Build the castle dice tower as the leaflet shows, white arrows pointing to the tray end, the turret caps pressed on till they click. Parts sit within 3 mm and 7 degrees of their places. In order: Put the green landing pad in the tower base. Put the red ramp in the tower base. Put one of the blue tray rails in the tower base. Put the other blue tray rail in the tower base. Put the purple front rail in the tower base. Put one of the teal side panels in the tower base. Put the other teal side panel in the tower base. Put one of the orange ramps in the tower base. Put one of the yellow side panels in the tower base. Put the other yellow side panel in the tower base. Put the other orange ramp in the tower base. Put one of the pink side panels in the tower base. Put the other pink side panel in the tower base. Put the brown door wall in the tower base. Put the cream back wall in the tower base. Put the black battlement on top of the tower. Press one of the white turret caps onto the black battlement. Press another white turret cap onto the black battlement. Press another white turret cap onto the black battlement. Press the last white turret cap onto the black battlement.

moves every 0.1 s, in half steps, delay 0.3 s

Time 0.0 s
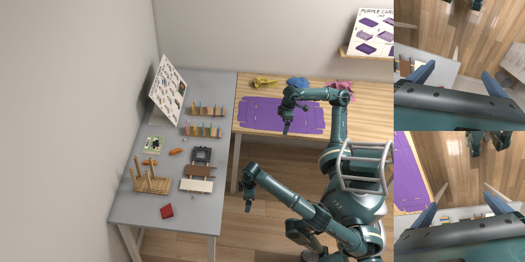C548 R595827553500600500496500400110e662799572 L538838451500600499495499400110e598801409

hold
R500496500 L500496500
R500488500e500488500 L500488500e500488500
R500474500e500474500 L500476500e500474500
R500462500e500462500 L500462500e500462500
R500452500e499456497 L500452500e501458503
R500446500e498452496 L500446500e499458506
R500452500e499454497 L500452500e500458504
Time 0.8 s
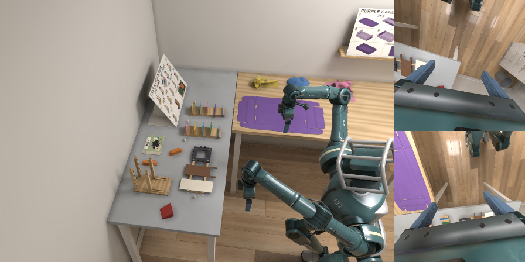C548 R595824553500600500496500400110e662796572 L538835451500600499495499400110e598799409

R500458500e500458500 L500458500e499458502
R500460500e500458500 L500458500e500458500
R500460500e501460503 L500460500e499458497
R500458500e499458502 L500460500e498458499
R500458500e500458500 L500458500e500458500
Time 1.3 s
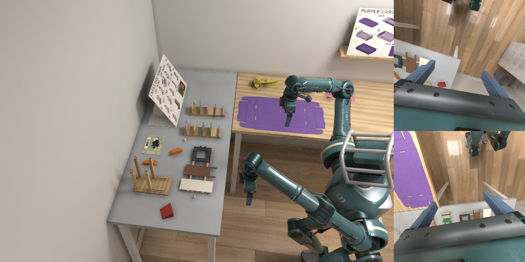C548 R595811553500600500496500400110e662785571 L538822451500600499495499400110e598788410

R500458500e500458500 L500456500e501458503
R500458500e500458500 L500458500e500458500
R500460500e500458500 L500460500e498458499
R500460500e500458500 L500460500e498458499
R500458500e500458500 L500458500e500458500
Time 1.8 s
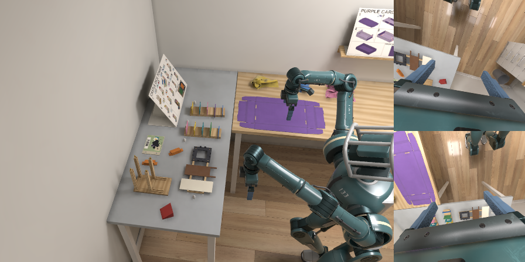C548 R595800553500600500496500400110e662774572 L538811451500600499495499400110e598777410

R500458500e500458500 L500458500e500458500
R500462500e501460503 L500462500e501458498
R500472500e501462506 L500470500e501456494
R500482500e501474506 L500482500e500468493
hold
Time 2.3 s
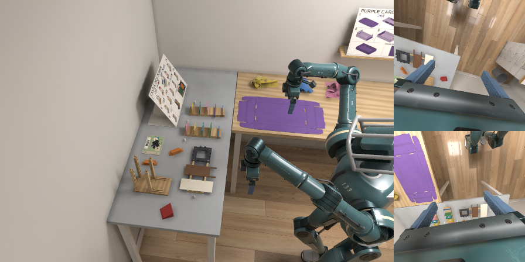C548 R595789553500600500496500400110e662763572 L538800451500600499495499400110e598766410

hold
hold
hold
hold
L499500502
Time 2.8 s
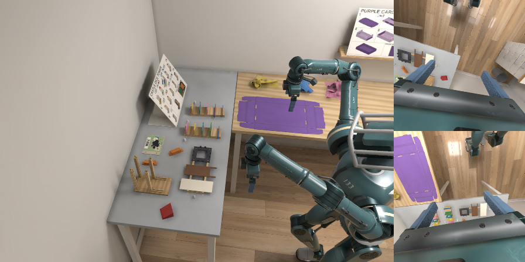C548 R595786553500600500496500400110e662758572 L538797451500600499495499400110e598760409

L499500506504496500500
L499500513509492501500
R500500500 L499500521516490501500
L501498529521486501500e505494489
L500496538526480500500e507492488
L502492546532474498500e508492484
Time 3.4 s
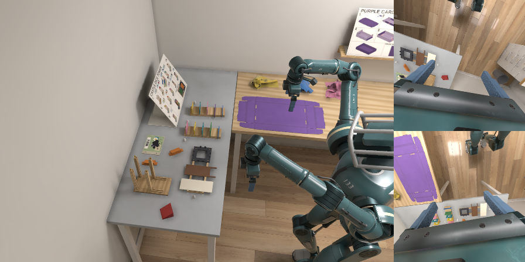C548 R595786553500600500496500400110e662758572 L538797453500600503499503400110e598760409

L501488552538468495500e507492478
L503480556543464491500e507492474
L504472561548460487500e508492472
L505462564552454481500e509492470
L505450564556448474500e511492467
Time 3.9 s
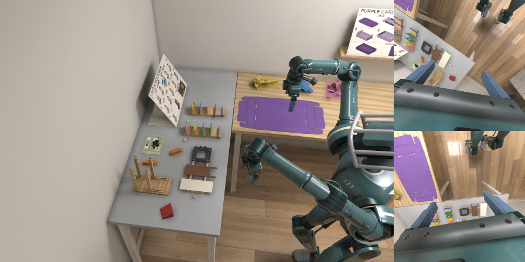C548 R595786553500600500496500400110e662758572 L538795464498595531521530407110e599759405

L502438560562444465500e512492462
L498428556567442457500e513492461
L493420545569440446500e515492460
L488412530571438438500e516494458
L481410516573436428500e519496455
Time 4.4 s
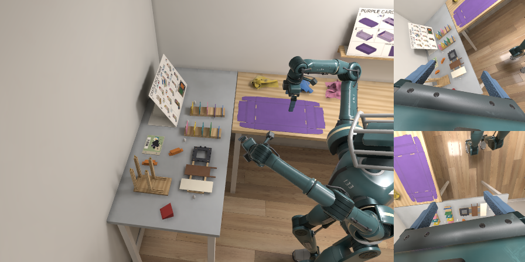C548 R595786553500600500496500400110e662758572 L539783481493570571566557450110e602756397

L472410496577436418500e519496455
L463418480579438410500e520496453
L454432460581438407500e521500454
L452450442583440401500
L449474426583442396500
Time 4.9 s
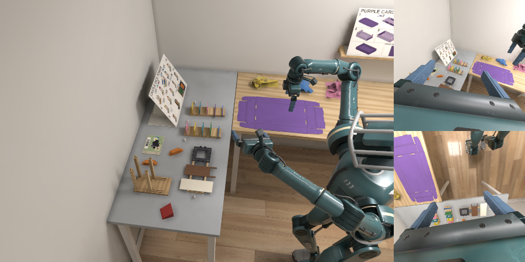C548 R595786553500600500496500400110e662758572 L535761485473524593596509526110e606755387

L452500414585442393500
L460530405585440393500
L473556399584440395500
L488580398581438397500e522508457
L505602397575436398500e528504463
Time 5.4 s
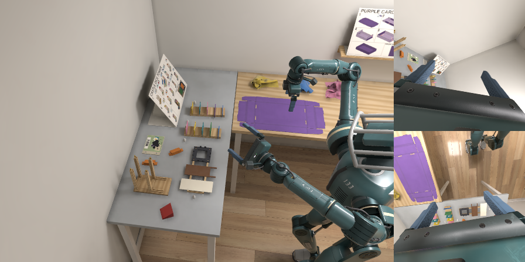C548 R595786553500600500496500400110e662758572 L523753468433502574535412533110e613754375

L525614400569434404500e528506463
L544626403563432407500
L560626403552432412500
L572624406542434418500e516524458
L581614411533436424500e512530458
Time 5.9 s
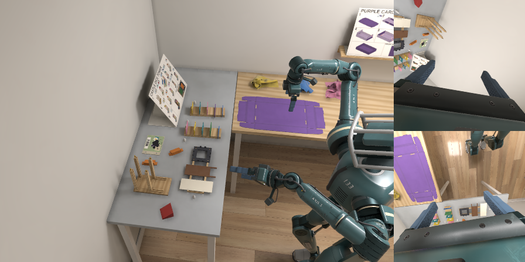C548 R595786553500600500496500400110e662758572 L524777441414534538451422462110e619757363

L586602415524440430500e509534459
L587590417516446437500e509538459
L584578422510452443500e508540460
L579568426507458448500e507542462
L574556431503464453500e508542465
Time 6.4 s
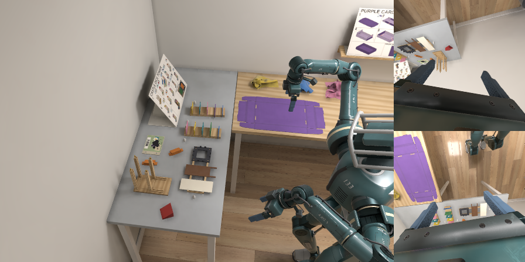C548 R595786553500600500496500400110e662758572 L544806418439578513454479414110e623764352

L568546436501470456500e507542469
L561538444500476462500e507540474
L552530450499480467500e508536476
L545526457499484471500e505532480
L538520465499486476500e505528484
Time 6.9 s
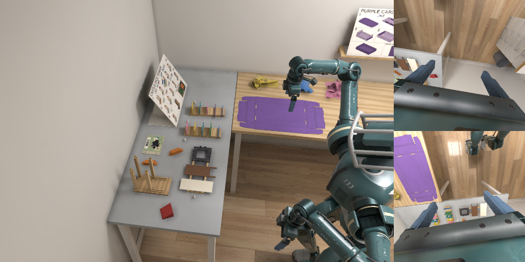C548 R595786553500600500496500400110e662758572 L564822400475597503481498402110e626775342

L531514472498490480500
L524510480500494486500
L516506486499496490500
hold
hold
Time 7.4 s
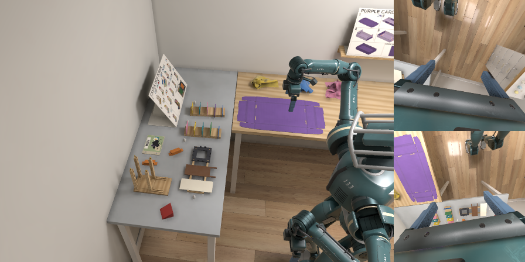C548 R595786553500600500496500400110e662758572 L575827391497600500494500400110e628784337

hold
L500500500
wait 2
R502502497496502500500
R503506492490502501500
R503510488485504502500e508508510
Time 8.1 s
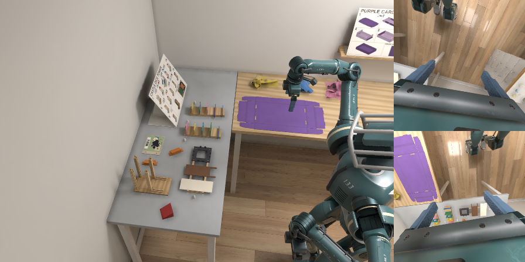C548 R595786553500600500496500400110e662758572 L576828389500600500495500400110e628785336

R504512482478504501500e510510511
R506512475474506500500e510516514
R506512471468508499500e510522518
R508510468463508498500e513526520
R508508460457510497500e514528523
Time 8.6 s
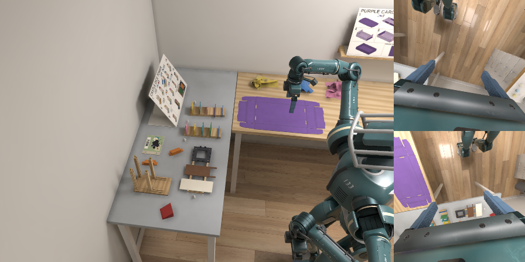C548 R596788550499599487493487401110e664759574 L576828389500600500495500400110e628784336

R510504454451512495500e515534526
R509496451448512493500e514538527
R511488448443512490500e513544529
R510476445437514487500e511546528
R509466447431514483500e510552530
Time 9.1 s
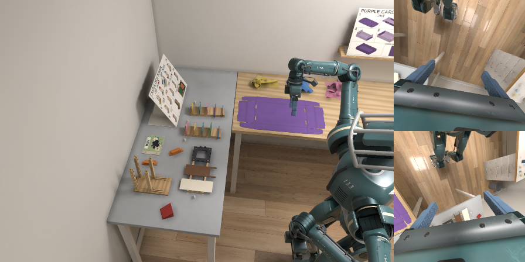C548 R598790540499588452484452414110e667766580 L576828389500600500495500400110e628784336

R509454451427512478500e505556529
R510442457424510471500e501560529
R507432466422506466500e498562527
R504422479419502459500e491566525
R498418492416498453500e488568523
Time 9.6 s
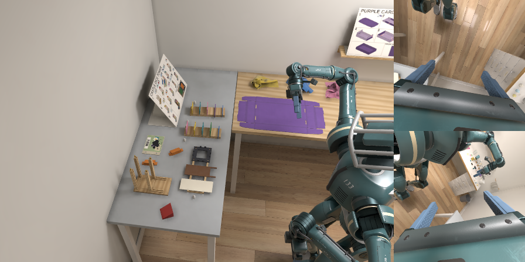C548 R601782527502545411465417457110e670779587 L576828389500600500495500400110e628784336

R493416507416492445500e482572522
R485418521418484439500e477572518
R474426534418476435500e467576515
R461438540421468430500e462572512
R447452540424458425500
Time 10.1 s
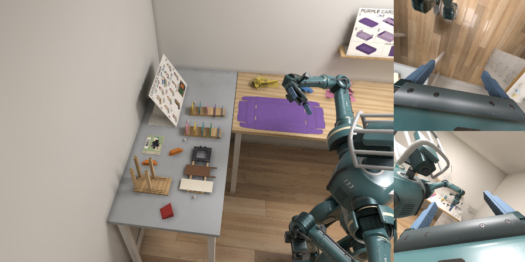C548 R601761524507472404430431515110e667796593 L576828389500600500495500400110e628784336

R428472536428448420500
R399504522430438407500e441568496
R358552490438428391500e426566487
R327608437458424382500e414562479
R323658390479428383500e409564469
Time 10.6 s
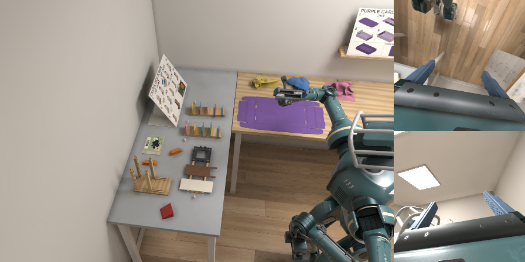C548 R587749534494417445400504505110e656815595 L576828389500600500495500400110e628784336

R344680368497442392500e416550464
R372684361512454401500e422536463
R398678366522464412500e424520462
R420668375528472421500e429508463
R440662385535476428500e429500458
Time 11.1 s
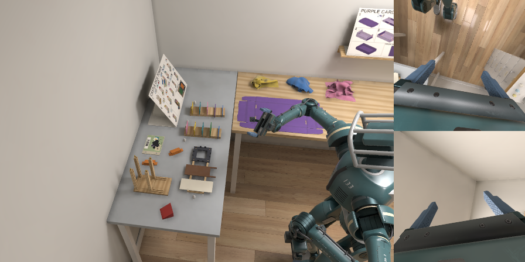C548 R546782511444437446463578449110e635831589 L576828389500600500495500400110e628784336

R461656396541478434500e432494458
R479652409545480439500e437486458
R494648423548482442500e439482455
R509640437550484446500e441476454
R521630454551486449500e446472455
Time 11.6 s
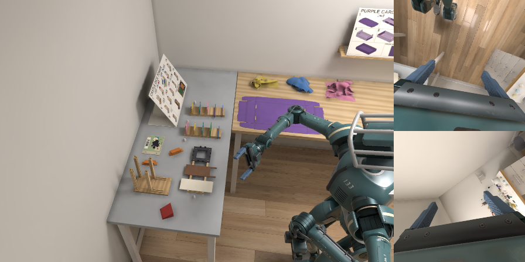C548 R530824479439499421532591473110e616834578 L576828389500600500495500400110e628785336

R528618470552488455500e452470456
R532606487551490459500e454470453
R532592501552492462500e461468457
R533578516552494466500e462462455
R530564523550494470500e469462459
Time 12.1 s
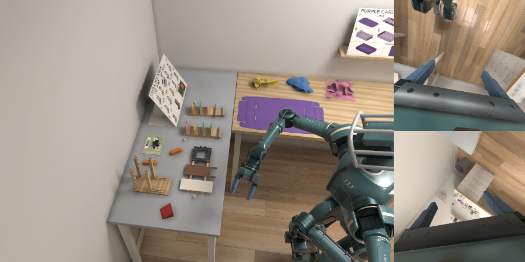C548 R534858465462557427571569517110e601828566 L576828389500600500495500400110e628785336

R528552531546496475500e471468459
R524540536544498478500e477474462
R521530539542500481500e481470467
R516520538538502484500e484472469
R515514537535502486500e486476473
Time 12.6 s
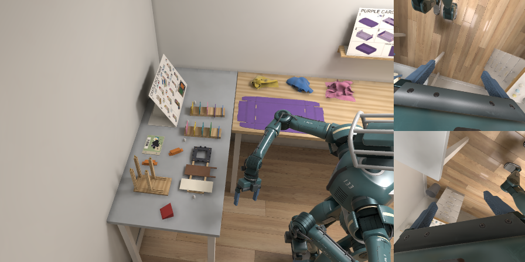C548 R541876470485590459584534543110e592820555 L576828389500600500495500400110e628785336

R510506532530502490500e490476475
R509504531526502493500
R506498525520502494500
R504500519516502493500
R504500512512502496500
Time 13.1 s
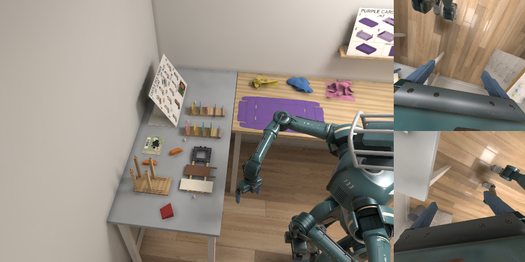C548 R545880479497599489587508548110e588813547 L576828389500600500495500400110e628785336

R503500507
hold
hold
hold
R499498502500498500460
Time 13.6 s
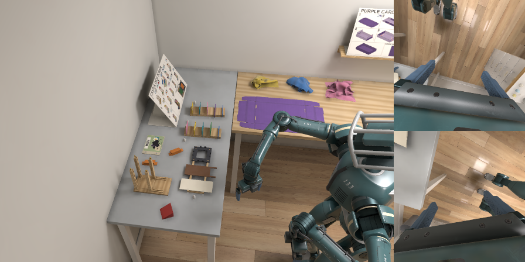C548 R546880483500600500588500548110e587811544 L576828389500600500495500400110e628785336

R497496501500498500460
R497498501500500500460
R500500500500500500460
R500500500500500500460
R500500500500500500460
R500500500500500500460
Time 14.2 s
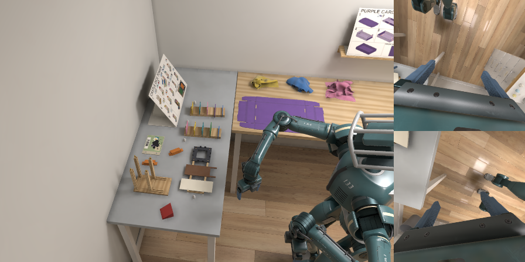C548 R546879483500600500588500548092e587811544 L576828389500600500495500400110e628785336

R500500500500500500461
hold
R500500500
hold
hold
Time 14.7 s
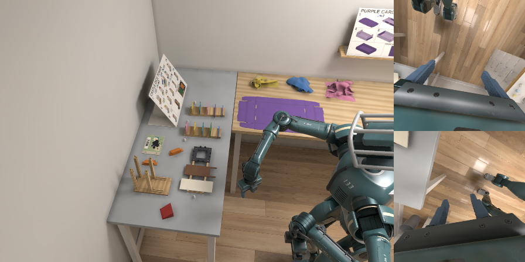C548 R546880483500600500588500548047e587811544 L576828389500600500495500400110e628785336

B502499498
B509497492
B518494484
B528491476
B537488468
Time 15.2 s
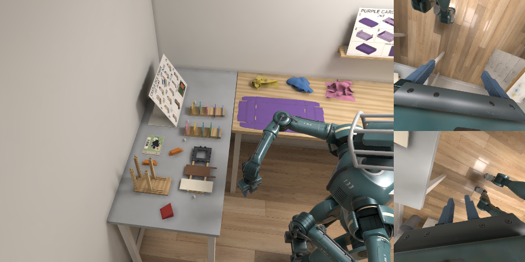C548 R546879484500600500588500548026e587811545 L576828390500600500495500400110e628785336

B545485461
B551483456
B557480451
B561478446
B565476443
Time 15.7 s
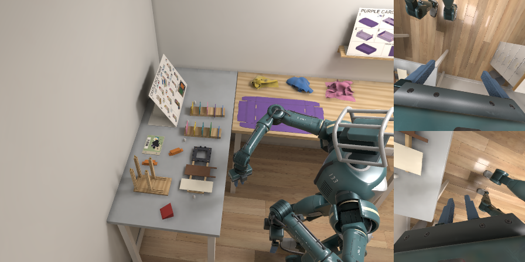C548 R534879501500600500592500540026e580811558 L555828405500600500486500401110e602785347

B567476441
B568476440
B567476440
B565476442
B562477445
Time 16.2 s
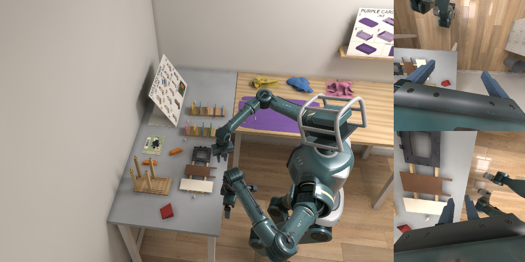C548 R513879541500600500598500521026e570811588 L515828443500600500467500406110e550785377

B558479449
B553482454
B546485460
B538487466
B530490473
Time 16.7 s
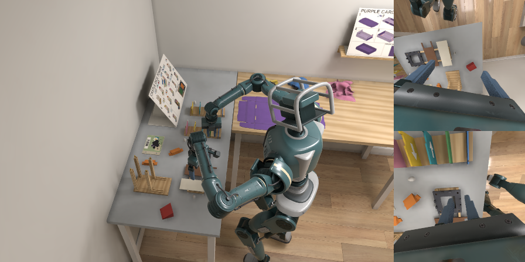C548 R501880587500600500600500501026e567811621 L483828490500600500448500415110e504785418

B521493481
B512496490
hold
hold
hold
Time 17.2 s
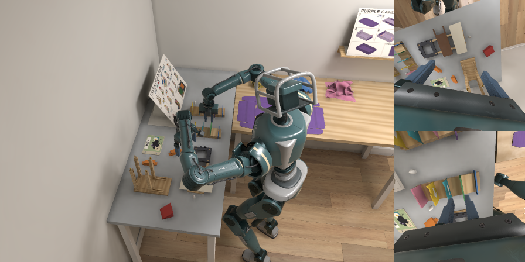C548 R498880613500600500599500489026e567811639 L469828519500600500439500421110e482785445

hold
hold
hold
hold
R511504493
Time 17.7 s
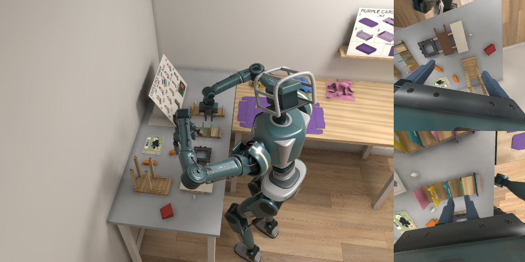C548 R499880614500600500599500489026e567811640 L469828520500600500438500421110e481785446

R521510489500502500500
R518508490
hold
R500500500
hold
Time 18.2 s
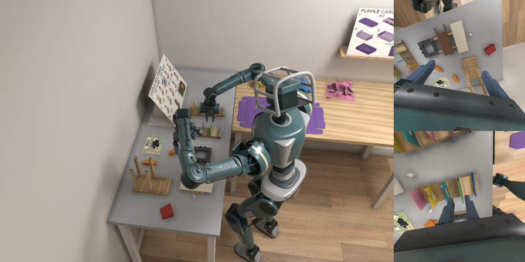C548 R501881613500600500599500488026e569811641 L469828520500600500438500421110e481785446

R500504500
R500520500
R498538499499500502500
R499544497
R501540498
R500534500
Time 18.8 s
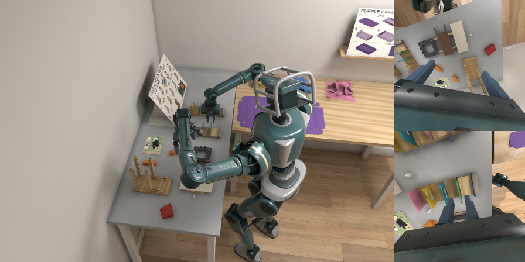C548 R501882613500600500599500488026e569812641 L469828520500600500438500421110e481785447

R500530500
R500528500
R500524500
R500514500
R501506498
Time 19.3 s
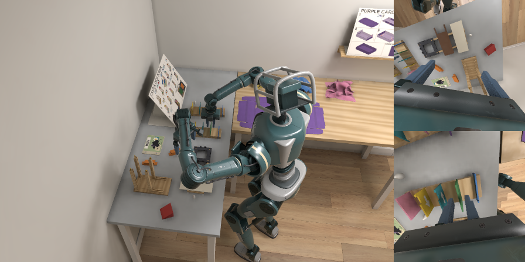C548 R501892613499600500599501488026e568818641 L469828520500600500438500421110e481785447

hold
R500500500500500500475
hold
hold
hold
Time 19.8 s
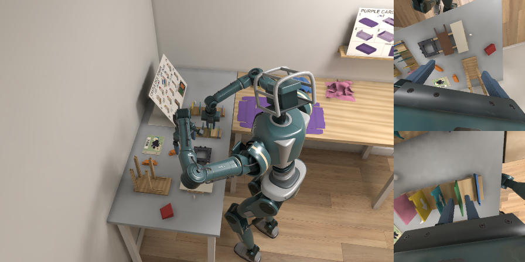C548 R501896612499600500599501488026e568820640 L469828520500600500438500421110e481785447

hold
hold
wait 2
R500484500e503484502 L498518518497494493482
R500468500e501474503 L497538538494488487500
R499456502 L496558556493480481500
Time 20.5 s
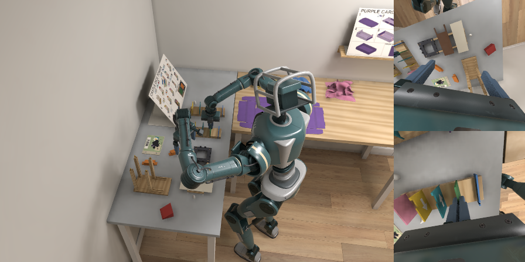C548 R501896613499600500599501488003e568820640 L469828520500600500438500421110e481785447

R498452499500500500500 L495568568493476477500
R492430490502500508500 L496570575494476475500e460512583
R487426480505498515500 L496572575495476474500
R476446464509496524500 L496574575495476474500
R468478449509496531500 L495572577497474475500
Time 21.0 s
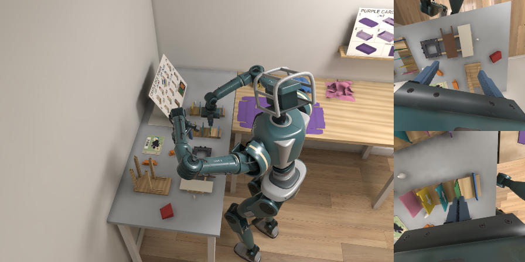C548 R501887612499600500599501488003e569814641 L468838531513599496449503414092e476782459

R463498442510496537500 L495572580500474474500
R463502442512494538500 L493572580501474472500
R464504440512494538500 L493570580502476473500
R464504440509494539500 L495568577503476476500e488570568
R464508440507494538500 L496556563503480480500
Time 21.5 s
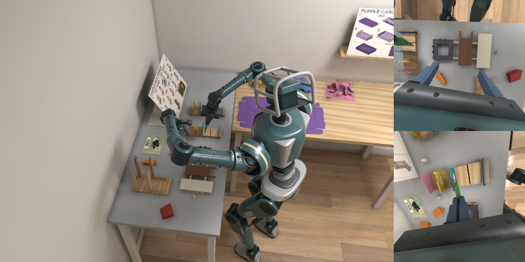C548 R495877603476597506597524491003e568809641 L467857550537593498471510405092e467791481

R466510441509494539500 L497542547502484485500
R466510441509494539500 L496520526503492492500
R466510441509494539500e469538471 L499506509502496497500
R464510440509494539500e466542464 L500500500
R466508441507496538500e466546460
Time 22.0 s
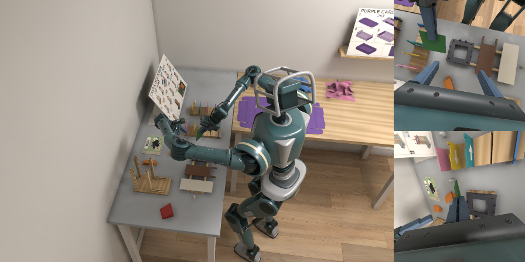C548 R486878587445583512583555500003e562813636 L466873568555583507491514401092e465806497

R474504451505496534500
R481502462503496525500
R489500479503498514500
hold
hold
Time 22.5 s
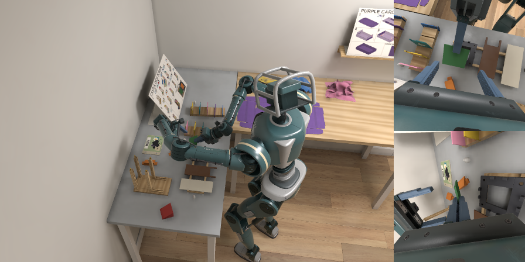C548 R478881572421560514561579507003e554824627 L466874569556582509493515401092e465807498

hold
hold
L511516502
L522530502500502500500
L527534502
L521530504
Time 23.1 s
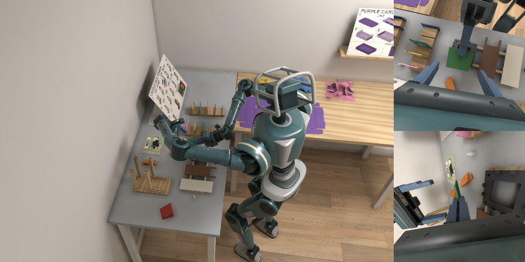C548 R476881570417555514556582509003e553826625 L466874569556582509493515401092e465807498

L517526503
L517524503
L515522502
L513520501
L509512501
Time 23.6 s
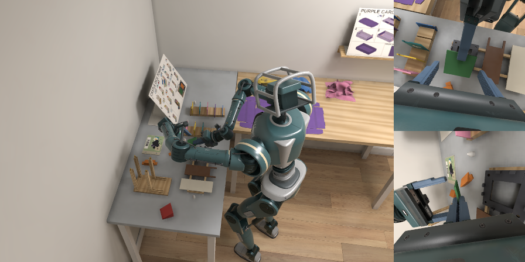C548 R476881570418555514556582509003e553826625 L471881570556582509492515401092e464810498

hold
hold
L498500499500500500495
hold
hold
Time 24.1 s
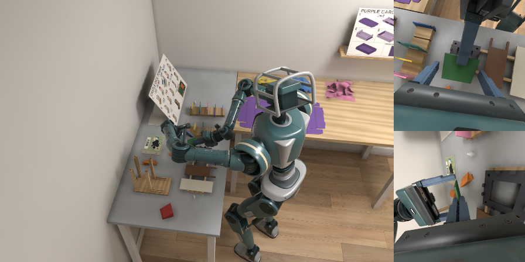C548 R476881570418555514556582509003e553826625 L474885570556582509492516402092e464812498

L500500500500500500495
hold
L500500500500500500495
hold
L500500500500500500495
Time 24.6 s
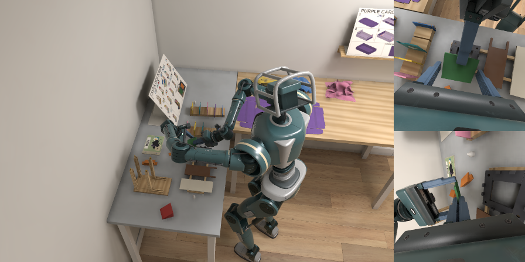C548 R476881570418555514556582509003e553826625 L474885570556582509492516402082e464812498

hold
L500500500500500500495
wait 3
L500500500499500502505
hold
hold
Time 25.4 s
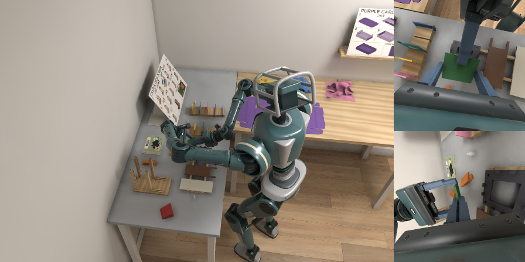C548 R476881570417555514556582509003e553826625 L474885570556582509492516402073e464812498

R500502500500500500518
hold
hold
hold
hold
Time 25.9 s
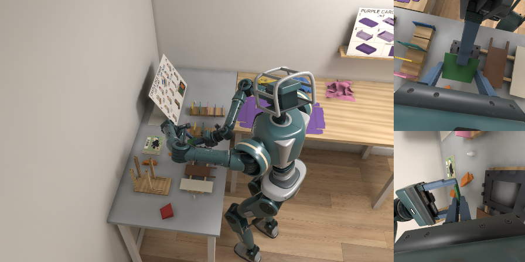C548 R476881570417555514556582509010e553826625 L474885570556583508492515401073e464812499

hold
R515488498
R534476495
R550466491
R560460495500502500500 L499500497500502500500
R566456508499514494500e508474514 L492504483500512504500e499492502
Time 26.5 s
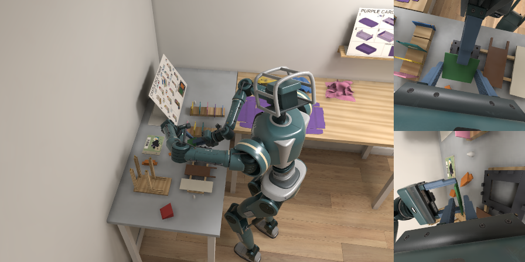C548 R478880569417555514556582509021e553826626 L474885570556583508492515401073e464812499

R566458527497526489500 L482508468499524509500e501488498
R557464540495534485500 L473510453499536513500e500488496
R550472548494538482500 L466514441499544516500e500490486
R545476552494540482500 L463514435503550518500e498488477
R545476552493542484500 L460514432504552519500e497486475
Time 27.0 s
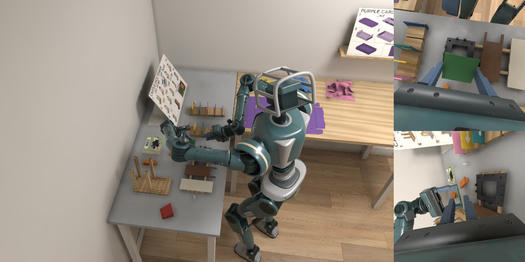C548 R494869572422559523560580501021e556821630 L472886566553585502480515403073e464811499

R547476550491542485500e511486512 L459514434504552519500e498484468
R547474550491542485500e513464517 L459514434507552519500
R548472551488542485500 L457514433510552518500
R549472549488544485500e522436518 L457516433510554518500
R551472551487544487500e530418521 L456516435511554516500
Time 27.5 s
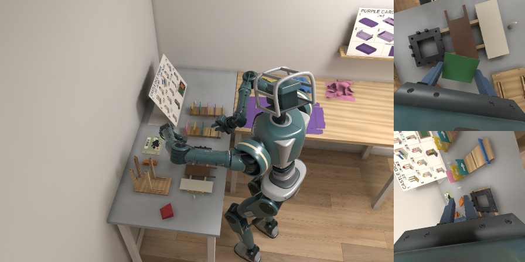C548 R507863585444571542567569472021e559818633 L462890549534593485438510422073e464808493

R551470551486544489500e537422520 L456516435515556514500e506510426
R552472549483544489500e547434522 L457516433518556513500
R552470549483546489500e555434522 L457514433518558513500
R554470550482546491500e564436521 L457514436519558512500
R554470550481546493500e572444521 L459514437519556507500
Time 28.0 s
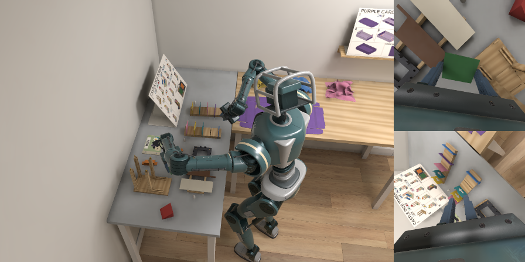C548 R520855598471582549557556440021e565803638 L450894532513598485408506462073e464807478

R554468550480548495500e577466524 L466512448517546506500
R555468548479550496500e579488528 L475508461514536504500
R557468549478550498500 L487504480506520501500
R555466551478550501500
R554464553479552503500 L500500500500500500500
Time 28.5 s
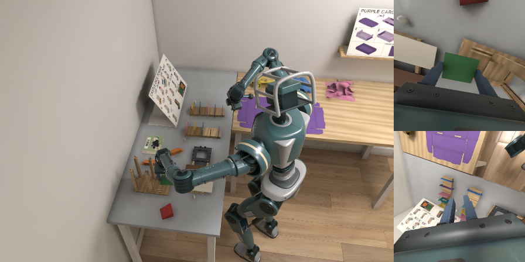C548 R534847611495591541528540413021e583788644 L440897516500600499400500509073e469810457

R554464553478552505500
R554462553480552506500
R554462553480554509500
R553464554481554512500
R550464552483552513500
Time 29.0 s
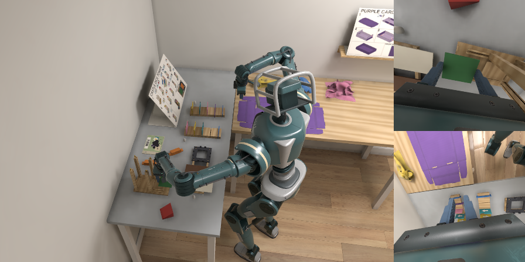C548 R548838624507598520484521404021e606790651 L439898514500600500401500515073e471810454

R541468544486544510500
R529476532490534508500
R516488517494518506500
hold
hold
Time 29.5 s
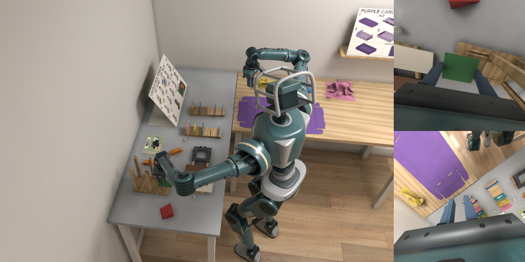C548 R560829637501600502442502418021e628796650 L439897515500600500401500514073e471810454

R500500500
L497502501
L485510505
L471518508
L460522511500502500500
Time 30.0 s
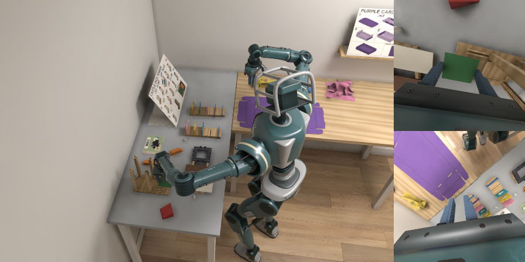C548 R562828638500600500438500421021e632797650 L439897515500600500401500514073e471810454

L461524509
L472524506
L485522502
L494514501
hold
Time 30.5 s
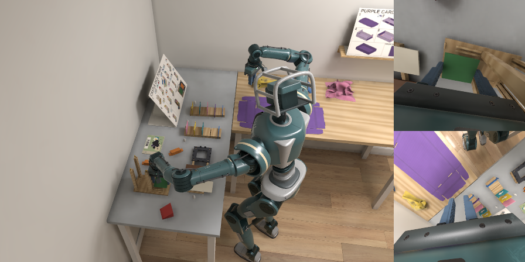C548 R562828638500600500438500421021e632797650 L431903516500600500401500515073e468812460

hold
hold
L500504500501500503500
L500510500502500504500
L500514500501500506500
L500514500501500506500
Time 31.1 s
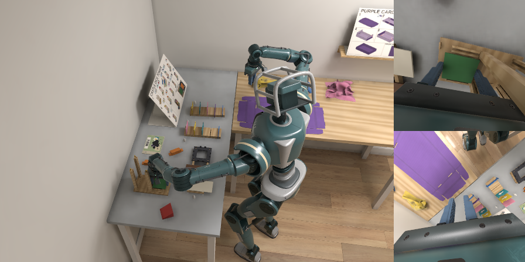C548 R562828638500600500439500421021e632797650 L430905517500600500401500515073e467814462

hold
hold
hold
L500502500500500500510
L500502500500500500507
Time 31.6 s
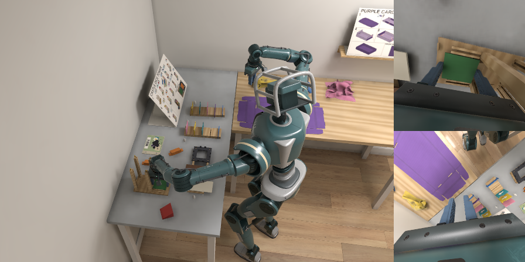C548 R562828638500600500439500421021e632797650 L430908517496600502401496516073e468814461

hold
hold
hold
hold
hold
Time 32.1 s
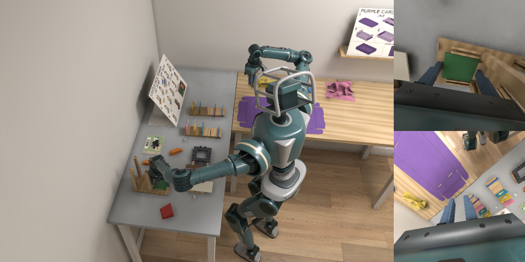C548 R562828638500600500439500421021e632797650 L430908517496600502401495515080e468814461

L501488498
L506472499
L525460497
L547454489500502500500
R500500500 L552456466498520499500
L545462443499540497500
L526478424499558497500
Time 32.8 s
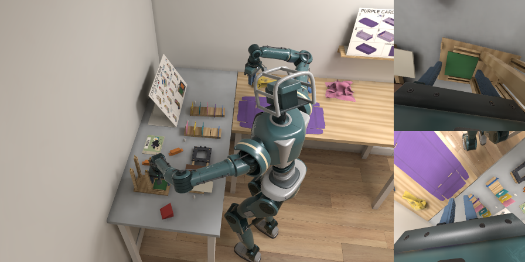C548 R561828638500600500439500421021e632797650 L432903517496600502401495515080e469813458

L510490412499568497500
L501496407498572496500
L499498407498574496500
L499498407497576498500
L499498410498574499500
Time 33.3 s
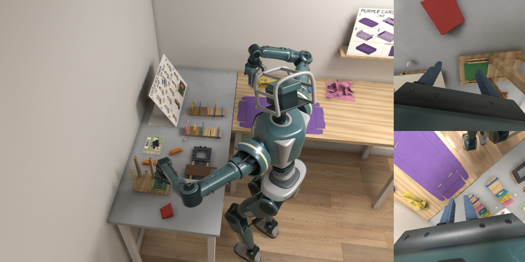C548 R561828638500600500439500421021e632797650 L441895501497600502414497551080e479812440

L498498423498560499500
L500498443498544499500
L500500469497526501500
hold
hold
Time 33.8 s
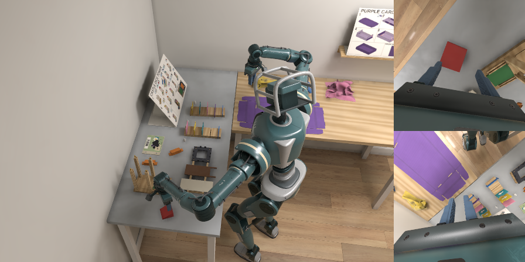C548 R561828638500600500439500421021e632797650 L441894478500600501460499592080e491815427

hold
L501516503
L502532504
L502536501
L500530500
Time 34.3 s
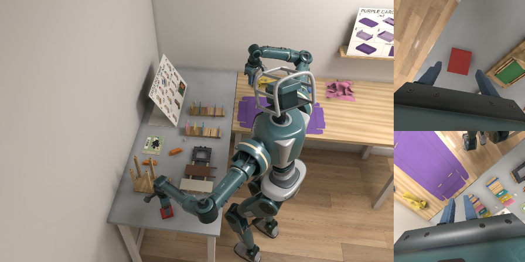C548 R561828638500600500439500421021e632797650 L441894474500600500471500596080e493815425

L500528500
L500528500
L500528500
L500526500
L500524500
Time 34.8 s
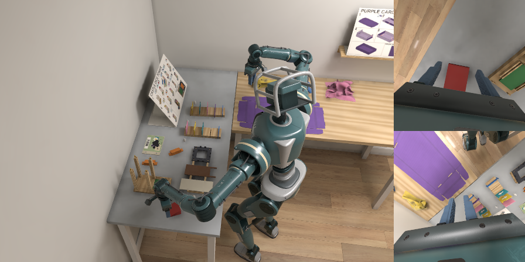C548 R561828638500600500439500421021e632797650 L441902475500600500471500596080e491815427

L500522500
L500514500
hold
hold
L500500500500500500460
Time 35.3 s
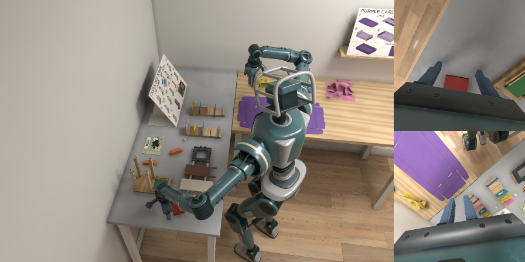C548 R561828638500600500439500421021e632797650 L441908475500600500471500596080e488816430

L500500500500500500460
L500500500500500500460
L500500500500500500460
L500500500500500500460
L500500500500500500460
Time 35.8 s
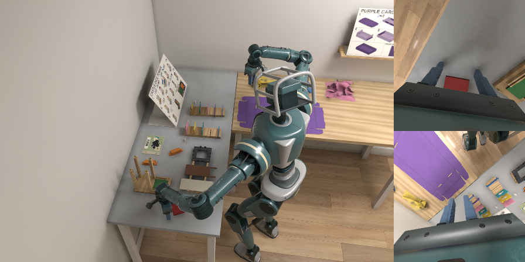C548 R561828638500600500439500421021e632797650 L441909475500600500471500596068e488816430

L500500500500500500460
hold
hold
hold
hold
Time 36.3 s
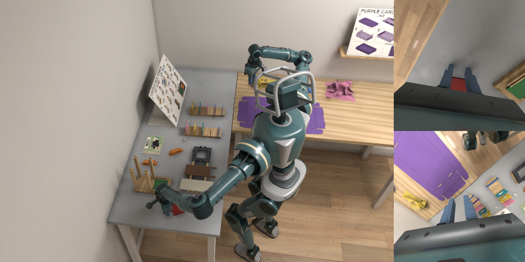C548 R561828638500600500439500421021e632797650 L441909475500600500471500596023e488816430

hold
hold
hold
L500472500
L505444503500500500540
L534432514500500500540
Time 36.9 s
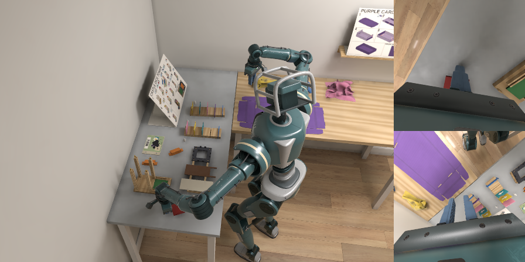C548 R561828638500600500439500421021e632797650 L442909475500600500471500596000e488816430

L562440522500498500540
L570458524500496500540
L558474520501496498540
L535490512501498498540
L513498506501498498540
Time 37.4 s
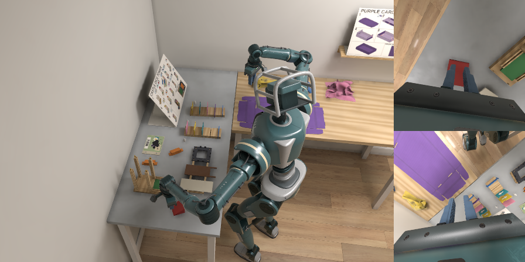C548 R561828638500600500439500421021e632797650 L450896478500600500470500595024e494815424

L502500501500500500534
hold
hold
hold
L500518500
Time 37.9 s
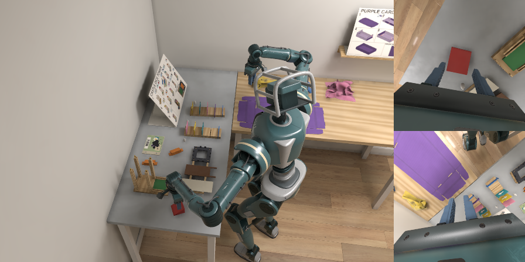C548 R561828638500600500439500421021e632797650 L456894480500600500468500595069e498816422

L500534500
L500536500
L500530500
L500526500500500500500
L500528500
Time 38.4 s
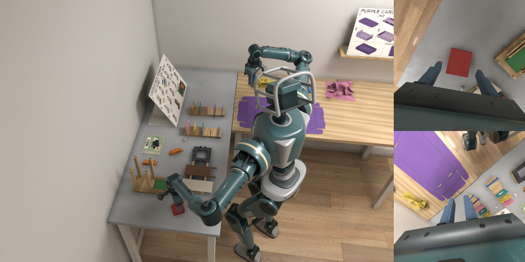C548 R561828638500600500439500421021e632797650 L456898480500600500469500595080e497816422

L500528500
L500528500
L501526498
L500522500
L500514500
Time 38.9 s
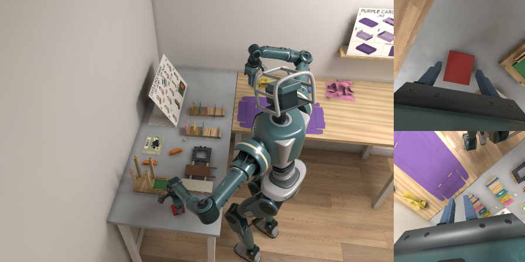C548 R561828638500600500439500421021e632797650 L456905480500600500469500595080e494816425

L500506500
hold
L500500500500500500460
L500500500500500500460
L500500500500500500460
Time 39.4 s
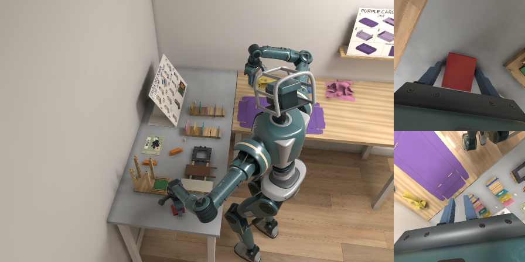C548 R561828638500600500439500421021e632797650 L456909480500600500469500595080e492816426

L500500500500500500460
L500500500500500500490
L500500500500500500490
L500500500500500500490
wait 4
L500484500
L499468502
L499456502
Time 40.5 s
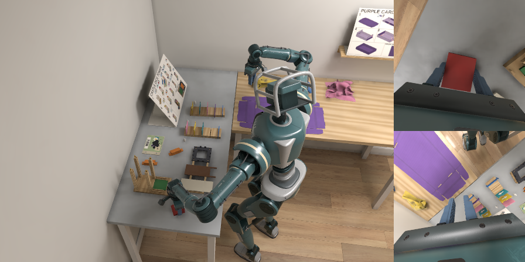C548 R561828638500600500439500421021e632797650 L456909480500600500469500595061e492816426

L500448500
L499426502500498500500
L495406504501492498500e525506487
L487394513499478497500e509506494
L478392520498466499500
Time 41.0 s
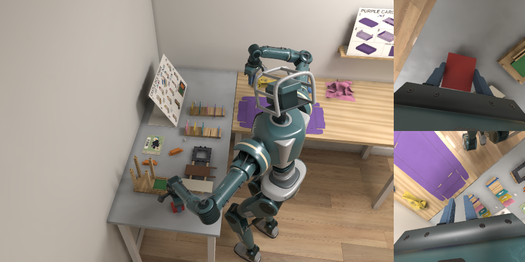C548 R561828638500600500439500421021e632797650 L456901480500600500469500595061e495815424

L474394524498458499500
L471396524500452500500
L465404530500442500500
L459418536500434500500
L454442540498428499500
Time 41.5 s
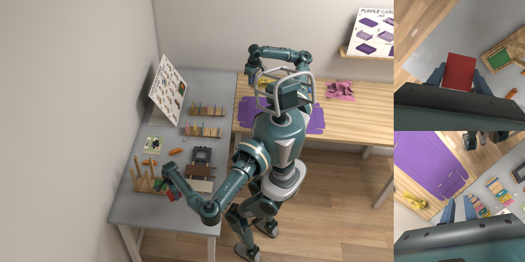C548 R561828638500600500439500421021e632797650 L452875483500600500449500586061e496815423

L454460540500424500500
L452476539500424500500
L452484539500424500500
L454492540500424500500e467476545
Re501494498 L454496540500424500500e470478545
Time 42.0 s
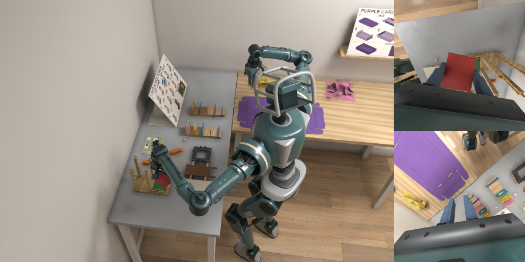C548 R561828638500600500439500421021e632797650 L441856492500600500409500542061e485811432

L452496539499424502500
L455502538500424500500
L452500539500424500500
L452498539500424500500
L454500540499424502500
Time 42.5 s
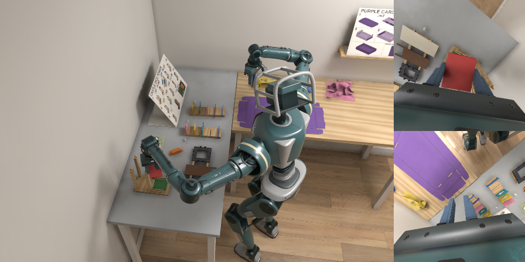C548 R561828638500600500438500421021e632796650 L429853503501600500403501475061e476806444

L454500540499424502500e481488554
L454500540499424502500e479488560
L453498537501426503500e482490559
L462500531502438501500e488492549
L472498523502454501500e489496540
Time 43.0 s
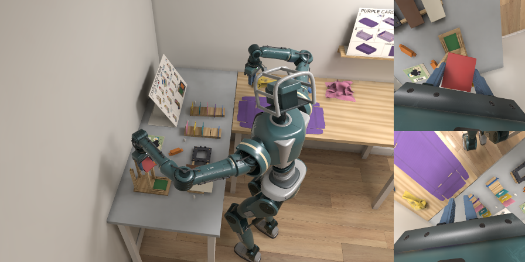C548 R561828638500600500439500421021e632797650 L417854513500600500441500419061e469804458

L485498512500476500500
L495500504
hold
hold
L500514500499500502500
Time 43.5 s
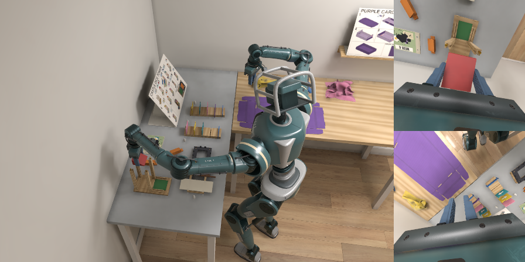C548 R561828638500600500439500421021e632796650 L408854520500600501485501401061e466802470

L498528499
L499536497
L499536497
L500536500
L500540500
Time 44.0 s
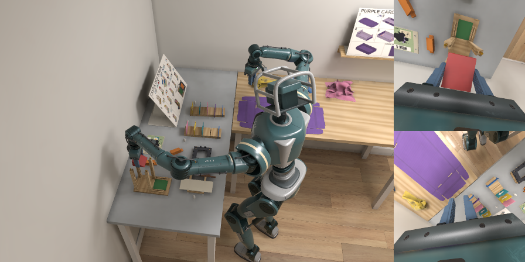C548 R561828638500600500439500421021e632796650 L408857520499600500485500401061e466803470

L500552500
L500564500
L500570500
L500570500
L500572500499498502500e497522508
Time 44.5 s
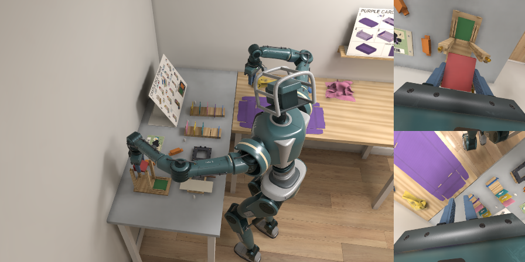C548 R561828638500600500439500421021e632796650 L408869520499600500485500401061e465808470

L500572500e497522512
L500570500e495526516
L500570500
L500564500
L500554500
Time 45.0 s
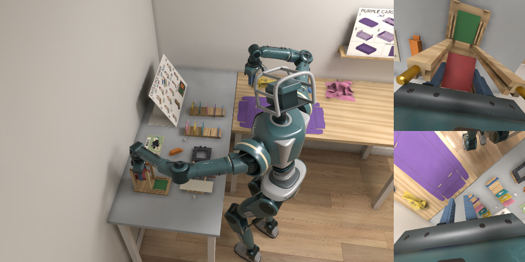C548 R561828638500600500438500421021e632797650 L408888519499600499486499401061e465814472

L499544502
L498536499
L500520500
L500506500
hold
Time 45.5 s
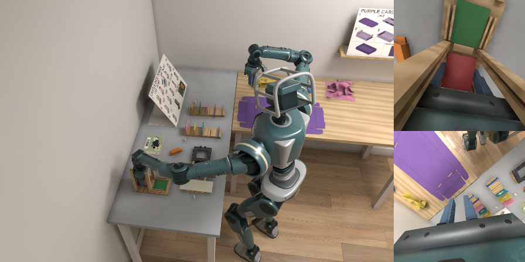C548 R561828638500600500439500421021e632797650 L408903520499600500486500401061e465822476

hold
hold
L502502501
hold
L502502501
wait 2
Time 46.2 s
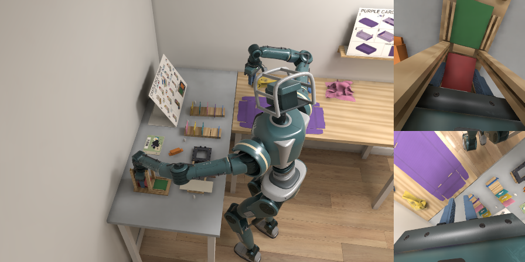C548 R561828638500600500439500421021e632797650 L408905520499600500486500401061e465823476

L500504500
L500508500
L500508500
L500508500
hold
hold
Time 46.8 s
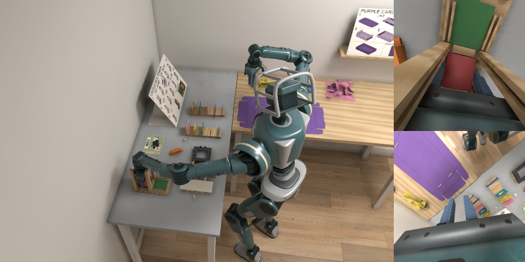C548 R561828638500600500439500421021e632797650 L408906520499600500486500401061e465824477

hold
hold
hold
L500500500500500500512
hold
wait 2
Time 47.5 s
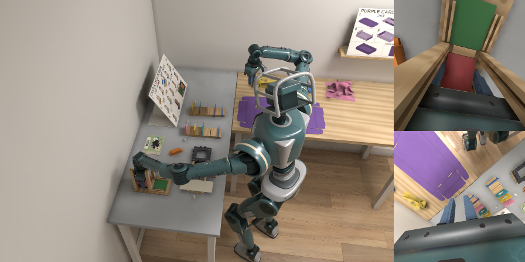C548 R561828638500600500439500421021e632797650 L408907520499600500486500401061e465824477

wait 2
L500484500
L500466500
L500444500
L501430498e499462483
L500416500e498458485
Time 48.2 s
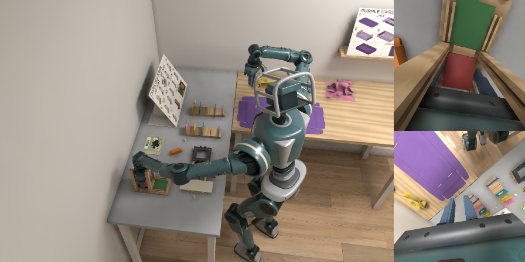C548 R561828638500600500439500421021e632797650 L408905520499600500486500401073e465824477

L502410501e502460482
L503410499e503466483
L500410500e502464489
L500412500e501466494
L500410500e502466497
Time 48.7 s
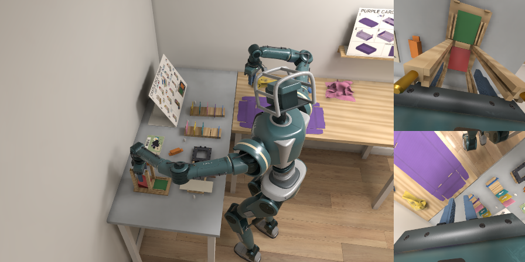C548 R561828638500600500439500421021e632797650 L409885520498600500486500401073e465815472

L503410502501502498500e503464499
L513418510501506498460
L538442533500516500460
L565472555498528499460
L581492567498534499465
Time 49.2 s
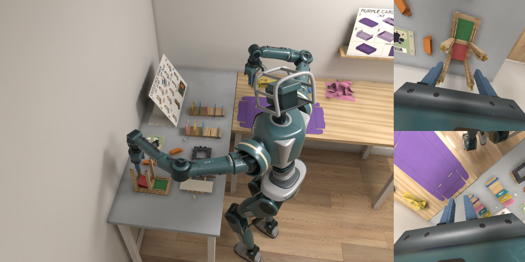C548 R561828638500600500438500421021e632797650 L409861520499600500485500401073e466806470

L583498571498536499500
L583502571500536500500e498492515
L583502571501534498500e497488524
L585504572501534498500
L583508571500534500500
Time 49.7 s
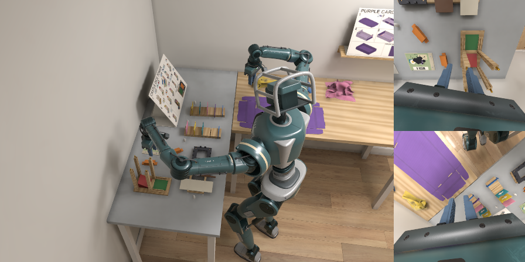C548 R561828638500600500439500421021e632797650 L426855535498600499460499409029e466803470

L583514571500536500500
L582518570499536497500
L583524568499534497500e497498557
L580526569500534500500
L578530567500534500500
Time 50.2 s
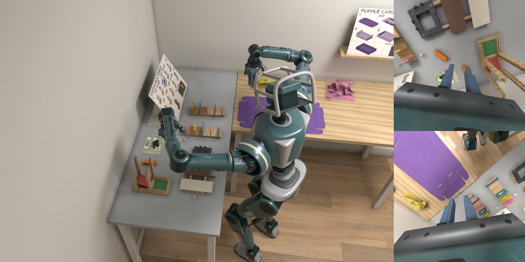C548 R561828638500600500439500421021e632797650 L448857553499600500433499426026e465801478

L579536566500532500500
L578540565500532500500
L578540565501532498500e511512573
L576540566501532498500
L578540565500532500500
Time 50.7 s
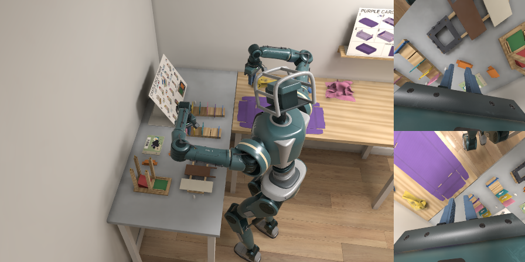C548 R561828638500600500439500421021e632797650 L469865571499600499414499449026e465803495

L578542565500534500500
L578540565500534500500
L576540566500532500500e537520577
L576540566500532500500e545518580
L575540565502532501500
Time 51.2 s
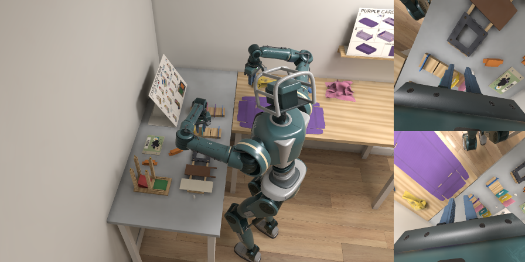C548 R561828638500600500439500421021e632796650 L489876588499600499403499477026e469808515

L574538563502532501500
L562530552500526500500
L547524538500520500500
L525514520
hold
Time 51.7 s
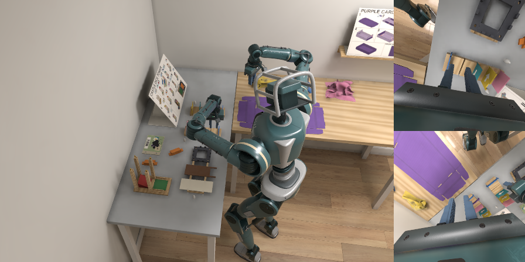C548 R561828638500600500439500421021e632797650 L509886605499600500400499506026e481814535

hold
hold
L503522502501500498500
L507546504
L507556504503500499500
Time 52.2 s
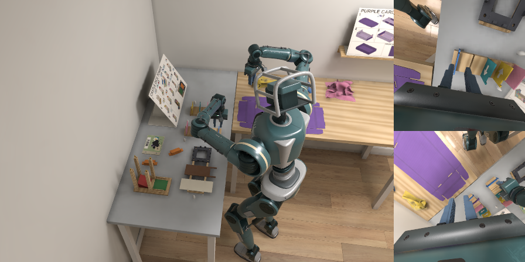C548 R561828638500600500439500421021e632797650 L514889609499600500401499512026e486817541

L505546503e508522505
L502538501e507514504
L500532500
L500530500
L500526500
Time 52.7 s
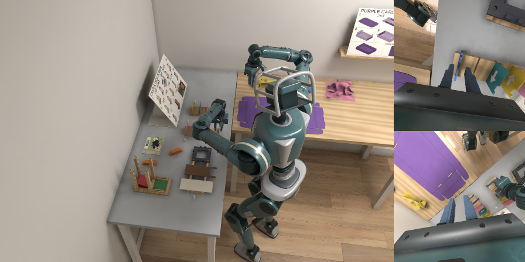C548 R561828638500600500439500421021e632796650 L515899609499600501401499512026e488823542

L500516500
hold
hold
L500500500500500500474
hold
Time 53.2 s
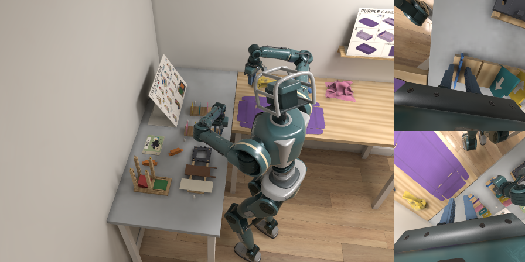C548 R561828638500600500438500421021e632797650 L515905609499600501401499512026e489826542

hold
hold
hold
L500500500
hold
hold
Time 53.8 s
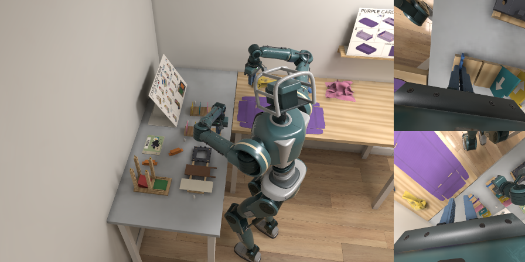C548 R561828638500600500439500421021e632796650 L515905609499600501401499512003e489826542

hold
L500484500
L500468500
L500456500
L499448497
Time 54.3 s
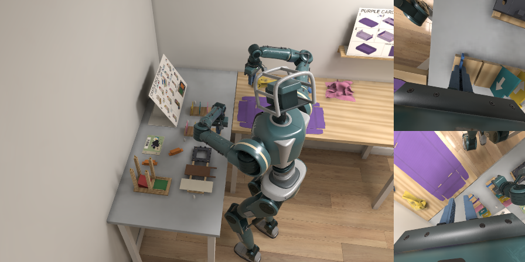C548 R561828638500600500439500421021e632796650 L515905609499600501401499512003e489826542

L490434486500494500500
L477426472500488500500e468450473
L457452445498476499500e449460445
L439486420498466499500e441478428
L430506407498462499500
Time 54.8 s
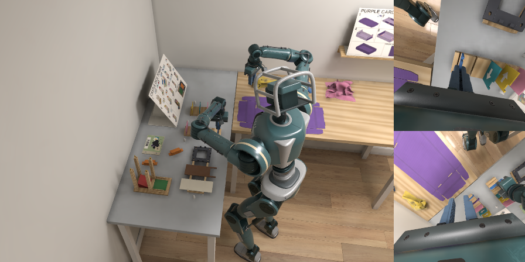C548 R562828638500600500439500421021e632797650 L514891608499600502400499509003e486820540

L429506409500462500500
L429508409500460500500
L428508408498460499500
L430506407498462499500e467494402
L430508407498462499500e473492399
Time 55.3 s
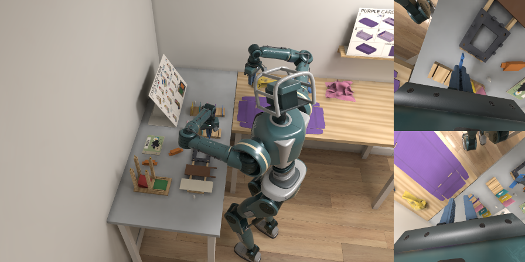C548 R561828638500600500439500421021e632797650 L498888587499600501402499479003e472814521

L429506409500460500500e484494401
L429506409500460500500e490498402
L429506409499462502500e497498399
L429506409499462502500e503498408
L431506410500462500500e510498405
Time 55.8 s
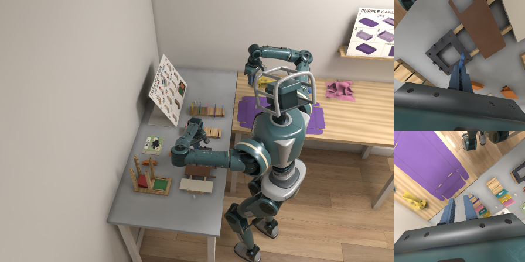C548 R561828638500600500439500421021e632797650 L479890563499600501416500446003e464813494

L429506409500460500500
L429508409498460499500
L429506409498462499500
L429506409500462500500
L431508410500462500500
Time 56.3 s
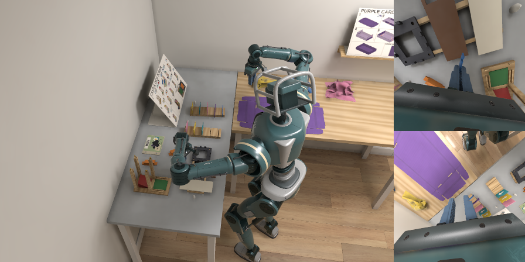C548 R561828638500600500439500421021e632797650 L461891539499600501440500420003e465813469

L431506410500460500500e523498444
L432506413499462502500e523496455
L442504426499468502500
L457504445500476500500
L476502471500488500500
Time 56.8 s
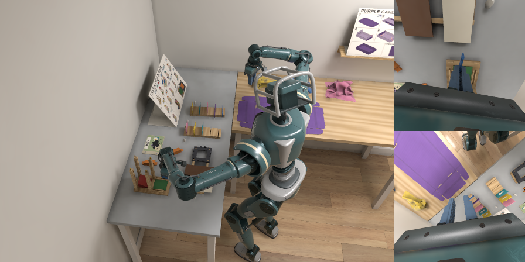C548 R561828638500600500439500421021e632797650 L443893515500600500471500404003e472814451

hold
L498500499
hold
L497502501
L489516503
L482532503499500502500
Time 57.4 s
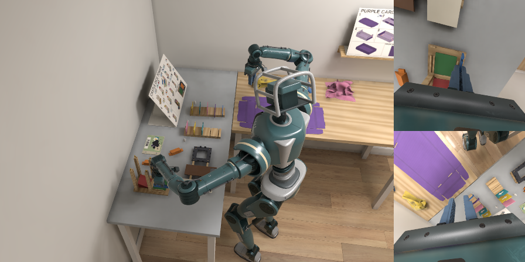C548 R561828638500600500439500421021e632796650 L435894506499600500485500401003e475814446

L482536503
L487530502
L494516501
hold
hold
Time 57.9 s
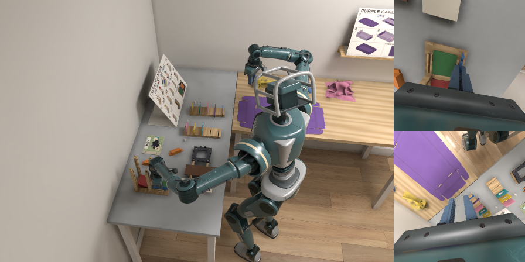C548 R561828638500600500439500421021e632796650 L432899506499600499485499401003e473815449

L500500500
L501502503
hold
L500502500
hold
hold
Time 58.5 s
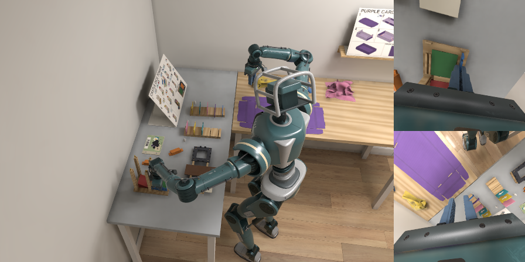C548 R561828638500600500439500421021e632796650 L432901506498600500485499401003e473816450

L500502500500498500500
L501504498
hold
hold
hold
L500504500
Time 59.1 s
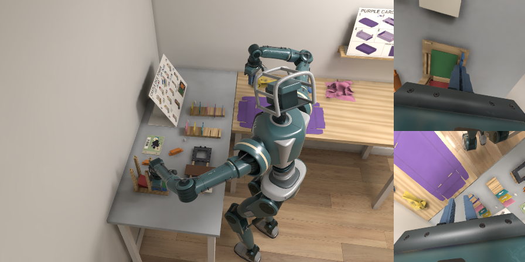C548 R561828638500600500439500421021e632796650 L432902506498600500486499401003e472816450

L500510500
hold
hold
hold
hold
hold
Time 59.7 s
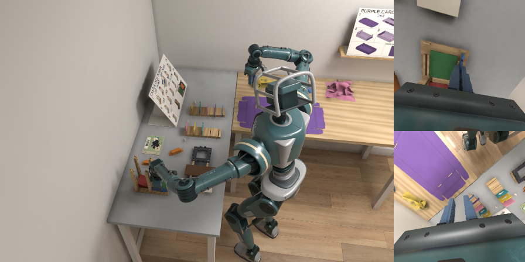C548 R561828638500600500439500421021e632796650 L432903506498600500485499401003e472817450

L500506500
L500510500
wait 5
L500502500500500500512
hold
hold
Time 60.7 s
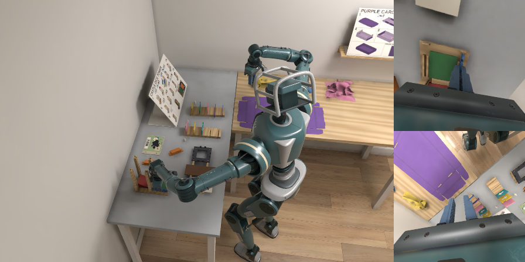C548 R561828638500600500439500421021e632796650 L432904506499600500485499401003e472817451

hold
hold
hold
hold
hold
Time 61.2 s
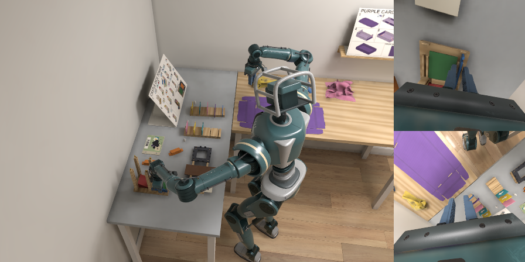C548 R561828638500600500439500421021e632796650 L432905506499600500485499401015e472817451

hold
R487520506500510500505 L500484500
R473544514500520500500 L500466500
R460566520501530498500 L502444504
R451576522500534500500 L510428504
R449582522502538501500 L527416510
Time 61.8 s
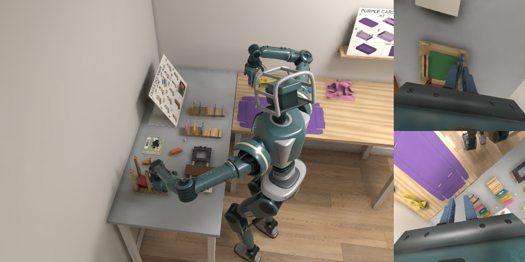C548 R561829639500600500437500423023e632797650 L432904506499600500485499401015e472817450

R447584524502538501500e479510508 L543408515e515474476
R447584524502538501500e455512508 L553406521e511474479
R447582524500538500500e450516509 L556406520501500498500e512480484
R446582523500538500500 L556408520e508478491
R447584524502538501500 L554408519499500497500e504482493
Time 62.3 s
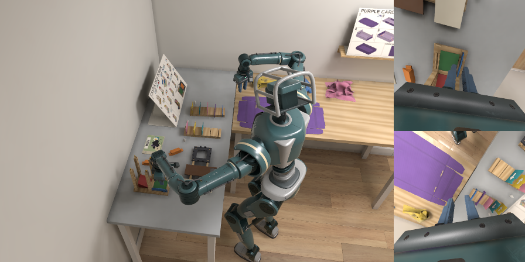C548 R548849644500600500416500445026e622800652 L437885508498600500485499401015e475812445

R447582524502538501500 L553406521e500480504
R447582524502538501500 L553408521
R449584522502538501500 L556408520
R449578522501538503500 L556406520501502498500
R458566519501532503500 L554406519
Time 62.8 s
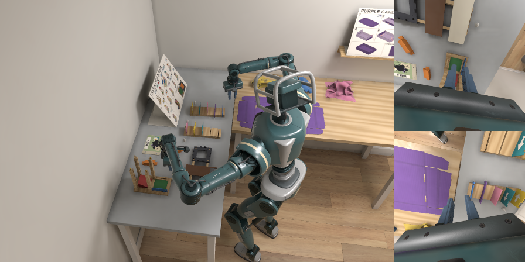C548 R534870650501600500403501477026e608805654 L451860513499600500486500401015e477807442

R468548513502522501500 L551410520499500497500
R481526507502512501500 L543424517
L532444513
R499500502 L517470506
hold
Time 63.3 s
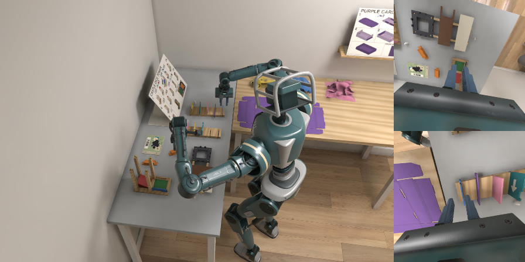C548 R523888655500600500400500506026e595814652 L465836518499600500485500401015e476800446

L500500500
hold
R500502500
R500520500
R499538502499500502500
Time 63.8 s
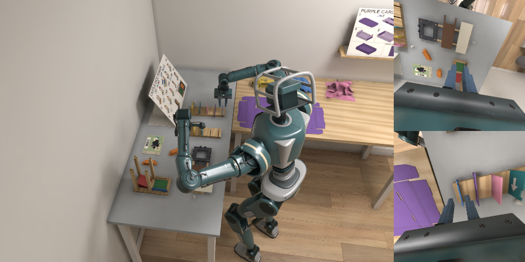C548 R522890656500600500400500508026e594814652 L469828520500600500485500401015e475797449

R499544502e492514497
R497538501501498503500
R498532499
R501530498
R500528500
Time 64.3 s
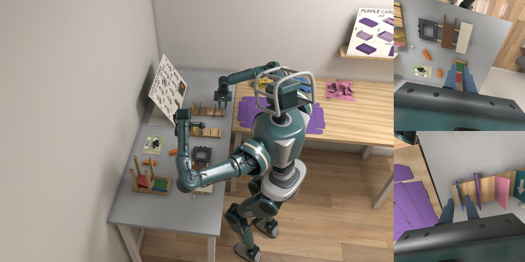C548 R522897656499600500400499508026e593817652 L469828520500600500485500401015e475797449

R502526501
R500514500
hold
hold
R500500500500500500474
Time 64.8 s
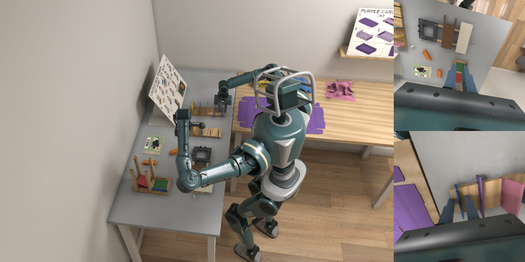C548 R522904656499600500400499507026e592820651 L469828520500600500485500401015e475797449

hold
hold
hold
hold
hold
hold
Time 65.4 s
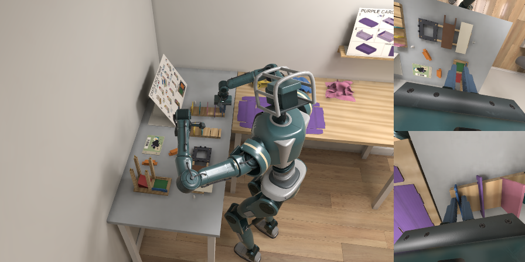C548 R522904656499600500400498507008e591821651 L469828520500600500485500401015e475797449

hold
R500484500
R500468500
R500456500
R500448500
R497430493500494500500
R495418485500484500500e506458501 Le500500500
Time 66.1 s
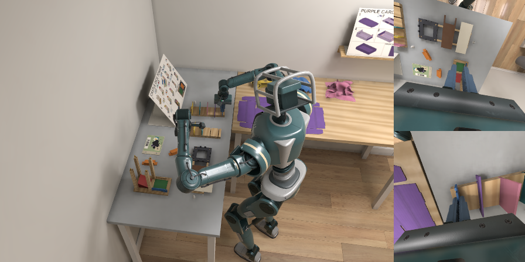C548 R522901656498600500400498507003e592819651 L469828520500600500485500401015e475797449

R491432473500474500500
R489456465499466497500
R488472459499460497500
R489476460500460500500
R489478460500460500500
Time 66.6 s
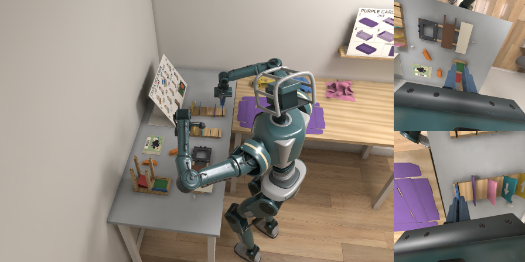C548 R521884653498600501400498497003e595811652 L469828520500600500485500401015e475797449

R487476461500460500500
R487476461500462500500
R488478462500462500500
R491482469501468498500e483484494
R493486477500476500500
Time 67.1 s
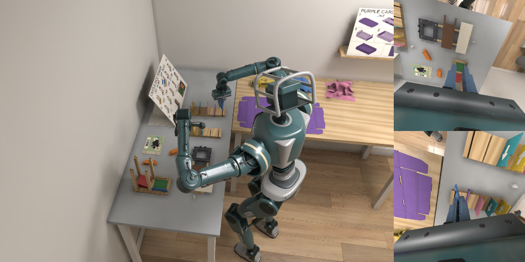C548 R518877643499600501407499462003e592809651 L469828520500600500485500401015e475797449

R496492488500488500500
hold
hold
hold
hold
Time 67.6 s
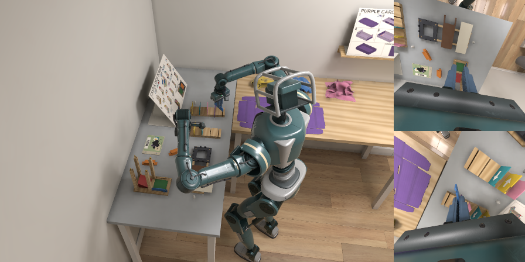C548 R516873635499600501420500440003e589806650 L469828520500600500485500401015e475797449

B500501506
B501502516
B501504529
B502505540
B503507551
B504508560
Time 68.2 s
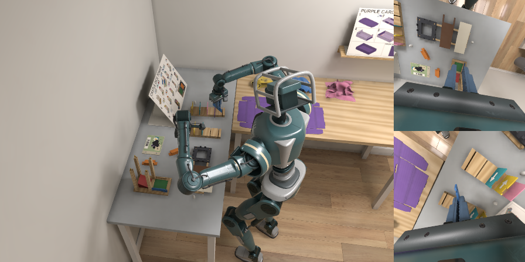C548 R512873633499600501421500438003e586806650 L469828516500600500488500401015e476797446

B504509567
B504510573
B504511578
B504511582
B504511582
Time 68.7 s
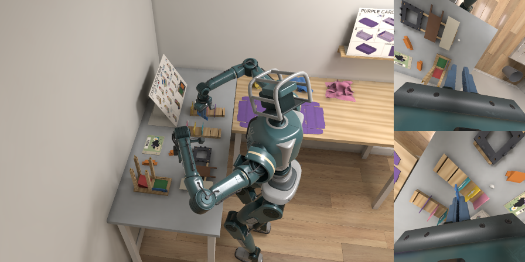C548 R488873613499600501436500424003e559806646 L469828490500600500509500400015e489797425

B504511581
B504511577
B504510573
B503509567
B503508560
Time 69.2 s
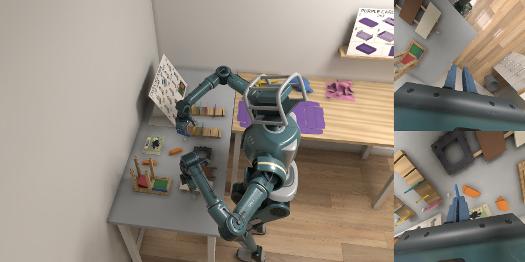C548 R461873577499600500460500408003e520806629 L479828454500600500537500407015e517797398

B503507550
B503505539
B502503527
B501502515
hold
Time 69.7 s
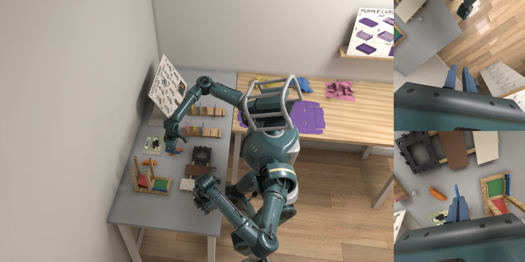C548 R448873546499600500481500402003e493806608 L493828430500600500557500417015e544797382

hold
hold
hold
hold
R493514489
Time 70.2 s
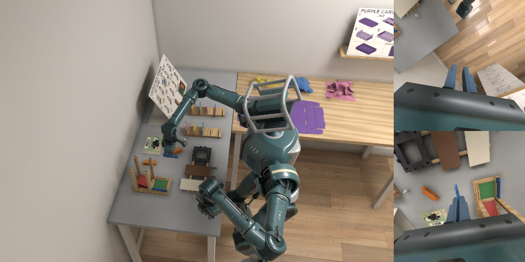C548 R447873541499600500485500401003e488806603 L495828426500600500560500420015e550797380

R486530477
R480548464
R475558456
R473564453
R474562455
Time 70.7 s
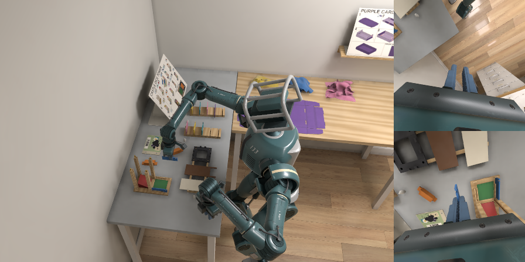C548 R445877538499600500485500401003e486807600 L495828426500600500560500420015e550797380

R478548463
R486534473
R492518486
hold
hold
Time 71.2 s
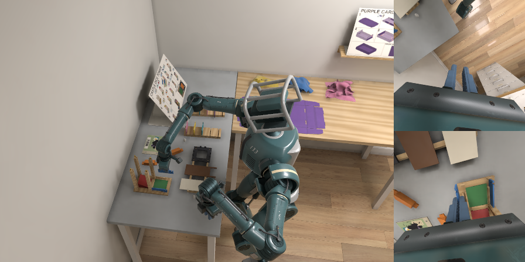C548 R439892527499600500485500401003e481816586 L495828426500600500560500420015e550797380

hold
hold
R486514496
R475528494501498498500e496512472
R477532495
R485526498
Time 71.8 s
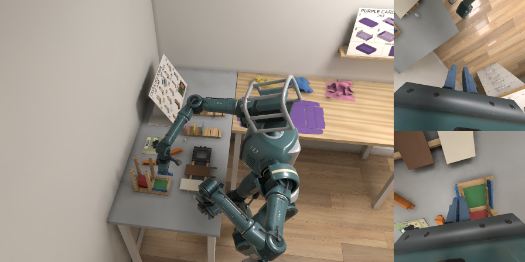C548 R438893525499600500485500401003e481818584 L495828426500600500560500420015e550797380

R494516501
hold
hold
R500500500
hold
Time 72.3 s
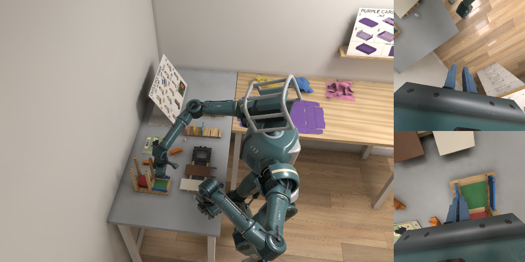C548 R434900525499600500486500401003e480822579 L495828426500600500560500420015e550797380

hold
R500504500
R500508500
R500512500
R500512500500502500500
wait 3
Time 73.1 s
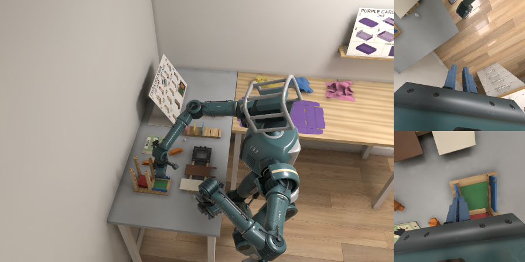C548 R434901525499600500486500401003e480822579 L495828426500600500560500420015e550797380

R500506500
R500510500
hold
hold
R500502500
hold
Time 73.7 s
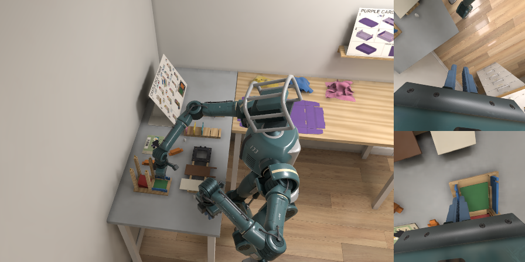C548 R434903525499600500485500401003e480824578 L495828426500600500560500420015e550797380

hold
R500502500500500500512
hold
hold
hold
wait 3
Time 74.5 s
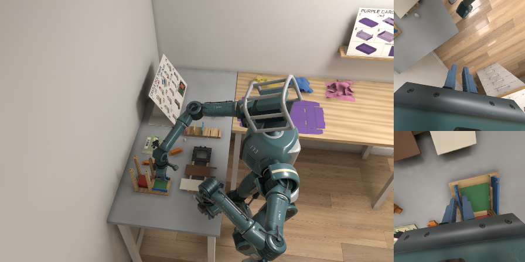C548 R434903525499600500485500401015e480824578 L495828426500600500560500420015e550797380

hold
hold
hold
R500484500
R501466503500500500511
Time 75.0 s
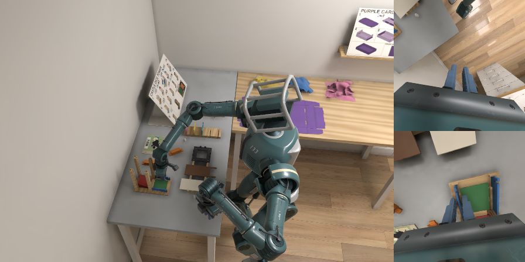C548 R434903525499600500485500401015e480824578 L495828426500600500560500420015e550797380

R507446511500496500500
R515440528500490500500
R531456557498480499500e516464573
R549482584499470497500e530474596
R558496600501464498500e541480605
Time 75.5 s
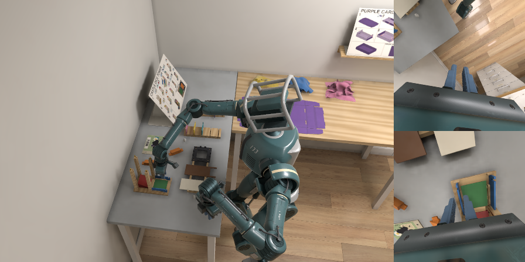C548 R434897526499600500486500401025e480821581 L495828426500600500560500420015e550797380

R557496601500464500500
R558498600501464498500
R558496600501464498500
R557496601501464498500
R557496601501466498500
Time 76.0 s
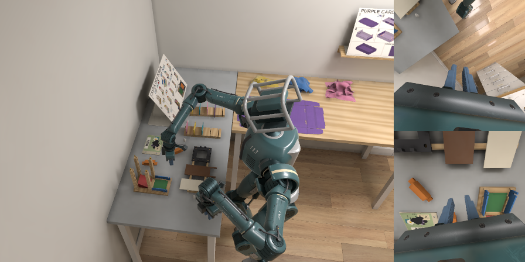C548 R446891546499600500512500401026e488814604 L495828426500600500560500420015e550797380

R556496599501466498500e581492571
R558496600501466498500
R558496600501464498500
R558498600501464498500
R555496600500464500500
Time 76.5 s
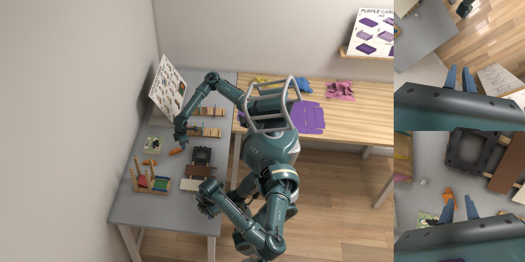C548 R461890573499600500542501409026e507813627 L495828426500600500560500420015e550797380

R557496601500464500500
R556496599501466498500
R556496599501466498500
R558496600501464498500
R558496600501464498500e601512504
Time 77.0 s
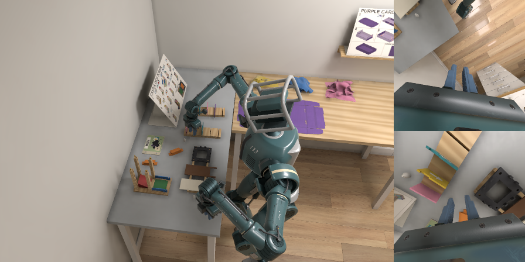C548 R475889599499600500569501427026e535814641 L495828426500600500560500420015e550797380

R558496600500464500500e594514497
R556496599500464500500e587510493
R558496600501464498500e577506489
R558496600501464498500e567504487
R556496599500464500500e561504486
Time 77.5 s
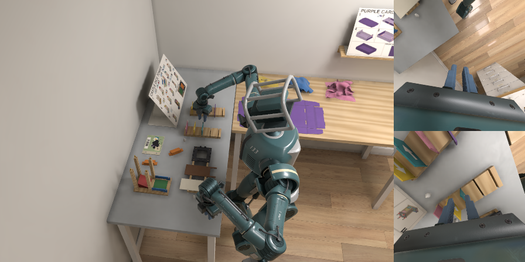C548 R490888625499600500588501452026e561817644 L496828426500600500560500420015e550797380

R555498598500464500500e549506486
R546498581500470500500
R533498561500478500500
R519500533501488498500
hold
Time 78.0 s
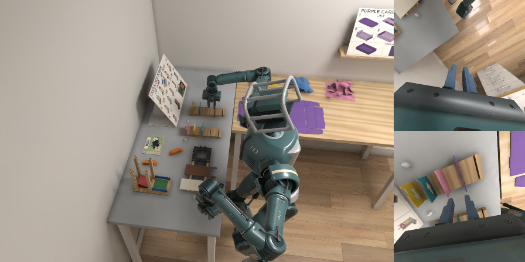C548 R505887651498600500598502482026e579818641 L495828426500600500560500420015e550797380

hold
hold
R498522499
R500544500
R500552500
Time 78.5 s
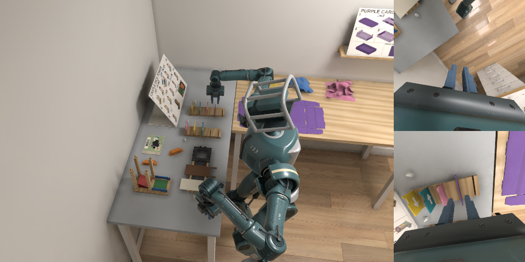C548 R509887659499600500600501492026e581818640 L496828426500600500560500420015e550797380

R499546502
R500538500e492510502
R500532500
R500528500
R500526500
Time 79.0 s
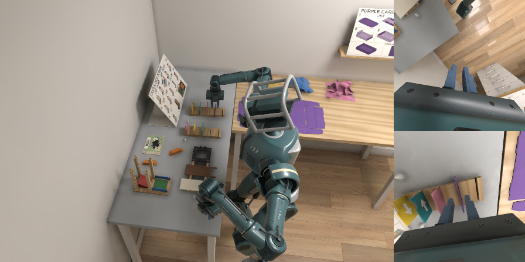C548 R509898659499600500600501492026e579818641 L495828426500600500560500420015e550797380

R500516500
hold
hold
R500500500500498500474
hold
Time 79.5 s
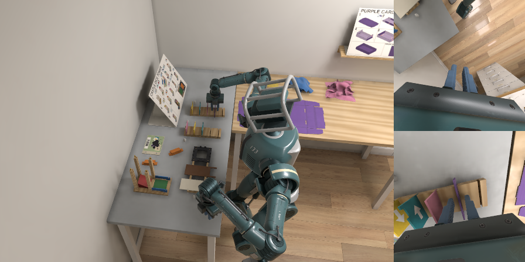C548 R509904659499600500600501492026e577819641 L495828426500600500560500420015e550797380

R500500500500500500500
hold
hold
hold
hold
hold
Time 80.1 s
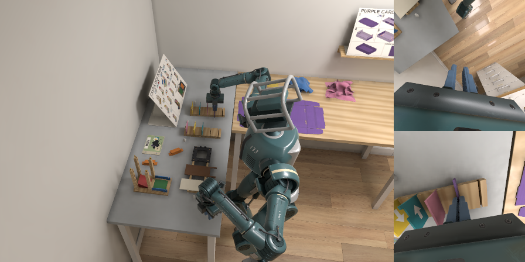C548 R509904659499600500600501492004e577819641 L495828426500600500560500420015e550797380

R500486500
R500470500
R500458500
R499450497
R493434489
R485424474e512502496
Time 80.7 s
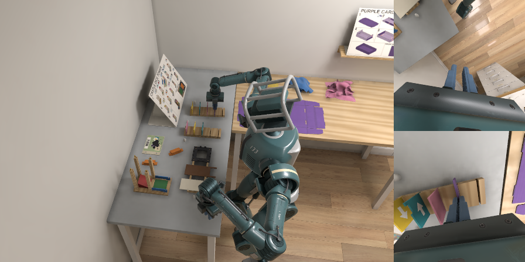C548 R509900659499600500600501492003e578819641 L495828426500600500560500420015e550797380

R471446444500502500500
R458478415
R451498401
R448502397
R450502398499502502500e440500512
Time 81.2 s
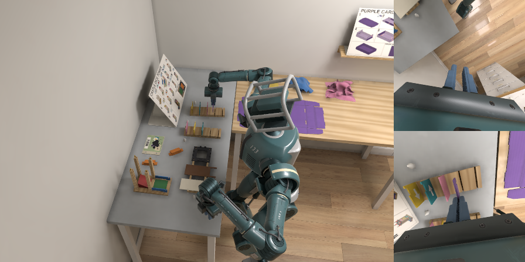C548 R505885651498600501600502492003e580818640 L496828426500600500560500420015e550796380

R449502400e436498512
R449500400e424498509
R450500398
R449502400500502500500
R450502398
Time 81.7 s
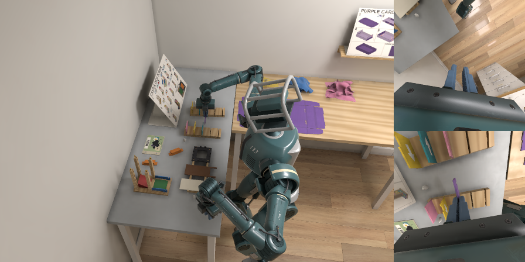C548 R492885624498600501600502491003e567817644 L496828426500600500560500420015e550797380

R449502400
R451502401499502502500
R449504400
R450504398
R450504398e394488451 Le500500500
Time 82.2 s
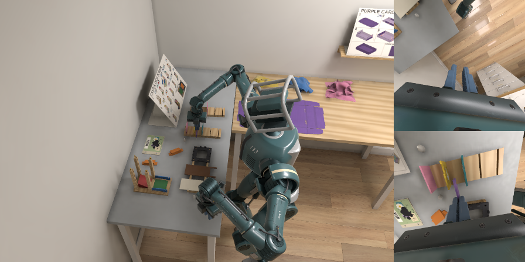C548 R480885598499600501599501490003e541814643 L495828426500600500560500420015e550797380

R449504400498502499500e398488444
R449504400e404492435
R451506401499502502500
R452504399
R452504399
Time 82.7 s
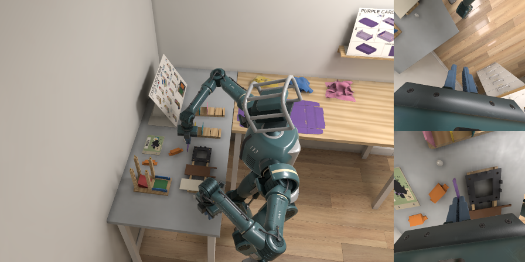C548 R467886572499600500599501488003e513812631 L495828426500600500560500420015e550797380

R449504400500502500500
R449506400e436504406
R449506400e446502405
R451504401
R451504401499502502500
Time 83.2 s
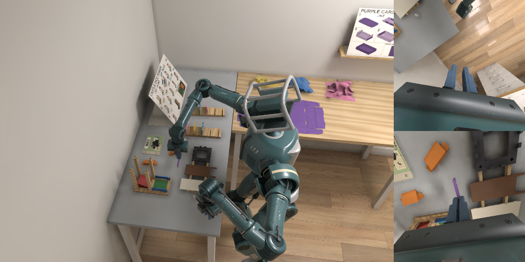C548 R454887545499600500599501487003e492813611 L495828426500600500560500420015e550797380

R454504403
R461504419
R471502440
R484502469
hold
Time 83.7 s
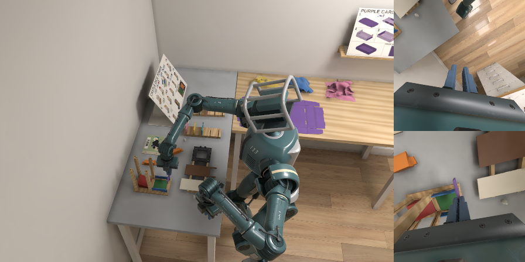C548 R442889520499600500599501486003e481816584 L495828426500600500560500420015e550797380

R497500501
hold
hold
R501508503
R501518506
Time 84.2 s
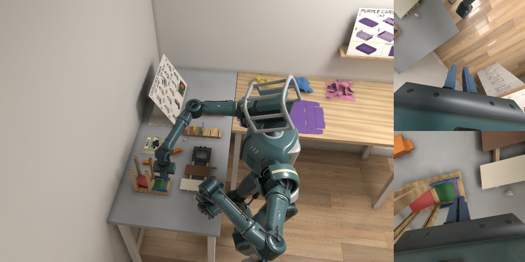C548 R439889514499600500599501486003e479818575 L495828426500600500560500420015e550797380

R501522506498500499500
R501520503
R502512501
R502504501
hold
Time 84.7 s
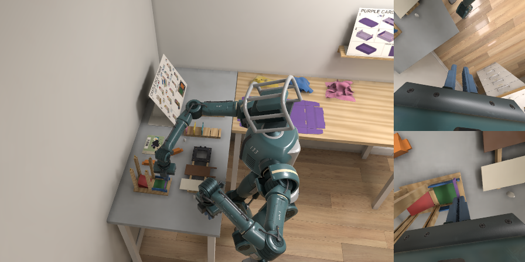C548 R439892515499600499599501486003e479819576 L495828426500600500560500420015e550797380

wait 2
R500504500
R500510500e499500494
R500514500e498502492
R500514500
hold
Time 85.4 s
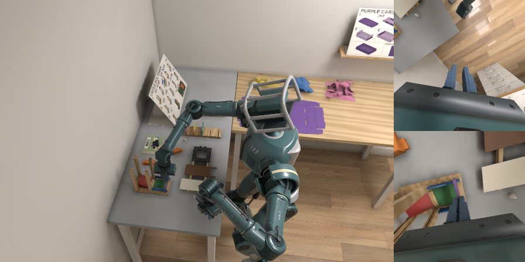C548 R439894515499600499599501486003e480820576 L495828426500600500560500420015e550797380

R500504500
hold
hold
hold
R500504500
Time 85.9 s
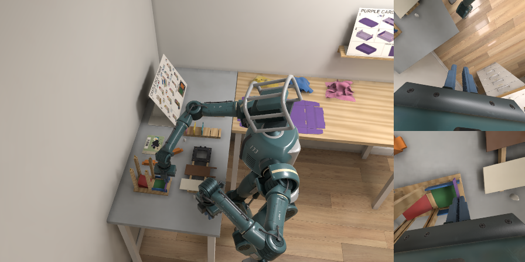C548 R439896515499600499599501486003e480821575 L495828426500600500560500420015e550797380

R500508500
hold
hold
hold
R500504500
R500508500
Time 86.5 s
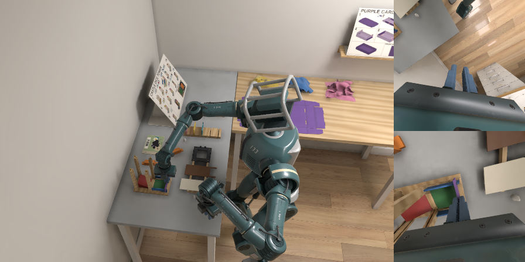C548 R439897515499600499599501486003e480821575 L495828426500600500560500420015e550797380

R500512500
R500510500
R501506498
hold
hold
hold
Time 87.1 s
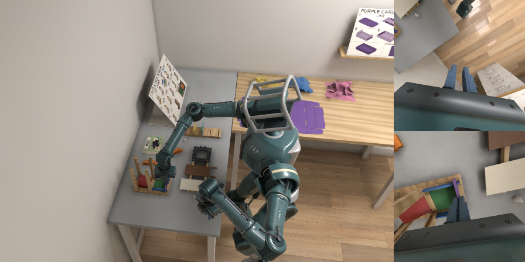C548 R439899515499600499599501486003e480823575 L495828426500600500560500420015e550797380

hold
R500504500
R500508500
R500508500
hold
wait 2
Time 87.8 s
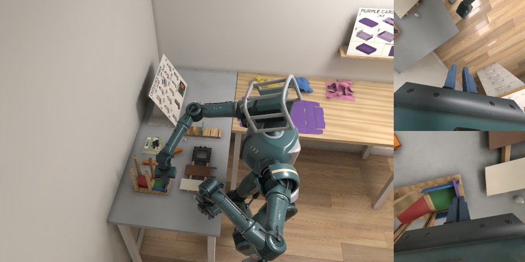C548 R439900515499600499599501486003e480823574 L495828426500600500560500420015e550797380

R500506500501500498504
R500510500
R500510500
hold
hold
hold
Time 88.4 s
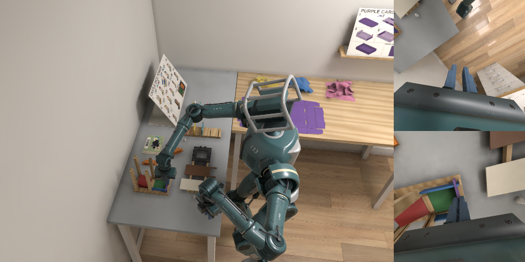C548 R439902515500600500599500486003e480824574 L495828426500600500560500420015e550797380

hold
R499502502500500500512
hold
R500500500
hold
hold
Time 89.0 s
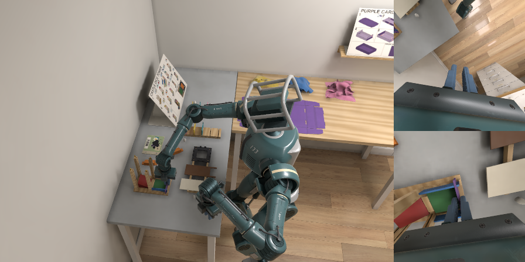C548 R439902515500600500599500486013e480824573 L495828426500600500560500420015e550797380

hold
R500484500
R501466503499500502511
R503446514
R510440530e503460544
R519454561e511464570
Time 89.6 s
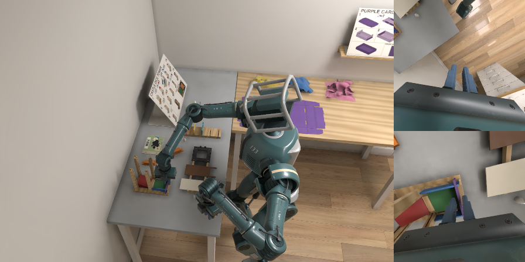C548 R439900515500600500599500486015e480824574 L495828426500600500560500420015e550797380

R528478591e521476591
R534490608501498498500e533484605
R535492611e539486600
R536494609e548490598
R532490607e553490592
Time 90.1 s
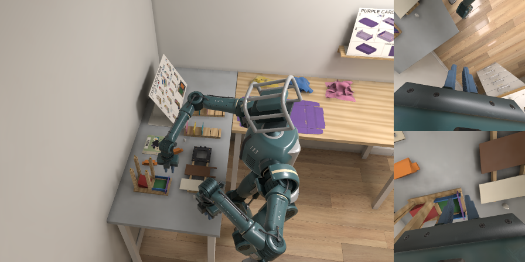C548 R444889529499600499599501486026e482816589 L495828426500600500560500420015e550797380

R536492609501498498500e560492589
R536492609e566494583
R534492608e570494577
R534492608500498500500e576494571 Le499498502
R534492608
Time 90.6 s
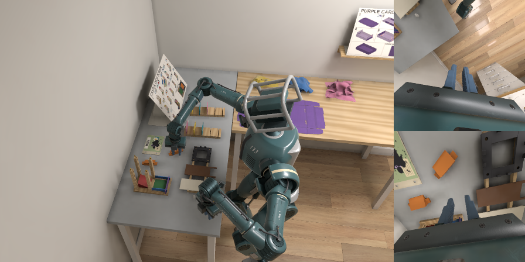C548 R453887558499600499599501487026e495813614 L495828426500600500560500420015e550797380

R534492608
R534490608
R536490609501498498500
R534492608
R534492608
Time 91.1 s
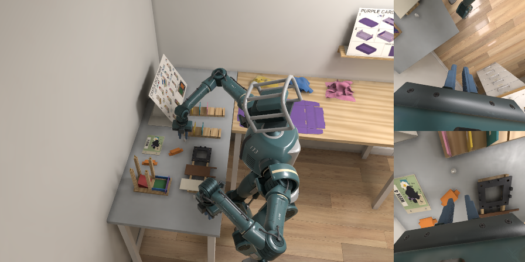C548 R461885586499600499599501488026e515812633 L495828426500600500560500420015e550797380

R534492608
R536492609503498499500
R536492609
R534490608
R535492607500500500500
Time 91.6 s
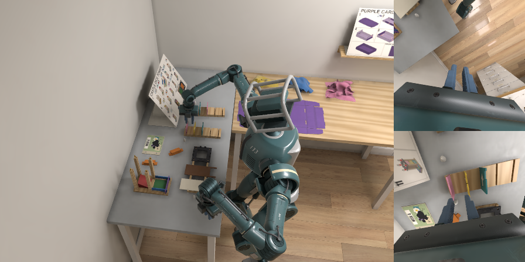C548 R470883615499600499599501490026e537814642 L495828426500600500560500420015e550797380

R534492608500498500500e551508501
R534492608e540512499
R533492603
R528492588
R521494565
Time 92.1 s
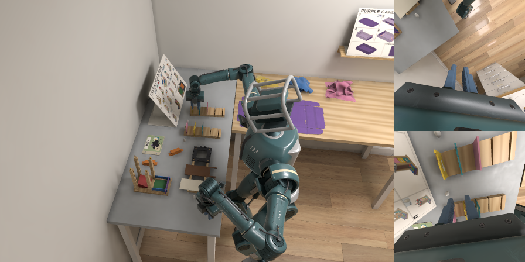C548 R479881643499600500600501491026e553815644 L496828426500600500560500420015e550797380

R511496535502498501500
hold
R499500502
hold
R498504499
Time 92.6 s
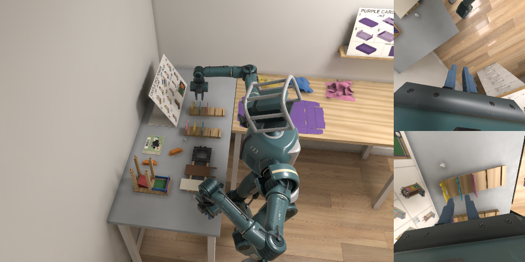C548 R484880660498600500600502492026e558816644 L495828426500600500560500420015e550797380

R499524497
R500544496
R500552496
R499548497
R499538497
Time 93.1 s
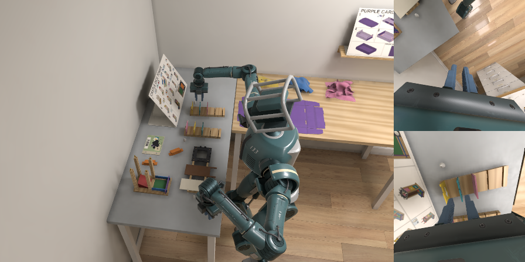C548 R484883660498600500600502492026e558816644 L496828426500600500560500420015e550797380

R498532499
R500530500498502499500
R502526501
R502516501500500500500
hold
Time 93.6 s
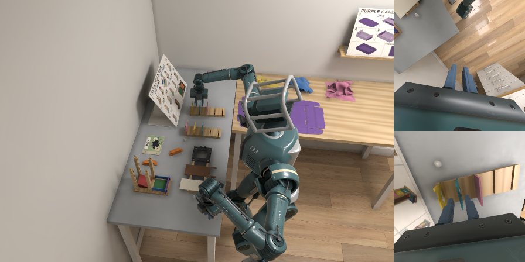C548 R484894659498600500600502492026e555815644 L495828426500600500560500420015e550797380

hold
R500500500500500500474
hold
hold
hold
hold
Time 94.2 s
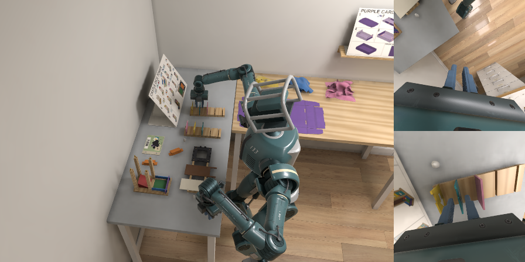C548 R484896659499600500600501492026e553815644 L495828426500600500560500420015e550797380

hold
hold
hold
R498486499
R498470499
R500460500
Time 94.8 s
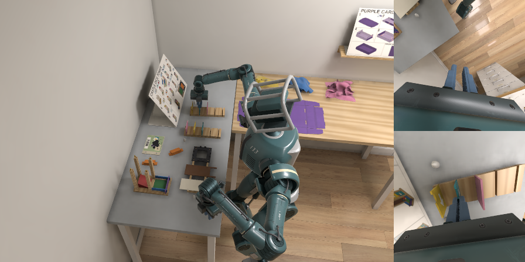C548 R484896660499600500600501492003e553815644 L495828426500600500560500420015e550797380

R500454500
R496434495500502500500e513508498
R488418485500508500500
R469424462500524500500
R453442440501538498500
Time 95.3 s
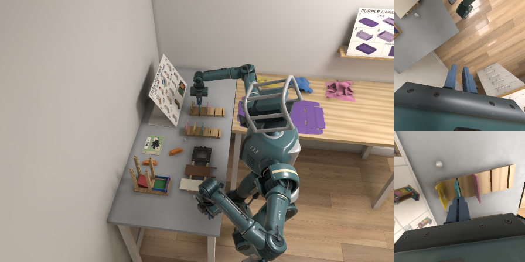C548 R484887659499600500600501492003e556815644 L495828426500600500560500420015e550797380

R440454425501546498500
R438460421500550500500
R437460419499550502500
R439460420500550500500
R439460420500550500500
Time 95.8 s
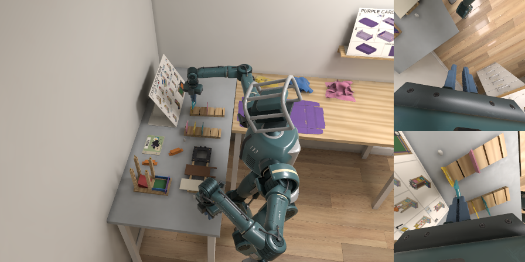C548 R474871646499600501593501464003e551815644 L495828426500600500560500420015e550797380

R439460420500550500500
R441460421500550500500
R440460423500550500500
R438460421499550502500e427472466
R439460420499550502500
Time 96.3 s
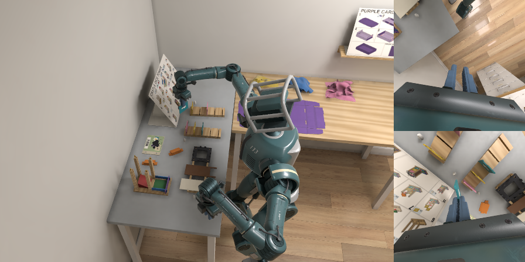C548 R458860625500600500569500427003e533811641 L495828426500600500560500420015e550797380

R439458420499550502500
R441460421500550500500
R438460421500550500500
R438460421499550502500
R439460420501550503500
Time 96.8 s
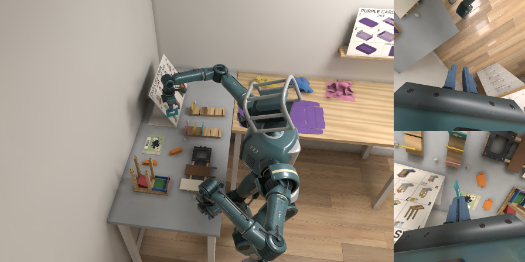C548 R443849604500600499530499405003e514805632 L496828426500600500560500420015e550797380

R441460421501550503500e439472427
R439460420499548502500e441468416
R442462424499546502500
R452468437500540500500
R465476455502530501500
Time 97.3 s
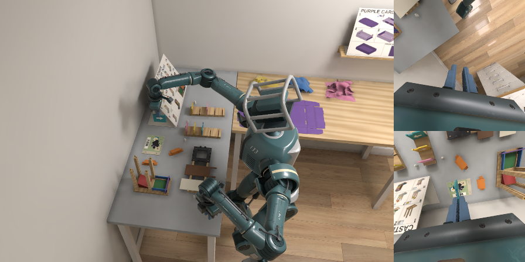C548 R427838583500600499486499401003e497798614 L495828426500600500560500420015e550797380

R482488477501516503500
hold
hold
hold
hold
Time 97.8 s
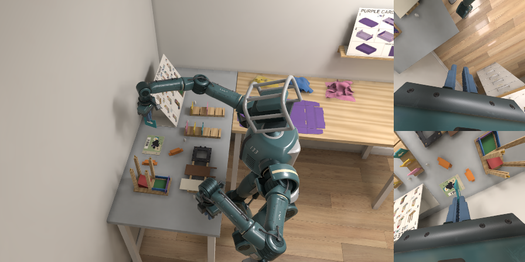C548 R418832571499600499460499408003e487794596 L495828426500600500560500420015e550797380

B500500504
R500500500 B500500518
B500500536
R499500497501500498500 B500501552
B500501561
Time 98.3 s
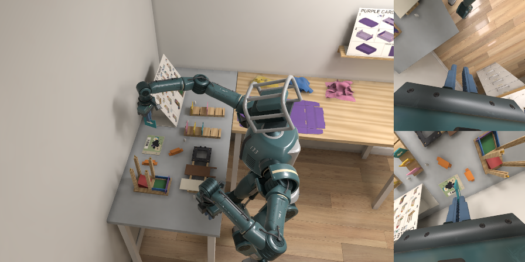C548 R418832570498600499461498408003e487794597 L496828426500600500560500420015e551797380

B500501562
B500500554
B500500540
B500500521
hold
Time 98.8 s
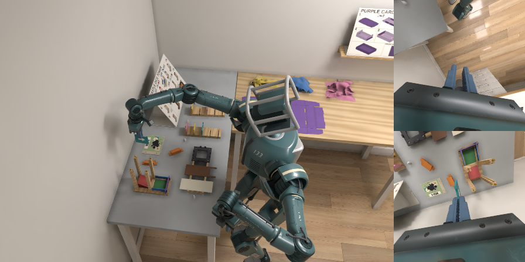C548 R409832538500600499480499402003e473794578 L514828411500600500575500433015e575797377

hold
hold
hold
hold
R502520501
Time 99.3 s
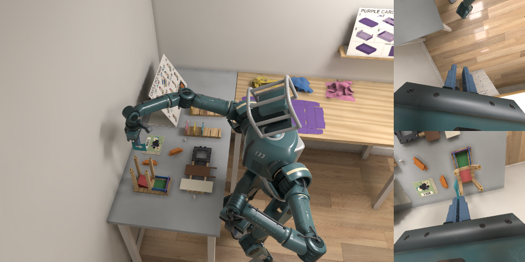C548 R408832529499600499485499401003e469794571 L520828408500600500578500437015e585797377

R503542502
R505552503
R504544500
R503526499500498500500
hold
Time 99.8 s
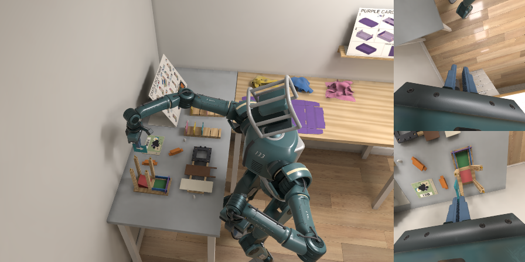C548 R408838529499600499485499401003e468796572 L520828408500600500578500437015e584797377

hold
hold
R500510500
R500522500
R501530498
R499526497
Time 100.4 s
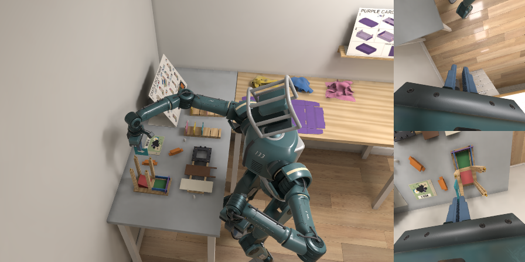C548 R409842529499600499486499401003e468799574 L520828408500600500578500437015e584797377

R499516497
hold
hold
hold
R500504500
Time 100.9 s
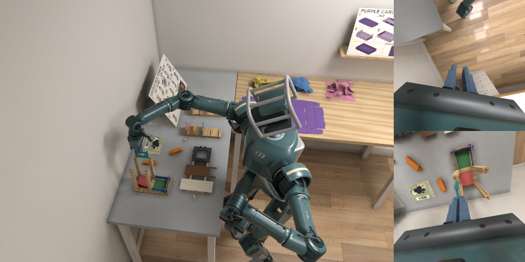C548 R409848529499600499486499401003e468801575 L520828408500600500578500437015e584797377

R500510500
R502514501
R501512503
R499506502
R500502500
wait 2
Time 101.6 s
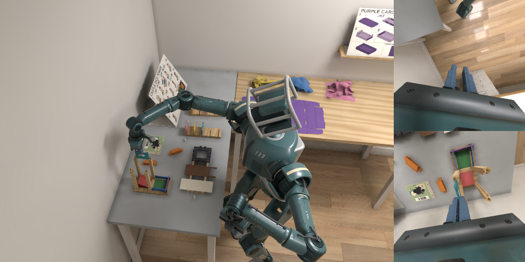C548 R409850529499600499486499401003e468802575 L520828408500600500578500437015e584797377

R500522500
R500544500e500514504
R500560500e498522503
R500562500498500499500e500522504
R500560500
R500550500
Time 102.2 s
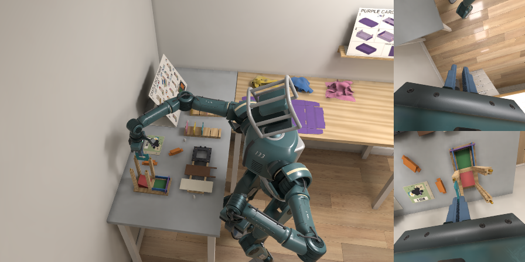C548 R409855529499600499486499401003e468804576 L520828408500600500578500437015e585797377

R500530500
hold
hold
hold
R500508500508500498509
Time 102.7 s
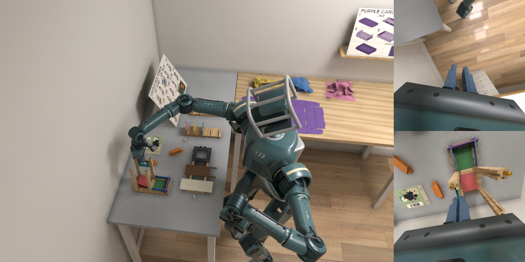C548 R409868529500600499486499401003e467810576 L520828408500600500578500437015e585797377

R500518500518500497500
R502530501528500496500
R501534503533500497500
R501536503534500495509
R501534503531500496500
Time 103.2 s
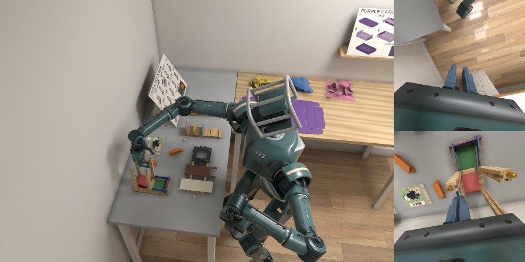C548 R409871529501600507486507401005e467810573 L520828408500600500578500437015e585797377

R501538503521500497509
R501544503510500499500
R502548501
R500550500
R500548500
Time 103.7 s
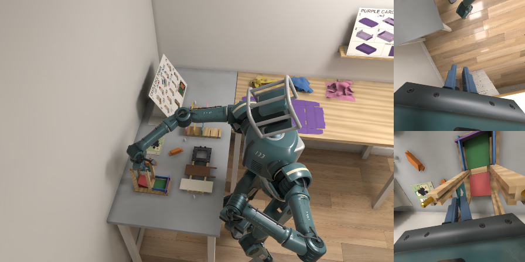C548 R409880529505595530486531406007e465815557 L520828408500600500578500437015e584797377

R500544500
R500532500
R500522500
R499510502
hold
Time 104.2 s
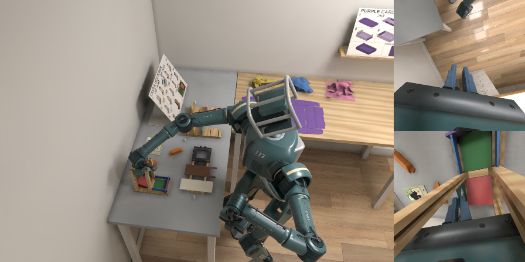C548 R409893529505595531486531406007e466822554 L520828408500600500578500437015e584797377

hold
R500504500500500500512
hold
hold
hold
hold
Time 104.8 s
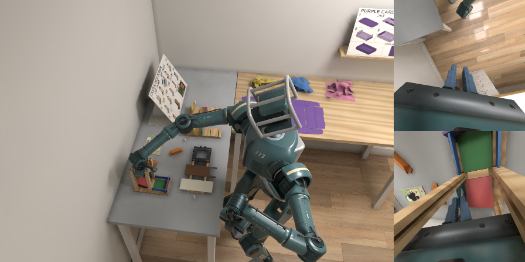C548 R409894529504595531486531406010e466823553 L520828408500600500578500437015e585797377

hold
R500484500
R500466500e494476506
R500442500e494460513
R500426500
R500414500
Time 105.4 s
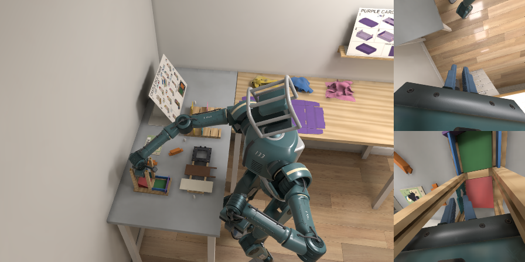C548 R409894529504595531486531406019e466823554 L520828408500600500578500437015e585797377

R500408500
R498406499
R500408500501500498507
R505410508501496498500e504452512
R514420516498492499500e507450535
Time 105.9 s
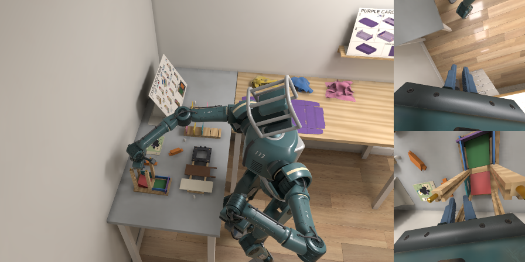C548 R409874529504595530486531406019e465812558 L520828408500600500578500437015e585797377

R531448538496482500500
R551478555494470499500
R562496567493464500500
R565500569493462500500
R565502569492462497500
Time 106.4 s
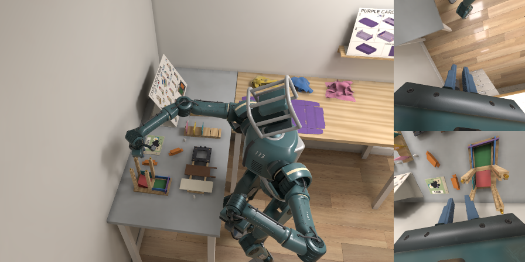C548 R412854532502595530493530405026e467801566 L520828408500600500578500437015e585797377

R565504569493462496500
R565506569493462496500e558510600
R565510569493464496500e566512595
R568514568493464496500
R568518568494462494500
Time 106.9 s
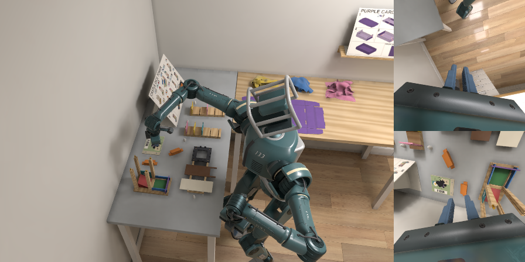C548 R428853550494597523525524406026e477801598 L520828408500600500578500437015e585797377

R568522568494462494500
R567526570494462494500
R568530568494464494500
R568534568494464494500
R568536568495462492500
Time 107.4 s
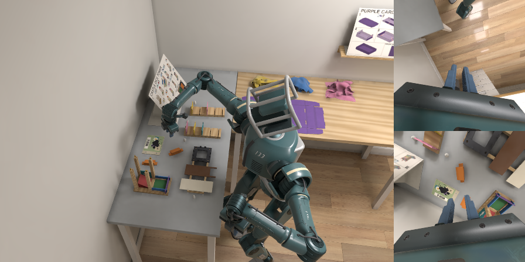C548 R446857568490598515555518419026e495807621 L520828408500600500578500437015e585797377

R568534568495462492500
R568534568495462492500e609538525
R568536568495464492500e608538515
R568536568498462492500e606534507
R569536571498462492500e604524499
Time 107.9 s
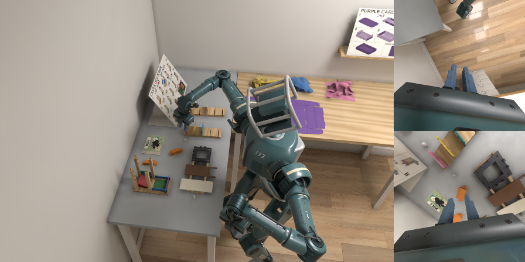C548 R463866586491599507580511441026e522817634 L520828408500600500578500437015e585797377

R570534569498462492500e601516492
R568534568498464492500e593510487
R558528558500468493500e577506486
R544522544499476494500
R523512524499486497500
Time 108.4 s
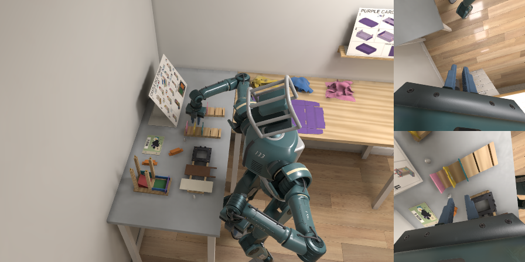C548 R481875604496600501595504470026e550825636 L520828408500600500578500437015e584797377

R508504510
hold
hold
R495522497
R491544492
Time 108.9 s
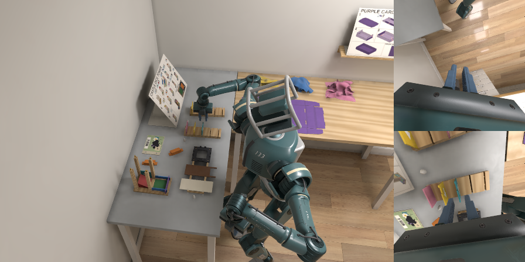C548 R490880614499600500599501488026e563825634 L520828408500600500578500437015e585797377

R491552492499500502500e490508501
R493546496e493508500
R497536498e496508500
R498532499
R498528499
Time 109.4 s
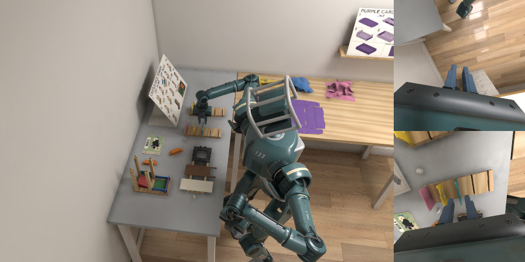C548 R489887613499600500599501488026e561826634 L520828408500600500578500437015e584797377

R500526500
R500516500
hold
R500500500
R500500500500500500474
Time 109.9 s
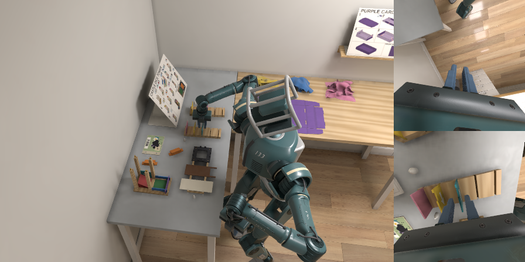C548 R488896612499600500599501488026e560826634 L520828408500600500578500437015e585797377

hold
hold
hold
hold
hold
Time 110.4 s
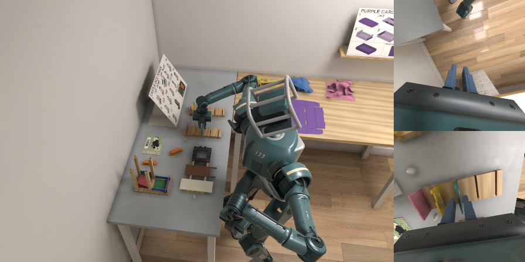C548 R488896612499600500599501488014e559826634 L520828408500600500578500437015e585797377

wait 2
R500484500
R500468500
R500456500e508502498
R499450497
R492430490498504499500
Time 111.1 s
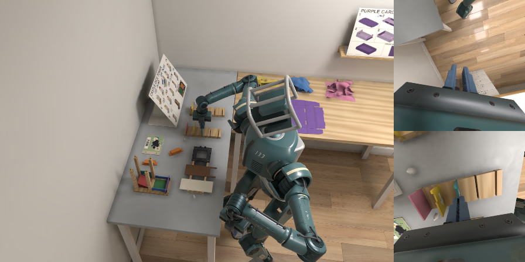C548 R488895613499600500599501488003e560826634 L520828408500600500578500437015e585797377

R482414479500510500500e477494507
R464422456500520500500e442496511
R445440433500530500500e407492513
R434452421500534500500e383480510
R433454418500536500500e379472502
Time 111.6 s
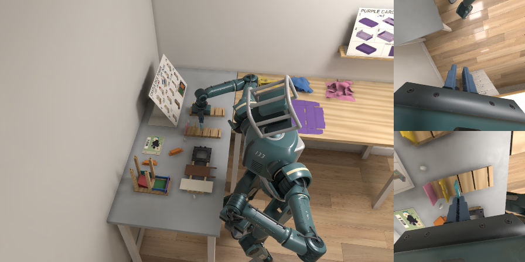C548 R487879611499600500599501485003e559825635 L520828408500600500578500437015e584797377

R435454419500536500500e382472493
R435454419500536500500e383466484
R433454418500536500500e387460474
R433456418500536500500
R432454420499538502500
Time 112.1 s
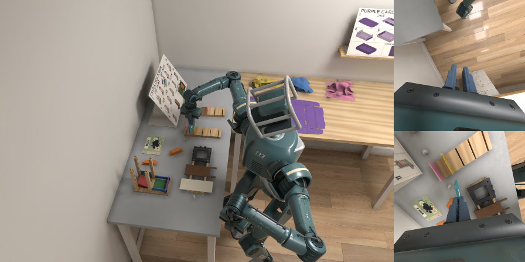C548 R472865591499600500590501457003e531821636 L520828408500600500578500437015e584797377

R435456419499538502500
R435456419499536502500
R434458417499536502500
R432464416499538502500
R431470415500538500500
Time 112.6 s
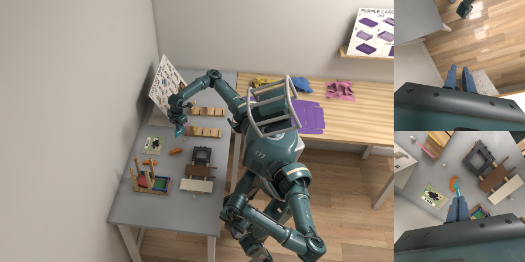C548 R455853570500600500571500430003e503809626 L520828408500600500578500437015e585797377

R431476415500538500500
R429480413499538502500
R429486413499538502500e447476408
R429492413499538502500e452478402
R429498413499538502500
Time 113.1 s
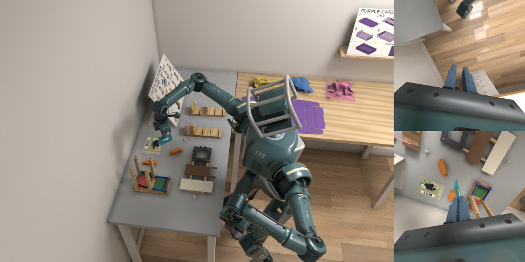C548 R437844548501600500544500410003e482800606 L520828408500600500578500437015e585797377

R427500412499540502500
R429502413501540503500
R430500416501538503500
R442502431499530502500
R455502448499522502500
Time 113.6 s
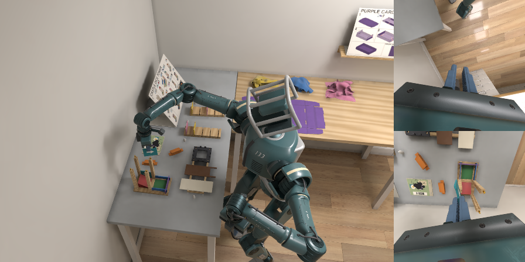C548 R419842525501600499510499401003e470796579 L520828408500600500578500437015e584797377

R474500474501512503500
hold
hold
hold
hold
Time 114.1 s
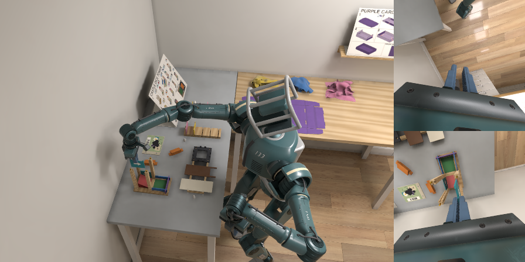C548 R406842509500600499486499401003e467798551 L520828408500600500578500437015e584797377

hold
R500512500500502500500
R499526502
R501532503
R502526501
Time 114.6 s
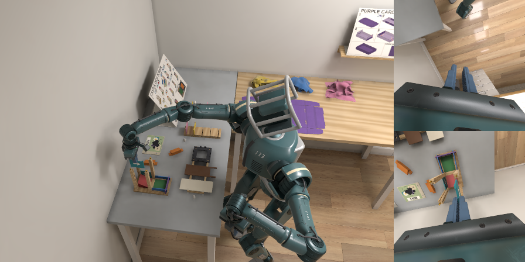C548 R406842509500600499486499401003e467798551 L520828408500600500578500437015e584797377

R500516500
hold
R500500500
hold
hold
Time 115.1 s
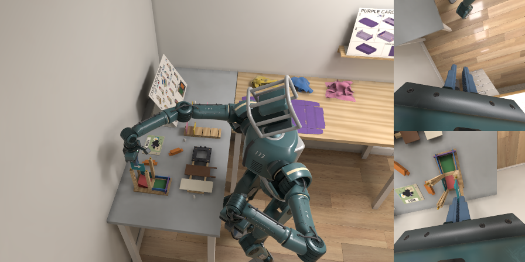C548 R406848509500600499485499401003e467801553 L520828408500600500578500437015e585797377

R500500500
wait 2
R500504500
R500508500
R500510500
R500508500
R500508500e500496500
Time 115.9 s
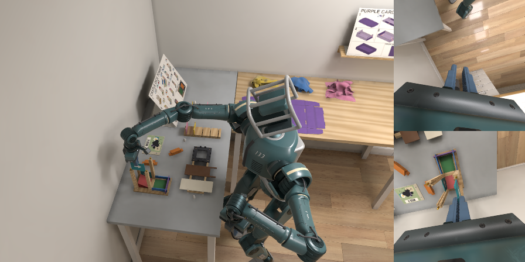C548 R406848509500600499485499401003e467801553 L520828408500600500578500437015e585797377

R500508500
hold
R500502500
hold
hold
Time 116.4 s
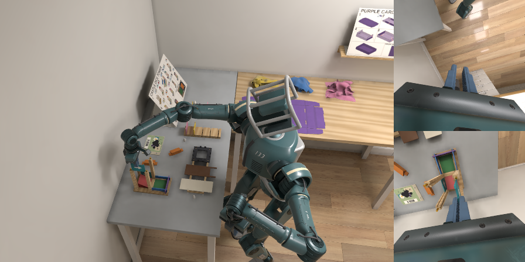C548 R406851509500600499485499401003e467801554 L520828408500600500578500437015e585797377

hold
R500522500
R500544500
R500560500
R500562500
R500558500
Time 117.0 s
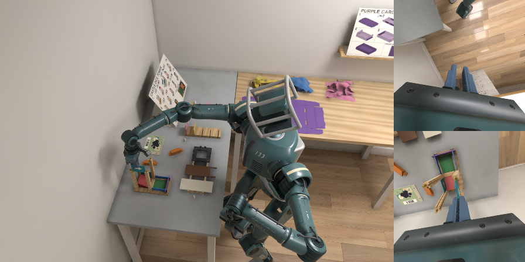C548 R406854509500600499485499401003e466802554 L520828408500600500578500437015e584797377

R500548500
R501530498
hold
hold
hold
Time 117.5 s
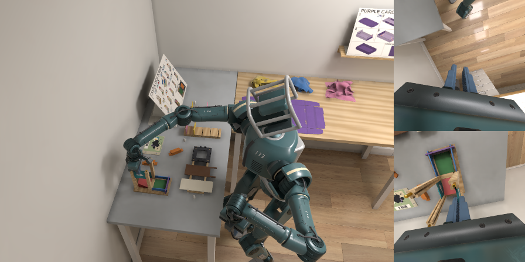C548 R406868509500600499485499401003e466809555 L520828408500600500578500437015e585797377

R500508500491500499509
R500518500483500501500
R500530500472500504500
R501534498466500505500e503518568 Le500500500
R501536498466500505509
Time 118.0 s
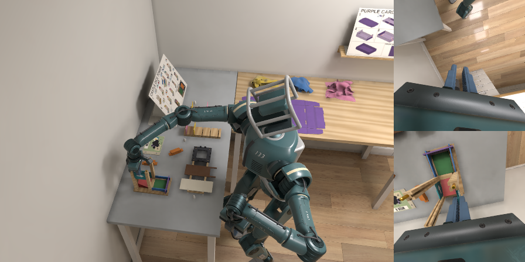C548 R406869509500600495485495401004e466810556 L520828408500600500578500437015e584797377

R501534498469500504500
R501540498479500503509
R500544500490500501500
R500550500497500501500
R500550500
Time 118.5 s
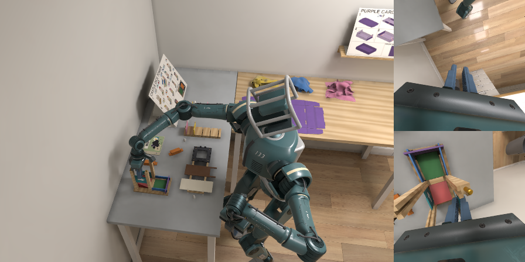C548 R406878509496595469486468406007e466816571 L520828408500600500578500437015e585797377

R500548500
R500542500
R501532498
R501522498
R500510500
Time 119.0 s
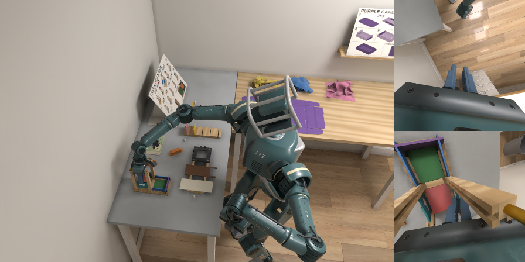C548 R406890509495594466486466407007e467823572 L520828408500600500578500437015e585797377

hold
hold
R500506500501500498512
hold
hold
hold
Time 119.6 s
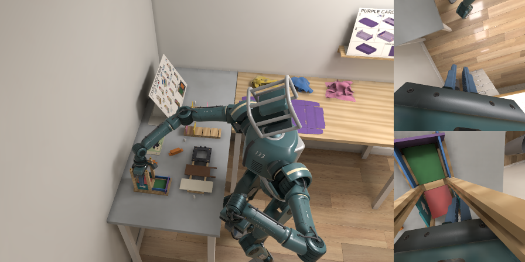C548 R406894508495594466486466407007e467825571 L520828408500600500578500437015e584797377

hold
hold
R500484500
R499464502
R499440502e497466512
R499424502e499458516
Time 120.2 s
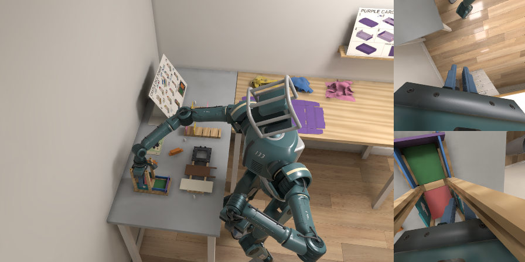C548 R406894508496594467486466407019e467826570 L520828408500600500578500437015e585797377

R498412499e498454511
R498408499
R498404499
R502408501500502500540
R503408507500504500540
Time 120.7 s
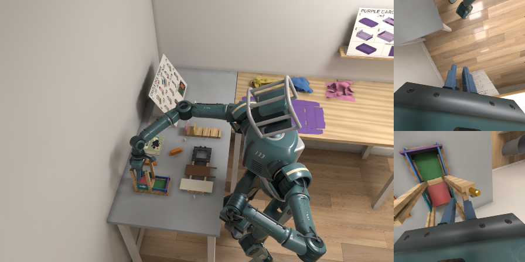C548 R406876508495594467486466407019e467818573 L520828408500600500578500437015e584797377

R510414518503508499540e506454518
R525432546507518497540
R543454574510528495539
R551478588511534493500
R554494590510536492500
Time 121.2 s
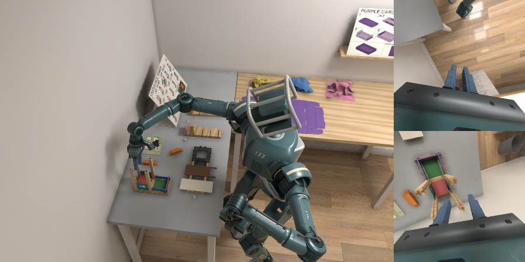C548 R407853511494595468482467407046e467807576 L520828408500600500578500437015e585797377

R553502589511538490500
R554504590511536490500e543496574
R554514590511536490500e547502572
R556528589509536489500e548512567
R553548582507534488500e546520559
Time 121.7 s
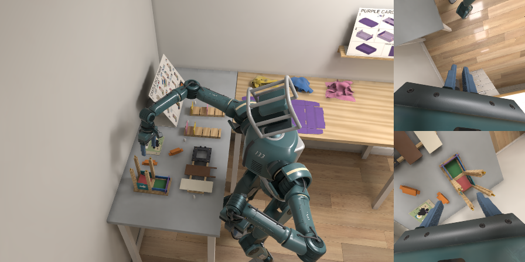C548 R420849534492597479452478415080e476803597 L520828408500600500578500437015e584797377

R549564577506532490500
R544576570505528492500
R541584563505526492500
R539590559505524492500
R539590559504524490500
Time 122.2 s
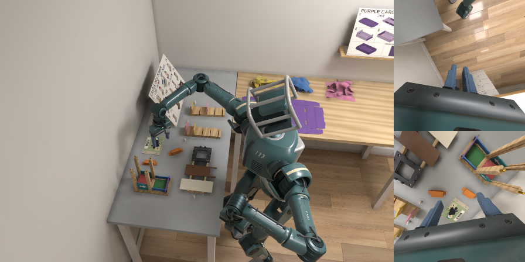C548 R434860556496599488427488433080e488806614 L520828408500600500578500437015e585797377

R539588559503524492500
R538586557503522492500
R533572546503518492500
R524552534501514494500
R512528519501508498500
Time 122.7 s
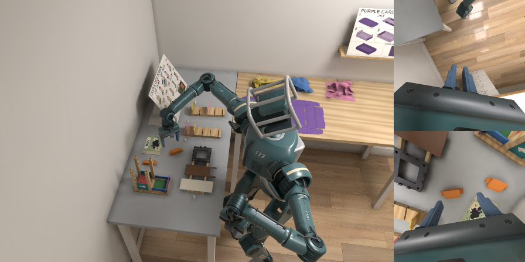C548 R444883571501600491413497450080e498813623 L520828408500600500578500437015e584797377

hold
R500500500
hold
R500504500
R499520497
R498540496
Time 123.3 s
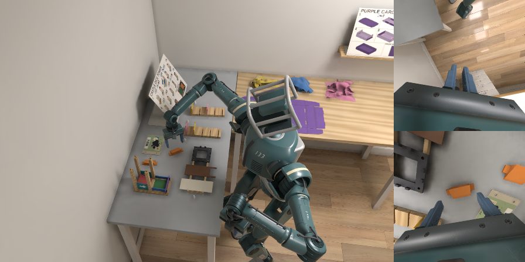C548 R448893577503600492409500458080e502815626 L520828408500600500578500437015e584797377

R498546496
R498540496
R499532497e485502490
R500530500e486498492
R500528500
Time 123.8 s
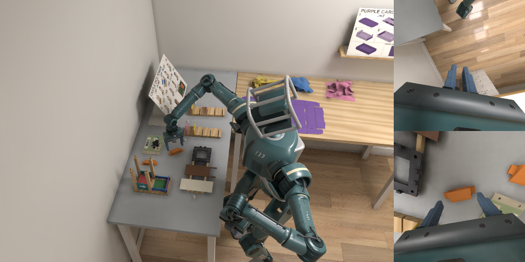C548 R447900577504600492409500458080e500816624 L520828408500600500578500437015e584797377

R501524498
R500516500
hold
R500500500
R500498500500500500460
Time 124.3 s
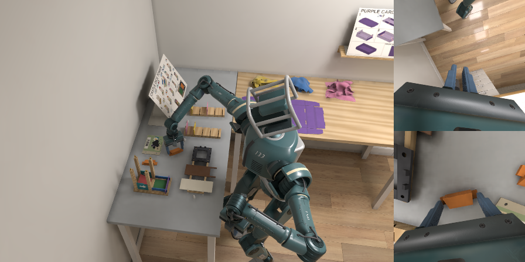C548 R447908576503600492409500458080e497816622 L520828408500600500578500437015e584797377

R500498500500500500460
R500500500500500500460
R500500500500500500460
R500500500500500500460
R500500500500500500490
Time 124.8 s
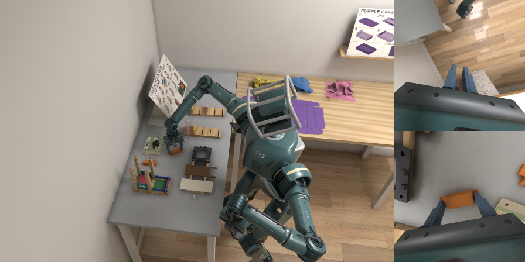C548 R447908576503600492409500458065e496817622 L520828408500600500578500437015e584797377

R500500500500500500490
R500500500500500500490
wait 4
R500486500
R500470500
R500454500
R498446499
R494424494500498500500
R490404486500494500500
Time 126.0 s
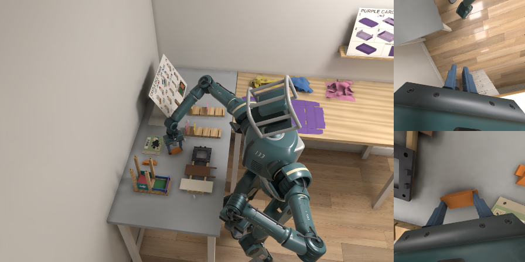C548 R447905576503600492409500458061e497816622 L520828408500600500578500437015e584797377

R480398468500484500500
R470404453501478498500
R464406445501474498500
R462408443500472500500e453472462
R460410440500470500500e450466455
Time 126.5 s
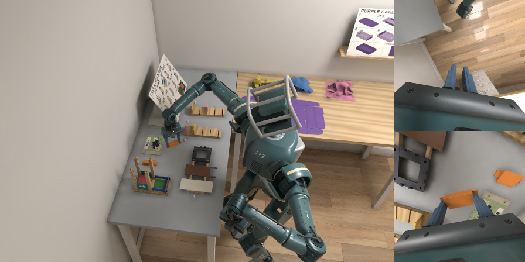C548 R445884573503600492412499453061e500813624 L520828408500600500578500437015e584797377

R457418436500468500500e447466446
R454432427500466500500e442468434
R450444422499462502500e442468424
R449462419499460502500
R448478421499460502500
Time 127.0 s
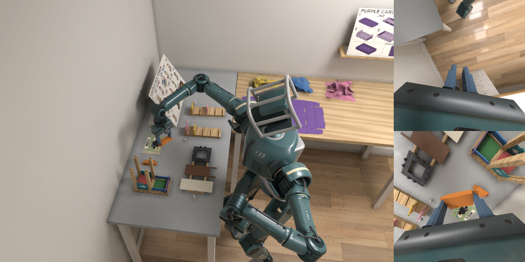C548 R436861558506600494427500432061e487806613 L520828408500600500578500437015e585797377

R448492421500462500500
R446496420500462500500
R449500419499462502500
R451502423499462502500
R457502436499468502500
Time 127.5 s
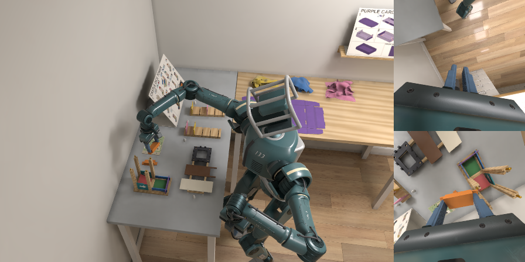C548 R422851537507600496454499411061e473801591 L520828408500600500578500437015e584797377

R467500451499476502500
R483500475499486502500
hold
R499500502500500500500
hold
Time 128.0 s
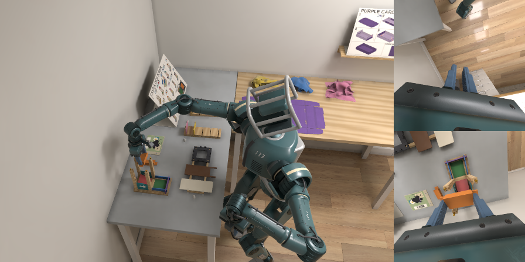C548 R411852519508600497483499401061e466802566 L520828408500600500578500437015e584797377

hold
R501514498501500498500
R501528498499500497500
R500538500499500497500
R499536502
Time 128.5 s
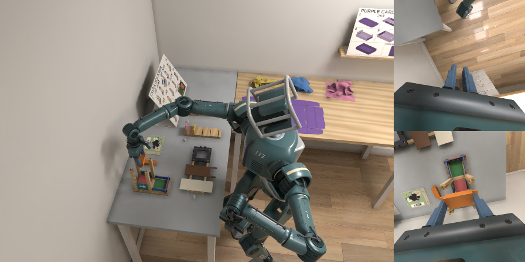C548 R410851518507600498485499401061e466802564 L520828408500600500578500437015e584797377

R502538501e497512501
R501544498e501512503
R500554500
R499566502
R501574503
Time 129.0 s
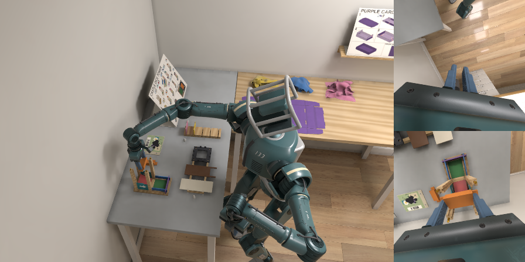C548 R410860518509600497485499401061e466806564 L520828408500600500578500437015e585797377

R502572501
R503564499
R503556499
R504546498
R506536499
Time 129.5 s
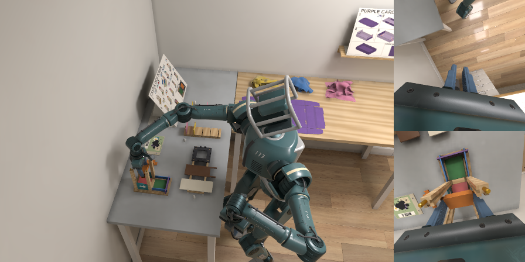C548 R411877518509600498485499401061e466814564 L520828408500600500578500437015e584797377

R506520499
hold
hold
hold
hold
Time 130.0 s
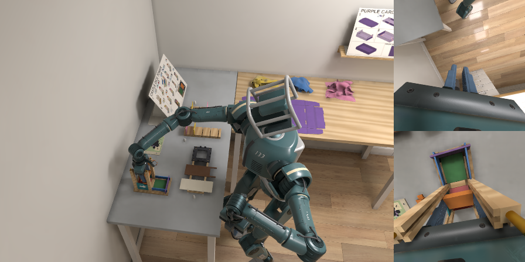C548 R412888518509600498485499401061e466820563 L520828408500600500578500437015e584797377

R497500501
R496502500
hold
R500502500
hold
hold
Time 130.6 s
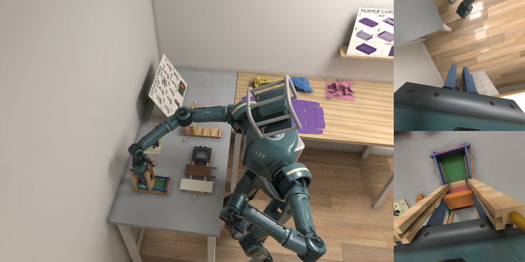C548 R411888518509600497485499401061e466820563 L520828408500600500578500437015e584797377

hold
R500502500
R500506500
R500508500
R500508500
hold
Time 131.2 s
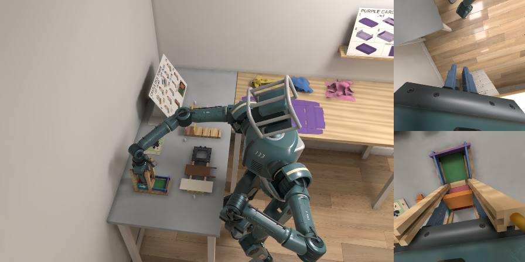C548 R411889518509600498485499401061e466820563 L520828408500600500578500437015e584797377

hold
hold
R500504500
R500508500
hold
hold
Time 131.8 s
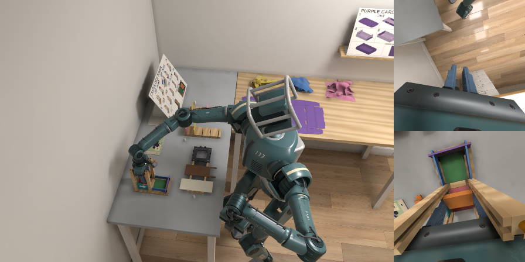C548 R411890518509600498485499401061e466821563 L520828408500600500578500437015e584797377

R500502500500498500512
hold
hold
hold
hold
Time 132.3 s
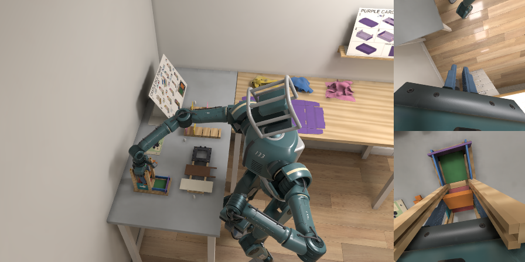C548 R411891518509600498486499401070e466821562 L520828408500600500578500437015e584797377

hold
R500484500e497486501
R500466500e499474506
R500442500
R500426500
R498414499
R498410499
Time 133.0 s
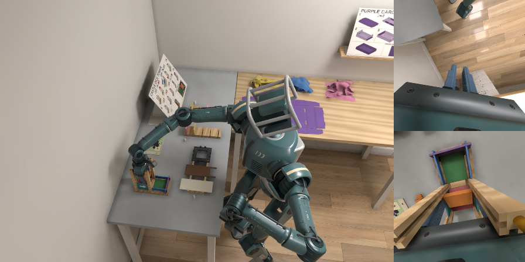C548 R411888518509600498486499401073e466819563 L520828408500600500578500437015e584797377

R500408500
R502410504500502500460e503456507
R515424521500512500460e506456532
R529444544500522500460
R543470564500530500465
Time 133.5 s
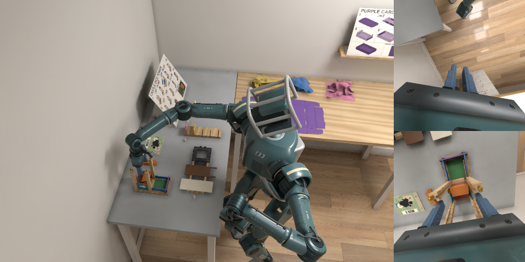C548 R411866518509600498486499401073e466809565 L520828408500600500578500437015e585797377

R551488577502534501500
R555500581502538501500
R557502583501538503500
R557504583501538503500e550504597
R555504581502538501500e556504589
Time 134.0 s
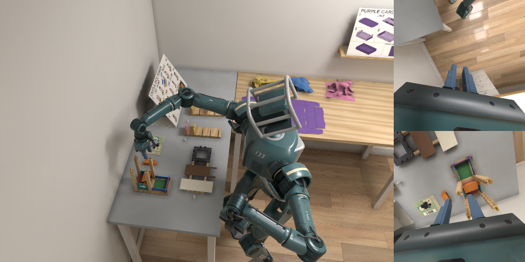C548 R419854530507600496467499406034e470802583 L520828408500600500578500437015e584797377

R555508581502538501500e558508581
R555514581502538501500
R557520583503538499500
R557524583503538499500
R556528580502538501500
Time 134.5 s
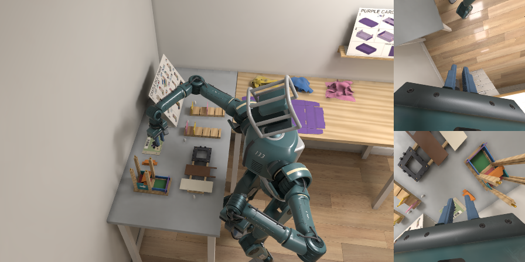C548 R434855551504600495437498423026e484803608 L520828408500600500578500437015e585797377

R555530581502538501500
R555534581503538499500
R557536583503538499500
R558536581503538499500
R557536583503538502500
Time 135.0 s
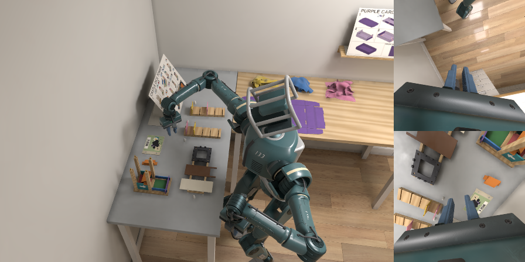C548 R448862573501600495414498449026e503811626 L520828408500600500578500437015e585797377

R557536583504538500500e592530522
R557536583503538499500e594532516
R556536580503536499500e591526509
R556536580503536499500e589520504
R546530566503530499500
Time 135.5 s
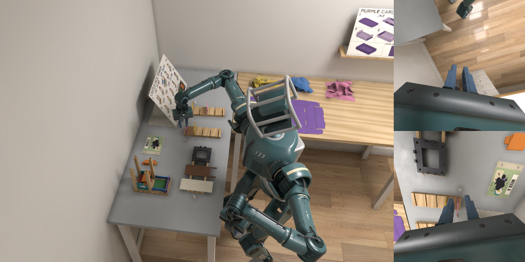C548 R463871595499600498402499481026e527818635 L520828408500600500578500437015e585797377

R535522550503522499500
R519512526502512501500
hold
hold
hold
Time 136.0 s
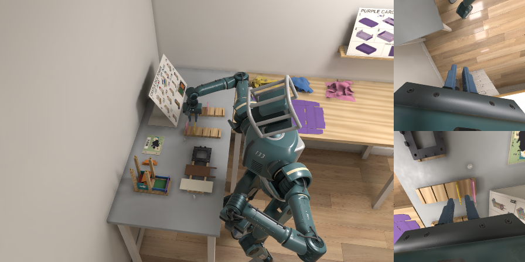C548 R475880613499600499400499510026e547823637 L520828408500600500578500437015e585797377

hold
R499522502
R498544503501500498500
R498552503
R499546502e493504500
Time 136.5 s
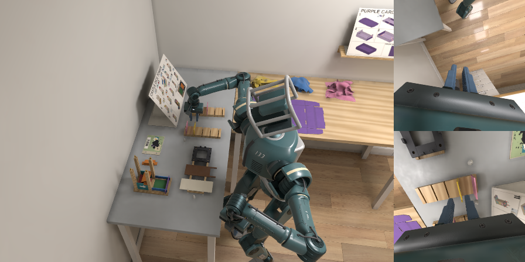C548 R476880614499600499401499512026e549823636 L520828408500600500578500437015e585797377

R502538501
R502532501
R500528500
R500526500
R500516500
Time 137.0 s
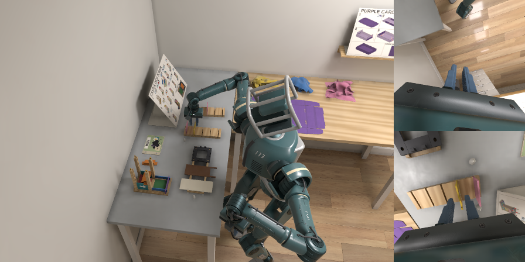C548 R476891614499600500401499512026e547823637 L520828408500600500578500437015e585797377

hold
R500500500
R500500500500500500474
hold
hold
hold
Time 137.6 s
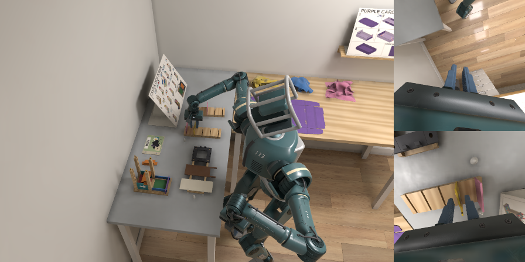C548 R476896614499600500401499512026e546823637 L520828408500600500578500437015e584797377

hold
hold
hold
hold
R500484500
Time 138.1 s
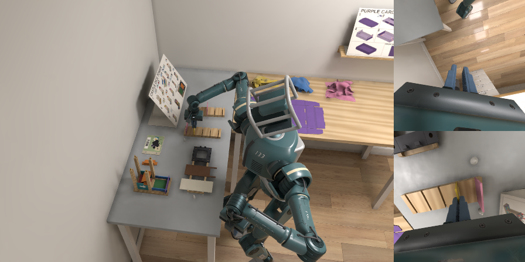C548 R476896614499600500401499512004e545823637 L520828408500600500578500437015e584797377

R500468500
R500456500
R499450497e510506499
R492430490498496499500e498508499
R482416477498488499500
R465430455500476500500
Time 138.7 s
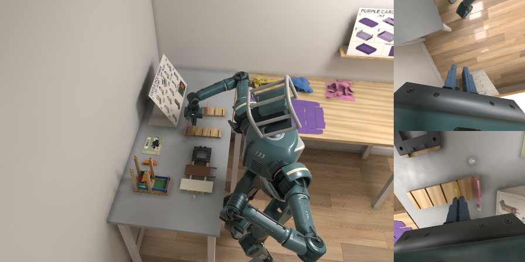C548 R476890614499600500401499512003e547822637 L520828408500600500578500437015e584797377

R450454436500466500500
R440466425501462498500
R440470425500462500500
R440470425500460500500
R440470425500460500500
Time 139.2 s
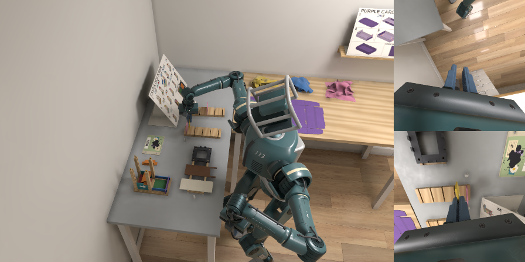C548 R468873604499600500400499493003e538821637 L520828408500600500578500437015e585797377

R440470425500462500500
R442470424499462502500
R440470425499462502500
R440470425500460500500
R442470426500460500500e424468448
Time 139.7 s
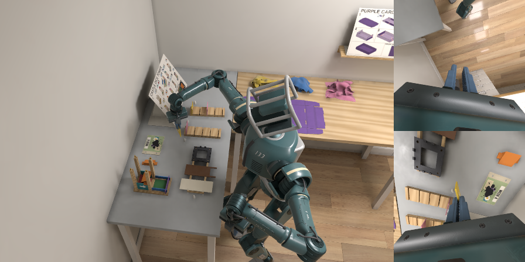C548 R453865584500600500409500459003e514814632 L520828408500600500578500437015e585797377

R442468424499460502500
R440468425499462502500
R440470425500462500500
R442470426500462500500
R443470425499462502500
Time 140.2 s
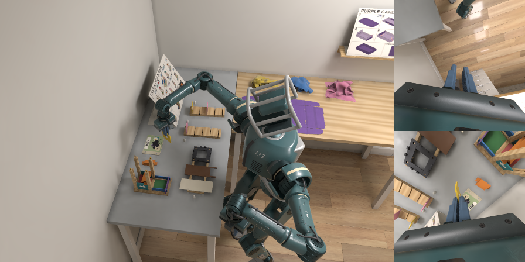C548 R438857564499600500429499429003e493807619 L520828408500600500578500437015e584797377

R442470426499462502500e450474422
R440468425499460502500
R440468425499460502500
R444472427500462500500
R454476438500468500500
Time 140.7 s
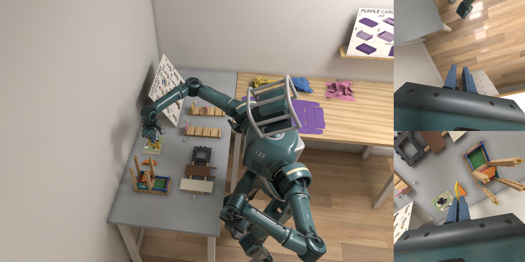C548 R423849545499600500457499410003e478801600 L520828408500600500578500437015e585797377

R465482455501476503500
R482490477501488503500
R493496493
hold
hold
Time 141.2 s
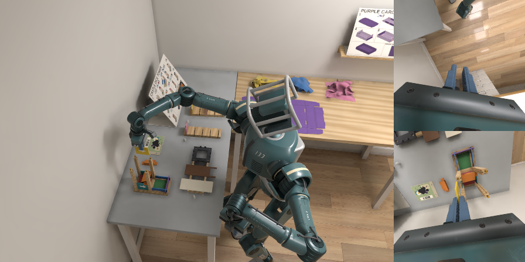C548 R411842529498600499485499401003e469798578 L520828408500600500578500437015e585797377

hold
hold
hold
R499500502
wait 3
R501512498
R501524498
R501530498498498499500
R499526497
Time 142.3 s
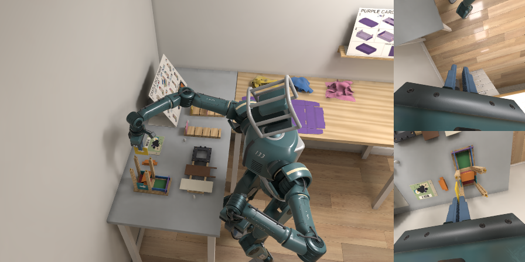C548 R410842529498600499485499401003e469798576 L520828408500600500578500437015e585797377

R501516498
hold
hold
hold
hold
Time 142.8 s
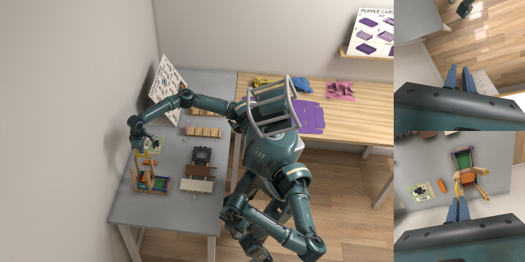C548 R410848529499600499486499401003e468800577 L520828408500600500578500437015e585797377

R498502499
hold
hold
R500502500
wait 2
R500504500
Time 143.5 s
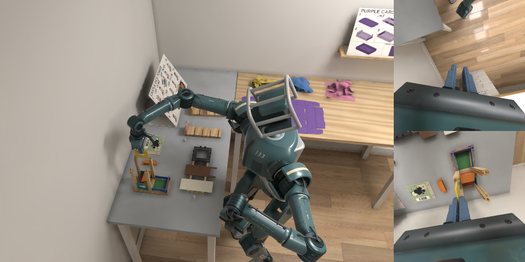C548 R410848529499600499485499401003e468801577 L520828408500600500578500437015e585797377

R500508500
R500510500
R500510500
hold
hold
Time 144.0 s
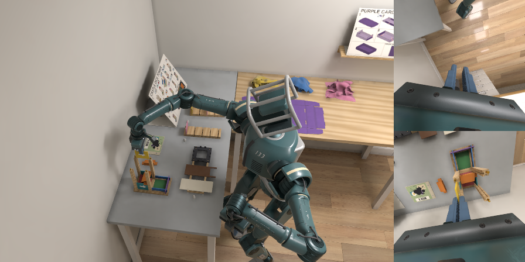C548 R410849529499600499485499401003e468801577 L520828408500600500578500437015e585797377

hold
R500520500500500500504e502504504
R500542500e499510502
R500556500
R501558498
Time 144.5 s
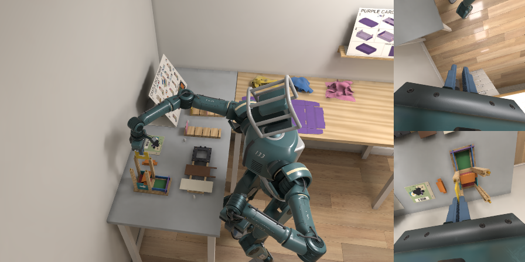C548 R410851529499600499485499401003e468802577 L520828408500600500578500437015e585797377

R502560501
R502560501
R500558500
R500556500
R500550500
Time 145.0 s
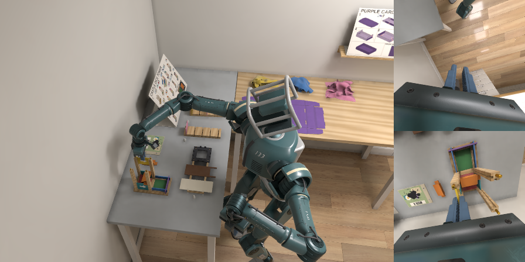C548 R410864528499600499485499401004e468807578 L520828408500600500578500437015e584797377

R500540500
R500528500
R500518500e500500500
R500510500
hold
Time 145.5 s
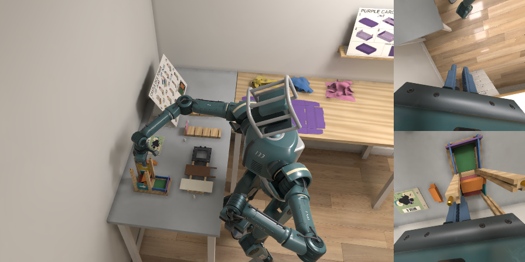C548 R410878528499600499485499401004e467813577 L520828408500600500578500437015e584797377

hold
hold
R500504500500500500512
hold
hold
hold
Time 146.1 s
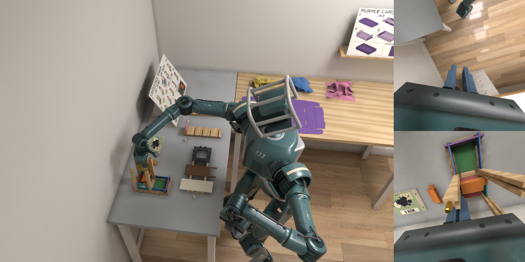C548 R410880528499600499485498401004e467813577 L520828408500600500578500437015e585797377

hold
hold
R500482500
R500464500
R500440500
R500424500
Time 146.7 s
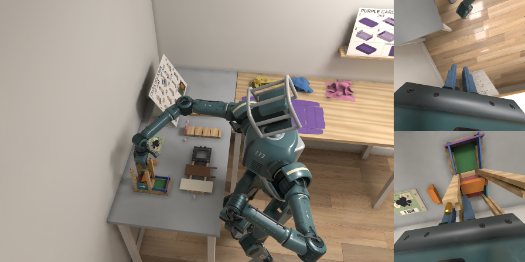C548 R410880528499600499485498401016e467813577 L520828408500600500578500437015e585797377

R499410502
R503412507500502500510
R517438534500512500500e516466538
R532470567500522500500
R543498593501530498500
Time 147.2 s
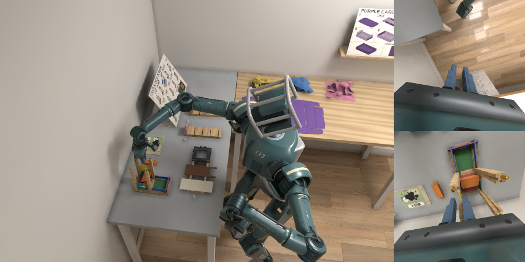C548 R410864529498600499485498401016e468807578 L520828408500600500578500437015e585797377

R547512602501532498500
R547520602500532500500
R548520601500534500500
R550520602501534498500
R550518602501534498500
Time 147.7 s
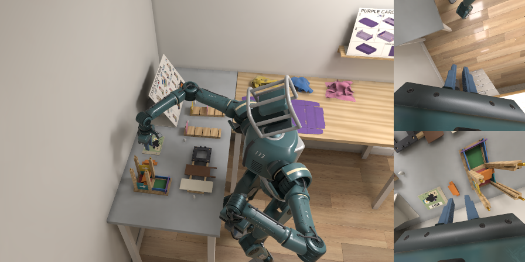C548 R418857546498600499466499406026e475804596 L520828408500600500578500437015e584797377

R548520601500532500500
R548520601500532500500
R549520603501534498500
R547518602501534498500
R548520601500534500500
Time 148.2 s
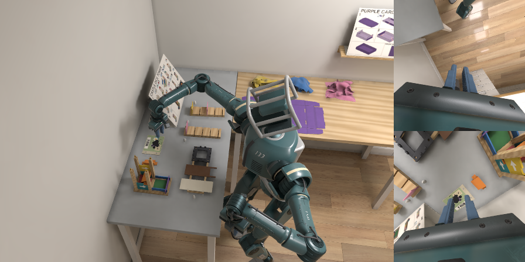C548 R431862572498600499440498420026e492809618 L520828408500600500578500437015e584797377

R548520601500532500500
R550520602501532498500
R548518601501532498500e573522522
R548520601500534500500
R548520601500534500500
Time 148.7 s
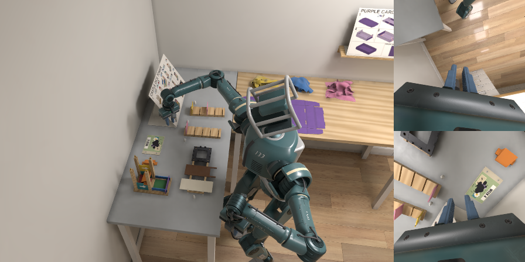C548 R443868599498600499419498442026e512814631 L520828408500600500578500437015e584797377

R549520603501534498500
R548518601500532500500
R548518601500532500500
R550520602500534500500e546516502
R549520603500534500500
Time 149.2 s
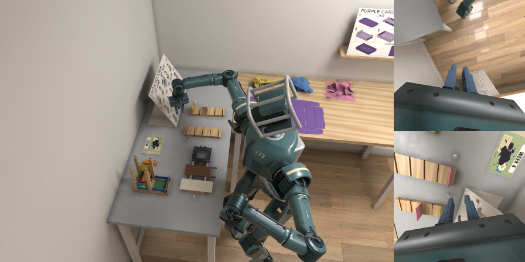C548 R456873626499600500405499469026e531819636 L520828408500600500578500437015e585797377

R548520598500532500500
R538516583503526499500
R529512560503520499500
R515506533
R507502511500504500500
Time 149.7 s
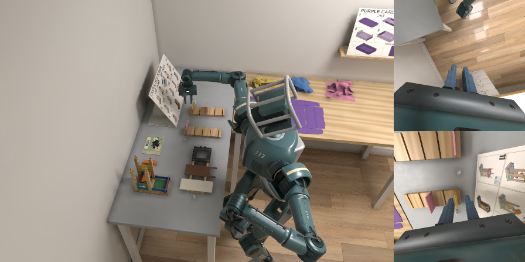C548 R468878652499600499400499498026e542821637 L520828408500600500578500437015e585797377

hold
hold
hold
hold
hold
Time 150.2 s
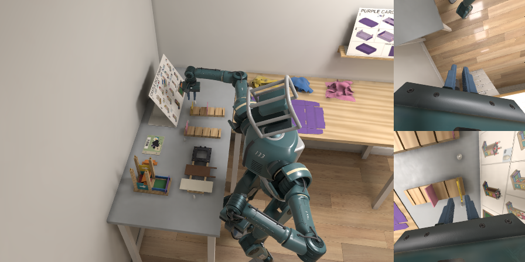C548 R472880660499600500400499507026e544821637 L520828408500600500578500437015e584797377

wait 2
R500524500
R499546502
R499554502500502500500e497512498
R499546502
R500538500
R500532500
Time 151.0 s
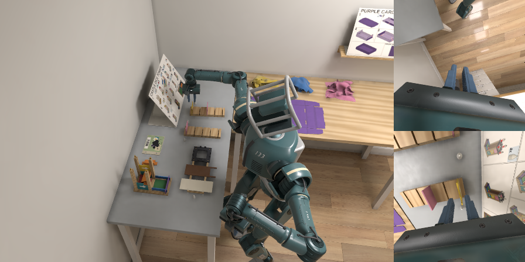C548 R472886660499600500400499507026e543822637 L520828408500600500578500437015e584797377

R500530500
R500526500
R500516500
hold
hold
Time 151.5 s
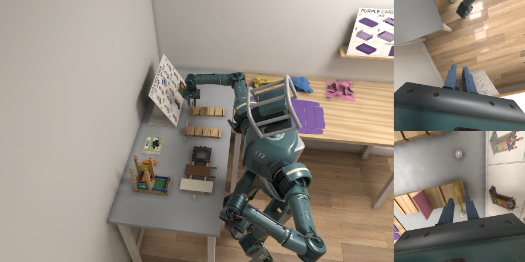C548 R472895660499600500400499508026e542823637 L520828408500600500578500437015e584797377

R500500500499500502474
hold
R500500500500500500500
R500500500
hold
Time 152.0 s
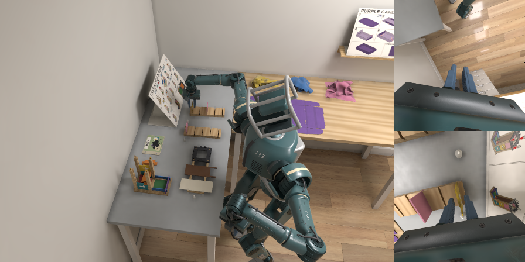C548 R472897660498600499400498508019e541824637 L520828408500600500578500437015e584797377

hold
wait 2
R500486500
R500470500
R500458500
R498450499
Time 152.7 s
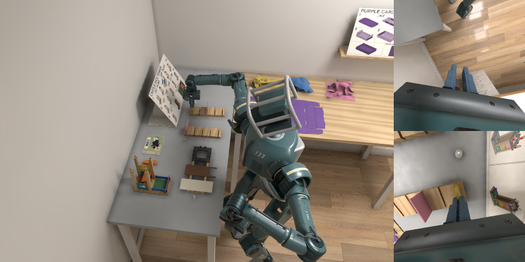C548 R472896660498600500400499508003e541824637 L520828408500600500578500437015e584797377

R495432492500498500500e507498500
R490416478500494500500
R478426449500486500500
R466446422501478498500
R459460406501474498500
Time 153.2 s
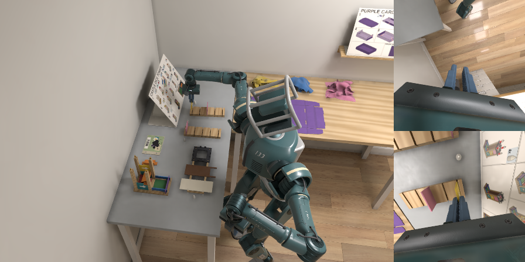C548 R471882659498600500400498507003e543822637 L520828408500600500578500437015e584797377

R459462404498472499500
R459462404497472501500
R457462403498472499500e453496497
R457462403500472500500
R456462404500472500500
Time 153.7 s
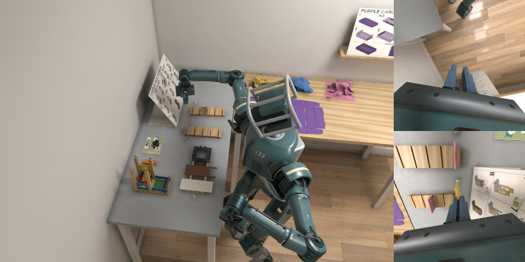C548 R462869638499600500401499486003e539820637 L520828408500600500578500437015e585797377

R459462404500474500500
R459464404498474499500
R459462404500472500500
R458462405500472500500
R458462405499472502500
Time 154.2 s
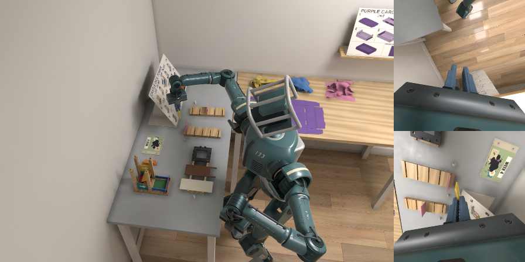C548 R452859613499600500407499463003e525817635 L520828408500600500578500437015e584797377

R459464404497474501500
R459466404498474499500
R458468401500472500500
R456474400500472500500e428472446
R456478400500472500500e433470442
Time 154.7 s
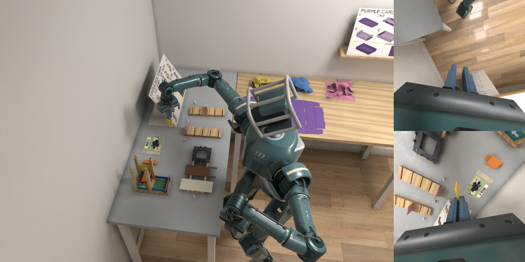C548 R441849588499600499419499441003e506811628 L520828408500600500578500437015e584797377

R455482402499472502500e436474437
R456486400499470502500e437474428
R456490397500470500500e442480424
R456494397500470500500e442482415
R457498398500470500500
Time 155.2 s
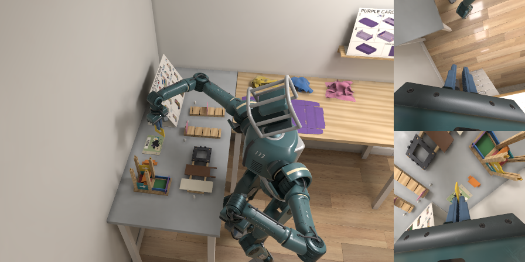C548 R430843562499600499437499422003e487804613 L520828408500600500578500437015e585797377

R456500400499472502500
R456500397499472502500
R456502397499470502500
R456500397500470500500
R457500403500472500500
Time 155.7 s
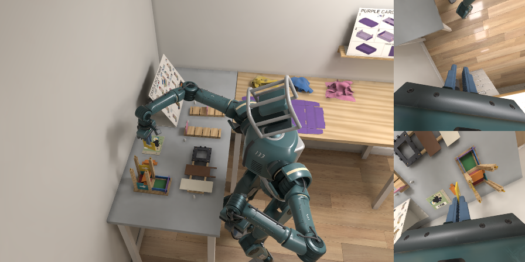C548 R419841535499600499460499408003e473800590 L520828408500600500578500437015e584797377

R465500417499478502500
R474500439499484502500
R486500470499490502500
R495500490
hold
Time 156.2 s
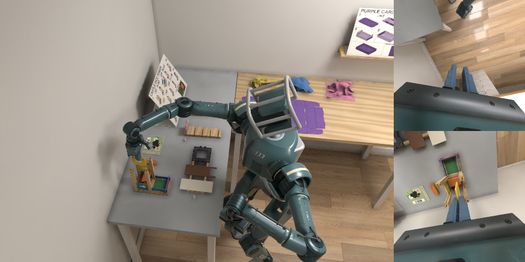C548 R409841511500600499482499402003e467800560 L520828408500600500578500437015e584797377

hold
R499512502
R499526502
R500534504
R499528502
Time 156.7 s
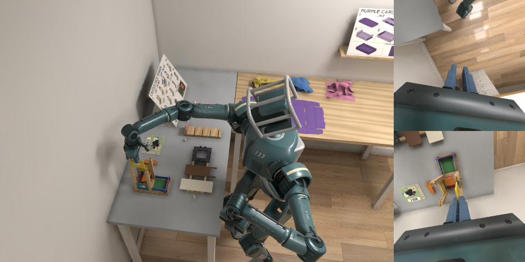C548 R408841508499600498486498401003e467800554 L520828408500600500578500437015e584797377

R500518500
hold
hold
hold
R499500502
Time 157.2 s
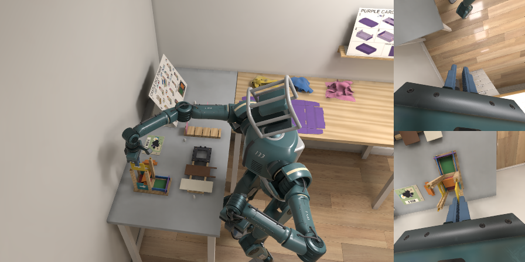C548 R408848509499600499485498401003e466803556 L520828408500600500578500437015e584797377

R499502502
hold
R500502500502500501500
hold
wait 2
R503502499
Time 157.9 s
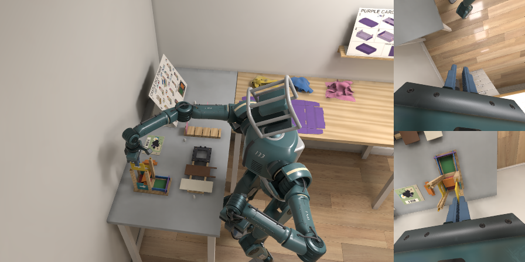C548 R407848509499600499485499401003e466803556 L520828408500600500578500437015e584797377

hold
R500502500
hold
hold
hold
R500504500e500494500
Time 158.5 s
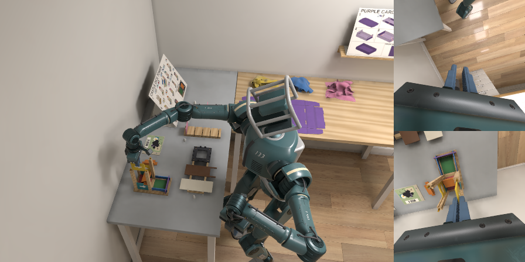C548 R408849509499600499485499401003e466803556 L520828408500600500578500437015e584797377

R500508500
R500508500
R500508500
R500506500
hold
hold
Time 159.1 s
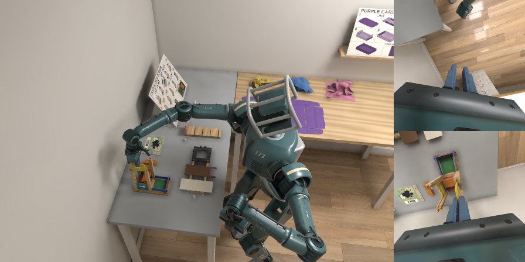C548 R408850509499600499485499401003e466803556 L520828408500600500578500437015e585797377

hold
R500520500500500500504
R500540500
R502556501
R502558501
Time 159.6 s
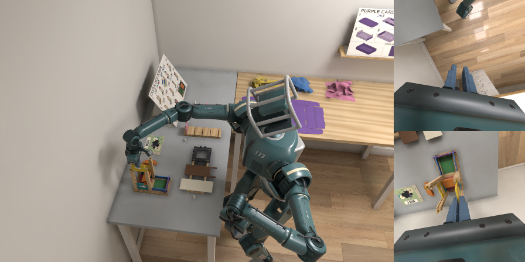C548 R408851509499600499485499401003e466803556 L520828408500600500578500437015e585797377

R502558501
R500558500
R502560501
R502558501
R502548501
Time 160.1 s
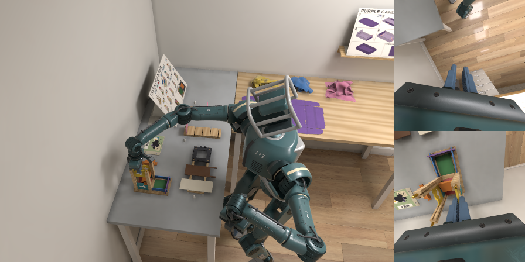C548 R408865509498600499485499401004e465810558 L520828408500600500578500437015e585797377

R500540500e502512497
R500530500
R499520502
hold
hold
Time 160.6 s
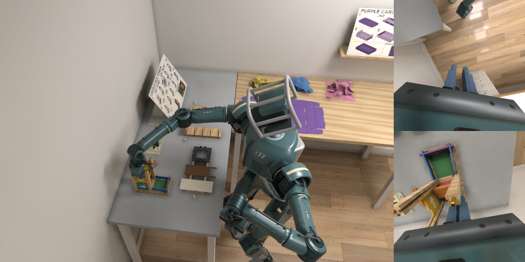C548 R408878509499600499485499401004e465816558 L520828408500600500578500437015e585797377

hold
R500500500500500500512
hold
hold
R500500500
hold
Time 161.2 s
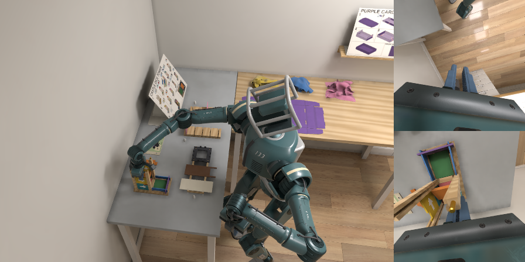C548 R408880509499600499485499401006e466817557 L520828408500600500578500437015e585797377

hold
R500484500
R500464500
R500438500
R500424500
R500410500
R499410506500494500540
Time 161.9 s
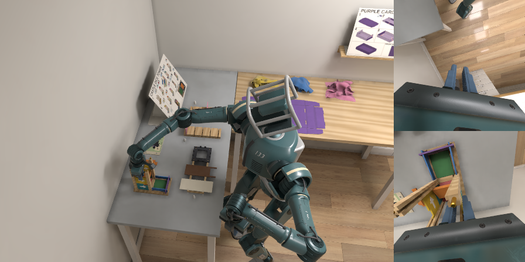C548 R408876509499600499485499401016e465816558 L520828408500600500578500437015e585797377

R501432529500472500540e505464529
R503460556500446500540e504476554
R504484573499430502540e506490574
R504494578499424502540e509498576
R504500578501424503534
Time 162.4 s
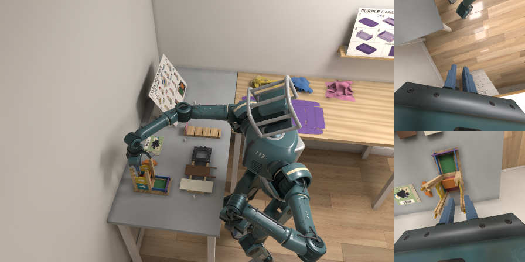C548 R408856511498600499494499400028e466806560 L520828408500600500578500437015e585797377

R503500575498424503500
R505502576499424502500
R504502578499422502500
R505506576497422501500
R505516576497424501500e523508554
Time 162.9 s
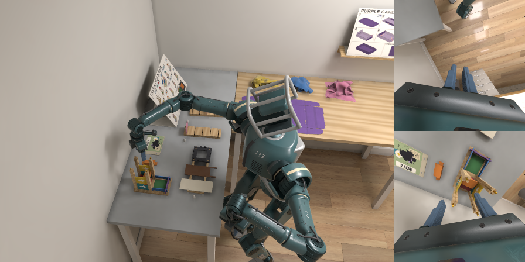C548 R409853530496600497556499417073e468805580 L520828408500600500578500437015e584797377

R507538572497426501500e522512549
R504562566497432501500
R504590547497452501500
R503606525498474499500
R502612508
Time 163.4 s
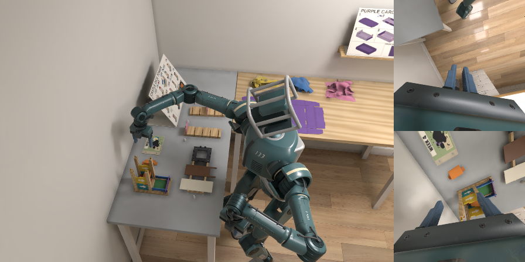C548 R410857550497600493596500471080e474808594 L520828408500600500578500437015e584797377

R501610503
R502592501e500530493
R500570500e497520489
R499538497
hold
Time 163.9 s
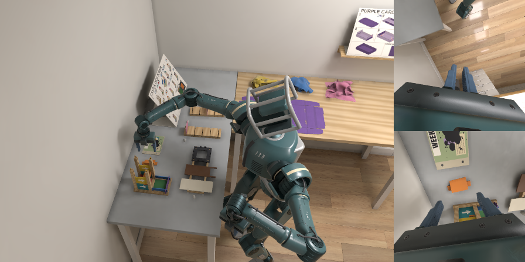C548 R410884557500600491600500494080e475819597 L520828408500600500578500437015e584797377

hold
hold
hold
hold
R499520497499498502500
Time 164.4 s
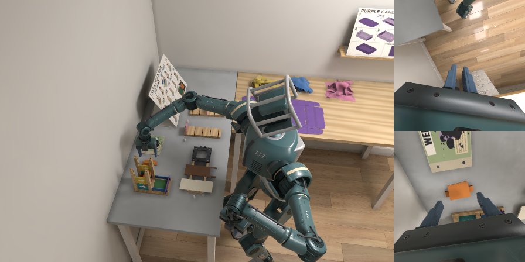C548 R410893557499600491600500494080e475822596 L520828408500600500578500437015e585796377

R499540494
R499546494
R499538494
R501532498
R500530500
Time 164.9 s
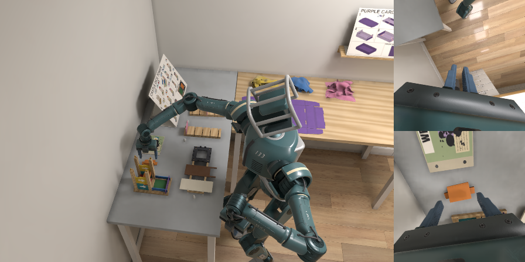C548 R410898556499600491600501494080e475824595 L520828408500600500578500437015e585796377

R500528500
R501526498
R500516500
hold
hold
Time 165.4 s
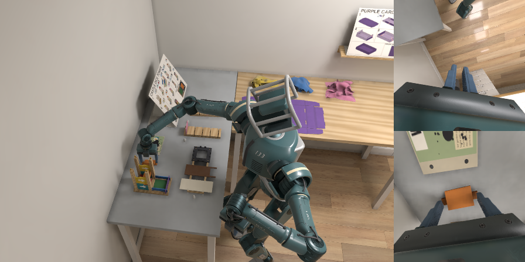C548 R409906555499600491600501494080e474828592 L520828408500600500578500437015e585796377

R500500500500500500460
R500500500500500500460
R500500500500500500460
R500500500500500500460
R500500500500500500460
R500500500500500500490
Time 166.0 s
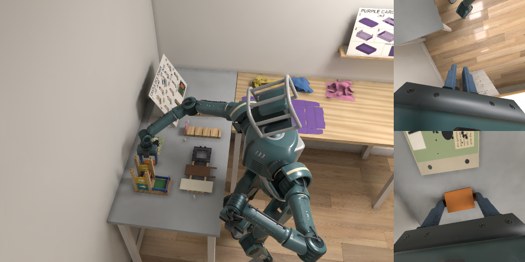C548 R409908555499600491600501494071e474829592 L520828408500600500578500437015e585796377

R500500500500500500490
R500500500500500500490
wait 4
R500484500
R500468500
R500456500
R500450500
R499426497500502500500e499464513
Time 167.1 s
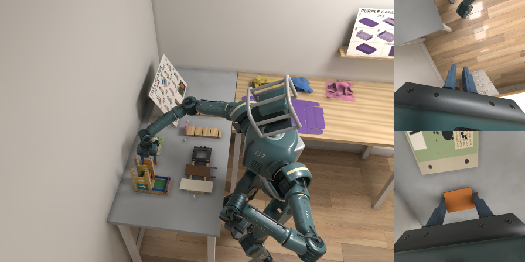C548 R409906555499600491600501494061e474828592 L520828408500600500578500437015e585796377

R498404496500506500500e499454513
R497390489500512500500
R498390485500520500500
R498390480501526498500
R496390476501530498500
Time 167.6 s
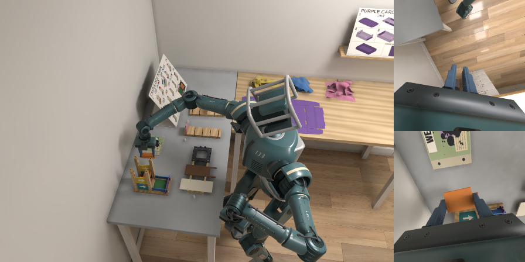C548 R409887555498600491600501492061e475820596 L520828408500600500578500437015e585796377

R495398466500542500500
R493412458500554500500e487460471
R492436448500566500500e488468467
R493460444500572500500e483476459
R493482444499576502500
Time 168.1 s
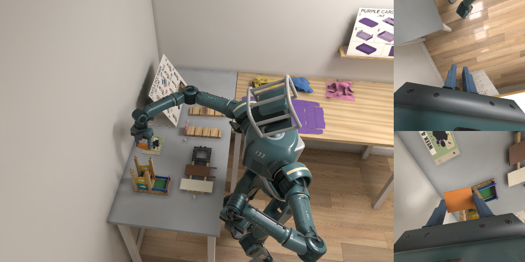C548 R409859548496600492593501463061e474811595 L520828408500600500578500437015e585796377

R493494444499576502500
R493496444499576502500
R494500442500574500500
R493500444499576502500
R494500445499574502500e489490449
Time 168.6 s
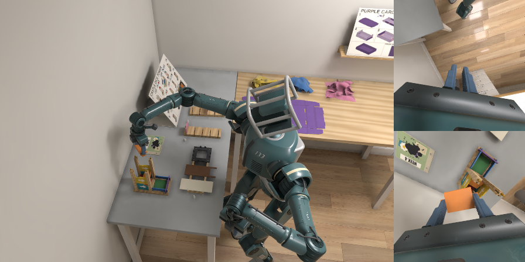C548 R407852534492600495551500414061e470805585 L520828408500600500578500437015e584797377

R497500456499560502500
R497500467499546502500
R499500483499526502500
R500500493
hold
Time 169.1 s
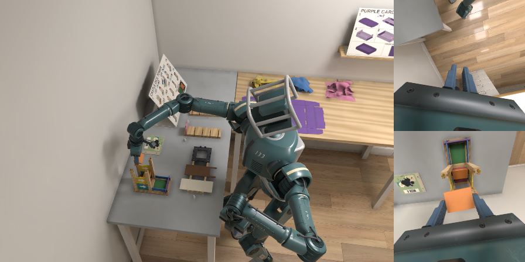C548 R406851521490600500493499400061e467804572 L520828408500600500578500437015e584797377

hold
R500514500
R500528500501498498500
R500536500
R500538500
R500540500
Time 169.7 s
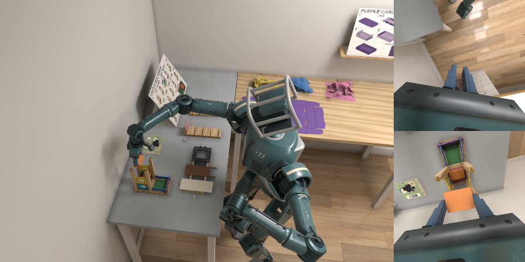C548 R406852519490599500485498401061e467804570 L520828408500600500578500437015e585797377

R500544500
R500548500
R497550501
R496546502e499514494
R494536501
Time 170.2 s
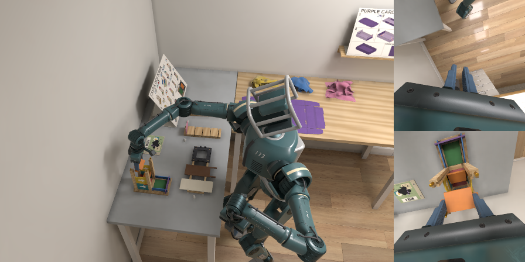C548 R406863519490600500486499401061e466809570 L520828408500600500578500437015e585797377

R496518500
hold
R500500500
hold
hold
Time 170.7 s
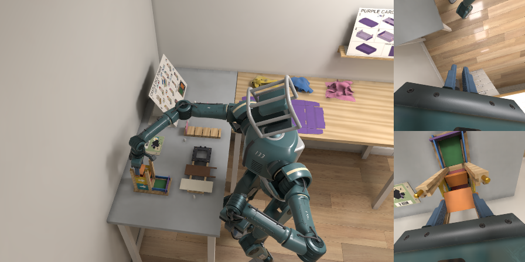C548 R405873519490600500486499401061e466813569 L520828408500600500578500437015e585797377

hold
R500502500
R501504498
hold
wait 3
R500502500
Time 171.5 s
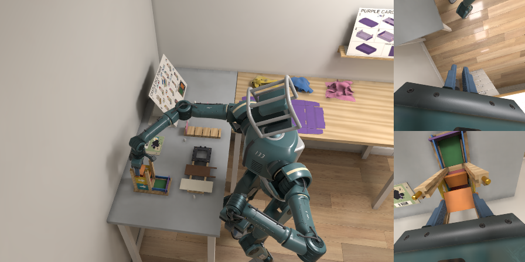C548 R405873519490600500486499401061e466813569 L520828408500600500578500437015e584797377

hold
hold
hold
R499500502
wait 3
R500506500
R500510500
hold
R500502500
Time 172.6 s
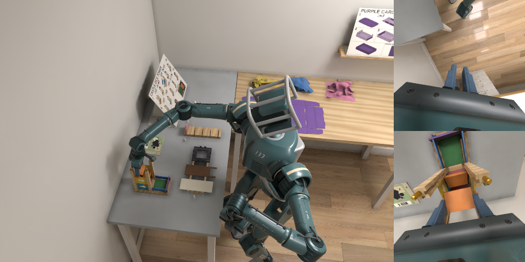C548 R405874519490600500486499401061e466813569 L520828408500600500578500437015e584797377

hold
hold
R500504500
R500506500
R500506500
hold
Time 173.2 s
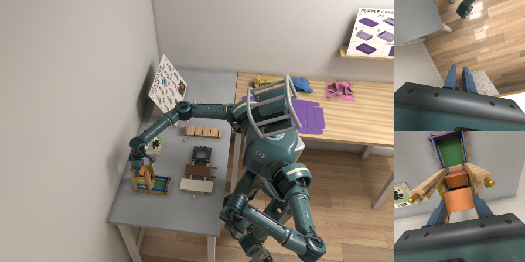C548 R405875519490600500486499401061e466814569 L520828408500600500578500437015e585797377

hold
R500500500500500500512
hold
hold
hold
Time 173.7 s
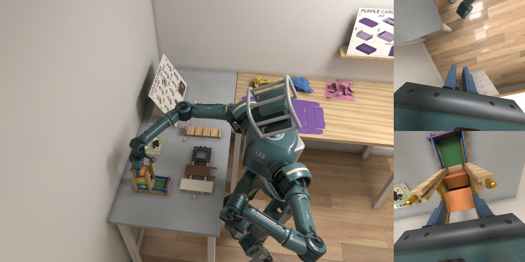C548 R405876519490600500486499401061e466815568 L520828408500600500578500437015e585797377

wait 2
R500484500
R500466500
R498442499
R500428500500500500460
R502416504500498500460
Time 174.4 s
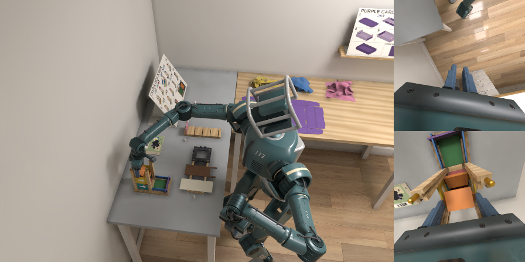C548 R405874519490600500486499401073e466814569 L520828408500600500578500437015e585797377

R509420512501494498460
R523444538499482497467e509468546
R538474564499470497500
R546492581499464497500
R549498580501462498500
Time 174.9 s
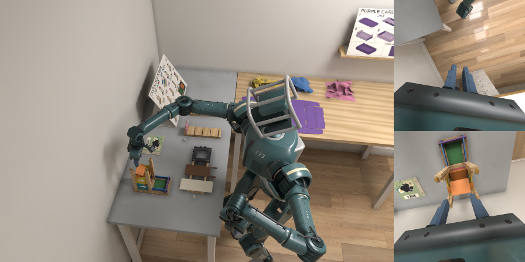C548 R406855521490600500489499401046e466807570 L520828408500600500578500437015e584797377

R550500578502462497500
R550502578500462496500
R549504580500462496500
R549510580502464497500
R549514580502464497500
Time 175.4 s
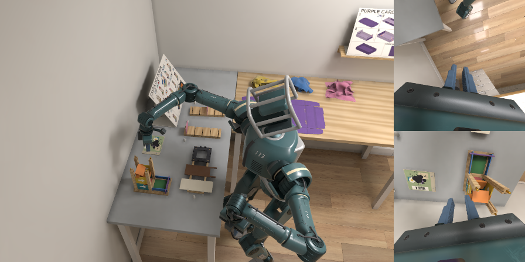C548 R418853541492600498522500402026e474805593 L520828408500600500578500437015e584797377

R549516580502462497500
R549520580502462497500
R549526580501462498500
R551532581501462498500
R551534581502462497500
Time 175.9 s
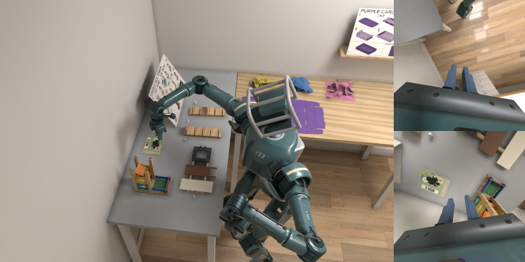C548 R431857562495600497553500416026e487809613 L520828408500600500578500437015e584797377

R549536580502462497500
R549536580502462497500
R549536580501462498500
R549536580503462499500
R549536580503462499500e573510527 Le500498500
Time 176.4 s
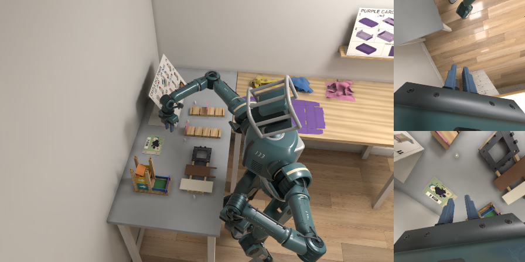C548 R443865583497600497579501438026e504813627 L520828408500600500578500437015e585797377

R549536580503462499500
R547536579501462498500
R547536579502464497500
R540530565503470499500
R530522547502478501500
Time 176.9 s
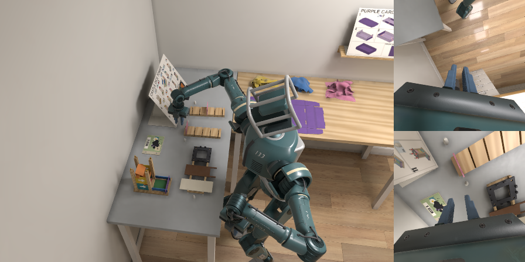C548 R456875604498600498595502468026e524815635 L520828408500600500578500437015e585797377

R516510527500488500500
hold
R500500500
hold
R498504499
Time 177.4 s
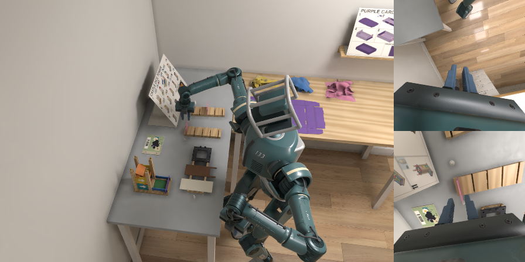C548 R464881617498600499599502488026e536815637 L520828408500600500578500437015e585797377

R500524500
R501544498
R501550498503500499500e489506498
R499544497
R498536499
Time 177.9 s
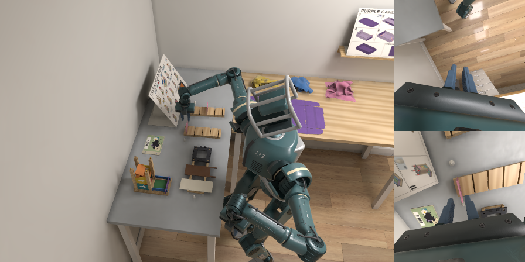C548 R464884617499600499599501488026e535815637 L520828408500600500578500437015e585797377

R500532500
R502530501
R502526501
R502516501
hold
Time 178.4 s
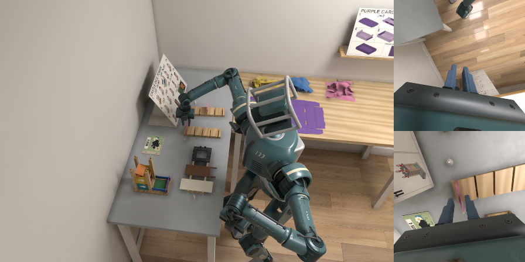C548 R463894616499600500599501488026e532815637 L520828408500600500578500437015e584797377

hold
R498500499500500500474
hold
hold
hold
hold
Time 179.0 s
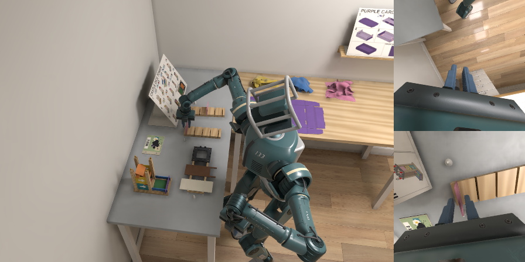C548 R464897616499600501599501488021e531815636 L520828408500600500578500437015e584797377

hold
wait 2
R500486500
R500470500
R500458500
R498450499
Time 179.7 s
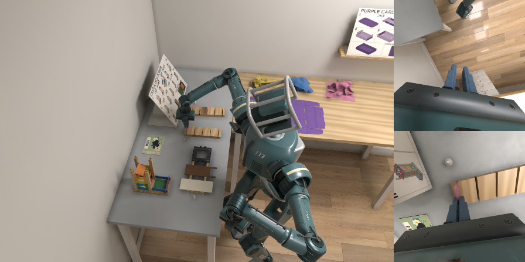C548 R463897616499600501599501488003e531815636 L520828408500600500578500437015e584797377

R495432492500502500500
R490416482500508500500e503506499
R477422457500518500500
R462436432500530500500
R454448415501536498500
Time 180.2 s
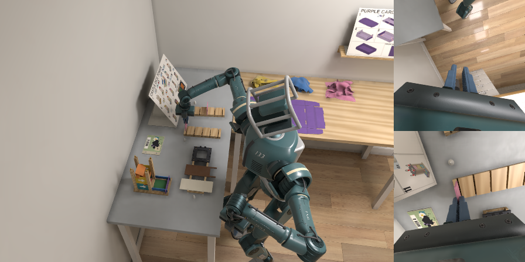C548 R463885616499600500599502487003e534815637 L520828408500600500578500437015e584797377

R452452411500538500500
R451452413500538500500
R452452414498538499500
R451452413500538500500
R453452412499536502500
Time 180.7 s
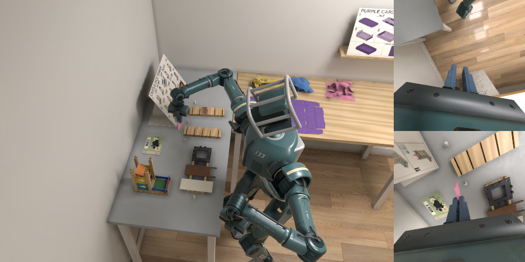C548 R454868599499600501593501463003e521814634 L520828408500600500578500437015e585797377

R453450412499538502500
R452452414500538500500
R451456413500538500500
R452458411499538502500e429470432
R453464412499538502500
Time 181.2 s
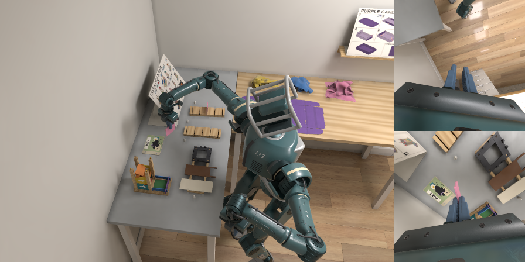C548 R442855576500600500575500434003e499811624 L520828408500600500578500437015e585797377

R453470412499538502500
R452478411500538500500
R452484411500538500500
R453490412499538502500
R453494412499538502500
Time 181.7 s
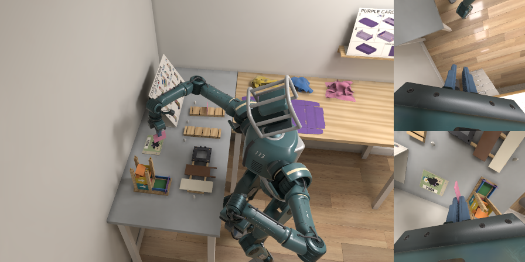C548 R430845553500600500549500413003e481804606 L520828408500600500578500437015e585797377

R451498413499538502500
R452500411501536503500
R453502412501536503500e478488392
R456500416499536502500
R461498431499530502500
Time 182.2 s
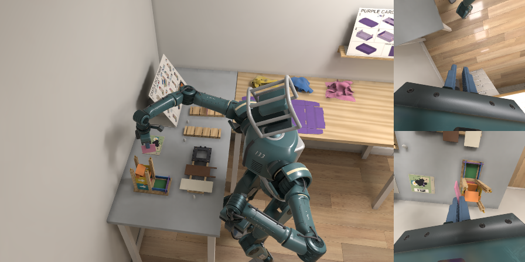C548 R418842530501600499516499401003e470802582 L520828408500600500578500437015e585797377

R471502449499522502500
R484502473499512502500
R494500491
hold
R500498500500500500500
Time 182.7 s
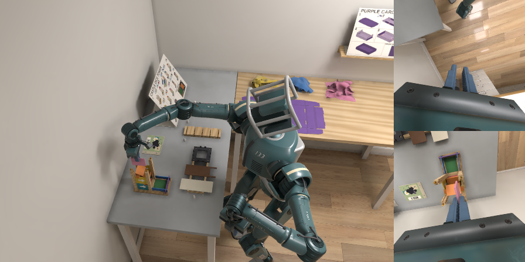C548 R408842510500600499488499401003e467800555 L520828408500600500578500437015e584797377

hold
R500500500
R500502500
R500514500
R501526498
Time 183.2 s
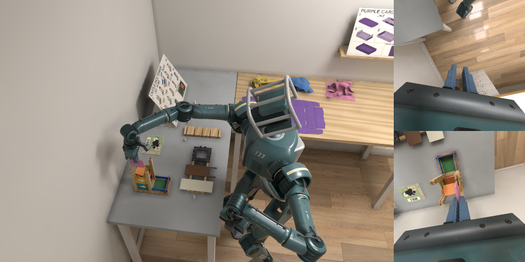C548 R407842509500600498486498401003e467800553 L520828408500600500578500437015e584797377

R500532500
R500528500
R500518500
hold
hold
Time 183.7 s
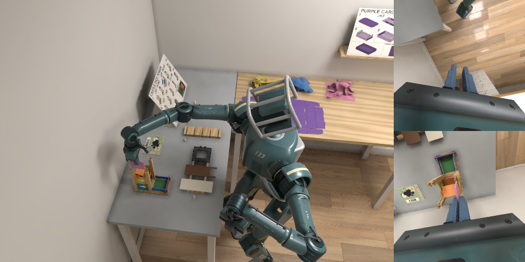C548 R407846509500600499486499401003e466802554 L520828408500600500578500437015e585797377

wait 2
R500504500
R500510500
R500514500
R500512500
R500508500
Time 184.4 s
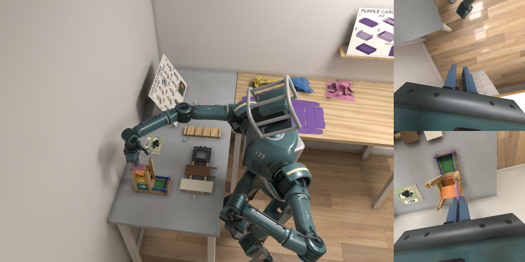C548 R407849509500600498486498401003e466804555 L520828408500600500578500437015e585797377

hold
hold
hold
R500516500501500498504
R500534500
R501550498
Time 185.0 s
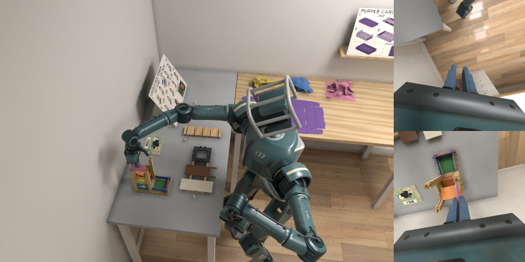C548 R407851509500600498486498401003e466805555 L520828408500600500578500437015e585797377

R500550500
R500542500
R502530501e500508504
R500520500
R502516501
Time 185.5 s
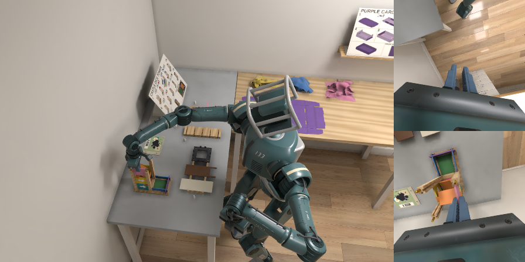C548 R407861509501600499486499401003e466809555 L520828408500600500578500437015e585797377

hold
R500504500
hold
hold
hold
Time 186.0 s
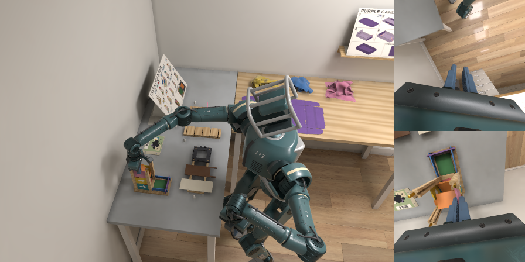C548 R407865509501600499486499401003e466811556 L520828408500600500578500437015e585797377

hold
R500502500500500500512
hold
hold
hold
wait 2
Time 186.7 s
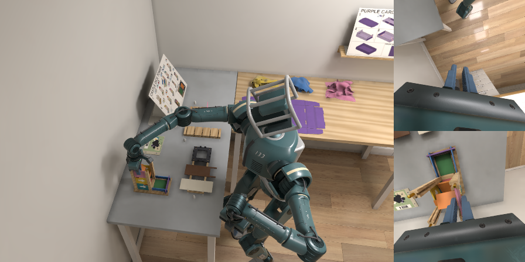C548 R407866509501600499486499401015e466811555 L520828408500600500578500437015e585797377

R500484500
R502466501500500500511
R503446507499502502500
R507438519500506500500
R522454549500514500500
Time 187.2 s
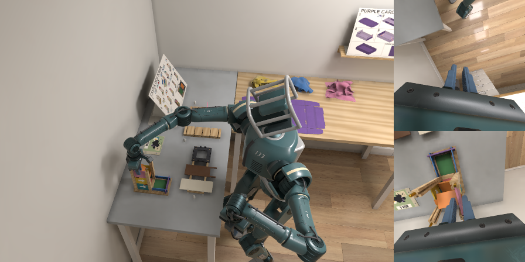C548 R407864509501600499486499401015e466811555 L520828408500600500578500437015e585797377

R539480578500522500500e510484610
R548498598500526500500
R549500599500528500500
R550502597501528498500
R550502597501528498500
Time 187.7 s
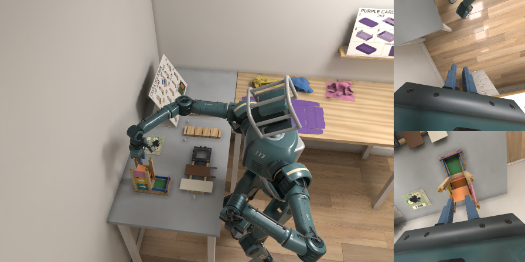C548 R412853521500600499474499403026e466805569 L520828408500600500578500437015e585797377

R549504599500528500500
R549504599500528500500
R549508599501528498500
R549512596501528498500
R549518596500528500500
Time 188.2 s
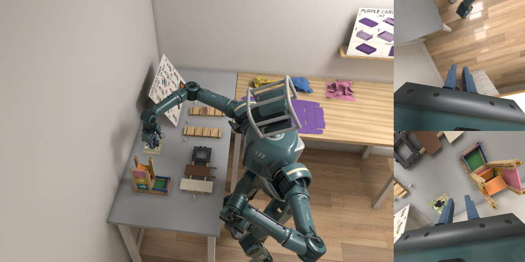C548 R425854546499600499451498413026e476807598 L520828408500600500578500437015e585797377

R549520596500528500500
R547522595501526498500
R548526593501526498500
R548528593500526500500
R548530593500528500500
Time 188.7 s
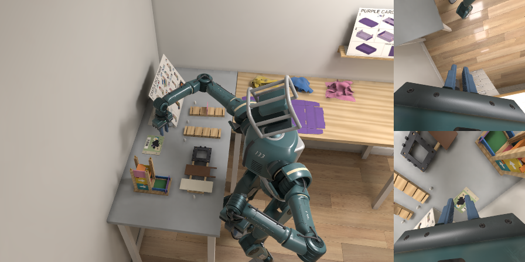C548 R437858571499600499431498428026e493810619 L520828408500600500578500437015e585797377

R546530592500526500500
R546530592501526498500
R547530595501526498500e578512525 Le500498500
R548530593500526500500e577516520
R546530592500526500500
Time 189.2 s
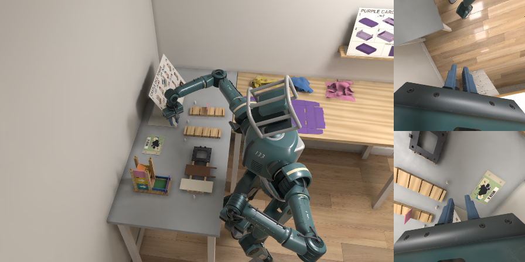C548 R449866596499600499416498446026e514814632 L520828408500600500578500437015e585797377

R548530593500528500500
R546530592500526500500
R546528590500526500500
R538524575501522498500
R528518557503516499500
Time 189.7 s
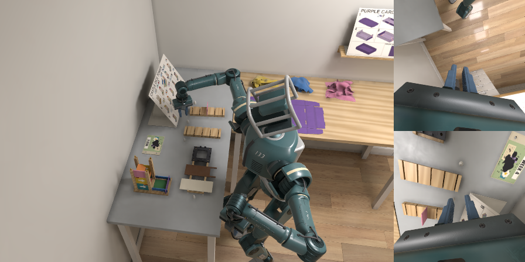C548 R461874620499600499405498468026e533816637 L520828408500600500578500437015e585797377

R514510530502508501500
hold
hold
hold
B501500495
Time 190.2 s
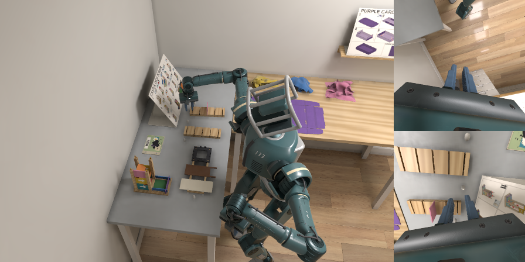C548 R468879635498600499402498482026e544816637 L520828408500600500578500437015e585797377

B503499482
B506497463
B509495447
B510494438
B510495438
B509496445
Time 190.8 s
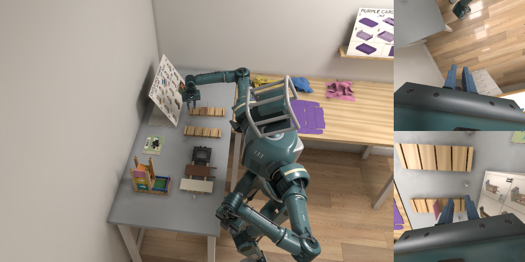C548 R474878640498600500401498487026e549816639 L514828411500600500575500434015e577797377

B507497460
B504498479
hold
hold
hold
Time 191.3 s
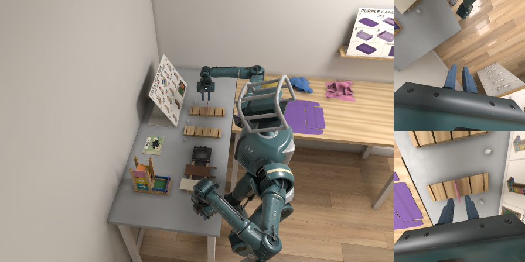C548 R496879659498600500400498507026e570816642 L489828426500600500560500420015e545797380

hold
hold
R500526500
R499550502
R499558502
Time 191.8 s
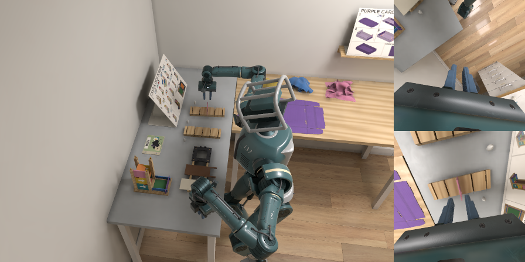C548 R497879659498600500400498508026e571816642 L488828427500600500559500420015e543797381

R497552501
R498544499
R500536500
R500530500
R500526500
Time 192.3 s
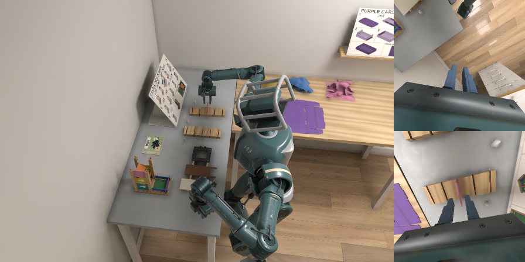C548 R497889660499600500400499508026e568816643 L488828427500600500559500419015e543797381

R500516500
R502506501
hold
R500500500500500500474
hold
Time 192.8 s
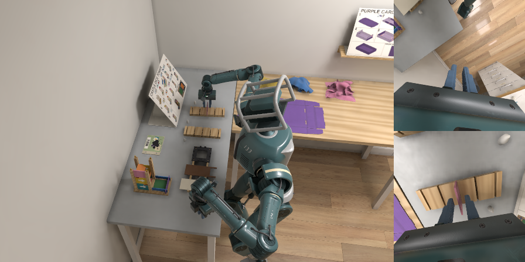C548 R496897660498600500400498508026e566816643 L488828427500600500559500420015e543797381

R500500500
Re503506499
hold
hold
hold
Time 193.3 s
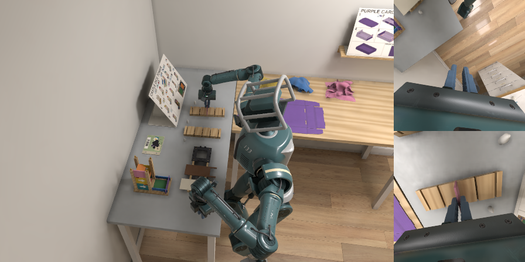C548 R496897660498600500400498508004e566816643 L488828427500600500559500420015e543797381

hold
R498486499
R498470499
R500458500
R498450499
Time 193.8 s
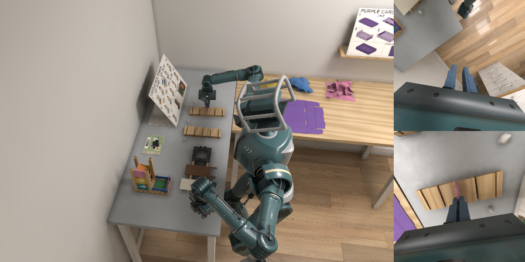C548 R497897660498600500400498508003e566817643 L488828427500600500559500420015e543797381

R494432491500496500500
R485418479501492498500e503500499
R467432451501484498500e486504503
R446458424500476500500
R437474412498470499500
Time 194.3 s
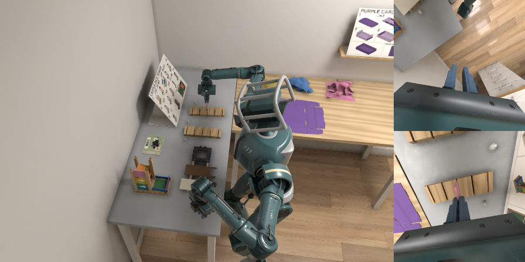C548 R496883658498600500400498506003e569816643 L488828427500600500559500419015e543797381

R437476409498470499500
R438476410500470500500
R439476408499470502500
R439478408497470501500
R438476410500470500500
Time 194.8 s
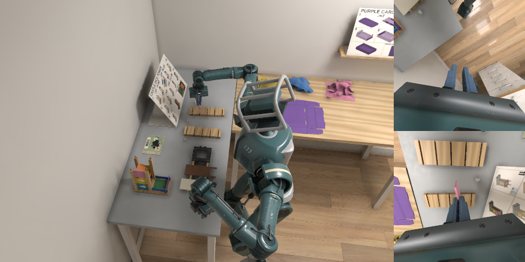C548 R482872638499600500401499483003e559815645 L488828427500600500559500420015e543797381

R437476409500470500500
R437476409500470500500
R438476410500470500500
R438476410499470502500e409486472
R438476410499470502500e411480466
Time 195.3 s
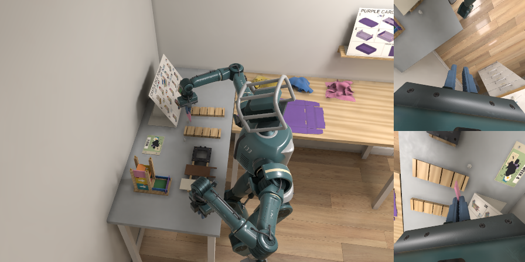C548 R466866614499600500410499457003e538813644 L488828427500600500559500420015e543797381

R438476410500470500500
R438476410500470500500
R438476410499470502500
R438476410499470502500
R438476410500470500500
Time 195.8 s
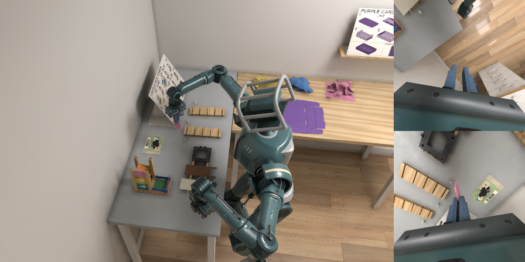C548 R451859591499600500425499434003e514810636 L488828427500600500559500420015e543797381

R438476410500470500500
R438476410500470500500
R438476410499470502500e439482417
R438476410499470502500e442480407
R438476410499470502500e450480403
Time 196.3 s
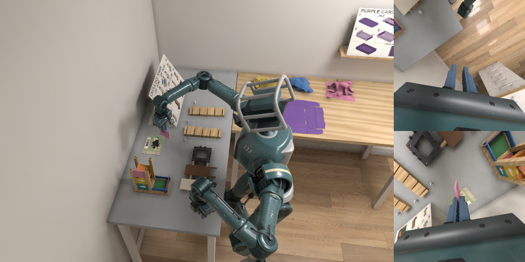C548 R435853567499600500445499416003e492806619 L488828427500600500559500419015e543797381

R439476408500470500500
R440476411499470502500
R441478414499470502500
R450480429499476502500
R463486446500482500500
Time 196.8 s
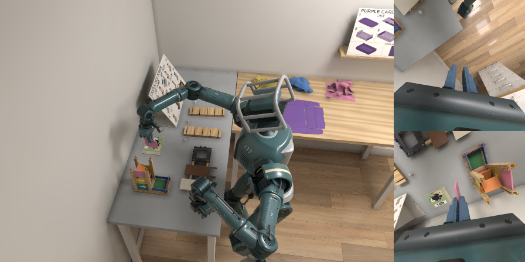C548 R419846543500600499470499405003e478802594 L488828427500600500559500420015e543797381

R479492473
hold
R499500502
hold
hold
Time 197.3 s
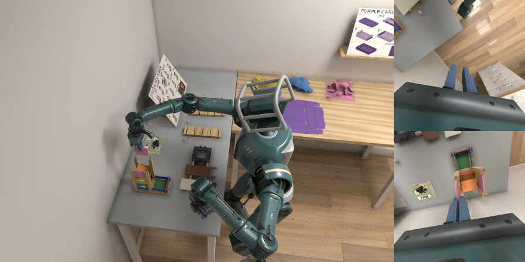C548 R410843529500600499486499401003e473800568 L488828427500600500559500419015e543797381

R500512500502498501500
R500522500
R501528498
R501526498499500502500
R500516500
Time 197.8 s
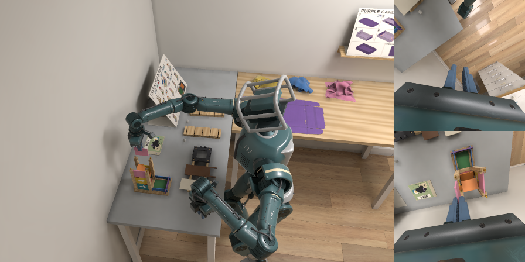C548 R410844529499600499486499401003e473801568 L488828427500600500559500420015e543797381

hold
hold
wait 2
R501502498
R501504498
hold
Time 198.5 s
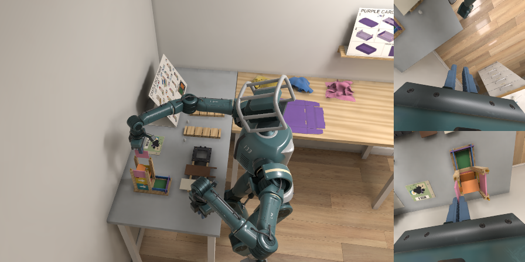C548 R410848529498600499486499401003e473803570 L488828427500600500559500420015e543797381

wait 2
R500504500
R500508500
R500512500
R500510500
R500506500
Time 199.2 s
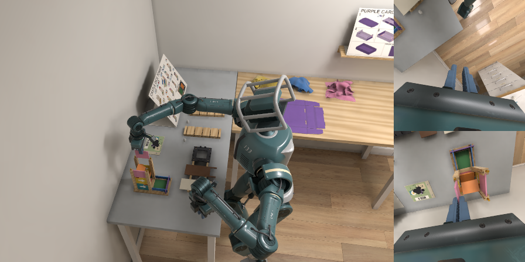C548 R410849529498600499487499401003e473804570 L488828427500600500559500420015e543797381

hold
hold
R500518500500500500504
R500536500
R500548500
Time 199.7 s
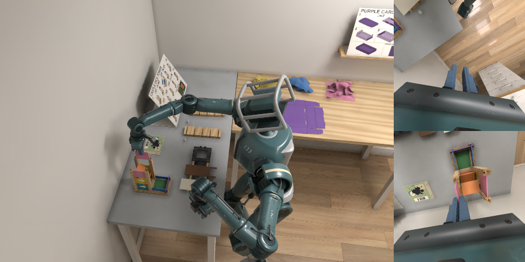C548 R410851529498600499486499401003e473805571 L488828427500600500559500419015e543797381

R500548500e498516503
R502540501
R502530501
R500522500
R500516500
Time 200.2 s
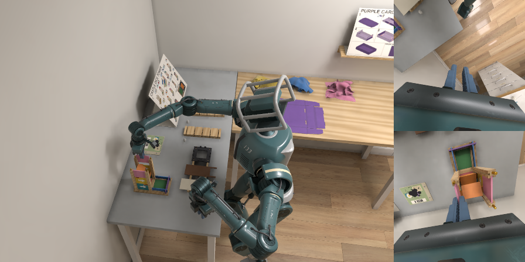C548 R410860528498600499486499401003e472809571 L488828427500600500559500419015e543797381

hold
R500502500
hold
hold
R500500500500500500512
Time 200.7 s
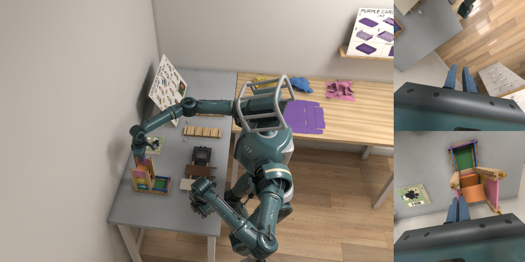C548 R410865529498600499486499401003e472811572 L488828427500600500559500420015e543797381

hold
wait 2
R500500500
hold
hold
R500486500
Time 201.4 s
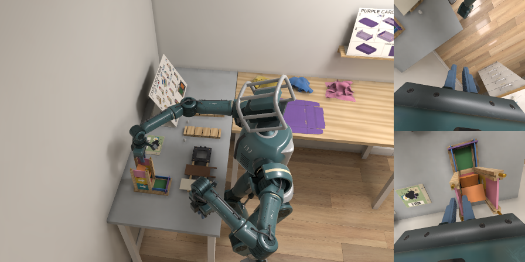C548 R410865529498600499486499401015e472811572 L488828427500600500559500420015e543797381

R500470500500500500540
R507448497500500500540
R519440493500498500540
R552456485500496500540
R583482476500492500540e507484556
R600498472501490498540e510490556
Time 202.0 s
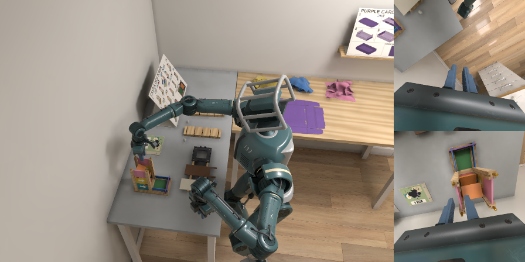C548 R411857528498600499487499401029e472808572 L488828427500600500559500419015e543797381

R603502470501492498500e509496543
R603510470501492498500e508502536
R602522469501490498500e506506525
R598534471499490497500e502514515
R595544472499492497500e501518510
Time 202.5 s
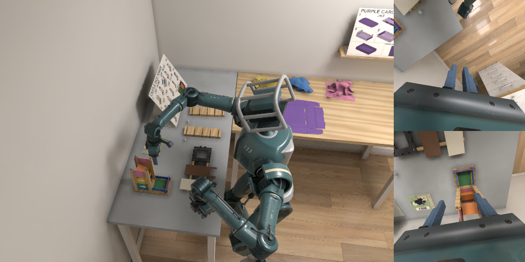C548 R433854522498600499493499400074e474804584 L488828427500600500559500419015e543797381

R590554473498492499500e500520504
R587560474500492500500
R583560476501492498500
R583562476501492498500
R584562475498492499500
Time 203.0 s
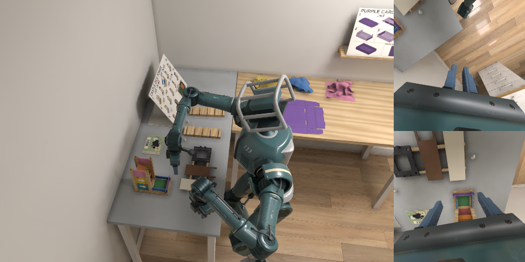C548 R457865515499600500501500400083e475808588 L488828427500600500559500419015e543797381

R584562475498492499500
R583562476500494500500
R580558477500494500500e494528464
R567548480500494500500
R549536486501494498500
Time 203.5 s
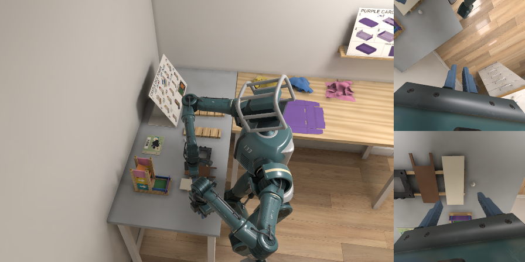C548 R479881509499600500508500400083e474816584 L488828427500600500559500419015e543797381

R526520493
hold
hold
hold
B501498496
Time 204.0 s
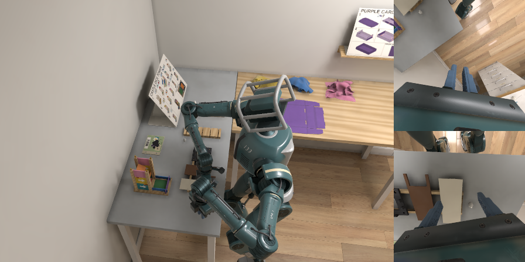C548 R492891505500600501512501401083e473822576 L488828427500600500559500420015e543797381

B503494482
B506487464
B508481447
B509477439
B509477438
B509480446
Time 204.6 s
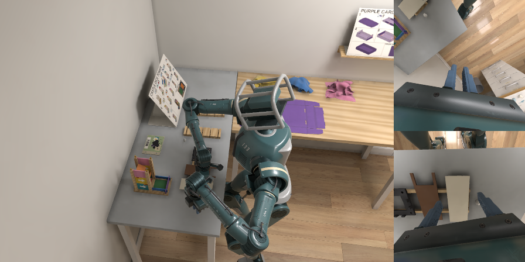C548 R490891513500600501505501400083e475822583 L481828436500600500554500416015e535797384

B507486460
B503493479
hold
hold
hold
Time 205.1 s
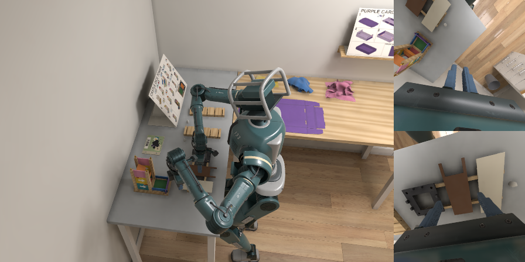C548 R486891538500600500487500401083e486822610 L463828464500600500537500407015e505797404

hold
hold
hold
R500524500
R500548500
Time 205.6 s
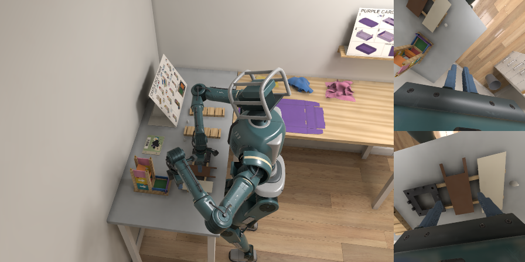C548 R487891538500600500487500401083e486822611 L463828463500600500537500407015e504797405

R502558501
R500550500497502501500
R502540501
R500534500
R500530500
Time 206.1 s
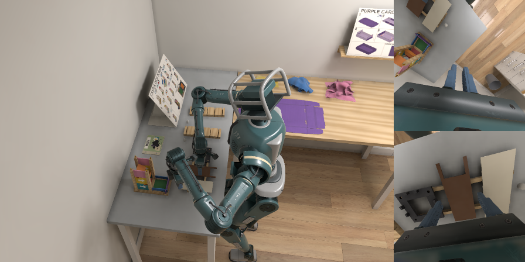C548 R487900538500600501486501401083e487827611 L463828463500600500537500407015e504797405

R501528498
hold
R500506500
hold
R500500500500500500460
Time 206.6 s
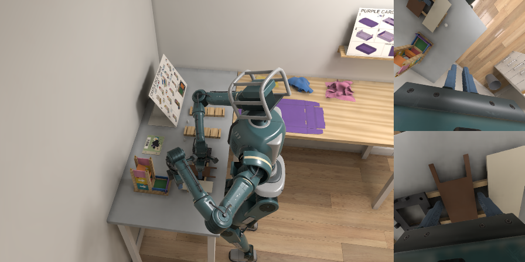C548 R487908538500600500486500401083e488832611 L463828463500600500537500407015e504797405

R500500500500500500460
R500500500500500500460
R500500500500500500460
R502500501500500500490
R502500501500500500490
R500500500500500500490
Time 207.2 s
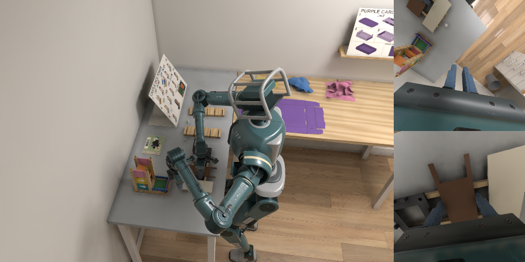C548 R487908538500600499486499401070e488833610 L463828463500600500537500407015e504797405

hold
hold
R500500500
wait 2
R500486500 L490508513504514500511
R500470500e494476501 L480516525512528500500
R497458501 L471524539517542499500
R498450499502498501500 L467528545520552498500
R494434494501496506500 L464530551521556497500
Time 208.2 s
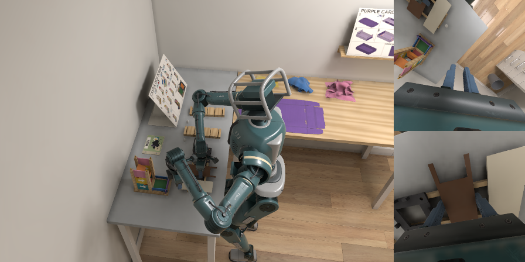C548 R487906538500600499486499401070e488832611 L462829465500600502531502405024e504797405

R487424487501492510500 L464530551522556495500
R476438478498486518500 L466530547521556492500
R468466468498482527500 L467530545520554491500
R464484463497480531500 L468528544518554490500e452506543
R464488463496478533500 L471528543517554487500
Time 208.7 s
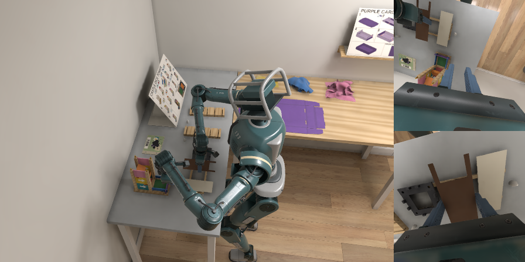C548 R485890536494600500490499401070e486823611 L453837477509598518485519403026e496799410

R464488463494478532500 L472526541514552485500
R465488462493478531500 L473526540511548486500
R466488460491478530500e494488482 L478520531509540489500
R468486461491478530500 L485516521507530493500
R468484461491478530500 L492508509503516495500
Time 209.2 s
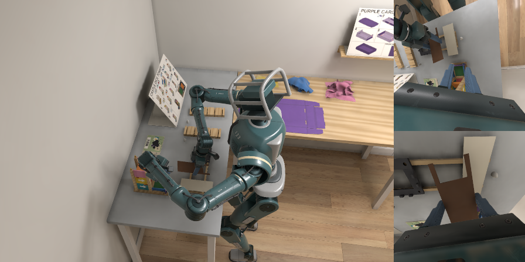C548 R476886527468595493509495401070e484819604 L445844488531592523447537424026e483802421

R468486461488478530500 L498502503
R466486460487478529500
R469486459485478528500
R469486459485478528500
R469486459483478527500e502512504
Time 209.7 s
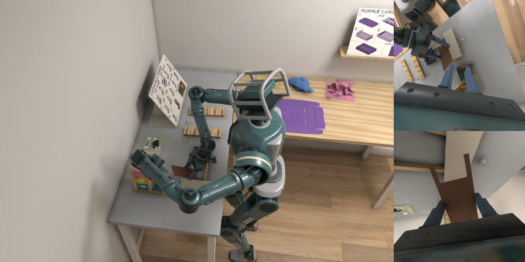C548 R467883517447582476531492405070e483817601 L443847492540589520436543436026e476805431

R470484460483478527500e502510504
R471484459481478526500
R471484459481478523500
R472484461481480523500
R480486468483482520500
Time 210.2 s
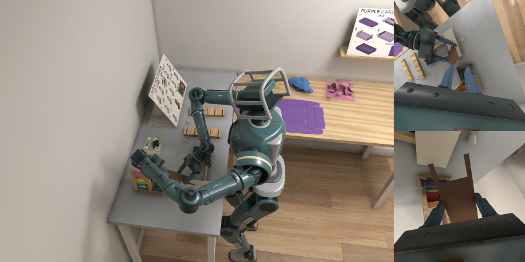C548 R459879506436562454551489415070e483820601 L443847492540589520436543436026e476804431

R486490477486486515500
R491494488
hold
hold
hold
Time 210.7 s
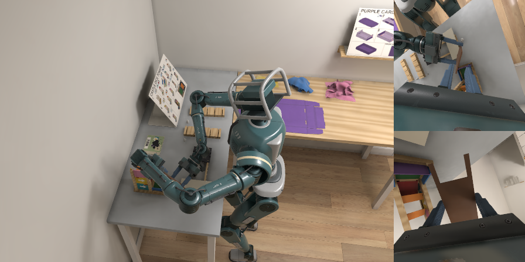C548 R454875498436543436566488426070e485828604 L443847492540589520436543436026e476804431

L506518506
L513534510
L515538510500502500500
L514532508
L512528507
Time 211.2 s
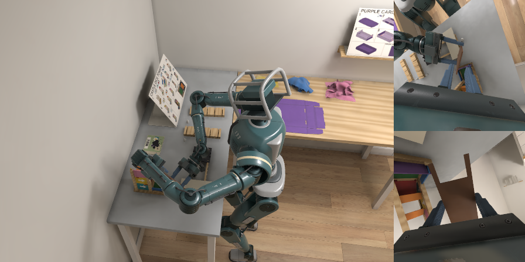C548 R454875498436543436566488426070e485828604 L444849493540589520436543436026e476805430

L511526505
L511522505e503502495
L510522506
hold
L502506501
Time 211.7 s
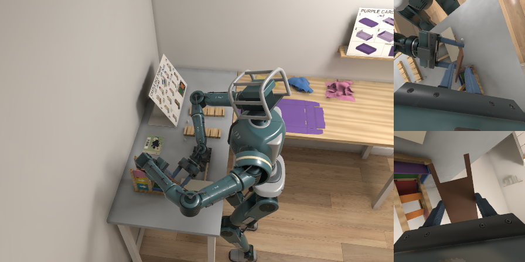C548 R454875498436543436566488426070e485828604 L447857495540589520436543437026e477809429

hold
L501500498500500500474
hold
hold
hold
hold
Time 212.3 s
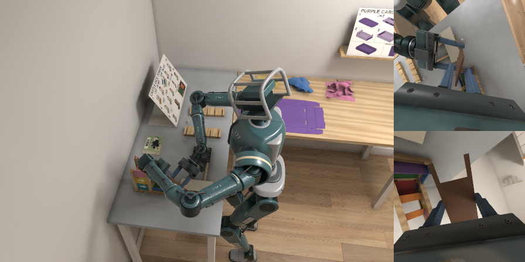C548 R454875498436543436566488426070e485828604 L448859495540589520436543437024e477809429

hold
hold
hold
R500500500500500500518
hold
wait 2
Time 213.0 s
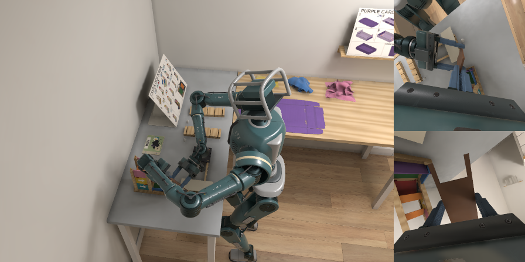C548 R454875498436543436566488426070e485828604 L448859495540589520436543437003e477809429

hold
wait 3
R515498514
R533498530e509500531
R551498546e514500542
R558496555e518496551 L499498502
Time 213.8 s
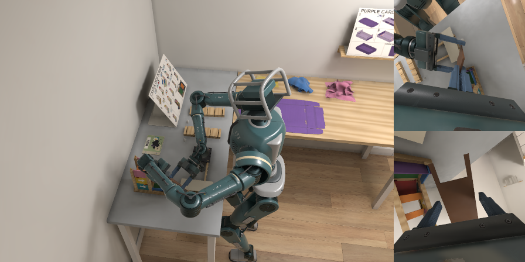C548 R454875498436543436566488426088e485828604 L448859495540589520436543437003e477809429

R551486574507500493500e520466562 L490486508498508503500
R539472593514500485500e526430575 L482470514496518510500
R525462603520500479500e531394578 L472454523494526513500
R520458604524500477500e543372574 L467446527494532517500
R517456605526500476500 L463444529494534517500
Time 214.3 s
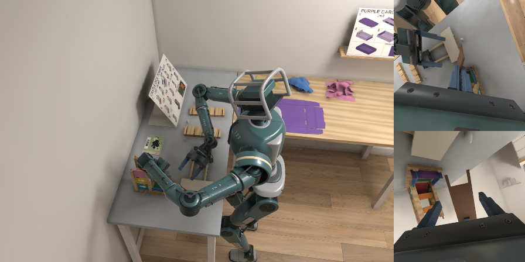C548 R466873513437547438565488425088e489826615 L447857496539590518433541439003e477809430

R516454607526500474500 L462442531496536518500
R516452607526500474500e594358546 L462440531497536520500
R516452607525500475500e605360528 L463442529498534518500
R516454599522500476500e607388522 L464446527499532516500
R513454593520502479500e596444531 L466450528501530517500
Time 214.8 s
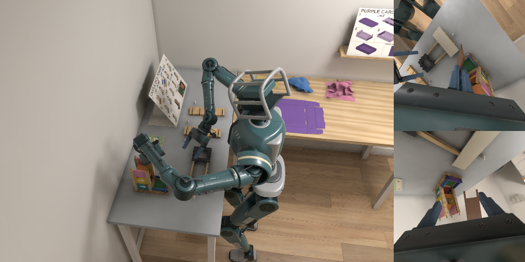C548 R472862540450570450563491423088e502796634 L438843503528596504412527460003e471800443

R512454595521502478500e585504553 L466448528501530517500
R515454601522500476500e574544563 L464446532503532518500
R519450606523498474500e565552555 L463442533503534518500
R521450607525500475500e555536537 L462442535504534519500
R521448607525500475500e546518521 L465448530507530516500
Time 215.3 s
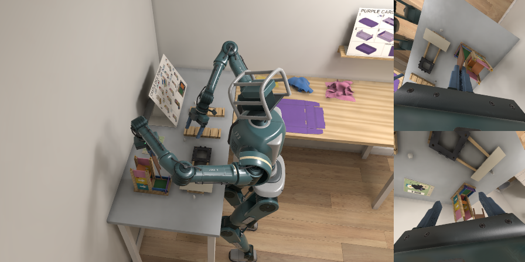C548 R476850565464587466561494421088e527776644 L428829510514599498402513487003e469792455

R518446608523500474500e536508513 L472458523506524513500
R518446608523500474500e524512510 L483474513502516508500
R518446608526500474500e515510507 L493490507
R515452597524500477500e511500502
R512460576518500483500
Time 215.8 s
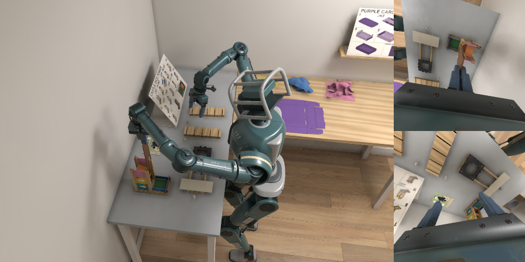C548 R481837593485598484560497420088e541785654 L420816518499600500401500514003e470785466

R508474547512500489500
R504486524
hold
hold
R498500499 L500502500
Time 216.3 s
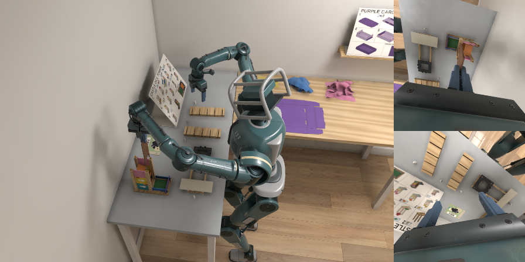C548 R484828612500600500560500420088e544786655 L419816519499600500401499515003e470784468

L498512499
L497524498501500498500
L495530497
L497526498501500498500
L498516499
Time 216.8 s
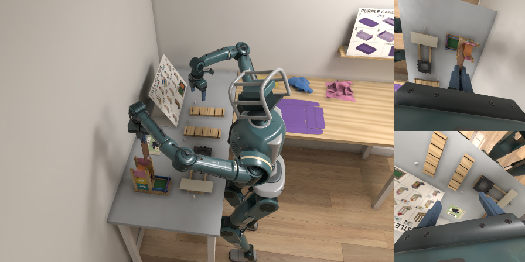C548 R484828612500600500560500420088e544786655 L419817518499600500401499515003e470785468

hold
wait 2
L500504500
L500508500500498500500
L500512500
L500512500
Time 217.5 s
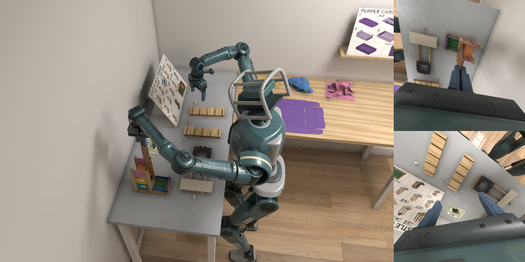C548 R484828612500600500560500420088e544786655 L419822518500600500401500515003e469788466

hold
hold
hold
hold
hold
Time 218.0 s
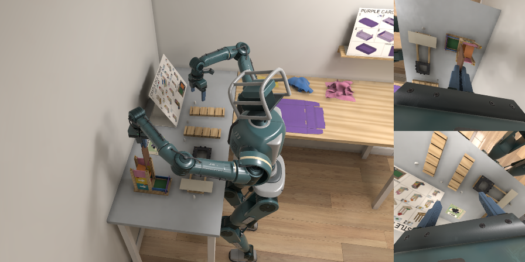C548 R484828612500600500560500420088e544786655 L419824518500600500401500514003e469789465

L500504500
L500508500
L500512500
L500510500
L500506500
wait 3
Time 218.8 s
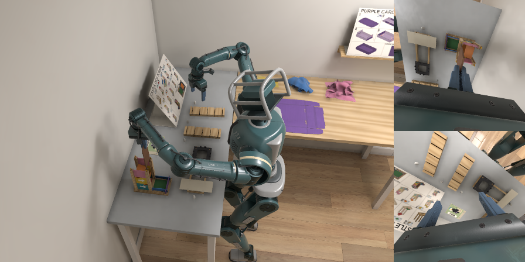C548 R484828612500600500560500420088e544786655 L419826518500600500401500514003e469790465

hold
L500520500500500500504e501502491
L500542500
L499556497
L498560499
L500560500
L500560500
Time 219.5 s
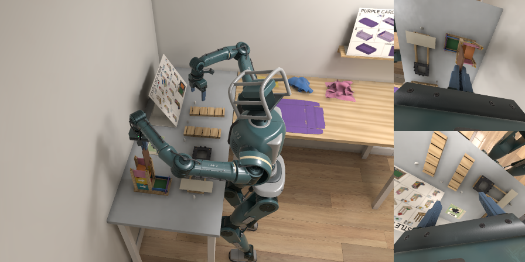C548 R484828612500600500560500420088e544785655 L419830518500600500401500514003e468791464

L500560500
L500560500
L500560500e497524493
L500560500e499520494
L500560500
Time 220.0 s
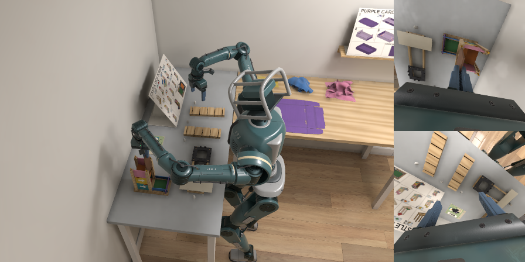C548 R484828612500600500560500420088e544785655 L419846518500600500401500514003e467799460

L498558499
L498548499
L498540499
L498530499
L498522499
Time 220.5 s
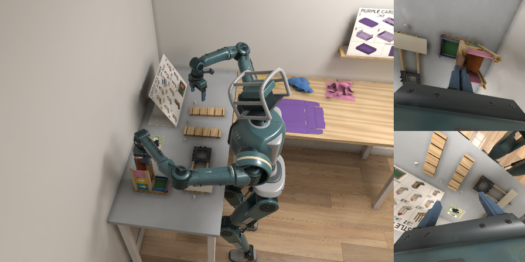C548 R484828612500600500560500420088e544786655 L419862518500600501401500515003e466806459

hold
L498504499
hold
hold
L498502499500500500512
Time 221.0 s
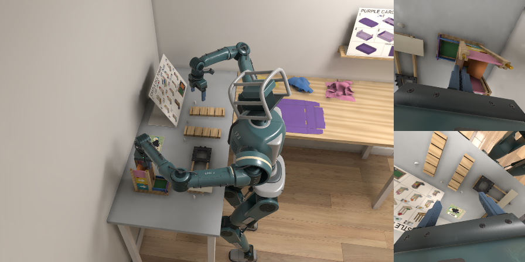C548 R484828612500600500560500420088e544786655 L419868518500600501401500515003e466810459

hold
hold
hold
hold
hold
R500516477500506500495 L500484500
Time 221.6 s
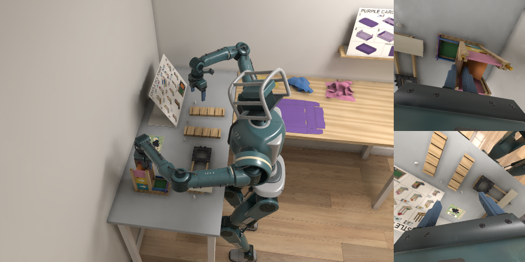C548 R484828612500600500560500420088e544786655 L419869518500600501401500515015e466810459

R499532452500512500500 L502466501
R496548427500516500500 L504444498500498500500
R494556414500518500500e449468473 L509432489500496500500
R496562408500520500500e438464464 L526432466500486500500
R496562408499522502500e432468458 L547444440500476500500
R495562405499522502500 L561454425501468498500
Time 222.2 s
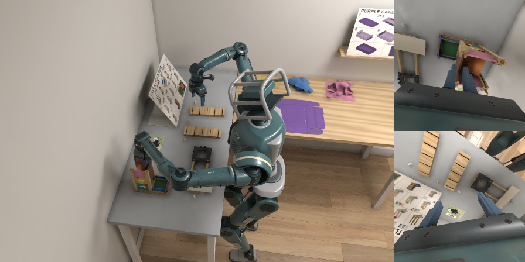C548 R484834604500600500554500416083e540784653 L419862518500600501401500514015e466807459

R495560405499522502500 L566460421501466498500e538476406
R494562407499522502500 L567462419498466499500
R496562408500522500500 L568462417498466499500
R495562405498522499500e418494416 L568462417499466497500
R495562405497522501500 L565462418501466498500
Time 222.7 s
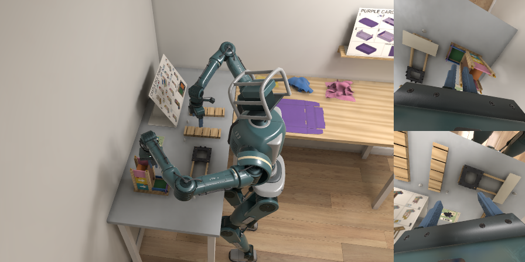C548 R482850580500600501538501407083e521776641 L431848503499600501400499493015e472800440

R494562407499520502500 L565460418501466498500
R494562407499520502500 L567460419499466497500
R494562407499522502500e438522398 L567462419499468497500
R494562407499522502500e447526396 L563464421498468499500
R494560407499522502500e456534397 L553468434498474499500
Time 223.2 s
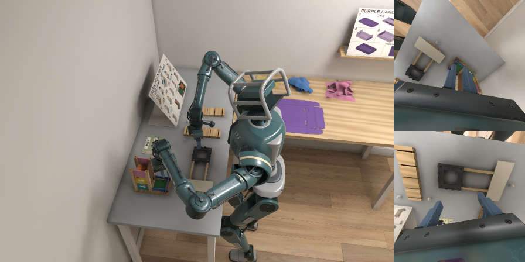C548 R482866556500600501519500402083e500776618 L448838482499600501407499463015e487797419

R496560408499520502500e464544400 L540476452499480497500
R495562410499520502500e471546402 L521488473501488498500
R494560411500520500500e479548409 L508496491
R494548426500518500500
R497536444497514501500e491542454
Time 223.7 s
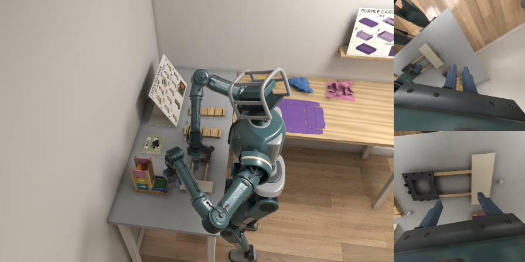C548 R481882531500600501500501400083e487784592 L462829464499600500419500441015e502799405

R499518471e496524481
R499506490e498510496
L500500500
hold
R500504500
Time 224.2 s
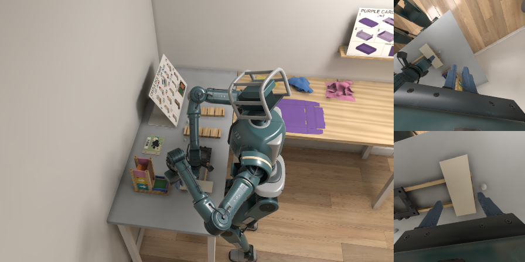C548 R480893515500600500486500401083e483795575 L463829463500600501420500440015e504799405

R500520500e494524501
R499538497e490550505
R499544497e490558505
R499540497e492556509
R500534500e495546508
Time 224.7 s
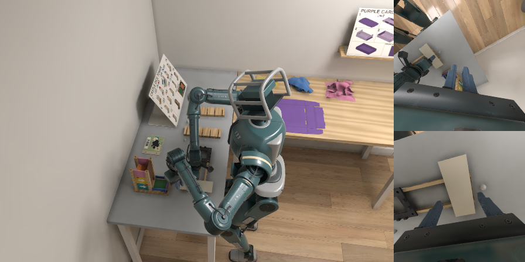C548 R480895514500600500486500401083e483797575 L463829463500600501420500440015e504799405

R500530500e498534503
R500528500e499530502 Le497504501
R500524500502500501500e499528502
R499514502e501520503 Le502492501
hold
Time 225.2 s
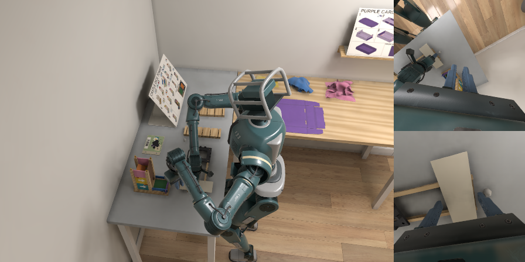C548 R479905514500600500486500401083e481810577 L463829463500600501420500440015e504799405

R500500500
R501500498500500500460
R501500498500500500460
R500500500500500500460
R500500500500500500460
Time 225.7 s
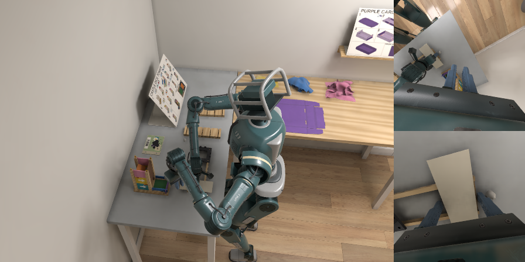C548 R479908514500600500486500401083e481814577 L463829463500600500420500440015e504799405

R500500500500500500490
R500500500500500500490
R500500500500500500490
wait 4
R500486500 L486512519504500493511
R500472500 L467524541508500486500
R497460501 L452536562514500481500
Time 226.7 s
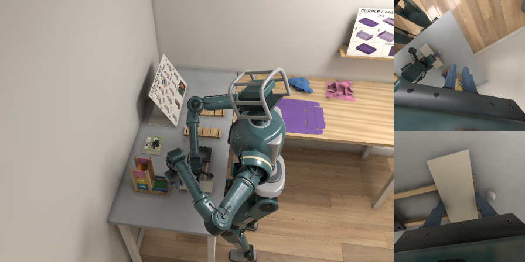C548 R480908514500600501486500401070e481814577 L463829463500600501420500440015e504799404

R497454501 L443542573518498478500
R497436498500498504500 L440546578519498477500
R490426496501494510500e505444508 L441544576519498477500
R481438493501488517500e507444493 L449536563517498480500
R474460489503482525500 L462526547511500486500
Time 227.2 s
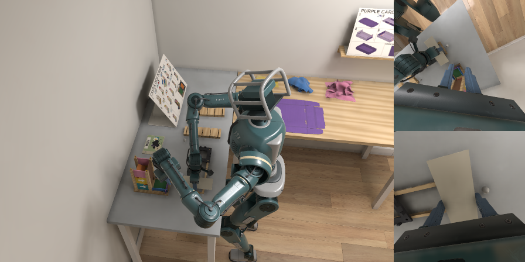C548 R479899514499600500486500401070e481809579 L453836476514598511422518440026e493799412

R472478485503480530500 L480514525507500493500
R472484485502480532500 L494504510
R472486485499480532500 L500500500
R472486485497478531500
R472486485497478531500e503492495
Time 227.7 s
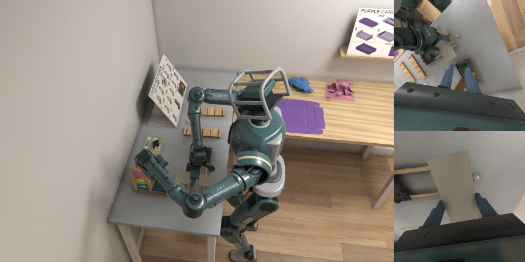C548 R474887511479598500499500400070e483797577 L443844489528594522426535443026e481802424

R472484485495480530500e499506502 Le503494499
R471484482494482529500e499504502
R471484482493480531500
R473486483493480531500e497510505
R476484482493480531500e492524516
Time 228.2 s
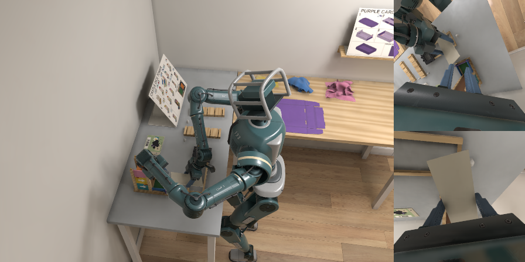C548 R467883507454588492518500402070e484794574 L443844489528594522426535443026e481802424

R474484481491480530500
R474482481489480529500
R474482481488480528500
R477482481487480529500
R477484481485478528500
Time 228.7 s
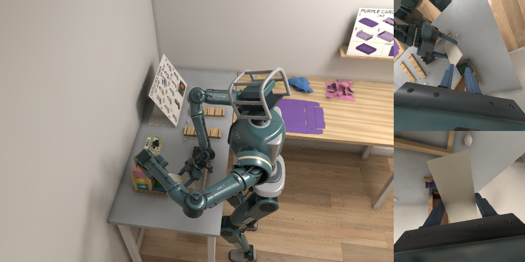C548 R460879503435572476535500406070e483797576 L443844489528594522426535443026e481801424

R478482482485478528500
R477480481486480527500e497518517
R481482481484482525500e497520512
R484484483485484521500
R487490490489486514500
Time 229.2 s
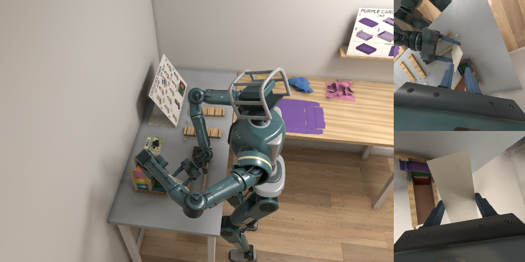C548 R453875498426550455552500415070e482802580 L443844489528594522426535443026e481801424

R492494495495492508500
R497498498498498503500
L500500500
hold
L501502503
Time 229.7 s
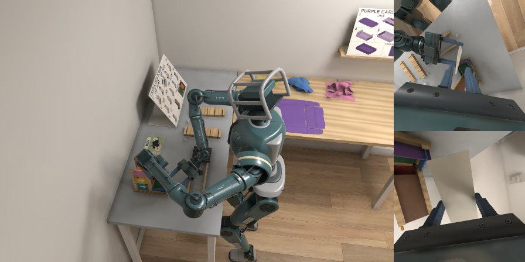C548 R450872495426535443561500421070e481806584 L443844489528594522426535443026e481802424

L505516508
L511532512497498501500
L511538512
L510534511
L507528507
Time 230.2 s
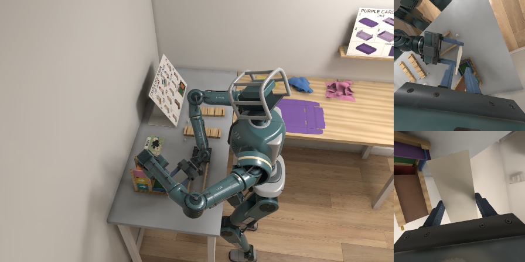C548 R450872495426535443561500421070e481806584 L444846490527594522426535443026e481802424

L508526505
L508526505
L507524504
L502514504
hold
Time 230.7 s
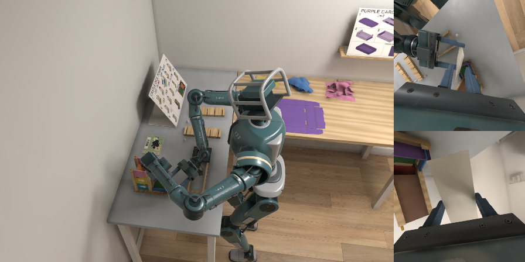C548 R450872495426535443561500421070e481806584 L446854492527594521426534442026e481805424

hold
L500500500500500500474
hold
hold
hold
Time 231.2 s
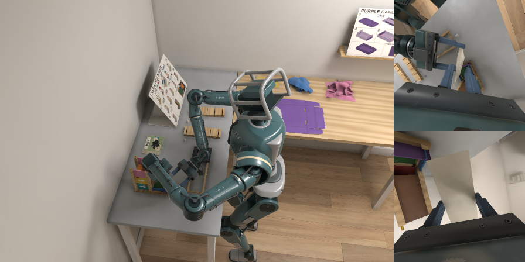C548 R450872495426535443561500421070e481806584 L447856493527594521426534442026e481807424

hold
hold
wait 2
R502498501500500500518
hold
R500500500
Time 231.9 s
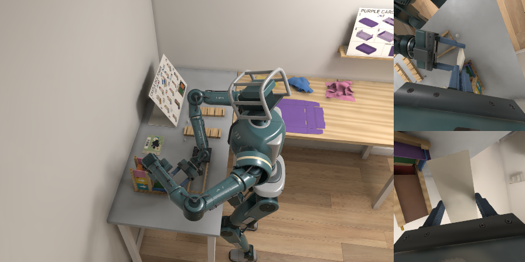C548 R450872495426535443561500421070e481806584 L447856493527594521426535442003e481807424

hold
hold
hold
R518500513 L499480478498504503500
R535502527 L498460454495508508500
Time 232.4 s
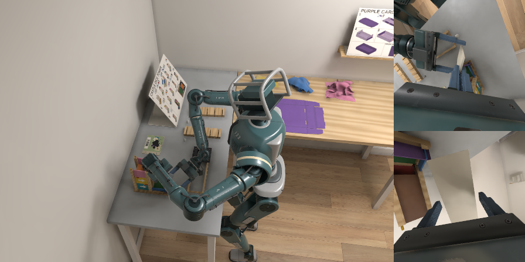C548 R450872495426535443561500421088e481806584 L447856493527594521426534442003e481807424

R552504542e501500524 L497440432493512512500e528470470
R560504551501502498500e502498527 L495430421489514514500
R553492570505508492500e505472541 L493426416489516514500
R539480588512514484500e512448552 L494426414490516515500
R526468599516518477500e523424561 L494424414490516515500
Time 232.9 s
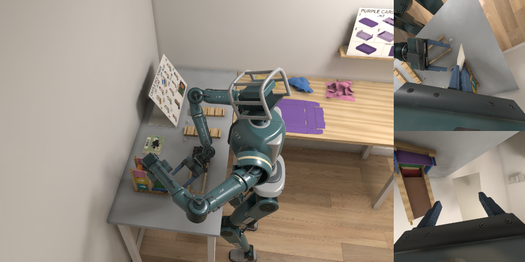C548 R458873501426535443561500421088e481806587 L446847482522596516421527445003e484803420

R519462602517520473500e535412569 L493424413489514517500
R514460603518522471500e547406572 L492426415491516518500
R513460604518522471500e560404570 L494428419492516516500e537474478
R514460603516522470500e573406569 L495440433494512513500e531472484
R516458604515522469500e587406568 L496454450495508511500e525474490
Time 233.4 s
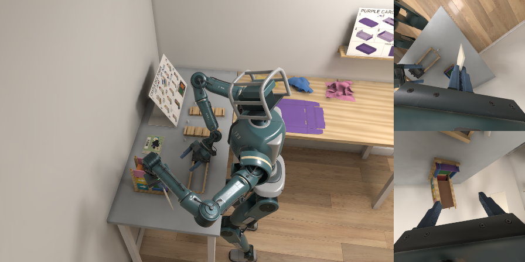C548 R467866525427554458550500413088e485793601 L445828460509599505411510455003e494797412

R518460603512522470500 L498476473e515486495
R518458603510524469500e603448581 Le506492499
R518456600508524468500e596490595 L500500500
R518456600508522468500e589520600
R519458599507522466500e582538591
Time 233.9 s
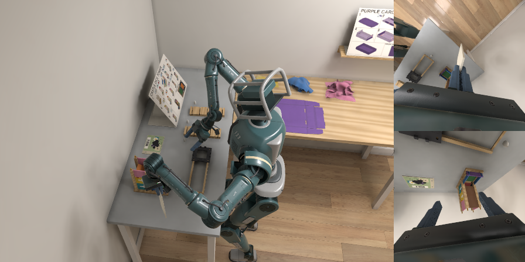C548 R471856551438576479532501405088e505769620 L444816446500600500407500462003e501792408

R520456600507522466500e577542576
R520456600505522465500
R521454598504522467500
R522454596502522466500e553540540
R521454598502522466500
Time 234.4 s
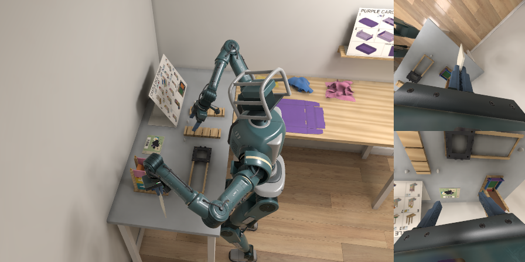C548 R476845577459591495513500401088e528774643 L444816447500600500407500462003e501791408

R521454598501522465500
R522454594498522468500
R518460577498518473500
R512470560498514480500
R505482534500508488500
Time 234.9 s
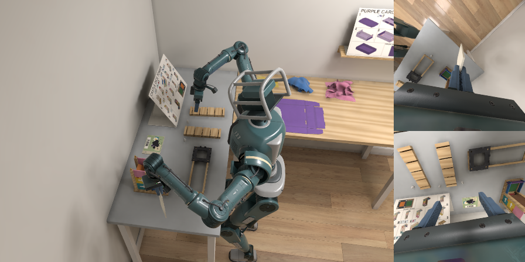C548 R482833602488599501495500400088e542783653 L444816447500600500407500462003e501792408

R502494513500504496500
hold
hold
B499499497
B498497487
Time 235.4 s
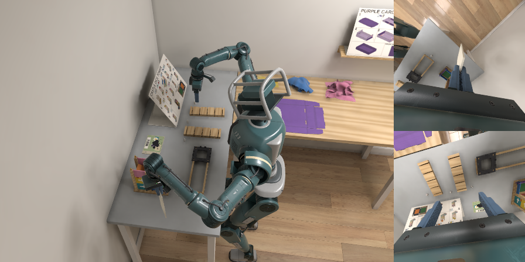C548 R484828612500600500486500401088e545785655 L444816447500600500407500462003e501792408

B496494472
B493491456
R501500503 L501498503 B491488444
B489485434
B488484428
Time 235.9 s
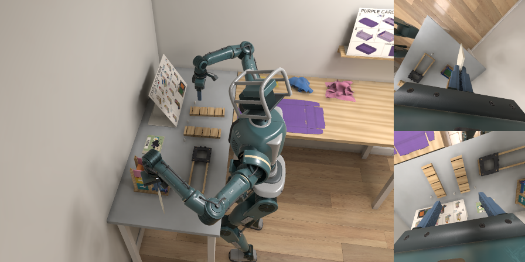C548 R490828618500600500481500402088e550785656 L441816454500600501406500467003e498792412

B487484425
B487484425
B488484428
B490486435
B491488446
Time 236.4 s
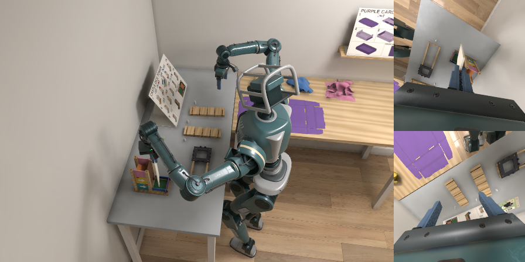C548 R523828639500600500457500410088e589785662 L435816493500600500400500492003e480791436

B493491458
B496494472
B498498487
hold
hold
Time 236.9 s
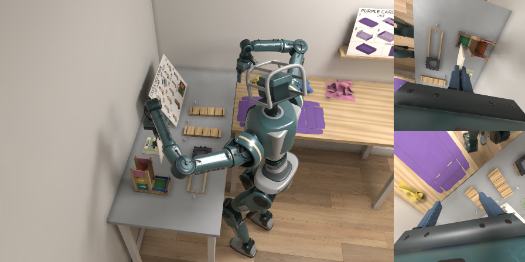C548 R553828650500600500440500420088e624785659 L437816525500600500401500512003e469791462

hold
hold
L479500499
L457500494
L433500491
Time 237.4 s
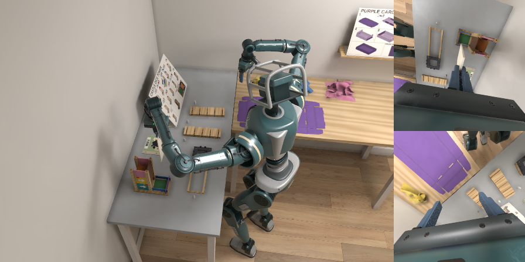C548 R554828651500600500439500421088e628785658 L437816527500600500401500513003e468792465

L418500489
L409500488501502503500
L406500489
L408498490
L412498490
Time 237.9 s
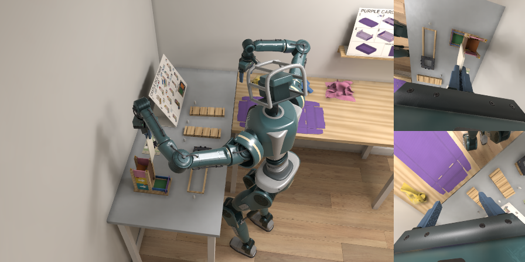C548 R554828651500600500439500421088e628785658 L422816525501600500401501513003e466791470

L428500491
L448500493
L472498496499502502500
hold
hold
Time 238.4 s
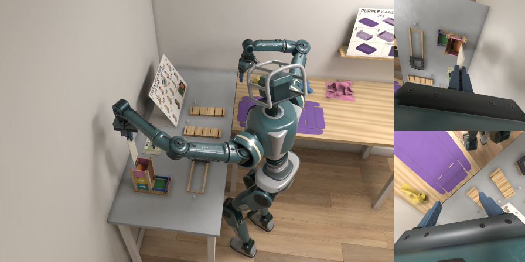C548 R554828651500600500439500421088e628785658 L401816522500600501401500514003e462788486

L501500498
hold
L500500500
L500502500
L500512500
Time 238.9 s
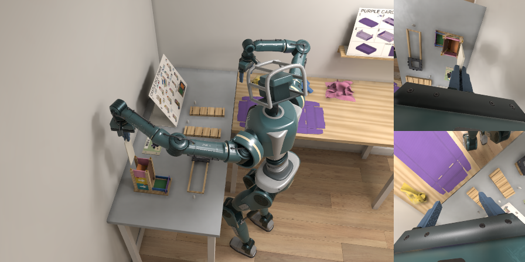C548 R554828651500600500439500421088e628785658 L399816521500600500401500515003e462788490

L500522500
L500528500e503508480
L500526500
L501516498
L500506500
hold
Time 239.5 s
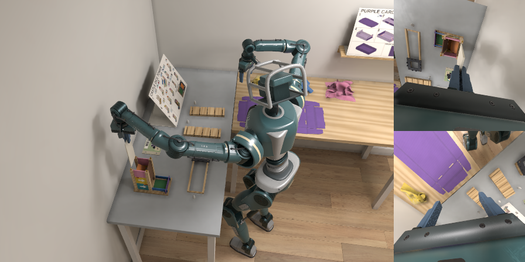C548 R554828651500600500439500421088e628785658 L399820522500600500401500515003e462789488

hold
hold
L500504500
L500508500
L500510500
L500510500
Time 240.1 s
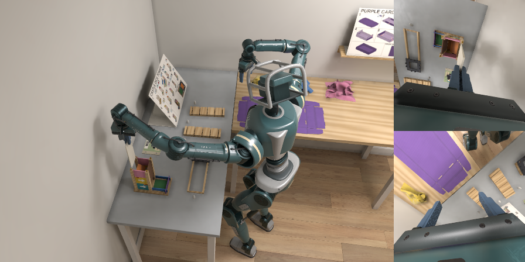C548 R554828651500600500439500421088e628785658 L399822521500600500401500515003e462790486

hold
hold
hold
L500504500
L500508500
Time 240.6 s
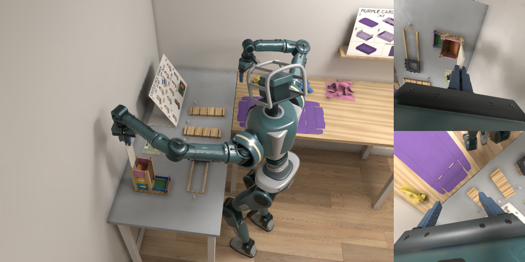C548 R554828651500600500439500421088e628785658 L399824521500600500401500515003e462791485

L500512500
L500510500
hold
hold
hold
L500522500500500500504
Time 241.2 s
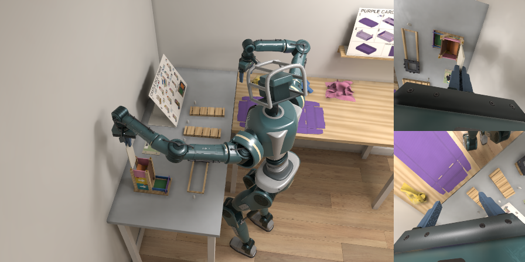C548 R554828651500600500439500421088e628785658 L399826521500600500401500515003e461792485

L500542500
L498558499
L498558499
L500560500
L500560500
L500560500
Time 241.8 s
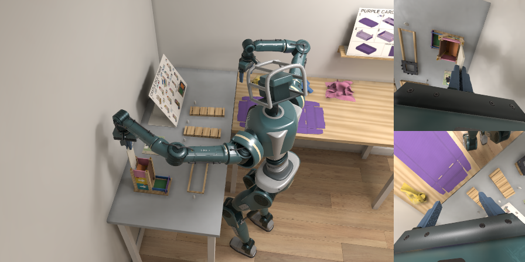C548 R554828651500600500439500421088e628785658 L399833521500600500401500515003e461795482

L500560500e499516490
L500558500
L500558500
L500560500
L500558500
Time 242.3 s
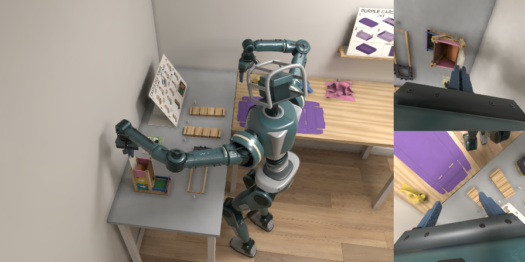C548 R554828651500600500439500421088e628785658 L399849521500600500401500515003e461802479

L500550500
L500540500
L500528500
L500520500
hold
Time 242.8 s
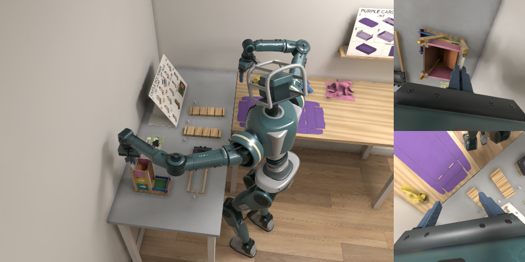C548 R554828651500600500439500421088e628785658 L399864521500600500401500515003e460807477

hold
L500500500
hold
hold
L500502500
L500506500
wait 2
L498506499500498500500
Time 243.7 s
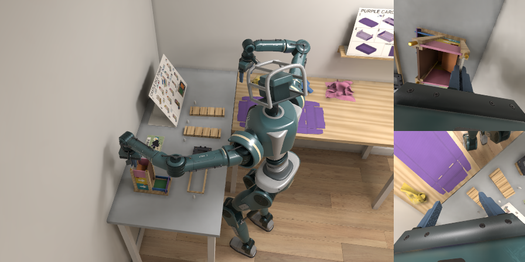C548 R554828651500600500439500421088e628785658 L399869521500600500401500515003e460809477

hold
hold
L500506500500500500512
hold
hold
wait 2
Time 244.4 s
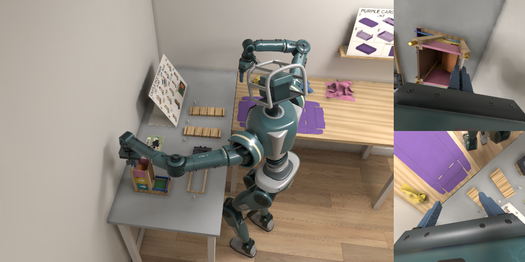C548 R554828651500600500439500421088e628785658 L399869521500600500401500514007e460809477

hold
L498498499
L500484500
L502466501500500500531
L505442503
L514430508e505466496
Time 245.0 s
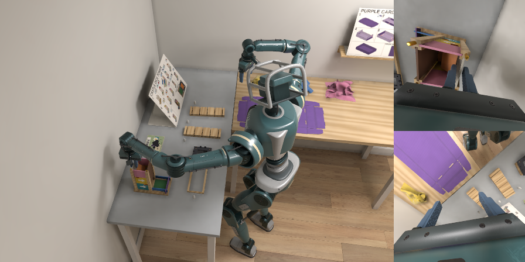C548 R554828651500600500439500421088e628785658 L399869521500600500401500514015e460809477

L544446527
L576474548
L593494558
L597502560
L597512560
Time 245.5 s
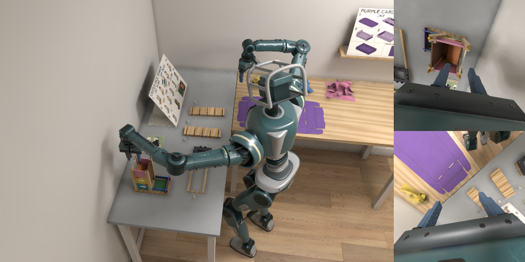C548 R554828651500600500439500421088e628785658 L403856524499600500401499514046e461803476

L597522560e500500500
L595534559499500497500e496502510
L590544556e493504519
L586556551
L583562552
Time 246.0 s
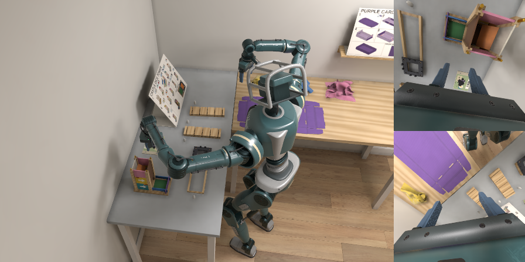C548 R554828651500600500439500421088e628785658 L427857539499600500401499514046e462804472

L582564551
L582564551
L580564550e488516556
L580564550500500500500
L579564551
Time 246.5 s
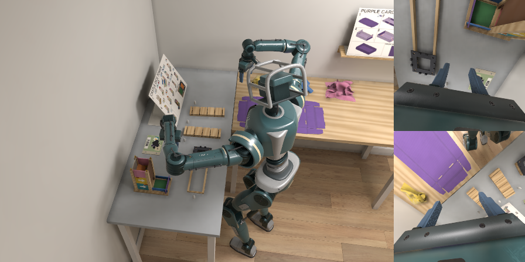C548 R554828651500600500439500421088e628785658 L450871553500600500401500514046e460807479

L578562549
L565552540
L549538531
L527520517
L508508505
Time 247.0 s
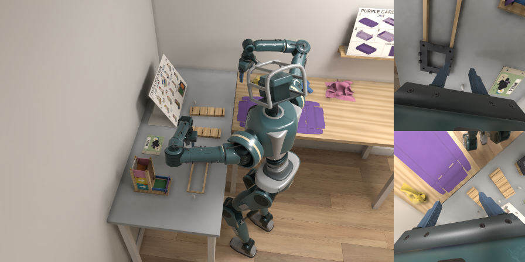C548 R554828651500600500439500421088e628785658 L471888566500600500401500514046e457812495

hold
hold
hold
hold
L503516502
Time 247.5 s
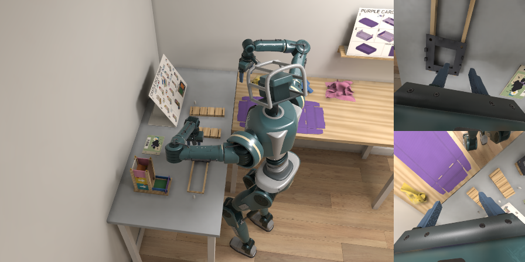C548 R554828651500600500439500421088e628785658 L477893570500600500401500514046e457816501

L506532501
L506536501e502512513
L502530501
L500528500
L500530500
L500528500
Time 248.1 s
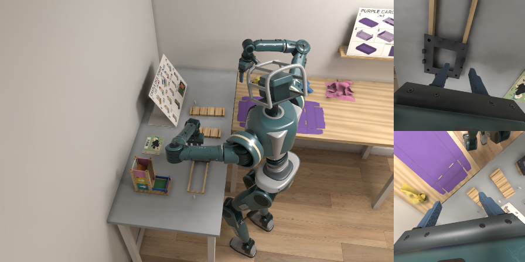C548 R554828651500600500439500421088e628785658 L478898571500600500401500514046e457818503

L500526500
L500526500
L500524500
L500514500
L500506500
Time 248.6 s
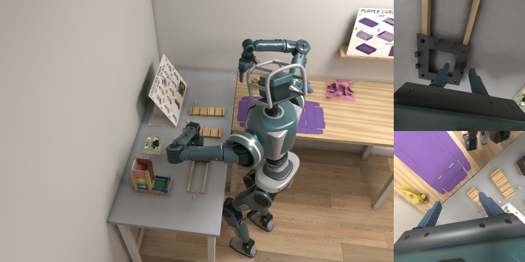C548 R554828651500600500439500421088e628785658 L478906571500600500401500514046e458821504

hold
L500500500501500503460
L500500500499500502460
L500500500500500500460
L500500500500500500463
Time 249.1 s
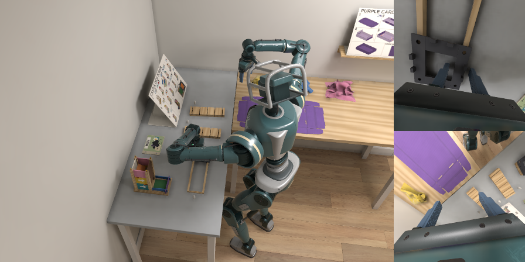C548 R554828651500600500439500421088e628785658 L478909571500600500401500514046e458823505

hold
L500500500500500500500
hold
hold
L500486500
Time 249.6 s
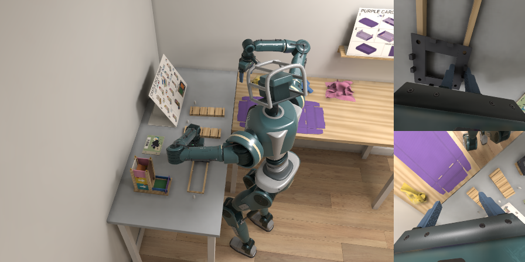C548 R554828651500600500439500421088e628785658 L478909571500600500401500514023e458823505

L500470500
L500458500
L500452500
L497432498e497462489
L492414495e496450481
L473410483e498452461
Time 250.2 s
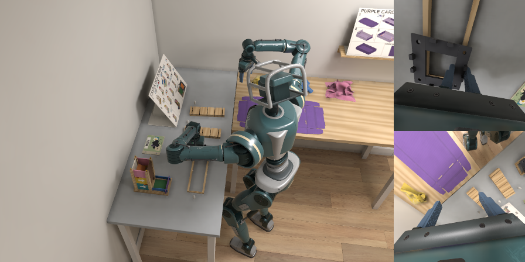C548 R554828651500600500439500421088e628785658 L478903571499600501401499514023e458821504

L452416470e501460449
L441418463e504464441
L437422461e506468440
L435424460e509472444
L434426462e510476450
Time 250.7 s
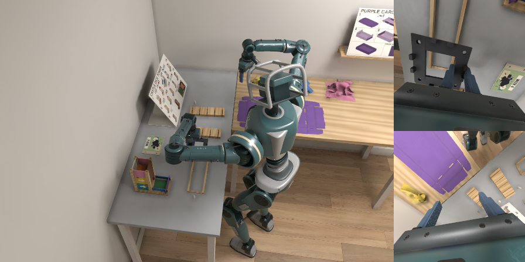C548 R554828651500600500439500421088e628785658 L471881566499600501401499514023e457810496

L431430459e511478455
L428436457500500500500
L422444451
L418454449
L415466447500500500500
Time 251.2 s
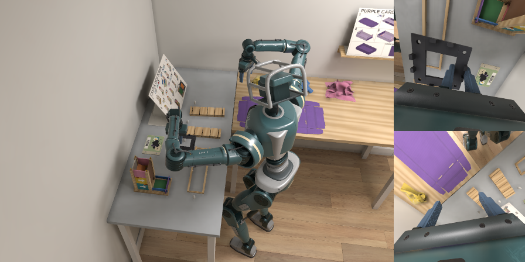C548 R554828651500600500439500421088e628785658 L454862556499600500401499514023e460803482

L411474447
L409484446e505498484
L410492444e503498492
L408498443e501498498
L408502443
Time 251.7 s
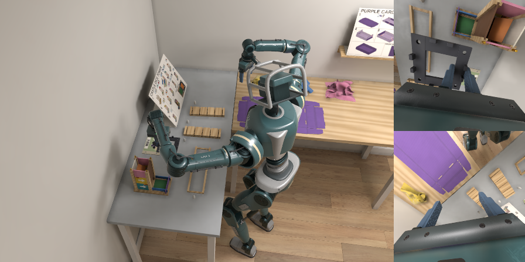C548 R554828651500600500439500421088e628785658 L432852542500600501401500514023e462802473

L407500445
L411500447
L428500457
L446500469
L470500484
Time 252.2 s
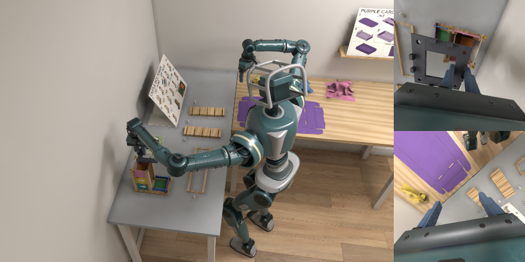C548 R554828651500600500439500421088e628785658 L408852527500600500401500514023e462802474

hold
L500500500
hold
L500502500
L499516502
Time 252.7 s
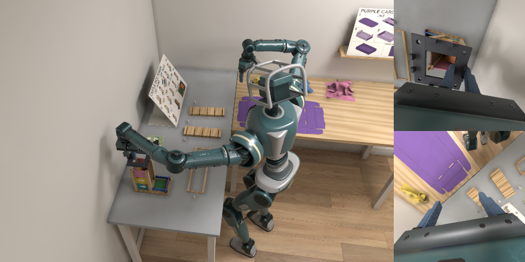C548 R554828651500600500439500421088e628785658 L399852521500600500401500514023e460803478

L499530502
L500538500
L500534500e498506499
L500520500
hold
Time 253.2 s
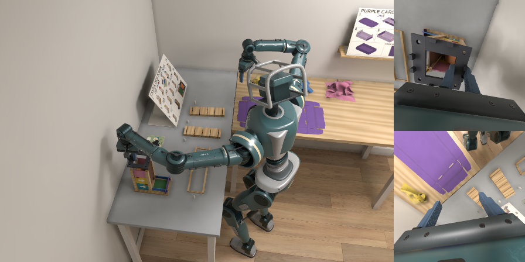C548 R554828651500600500439500421088e628785658 L398856521500600500401500514023e460804478

L502500501500502500500
hold
hold
L500504500
L500508500
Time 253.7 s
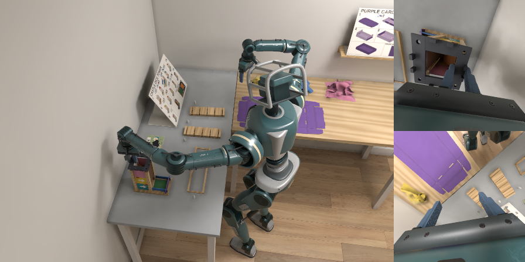C548 R554828651500600500439500421088e628785658 L399859521500600500401500515023e460805478

L500510500
L500508500
L500508500
L500508500
hold
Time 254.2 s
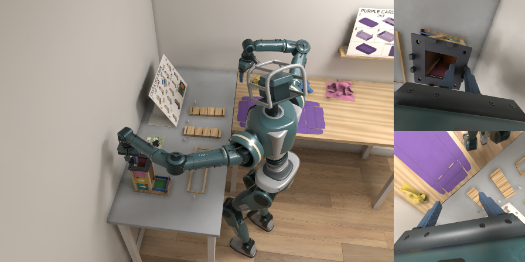C548 R554828651500600500439500421088e628785658 L399861521500600500401500515023e460806478

hold
hold
L500504500500500500504
L500510500
L500512500
L500510500
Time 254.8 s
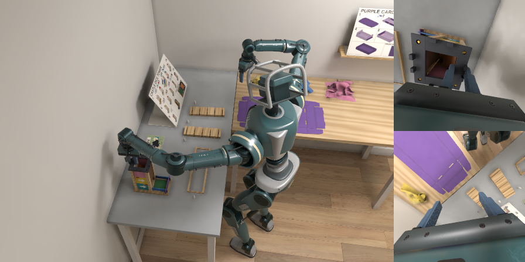C548 R554828651500600500439500421088e628785658 L399862521500600500401500515023e460806478

L500506500
hold
hold
L500500500500500500512
hold
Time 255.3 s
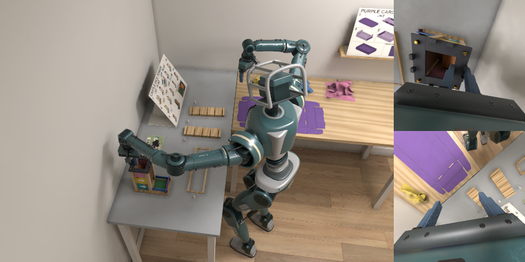C548 R554828651500600500439500421088e628785658 L399865521500600500401500515023e460807478

hold
L500500500
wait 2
L500486500
L502470501500500500503
L508452510500498500500
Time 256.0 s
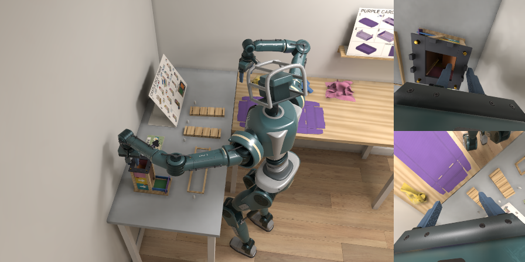C548 R554828651500600500439500421088e628785658 L399865521500600500401500515035e460807478

L520450524500496500500
L539464550500490500500
L557486571500484500500e501484506
L567500582500482500500
L569504585500482500500
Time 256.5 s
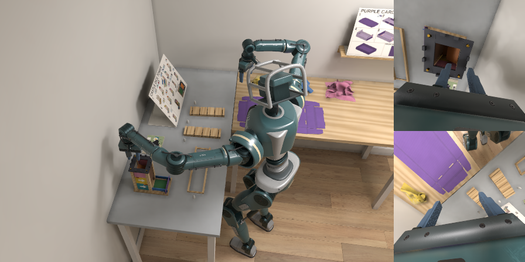C548 R554828651500600500439500421088e628785658 L401855525499600500401499513038e460804478

L568510584501482498500
L567516582499482497500
L565526581499482497500e494502536
L564534580500482500500e494504541
L561546576500482500500e494506548
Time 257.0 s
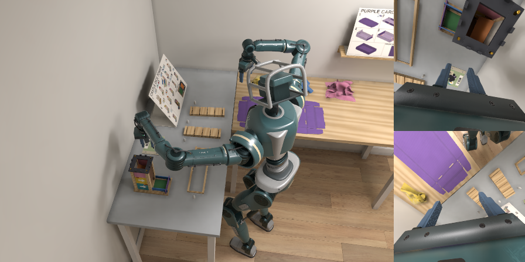C548 R554828651500600500439500421088e628785658 L418856546499600500400499497038e460802482

L559552572500484500500
L557558571500486500500
L555558570501486498500
L557560568501484498500
L555558570502484501500e502522560
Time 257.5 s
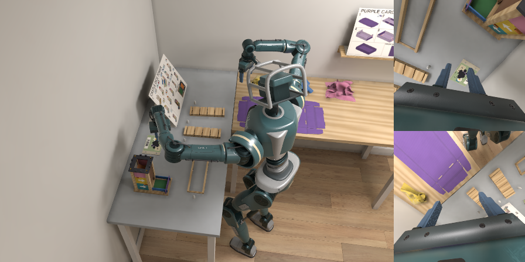C548 R554828651500600500439500421088e628785658 L435867566500600499402499482038e458804493

L555558570502484501500e507518565
L555558570500486500500
L555560567500486500500
L553556566500486500500
L546548555502488501500
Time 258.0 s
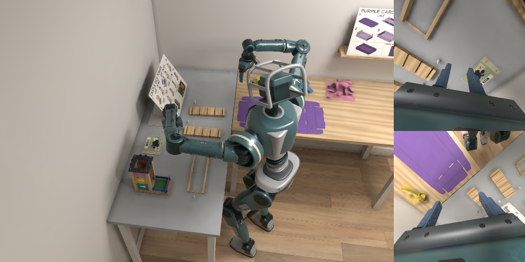C548 R554828651500600500439500421088e628785658 L449882584500600500405500468038e458810509

L533534542502490501500
L517518522
hold
hold
hold
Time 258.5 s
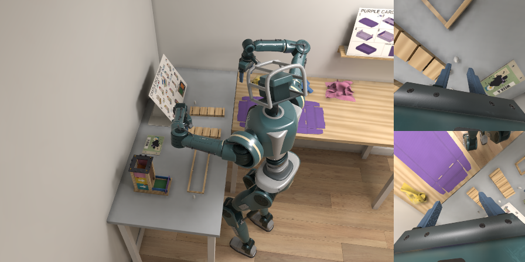C548 R554828651500600500439500421088e628785658 L461894598500600500409500458038e462818525

hold
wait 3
L502516501
L506532501
L506538501e505514510
L504532500
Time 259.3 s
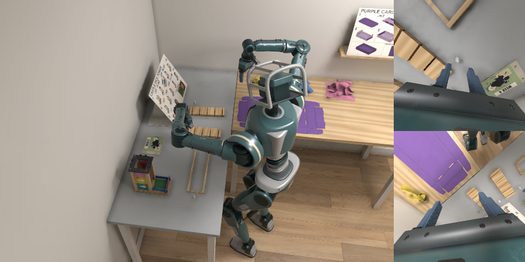C548 R554828651500600500439500421088e628785658 L461894599500600500409500458038e462818526

L500528500
L500528500
L500528500
L500528500
L500526500
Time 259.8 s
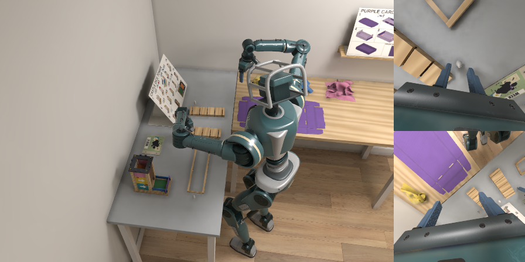C548 R554828651500600500439500421088e628785658 L462903599500600500409500458038e463822528

L500524500
L500514500
hold
hold
L500500500498500499462
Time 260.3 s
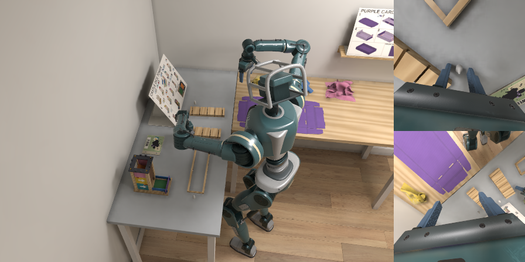C548 R554828651500600500439500421088e628785658 L462910599500600500409500458038e465826529

hold
L500500500500500500500
hold
hold
hold
hold
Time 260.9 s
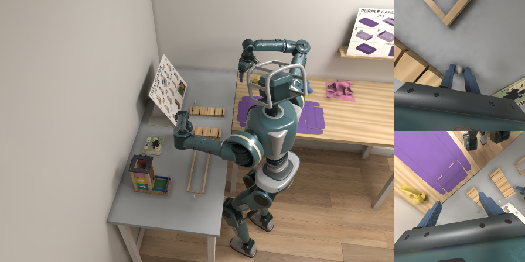C548 R554828651500600500439500421088e628785658 L462910599500600500409500458020e465826529

hold
L500486500
L500472500
L500458500
L500450500
L498430496e490456489
L493412489500498500500e487446475
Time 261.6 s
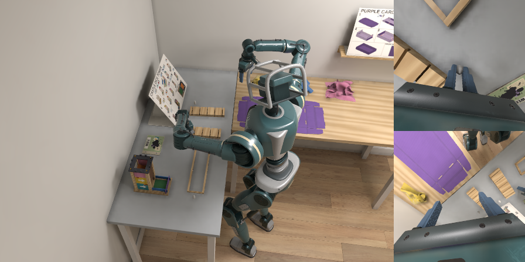C548 R554828651500600500439500421088e628785658 L462907599500600500409500458015e464825529

L475408468500494500500e481448458
L462418448498492499500e481456443
L453424435499492497500e481462432
L453424435501490498500e486458428
L454428434500490500500
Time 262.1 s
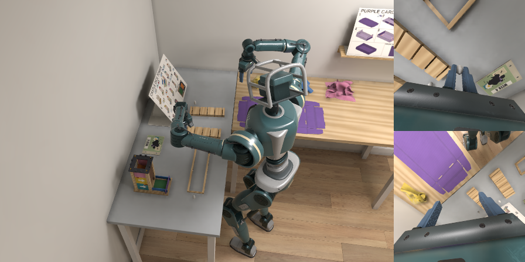C548 R554828651500600500439500421088e628785658 L460888596499600500410500457015e461814523

L451428434497490501500
L449432431498490499500
L447436430500488500500
L444444423500488500500
L441452421498488499500
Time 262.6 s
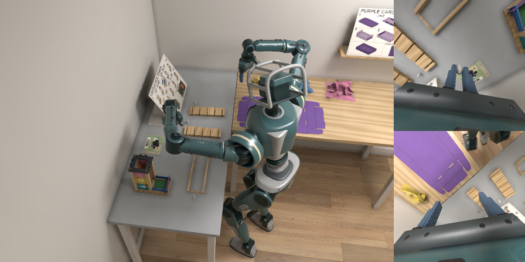C548 R554828651500600500439500421088e628785658 L447869579500600500414500449015e458804505

L437462419498488499500e508486441
L439472417500488500500
L436480413499486502500
L434490412499486502500
L433496411500486500500
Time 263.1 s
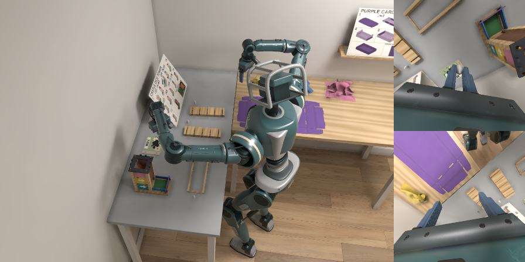C548 R554828651500600500439500421088e628785658 L433855559501600500420500440015e459800489

L434500412500486500500e508506465
L434500412500486500500e509500470
L434500412499486502500
L434500412499488502500
L436500413499488502500
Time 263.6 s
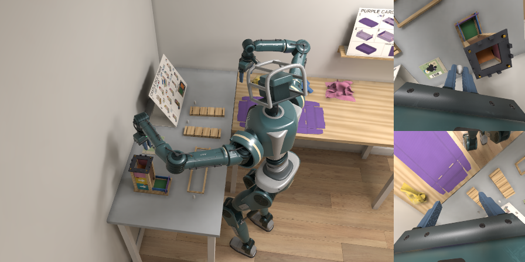C548 R554828651500600500439500421088e628785658 L416852536500600500428500431015e461802476

L447500430500488500500
L461500450500492500500
L479500473499496502500
hold
hold
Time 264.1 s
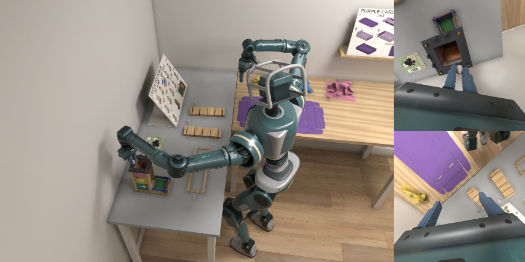C548 R554828651500600500439500421088e628785658 L400852514500600500437500423015e462803473

hold
hold
L499510502
L497518501
L497522501
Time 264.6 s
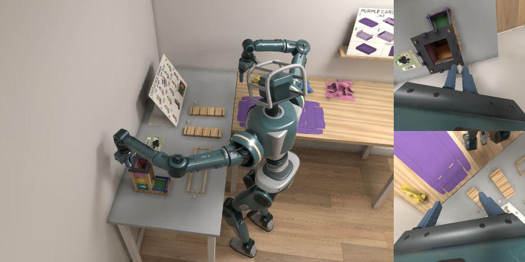C548 R554828651500600500439500421088e628785658 L397852511500600500438500422015e462803473

L498520499
L500512500
hold
hold
L500500500
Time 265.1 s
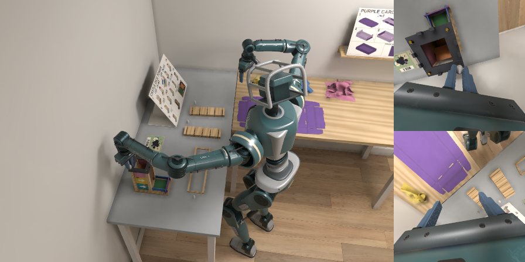C548 R554828651500600500439500421088e628785658 L397857511500600500438500422015e462805473

hold
L500502500
L502504501
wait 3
L499502497
L499504497
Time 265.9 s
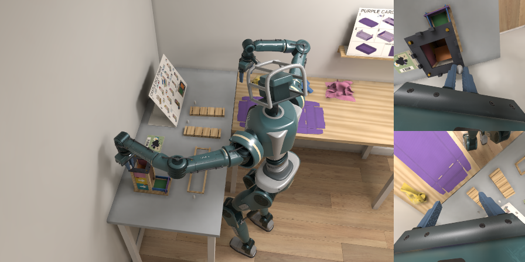C548 R554828651500600500439500421088e628785658 L397857511500600500438500422015e462805473

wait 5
L500502500
L500506500
L500508500
L500508500
L500506500
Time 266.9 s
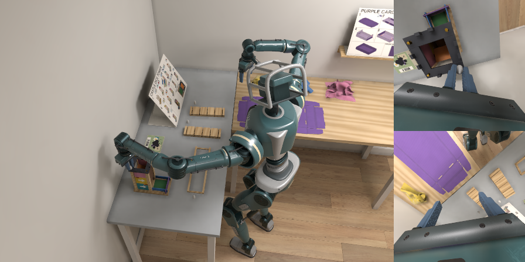C548 R554828651500600500439500421088e628785658 L397858511500600500438500422015e462805473

hold
hold
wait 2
L500504500
L500510500e499494502
L500512500e500496500
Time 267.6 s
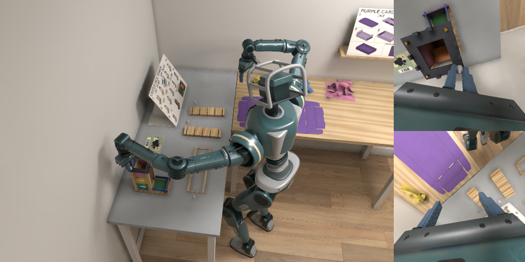C548 R554828651500600500439500421088e628785658 L397859511500600500438500422015e462806472

L500514500
L500518500
L500520500
L501520498
hold
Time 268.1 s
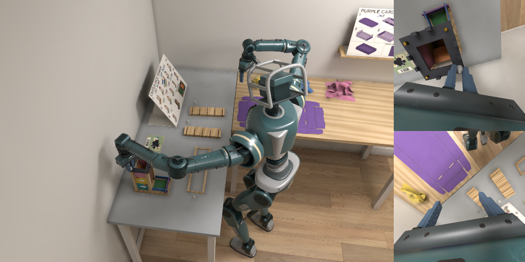C548 R554828651500600500439500421088e628785658 L397860511499600500438499422015e462805473

hold
hold
L500508500498500499509
L500502500
L500500500
L500498500500500500509
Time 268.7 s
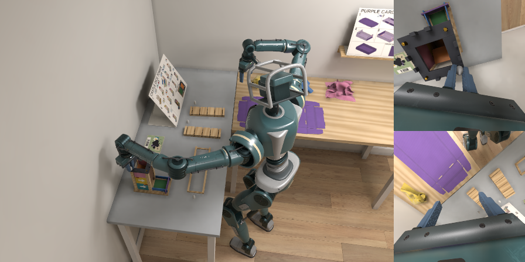C548 R554828651500600500439500421088e628785658 L397861511499600500438499422015e462806472

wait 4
L500496500
L500494500
L500492500
L500492500500500500509
hold
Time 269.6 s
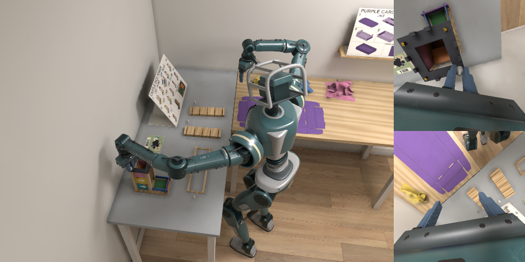C548 R554828651500600500439500421088e628785658 L397861511499600499438499422016e462806472

hold
hold
hold
hold
R517518511500490500460 L500498500500500500510
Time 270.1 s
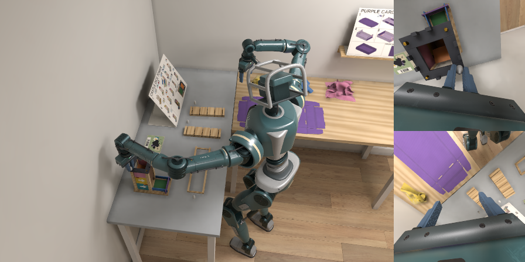C548 R554828651500600500439500421088e628785658 L397860511499600499438499422016e462805473

R536540522500480500460 L500494500500500500508
R553560533500470500460 L500484500
R560568540500464500463 L502470501
R565574540498460499500 L506456501
R566574541498460499500 L518448504
R566574541500462500500 L548452513
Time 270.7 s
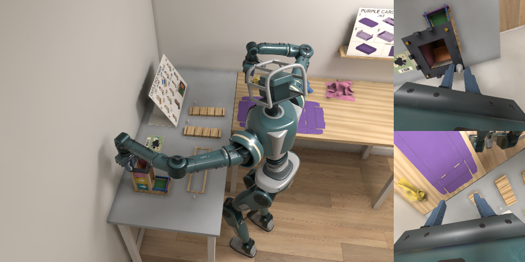C548 R562837656500600501452500412062e634793658 L397858511499600499438499422024e462805473

R566574541500462500500 L575462523
R566574541500460500500e548560464 L591468528501500498500
R565574543500460500500e546544460 L594468530e520494461
R567574544501462498500e541536460 L597468530e518492467
R565572543500462500500 L599468531e517492473
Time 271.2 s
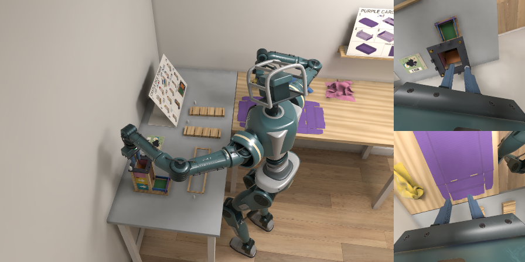C548 R579857667499600500486500401038e650814652 L408846514499600499438499422024e465802467

R566574541500460500500 L599470531
R566574541500460500500 L597470530
R563572542501460498500 L596468531
R562572541501462498500 L596468531
R554562534500468500500 L596470531499500497500
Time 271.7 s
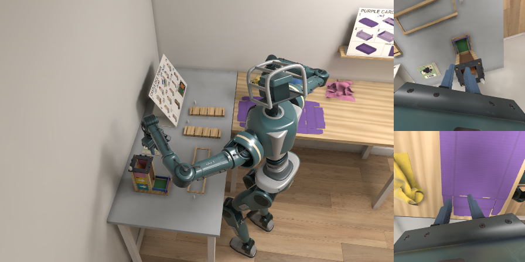C548 R596876678500600500520500402038e660825642 L433838522499600500438499422024e469801459

R541544525500476500500 L594470530
R522522514500486500500e504506493 L578474525
Re499508497 L557482519
L531492510
hold
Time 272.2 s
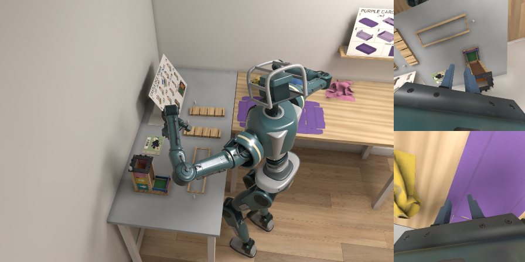C548 R609891687500600500546500411038e664826637 L457830530499600500438499422024e470798459

L502500501
hold
hold
hold
B500500502
B500500509
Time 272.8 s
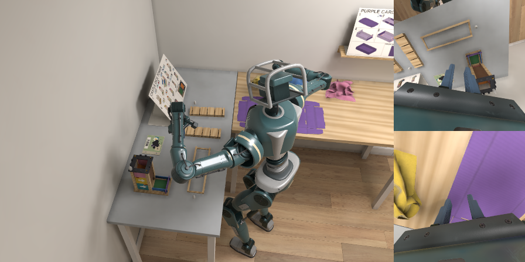C548 R609891687500600500547500412038e664827637 L462828531500600500438500421024e469796460

B500500518
B500500528
B500500538
B500500547
B500500555
B500500562
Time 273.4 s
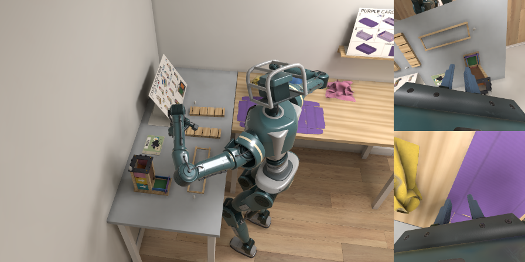C548 R602891689500600500551500414038e659827641 L463828526500600500442500419024e473796455

B500500568
B500501574
B500501579
R500500500 B500500582
B500500584
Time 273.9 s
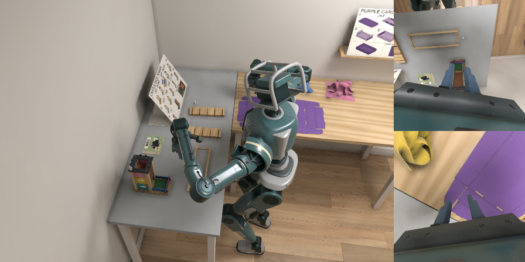C548 R571891690500600500568500426038e637827655 L467828503500600500459500409024e492796435

B500500584
B500500585
B500500584
B500500581
B500500577
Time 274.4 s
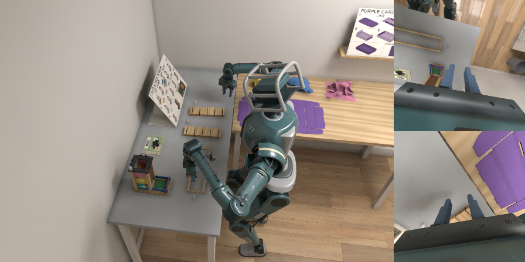C548 R526892681500600500586500449038e599827666 L482828471500600500488500401024e525796414

B499500572
B500500566
R500500500 B500500559
B500500552
B500500544
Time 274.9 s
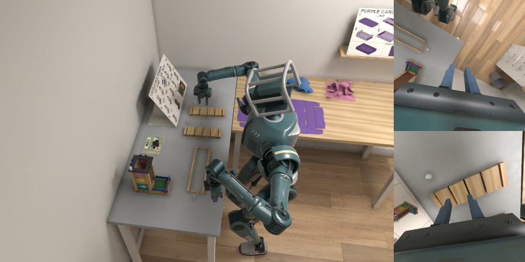C548 R487892659500600500597500476038e561827666 L504828446500600500517500401024e562796403

B500500535
B500500525
B500500516
hold
hold
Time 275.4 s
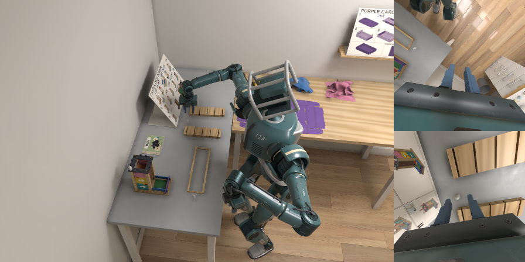C548 R467892641500600500600500494038e538827661 L522828434500600500534500406024e586796402

hold
hold
hold
R502520497
R505540496e492480502
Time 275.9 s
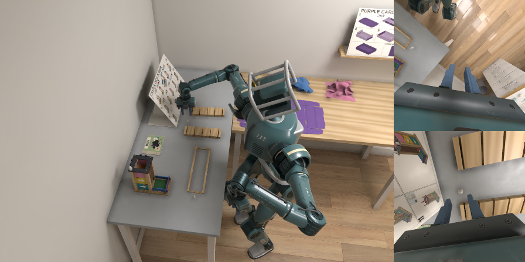C548 R464892638500600500600500496038e535827660 L525828432500600500537500407024e590796403

R505546496e489474503
R502538497e483474501
R501532498e486480500
R500530500e488486500
R500528500e487488499
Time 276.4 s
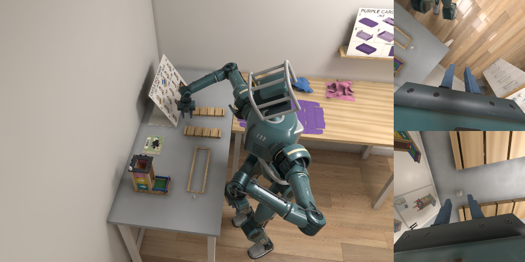C548 R464899637500600500600500497038e533824660 L525828432500600500537500407024e590796403

R500528500e485490498
R500528500e485490498
R500526500e485490498
R500516500e489492498
hold
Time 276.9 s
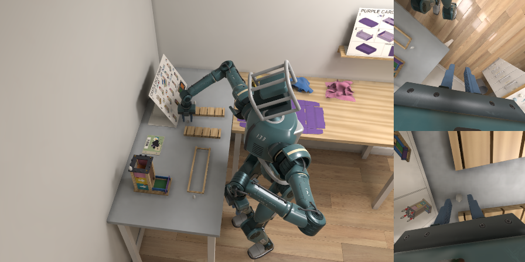C548 R464907637500600500600500496038e529820660 L525828432500600500537500407024e590796403

R500500500
R500500500500500500462
hold
hold
hold
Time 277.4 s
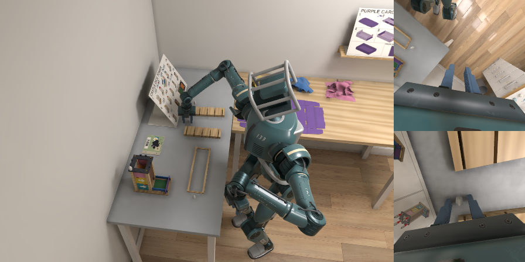C548 R464909637500600500600500496038e527819659 L525828432500600500537500407024e590796403

hold
hold
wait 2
R500486500
R500470500e514496504
R500456500e520494505
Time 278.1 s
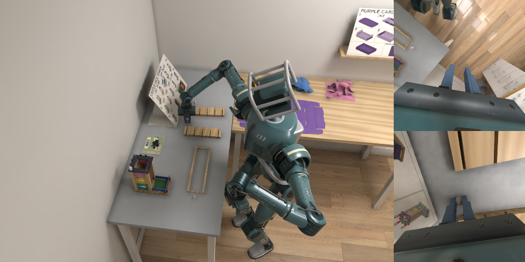C548 R464909637500600500600500496015e527819659 L525828432500600500537500407024e590796403

R499448497
R495430490500498500500
R490414475500494500500
R477422446500488500500
R465442420500480500500
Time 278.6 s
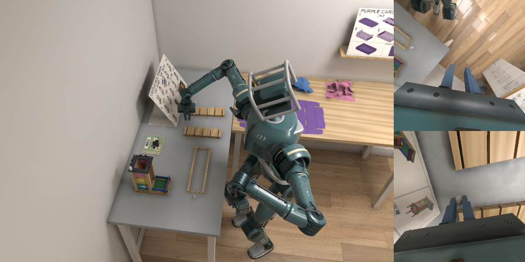C548 R464901637500600500600500496015e530818660 L525828432500600500537500407024e590796403

R459454404500476500500
R458458401500476500500
R460458402500476500500
R459456404500476500500
R459456404498476499500
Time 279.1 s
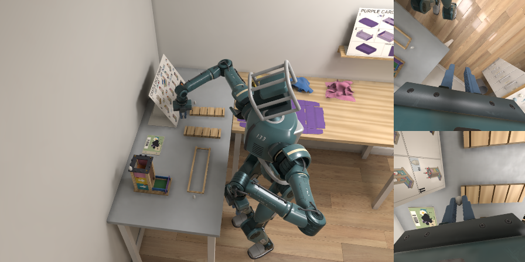C548 R458883621499600500600501509015e523816658 L525828432500600500537500407024e590796403

R459456404498476499500
R460456402499476502500e424466444
R460456402499476502500
R459456404500476500500
R460458405500476500500
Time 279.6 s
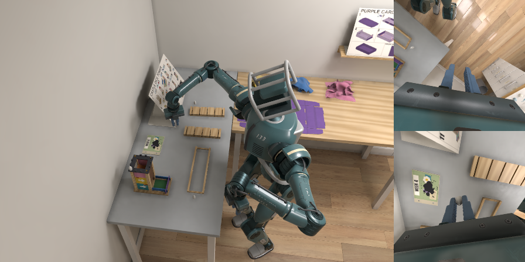C548 R448872596500600500595500531015e502811648 L525828432500600500537500407024e590796403

R459456404500476500500
R460456402499474502500
R461456403497476501500
R460458405500476500500
R459458404500476500500e461474400
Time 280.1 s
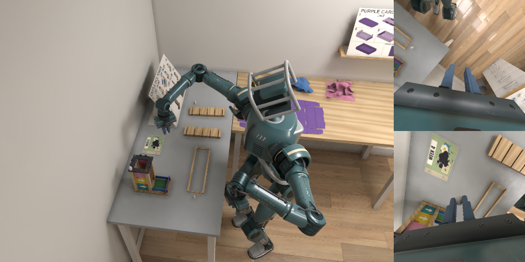C548 R438860571500600500586500551015e484803629 L525828432500600500537500407024e590796403

R460456402499476502500e469474398
R460454402499476502500e477480396
R462458406500476500500e485484392
R469466422500480500500e491482400
R475474442499486502500e498486423
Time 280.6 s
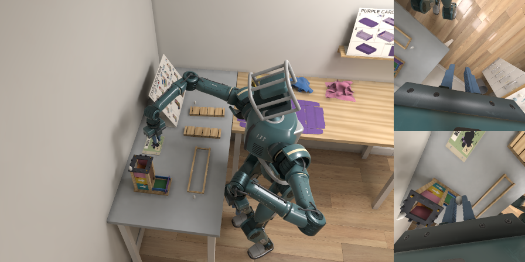C548 R427849545500600500573500568015e473796605 L525828432500600500537500407024e590796403

R486484470499492502500
hold
hold
hold
hold
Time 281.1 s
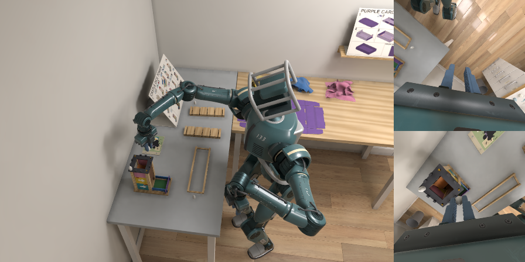C548 R421840527500600500561500579015e471793582 L525828432500600500537500407024e590796403

B500499497
B499498494
B499498494
hold
hold
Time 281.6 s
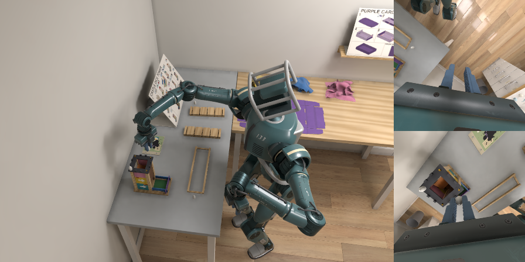C548 R420840528499600500561501579015e471793583 L524828433500600500536500407024e590796403

hold
hold
hold
R499522494
R499544490
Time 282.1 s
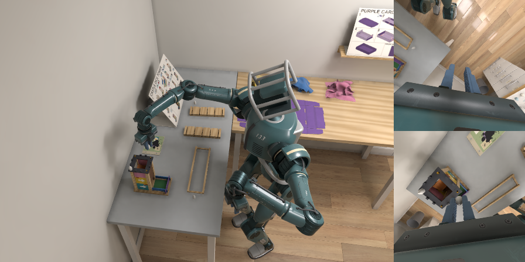C548 R420840530499600500562501578015e472793585 L523828434500600500536500407024e588796403

R498554487500498500500
R497544489
R500528493497500501500
hold
hold
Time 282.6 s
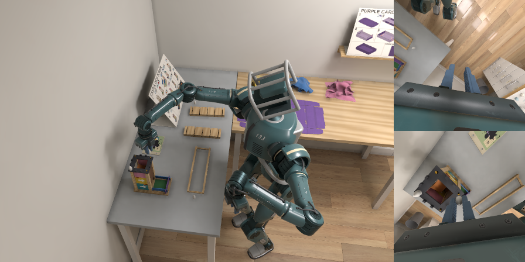C548 R420849528499600500561501579015e471797584 L523828434500600500536500407024e588796403

hold
R503516499503500499500
R504530498
R504526498
hold
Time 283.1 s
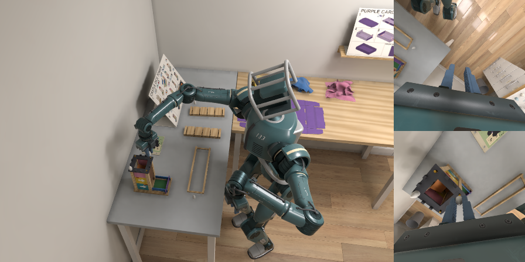C548 R420851528499600498562502579015e471798584 L523828434500600500536500407024e588796403

hold
hold
R500506500
R500510500
R500514500
R500512500
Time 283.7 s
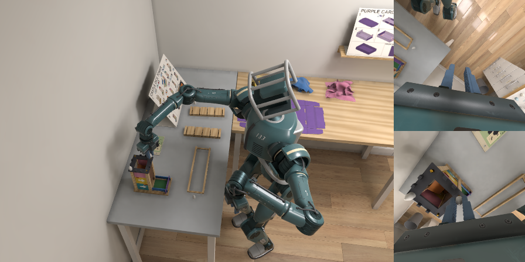C548 R421855527499600500562501579015e470800584 L523828434500600500536500407024e588796403

R500508500
hold
hold
R500504500
R500508500
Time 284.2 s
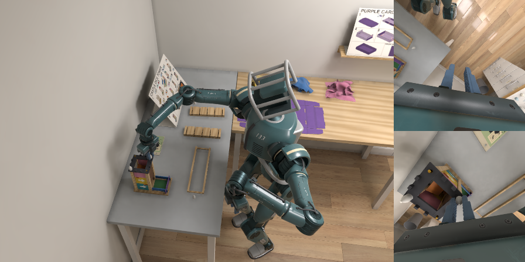C548 R421858527499600500562501579015e470802584 L523828434500600500536500407024e588796403

R500512500
R500512500e499498497
R500516500
R500520500
hold
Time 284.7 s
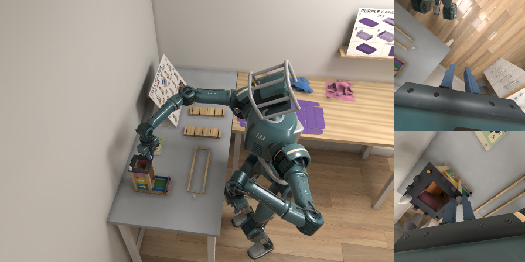C548 R421859527499600499562501579015e470802584 L524828434500600500536500407024e588796403

R500518500
hold
hold
R500508500501500498509
R500502500
R500498500501500498509
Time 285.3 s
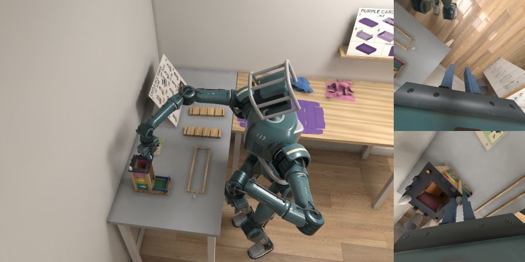C548 R421860527499600499562501578015e470802584 L524828434500600500536500407024e588796403

hold
hold
hold
hold
R500496500
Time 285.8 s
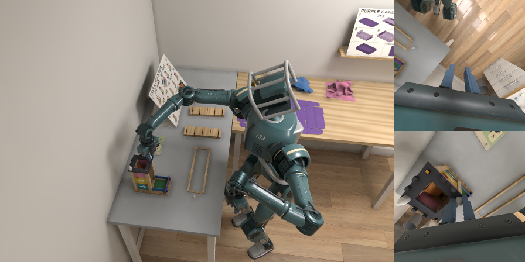C548 R421860527500600500562500578016e470802584 L523828434500600500536500407024e588796403

R500494500
R500494500
R500492500
hold
hold
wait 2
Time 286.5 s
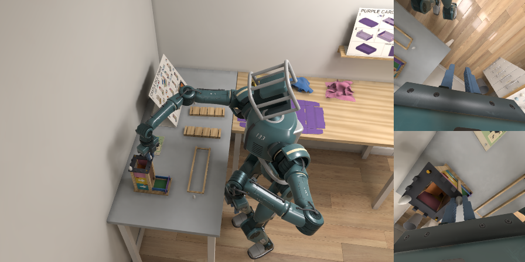C548 R421859527500600500562500578016e470802584 L523828434500600500536500407024e588796403

hold
R500498500500500500510
R500494500500500500508
R500480500
R501466503500500500514
R505456515500504500500
R512456533500508500500
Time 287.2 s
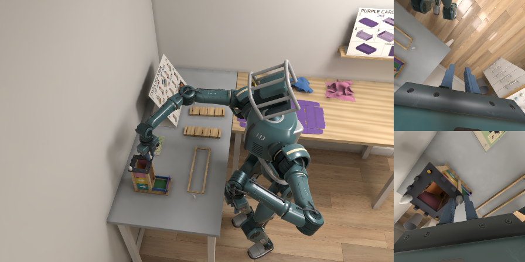C548 R421858527500600500562500578024e470801584 L523828434500600500536500407024e588796403

R523470566500518500500
R533488591500524500500e517482605
R538498606500528500500e525488615
R541500605500528500500e534494613
R539500607501530498500
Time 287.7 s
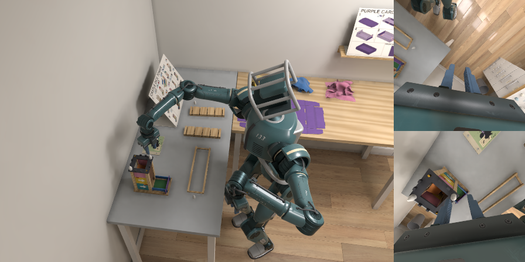C548 R423849534500600500567500574038e471797592 L523828434500600500536500407024e588796403

R539500607501530498500
R539502607501530498500
R539504604500528500500
R538508606500528500500
R539514604501528498500
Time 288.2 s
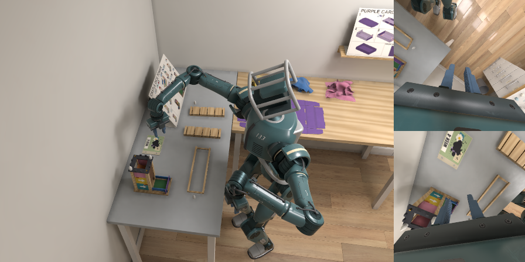C548 R433848562499600500584501555038e480796620 L523828434500600500536500407024e588796403

R537520603501528498500
R536526600501528498500
R536532600500528500500
R536536600501528498500
R538540599501526498500
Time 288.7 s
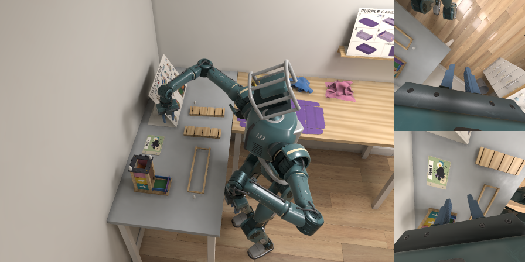C548 R443851589500600500595501532038e495803642 L523828434500600500536500407024e588796403

R537544596503526499500
R535546595502526501500
R535546595500526500500e574538525
R535546595500526500500e570538520
R535546595500526500500e570536516
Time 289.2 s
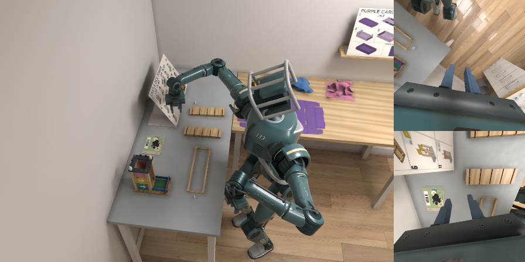C548 R452861615500600500600500507038e515813656 L523828434500600500536500407024e588796403

R535546595501526498500e564528511
R537546596501526498500e557524507
R537544596503526499500e552522504
R535544595502526501500
R534546597502526501500
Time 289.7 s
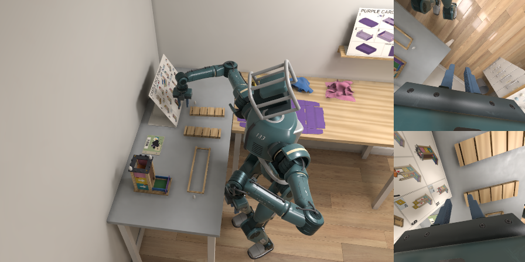C548 R461874640500600499599500484038e533822661 L523828434500600500536500407024e588796403

R535546595500524500500
R535546595500524500500
R535544592500526500500e520512498
R530536577503522499500e511514497
R522526556502516501500
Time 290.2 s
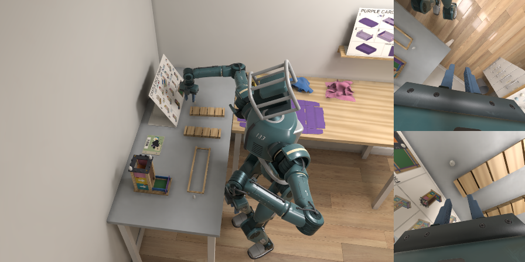C548 R470886665500600500592500461038e545826662 L523828434500600500536500407024e588796403

R510514530
R504506512
hold
hold
R498516496
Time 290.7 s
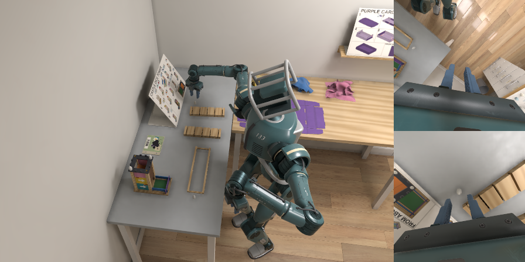C548 R476894682500600500585500447038e548828661 L523828434500600500536500407024e588796403

R497532493
R496536495
R497530498
R498528499
R500528500
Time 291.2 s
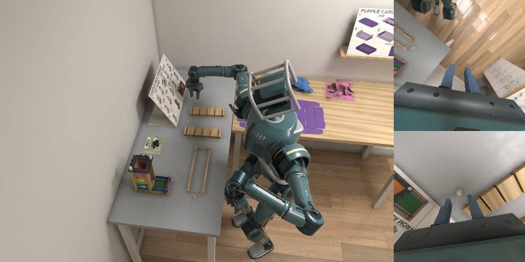C548 R476897682500600500585500447038e547828661 L523828434500600500536500407024e588796403

R500528500
R500526500
R501526498
R500524500
R500514500
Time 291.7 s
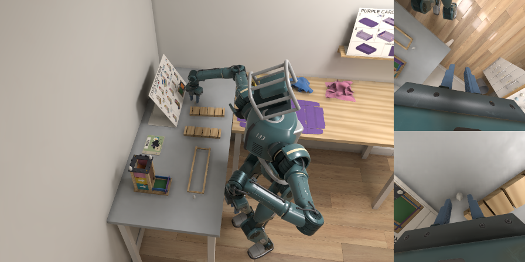C548 R475905682500600500585500447038e545829661 L523828434500600500536500407024e588796403

R500504500501500498500
hold
R500500500500500500462
hold
hold
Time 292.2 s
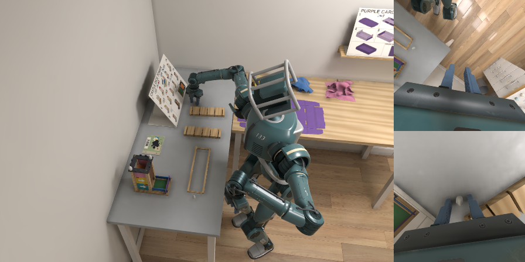C548 R475910681500600500585500447038e543829661 L523828434500600500536500407024e588796403

hold
hold
hold
hold
hold
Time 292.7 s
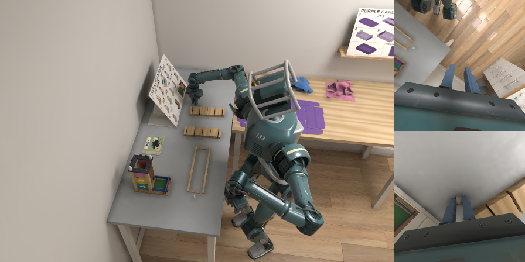C548 R475910681500600500585500447015e543829661 L523828434500600500536500407024e588796403

R500486500e507502500
R500470500e512502500
R500458500
R500450500
R495432492500502500500
R487416483500506500500
R468422457500512500500e487490502
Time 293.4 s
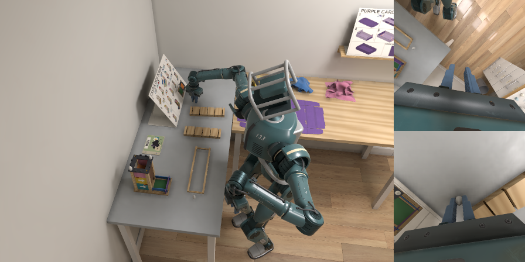C548 R475904681500600500585500447015e545829661 L523828434500600500536500407024e588796403

R450440433501518498500e467492501
R439452420501522498500
R437454419500524500500
R439454417499524502500
R440454418499524502500
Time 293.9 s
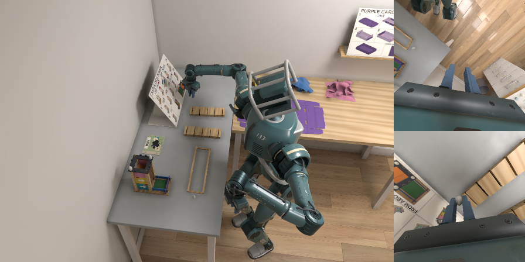C548 R470886673500600500580500440015e544826662 L523828434500600500536500407024e588796403

R439454420500522500500
R437454419500522500500
R439454417500524500500
R440454418499524502500
R440454418499524502500
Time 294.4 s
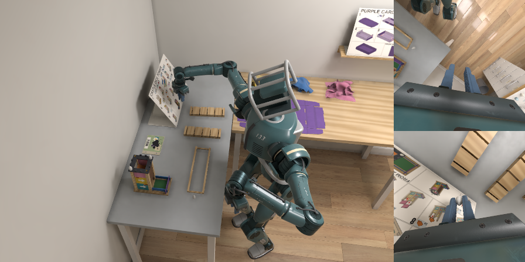C548 R454874652500600500566500425015e529820660 L523828434500600500536500407024e588796403

R439456420499522502500
R439454420500522500500e428458457
R439454420500524500500e431454452
R439452420499524502500
R440454418499522502500
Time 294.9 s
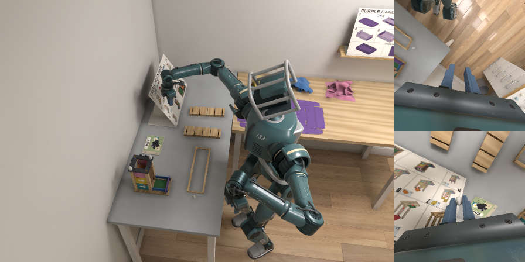C548 R439862631500600500549500413015e510811654 L523828434500600500536500407024e588796403

R440454418500522500500
R440456418500522500500
R439456420499522502500
R443456422499522502500
R451462434501518503500e456472423
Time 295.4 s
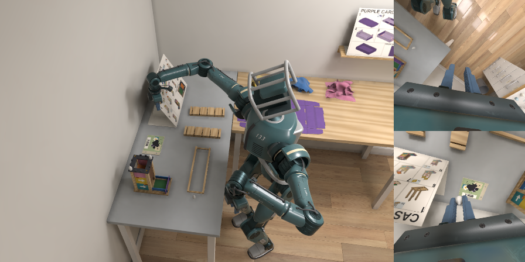C548 R423850609501600499530499405015e492800638 L523828434500600500536500407024e588796403

R463472449502514501500
R481486474
R494496491
hold
hold
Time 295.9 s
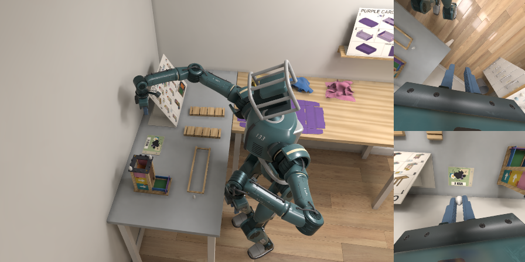C548 R410839591500600500513500401015e479793618 L523828434500600500536500407024e588796403

hold
hold
B501501505
B503505518
B507511536
R500500496500500500500 B510516553
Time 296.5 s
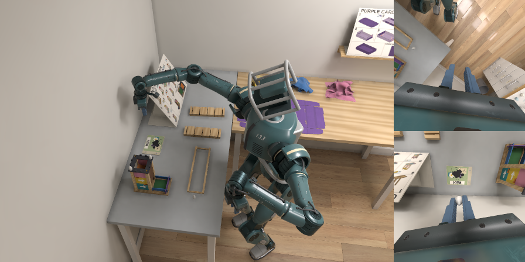C548 R409839590500600499512499401015e479793617 L523828434500600500536500407024e588796403

B512519562
B511519563
B510517556
B508513544
B505507525
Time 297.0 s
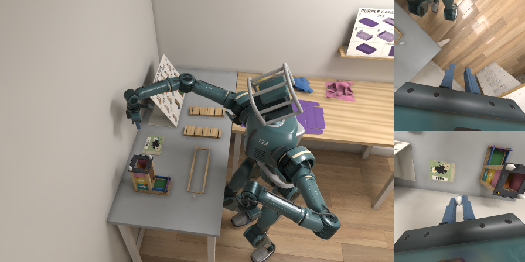C548 R402839559500600499526499403015e468793595 L537828420500600500548500412024e606796399

hold
hold
hold
hold
hold
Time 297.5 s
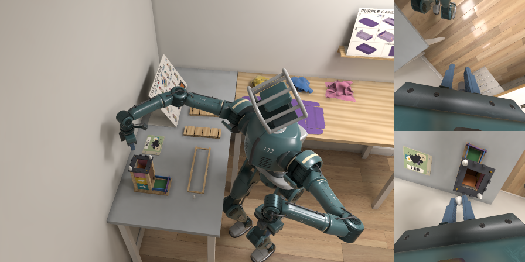C548 R400839528500600500538500408015e460793573 L552828408500600500559500419024e623796397

hold
hold
hold
hold
R499524502
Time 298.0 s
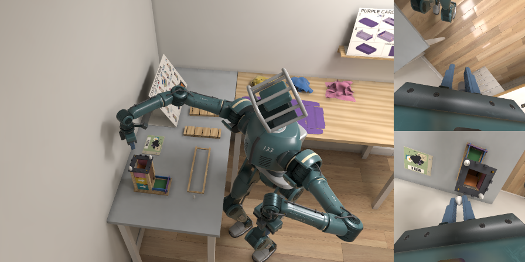C548 R400839530500600499538499407015e460793574 L551828409500600500559500419024e622796397

R498548503
R498560503
R499552502
R499532502
hold
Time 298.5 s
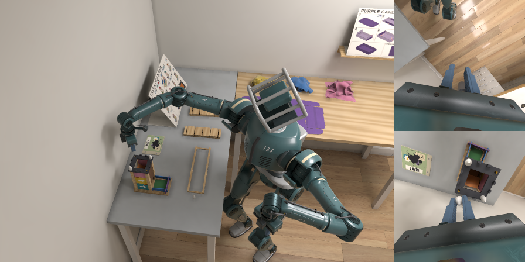C548 R400845530500600499538499407015e460795575 L551828409500600500559500419024e622796397

hold
R500500500
R500502500
R500510500
R500518500501502503500
R500522500
R500520500
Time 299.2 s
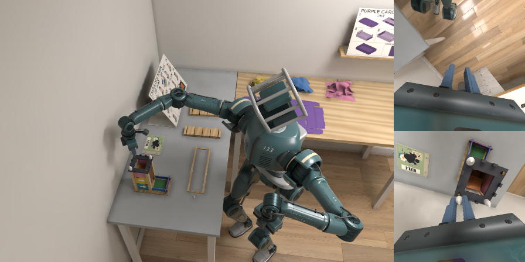C548 R399851530500600499538499407015e459799576 L551828409500600500559500419024e622796397

R500512500
hold
hold
R500506500
R500510500
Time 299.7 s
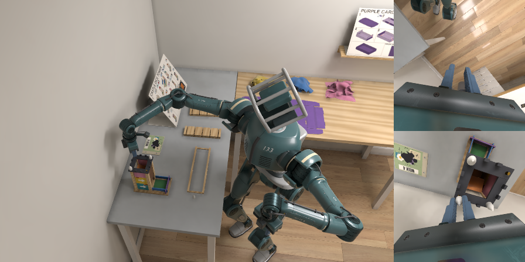C548 R399855530499600499537500407015e459800577 L551828409500600500559500419024e622796397

R500514500
R500512500
hold
hold
hold
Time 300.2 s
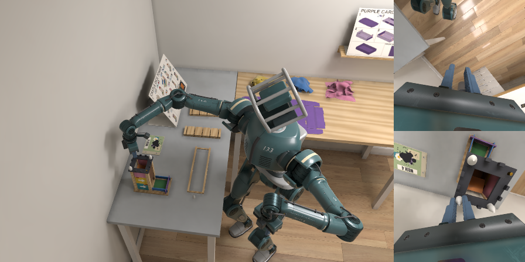C548 R399858530499600499537500407015e459801577 L551828409500600500559500419024e622796397

R500504500
R500510500
R500512500
R500512500
R500516500
R500520500e502502501
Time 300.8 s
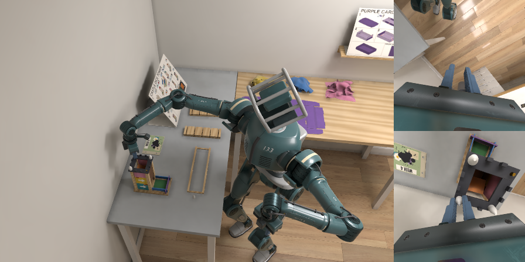C548 R399859530499600499537500407015e459802577 L551828409500600500559500419024e622796397

R502520501
hold
hold
hold
R500508500501500498509
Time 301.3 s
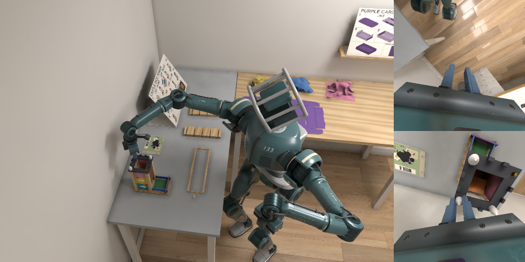C548 R399860530498600499537500407016e459802577 L552828409500600500559500419024e622796397

R500502500
hold
R500500500500500500509
hold
hold
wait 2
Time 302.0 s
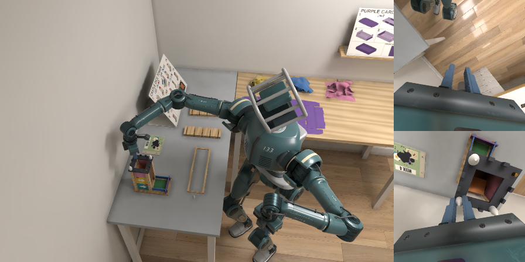C548 R399860530499600499537500407016e459802577 L551828409500600500559500419024e622796397

R500498500
R500496500
R500494500
R500492500
R500492500500500500509
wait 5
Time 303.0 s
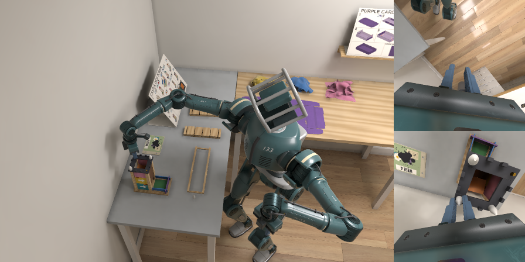C548 R399859530499600499537500407016e459801577 L551828409500600500559500419024e622796397

R500498500500500500510
R500494500500500500508
R500480500
R503466499500498500514
R516456493
R533456485
R562470473e513478529
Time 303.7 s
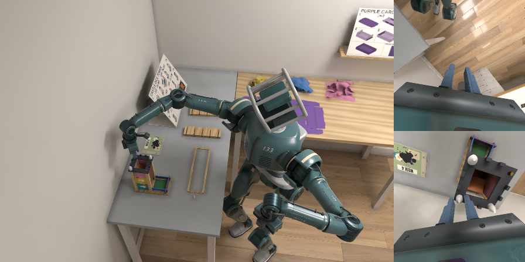C548 R399856530499600499537500407025e459801577 L551828409500600500559500419024e622796397

R588488461500498500500e512482533
R600500456500496500500e512488531
R602502453
R603506456501498498500
R601510455501496498500
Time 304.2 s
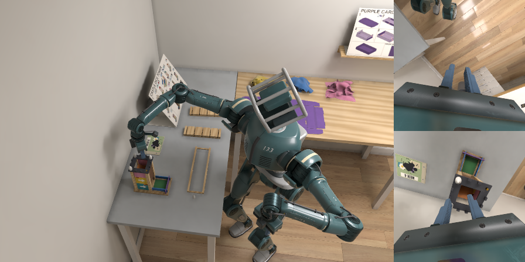C548 R414849524499600499539500408038e461796582 L551828409500600500559500419024e622796397

R600524456
R597538457499498497500e496500488
R591552460499498497500e494500482
R584564463498496499500
R575576467
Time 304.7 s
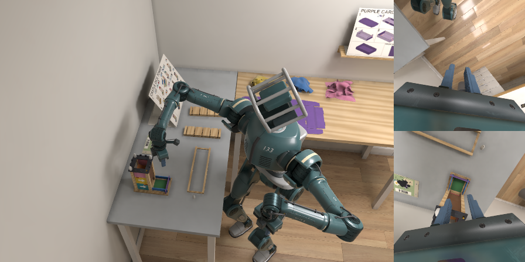C548 R440852513499600500541501409038e462795585 L551828409500600500559500419024e622796397

R568582470500498500500
R564586474501498498500
R564588474
R562588473498498499500e488528448
R559586473
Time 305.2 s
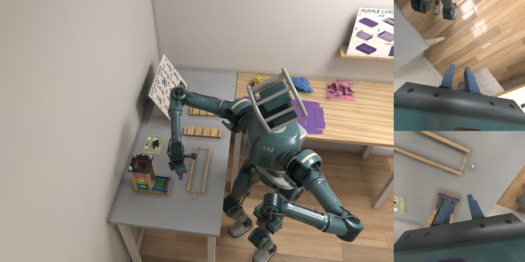C548 R460871504499600500543501410038e459798578 L551828409500600500559500419024e622796397

R550572477
R538552484500498500500
R521528492
hold
hold
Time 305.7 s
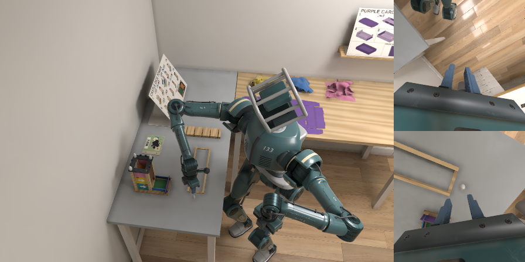C548 R475892498500600500544500410038e457806564 L551828409500600500559500419024e622796397

hold
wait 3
R497498501
hold
hold
hold
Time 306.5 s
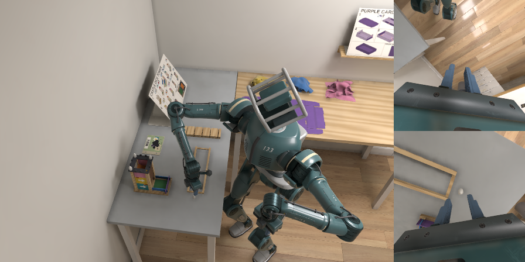C548 R477894497500600500544500410038e456808562 L551828409500600500559500419024e622796397

R502516497
R501532494
R501536494
R502530497498500499500
R501526498
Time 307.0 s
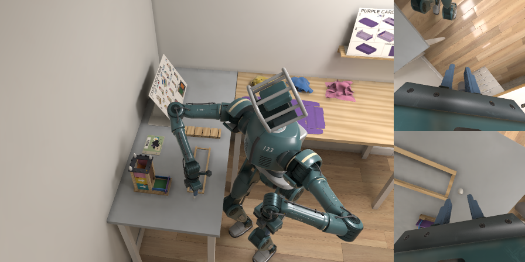C548 R477896497500600500544500410038e456809562 L551828409500600500559500419024e622796397

R499526502e500510493
R500526500e501508487
R500528500
R500526500
R500524500
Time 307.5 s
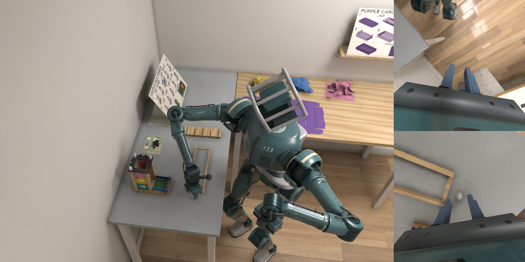C548 R477904496500600500544500410038e456813559 L551828409500600500559500419024e622796397

R500514500
hold
R500500500
R500500500500500500462
hold
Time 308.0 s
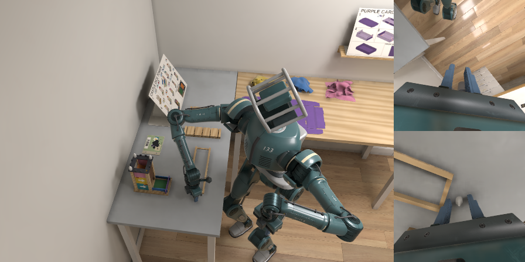C548 R477909496500600500544500410038e456816557 L551828409500600500559500419024e622796397

hold
hold
hold
hold
hold
hold
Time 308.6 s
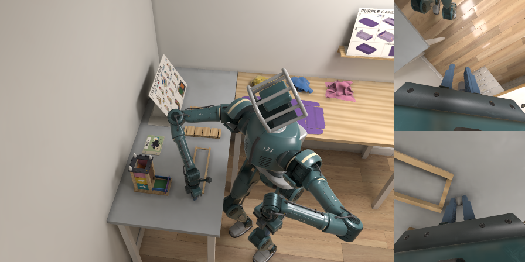C548 R477909496500600500544500410015e456816557 L551828409500600500559500419024e622796397

R500486500
R500470500
R500458500
R500450500
R494430501
R485412502500498500500e503450525
R464406506500492500500
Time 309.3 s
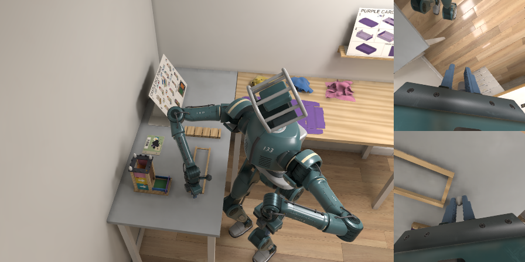C548 R477903496500600499544500410015e456814559 L551828409500600500559500419024e622796397

R443412512502488501500
R429418512502484501500
R426420513500484500500
R426420513500484500500
R426420513500484500500e509472524
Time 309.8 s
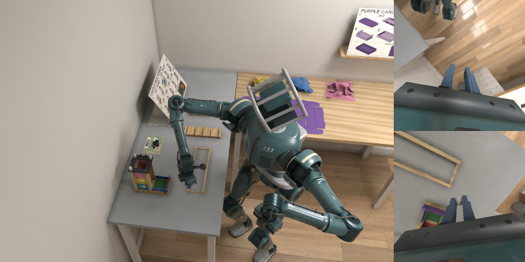C548 R468881498499600500550500413015e457803567 L551828409500600500559500419024e622796397

R425422515502484501500e508472514
R423424514502484501500e506478509
R415438515500482500500e503488502
R404452518500480500500e500496496
R398474519500478500500e498498487
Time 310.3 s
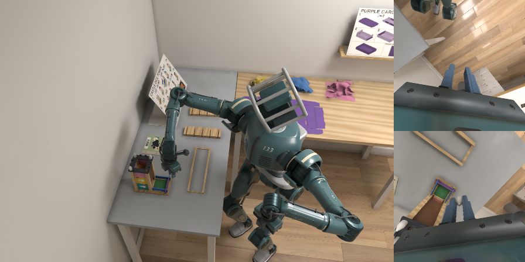C548 R449860501499600499562500422015e459796575 L551828409500600500559500419024e622796397

R398492519500478500500
R412500516499482502500
R433502513501486503500
R465502507
R489500503500496500500
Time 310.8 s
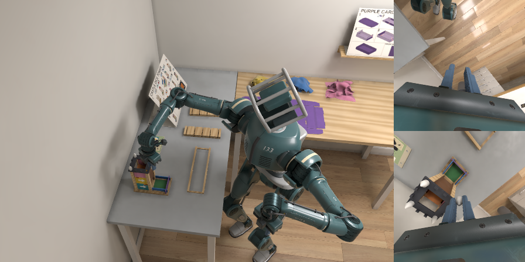C548 R424851506500600499575499434015e459795573 L551828409500600500559500419024e622796397

hold
R500500500500500500500
R501504498
R501512498
R501520498
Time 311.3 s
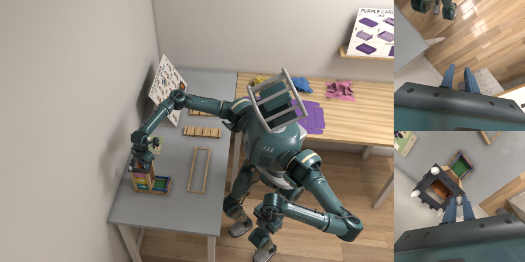C548 R417851507500600498579499438015e459796570 L551828409500600500559500419024e622796397

R500524500
R500522500
R500512500
R500504500502500501500
hold
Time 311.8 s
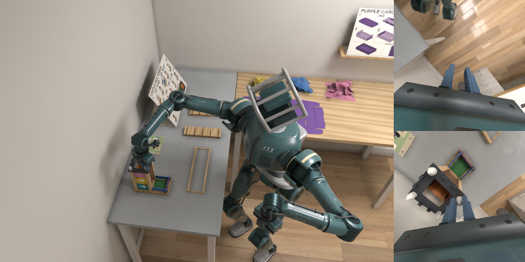C548 R417855507500600499579500438015e458798570 L551828409500600500559500419024e622796397

hold
R500504500
R501510498
R501512498
R500512500
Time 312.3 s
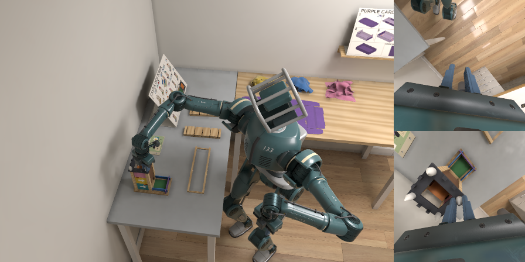C548 R417856507499600500579500438015e458798570 L551828409500600500559500419024e622796397

hold
hold
hold
hold
hold
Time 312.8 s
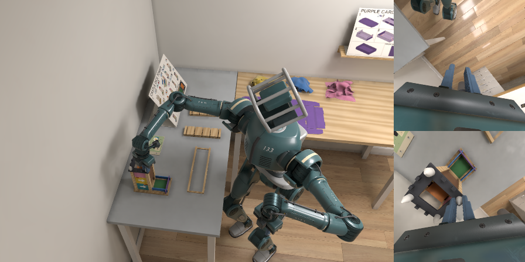C548 R417858506499600500579501438015e458799570 L551828409500600500559500419024e622796397

hold
R498504499
R500510500
R500512500
R500514500
R500518500
R500522500
hold
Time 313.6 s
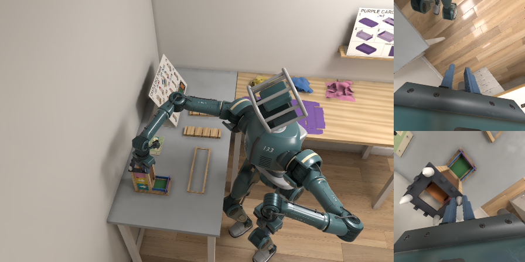C548 R417859506499600499579501438015e458800570 L552828409500600500559500419024e622796397

hold
hold
R500510500501500498509
R500504500
R500500500500500500509
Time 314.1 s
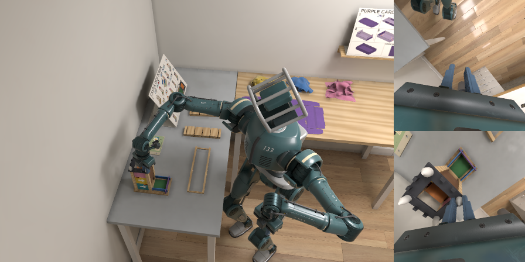C548 R417860506499600499579501438015e458800570 L552828409500600500559500419024e622796397

hold
hold
hold
hold
R500496500
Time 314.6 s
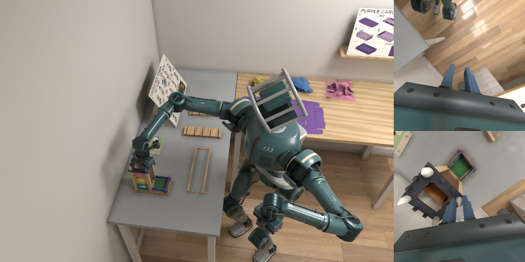C548 R417860506499600499579500438016e458800570 L551828409500600500559500419024e622796397

hold
R500492500
R500492500
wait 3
R500496500500500500510
R500492500500500500508
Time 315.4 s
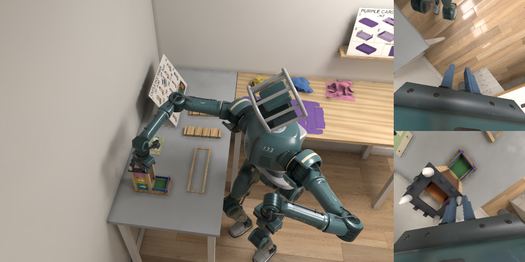C548 R417859506499600499579500438016e458800570 L551828409500600500559500419024e622796397

R500480500
R502468497500500500526e504482498
R509454489e504474493
R522450480
R544460459
R565474437
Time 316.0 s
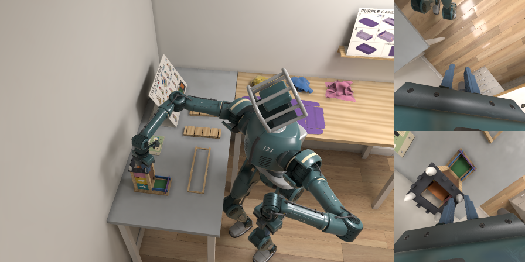C548 R417855506499600499578500438026e458798570 L551828409500600500559500419024e622796397

R576482427e503482462
R577484430e505478458
R563488440
R546490456
R525496475
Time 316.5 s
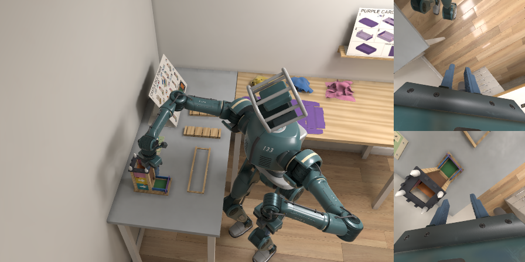C548 R430846494499600499579500438050e459793564 L551828409500600500559500419024e622796397

hold
hold
R499500502
hold
hold
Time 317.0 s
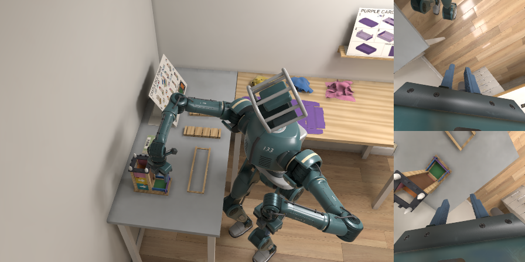C548 R440844485499600500578500438050e460790558 L551828409500600500559500419024e622796397

hold
hold
hold
hold
hold
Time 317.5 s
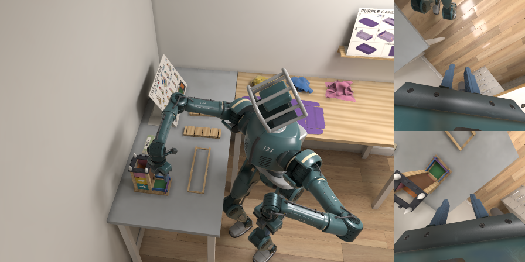C548 R440844485499600499579500438050e460790558 L551828409500600500559500419024e622796397

hold
hold
hold
hold
hold
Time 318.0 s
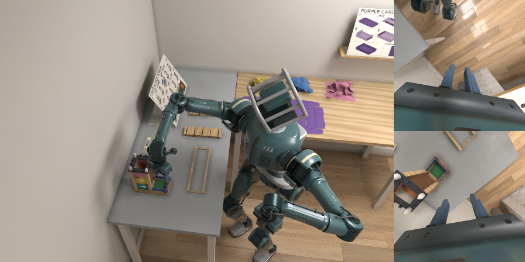C548 R440844485499600499579500438050e460790558 L551828409500600500559500419024e622796397

done
